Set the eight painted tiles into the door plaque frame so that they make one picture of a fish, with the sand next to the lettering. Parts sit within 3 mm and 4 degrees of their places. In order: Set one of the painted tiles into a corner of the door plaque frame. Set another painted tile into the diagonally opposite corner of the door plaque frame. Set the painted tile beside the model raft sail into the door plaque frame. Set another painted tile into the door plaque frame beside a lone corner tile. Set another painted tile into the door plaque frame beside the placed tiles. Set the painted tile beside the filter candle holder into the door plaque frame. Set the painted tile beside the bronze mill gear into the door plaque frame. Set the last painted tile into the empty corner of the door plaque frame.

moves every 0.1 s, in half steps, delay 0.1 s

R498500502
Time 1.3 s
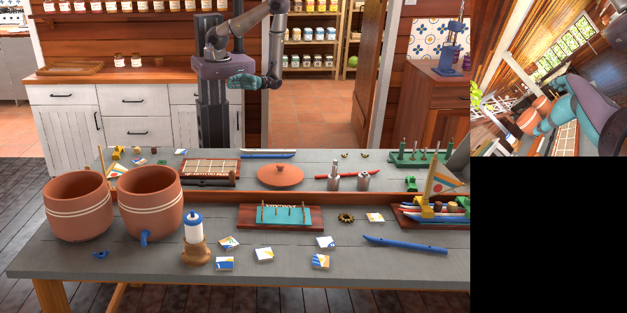C527 R504624675473503404408471525096t515488623i521606624m504606625r487607622l472604602e545547719

Rm500498500
Ri498500500m500481499r500489501l500498501
R496498500i496500500m500456485r500458494l502476507
Ri495500500m502446462r502437467l506446496
Rm502460457r503451448l507440468
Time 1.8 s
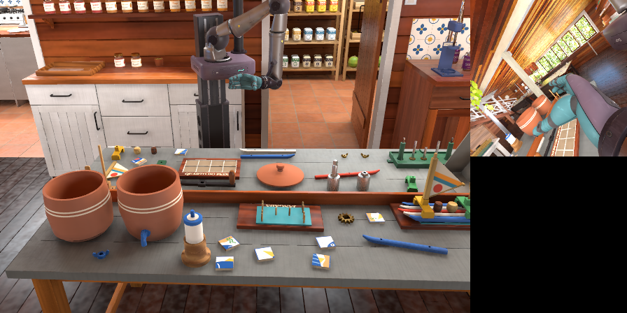C527 R504624675473503404408471525091t515488623i519605624m504582622r487588622l472597606e546547719

Ri498500500m502484470l505463455
Rl501490466
Rm500499494l500500486
Rt500501500i500499500m500500496r500501495l500501494
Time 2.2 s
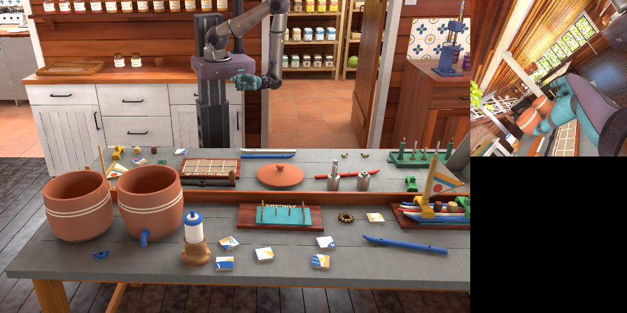C527 R504624675473503404408471525072t515488623i515605624m506544579r490540571l479538566e545547718

R496502502498500490500t500512501i500489501m500500497
R496504502493500474500t500515501i500487501
R496508502489500460500t500514501i500485501r500500499
R496510502487500454500t500513500i500486500
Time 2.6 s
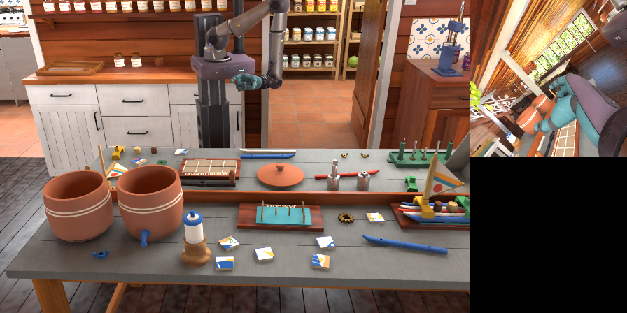C527 R504625675473503404406477526056t515498624i515595625m506544575r490541566l479539560e545546719

R496514502489500462500t500513500i500487500
R496522502t500511500i500491500m500500499r500500499l500500499
R496520502t500504500i500497500m500500499r499500500l501500500
Rt500503500i500495500r499500500
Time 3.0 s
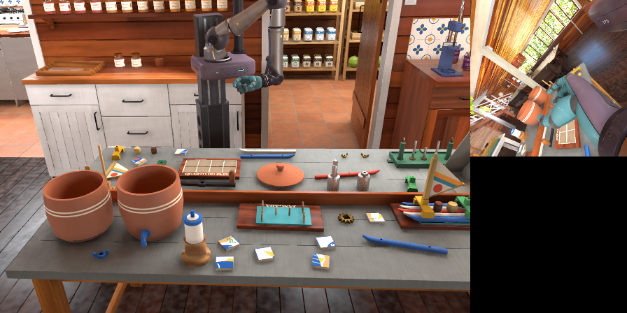C527 R504627675474502404404500526032t515514624i515579625m506544574r490540566l479539560e543542719

Rt501515497i501483497m500500498r500500498l500501498
R496502502t500501500i500499500m500500501r501500500l500501500
Rt499496501i499507501l500500501
Rt499492501i499510501r500500501
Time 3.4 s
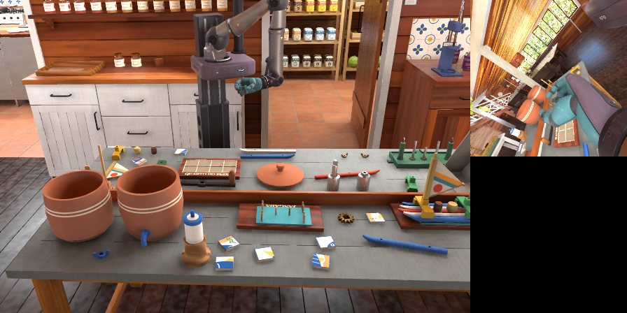C527 R504629676474502404404500526017t516523623i516568624m506544573r490540565l479540558e543544719

R498498500
hold
B502502499
B507506495
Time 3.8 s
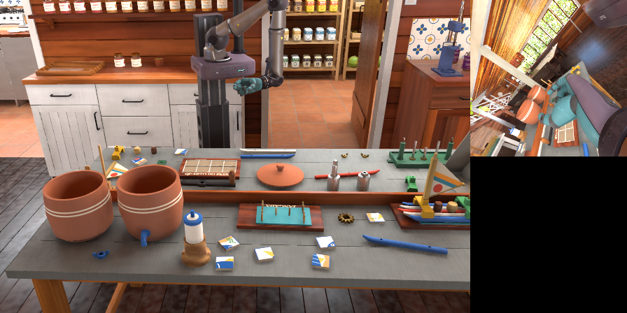C527 R504629675474502404404500526030t515516624i515578625m506544575r490540566l479539560e543544719

B515512490
B522518485
B529524481
B536529476
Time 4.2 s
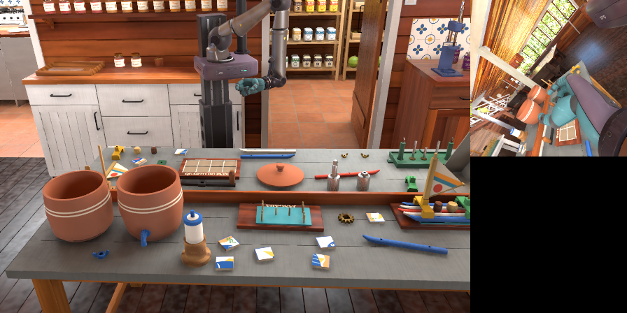C527 R507629671471502404404500529030t515516624i515578625m506544575r490540566l479539560e548544713

B541534472
B546537469
B549540467
B552542466
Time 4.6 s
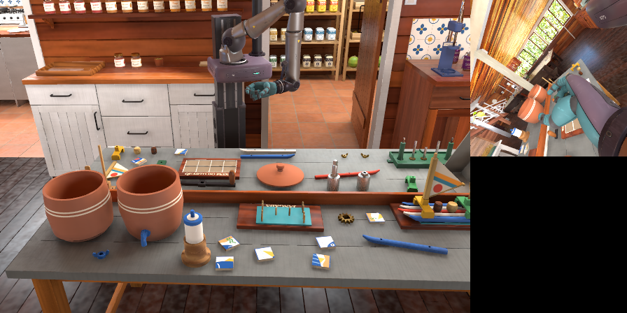C527 R518629657464502407407500536030t515516624i515578625m506544575r490540566l479539560e563544695

B554543464
B555543463
B555543463
B553542465
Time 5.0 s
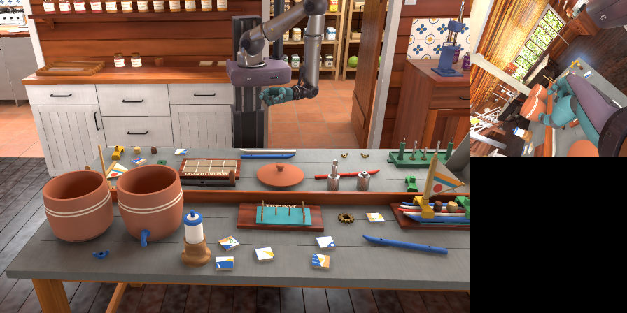C527 R532629636454502411411500546030t515516624i515578625m506544575r490540566l479539560e579544669

B550540467
B546538469
B542534471
B537530475
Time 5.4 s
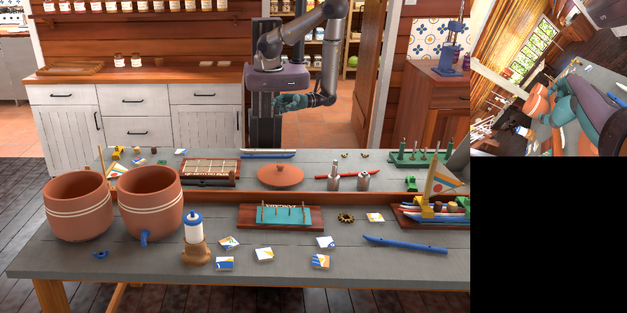C527 R542629614445502416416500555030t515516624i515578625m506544575r490540566l479539560e593544643

B531525479
B524520484
B517514488
B510508493
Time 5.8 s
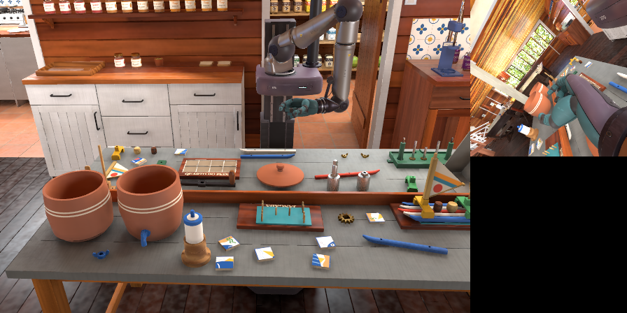C527 R547629601440502420420500560030t515516624i515578625m506544575r490540566l479539560e600544626

hold
hold
hold
hold
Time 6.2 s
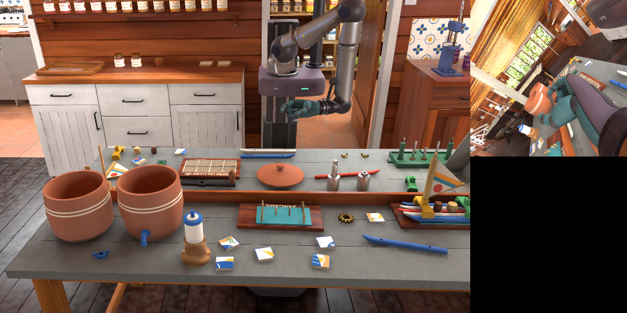C527 R547629598439502421421500561030t515516624i515578625m506544575r490540566l479539560e601543623

hold
hold
hold
hold
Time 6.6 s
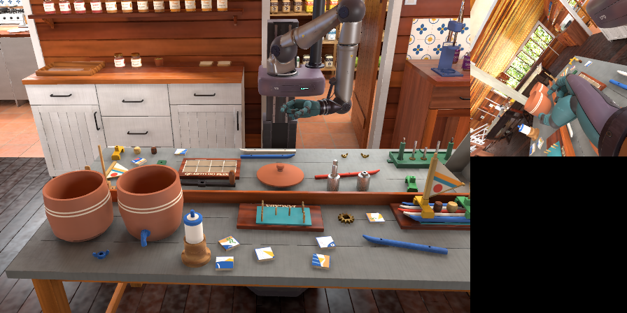C527 R548629598439502421421500561030t515516624i515578625m506544575r490540566l479539560e601544623

R497502497501508497500
R493504490505516496500
R489506481508528492500
R486508473509538491500
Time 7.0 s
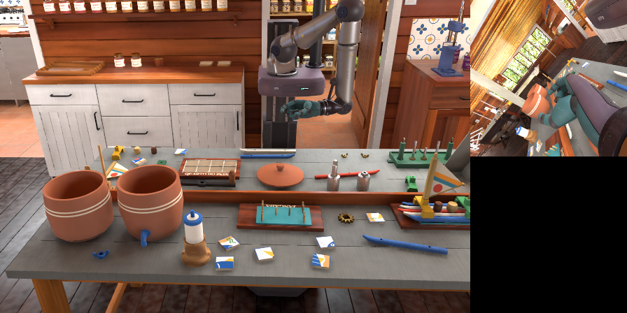C527 R547629597435504425424500566030t515516624i515578625m506544575r490540566l479539560e600543622

R485510467511546486500
R483512462512552484500
R480512461513554479500
R478512460512554477500
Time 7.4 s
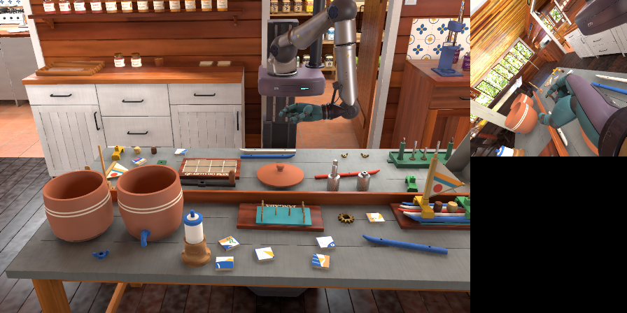C527 R544632592417515446446500584030t515516624i515578625m506544575r490540566l479539560e591543616

R478512460511552475500
R479512461510552474500
R479512461508552473500
R477512462505552472500
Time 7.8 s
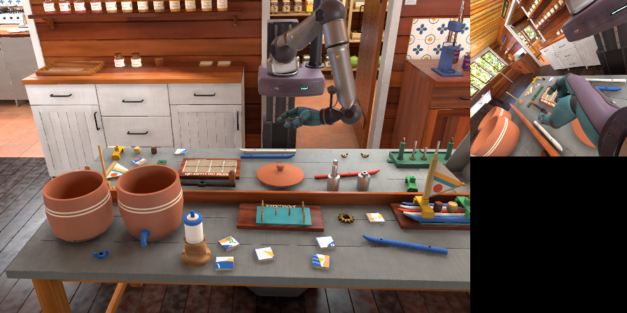C527 R540635586408531476475500597030t515516624i515578625m506544575r490540566l479539560e580544608

R474512461502550471500
R474512461502550469500
R475512463499550468500
R473510464494550467500
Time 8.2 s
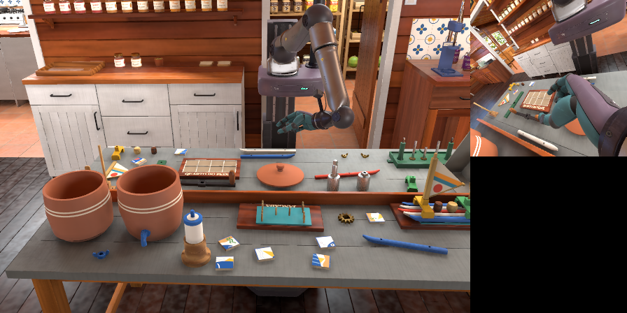C527 R536638580412547506506500600030t515515624i515578625m506544575r490540566l479539560e568547602

R473510464493550468500
R471510465491550469500
R471512465489550470500
R470512467487552471500
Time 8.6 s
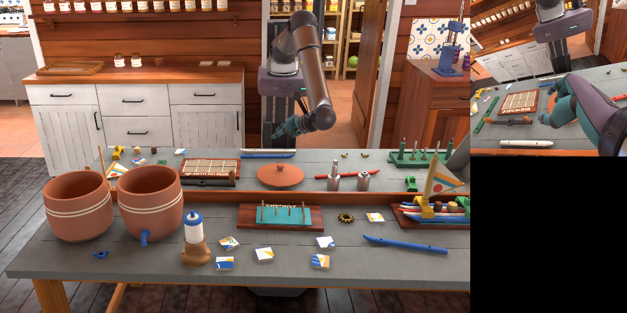C527 R533640574428564528536500593030t515515624i515578625m506544575r490540566l479539560e555551598

R470512467483552472500
R470512467482552475500
R470514467481552476500
R471514469480552478500
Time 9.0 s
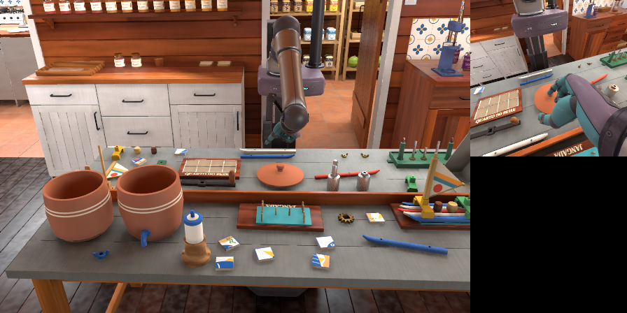C527 R529643569450577540563500577030t515515624i515578625m506544575r490540566l479539560e541555597

R471514469479552481500
R471514469478552484500
R471514469478554486500
R471516469476554486500
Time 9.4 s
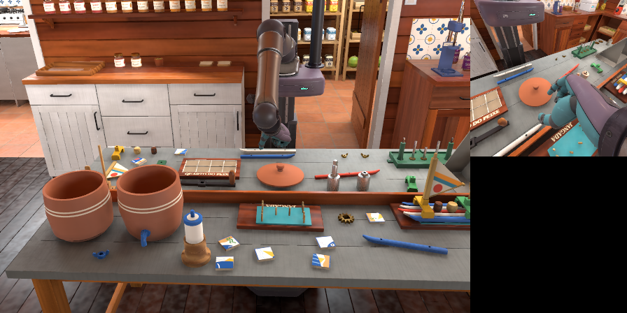C527 R525646563473586542584501554030t515515624i515578625m506544575r490540566l479539560e528558598

R473516468478556490500
R473516468479556492500
R474516470481556495500
R474518470481556497500
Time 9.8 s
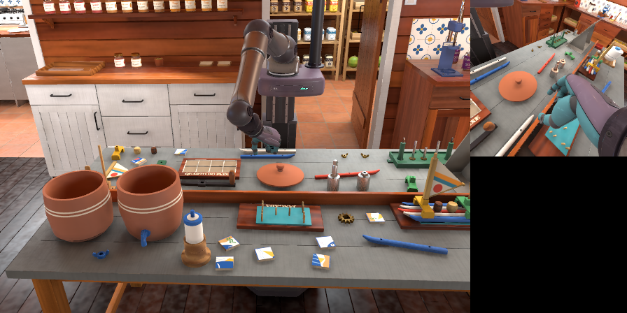C527 R521650557491593537597500523030t515515624i515578625m506544575r490540566l479539560e518558601

R473520468484558498500
R473520468485558500500
R472520466487560501500
R474520466490560502500e476494515
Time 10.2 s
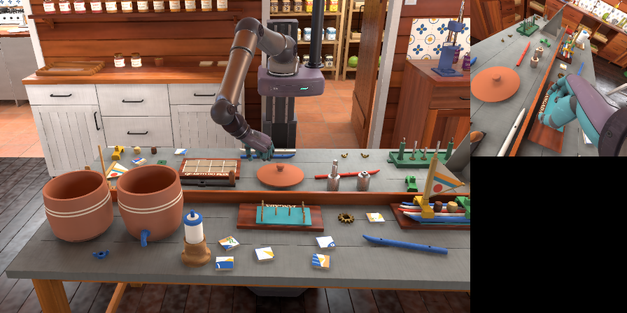C527 R516654551503596529599500488030t515515624i515578625m506544575r490540566l479539560e510557605

R474522466494560501500e481498513
R475522467496560502500
R474522466498560501500
R474524466500560500500
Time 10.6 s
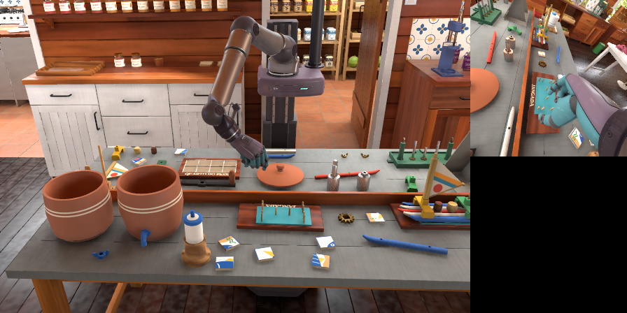C527 R512658544512597523588500453030t515515624i515578625m506544575r490540566l479539560e506556608

R474524466501560497500
R475526467503560497500
R475524467504560494500
R475526467504558494500
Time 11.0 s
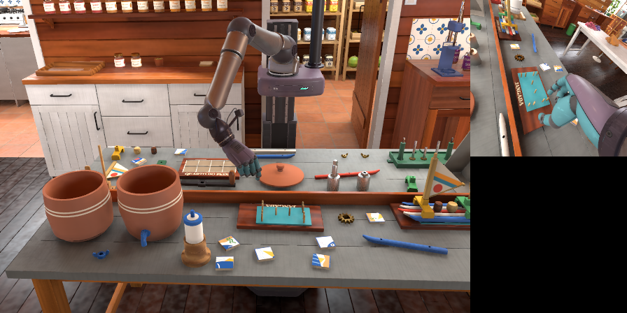C527 R508662538521596519566500425030t515515624i515578625m506544575r490540566l479539560e503557609

R474526466503558492500
R474526466505558491500
R475528467504560489500
R476526469503556492500
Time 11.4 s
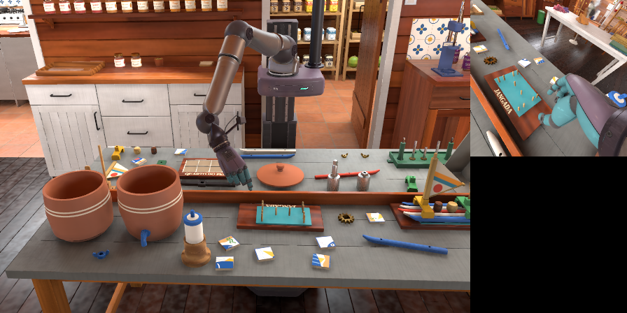C527 R503667531531594512536500407030t515515624i515578625m506544575r490540566l479539560e501560609

R483518481502540495500
hold
hold
hold
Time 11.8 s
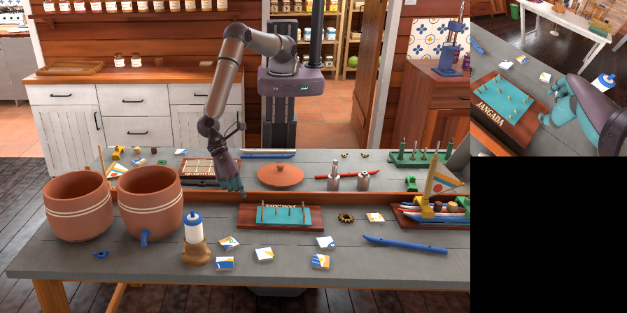C527 R501670527537593506515501401030t515515624i515578625m506544575r490540566l479539560e500561610

hold
hold
hold
R503496503
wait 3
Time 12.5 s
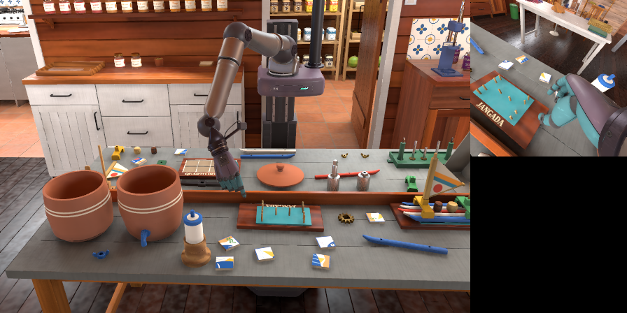C527 R501670527536593506515501401030t515515624i515578625m506544575r490540566l479539560e500561610

R493508490498520496500
R486520478499540492500
R478528470497554488500e493520499
R476530469498558490500e491522500
R476530469499560492500
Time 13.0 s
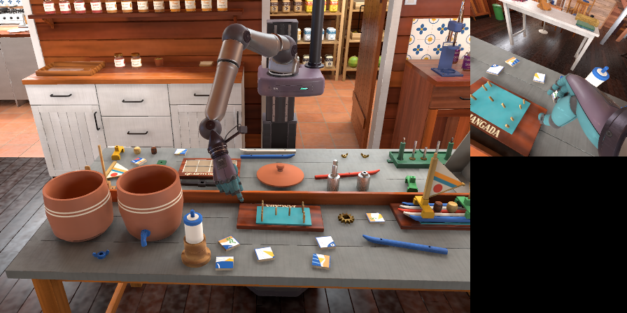C527 R499672524540591498497500400030t515515624i515578625m506544575r490540566l479539560e498563610

R477530468499560492500
R477530468498560495500
R480530469497558497500
R485528476499552498500
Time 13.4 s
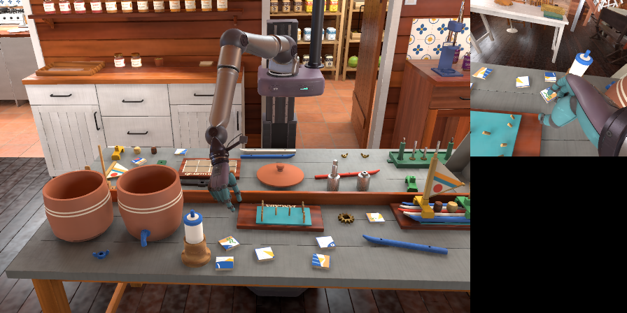C527 R495678517542589482462500408030t515515624i515578625m506544575r490540566l479539560e496567611

R483522481499546498500e415606564
R480514480500542500500e445598544
R480514474499544503500
R483518472501548502500
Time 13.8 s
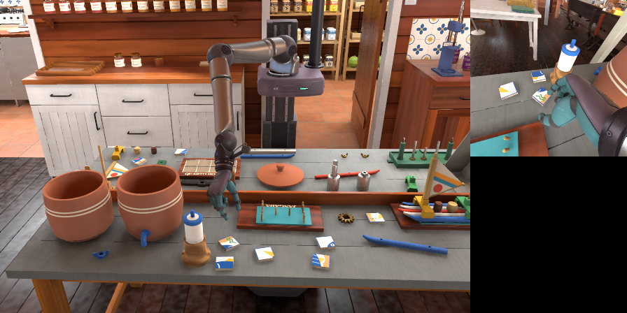C527 R492682513536589471437500423030t515515624i515578625m506544575r490540566l479539560e482583620

R486520473502544504500
R489516481502538504500
R494512487502524504500
R498512495
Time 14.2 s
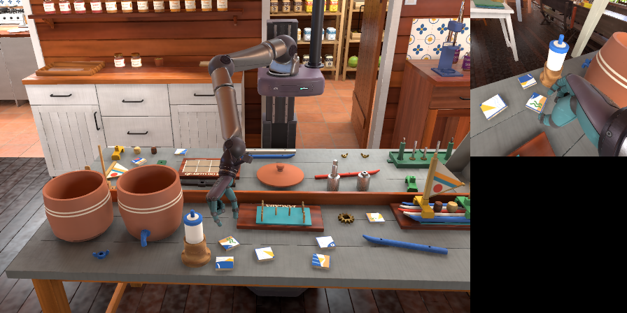C527 R488686508526590464419500441030t515515624i515578625m506544575r490540566l479539560e485592618

hold
R501504502
hold
hold
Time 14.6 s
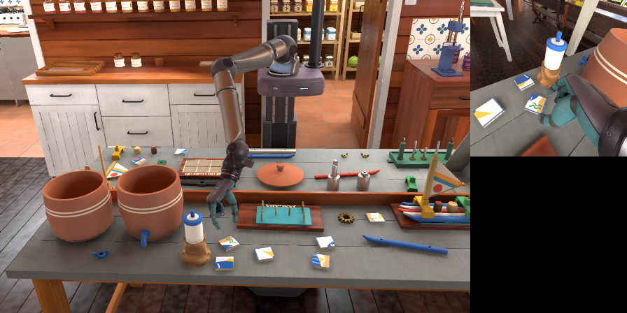C527 R488688507523590463416499446030t515515624i515578625m506544575r490540566l479539560e486593616

R501500502
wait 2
R503514488499500498500
R504532474
R506548464
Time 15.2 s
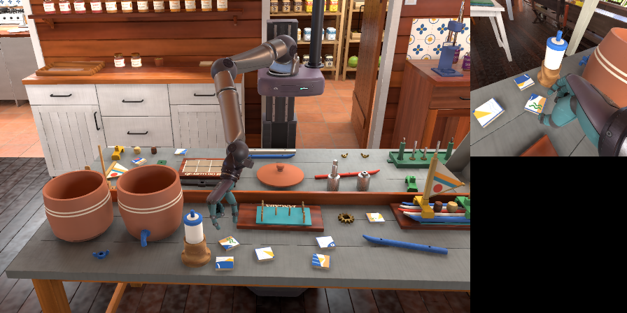C527 R488688506523590463416499446030t515515624i515578625m506544575r490540566l479539560e487594616

R504550465
R506542478
R502532490
hold
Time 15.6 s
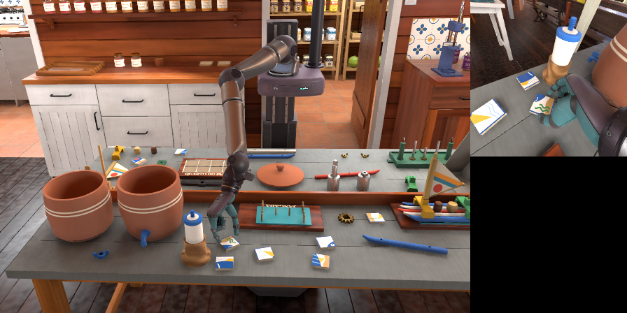C527 R489697500524590463416500446030t515515624i515578625m506544575r490540566l479539560e494603611

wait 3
R501500502
Rt500501500i500495500
hold
hold
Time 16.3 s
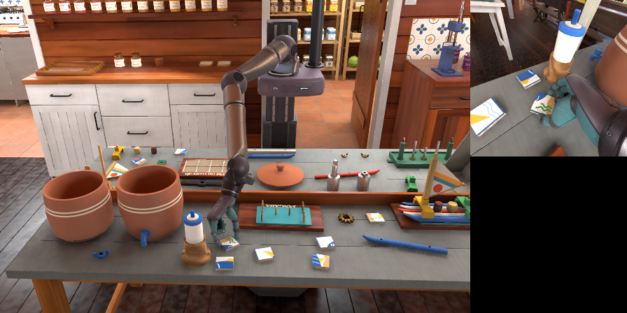C527 R489699500524590463416500446030t515515624i515576625m506544575r490540566l479539560e496605610

Rt500509499i501494499m500500499r500500499l500500499
Rm500500497r500500498l500500498
Rt500509499
Rm500500498r500500498l501500498
Ri500494499m500500498
Rt499508499i500493499r500501498l500501498
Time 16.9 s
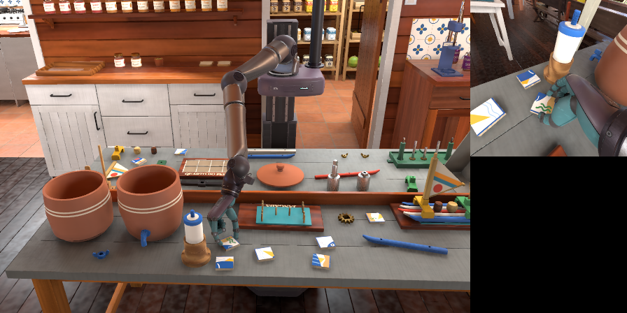C527 R489699500524590463416500446025t516519624i516573625m506544572r490540564l479539558e496604610

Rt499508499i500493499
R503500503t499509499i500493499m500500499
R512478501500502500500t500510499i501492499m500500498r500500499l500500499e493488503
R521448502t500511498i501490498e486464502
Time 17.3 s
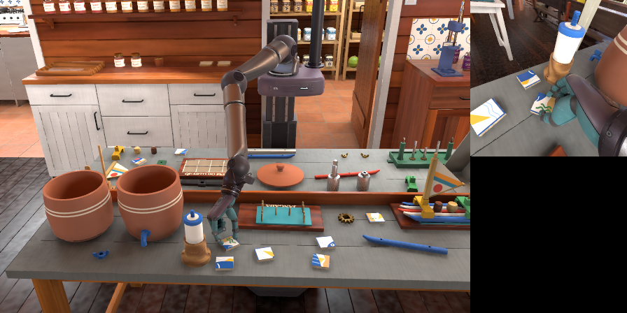C527 R489698500524590463416500446021t516522624i515571625m506544570r490541562l478540556e496604610

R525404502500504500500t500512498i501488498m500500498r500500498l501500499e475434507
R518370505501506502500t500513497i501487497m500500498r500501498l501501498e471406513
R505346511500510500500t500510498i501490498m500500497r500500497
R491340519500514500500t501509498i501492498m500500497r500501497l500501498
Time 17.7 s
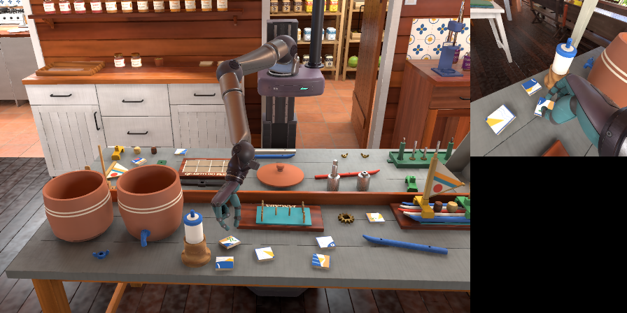C527 R492682500523590462414500448005t516532622i517561623m506544567r490541560l479541554e492595611

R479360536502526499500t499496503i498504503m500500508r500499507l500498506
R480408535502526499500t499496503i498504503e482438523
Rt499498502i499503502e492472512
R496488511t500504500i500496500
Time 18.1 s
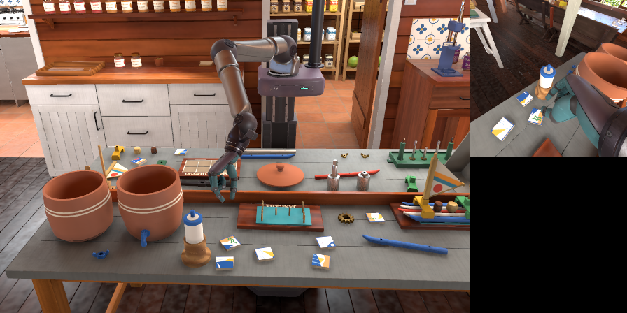C527 R489661505517590460408500460008t515531624i515563625m506543573r490540565l479539559e487577616

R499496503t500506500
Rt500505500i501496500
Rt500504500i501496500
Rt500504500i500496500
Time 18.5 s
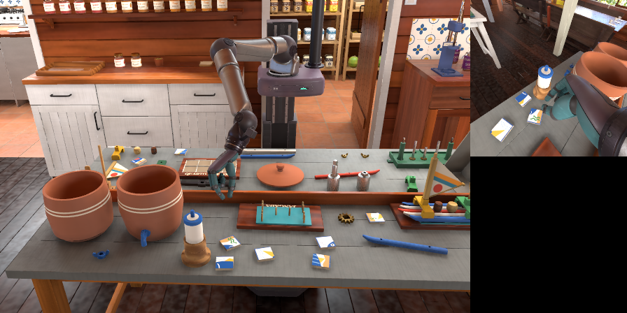C527 R489660505517590460408500462000t515537624i516559625m506544574r490540566l479539560e487576617

Rt500504500i500496500
Rt500504500i500496500
R502504504t500490500i499508500
R502518504500496500500t500479500i499522500
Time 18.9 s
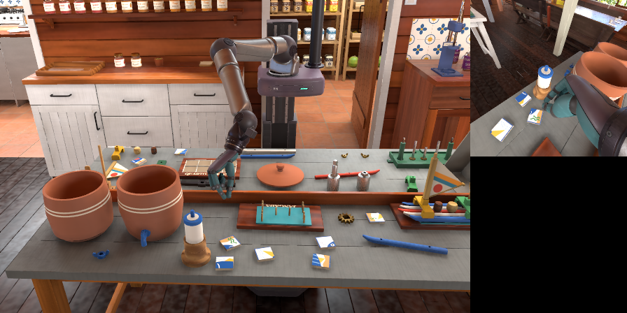C527 R489660505517590460408500461000t515540625i516554626m506544574r490540566l479539560e487576617

R501536506500494500500t500476500i499523500
R499560507498490501500
R498580510498488501500
R500594509500488500500
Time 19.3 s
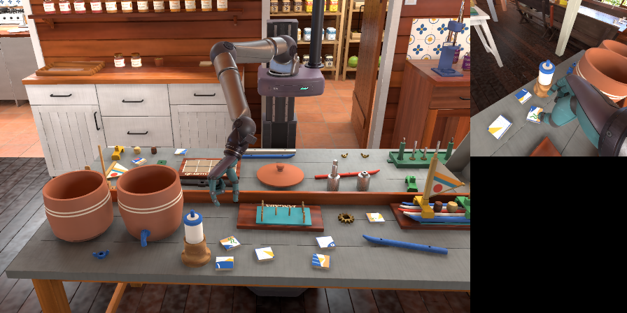C527 R488668506519590460409500458029t515516625i515578626m506544574r490540566l479539560e486579616

R501596508500488500500
R501584506500490500500e505564496
R501564506
R500540504
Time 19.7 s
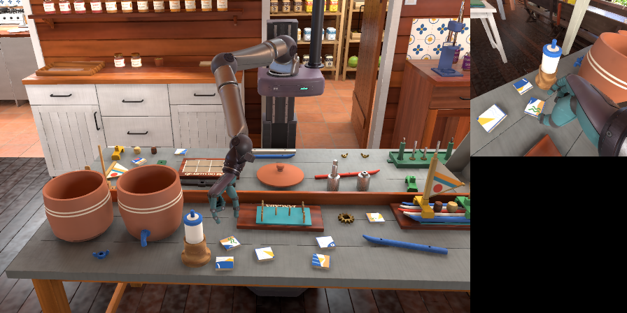C527 R488684507521590462412500452031t515515625i515579626m506544574r490540566l479539560e487589615

R499520503
R503510501
hold
hold
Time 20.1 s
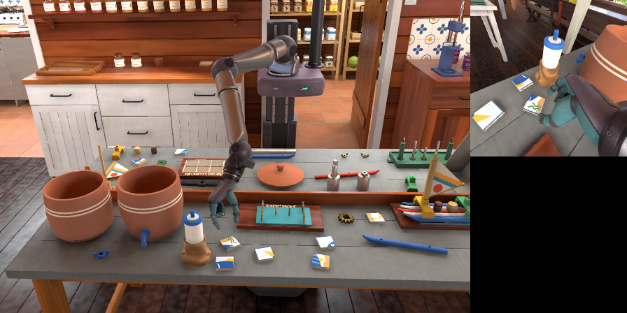C527 R488688507522590462413500451031t515515625i515579626m506544574r490540566l479539560e487593615

hold
R503514488
R506532473
R509548466500498500500
R509552466
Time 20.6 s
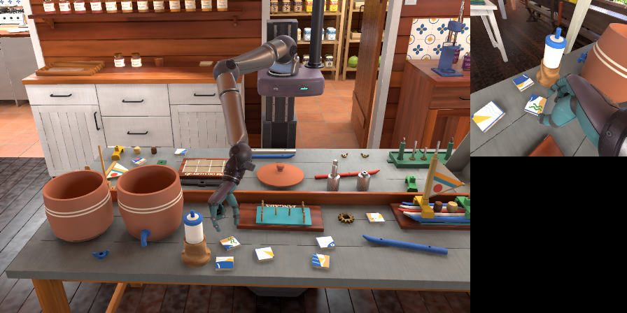C527 R489690505522590462413500451031t515515625i515579626m506544574r490540566l479539560e490596613

R506544478
R504532489
hold
R501504502
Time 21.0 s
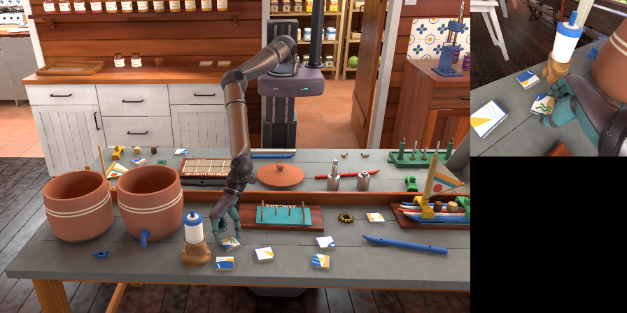C527 R490699500522590462413500450031t515515625i515579626m506544574r490540566l479539560e496604609

Rt500501500
hold
R501500502
Ri500495500
hold
Rt500502500i500499500
Rt500513498i501489498m500500498r500500498l500500499
Rt501524495i502479495m500500497r500500497l501500497
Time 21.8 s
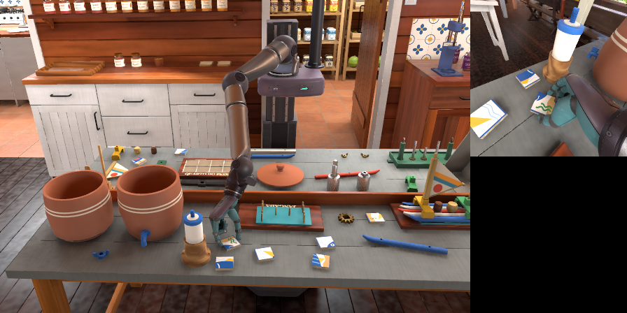C527 R490699500522590462413500451031t516514625i515577626m506544574r490540566l479539560e497605609

Rt502530492i504472492m500500497
Rt501524495i503477495m500500497r500500497l501501497
Rt501521495i502480495m500500497r500500497
Rt500522494i501479494m500500497l500500498
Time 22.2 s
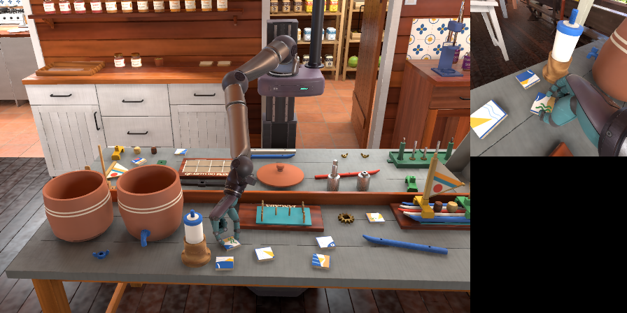C527 R490699500522590462413500451021t517522624i517571625m506544570r491540562l479539556e497604609

Rt501523494i502478494m500500497r499500497l500500498
Rt501524493i502477493m500500497l500500498
Rt501525493i502476493m500500497r500501497l500501498
R502500504
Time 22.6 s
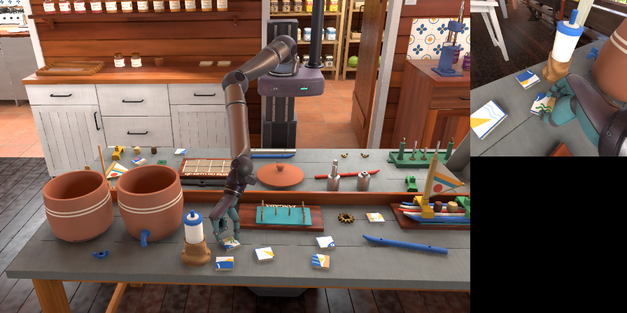C527 R490699500522590462413500451021t517521624i516571625m506544566r490540559l479540554e497604609

R500484511501506502500i503476492m500501498r500501498l500501498
R498462521501514502500
R491432534500530500500
R487412550500542500500m500500499r500501499l500501499e464434518
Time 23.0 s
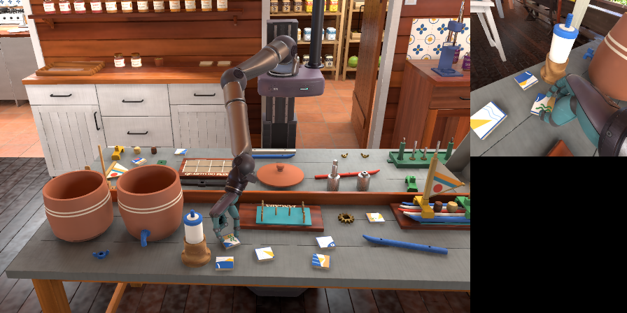C527 R489695501519590461411500455021t516522624i517571625m506545564r490541557l478541552e495602609

R483400565500554500500t502523494i502478493
R479394572500562500500t502526493i502476492r500502499
R478394575500566500500
R477400576502568499500t502525492
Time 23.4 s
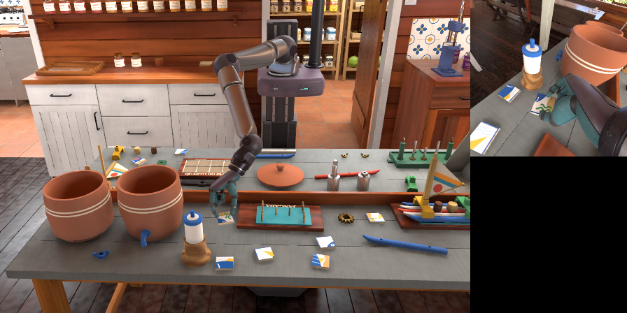C527 R486679512506590456401500486021t515522624i516571625m506545563r490543556l478542551e489589613

R478412575502568499500
R477424576502568499500
R477440576502566499500
R478452575502566499500e499486503
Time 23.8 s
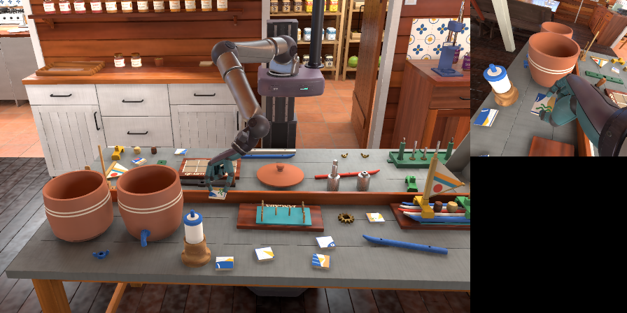C527 R481664525489590457403500525021t515522624i516571625m506545563r490543556l478542551e488578615

R478466575502568499500
R478478573500568500500
R476488574500568500500
R475494572502568499500
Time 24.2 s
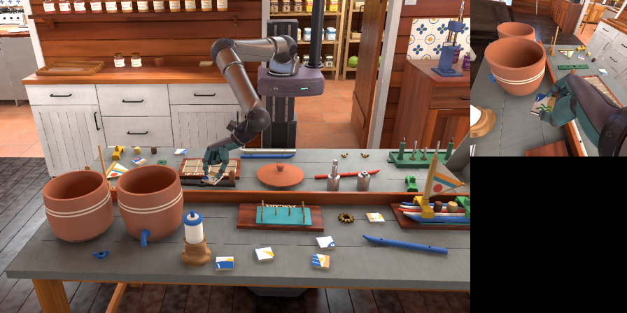C527 R476658538473590465421500561021t515522624i516571625m506545563r490543556l478542551e487576616

R475496572502568499500
R477498571502568499500
R477500571500568500500e499508498
R475500572502568499500t502523494i502478493e501494502
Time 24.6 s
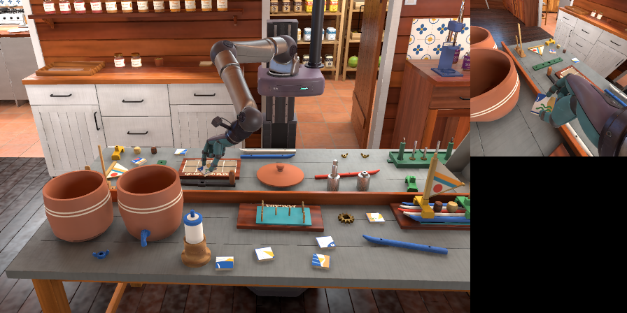C527 R472658550462590479451500587021t515522624i516571625m506545563r490543556l478542551e487578616

R474498570500566500500t502525493i502476492e504482498
R474498570502566499500e504478500
R474498570500566500500e501480502
R472496571500566500500t502526492i504476492e495482509
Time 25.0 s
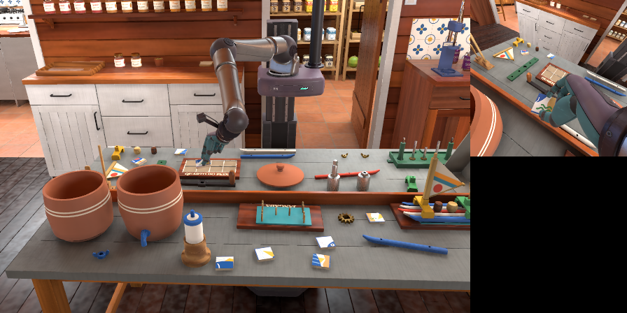C527 R467658563457590495489500599021t515522624i514571625m506545563r490543556l478542551e487576617

R472498571500566500500e490490511
R471498572500568500500e484494518
R472498571502568499500t501518495i502483495
R472498571500566500500t500510498i501491498m500501499
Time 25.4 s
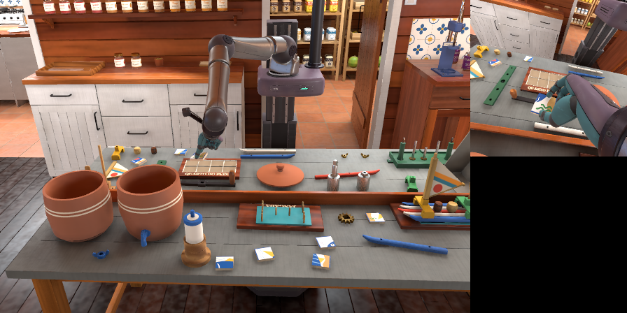C527 R462658576458590513530500596021t515522624i515571625m506545563r490543556l478542551e485573619

R472502571500566500500
R471506572500566500500
R471516572500566500500t501510498
R469528573500566500500
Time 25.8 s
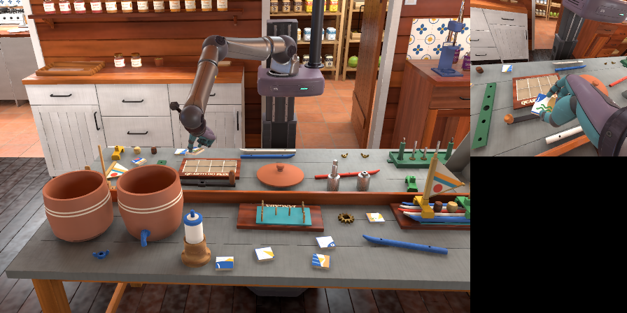C527 R457659589466590528565500576022t515521624i515571625m506546562r490543556l478542551e479575626

R469544573500566500500
R469558573499566498500
R471578574499566498500
R471592574500566500500
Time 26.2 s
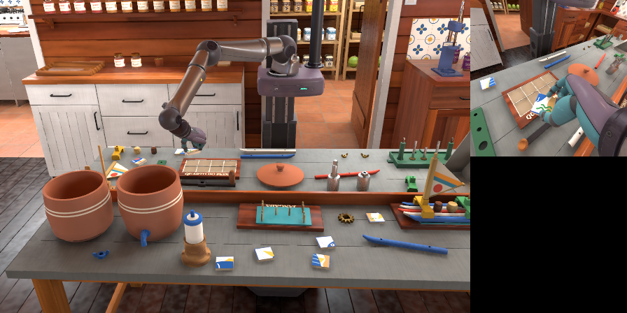C527 R452667602481590539589500545022t515521624i515571625m506546562r490543556l478542551e472581636

R471600572500564500500
R473598567500560500500t501511498i502489498e481586556
R477588556500550500500t501514497i502487497m500499501e491578548
R483572545500538500500t501516496i502485496e496566537
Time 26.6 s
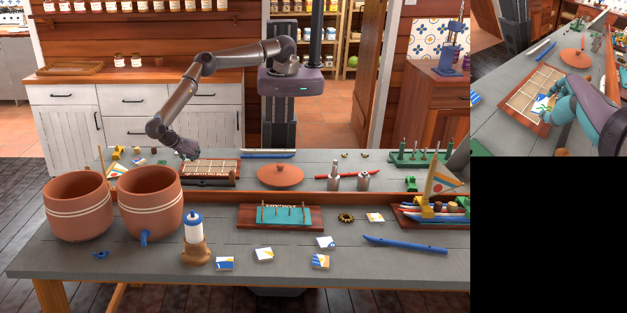C527 R448684614497590544600499509022t515521624i515571625m506546562r490543556l478542551e467594646

R491548528498524501500e498542521
R498526514
R502510504t501512497i501489497m500500499
R503504501t501510498i501491498
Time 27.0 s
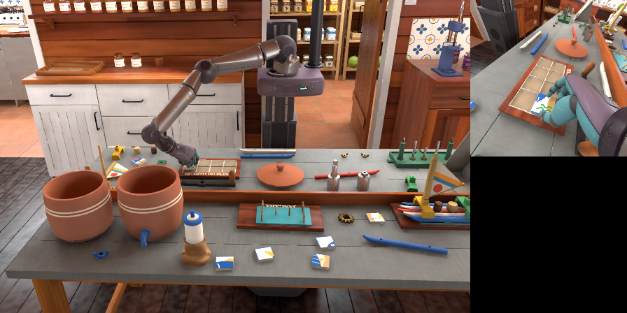C527 R446693618503590543600499494021t515522624i516571625m506545563r490543556l478542551e466603651

R502500499501498502500
hold
hold
R501498502
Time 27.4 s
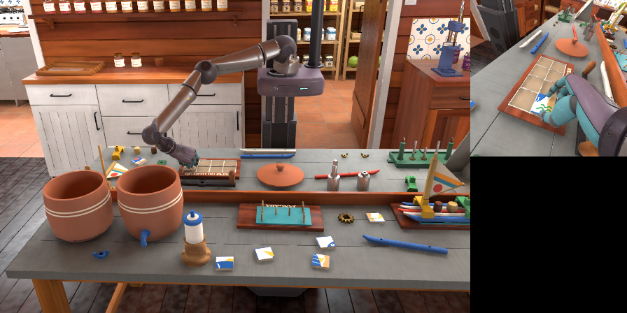C527 R446693618502590544600500495021t515522624i516571625m506545562r490543556l478542551e467603650

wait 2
R504502498511500495500
R504506494522502490500
R506508493522502490500
R505508498t501511498i501489498
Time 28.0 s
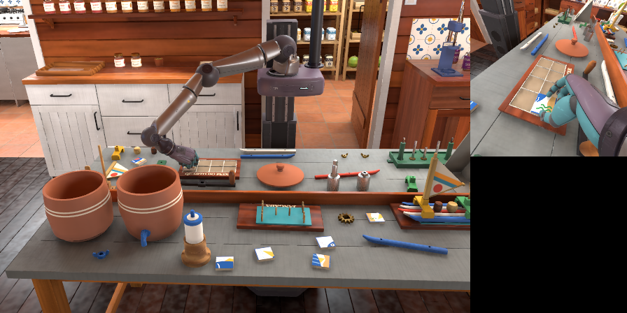C527 R446694618505588548600498495021t515522624i516571625m506545562r490543556l478542551e470608645

R502504505t501513497i501488497m500500501
R500502509
R499500507
R499500507502500504500t501514497i502486497
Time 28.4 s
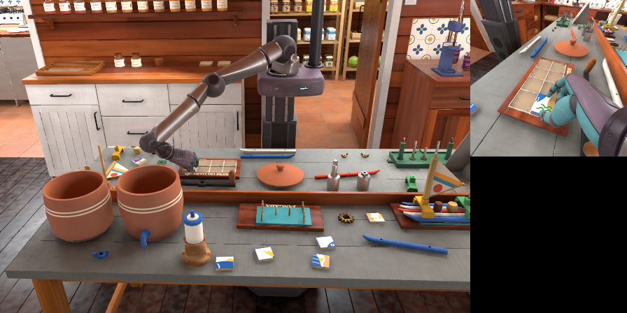C527 R446695618507585553600495494021t515522624i515571625m506545563r490543556l478542551e474614639

R500502504504500505500t501517496i502483495
R502504504508500508500t502520495i503480494
R504506500508498508500t502522494i503478493
R505504498508498508500t502520495i503481495
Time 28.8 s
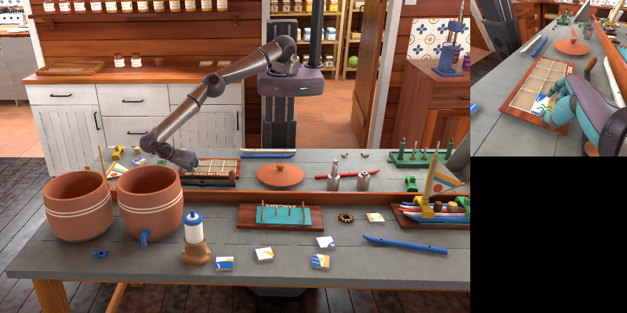C527 R446695618505584555600498493021t515522624i515571625m506545563r490543556l478542551e475614639

R505504498t501517496i502483496
Rt501520495i502481495
Rt501523494i502478494
Rt502526492i503476492
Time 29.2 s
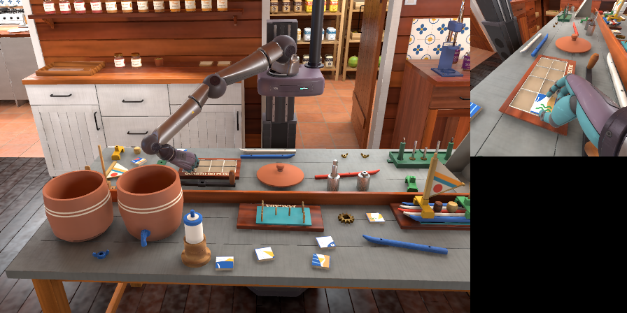C527 R446695618503582558600501494021t516522624i516571625m506545563r490543556l478542551e476615637

hold
hold
Rt500518495i501483495m500500502r499499502l500499501
Rt499504499i499497499m500499507r500499504l501498505
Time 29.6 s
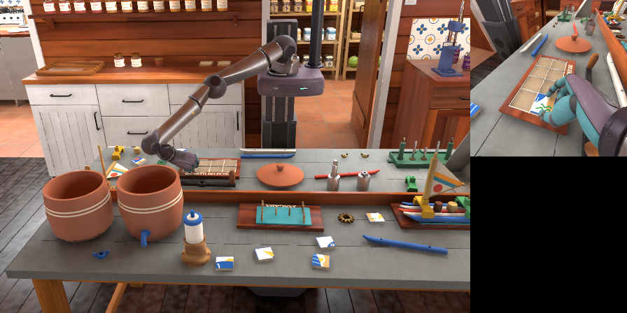C527 R446696618503582558600501494021t516522624i517571625m506545563r490543556l478542551e476615637

Rt499495500i499506500m500500508r500498508l501497506
Rt499493500i499508500m500500506r500499505l501498506
Rt499492501i499509501m500500505
Ri498509501r500500502l500500503
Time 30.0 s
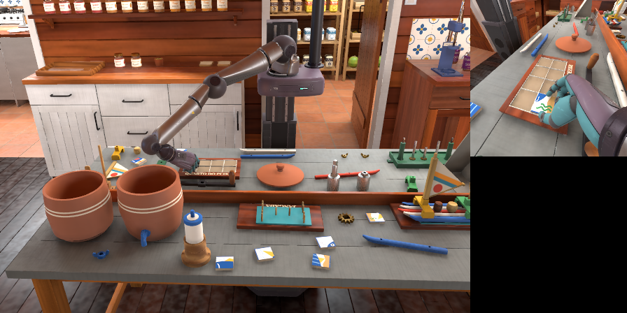C527 R446696618502582558600501494026t516517624i516573625m506544571r490541563l479539558e476615637

Rt499499500i498508500
Rt500501500i498507500r500500502
R503500503r500499501
R503496503i500499500r500499501
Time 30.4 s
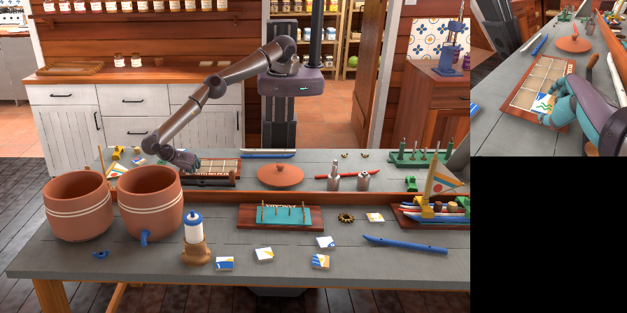C527 R446696618502582558600501494034t516514624i514582625m506544574r490541565l478539560e476615637

R505482507499498498500t499502500i501496500
R507466506499492498500
R509444500499478498500
R513430485500464500500i500499500
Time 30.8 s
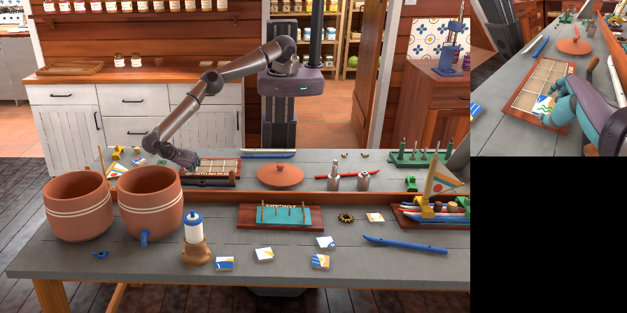C527 R447693618501582558600500497031t515516624i515579625m506544574r490540566l479539560e473611640

R514420461500452500500
R515420439500446500500
R514428424502442499500
R513440420503442501500t500499500
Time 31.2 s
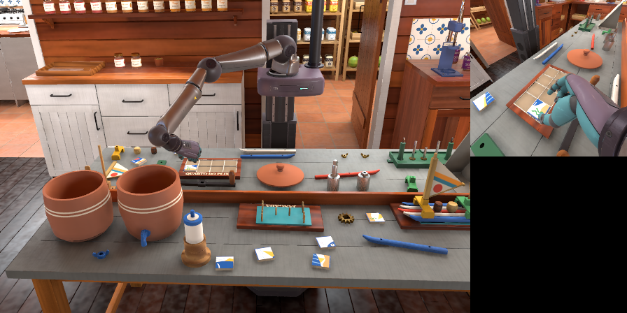C527 R448680611485582555597500525030t515516624i515579625m506544574r490540566l479539560e471598637

R512460418503440501500
R510476419501440502500
R511490421501440502500
R511496421501440502500
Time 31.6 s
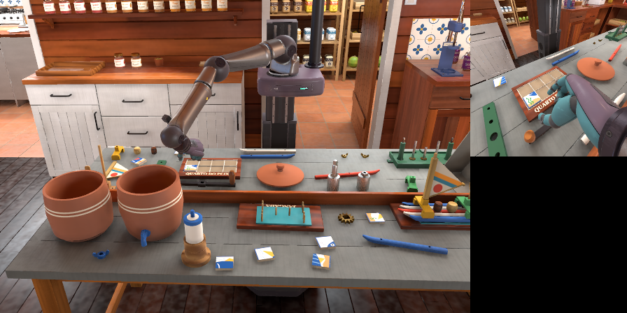C527 R449673596466581548582500558031t515515624i515579625m506544574r490540566l479539560e479594624

R511498421500440500500
R509498422500440500500
R510498423501440502500
R508498424499440503500
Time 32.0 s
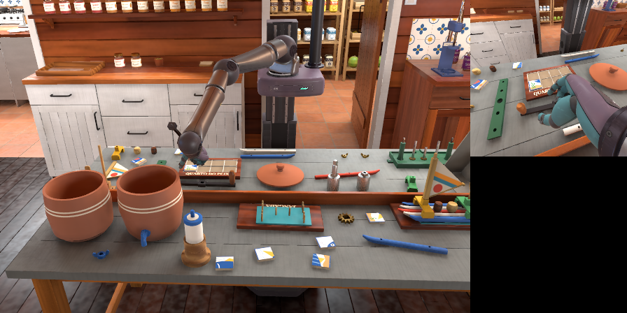C527 R449673581451581533556500583031t515515624i515579625m506544574r490540566l479539560e489594614

R510498428499438503500
R509498431501440502500
R508498435501442502500
R506498440500446500500
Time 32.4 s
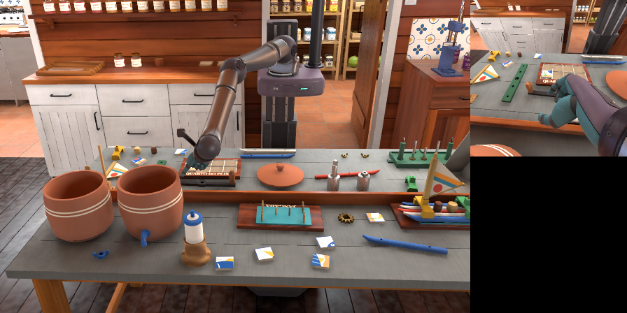C527 R450673568442580513523500597031t515515624i515579625m506544574r490540566l479539560e495592608

R506498449498454501500
R505498461498462501500
R505498476
R502498490500490500500
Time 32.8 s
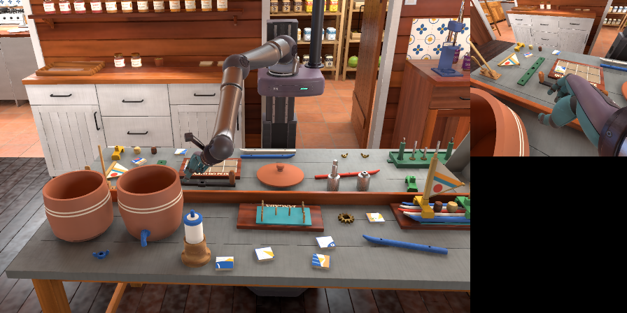C527 R451673558440580497496500600031t515515624i515579625m506544574r490540566l479539560e498588606

hold
hold
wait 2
B500501500
B500509500
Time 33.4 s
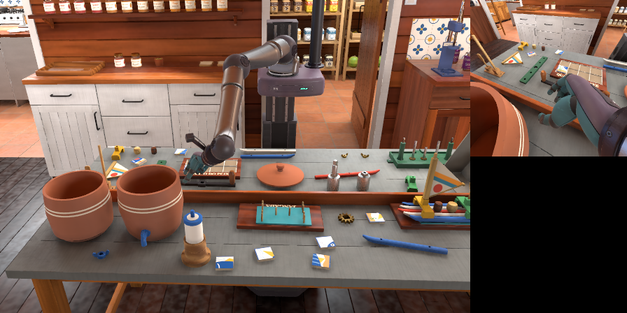C527 R451673557441580496493500600031t515515624i515579625m506544574r490540566l479539560e498588606

B500524499
B500540499
B500550499
B500553499
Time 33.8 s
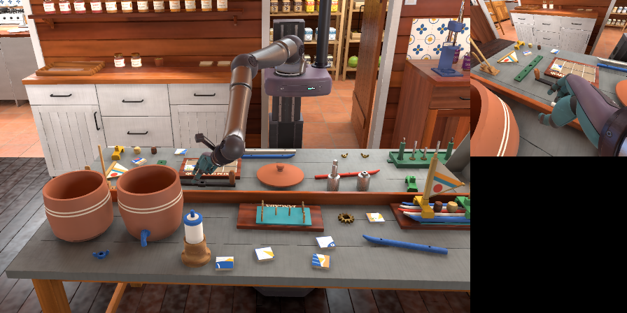C527 R462673557441580496494500600031t515515624i515579625m506544574r490540566l479539560e507588605

B500548499
B500537499
B500520500
hold
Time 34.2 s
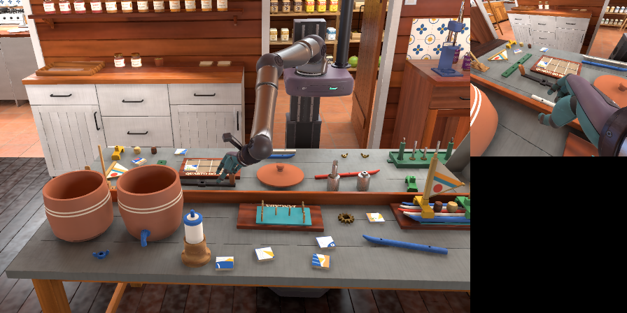C527 R482672556440580496494500600031t515515624i515579625m506544574r490540566l479539560e527588604

hold
hold
hold
hold
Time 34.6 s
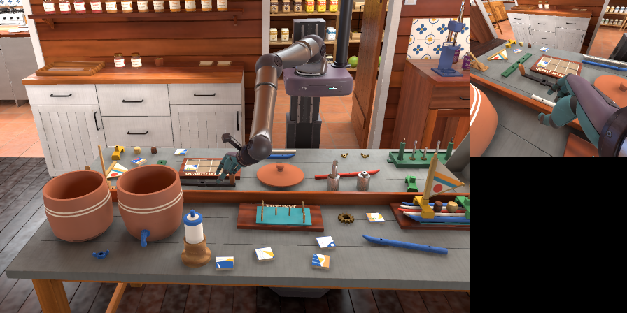C527 R480673556441580496494500600031t515515624i515579625m506544574r490540566l479539560e528588604

hold
hold
hold
R506498493500492500500
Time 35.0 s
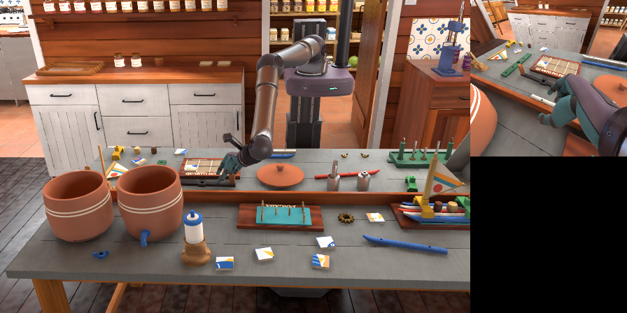C527 R481673556440580496494500600031t515515624i515579625m506544574r490540566l479539560e528588604

R514498483500484500500
R525498467500472500500
R531498458501462502500
R537498446499452503500
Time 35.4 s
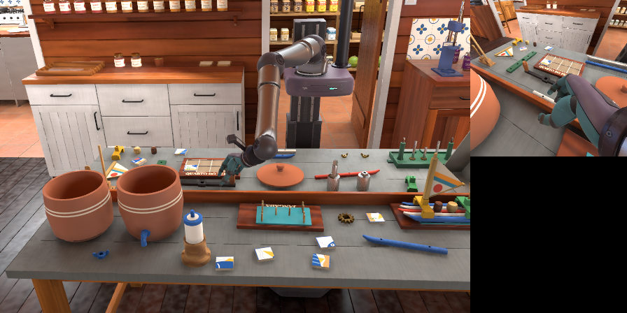C527 R483673552441580490483500599031t515515624i515579625m506544574r490540566l479539560e529587604

R542498437498444501500
R545498434498442501500
R546498431498440501500
R546498431498440501500
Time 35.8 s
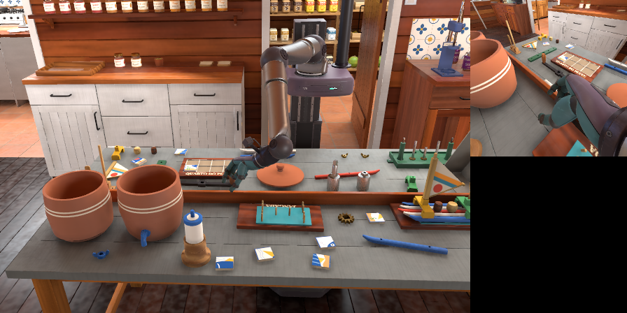C527 R490673540447580471453500588031t515515624i515579625m506544574r490540566l479539560e532582602

R543498430498440501500
R542498431498440501500
R543498430498440501500
R543498430498440501500
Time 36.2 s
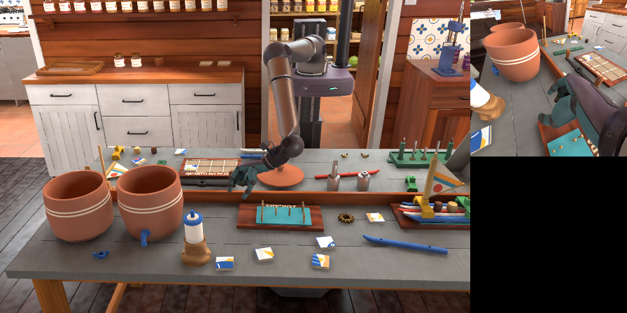C527 R498673527460579454424500565031t515515624i515579625m506544574r490540566l479539560e535577601

R543498430498440501500
R541498429498440501500
R541500429498440501500
R541510429498440501500
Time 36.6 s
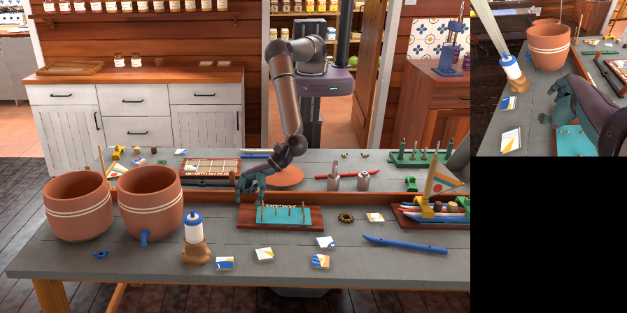C527 R506673513479579442406500534031t515515624i515578625m506544574r490540566l479539560e536575601

R541522429498440501500
R537544431498442501500
R534560434497446499500
R529564448497456499500
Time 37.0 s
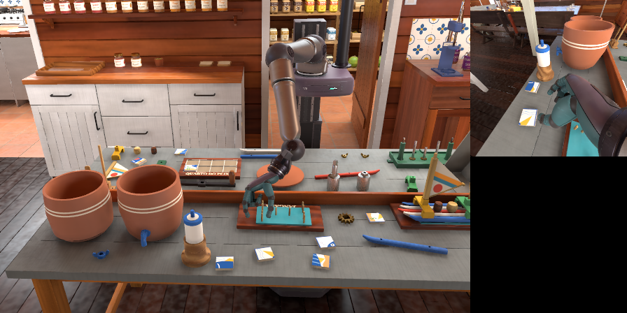C527 R514678500500579438400500500031t515515624i515579625m506544574r490540566l479539560e537578600

R520556462497468499500
R511538480498482501500
R503524492
R502510499500498500500
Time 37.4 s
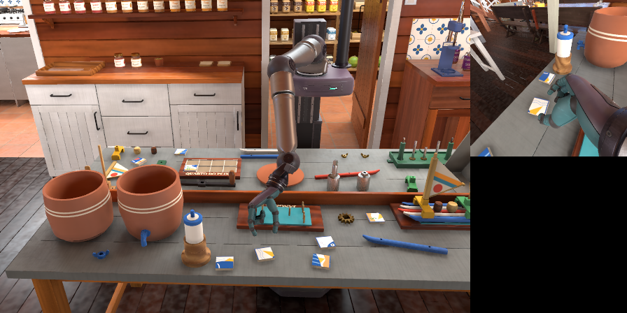C527 R518687494512578439402500481031t515515624i515579625m506544574r490540566l479539560e538588598

R501506502
hold
hold
hold
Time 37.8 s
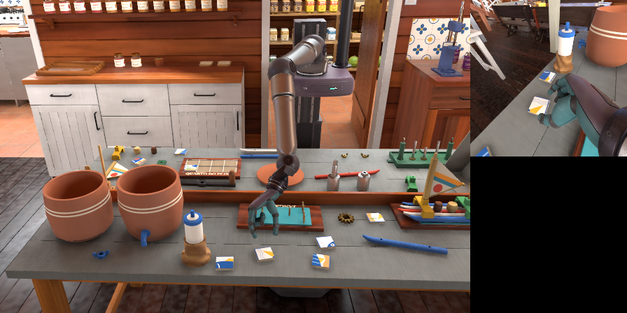C527 R518688493512578439402500481031t515515624i515579625m506544574r490540566l479539560e539590598

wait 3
R499498503
hold
hold
R497514488
R495530474
R495546465
R493548466498498501500
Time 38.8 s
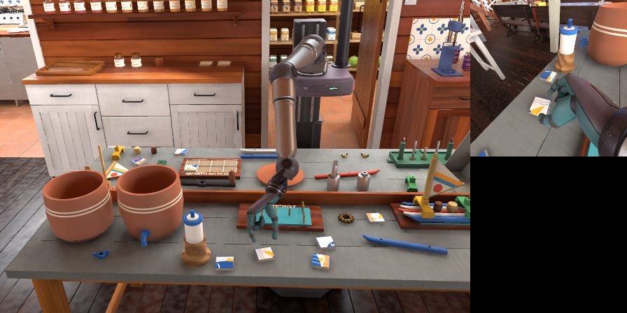C527 R517692491512578439402500481031t515515624i515579625m506544574r490540566l479539560e540595598

R493540479
R497530493498500501500
R498516501
hold
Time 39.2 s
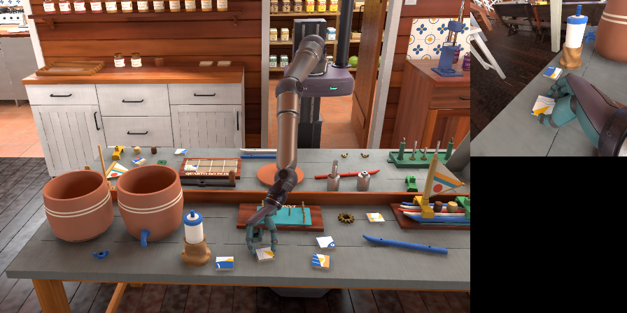C527 R516699487512578439402500480031t515515624i515579625m506544574r490540566l479539560e546608598

hold
hold
Ri500495500
hold
Ri500495500
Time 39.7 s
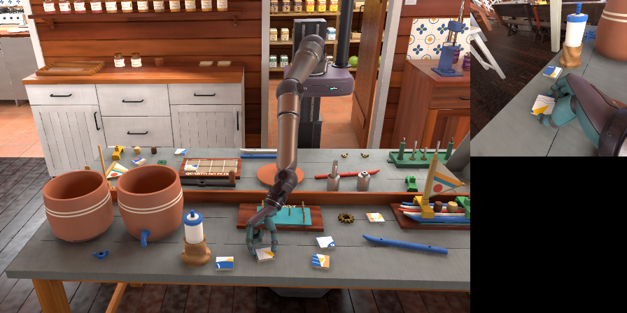C527 R516699487512578438402500480031t516515625i515577625m506544574r490540566l479539560e546610598

Ri500499500
Rt500508499i501493499m500500499r500500499l500500499
Rm500500498r500500498l500501498
Rt500509499i501493499m500500497
R502500504i500493499r500501498l501501498
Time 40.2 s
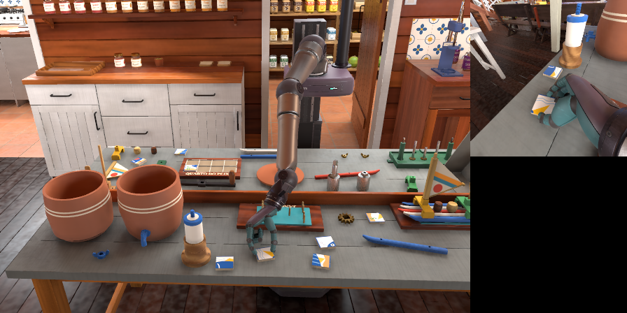C527 R516699487512578438402500480025t516518624i516571625m506544573r490540564l478539558e546610598

Rt499507499i500494499m500500498l501500498
Rt499508499i500493499r500501498
R502500504t499509499i500492499m500500498l500500498
Rt500510498i501491498r500500498
R502498504t500512498i501490498m500500498
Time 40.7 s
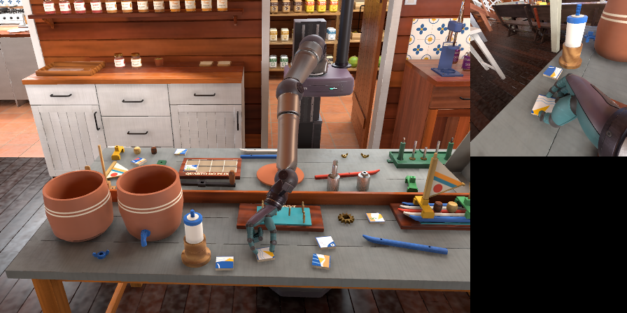C527 R516699486512578438402500480022t516520624i515569625m506544569r490541562l479540556e546610598

R500484511499502498500t500513498i501489497
R498468521499506498500t500514498i501487497r500500499l500501499
R495448542500514500500t500515497i501486496m500500498r500501498l500501498
R492436565500522500500t500511498i501490498m500500497r500501497
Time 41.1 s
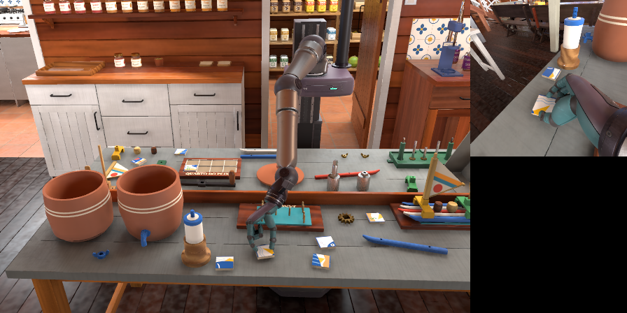C527 R516696488511578438402500483021t516520624i515569625m506544568r490541560l478540554e545606597

R486428587500530500500t501512497i502489497m500500497l500501498
R484422601500536500500t501515496i502486496m500501497r499501498l500501498
R484418610500538500500t501518496i502483495r499501498
R484418612502540499500t501521495i502480494e469394529
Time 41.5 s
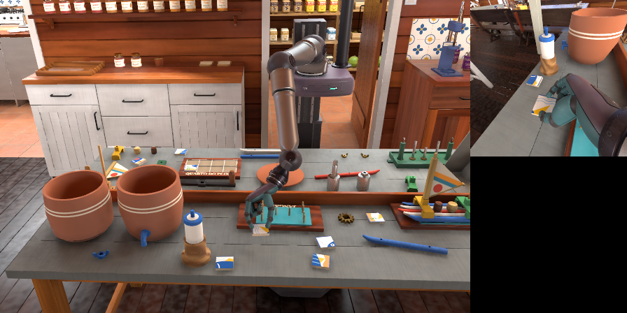C527 R513684503500577437400500501022t515520624i515570625m506545564r490542557l478542552e538585598

R484418612502540499500t501522495
R482422613502540499500t502523494i504479493
R483424615500540500500t502524494i504477493
R482428617501542502500t502525493i504476492
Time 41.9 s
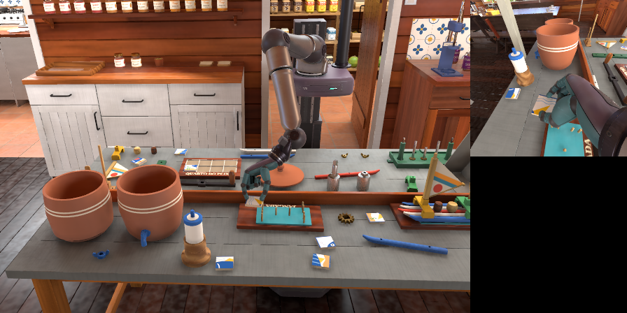C527 R510670522485578439403500524022t515520624i516569625m506545563r490543556l478542551e533567604

R483434619503544501500t502526493
R482442622502546499500t502527492i503475491
R482460626502546499500
R479476630500548500500e482466532
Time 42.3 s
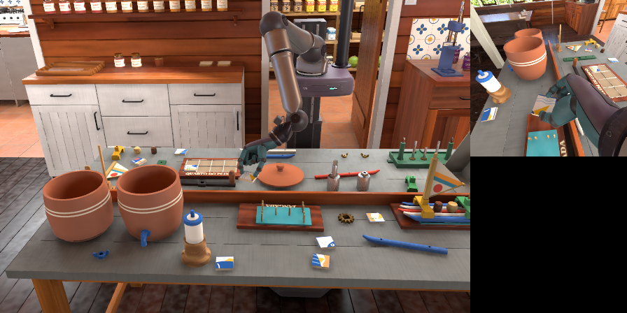C527 R506659543470578445412500548022t515520624i516569625m506545563r490543556l478542551e532553611

R480490632500548500500
R478496632500550500500
R479502634502550499500
R478506632502550499500
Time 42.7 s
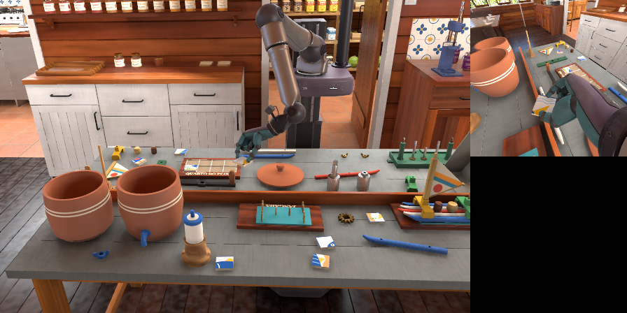C527 R502657565456577455429500571021t515521624i516569625m506545563r490543556l478542551e529547616

R479518630502550499500
R480532627500548500500
R480548623500546500500e463532514
R480558618500544500500t502519496i502482495m500500499r500501499l500500499e458542514
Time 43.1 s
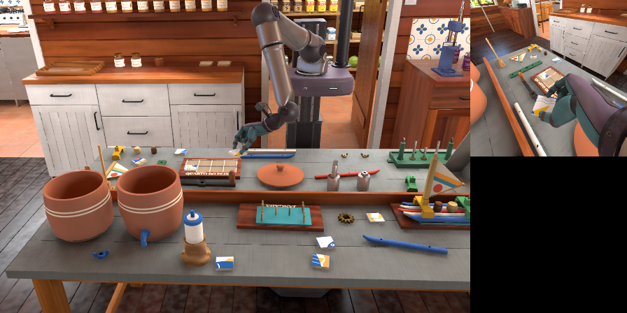C527 R498661588445578470452500588021t515521624i516569625m506545563r490543556l478542551e525547620

R481568614502542499500t501511498i501490498e457552512
R482574611502542499500e460558509
R483578608500540500500e457562512
R481578605500540500500t501512498i501488497
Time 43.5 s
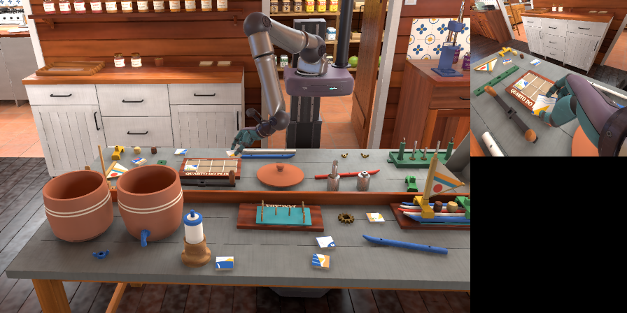C527 R495673608439578485476500597021t515521624i516570625m506545562r490544556l478542550e518555622

R481576600500536500500t501510498i501490497
R484570592500534500500t501512498i501488497
R488560576500528500500t501511498i500490497
R490548557500522500500
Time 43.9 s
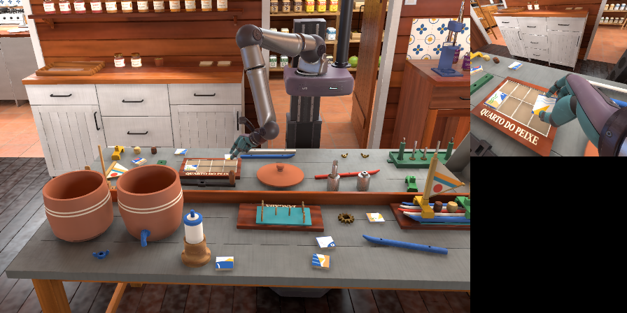C527 R491686626437578498498500600022t515521624i516570625m506545562r490544556l478542550e511566625

R495532533
R498520516
hold
R503504501
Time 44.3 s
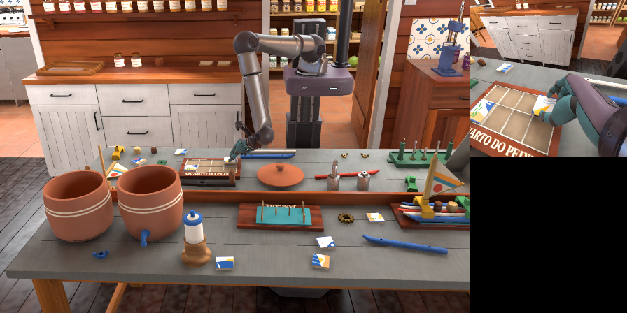C527 R490692632437578503505500600022t515520624i515570625m506545562r490544556l478542550e508572627

hold
R503500501
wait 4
R502498505504500498500
R503498507505502496500
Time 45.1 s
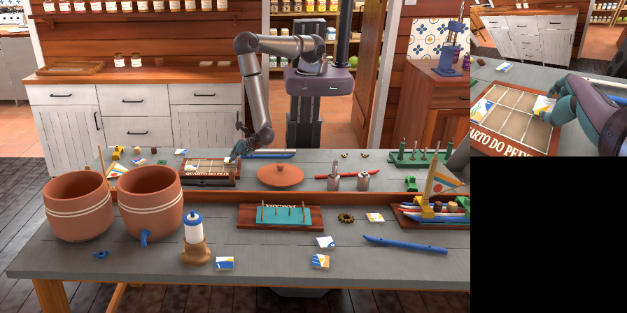C527 R490692631437578503505500600022t515520624i515570625m506545562r490544556l478542550e508572627

R503504507508502494500
R502508504508500492500
R501510502
R500508500
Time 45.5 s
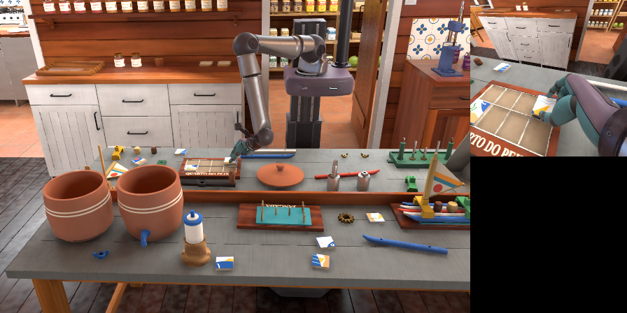C527 R491693632440580507505496600022t515520624i515570625m506545562r490544556l478542550e507573627

R500506500
R497504499
R497502497
R497500497498500501500t501512497i502488497
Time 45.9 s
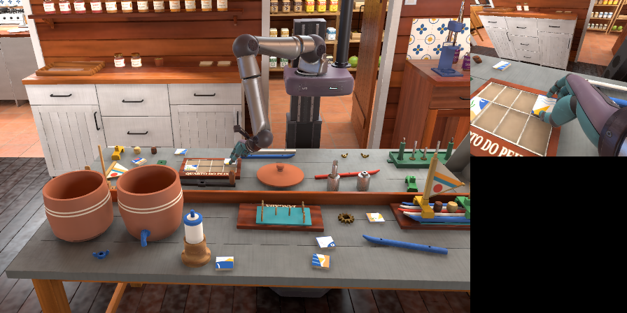C527 R490695632441580507505495600022t515520624i515570625m506545562r490544556l478542550e507575627

R497502499495500504500t501511498i502490498
R501504502492500508500t501513497i502486497
R502506505492500508500t502516497i502483496
R504506505492500508500t502519496i502481495
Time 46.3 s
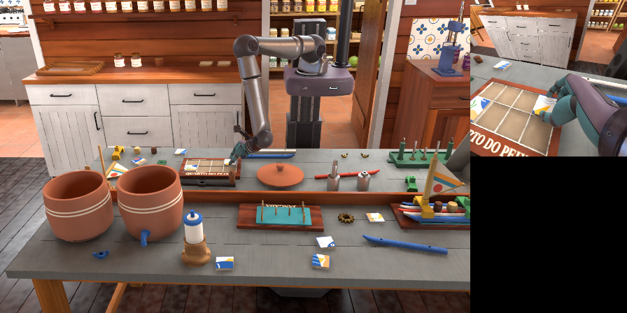C527 R490695632439579506505497600022t514521624i516570625m506545562r490544556l478542550e508575627

Rt502522494i503478493
R502504504t502525493i503475492
Rt502526492i503474491
hold
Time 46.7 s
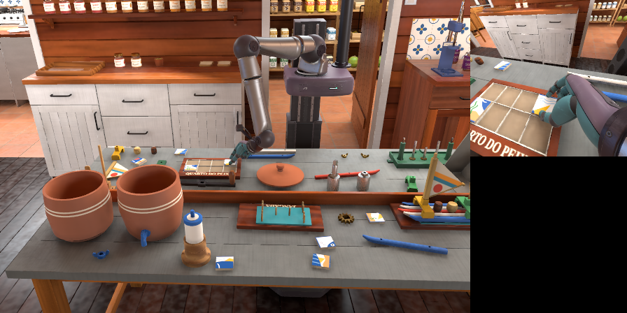C527 R490695632437577503505500600021t515521624i516570625m506545562r490544556l478542550e508575626

hold
Rt502524494i503477493m500500501r500499501l501500501
Rt501512497i501489497m500499505r500498503l501498502
Rt500499500i500503500m500499506r500499505l501497505
Rt499494500i499508500m500498508r500498506l501498507
Ri499509500m500499507r500499504
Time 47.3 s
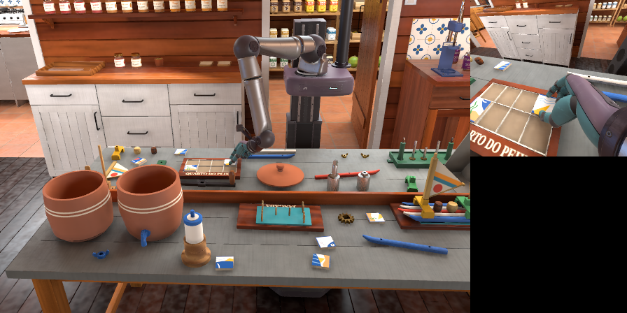C527 R491695632437577503505500600021t516521624i516570625m506544568r490542560l478539554e508575626

Rt499493500i499510500m500500505l500500504
Rt498493500i499503500r500500502
R501500502r500500502
Rt498496500i500498500r500500502
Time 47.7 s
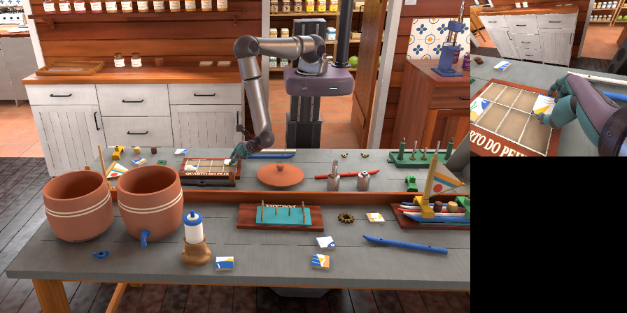C527 R490696632437577503505500600032t516514624i515580625m506543574r490541564l478539559e508575626

Rt499500500r500500502
R497490503t500502500
R493478503500498500500
R477464508500492500500t501502500
R455456511500484500500e490454531
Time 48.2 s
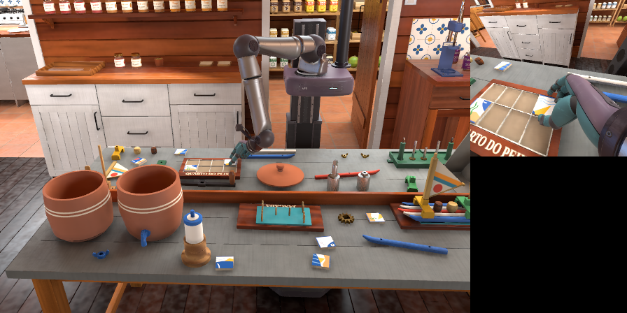C527 R490694632437577503505500600032t514514624i515578625m506543574r490541566l478539560e508574626

R425452518500476500500e487444541
R402456522500470500500
R386464525500466500500
R378478526500462500500
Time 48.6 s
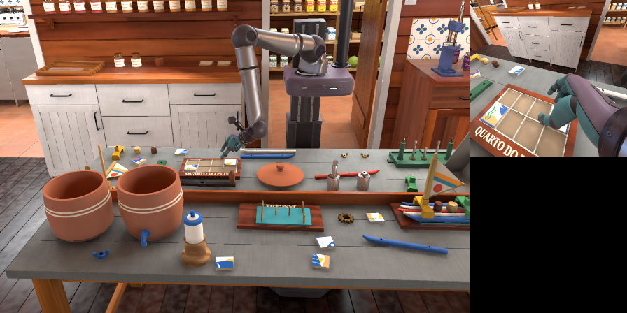C527 R479687634437578495493500600031t515515624i515578625m506543574r490541566l478539560e506565632

R373490528500460500500
R373496528500460500500
R373498528500460500500e476496554
R372498527500460500500e475500557
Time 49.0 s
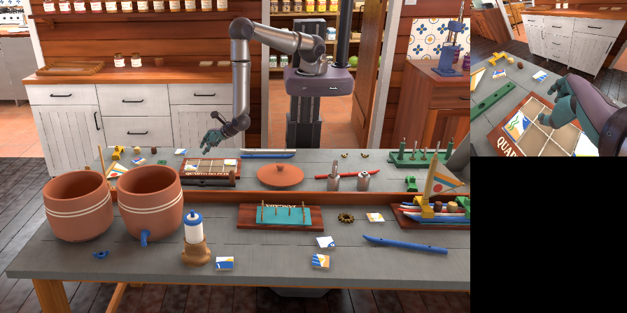C527 R457685638440578481470500595031t515515624i515578625m506543574r490541566l478539560e503561640

R371498529500460500500e474508560
R371498529500460500500e474514560
R370498527500460500500e475518562
R372498527500460500500e473528567
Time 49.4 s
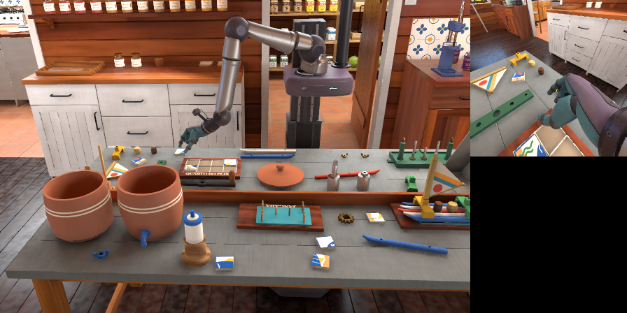C527 R434685642447578468448500586031t515515624i515578625m506543574r490541566l478539560e499562650

R371498525500460500500
R372498527500460500500
R374498526500460500500
R382500524500462500500
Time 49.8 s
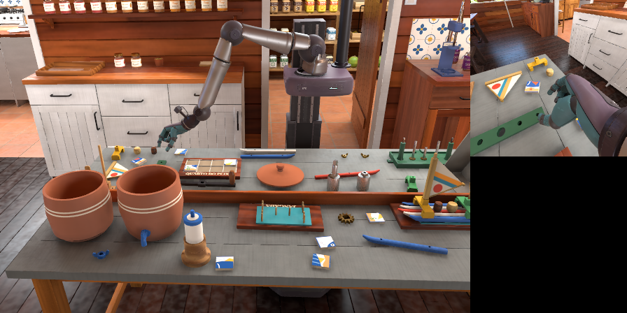C527 R412685646456579456429500571031t515515624i515578625m506543574r490541566l478539560e495568661

R398506521500470500500
R422514517500478500500
R452520510500486500500
R478518505
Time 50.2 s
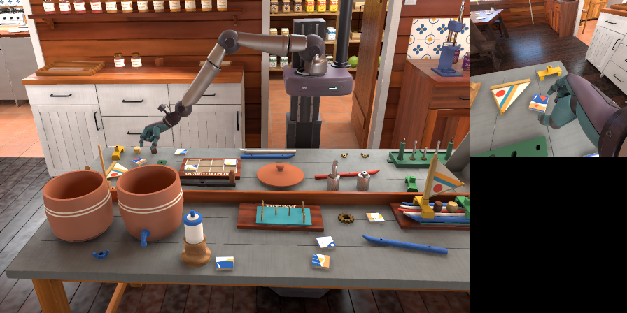C527 R394686650466579449417500555031t515515624i515578625m506543574r490541566l478539560e492579674

R494512501
R500506500
hold
hold
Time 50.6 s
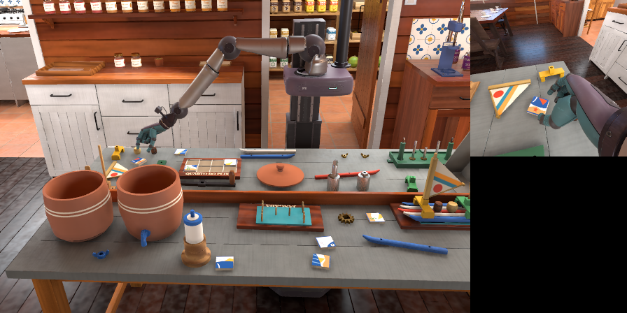C527 R391689650468579448415500553031t515515624i515578625m506543574r490541566l478539560e491585677

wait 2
R502500499
R503500497
hold
R504498498
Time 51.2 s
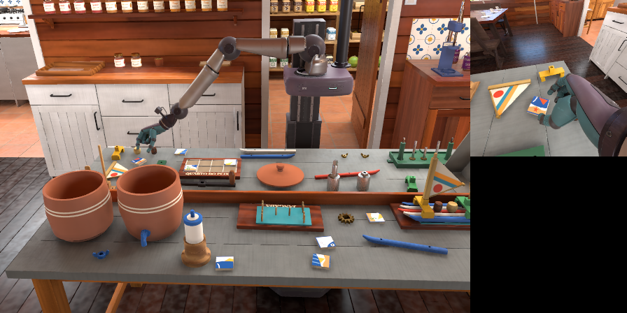C527 R391689650468579448415500553031t515515624i515578625m506543574r490541566l478539560e491585677

hold
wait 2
R491514491498498501500
R479528483
R472544477
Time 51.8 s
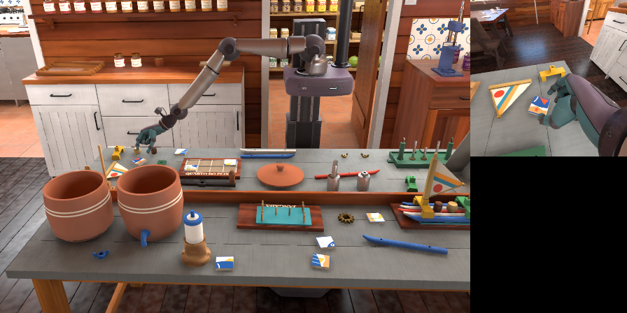C527 R390690649468579447415500552031t515515624i515578625m506543574r490541566l478539560e491586677

R473544479501498502500
R485540485
R495528494
R501516497
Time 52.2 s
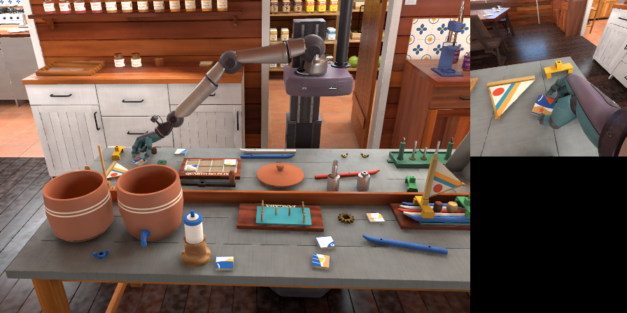C527 R386698646468579447414500551031t515515624i515578625m506543574r490541566l478539560e492599673

hold
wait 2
Ri500495500
hold
Ri500500501
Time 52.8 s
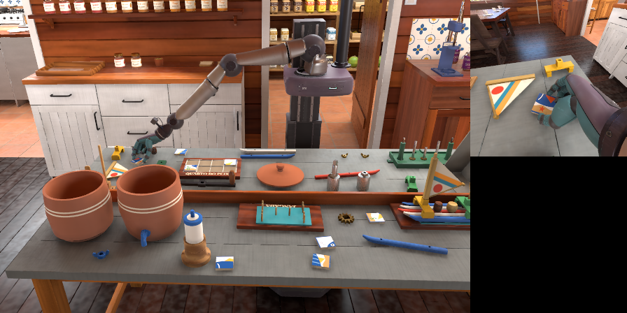C527 R386699646468579447414500551030t515515624i515576625m506543574r490541566l478539560e493602672

Rt500509499i501495499m500500499r500500499l501500499
Ri501494499m500500498r500500498l501500498
Ri501493499m500500497
Ri500494500r500500498l500501498
Rt499506500i500494499r500500498
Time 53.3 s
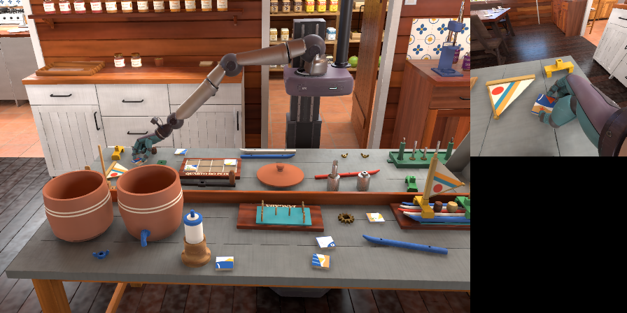C527 R386699646468579447414500552022t516521623i516572625m506543571r490541564l479539558e493602672

Rt499507500i500494499m500500499
R503500501t499508499i500493499m500500498r500500498l500500499
R504498500t500509498i501492498
R508486499500502500500t500510498i501491498m500500498r500501498l500500498
R518470492500506500500t500511498i501490498
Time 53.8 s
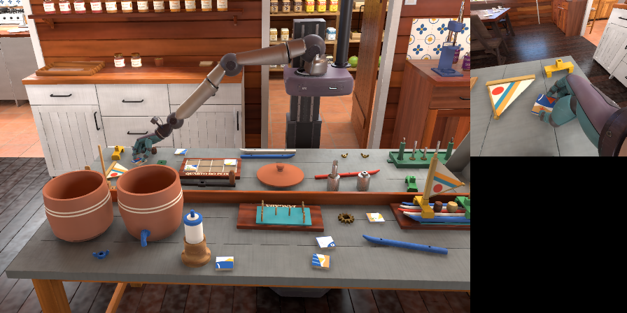C527 R386699646468579447414500551021t516521624i516571625m506543569r490541561l478540556e493602672

R540452482500514500500t500512498i501488498m500501498r500501498
R566442475500524500500t500510498i501490498m500500497r500501498l501501498
R594442469500536500500t500511498i501489498m500500497r500501497
R610444466500544500500t501514497i502486496m500500497l500501498
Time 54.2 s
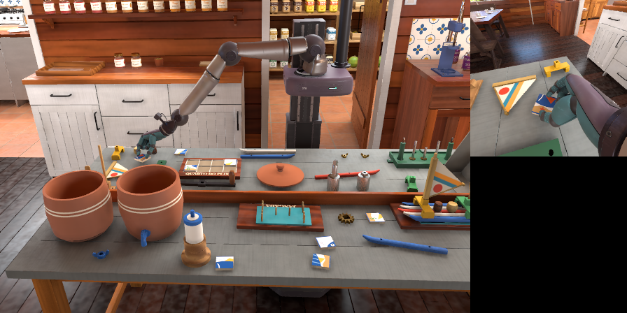C527 R393691642464579450419500559021t515522624i516571625m507544566r490542559l479540554e492588665

R623456461500550500500t501517496i502484495m500501498r500501498l500501498e565414337
R628468458500552500500t502518496i502482495
R632482457502554499500t502519495
R634492456502554499500t502521495i502481495
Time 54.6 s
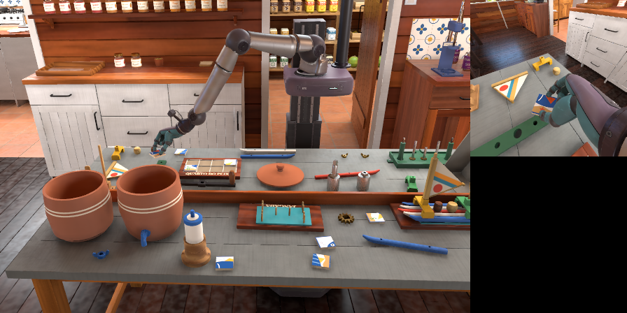C527 R413684636450578462440500580021t515521624i516571625m507545564r490543557l478542551e501571639

R635498455502554499500t502522494i502480494
R637502454500554500500t502523494i502478493
R638502451499554498500t502524493i502477493
R636504450501552497500
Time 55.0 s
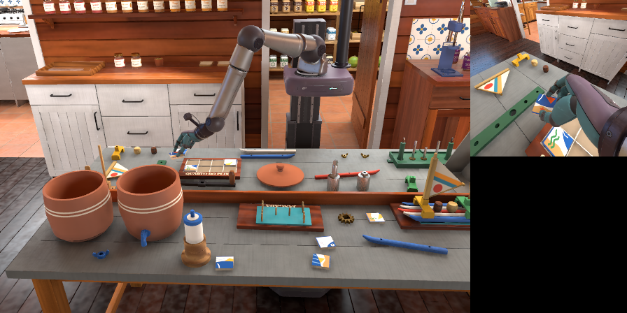C527 R435684628441578480468500595021t515522624i516571625m507545564r490543557l479542551e512566623

R626514453501550497500t502526492i503475492
R613528458501544497500
R590538466499536498500
R566540475500526500500
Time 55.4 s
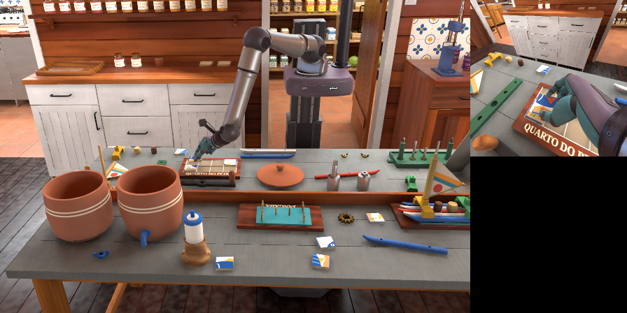C527 R456686621438579498496500600021t515522624i516571625m507545564r490543557l479542551e517567617

R536532486t502518495i502482495m500501499r499500499l500500499
R517522494500506500500t501509498i501490498
Rm500500499
R501504502
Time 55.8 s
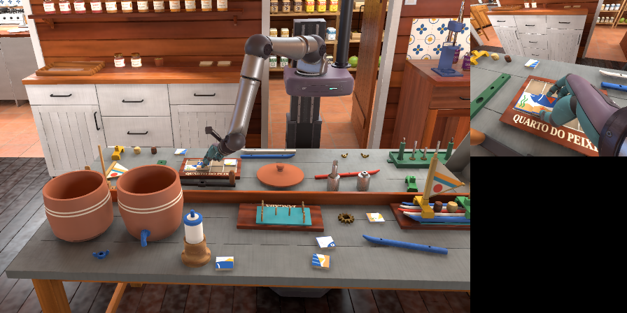C527 R462692619438579503505500600021t515522624i516571625m506546563r490543556l478542551e519573614

hold
R501500502
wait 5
R502498504
hold
hold
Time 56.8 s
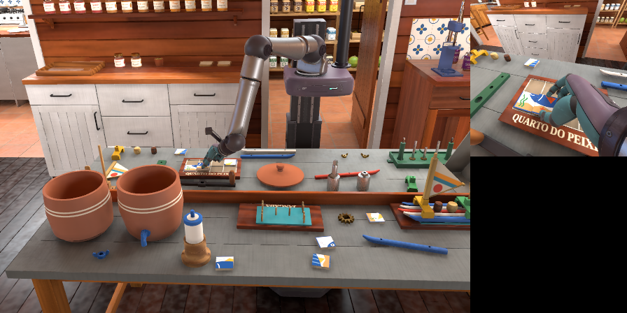C527 R462692619438579503505500600021t515522624i516571625m507545562r490543556l478542550e518573614

hold
R499502503505502496500
R497506503509504491500
R499510503509504490500
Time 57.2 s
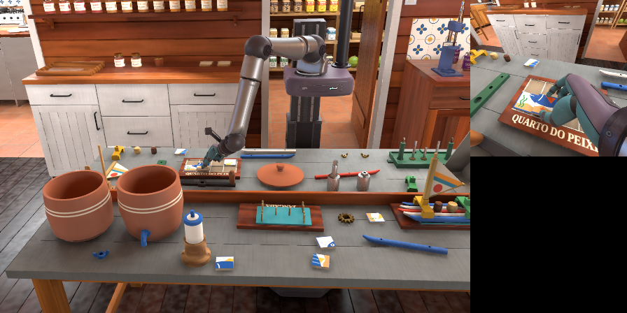C527 R462693619439579505505498600021t515522624i516571625m507545562r490543556l478542550e518573614

R501508502
R500506500
R497502499
R497500497499500503500
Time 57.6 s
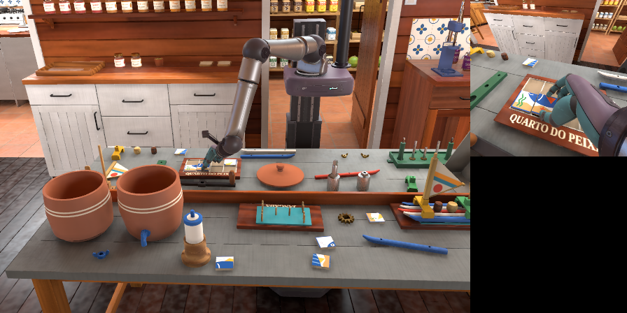C527 R462694619442581508507495600021t515522624i516571625m507545562r490543556l478542550e517576615

R495500498
R497502499495500504500t502513498i501487497
R498506501492500508500t502515497i502484496
R502508504491500509500t503518496i502481495
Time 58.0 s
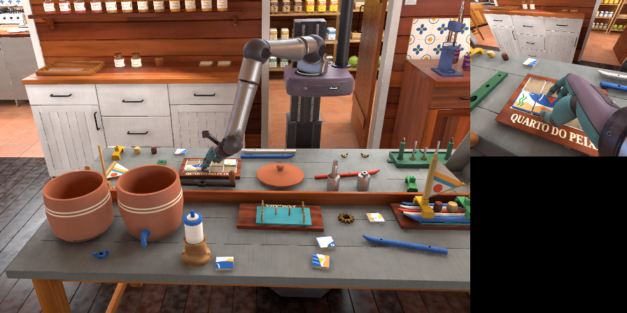C527 R461694619441581507507496600021t514522624i515571625m507545562r490543556l478542550e517577615

R502510504492500508500t503521494i502479493
Rt504524493i503476492
Rt504526492i503475492
R501508502
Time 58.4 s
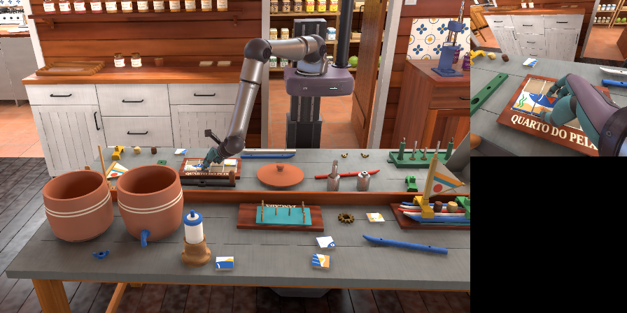C527 R462695619438578505507499600021t514522624i517571625m507545562r490543556l478542550e518576614

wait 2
R498502501
R498496501496498500500
R498494501496496500500
R500492500496494500500
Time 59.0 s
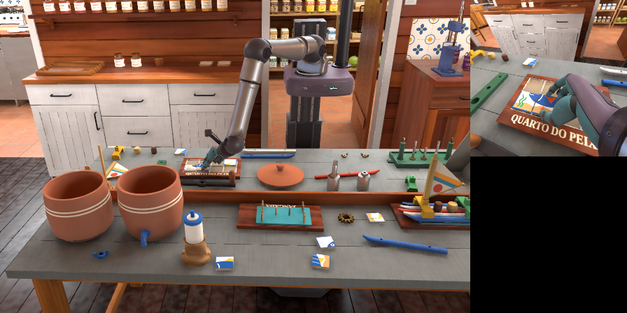C527 R462694619438578504507500600021t514522624i517571625m507545562r490543556l478542550e518576614

R500492500497494499500t502518495i501482495
Rt502509498i500490498
hold
hold
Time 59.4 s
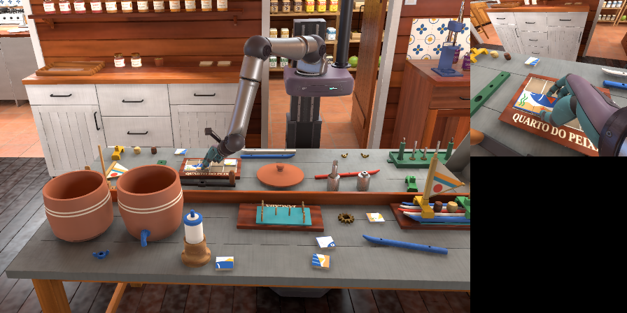C527 R461694619438579502504501600021t515522624i516571625m507545562r490543556l478542550e518574615

hold
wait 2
R503496501506502495500
R503498501511504491500
R503500501511504491500
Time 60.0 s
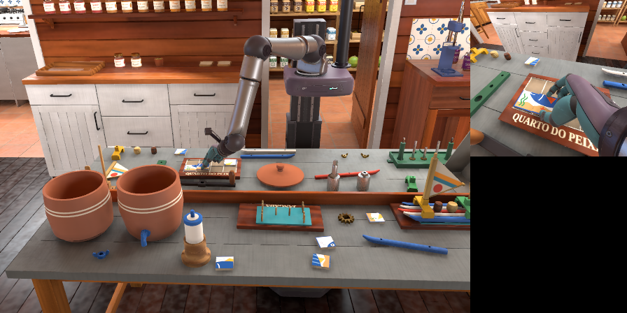C527 R461693619439579502504500600021t515522624i516571625m507545562r490543556l478542550e518574615

R501504502
R500504500
R497502499
R497500497
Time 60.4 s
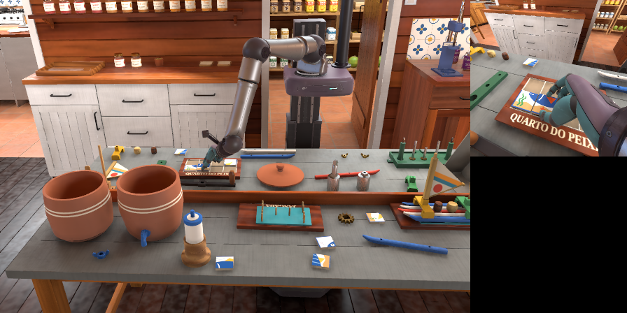C527 R462694619442581507506495600021t515522624i516571625m507545562r490543556l478542550e517576615

R497500499498500501500
R498502501495500504500
R501504502494500507500t502512498i502487497
R502504504492500508500t502515497i502484496
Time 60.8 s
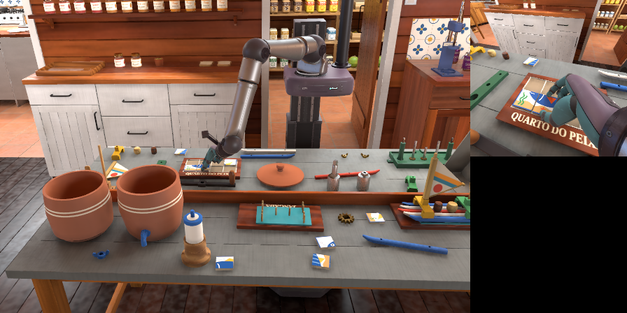C527 R461695618442581507506496600021t514522624i515571625m507545562r490543556l478542550e517576615

R504506505492500508500t503518496i502481495
Rt503521494i502478493
R502502504497500503500t503524493i503476492
Rt503525493i503475492
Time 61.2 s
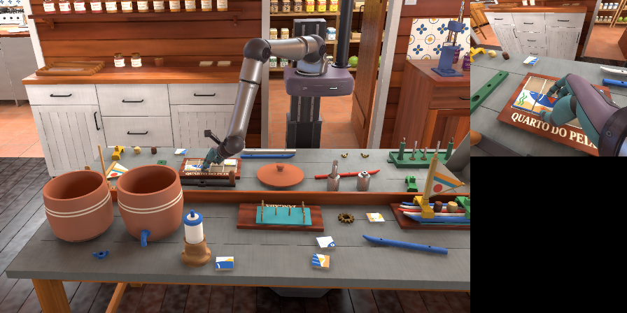C527 R461695619439579503506500600021t515522624i516571625m507545562r490543556l478542550e517576615

hold
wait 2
Rt502518495i501482495m500499503r500499502l500499501
Rt501504499i500496499m500498507r500498506l501499503
Rt500495500i499506500m500500508l501498507
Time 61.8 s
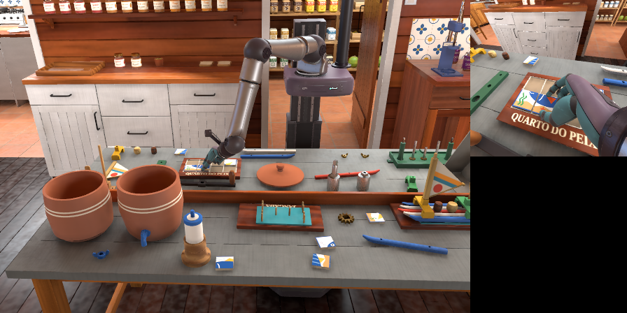C527 R462695619438579503506501600021t515522624i516571625m507545563r490542556l478541551e518576614

Rt500493500i499508500m500501507l501499505
Rt500492500i499509500m500500505r501498504
Rt500493500i499504500l500500502
Rt500497500r500500502
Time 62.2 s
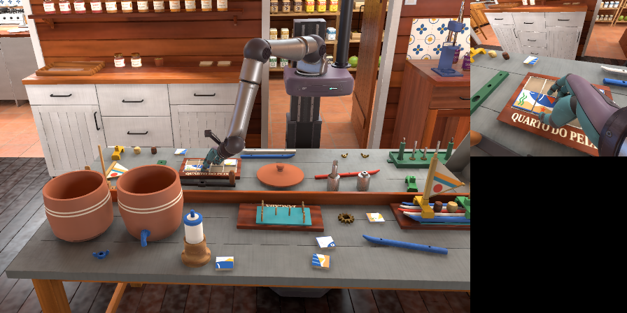C527 R461695619438579503506501600030t515516624i515578625m507544573r490540563l479540557e518576614

Rt500501500i500499500r500501501l500500502
Rr500501501
R501494502r500500501
R501482506500496500500
R495466513502490499500
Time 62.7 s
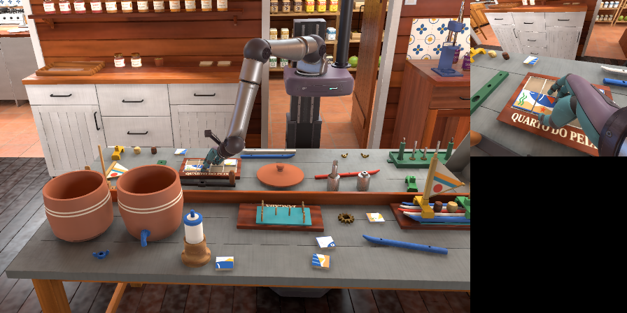C527 R461695619438579503506501600031t515515624i515579625m507543574r490540565l479540559e518576614

R487452530503478501500
R478446549500466500500
R468452567500452500500
R464464577500446500500
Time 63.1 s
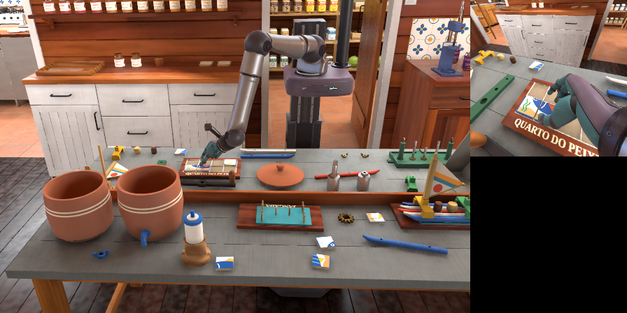C527 R459689623438578497495500600031t515515624i515579625m507543574r490540566l479540559e519568615

R465480579502444499500
R466490576502446499500
R465496575501448497500
R465500575501448497500
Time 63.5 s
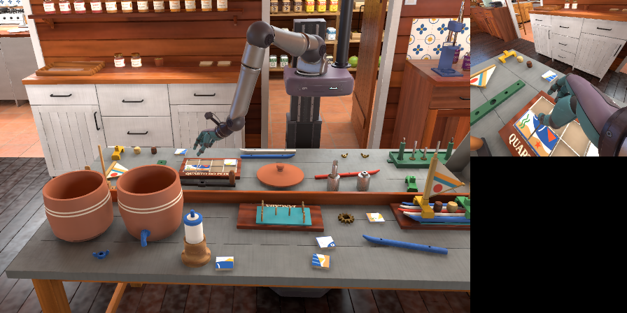C527 R453684635442578478463499593031t515515624i515579625m507543574r490540566l479540559e520562616

R465500575499446498500
R462500576500442500500
R460498577498440501500
R458498578498438501500
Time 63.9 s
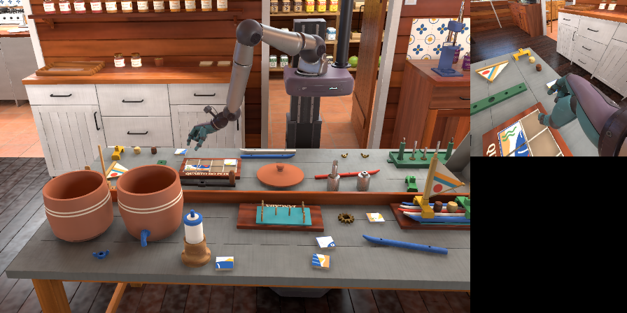C527 R447684647453580462436499577031t515515624i515579625m507543574r490540566l479540559e509561630

R458496578498438501500
R458496578500436500500
R457496576500438500500
R458498573501442502500
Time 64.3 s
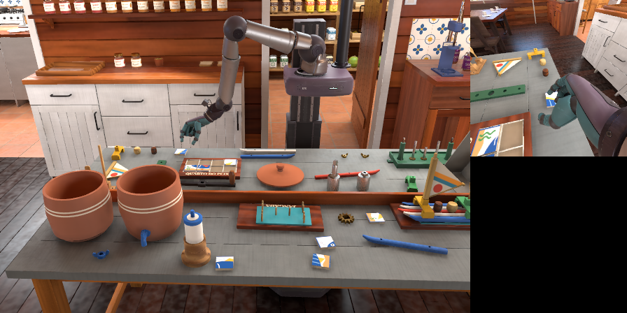C527 R440684660470580447413500549031t515515624i515579625m507543574r490540566l479540559e498562656

R463502565501448502500
R471514552501458502500
R482520534500472500500
R493520518500484500500
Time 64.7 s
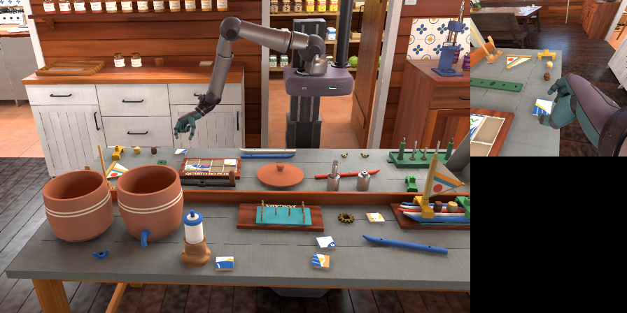C527 R434685672488580441402500519031t515515624i515579625m507543574r490540566l479540559e494566675

R498512505500494500500
R500508500
hold
hold
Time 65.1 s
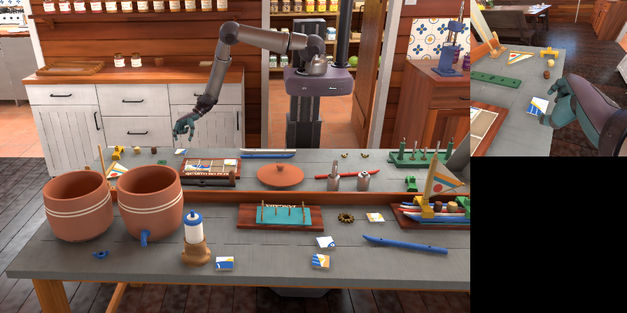C527 R433688674492580440401500513031t515515624i515579625m507543574r490540566l479540559e493570678

hold
R502498499
hold
hold
R502498499
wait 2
R497514484
R491530471
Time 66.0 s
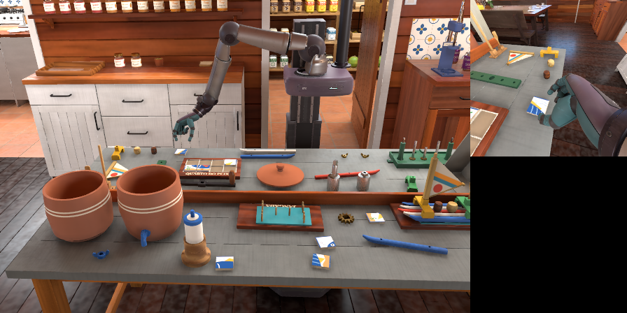C527 R433688674492580440401500513031t515515624i515579625m507543574r490540566l479540559e493570678

R487546462
R487548466
R491542475
R497530488
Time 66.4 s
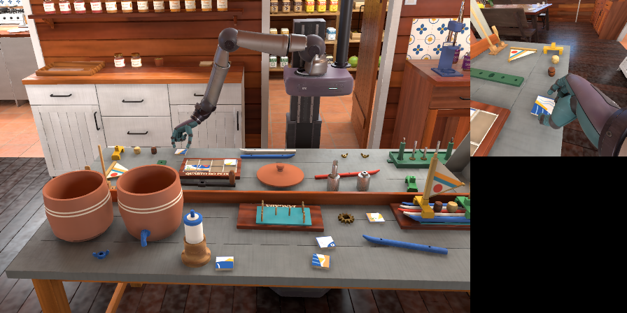C527 R430696668492580440401500513031t515515624i515579625m507543574r490540566l479540559e492576676

R500516496
hold
hold
R503500501
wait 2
Rt500500501
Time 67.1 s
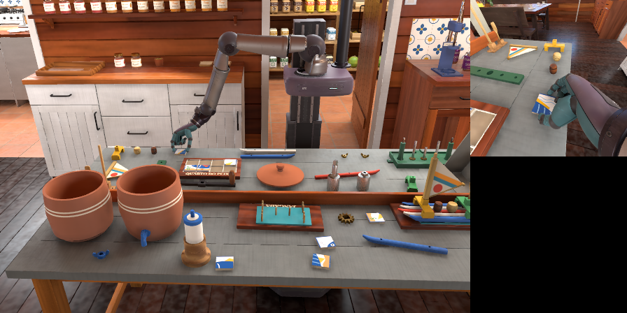C527 R430699667492580440401500513031t515515624i515579625m507543574r490540566l479540559e492580676

Ri500495500
hold
Ri500499500
Rt500509499i501494500
Ri501494499m500500498r500501498l500500499
Rt500509499i501493499l500500498
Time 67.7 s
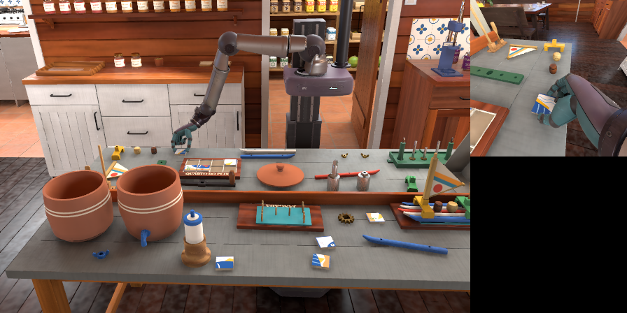C527 R430699667492580440401500513028t515516625i515576625m507543574r490540566l479540559e492580676

Rt500508499i501493499m500500497r500501498
Rt499508499i500493500r500500498
R502500499t499507499i500493499m500500498l501500499
Rt499509498i500492498r500500498l501500498
R504492498500502500500t500510498i501491498m500500498
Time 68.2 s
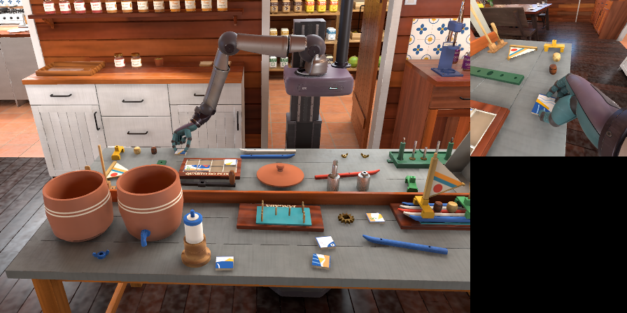C527 R430698667492580440401500513021t516521624i516571625m507543570r490541563l479540557e492580676

R508474494500506500500t500511498i501490498
R518454487500514500500t500512498i501489498r500501499l500501499
R532438475500528500500t500513497i501487497m500501498r500501498l500501498
R550438465500542500500t500511498i501489498m500500497r500500497
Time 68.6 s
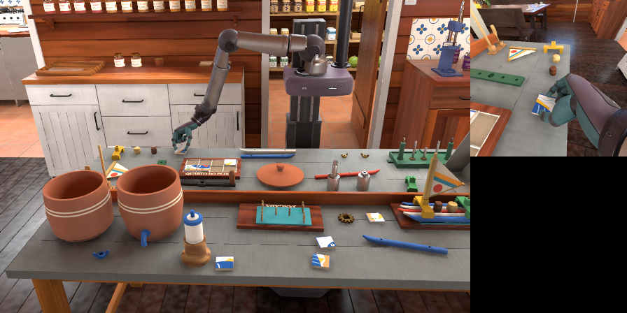C527 R431695667490580441401500516020t516522624i515571625m507544568r490541561l479540555e492576674

R563442454500552500500m500500497r499500497l500501498e529422408
R570456451500556500500t501514497i502486497m500500497l500501498e535440388
R574474450500558500500t501517496i502484496r500501498
R574488450500560500500t501519495i502482495m500501498l500500499
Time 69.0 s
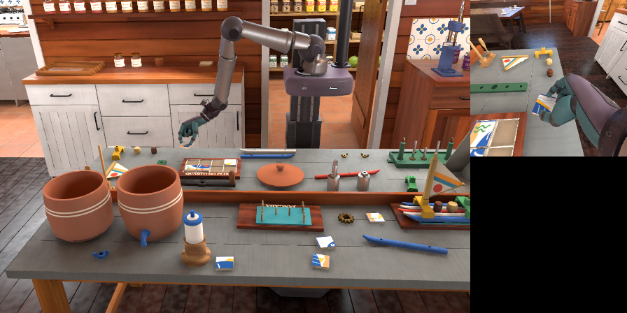C527 R440685660474580445410500543020t515522624i515571625m507544565r490541558l478541553e496562660

R574496450500560500500t501520495i502480494r500501499
R571498449500560500500t502521494
R571500449500560500500t502522494i503478494m500500501
R570500447500562500500t502523493i503477493
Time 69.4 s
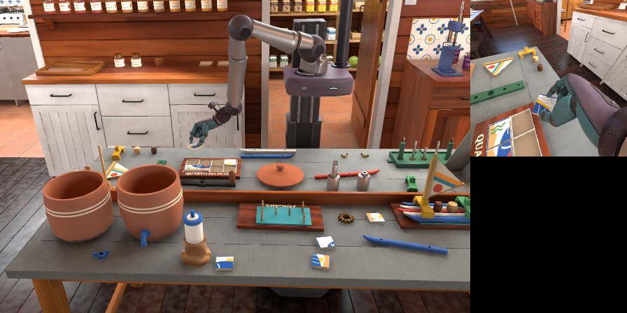C527 R451684652456580458430500572021t515522624i515571625m507545563r490542557l478541552e505559639

R570500447500562500500t502524493i503476492
R570500445500560500500t502526493i503475492
R570502445500560500500
R568508446499560498500t502527492m500500499
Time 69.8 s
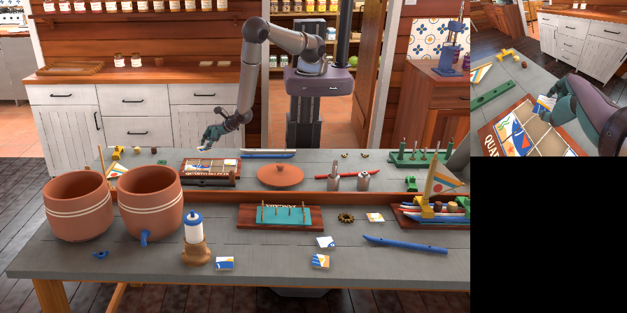C527 R462683643444579476461499592021t515522624i514571625m507545564r490542556l478541552e518559620

R565520449499558498500
R556532458499550498500
R544542467499540498500
R530540478500526500500t502523493i504478493r500501499l500501499
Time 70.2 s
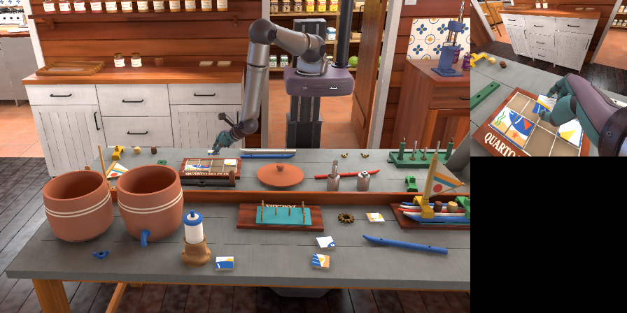C527 R473686635440580496493500600021t515522624i514571625m507545563r490542556l478541552e522561615

R515530489500514500500t501514496i503486496m500500499
R505516498t501511498i502490498
R500506500
R501502502t501511498
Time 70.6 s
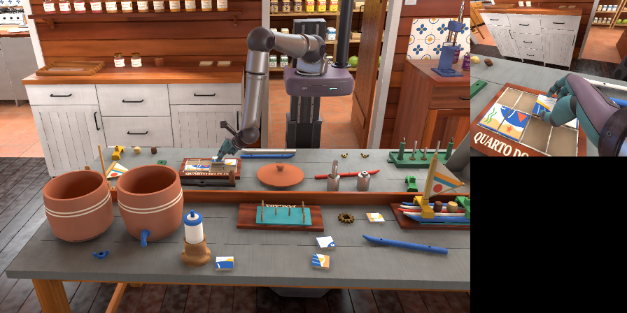C527 R477692632440580503505500600021t515522624i515571625m507545562r490543556l478542551e520567614

hold
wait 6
R500500504
hold
hold
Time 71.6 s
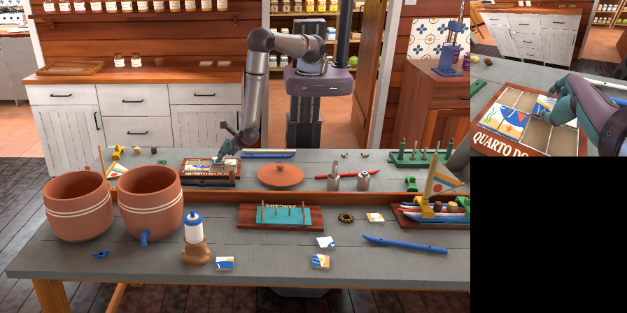C527 R477692632440580503505500600021t515522624i515571625m507545562r490543556l478542551e520567614

hold
R501502502505502496500
R498506501509502490500
R498508501509502490500
R499508503
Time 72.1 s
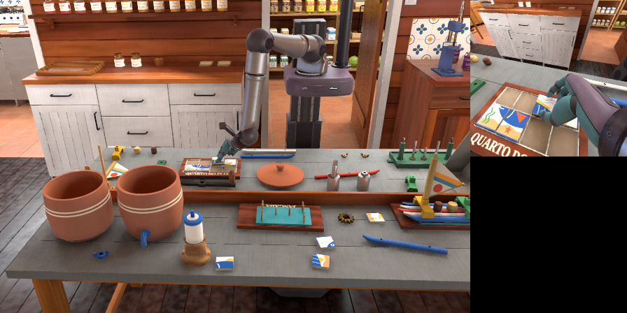C527 R476693633442581506506497600021t515522624i515571625m507545562r490543556l478542551e519568615

R500506500
R497504499
R497502497
R497500497497500503500
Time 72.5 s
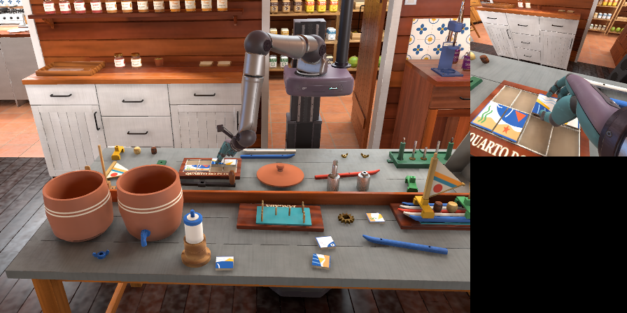C527 R476694632444583508506495600021t515522624i515571625m507545562r490543556l478542551e518570615

R497502499495500504500t501513497i502486497
R500504500492500508500t502516496i502483496
R502506504492500508500t502519495i502480495
R502508504492500508500t503522494i503478493
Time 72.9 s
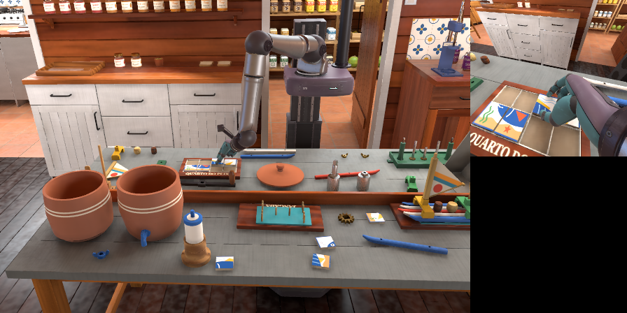C527 R476694632443582507507497600021t514523624i515572625m507545562r490543556l478542551e519570615

R502510504494500505500t503525493i503475492
Rt503526492i503474492
R501508502
hold
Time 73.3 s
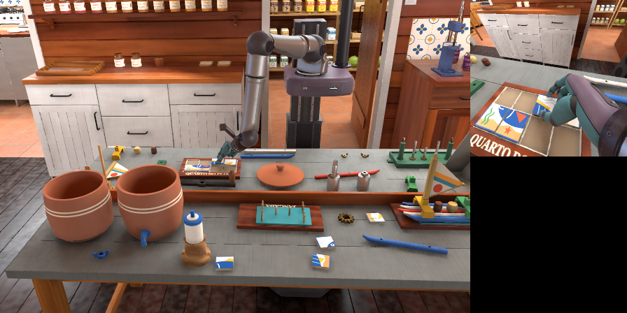C527 R476694633439579505507499600021t514522624i516571625m507545562r490543556l478542551e520570614

hold
R500502500
R500498500497498499500
R502496499497496497500
R504494500
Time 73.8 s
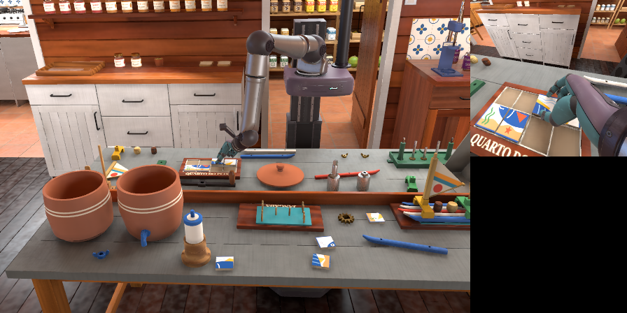C527 R476694632440580504506500600020t514522624i515571625m507545562r490543556l478542551e520569614

R504494500497496499500
Rt502518495i503481495
Rt501510498i502489498
R501496502498500501500
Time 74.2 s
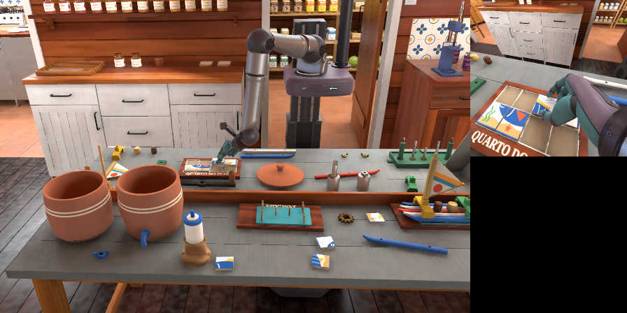C527 R477694632440580502504501600021t515522624i515571625m507545562r490543556l478542551e520568614

hold
hold
hold
R499500503506502495500
R496500502511504491500
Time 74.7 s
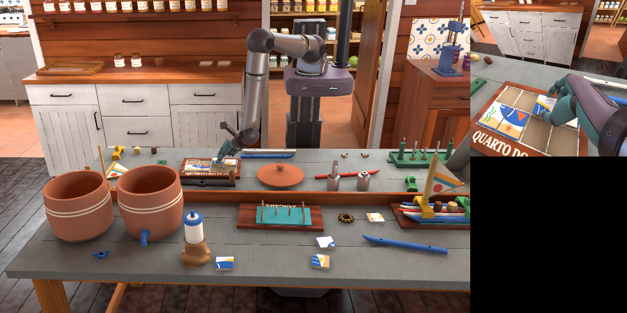C527 R477693632440580502504501600021t515522624i515571625m507545562r490543556l478542551e520568614

R496502502511504491500
R498504501
R500504500
R499504498
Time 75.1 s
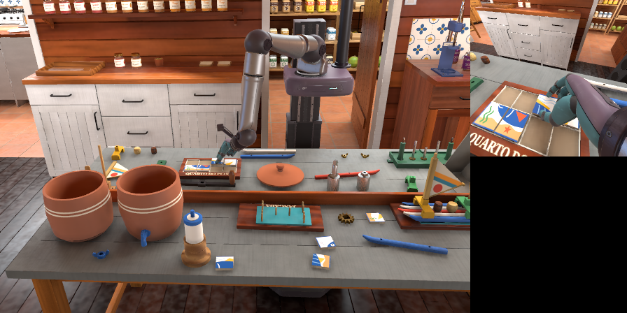C527 R476694632444582507506495600021t515522624i515571625m507545562r490543556l478542551e518569615

R497502497
R495502498498500501500t501512497i501488497
R496502500495500504500
R499504503492500508500
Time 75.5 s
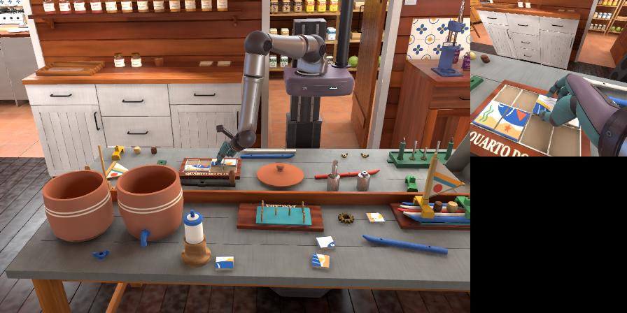C527 R476694632444583507506495600021t514522624i515571626m507545562r490543556l478542551e518570615

R504506505492500508500t503515497i502485496
R505506506492500508500t503512498i502488497
Rt502515497i502485496
Rt501512497i501488497
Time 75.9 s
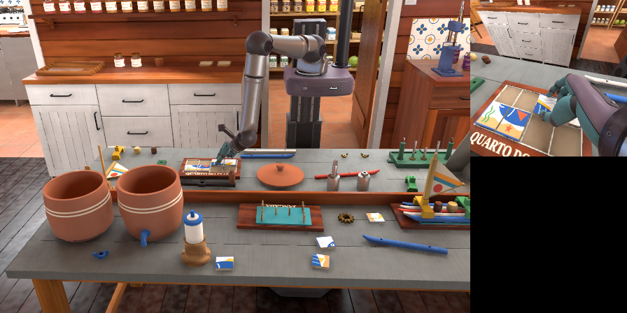C527 R476695632441580504506500600021t515522624i515571625m507545562r490543556l478542551e519570614

Rt501515496i501485496
Rt502518495i502483495
Rt502522494i502480494
Rt502524493i503477493 E502500
E516499
E543497
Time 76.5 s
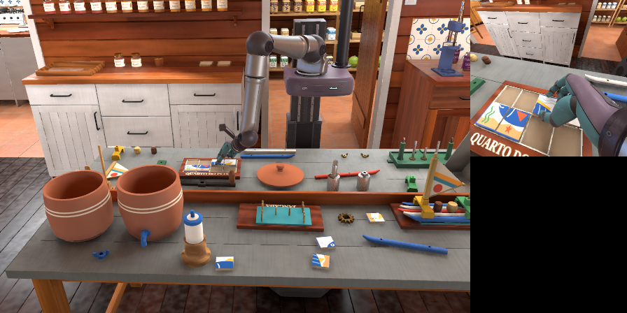C527 R476695632440580503506501600021t515521624i516570625m507545562r490543556l478542551e519570614

E576495
E608494
E631493
E643492
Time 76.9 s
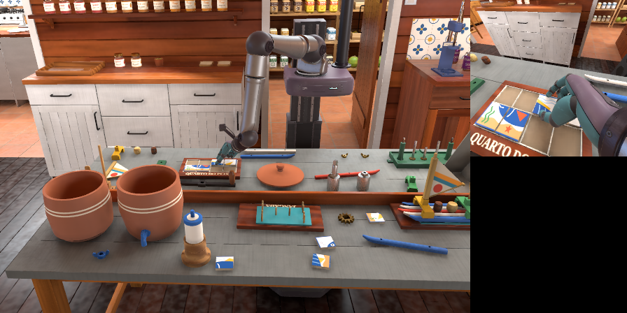C527 R476695632440580503507501600021t515522624i516570625m507545562r490543556l478542551e519570614

E642492
E629492
E603494
E569496
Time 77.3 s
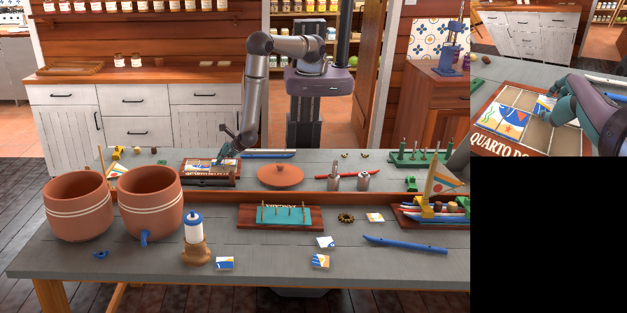C527 R476695632440580503507501600021t515522624i516570625m507545562r490543556l478542551e519570614

hold
hold
hold
hold
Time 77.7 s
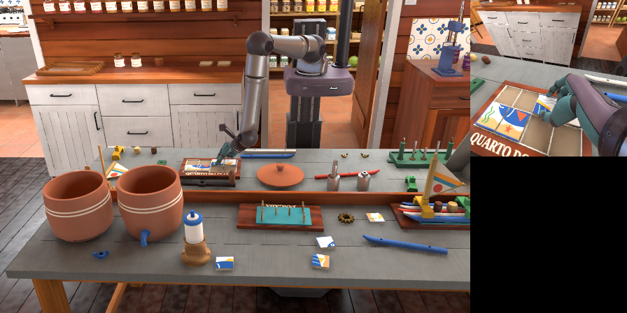C527 R476695632440580503507501600021t515522624i516570625m507545562r490543556l478542551e519570614

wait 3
Rt502521494i502481494m500500502r500500501l501499501
Rt500509498i500492498m500499506r500497503l501498504
Rt500497500i499504500r500496506l501498507
Rt500494500i499508500m500499508r500499505l501498507
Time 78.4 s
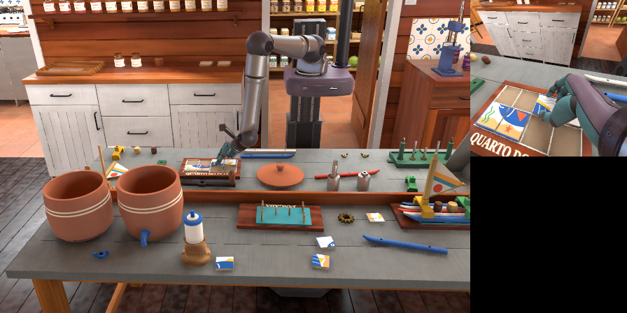C527 R476695632440580503507501600021t515521624i516571625m507544566r490541558l478541553e519570614

Rt500493500i499509500m500500506r500500504l500499504
Rt499493500i499508500m500500505r500500502l500499502
Ri500502500r500500502
Rt500499500i500499500r500500502
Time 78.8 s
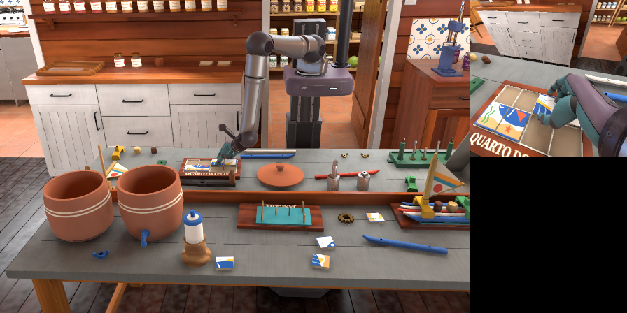C527 R476696632440580503506501600032t515514624i515580625m507543573r490540563l478539559e519570614

R502498501t500501500r500500502
Rr500500502
R502490501
R502478501502500501500
R502458501
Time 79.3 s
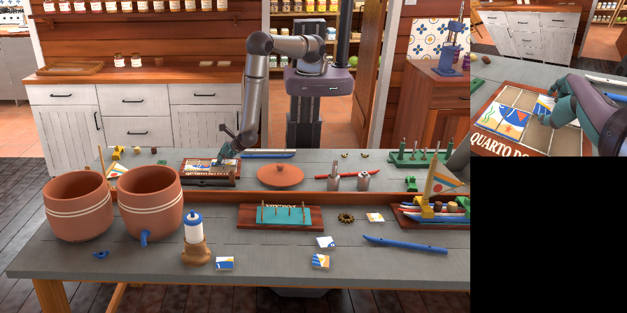C527 R476695632440580503506501600031t515515624i515579625m507543574r490540566l479539559e519570614

R502440501
R500422503
R500412503
R500416503
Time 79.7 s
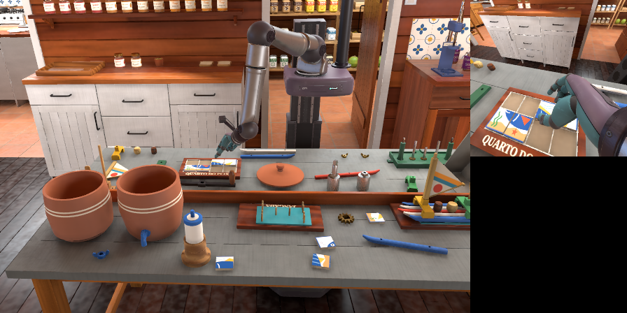C527 R476684632439580504506500600031t515515624i515579625m507543574r490540566l479539559e521562616

R500428503
R500450503
R500472503
hold
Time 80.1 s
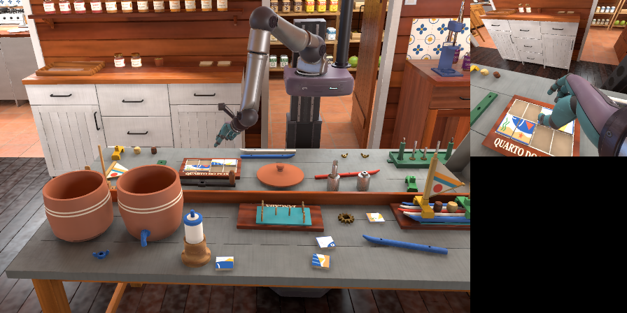C527 R476673632440580504506500600031t515515624i515579625m507543574r490540566l479539559e523550620

hold
hold
hold
B498503500
B495510500
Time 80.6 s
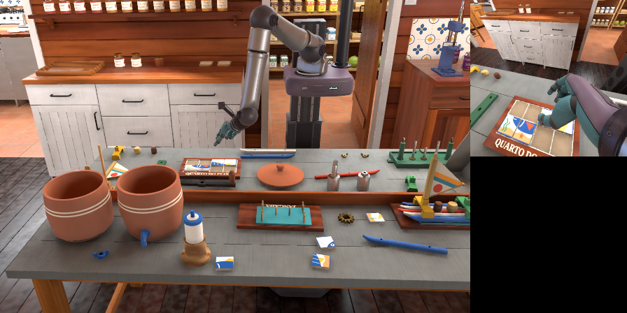C527 R476672632440580504507500600031t515515624i515579625m507543574r490540566l479539559e523549620

B492517500
B489524500
B486530500
B483536500
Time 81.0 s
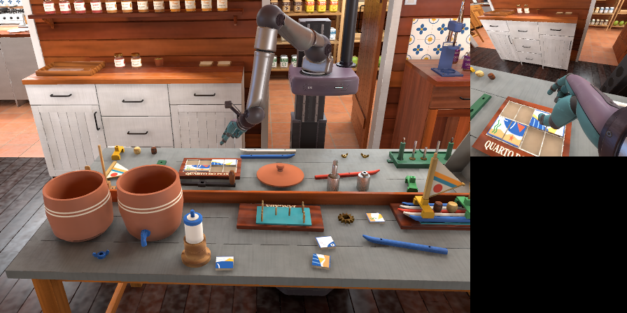C527 R484672636440580504507500600031t515515624i515579625m507543574r490540566l479539559e530549623

B481542500
B478547500
B476551500
B474555500
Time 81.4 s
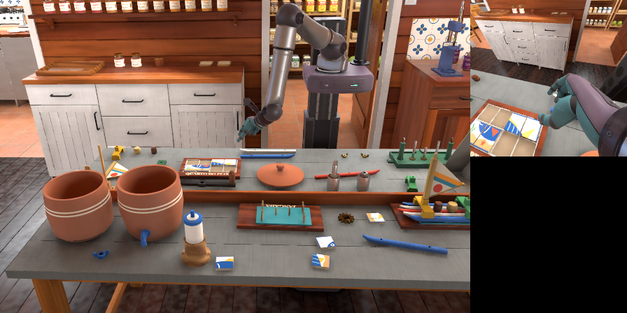C527 R503672643440580504507500600031t515515624i515579625m507543574r490540566l479539559e548549630

B473558500
B471561500
B470564500
B470565500
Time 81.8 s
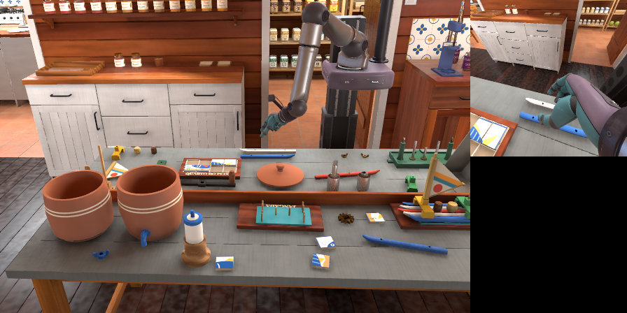C527 R529672654440580504507500600031t515515624i515579625m507543574r490540566l479539559e573549640

B470566500
B469566500
B469566500
B470564500
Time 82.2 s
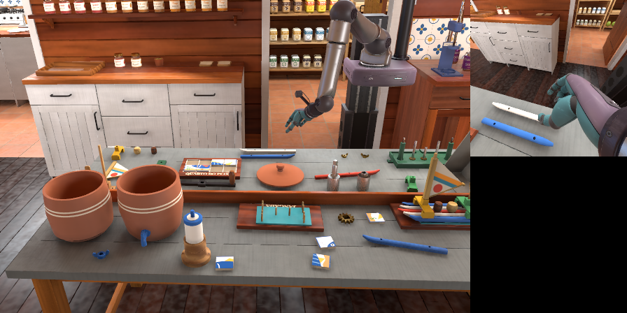C527 R558672665439580504507500600031t515515624i515579625m507543574r490540566l479539559e602549651

B471562500
B472559500
B474556500
B476552500
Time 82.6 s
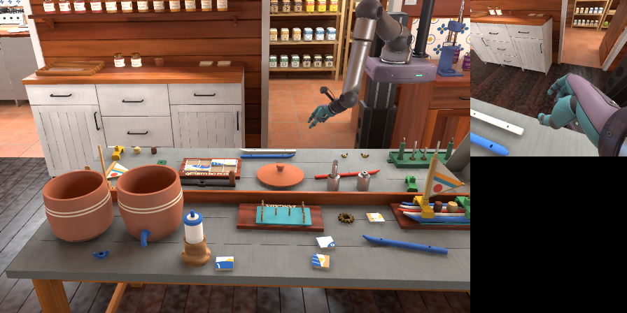C527 R585672676439579504507500600031t515515624i515579625m507543574r490540566l479539559e630549662

B478548500
B480543500
B482538499
B485532499
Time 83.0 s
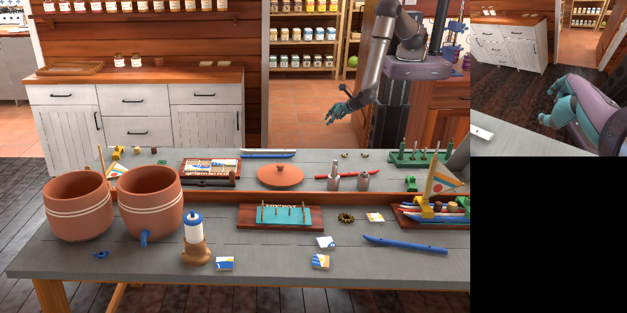C527 R606672684439579504507500600031t515515624i515579625m507543574r490540566l479539559e651549671

B488525500
B491519501
B494512500
B498506500
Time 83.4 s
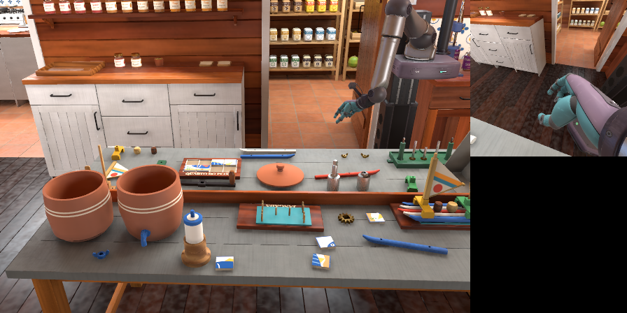C527 R616672688439579504507500600031t515515624i515579625m507543574r490540566l479539559e663549676

B499506500
B499514500
B498526500
B496538500
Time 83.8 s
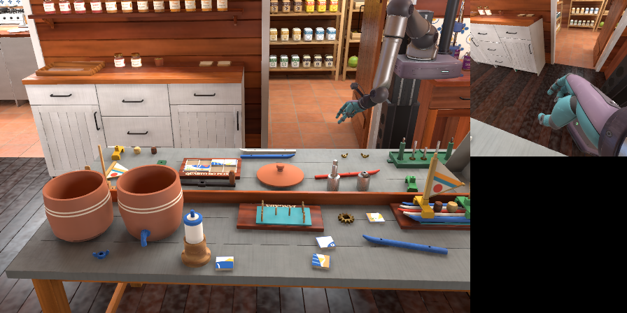C527 R619673689440580504507500600031t515515624i515579625m507543574r490540566l479539559e667549676

B495548500
B494556500
B494562500
B493565500
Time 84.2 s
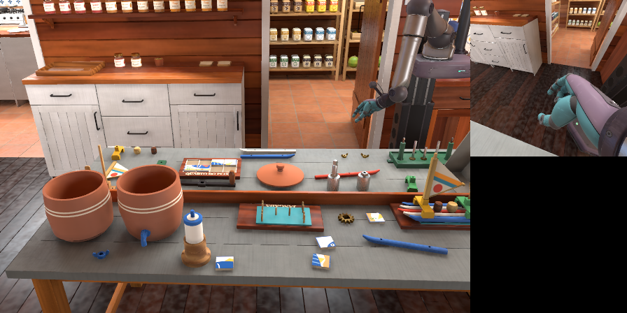C527 R642672690439580504507500600031t515515624i515579625m507543574r490540566l479539559e686549677

B493565500
B494564500
B494561499
B495555499
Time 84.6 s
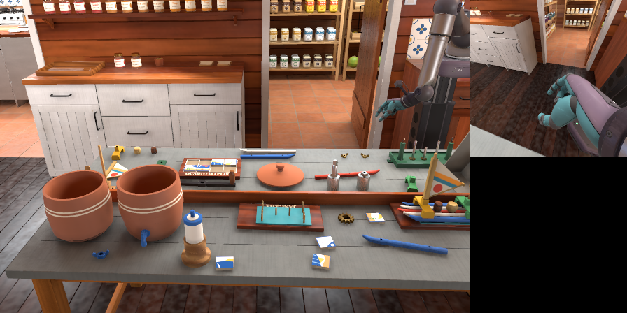C527 R670672691439579504507500600031t515515624i515579625m507543574r490540566l479539559e714549678

B495547500
R499500502 B496537501
B497526500
B499514500
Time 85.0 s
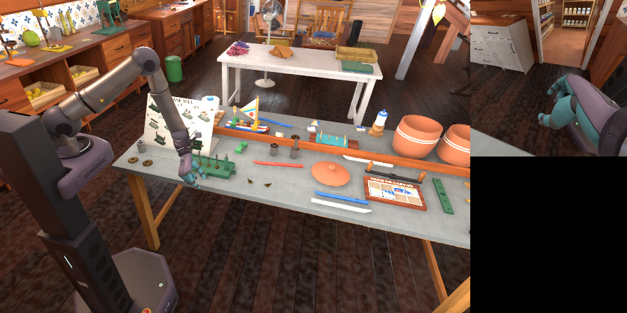C537 R461698470558579481469500405031t515515624i515579625m507543574r490540566l479539559e420575493

B500505499
B500503498
B500507495
B500512491
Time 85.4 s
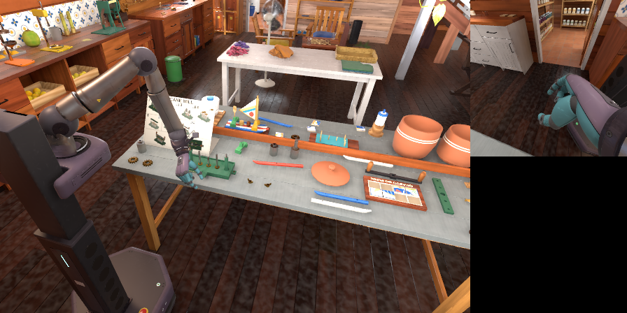C537 R459699470558580481469500405031t515515624i515579625m507543574r490540566l479539559e416575494

B500517488
B500521485
B500524483
B501528480
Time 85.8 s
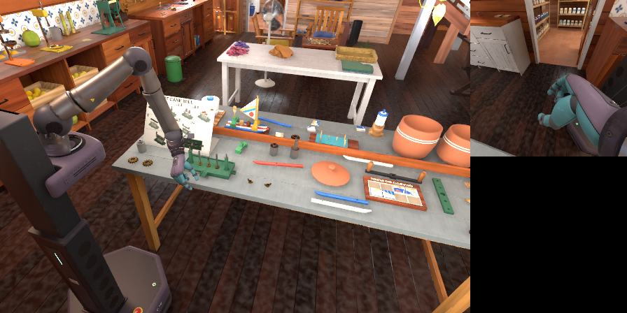C537 R453699468557580479465500406031t515515624i515579625m507543574r490540566l479539559e411575494

B501532477
B501535474
B501539471
B501542469
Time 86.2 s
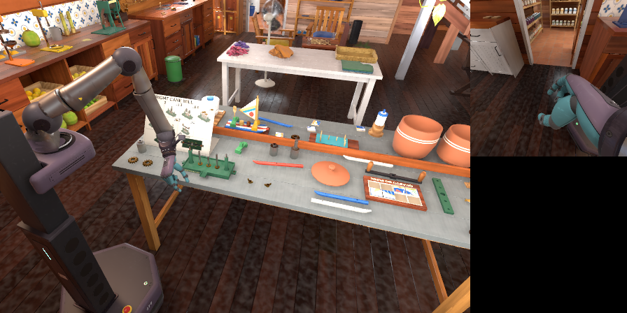C537 R442699465555580475459500409031t515515624i515579625m507543574r490540566l479539559e403575493

B501546466
B502549464
B502552461
B502555460
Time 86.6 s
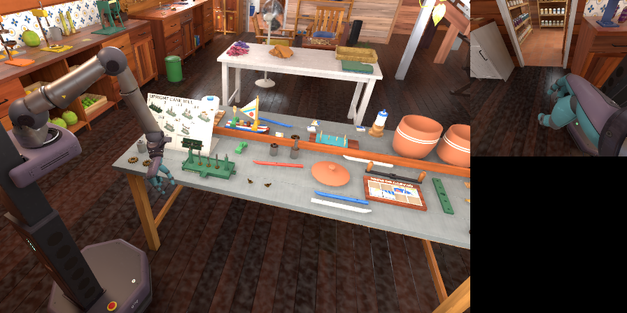C537 R425699462552580469450500414031t515515624i515579625m507543574r490540566l479539559e389575494

B502558457
B503561455
B503563453
B503566452
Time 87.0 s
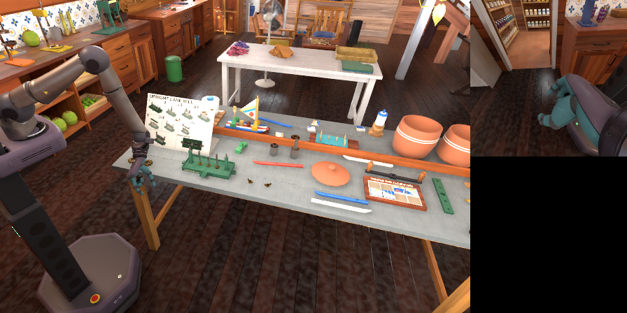C537 R404699460548580463439500421031t515515624i515579625m507543574r490540566l479539559e373575497

B503568451
B503570449
B503571448
B504572446
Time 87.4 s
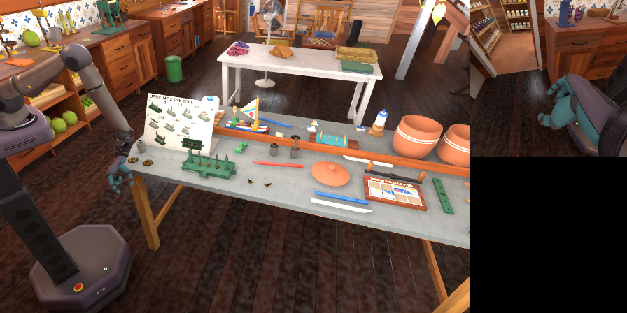C537 R379699462542580456428500431031t515515624i515579625m507543574r490540566l479539559e354575503

B504573445
B504575445
B504576445
B504577444
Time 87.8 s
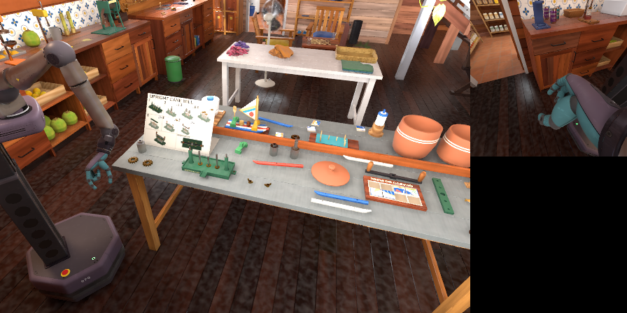C537 R353699468534580450417500444031t515515624i515579625m507543574r490540566l479539559e335575512

B504577443
B504577443
B504577443
B504576444
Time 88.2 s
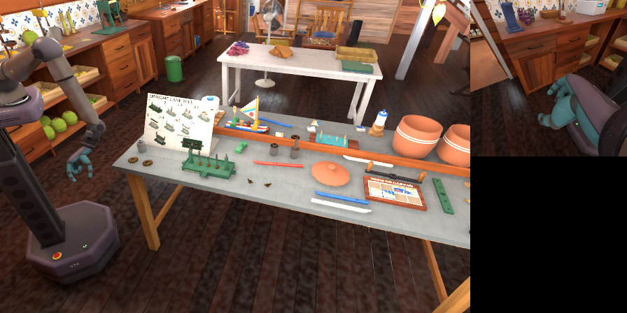C537 R327699479525580445409500459031t515515624i515579625m507543574r490540566l479539559e317575525

B504576444
B504575444
B504575445
B503573446
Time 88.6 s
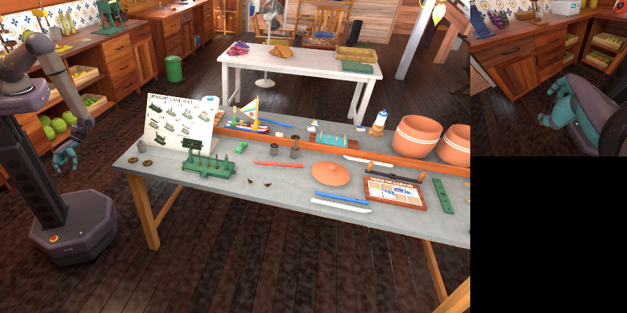C537 R303699494516579441403500474031t515515624i515579625m507543574r490540566l479539559e302575541

B503572447
B503570448
B504569450
B503566451
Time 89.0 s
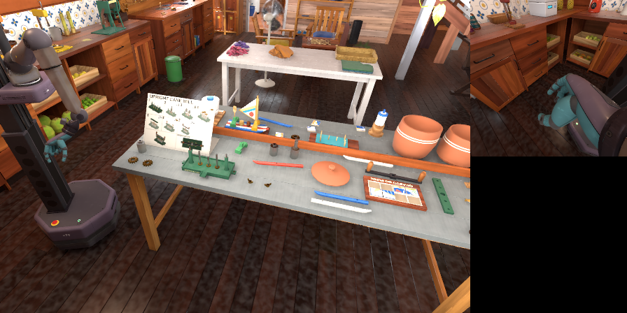C537 R284699511506579440401500490031t515515624i515579625m507543574r490540566l479539559e289575558

B503564453
B502562454
B502560456
B502557458
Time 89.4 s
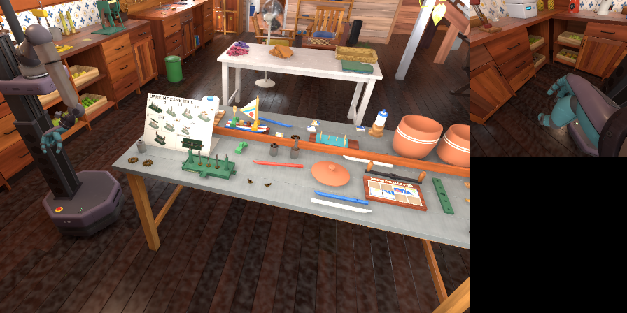C537 R269699529498579439400500504031t515515624i515579625m507543574r490540566l479539559e281575575

B502554461
B502551463
B502547465
B502544467
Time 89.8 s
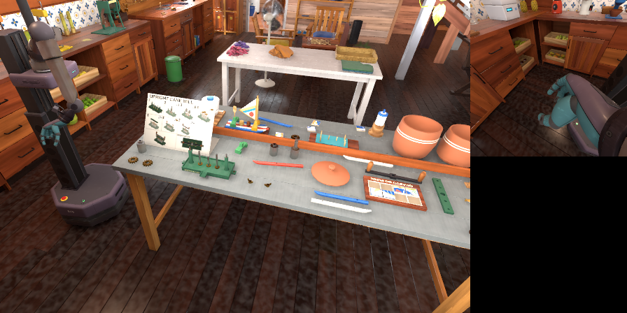C537 R259699545491579440401500516031t515515624i515579625m507543574r490540566l479539559e276575590

B501541470
B501537473
B501533475
B501530478
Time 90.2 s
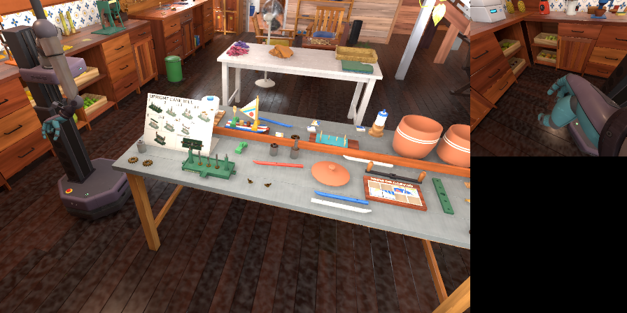C537 R253699558485579441403500524031t515515624i515579625m507543574r490540566l479539559e274575602

B500526481
B500522484
B500517487
B500514490
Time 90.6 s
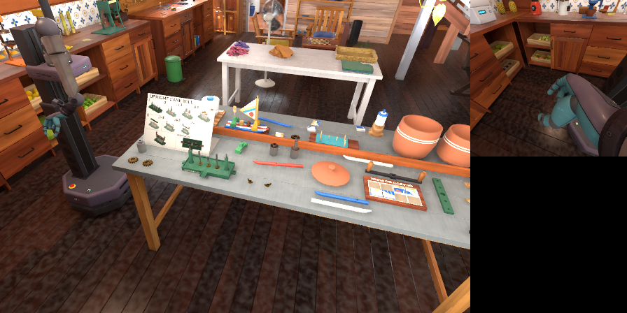C537 R249699567482579442404500529031t515515624i515579625m507543574r490540566l479539559e272575609

B500510493
B500506496
B500502498
B500502498
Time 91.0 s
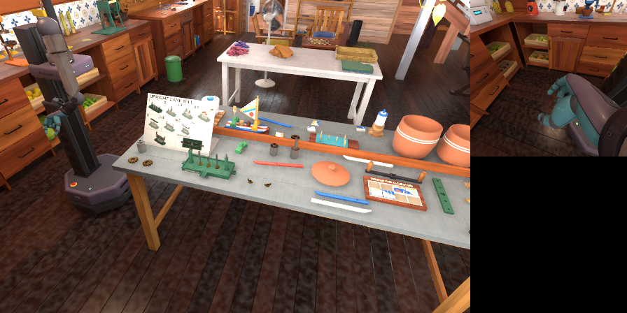C537 R248699570481579442405500531031t515515624i515579625m507543574r490540566l479539559e272575612

B500506495
B500512492
B500516488
B500520485
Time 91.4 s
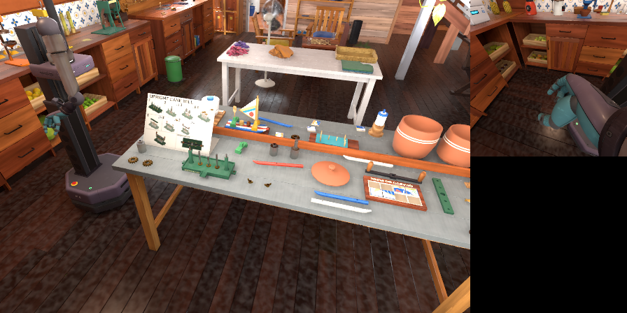C537 R247699572480580443406500533031t515515624i515579625m507543574r490540566l479539559e272575614

B500524483
B501528480
B501531477
B501535474
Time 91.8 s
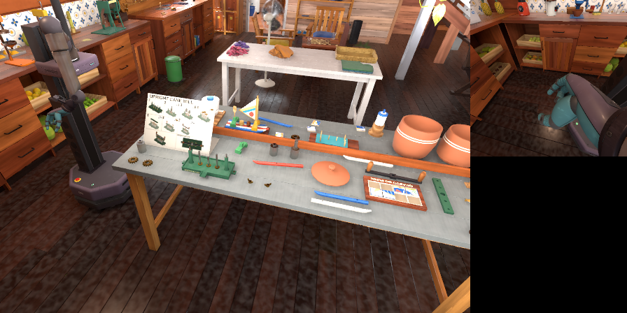C537 R244699580477580444408500538031t515515624i515579625m507543574r490540566l479539559e271575621

B501539472
B501543469
B501546466
B502549464
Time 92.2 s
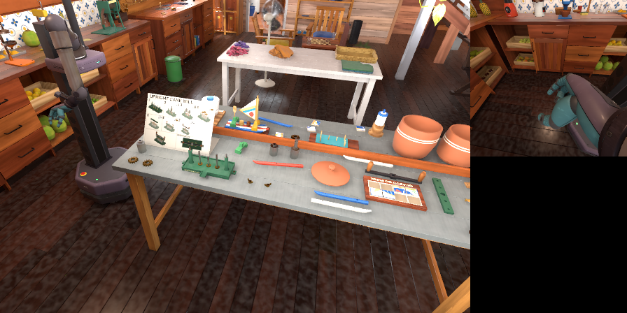C537 R241699595472580446411500546031t515515624i515579625m507543574r490540566l479539559e272575632

B502552461
B502555459
B502558457
B503561456
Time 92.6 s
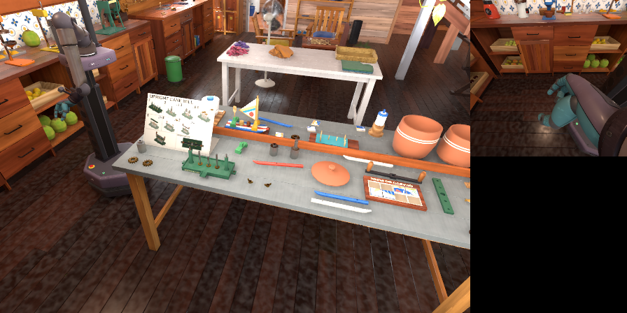C537 R238699614466580450417500556031t515515624i515579625m507543574r490540566l479539559e273575647

B503563454
B503565452
B503567450
B503570449
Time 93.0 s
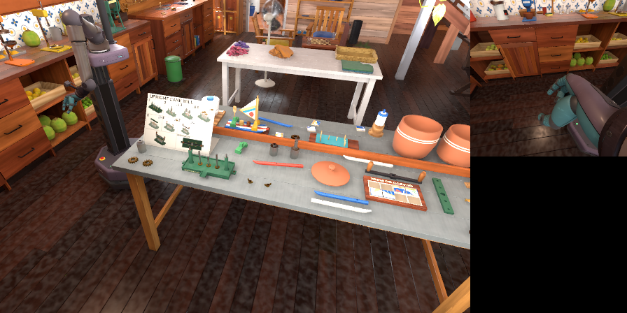C537 R239699637459580455426500567031t515515624i515579625m507543574r490540566l479539559e277575664

B503572447
B504573446
B504574446
B504575445
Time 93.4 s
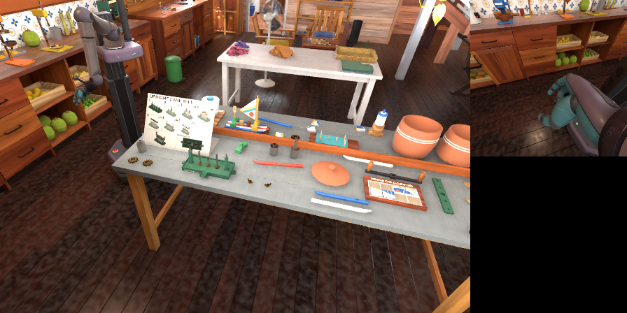C537 R243699663453580462438500578031t515515624i515579625m507543574r490540566l479539559e285575683

B504576444
B504576443
B504576444
B504577443
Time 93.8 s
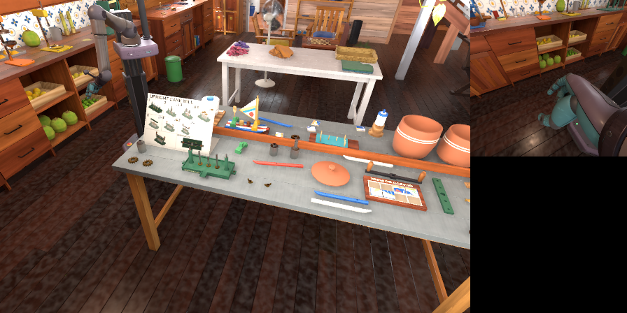C537 R251699689447580471451500587031t515515624i515579625m507543574r490540566l479539559e296575702

B504577443
B504577443
B504576445
B504575445
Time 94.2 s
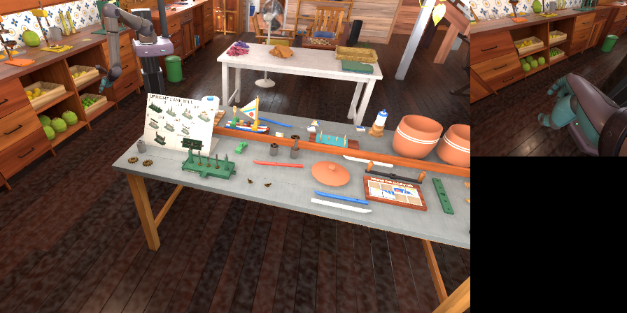C537 R264699714443580480467500594031t515515624i515579625m507543574r490540566l479539559e311575719

B504574445
B504573446
B503572447
B503570449
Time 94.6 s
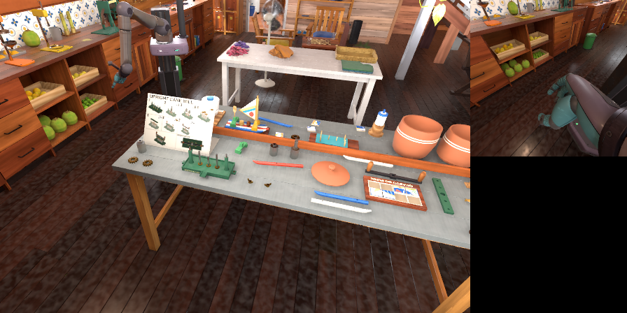C537 R281699735440580489483500598031t515515624i515579625m507543574r490540566l479539559e328575733

B503568450
B503566451
B503564452
B503562455
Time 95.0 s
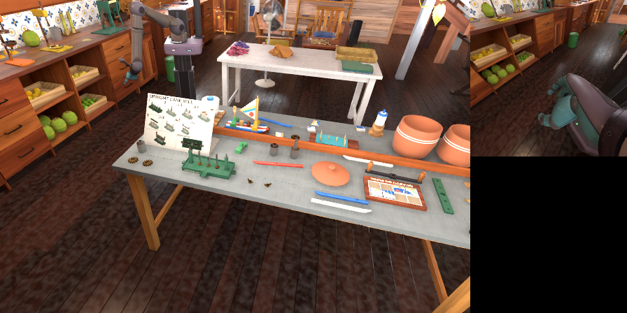C537 R298699752439579499498500600031t515515624i515579625m507543574r490540566l479539559e345575743

B502559457
B502556459
B502553461
B502550463
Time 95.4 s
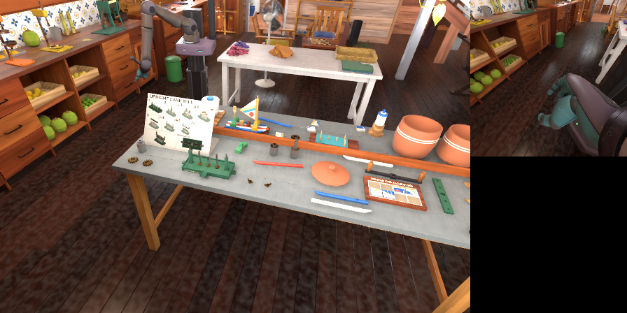C537 R316699764440579506510500599031t515515624i515579625m507543574r490540566l479539559e361575749

B501547465
B501543468
B501540471
B501536473
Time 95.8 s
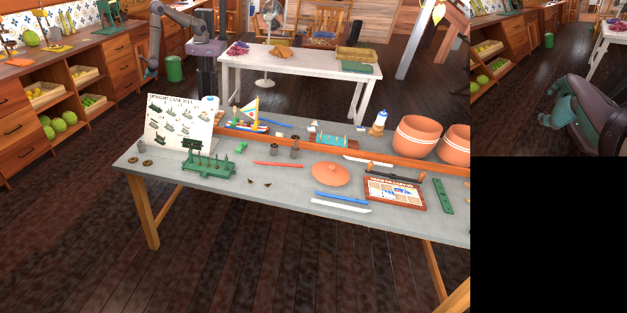C537 R330699772441579512520500598031t515515624i515579625m507543574r490540566l479539559e374575753

B501533476
B501529479
B500525482
B500520484
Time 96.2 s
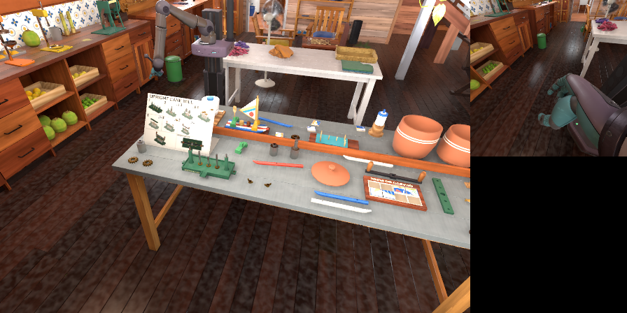C537 R341699777442579516527500596031t515515624i515579625m507543574r490540566l479539559e384575755

B500516487
B500512491
B500509494
hold
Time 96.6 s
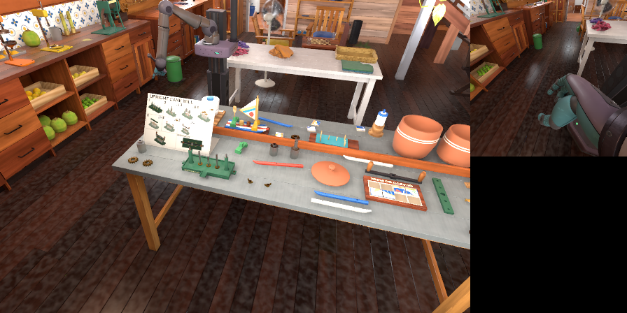C537 R346699779442579518530500595031t515515624i515579625m507543574r490540566l479539559e389575756

hold
hold
hold
hold
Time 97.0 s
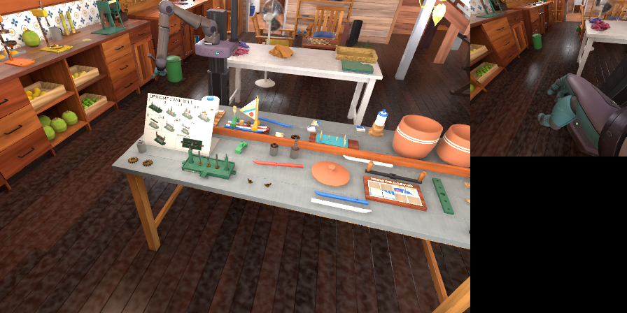C537 R346699779442580519531500595031t515515624i515579625m507543574r490540566l479539559e389575756

hold
B500502500
B501508500
B502516500
B503524500
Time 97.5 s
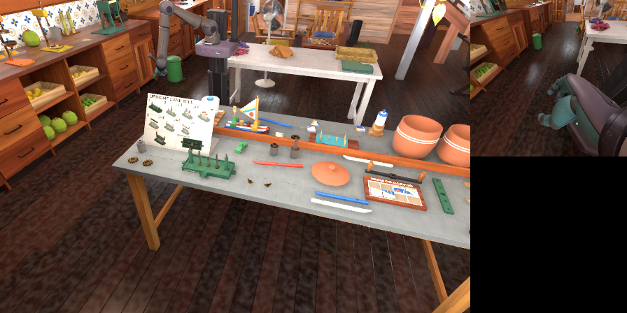C537 R347699779442580519531500595031t515515624i515579625m507543574r490540566l479539559e391575755

B504532500
B506539500
B506546500
B507551500
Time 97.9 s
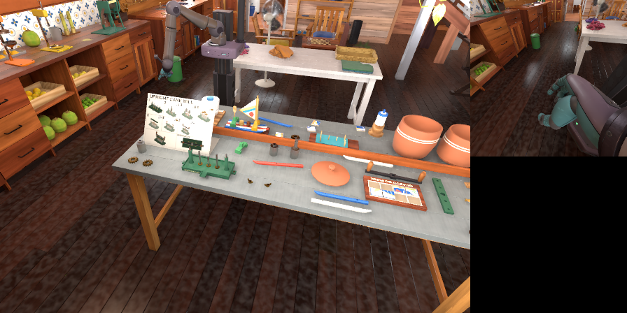C537 R361699772442580519531500595031t515515624i515579625m507543574r490540566l479539559e402575749

B507557500
B508561500
B509565500
B509568500
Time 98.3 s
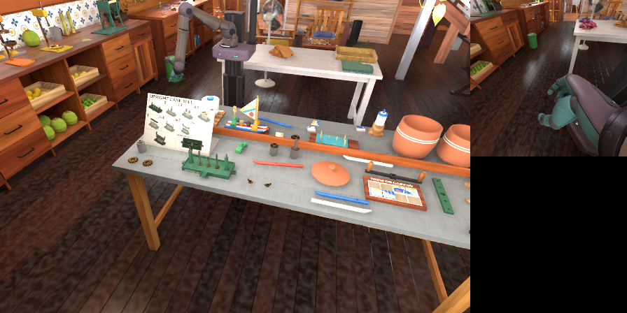C537 R384699762442580519531500595031t515515624i515579625m507543574r490540566l479539559e424575739

B509570500
B510571500
B510572500
B509572500
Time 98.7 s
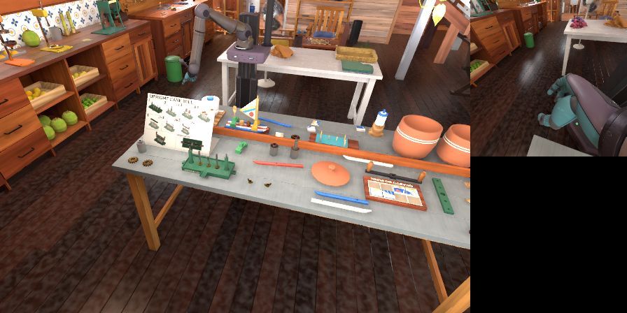C537 R412699749442580519531500595031t515515624i515579625m507543574r490540566l479539559e451575727

B509570500
B509567500
B509564500
B508560501
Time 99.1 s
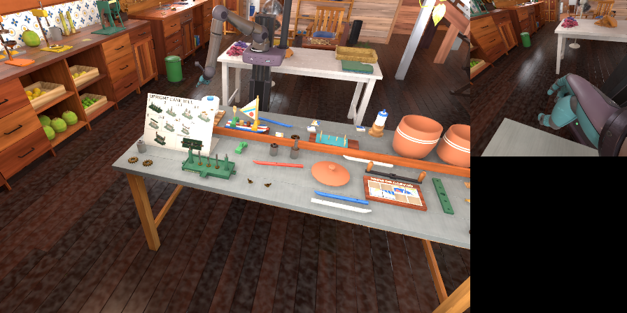C537 R439699736442579519531500595031t515515624i515579625m507543574r490540566l479539559e479575714

B507555501
B506549500
B506543499
B505536500
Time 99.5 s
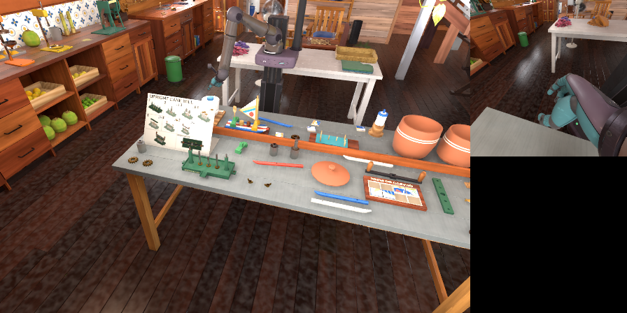C537 R460698726442579519531500595031t515515624i515579625m507543574r490540566l479539559e501575703

B504529500
B503522500
B502514500
hold
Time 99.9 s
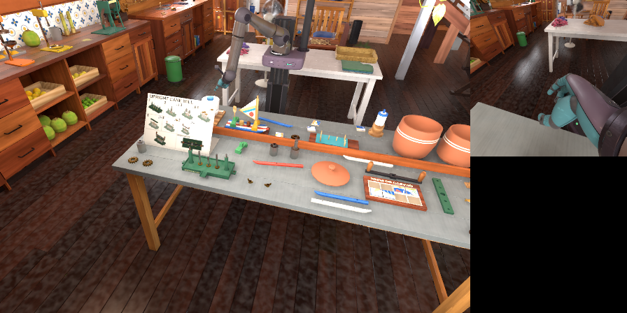C537 R471698721442579519531500595031t515515624i515579625m507543574r490540566l479539559e513575698

hold
hold
hold
hold
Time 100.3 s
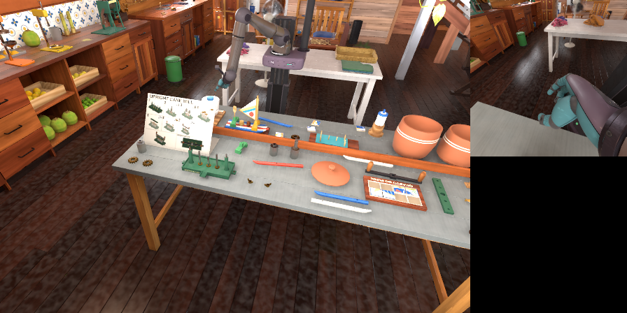C537 R471699721442580519531500595031t515515624i515579625m507543574r490540566l479539559e514575697

hold
R513498491500488500500
R526498477499476497500
R545498459500460496500
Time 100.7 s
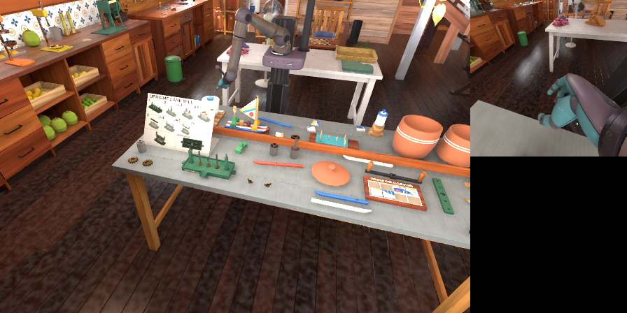C537 R472699720442580517527500596031t515515624i515579625m507543574r490540566l479539559e514575697

R558498447498448495500
R568498439499436493500
R573498435500430491500
R574498435502428490500
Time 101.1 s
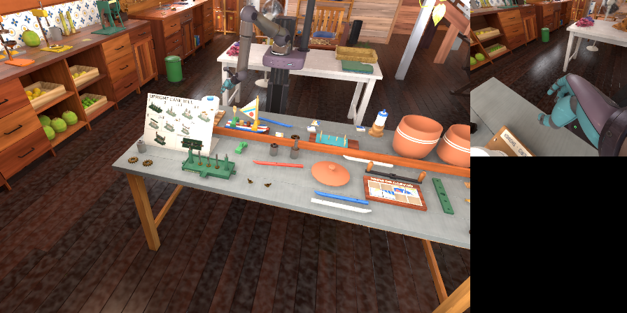C537 R481699710443582497496500600031t515515624i515579625m507543574r490540566l479539559e522572690

R574498435503428488500
R575498438504430486500
R576498436507430486500
R577498439509428486500
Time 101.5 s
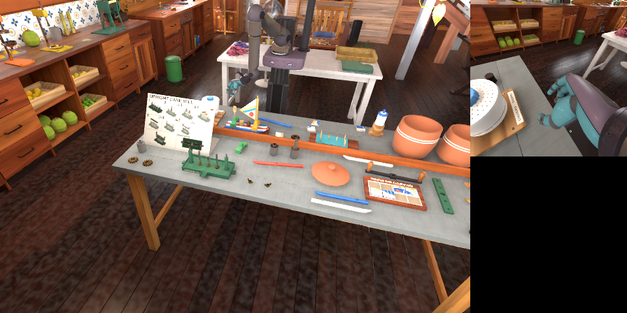C537 R495699697454586477454500589031t515515624i515579625m507543574r490540566l479539559e531569682

R576498441510428489500e530490483
R577498443510428489500
R575498443511428490500
R578498442511428492500
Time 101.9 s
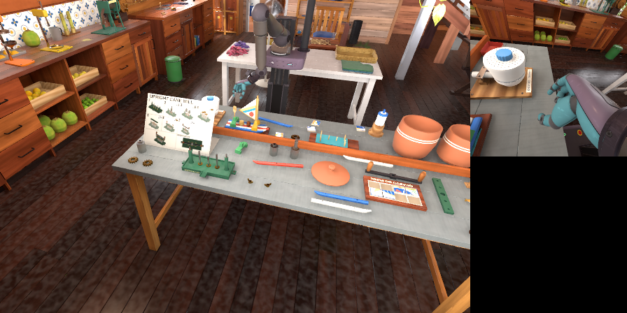C537 R508699686474590467421500561031t515515624i515578625m507543574r490540566l479539559e537567679

R579498444511428494500
R581498445511428496500
R582498448511428496500
R584498449510428498500
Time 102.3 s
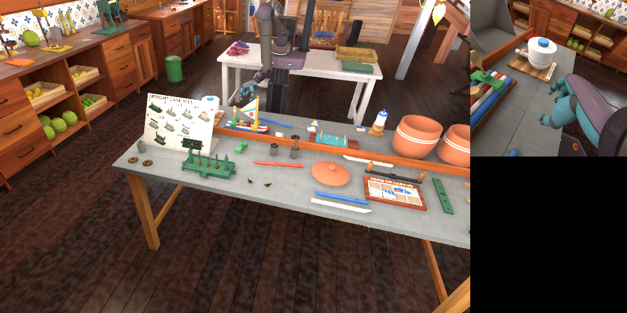C537 R523699676492594466403500522031t515515624i515578625m507543574r490540566l479539559e543566676

R585498451507428499500
R586500454504428500500
R587500455502426501500
R589500456500426500500
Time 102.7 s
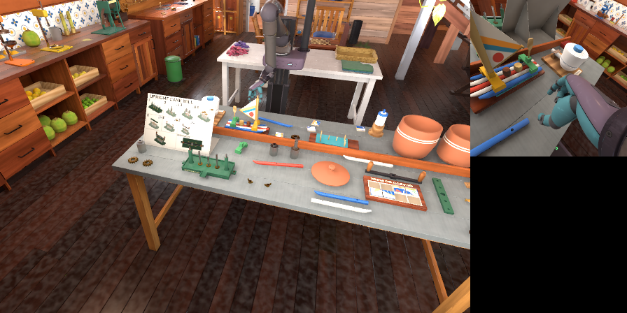C537 R538698667507595470402500479031t515515624i515578625m507543574r490540566l479539559e549566672

R590498458498426499500
R589498460495428496500
R590498463494428495500
R590500463492428494500
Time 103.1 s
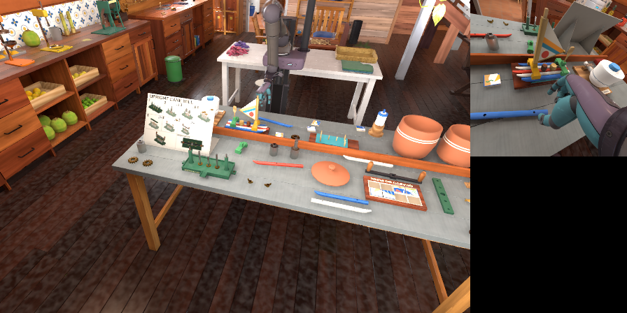C537 R554699659519595475421500439031t515515624i515578625m507543574r490540566l479539559e553567670

R591500465493428492500
R590500467493428490500
R590498467493428488500
R591498470493428486500
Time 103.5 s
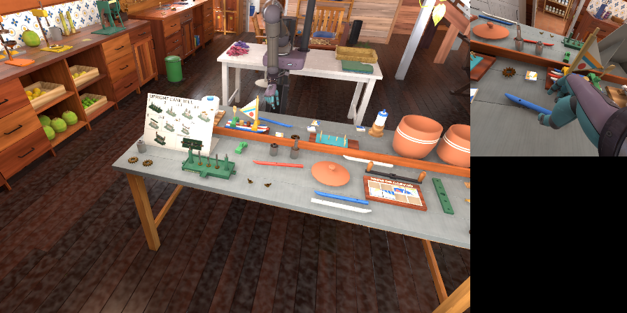C537 R571699653533593483454500411031t515515624i515578625m507543574r490540566l479539559e553567670

R591498470496428485500
R595500472499428484500
R594500473500428482500
R596500474502430481500e480518495
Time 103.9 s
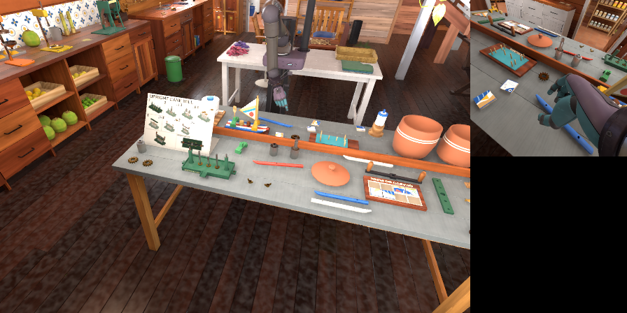C537 R588699648545589499496500400031t515515624i515578625m507543574r490540566l479539559e551567670

R596500474501430483500e487524490
R598500475503430484500e505526480
R601500477504428486500e530530470
R602506479507428490500e564532457
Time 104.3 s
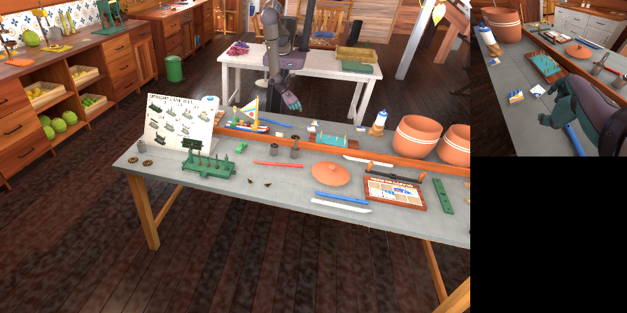C537 R606699644550584521538500408031t515515624i515578625m507543574r490540566l479539559e549571669

R605516483506428492500
R605538487508430493500
R602556490507434494500
R588568495506444496500
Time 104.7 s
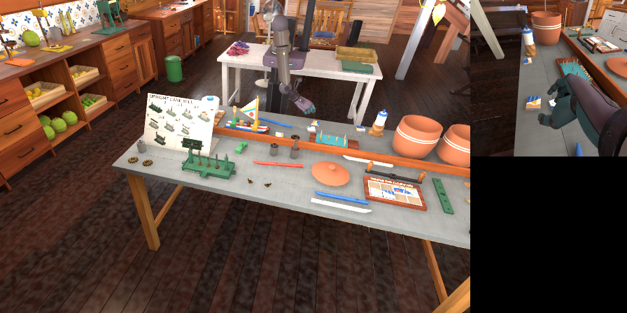C537 R624703642541580544573500432031t515515624i515578625m507543574r490540566l479539559e563578660

R569568499503456499500
R541550502501472498500
R517528501
R504512502
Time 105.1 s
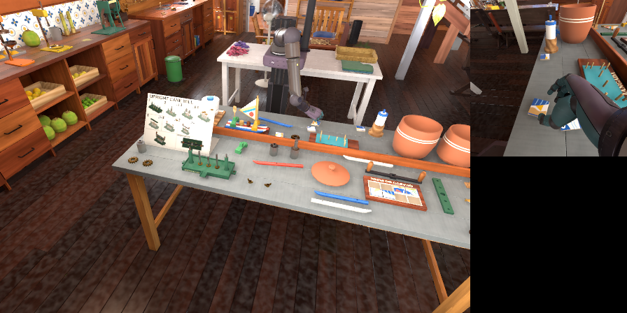C537 R635713641529579555588501452031t515515624i515578625m507543574r490540566l479539559e579592653

hold
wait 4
R497498501
R495498502
hold
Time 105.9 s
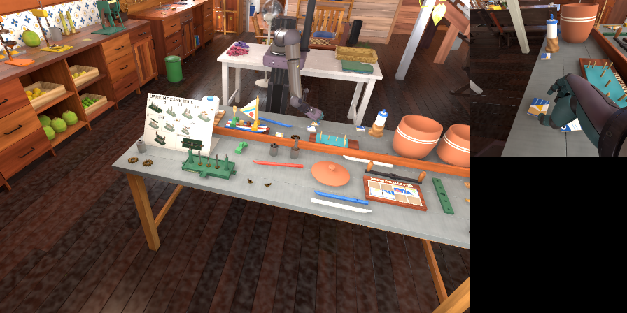C537 R635714641529579555588500453031t515515624i515578625m507543574r490540566l479539559e580594653

hold
hold
hold
R508514515
R517532526
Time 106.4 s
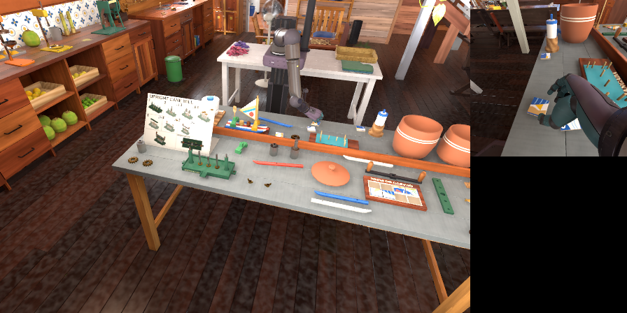C537 R635714641529579555588500453031t515515624i515578625m507543574r490540566l479539559e580594653

R522548533
R521550530497500501500e502546492
R515542520e501540494
R506532511e500532496
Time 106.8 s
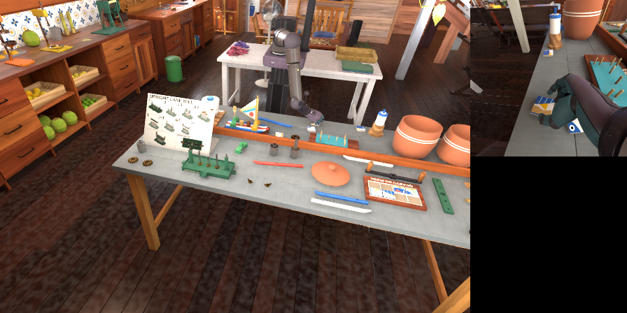C537 R638721645529579554588500453031t515515624i515578625m507543574r490540566l479539559e581600652

Re499518497
hold
R499500502
hold
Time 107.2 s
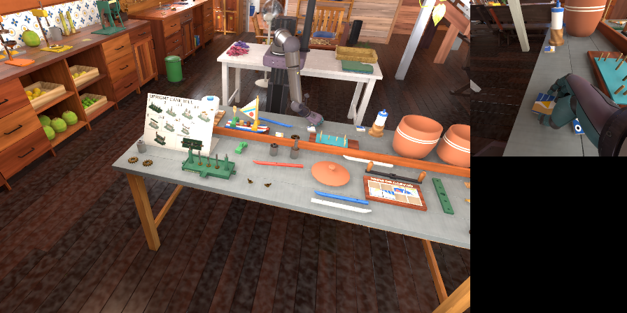C537 R639725646529579554588500453031t515515624i515579625m507543574r490540566l479539559e580603651

hold
Rt500505500i500495500
hold
Rt500500501i500501500
Rt500507499i501493499m500500499r500500499
Rt500507499m500500498r500500498l500501499
Rt500507499m500500497l500501498
Rt500507499i500493499r500501498
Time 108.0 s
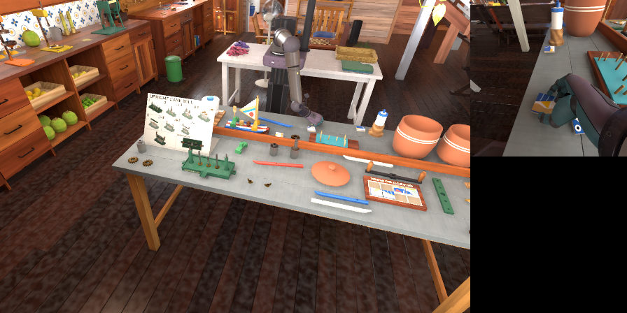C537 R639725646529579554588500453026t516518624i516575625m507543573r490540565l478539559e580603651

R499500502t500507499i500494499m500500498r500501498l501500498
Rt499507499i500493499
Rt499507499i500492499m500500498r500500498
R496496503t500508499i501491499l500500499
R496482500t500510498i501490498m500500498
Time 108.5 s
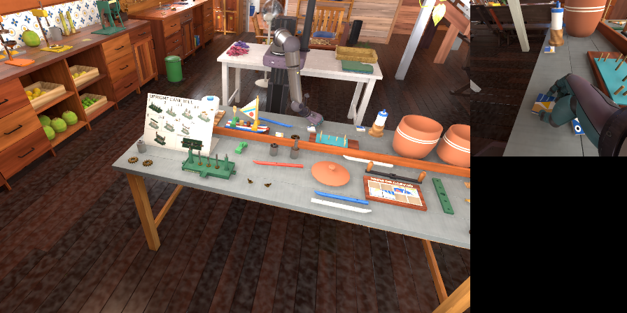C537 R639725646529579554588500453021t516522624i516572625m507544570r490541562l479540556e580603651

R491462496500502500500t500511498i501489498r499501498l500501499
R483436485500508500500t500512498i501488498m500501498l500501498
R472416476500512500500t500510498i501490498m500500497r500500497
R461396464500516500500m500500497r500501497l500501498e467410524
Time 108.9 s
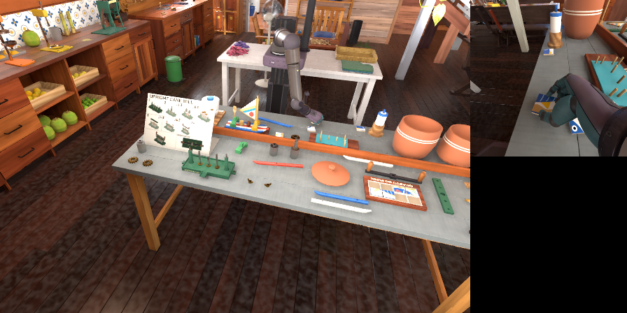C537 R638720645529579553588500452021t516522624i516571625m507544568r490541560l479541555e580598652

R455384459501520498500t501511498i501489498m500500497l500501498e465402532
R450378455501522498500t501514497i501486497m500501498r500501498l500501498e466400539
R449378454501522498500t501517496i502483496r500501498e475402544
R449378454500522500500t501519495i502481495m500501499e480406548
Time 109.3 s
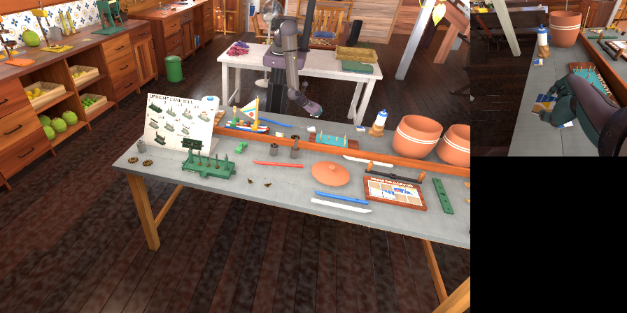C537 R631701638536579550581500442021t515522624i515571625m507544564r490542557l478542552e574581657

R447382453500522500500t501520495i502480494
R442392449500526500500t502521494
R436408439500528500500t502523493i503478493
R422440426501534498500t502524493i504477493
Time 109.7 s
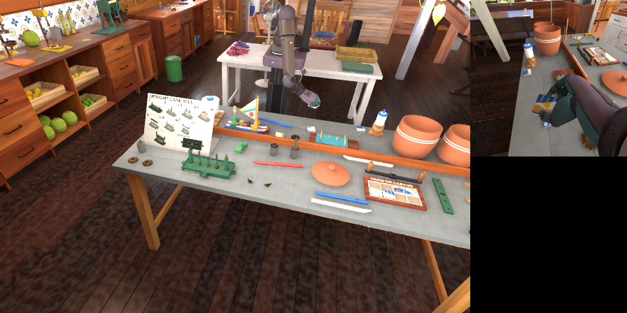C537 R622681629542579544573500431021t515522624i515571625m507545563r490543556l478542551e571565666

R412470415501540498500t502525493i504476492
R405490411501542498500e461512499
R409498416500542500500e462518496
R423498429500536500500t501518495i501483495l500500499
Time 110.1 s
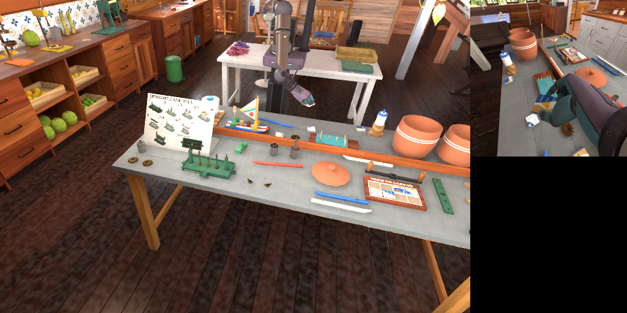C537 R608673614551579534555500417021t515522624i516571625m507545563r490543556l478542551e566562669

R439500445500528500500t501510498i500491498
R462498467500516500500t501511498i500490498
Rt501510498i501491498
hold
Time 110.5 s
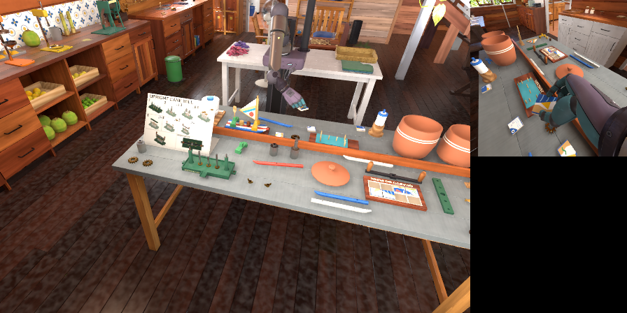C537 R597673603557579525540500408021t515522624i516571625m507545563r490543556l478542551e562565668

hold
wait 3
R500500504
hold
hold
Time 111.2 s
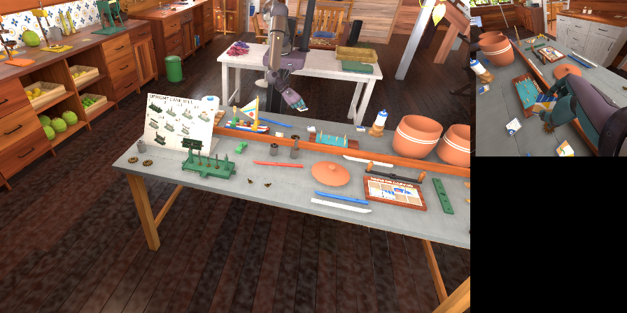C537 R596673603557579524539500408021t515522624i516571625m507545563r490543556l478542550e562565668

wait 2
B501503500
B502508500
R502498501 B503515500
B505521500
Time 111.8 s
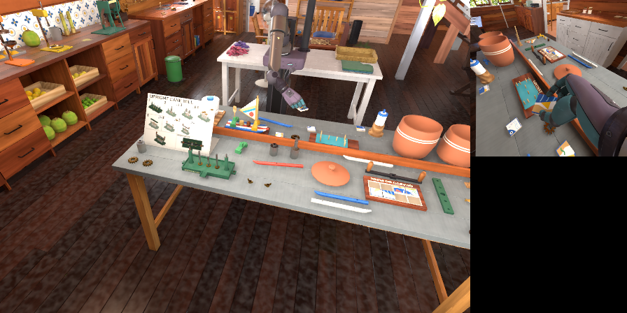C537 R597673602557579524539500408021t515522624i516571625m507545563r490543556l478542550e563565667

B507527500
B508533500
B509539500
B510544500
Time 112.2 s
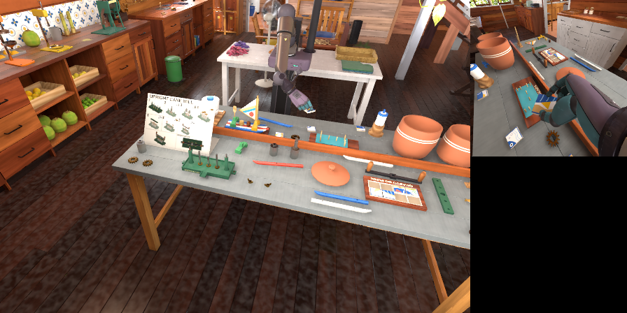C537 R607673596557579524539500408021t515522624i516571625m507545563r490543556l478542550e573565661

B511548500
B512552500
B513557499
B514561499
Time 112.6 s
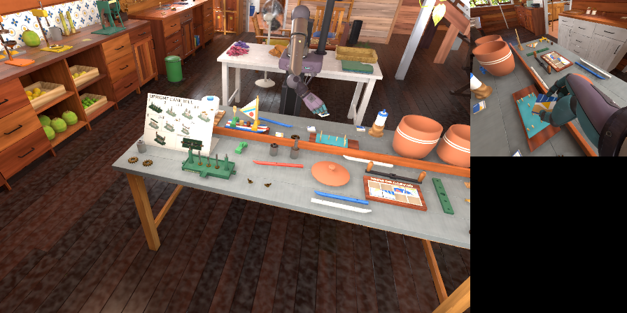C537 R625673586557579524539500408021t515522624i516571625m507545563r490543556l478542550e591565651

B515564500
B516566500
B516569500
B516571500
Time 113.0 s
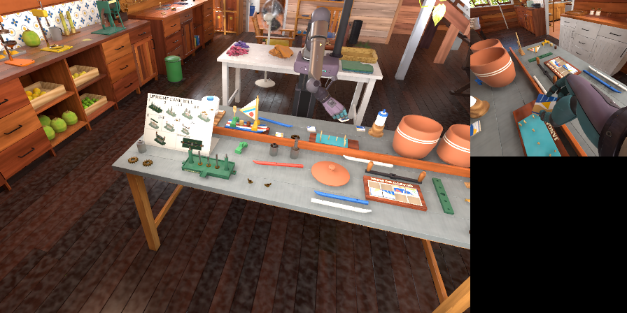C537 R649673571557579524539500408021t515522624i516571625m507545563r490543556l478542550e615565637

B517572500
B517572500
B517572500
B517572500
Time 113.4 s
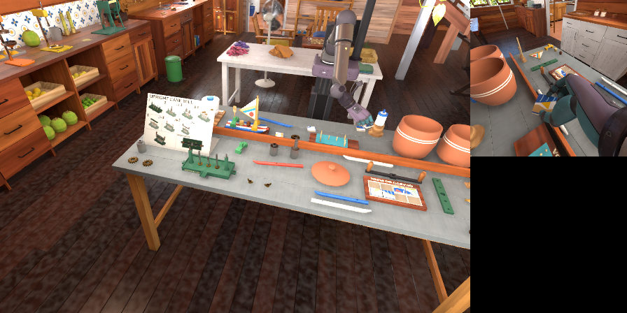C537 R676674555557579524539500408021t515522624i516571625m507545563r490543556l478542550e642565621

B517571499
B516569499
B515567500
B515565500
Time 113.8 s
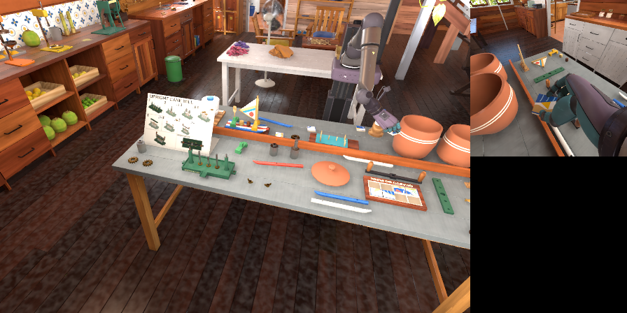C537 R703674539557579524539500408021t515522624i516571625m507545563r490543556l478542550e669565605

B515562500
B514559500
B513555500
B511550500
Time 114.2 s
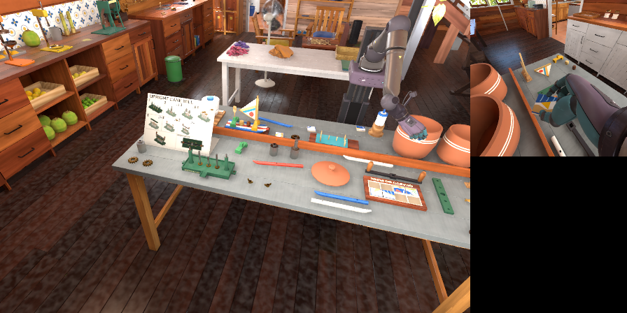C537 R727674525557579524539500408021t515522624i516571625m507545563r490543556l478542550e692565590

B510545500
B509540500
B509535499
B507529500
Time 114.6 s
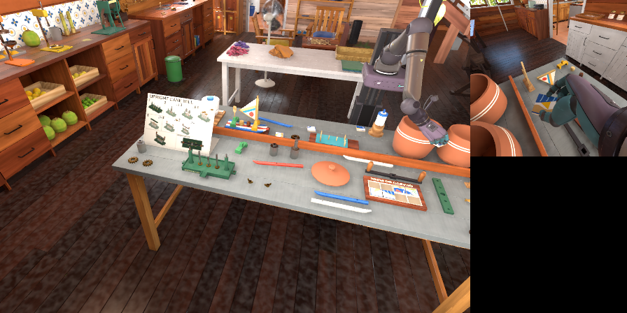C537 R745673515557579524539500408021t515522624i516571625m507545563r490543556l478542550e710565580

B506523500
B504517500
B503512500
hold
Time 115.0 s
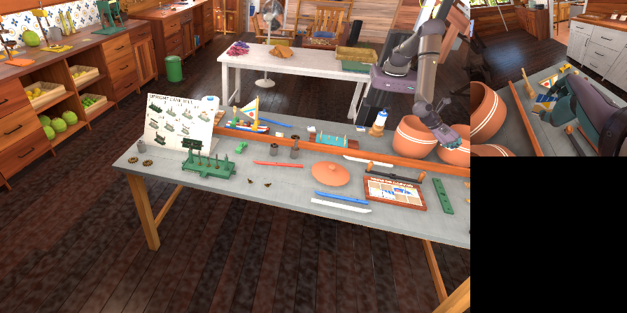C537 R754674509557579524539500408021t515522624i516571625m507545563r490543556l478542550e719565574

hold
hold
hold
hold
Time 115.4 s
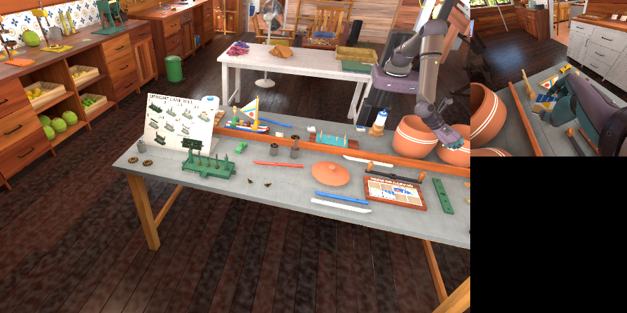C537 R755673508557579524539500408021t515522624i516571625m507545563r490543556l478542550e720565574

R486506498500504500500
R468512494500508500500
R443524489500516500500
R427534486500520500500
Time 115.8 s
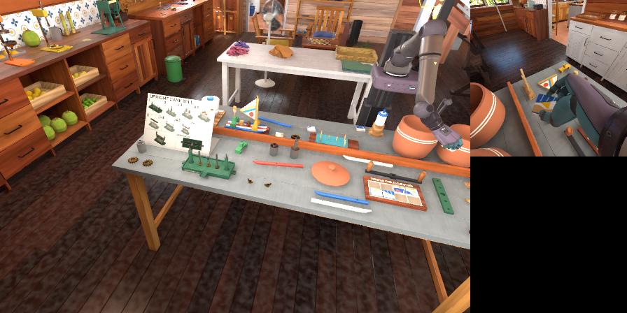C537 R753674508557579523537500407021t515522624i516571625m507545563r490543556l478542550e719566573

R408544479500526500500
R395550475498530499500
R386554474498532499500
R386556474500534500500
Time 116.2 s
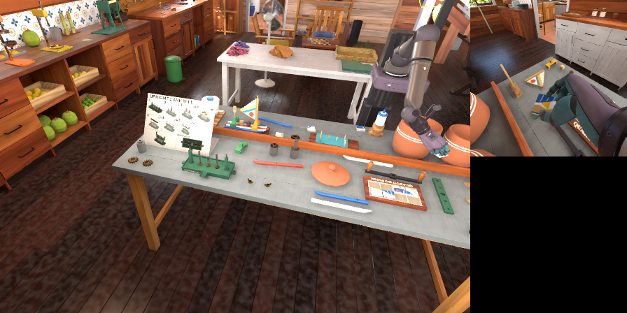C537 R739682504560579515523500403021t515522624i516571625m507545563r490543556l478542550e713571572

R388560475500532500500e445560494
R391562474499532502500e444564496
R391566474499532502500
R395570475499532502500t501513497i501488497
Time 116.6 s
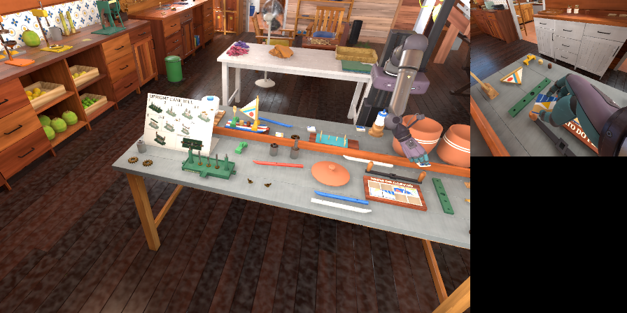C537 R719692498562579503504500400021t515522624i516571625m507545563r490543556l478542550e704581571

R396574476500532500500t501516496i501485496
R401576476500530500500t502518495i502482495
R406574479500528500500t502521494i502479494
R416570481499524502500t502524493i503477493
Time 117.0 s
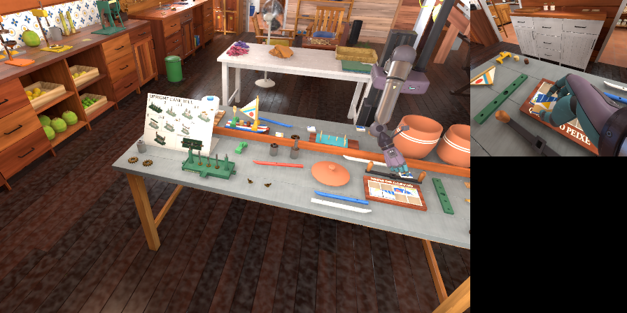C537 R701705493561579491486500401021t515522624i516571625m507545563r490543556l478542550e696595570

R432558484499520502500t502525493i503475492
R449544487499516502500
R470530493
R486518498t502518495i502483495
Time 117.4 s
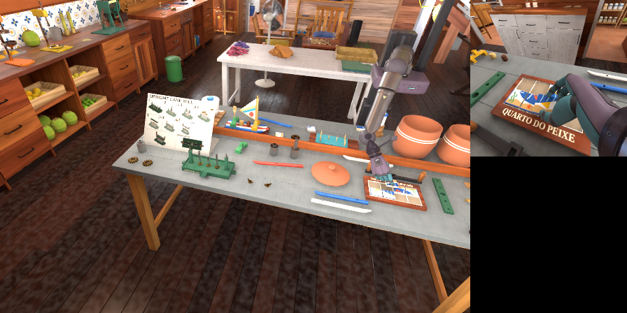C537 R688716490559579484473500404021t515522624i516571625m507545563r490543556l478542550e692607571

Rt501510498i501491498m500500499
R499502502
R501500503
hold
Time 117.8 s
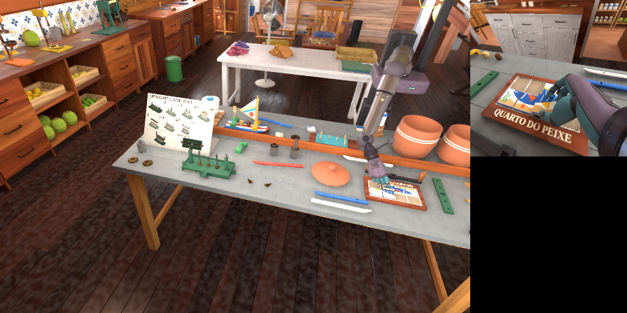C537 R686719489559579483471500404021t515522624i516571625m507545562r490543556l478542550e692610571

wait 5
R502498501
hold
hold
R500502504496506505500
R498508508491508509500
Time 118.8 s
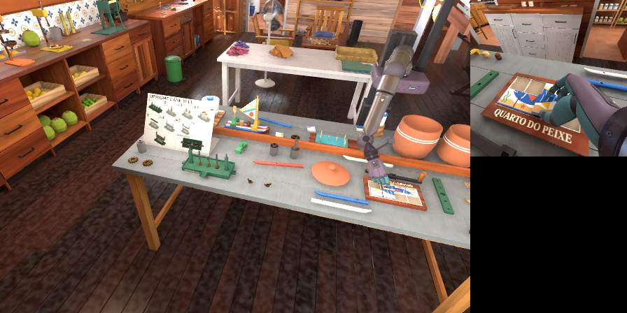C537 R686719489559579483471500404021t515522624i516571625m507545562r490543556l478542550e692610571

R498510508491508509500
R499510506
R502506505
R506502505
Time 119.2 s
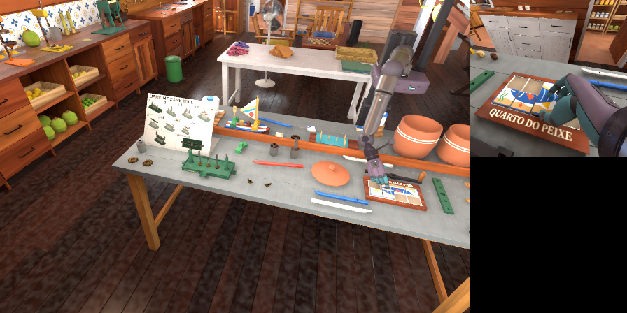C537 R686721490554581477468495406021t515522624i516571625m507545562r490543556l478542550e690610572

R508500506
R506498505501500498500
R505502504503500495500
R504504502504500491500t502513497i501488497m500500501
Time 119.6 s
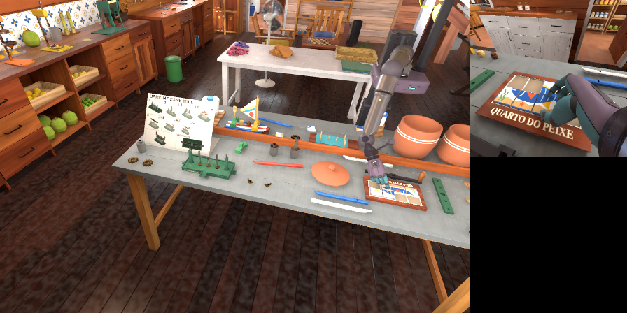C537 R686721490554581477467495406021t514522624i516571625m507545562r490543556l478542550e690610572

R500506500505500489500t502515496i501485496
R498506499506500492500t503518495i502482495
Rt503521495i503479494
R500502500t503519496i503481495
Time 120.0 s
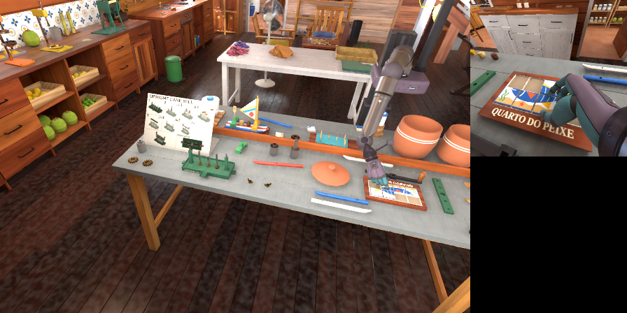C537 R686722490559578480467500405021t514522624i515572625m507545563r490543556l478542550e691612572

Rt503521495i503479494
Rt503524493i503476492
R502500501498500499500t502525492i502475492
hold
hold
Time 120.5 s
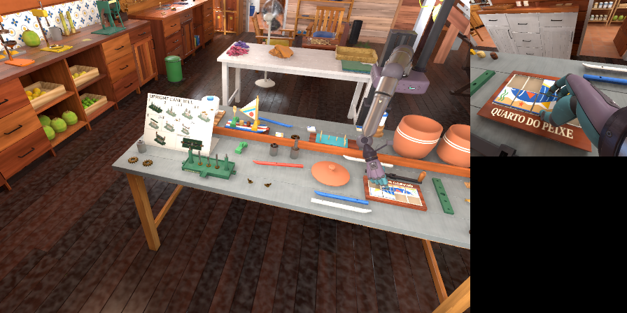C537 R686722490559578480467501406021t515522624i517571625m507545563r490543556l478542550e691612571

Ri503476492
R502500501t502518495i502483495m500499502r500499502l501499501
Rt501504499i500496499m500498507r500499504l501498505
Rt500494500i499506500m500500508r500497507l501498508
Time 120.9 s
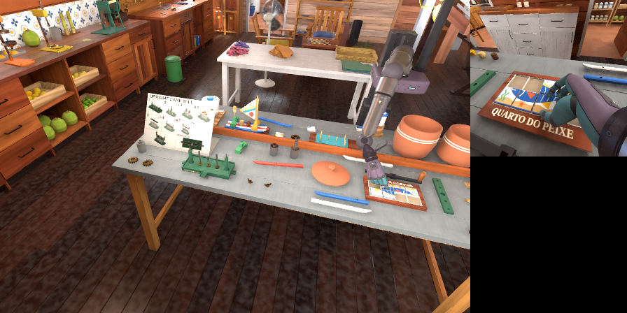C537 R686722490559578480467500405021t515522624i516571625m507545563r490543556l478542551e691613571

Rt500493500i499507500m500500506r500498507
Rt500492501i499508501m500500505r500499505l500499504
Rt500494501l500500502
Rt501499500i500507500r500500502
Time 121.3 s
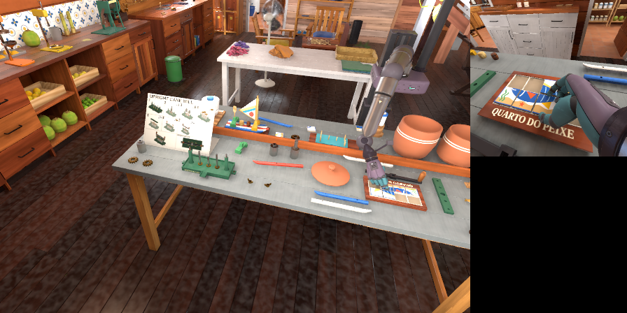C537 R686722490559578480467500405028t515516624i515574625m507544572r490540564l479539559e691613571

hold
Ri499508500
Rt500501500i499508501
Ri499509501
R500494500i499510500
R498480499i499510500
R497462501i499510500e493468506
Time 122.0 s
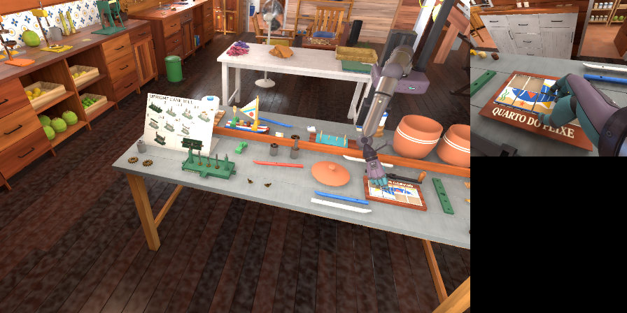C537 R686722490559578480467500405029t515516624i515576625m507544574r490540566l478539560e691613571

R495434506i500506500
R492412518i500496500
R479408541i501494500
R465422565500498500500i500495500
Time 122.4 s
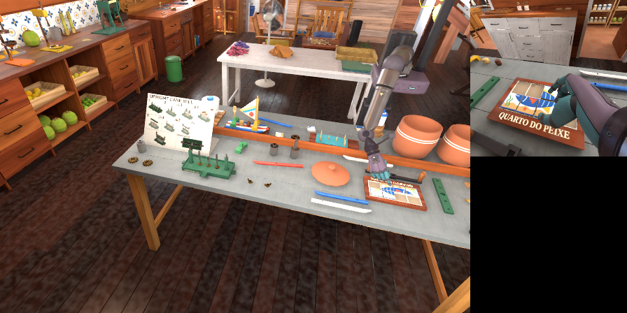C537 R685710492559578479467500406032t515516624i515582625m507544574r490540566l478539560e690603573

R452450595
R445476613500496500500i500499500
R446492627
R448498630
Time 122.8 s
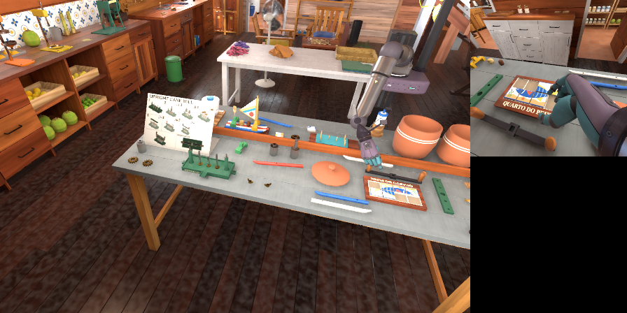C537 R677702508559578480468500405030t515516624i515579625m507544574r490540566l478539560e685590579

R454498633500498500500e453476558
R460498634499496502500e454478560
R467498637
R476500639502496501500
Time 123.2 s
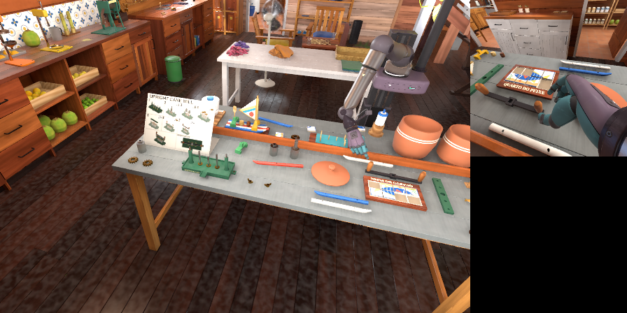C537 R669702531559579480469499405030t515516624i515579625m507544574r490540566l478539560e677586589

R485500641
R493500640502496501500
R501500641
R510498639
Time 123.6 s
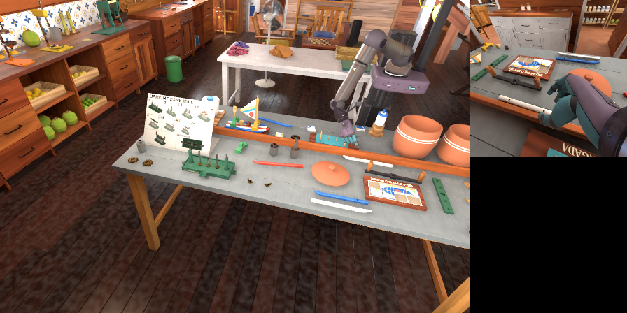C537 R667702555558579482471500404030t515516624i515579625m507544574r490540566l478539560e672582599

R519498639500496500500e475484559
R527498638e476484562
R536500636502496501500
R543500635
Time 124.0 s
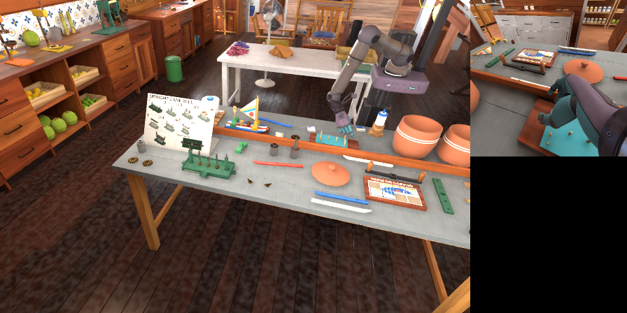C537 R670702579558579483472500404030t515516624i515579625m507544574r490540566l478539560e667579609

R552498630501496503500
R559498629
R566498625
R571502623500498500500e478508562
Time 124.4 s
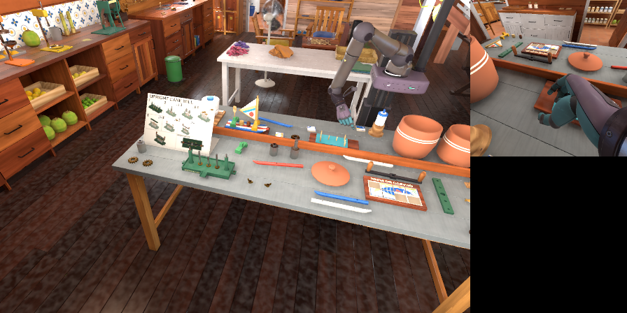C537 R679702602557580484474500403030t515516624i515579625m507544574r490540566l478539560e664578619

R576510617500496500500e474520565
R580520612
R579536601
R574546587
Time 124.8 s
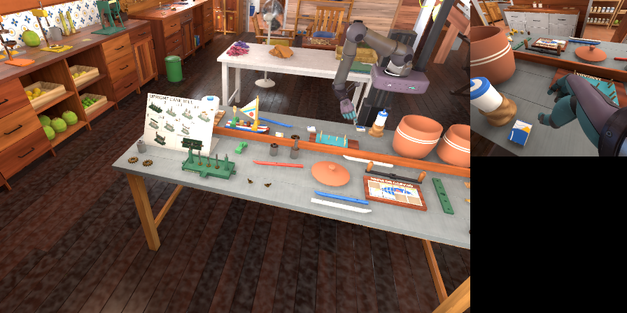C537 R692704622557580485475499403030t515516624i515579625m507544574r490540566l478539560e660581630

R561548568502498501500
R545542550
R526530530
R512520512
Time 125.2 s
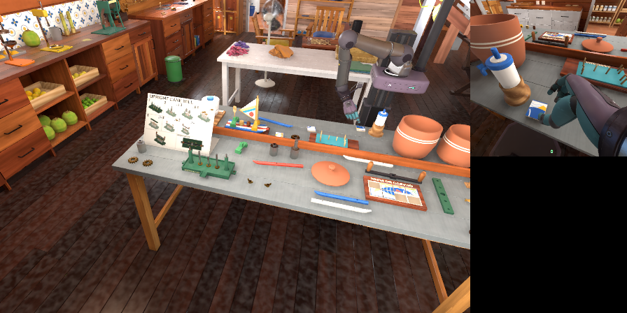C537 R702712633557581485476500403030t515516624i515579625m507544574r490540566l478539560e656592640

R504512502
hold
hold
R502500501
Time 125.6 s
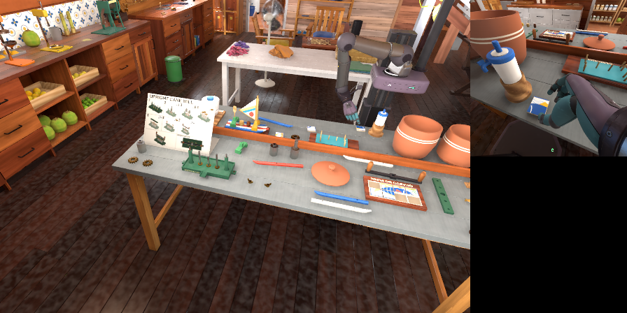C537 R703714634557581486476500403030t515516624i515579625m507544574r490540566l478539560e655595641

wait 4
R501500498
hold
hold
R503500499
hold
hold
R514516493
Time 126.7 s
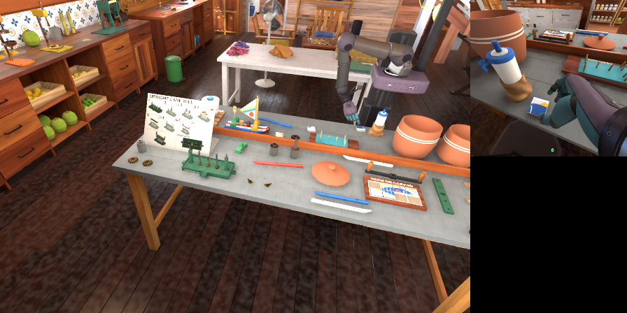C537 R703715634557581486476500403030t515516624i515579625m507544574r490540566l478539560e655596641

R525532485
R533546482
R530550483e492552512
R521542488
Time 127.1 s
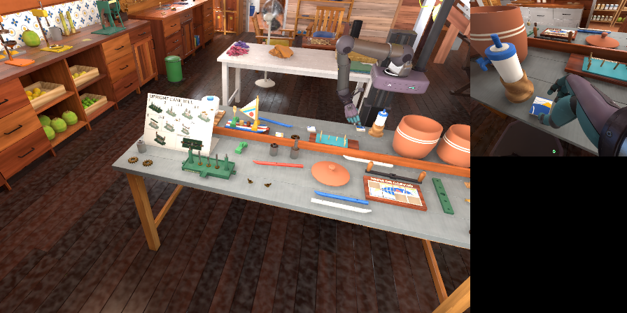C537 R706719632557581486476500403030t515516624i515579625m507544574r490540566l478539560e654600641

R511532494
R505518498
hold
hold
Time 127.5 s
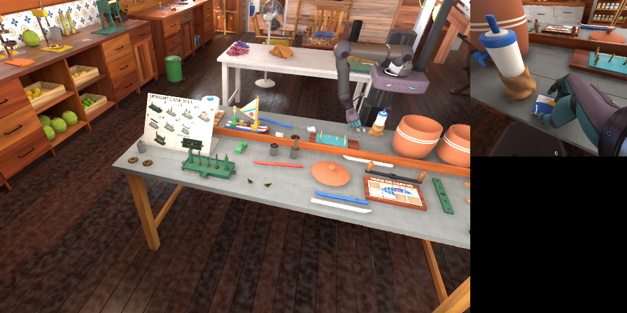C537 R708725630557581486476500403030t516516624i515579625m507544574r490540566l478539560e653607643

hold
Rt499500500i500495500
hold
Ri500495500
Rt499507500i501495500r500500499
R502500501t499509499i501494499m500500498r500500498l501500498
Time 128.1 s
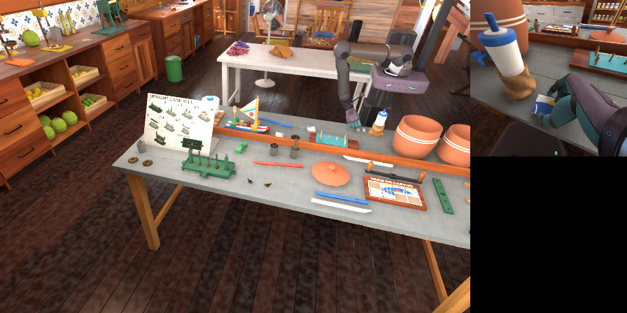C537 R708725630557581486476500403029t516515624i515575626m507544574r490540566l478539560e653607643

Rt499509499i501493499
Rm500500497r500501498l500500498
Ri500493499r500501498
Rt499507499i500493499l500500499
R502502501t498507499i500493499m500500499l500500499
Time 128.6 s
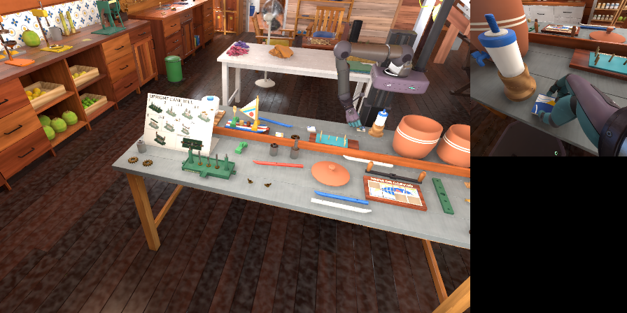C537 R708725630557581486476500403022t517520624i516572625m507544571r490541563l479540557e653607643

R500498500t499509499i500493499m500500499r500500499l500500499
R494484493
R486468483t499511498i501491498m500500498r500500498l501501498
R472450461t500511498i501489498
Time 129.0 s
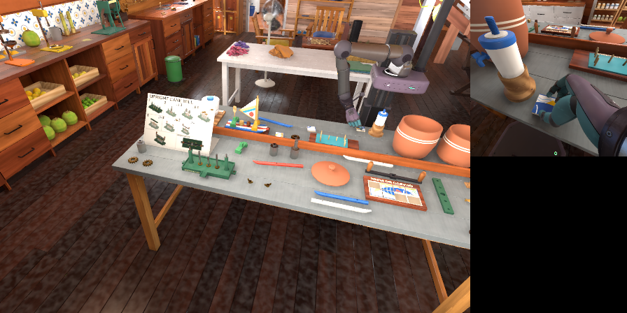C537 R708724630557581486476500403021t516521624i515571625m507544570r490541562l478540556e653606642

R458438439t500512497i501488497m500500497r500501498l500501498
R443432418t501514497i502487497m500500497r500501498l500500498
R436426404t501515497i502486497r499501498l500501498e536398431
R434426395500502500500t501516497i502485496m500501498r499501498e544400434
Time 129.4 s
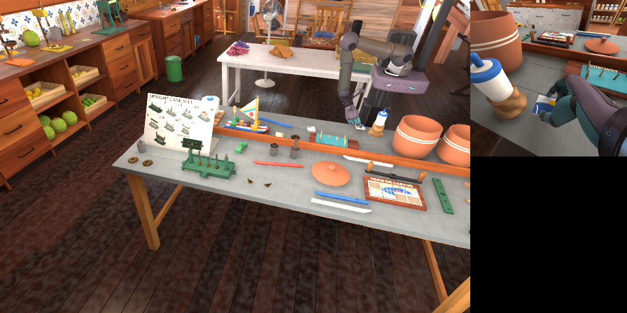C537 R700713619557581486476500403021t515521624i516571625m507544566r490542559l479541554e656593634

R436426391t501517496i501483495e550406439
R440432386t501518496i502482495
R443438381t501519495i502481495
R448448375500502500500t502521494i503480494
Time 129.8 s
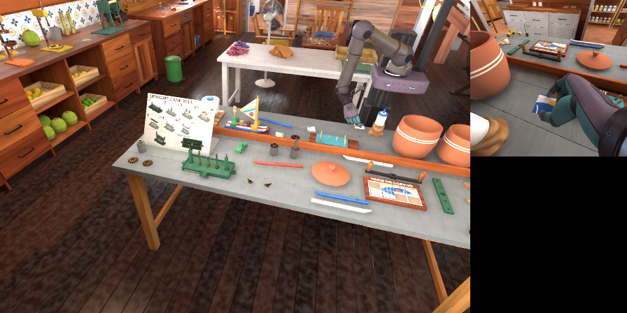C537 R688701600557581486476500403021t515522624i515571625m507545565r490542558l478542553e664577622

R451458372
R456470367t502523494i503478493r500500499
R462480363t501519495i502482495m500500499l500500499e528494449
R469488358497502501500t501516496i502485496m500500498r500501498
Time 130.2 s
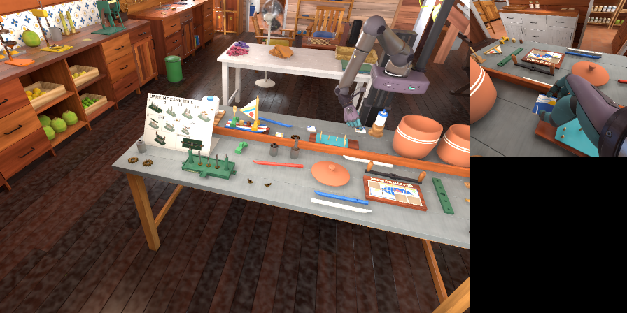C537 R679695577557581486475501403021t515522624i515571625m507545565r490542558l478542552e672569612

R476494357499504502500t501518495i502483495l500500499
R484498358t502521494i503480494
R491498357t502523494i503477493
R500498357t502526492i503474491
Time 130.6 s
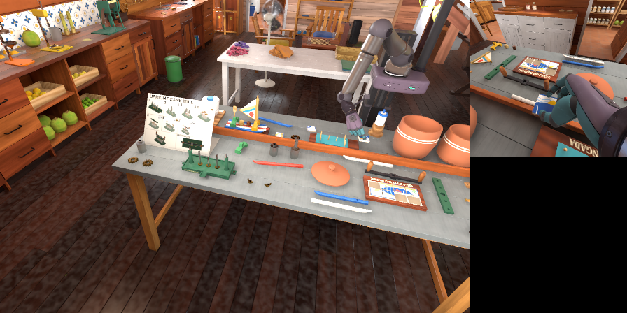C537 R675694552557581485474501403021t515522624i516571625m507545563r490543556l478542551e676571602

R508498354
R516500355e529532443
R522502358499504502500
R530508360
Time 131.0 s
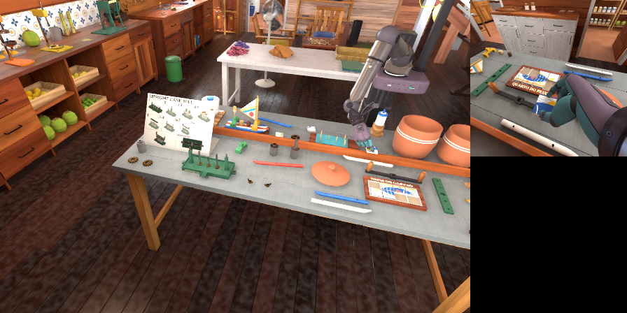C537 R676694527557581485474501404021t515522624i514571625m507545563r490543556l478542551e682576591

R537518363
R542532367
R545546373
R549560380498502499500
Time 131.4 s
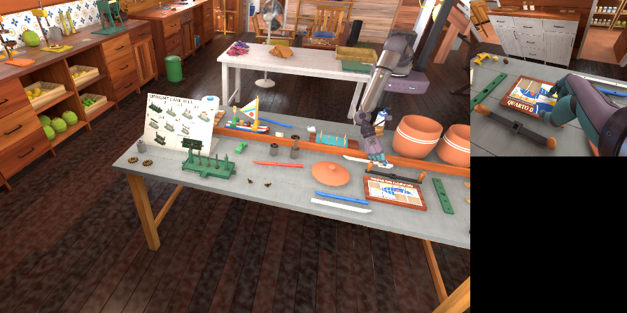C537 R681698502556581485473501404021t515522624i514571625m507545563r490543556l478542551e688584580

R551568385
R551572394499504502500
R549570404
R542560423
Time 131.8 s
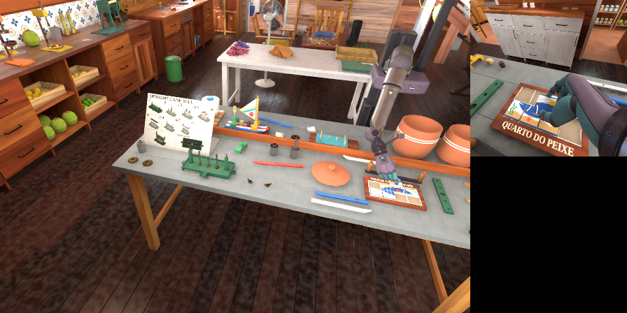C537 R690709482557581484472501404021t515522624i514571625m507545563r490543556l478542551e695601569

R533550443
R519534469
R508522488
R501510498t501519495i503482495l500500499
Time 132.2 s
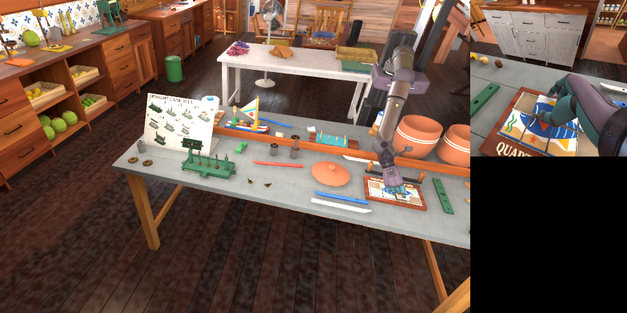C537 R696718472556581484471501404021t515522624i514571625m507545563r490543556l478542551e702616565

Rt501510498i502490498
hold
R500500504
hold
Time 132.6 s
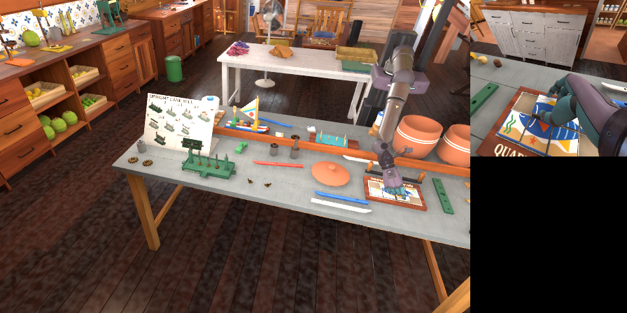C537 R695719472556581483471500404021t515521624i515571625m507545563r490543556l478542550e703618565

hold
R499498502
hold
hold
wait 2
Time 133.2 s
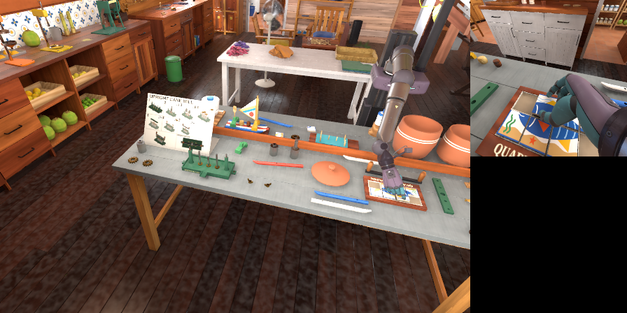C537 R695719472556581483471500404021t515521624i515571625m507545563r490543556l478542550e702618565

hold
R500496504
hold
hold
R498498504
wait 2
R500502504494502504500
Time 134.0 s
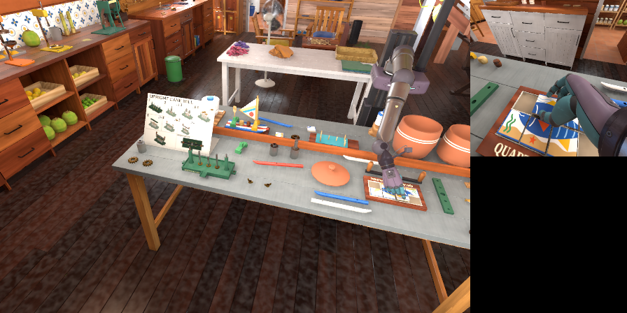C537 R695719472556581483471500404021t515521624i515571625m507545563r490543556l478542550e702618565

R501506507491506509500e481490509
R501508507
R502506505497502507500
R503504503
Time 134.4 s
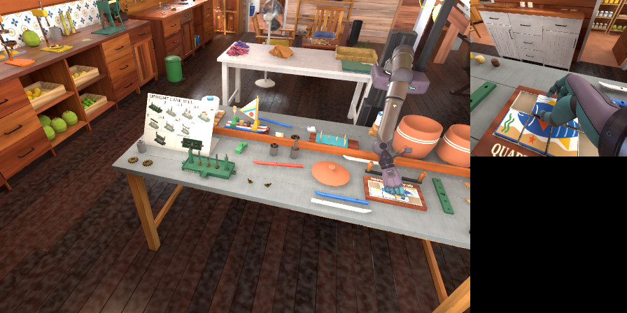C537 R695720472552583479469496405021t515521624i515571625m507545563r490543556l478542550e700617566

R505502504499500502500
R506500507
R506500507501500498500
R504500506503500495500
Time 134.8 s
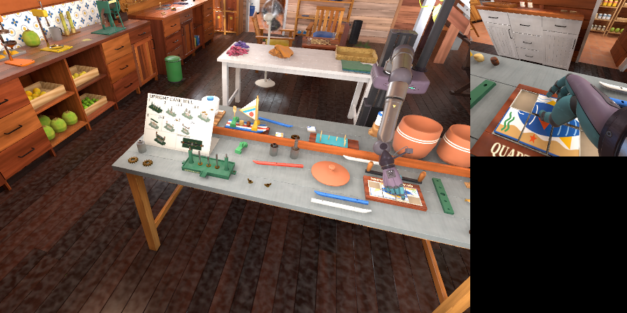C537 R696721473551583479469495405021t515521624i515571625m507545563r490543556l478542550e700616566

R501504503504500491500
R497506501505500489500t501513497i502486496
R496506500504500491500t501516496i502483495
Rt501514497i502485496
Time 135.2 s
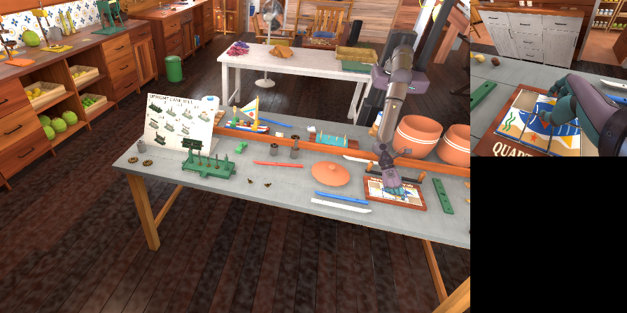C537 R696721473554582480468498405021t515522624i515572625m507545563r490543556l478542550e700618566

R499500502502500496500t501511498i501488498
Rt500510498i501489498
hold
hold
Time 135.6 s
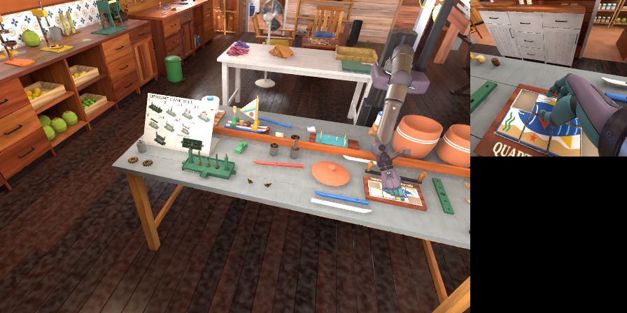C537 R696722473557580482469501405021t515522624i515571625m507545563r490543556l478542550e701620566

Rl500500501
Rt500506499i500493499m500500502r500499502l501500501
Rt500499500i500501500m500498507r500499503l501499503
Rt500494500i500506500m500499507r500498508l501497506
Rt500493500i500507500m500500506r500498507l501498507
Rt499493500i499508500m499500506
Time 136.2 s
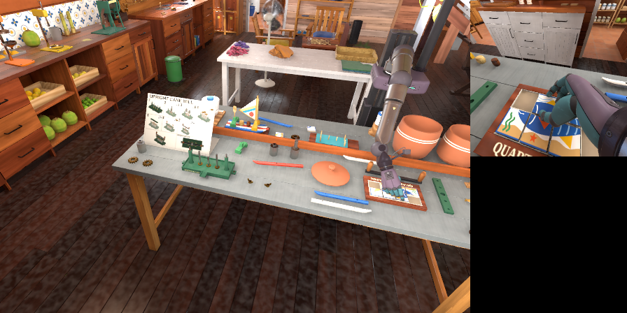C537 R696722473557580482469500405022t516521624i516572625m507543569r490542560l478540554e701620566

Rt499493501i500503500r500500502
Rt499492501r500500502l500500501
Ri500499500l500500501
Rt499491500
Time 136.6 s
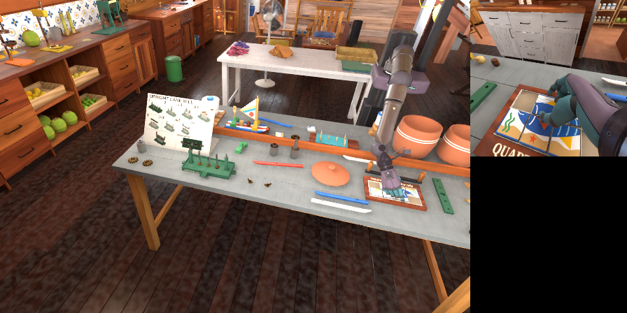C537 R695722472557580481468500405027t516519624i515579625m506543575r490540566l478539559e701620566

R500496504
R498484510500502500500t498491500
R492470518499504502500t498491500
R475454535499510502500t499496500
R456442552498514499500t500503500
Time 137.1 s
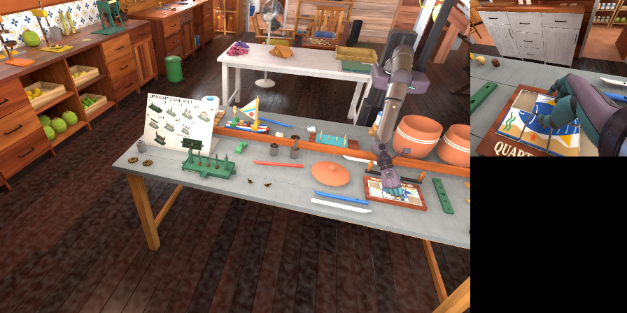C537 R695720473556580481468500405035t514511624i515578625m506543575r490540566l478539560e700617566

R440434573500520500500t501505500
R431432587500524500500
R427438596500526500500
R422450603501528498500t500501500
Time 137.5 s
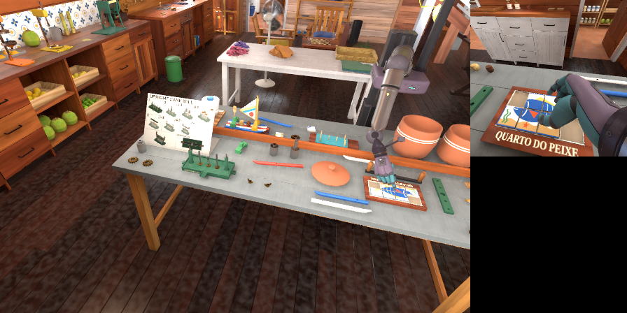C537 R686709484553581474457500410032t515514624i515578625m506543575r490540566l478539560e692600572

R418466605501530498500
R416480606500530500500
R416490609500530500500
R414496610500530500500
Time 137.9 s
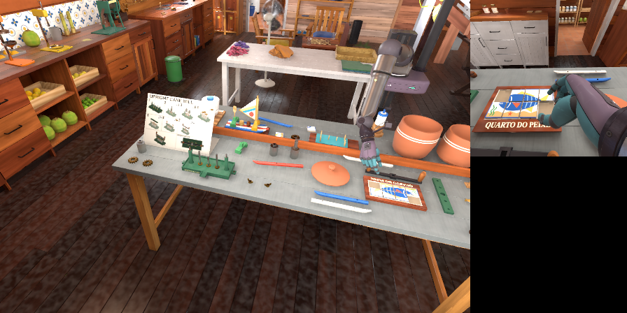C537 R672703501549580465442500419031t515515624i515578625m506543575r490540566l478539560e683588582

R414498610500530500500
R415500608498532499500
R415500608500532500500
R415498608500532500500
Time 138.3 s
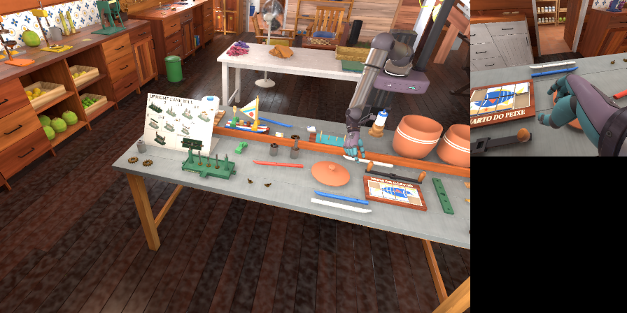C537 R656702520541580457428500431031t515515624i515578625m506543575r490540566l478539560e677583591

R415498608500530500500
R416498609500530500500
R416500609500530500500
R415500608500532500500
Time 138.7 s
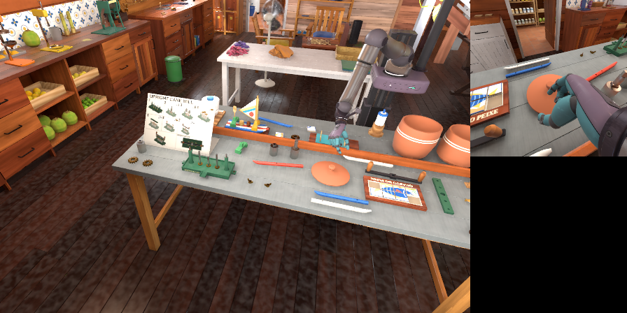C537 R641702538533580449416500446031t515515624i515578625m506543575r490540566l478539560e672581600

R415500608498532499500
R416498606498532499500
R417498607500532500500
R417498607500532500500
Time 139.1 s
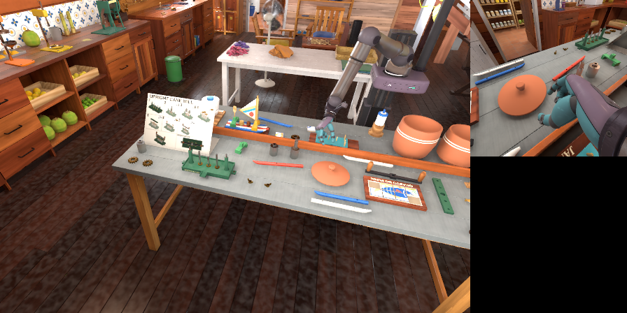C537 R626702557523579444407500463031t515515624i515578625m506543575r490540566l478539560e667581609

R417498607500532500500
R417500607500532500500
R415498608500532500500
R416498606500532500500
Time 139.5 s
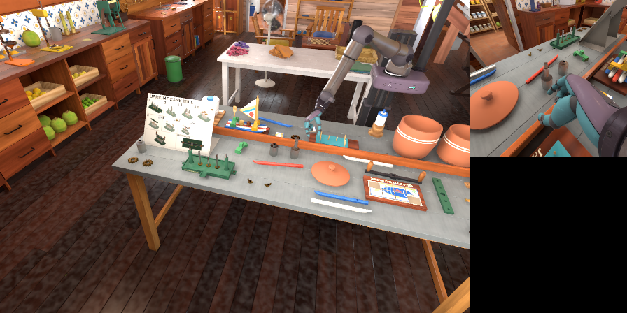C537 R611702575512579440402500481031t515515624i515578625m506543575r490540566l478539560e663581617

R416498606499532502500
R418500605499530502500
R418506605500530500500e483526541
R419514604500530500500
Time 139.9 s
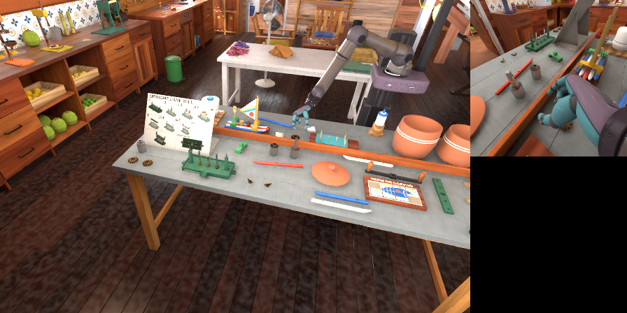C537 R595702594500579439400500500031t515515624i515578625m506543575r490540566l478539560e660584626

R428532594500530500500
R436544585500526500500
R450550565499520502500
R465544548499514502500
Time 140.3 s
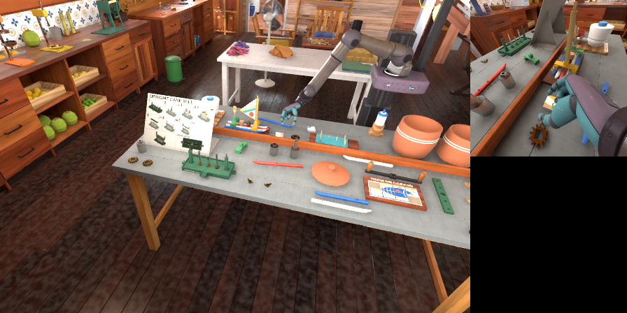C537 R582707611490579440401501517031t515515624i515578625m506543575r490540566l478539560e656591633

R481532527
R492520512502504501500
hold
R502504501
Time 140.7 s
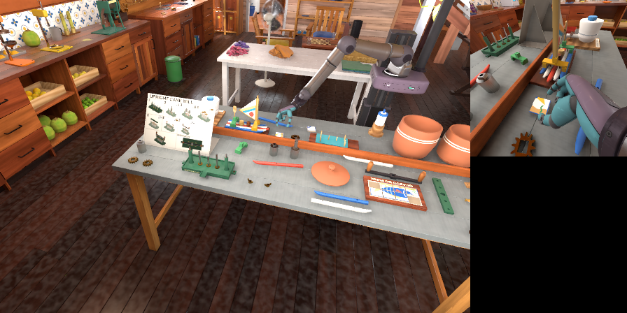C537 R576714617486579440403500523031t515515624i515578625m506543575r490540566l478539560e654599636

hold
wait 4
R504498500
R505498498
hold
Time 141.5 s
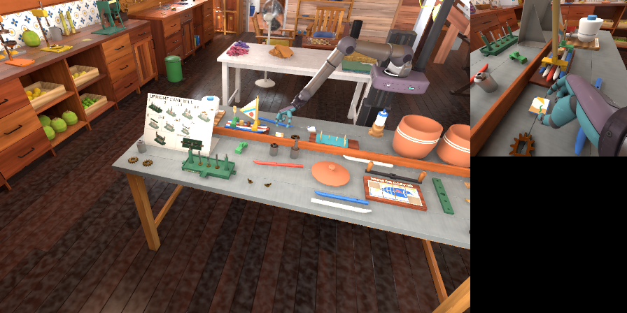C537 R576715617486579441403500523031t515515624i515578625m506543575r490540566l478539560e654599635

hold
hold
R493514490
R485530480497500501500
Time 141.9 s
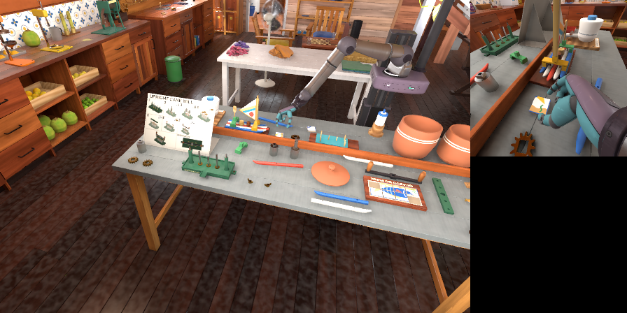C537 R577715617486579441403500523031t515515624i515578625m506543575r490540566l478539560e654599635

R479546473
R481548474
R488540483
R497530492
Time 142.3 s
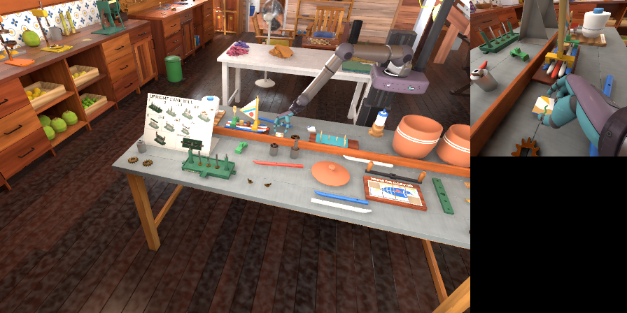C537 R573722612486579440403500523031t515515624i515578625m506543575r490540566l478539560e653607635

R500516500500500500500
hold
hold
hold
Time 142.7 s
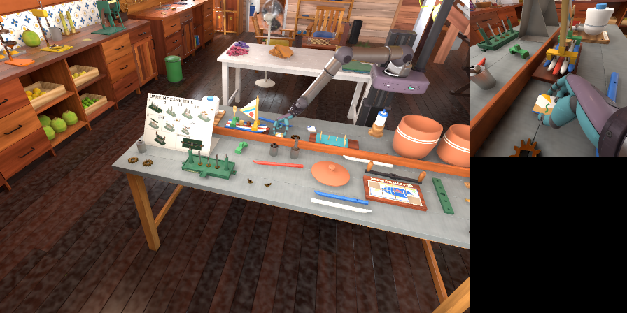C537 R573725612486579440403500523031t515515624i515578625m506543575r490540566l478539560e653612634

hold
Rt500505500i500495500
hold
Rt500501500i500499500
Rt500507499i501493499m500500498r500500499l501500499
Rr500500498l501500498
Rt500507499i501492499m501500497r500500497
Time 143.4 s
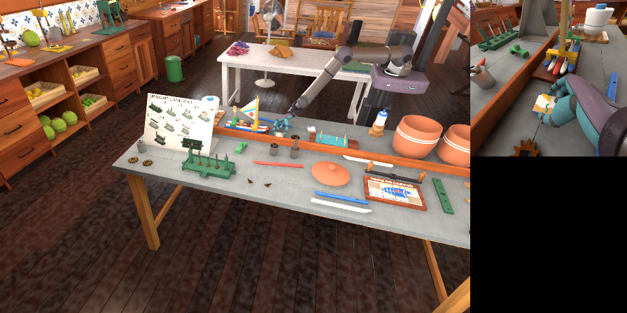C537 R573725612486579440403500523027t515517624i515576625m506543574r490540566l479539559e653612634

Rt500507499i500493499l500501498
Rt500507499i500493499m500500498r500500498
R504500500t499508499i500492499m500501498r500501498l500501498
Rt500509498i501491498m500501498r500501498
R507496499t500510498i501490498m500500498
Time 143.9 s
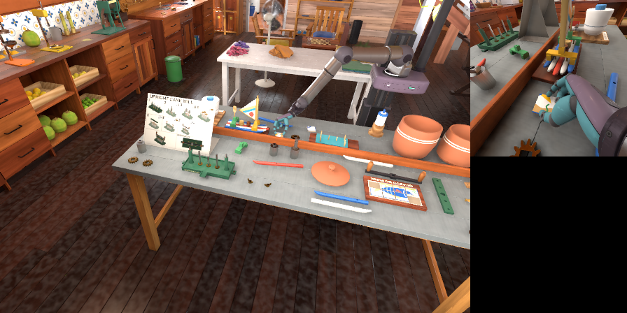C537 R573725612486578440403500523021t516522624i516572625m506544570r490541562l479540556e653611634

R514484493500498500500t500511498i501488498r500500498l500500499
R525470483500496500500t500512497i501487497m500500498
R541456468499492502500t501513497i501486497m500501498r500501498l500500498
R559448453500486500500t501510498i501489497m500500497r500501497l500501498
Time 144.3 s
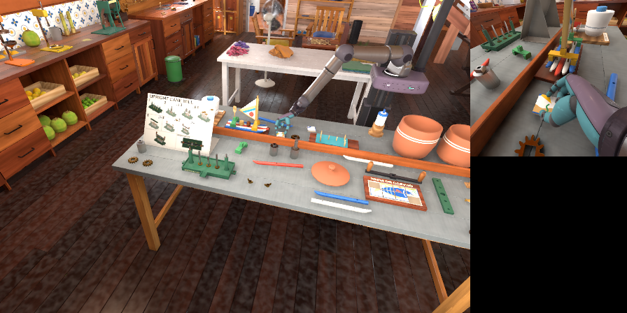C537 R575722610487579440402500522020t515522624i516571625m506544568r490541560l478540555e653609633

R568436434500478500500m500500497l501501498
R568424424500472500500t501513498i501487497m500500497r500501498l500501498e520420465
R567418417500466500500t501516496i502485496m500501498r500501498
R564416413500464500500t501519495i502482495
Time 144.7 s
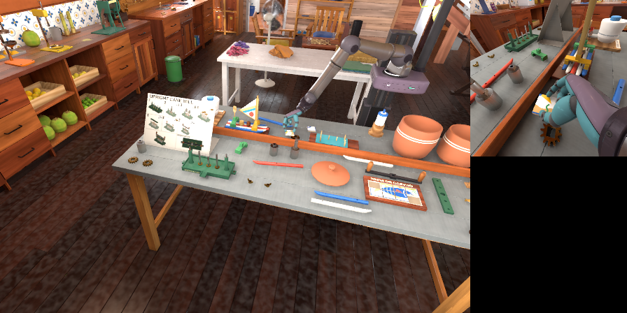C537 R586711598494579439400500509021t515522624i515571625m506544564r490543557l478542552e656596628

R566422409500462500500t501521494i502480494
R570430407498462499500t502522494i502479494
R575442405498460499500t502523493i503478493
R578454402498460499500t502525493i503477493
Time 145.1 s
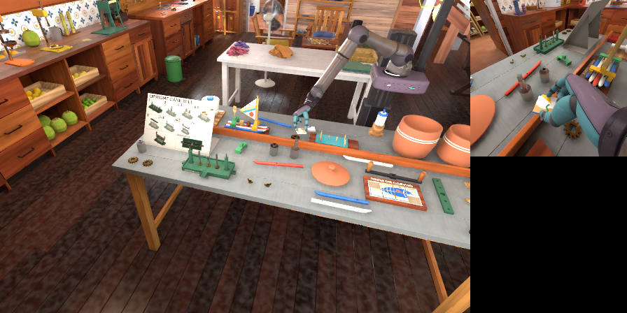C537 R598698582508579439401500487021t515522624i515571625m506545563r490543556l478542551e661583623

R582470399500460500500i503476492
R586482399500462500500t502526492i503474492
R587492397500462500500t502522494i503479494m500500499
R590496396500462500500t501513497i501488497l500500499
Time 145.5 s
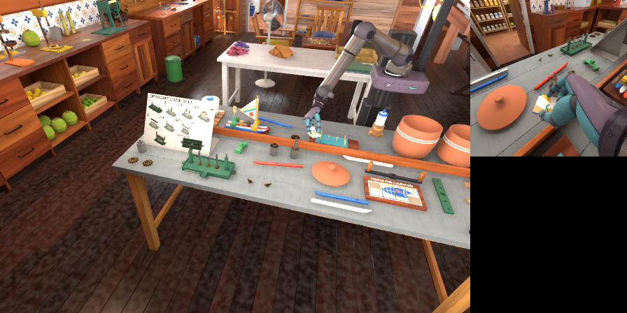C537 R612694565522579442407500464021t515522624i515571625m506545563r490543556l478542551e665577618

R589496398500460500500t501511498i501490498
R589496398500462500500
R587496397498462499500
R588498395498462499500
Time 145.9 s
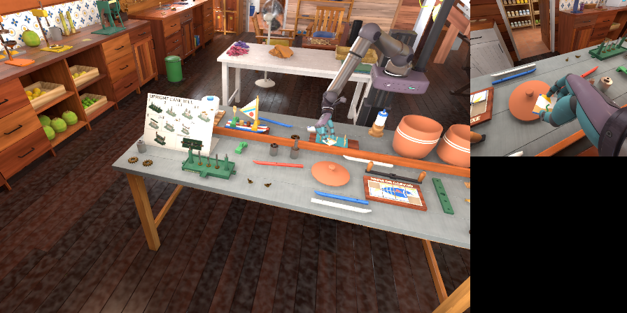C537 R628693547535579449417500444021t515522624i515571625m506545562r490543556l478542551e668577610

R588500395500462500500
R590502396500462500500
R589508398500462500500
R586520399500462500500
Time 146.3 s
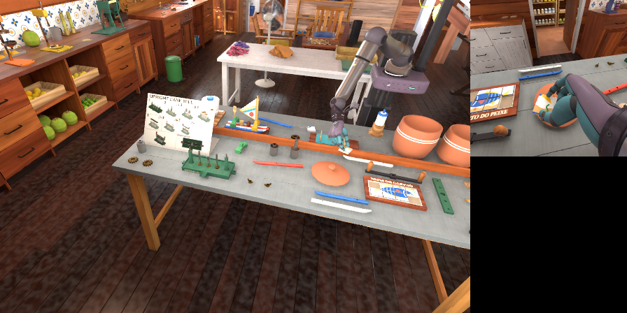C537 R643694528546579458433500426021t515522624i515571625m506545562r490543556l478542551e672579601

R584536400500464500500
R582548404499466502500
R580560409497466501500
R574568415498468499500t501513497i501488497
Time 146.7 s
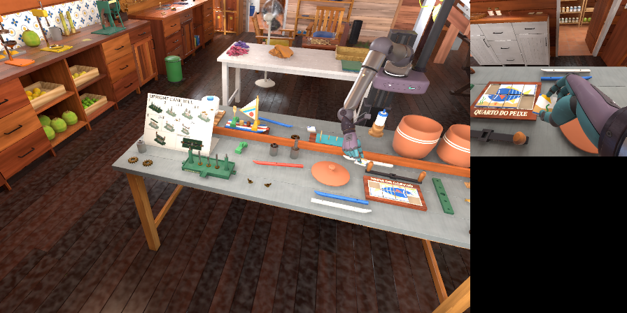C537 R658700511554579470450500413021t515522624i515571625m506545562r490543556l478542551e677588589

R567572421500472500500t501516496i502485496
R561568429500476500500t501519495i502482495
R550558444499480502500t502522494i503479494
R536544461499486502500t502525493i503476493
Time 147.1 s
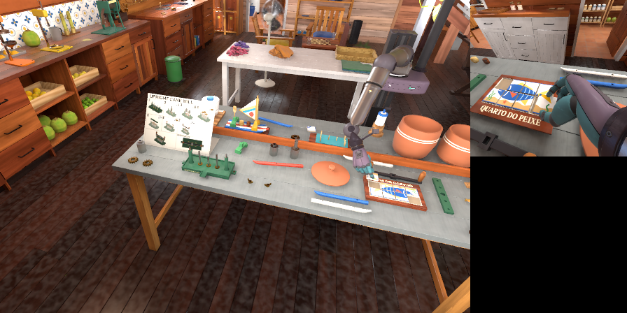C537 R669713497558578479466500406021t515522624i516571625m506545562r490543556l478542551e682604579

R520528481t502526492i503475492
R508516493498496499500t501517496i501483496
R503508499t501511498i500490498
R499504502500500500500
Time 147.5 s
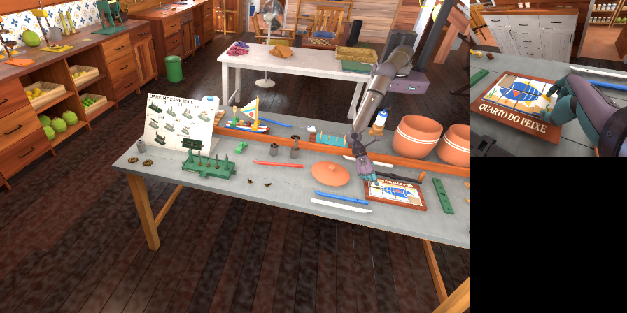C537 R673718493559579482471500404021t515522624i516571625m506545562r490543556l478542551e685613575

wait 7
R501498503
hold
hold
R500502504495504506500
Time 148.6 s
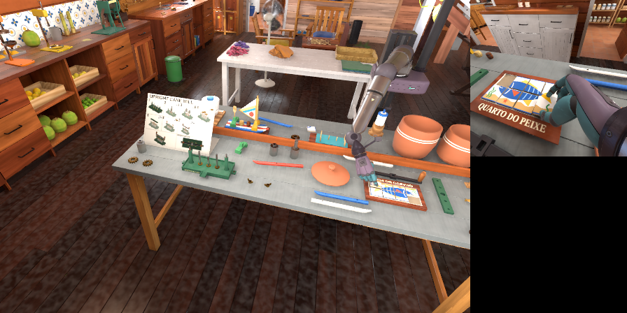C537 R673719494559579482471500404021t515522624i515571625m506545562r490543556l478542551e685614575

R501508507491506509500
R501510507493506510500
R502508505
R505506504
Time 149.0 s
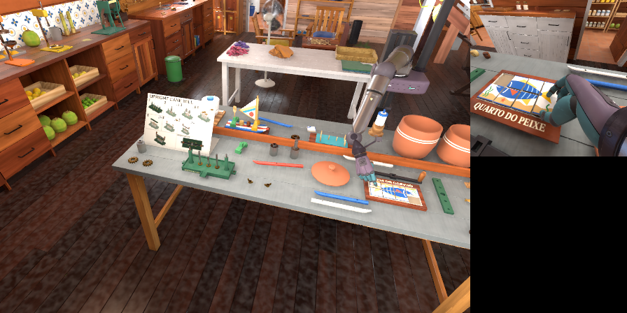C537 R673720494555580478469496405021t515522624i515571625m506545562r490543556l478542551e684613576

R506502505e493502506
R508502506e491500505
R506500505501500498500e494504504
R505502504503500495500e502508496
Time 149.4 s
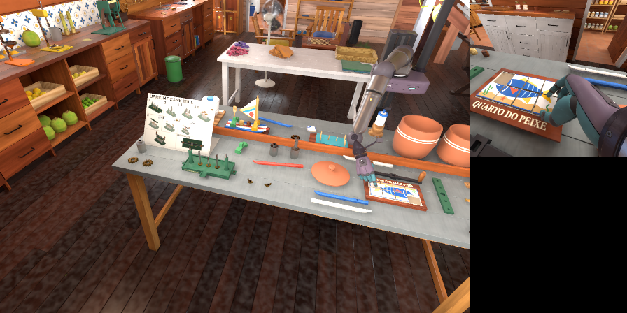C537 R673721494554581478468495405021t515522624i515571625m506545562r490543556l478542551e683613577

R501504503504500491500
R499504502504500491500t502512497i502486496
R496504498504498491500t502515496i502483495
R498504499t502518495i502480494
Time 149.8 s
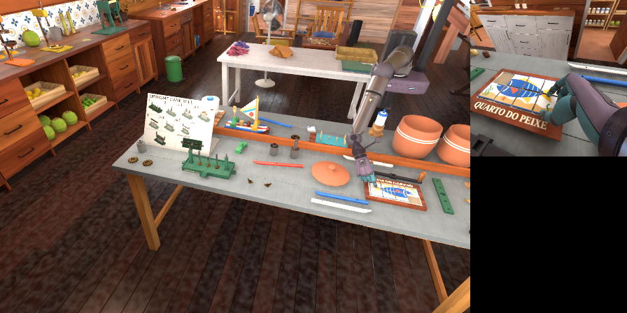C537 R673721495557579479468498405020t514523624i515572626m506545562r490543556l478542551e684615577

R500502500502500496500t501511497i501488497
Ri501488497
R501500503t501515496i502485496
Rt501518496i502482495
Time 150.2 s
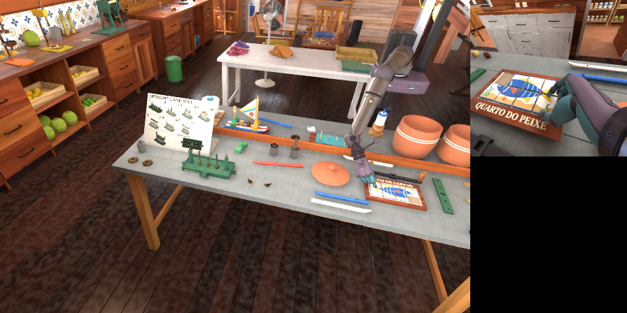C537 R673722494560578480468500405021t515522624i515572625m506545562r490543556l478542551e684617576

Ri503481495
Rt501513497i501487497m500500503r500499502l501500501
Rt500502499i500498499m500499506r500498506l501499503
Rt500494500i499505500m500499510l501498507
Rt500492500i500507500m500499508r500499507l500498505
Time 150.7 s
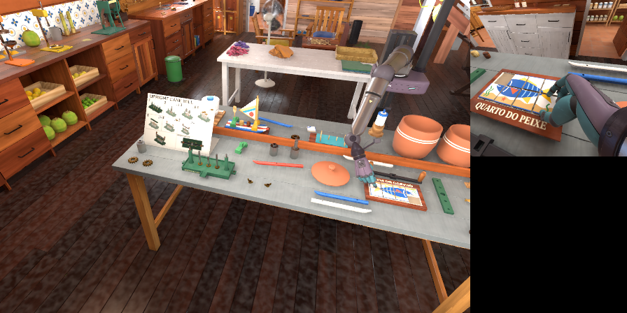C537 R673722494560578480468500405021t515522624i516572625m506544567r490541560l478541553e684617576

Rt499491501i499507501m500500505
Rt499495501i499506501m500500502r500499503l500500502
Rt500499500i499507500
Rt500501500i499507500r500500501
Ri499508500l501500501
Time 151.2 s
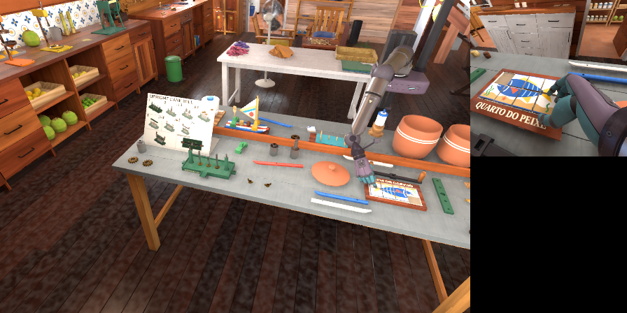C537 R673722495560578480468500405030t515514624i515575625m506543574r490540566l478540558e684617577

R500494500t500501500
R500482500i499508500l500500501
R499464502i499509500
R497438505i499506500
R498418514500504500500i500497500
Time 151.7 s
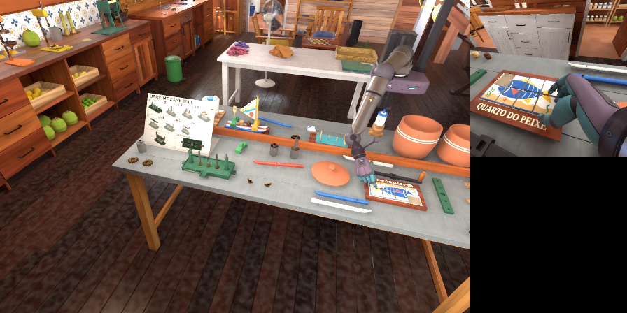C537 R673720494560578480468500405033t515515624i515583625m506543574r490540566l479539559e684614577

R490410535500510500500i500495500
R484418559500516500500i501495500
R474444589500522500500e465408557
R470472612500528500500
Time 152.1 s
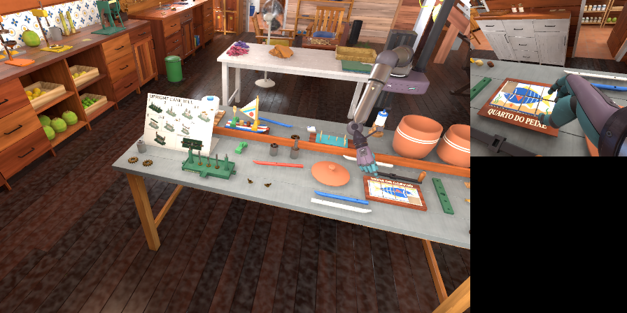C537 R671706499558578477463500407031t515515624i515579625m506543574r490540566l478539559e683598580

R465490627500532500500
R465498632500534500500
R463500633500536500500
R465500632500536500500
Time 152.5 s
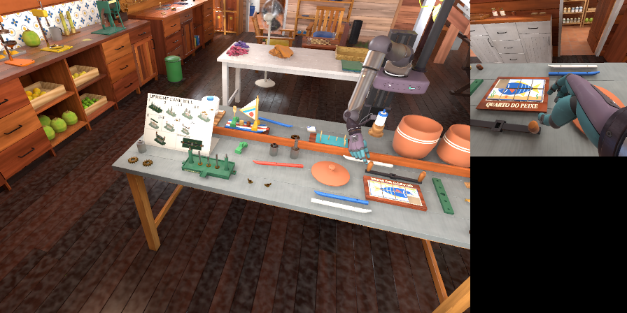C537 R665702519553578467447500415030t515515624i515578625m506543574r490540566l478539559e675586592

R464498631500534500500
R465500632500534500500
R464498631500534500500
R465500632502536501500
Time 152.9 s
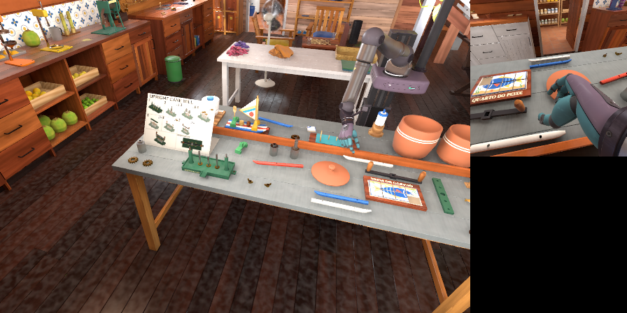C537 R659702541544578456430499429030t515515624i515578625m506543574r490540566l478539559e670580604

R464498631502536501500
R464500631500536500500
R464500631500534500500
R465500632500534500500
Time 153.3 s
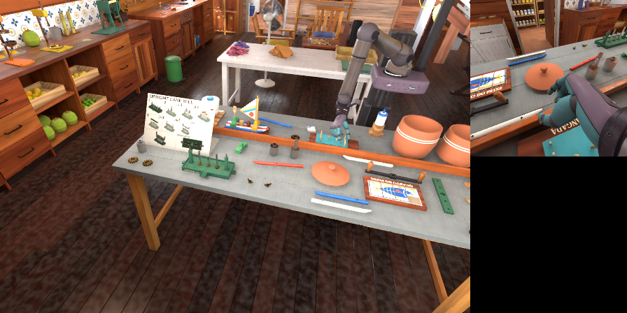C537 R652702564533578448416500446030t515515624i515578625m506543574r490540566l478539559e666577614

R466498630500534500500
R466500630500536500500
R466500630500536500500
R465500629500536500500
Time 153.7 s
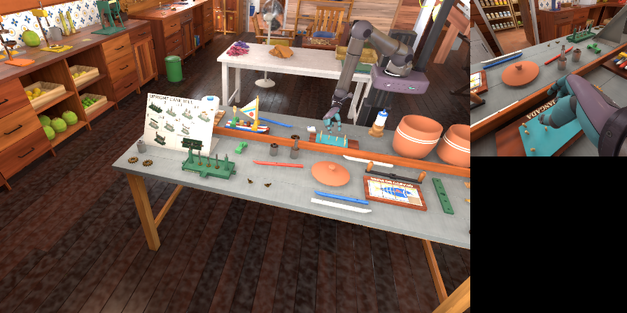C537 R645702586522578442407500464030t515515624i515578625m506543574r490540566l478539559e663577625

R465498629500536500500
R465500627500536500500
R467508628500534500500
R469518624500534500500
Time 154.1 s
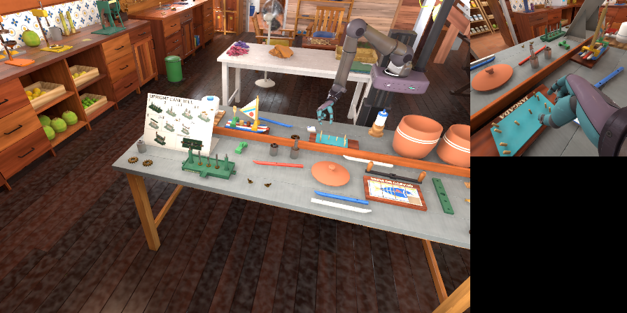C537 R638702608509578438401500486030t515515624i515578625m506543574r490540566l478539559e661577637

R469534614500532500500
R474546598502528501500
R480550577502522501500
R486544555502516501500
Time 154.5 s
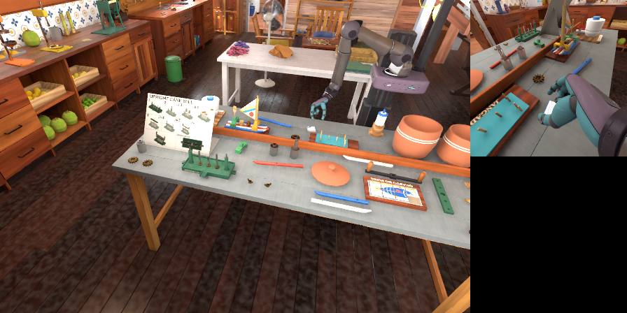C537 R633707629497578438400500505030t515515624i515578625m506543574r490540566l478539559e658583647

R492532532
R498520514500504500500
R501510503
R503504499
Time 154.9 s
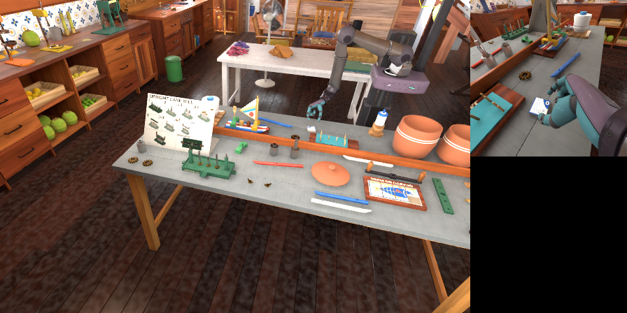C537 R630714636492578438401500512030t515515624i515578625m506543574r490540566l478539559e656590652

R503502499
hold
hold
hold
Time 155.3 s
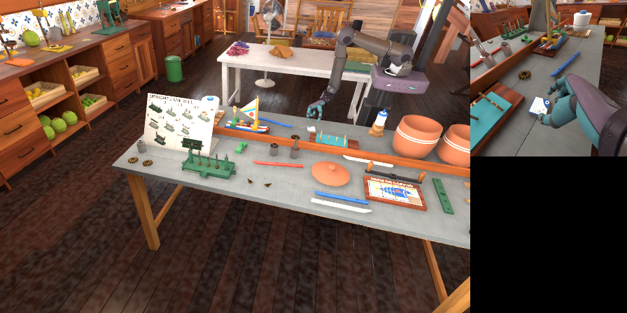C537 R630715636492578438401500512030t515515624i515578625m506543574r490540566l478539559e656591652

hold
hold
R503500497
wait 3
R497514488
R491530476
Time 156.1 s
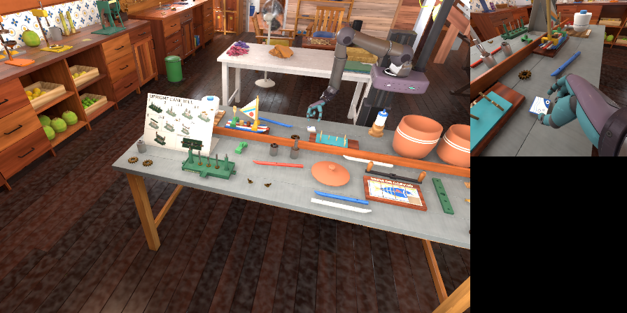C537 R630715636492578438401500512030t515515624i515578625m506543574r490540566l478539559e656591652

R486544467
R486546469
R491540481500500500500
R498530490
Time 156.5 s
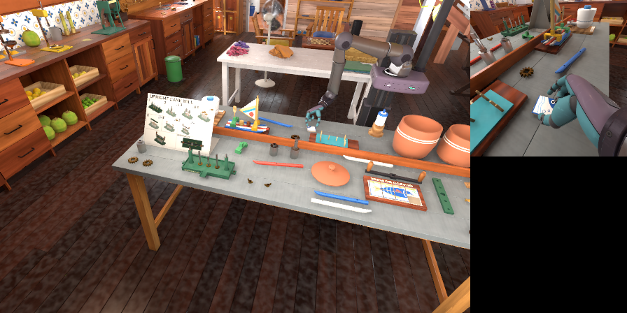C537 R628722631493578438401500512030t515515624i515578625m506543574r490540566l478539559e655597649

R501516498
hold
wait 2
Rt500504500i500495500
hold
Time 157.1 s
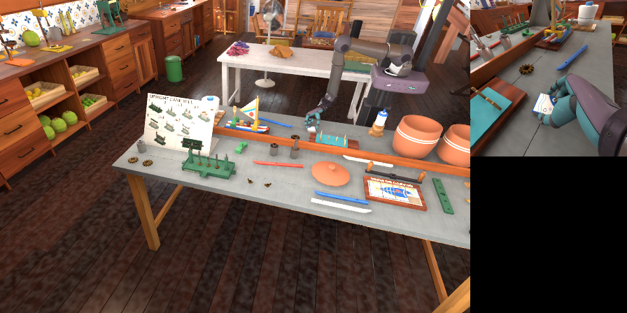C537 R628725630493578438401500512030t515515624i515578625m506543574r490540566l478539559e654601649

Rt500499500i500500501
Rt500507499i500494499m500500499r500500499l501500499
Rm500500498r500500498
Rt500508499i500492499m500500497r500500497l500500498
Rt500507499i501493499l500500498
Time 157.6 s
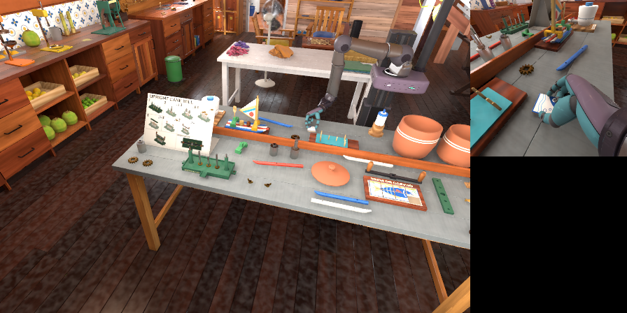C537 R628725630493578438401500512022t516521624i515572625m506543572r490540565l479539558e654600649

Rt500507499i501493499m500500498r500501498l500500498
Rt500508499i501492499m500500498r500501498
R503500499t500509498i501491498l500500499
R503486497t500510498i501489498m500500498r499500498l500501499
R504460495t500511498i501488498l500501499
R503424493t500513497i501487497m500500498r500500498l500501498
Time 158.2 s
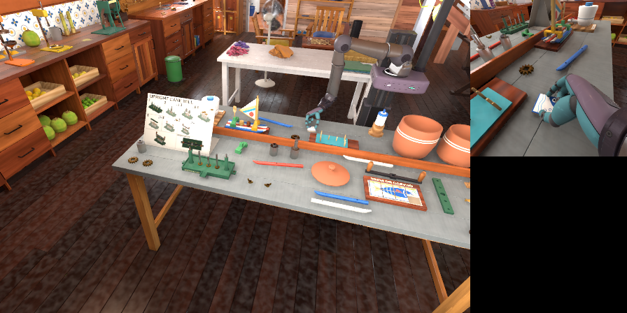C537 R628725630493578438401500512020t516522624i516571625m506544569r490541562l479540556e654600649

R507392490i501487497m500501498r500501498e527392479
R515374478t500512498i501488497m500500497r500501497l500501498
R523372460t501515497i502485496m500500497l500501498
R537392434500502500500t501518496i502483495m500500497r500501498l500501498
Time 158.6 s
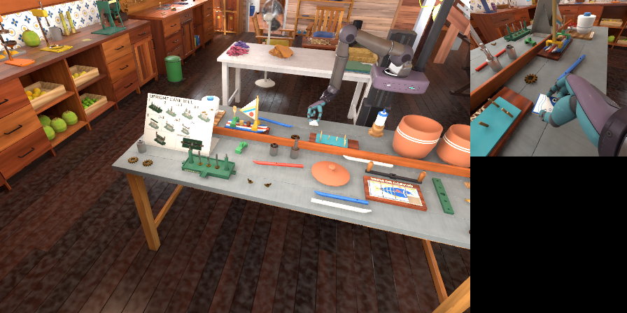C537 R629709628492579439401500512021t515522624i515571625m506544566r490542559l478541554e658584646

R553426404i502482495m500501498r500501498
R568460377498504499500t502520495i502481495
R575484361498504499500t502521494i503480494
R578494355500504500500t502523494i503479494m500500501l501499500
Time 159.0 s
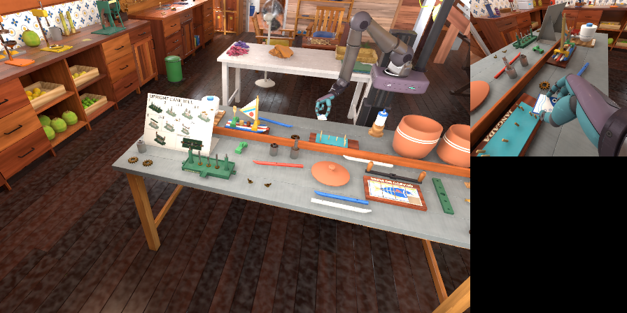C537 R636694613492579439401500513021t515521624i515571625m506545563r490543557l478542552e666569635

R580498352500504500500i503478493
R581500353500504500500t502519495i502482495m500501500
R581500353500504500500t501511498i501490498m500500499l500501499
R581500354500504500500i500490498m500500499
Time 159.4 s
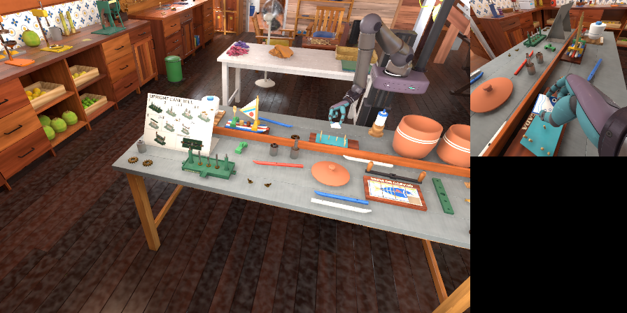C537 R649693588490578439401500516021t515522624i516571625m506545564r490543556l478541552e671568615

R581498354500506500500
R580500356
R580498356500506500500
R580498356
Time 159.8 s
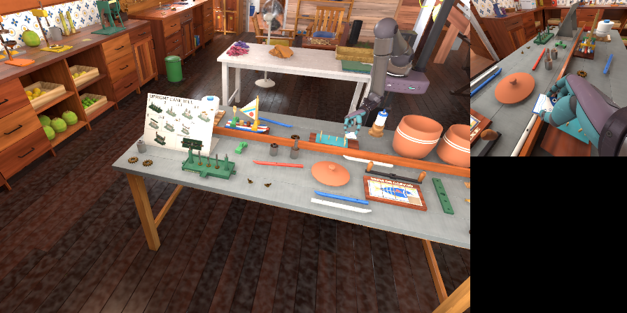C537 R663693562488579439402500519021t515522624i515571625m506545563r490543556l478542551e682569596

R581498354500506500500
R581500354
R581500354500506500500
R578500355
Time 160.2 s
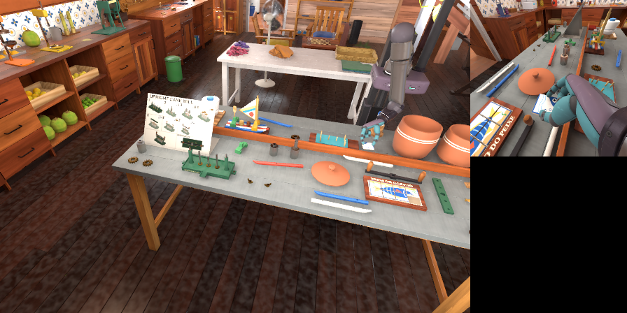C537 R676694536486579440402500522021t515522624i515571625m506545563r490543556l478542551e695571582

R578500355498506499500
R577508357
R576520359499504497500
R575540363500504500500
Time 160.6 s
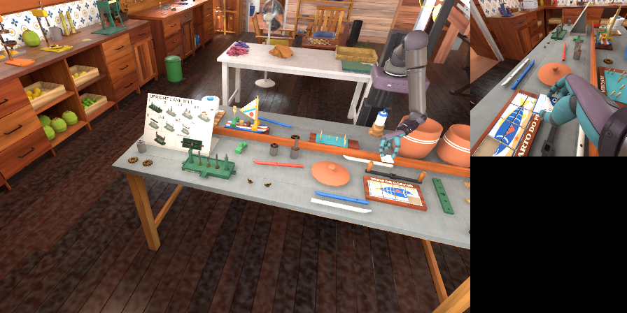C537 R689694510484578440403500525021t515522624i515571625m506545563r490543556l478542551e706578571

R570558367500504500500t501514497i502487497
R566572376500504500500t501517496i502484496
R562580385498504499500t502519495i503481495
R552580403t502522494i503478494
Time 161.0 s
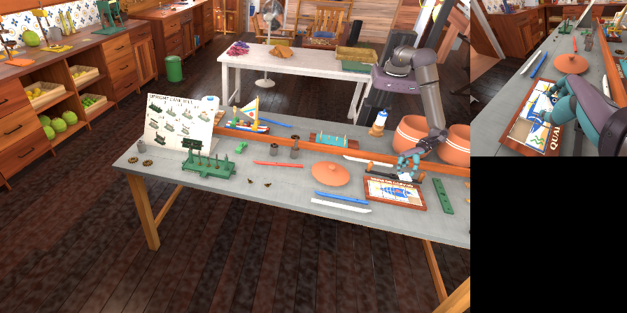C537 R702703486483579441404500527021t515522624i515571625m506545563r490543556l478542551e716596561

R541572420t502525493i503476492
R527554446t502526492i502475491
R513532473
R502514492
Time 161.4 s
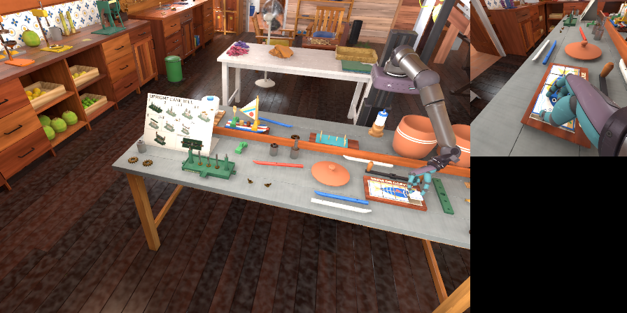C537 R710716470483579441404500528021t515522624i516571625m506545563r490543556l478542551e727618557

R497504501t502519495i503482495r500501499
R497502503500502500500t501511498i502490498m500500499
hold
hold
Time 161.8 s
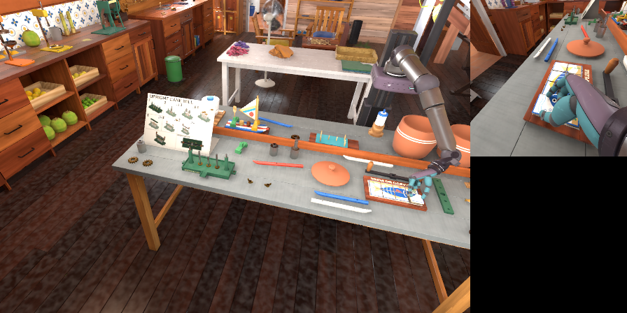C537 R711719469483578441404500528021t515522624i516571625m506545563r490543556l478542551e728621557

hold
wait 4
R496496505
hold
hold
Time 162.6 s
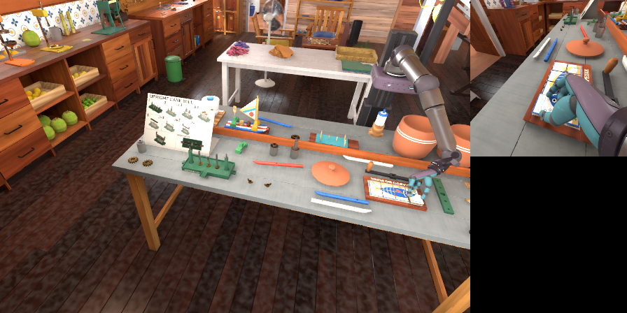C537 R710719469482579441404500529021t515522624i516571625m506545562r490544555l478542551e729622557

hold
R498504504507502503500
R496508505513506506500
R497510505513506506500
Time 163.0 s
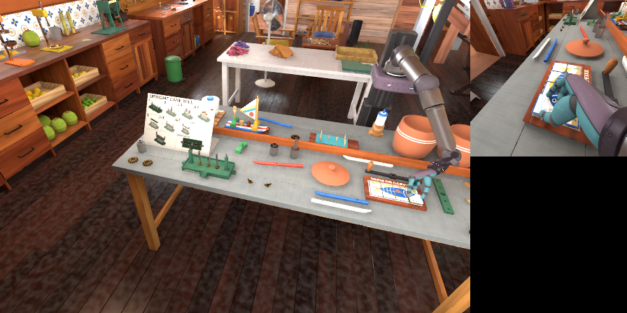C537 R710719469482579442404499529021t515522624i516571625m506545562r490544555l478542551e728622557

R498510504
R499506502
R501502498
R503500497498500499500
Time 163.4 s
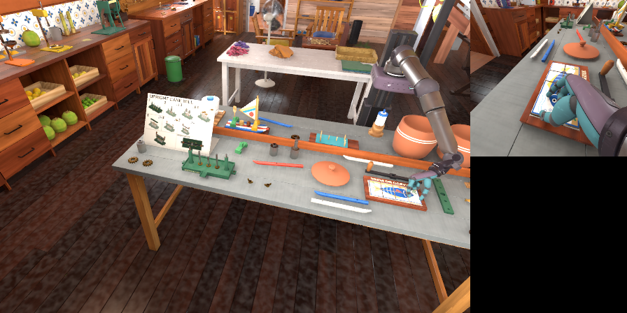C537 R710721470478582447405495532021t515522624i516571625m506545562r490544555l478542551e731627557

R503500497496500498500m500500501
R501500498495500497500
R499502502491500496500t501512497i501488497
R496504505490500493500t502515496i502485496
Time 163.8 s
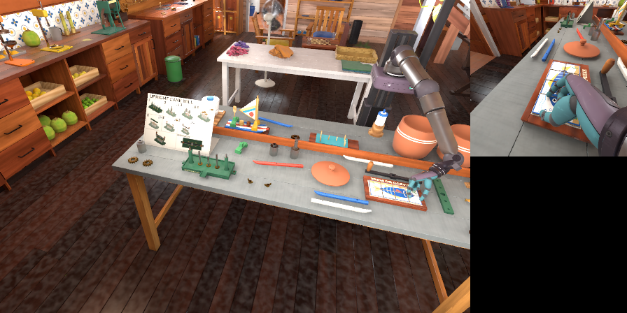C537 R710721469478581446405496532021t514522624i516571625m506545563r490544555l478542551e732628558

R495506506492500494500t502517495i502482495
Rt502520495i502479494
R497502505496500498500t503523494i503477493
Rt503526492i504474491
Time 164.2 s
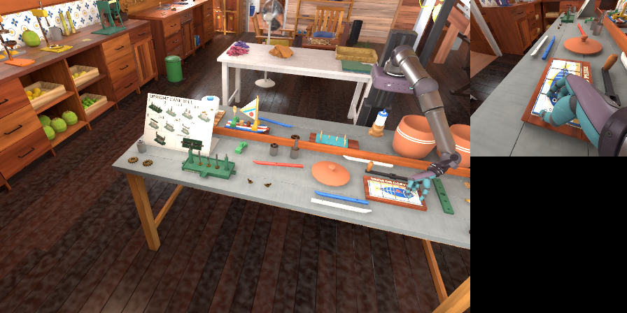C537 R710722469481579442405501532021t515522624i515571625m506545563r490544555l478542551e730626558

R498502504
Ri502474491
hold
Rt501518495i501482495m500499502r500499502l501499502
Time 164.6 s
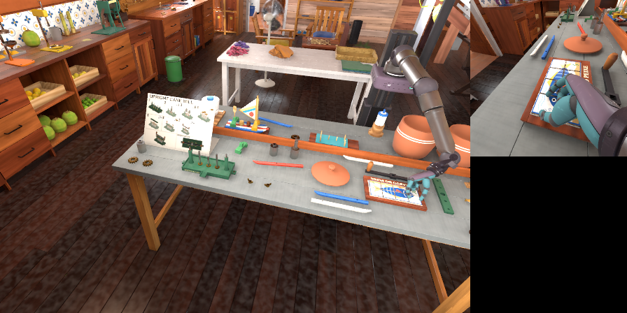C537 R710722470481579441405501532021t516522624i517571625m506545563r490544555l478542551e729625558

Rt501504499i500496499m500500506r500497506l501499503
Rt500494500i499506500m500499510r500499506l501497506
Rt500493500i499508500m500499509r500498507l501498506
Rt500492500i499509500r500499505
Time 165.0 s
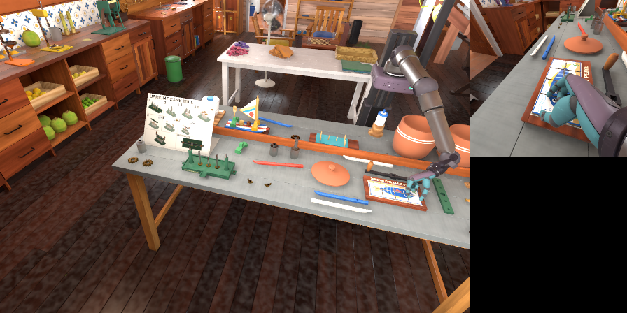C537 R710722469481578441405501532021t515521624i516571625m506544569r490541561l479541554e729625558

Ri499509500l500500503
Rt500499501i499509501r500500502
R496500505i499509501
Rt500501500i499509501
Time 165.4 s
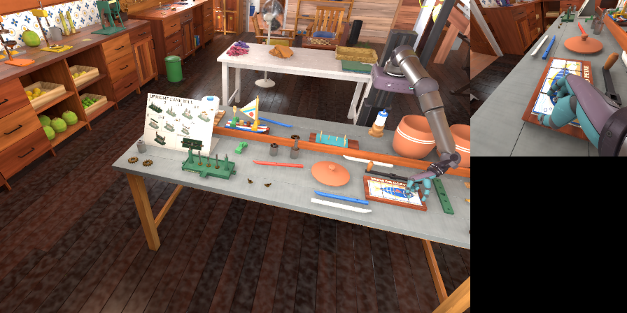C537 R710722469481578441405501532030t515514624i516575625m506543574r490540566l479539559e730625557

R496498505i499510501
R495486506501500503500
R492472512i498511500
R491452524
R491434538i500498499
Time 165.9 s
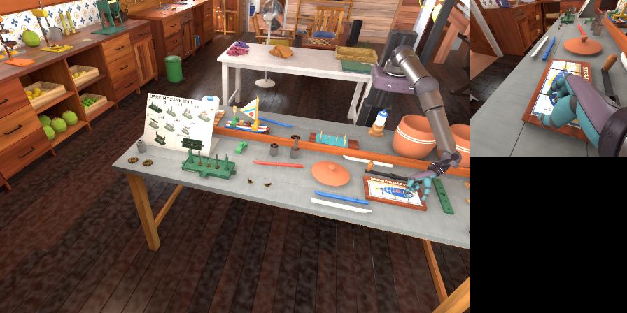C537 R710720470480579441405500532033t515515624i514583626m506543574r490540566l479539559e729623557

R490418555i501494500
R488410569i501494500
R484420583
R481438593
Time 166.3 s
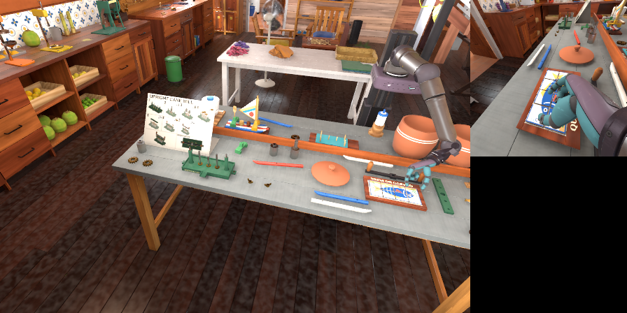C537 R708708478480578441405500532032t515515624i515580625m506543574r490540566l479539559e723606558

R480464595
R482484591
R485496575
R490498555
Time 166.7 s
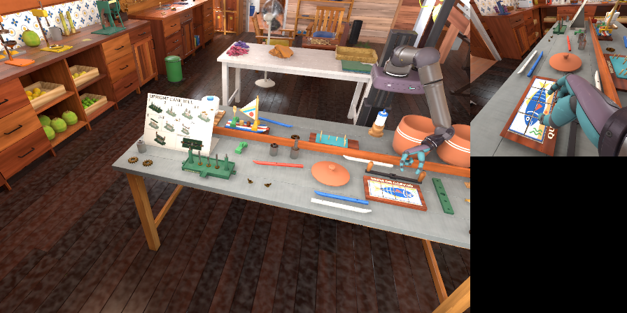C537 R706700493480578441405500532031t515515624i515579625m506543574r490540566l479539559e717590562

R494498532
hold
hold
hold
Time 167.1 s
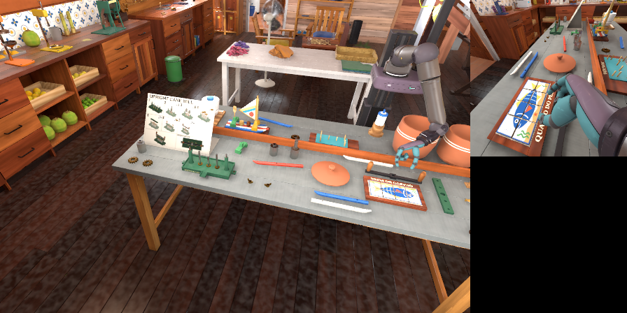C537 R705700500480578441405500532031t515515624i515579625m506543574r490540566l479539559e716587564

hold
hold
hold
hold
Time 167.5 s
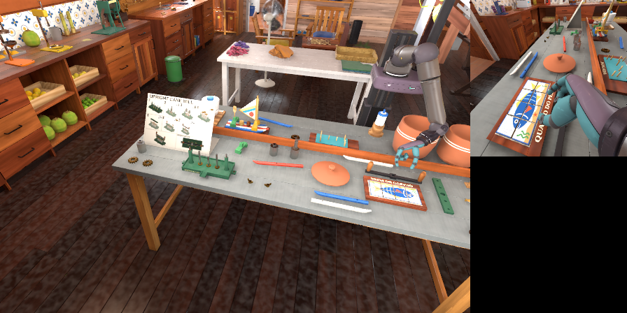C537 R704700500480579441405500532031t515515624i515579625m506543574r490540566l479539559e716587564

hold
hold
hold
hold
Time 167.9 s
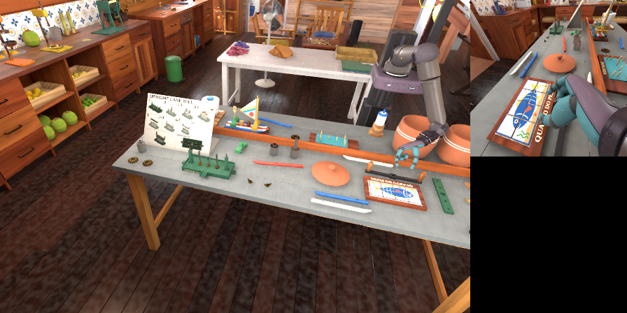C537 R705700500480579441405500532031t515515624i515579625m506543574r490540566l479539559e716587564

done
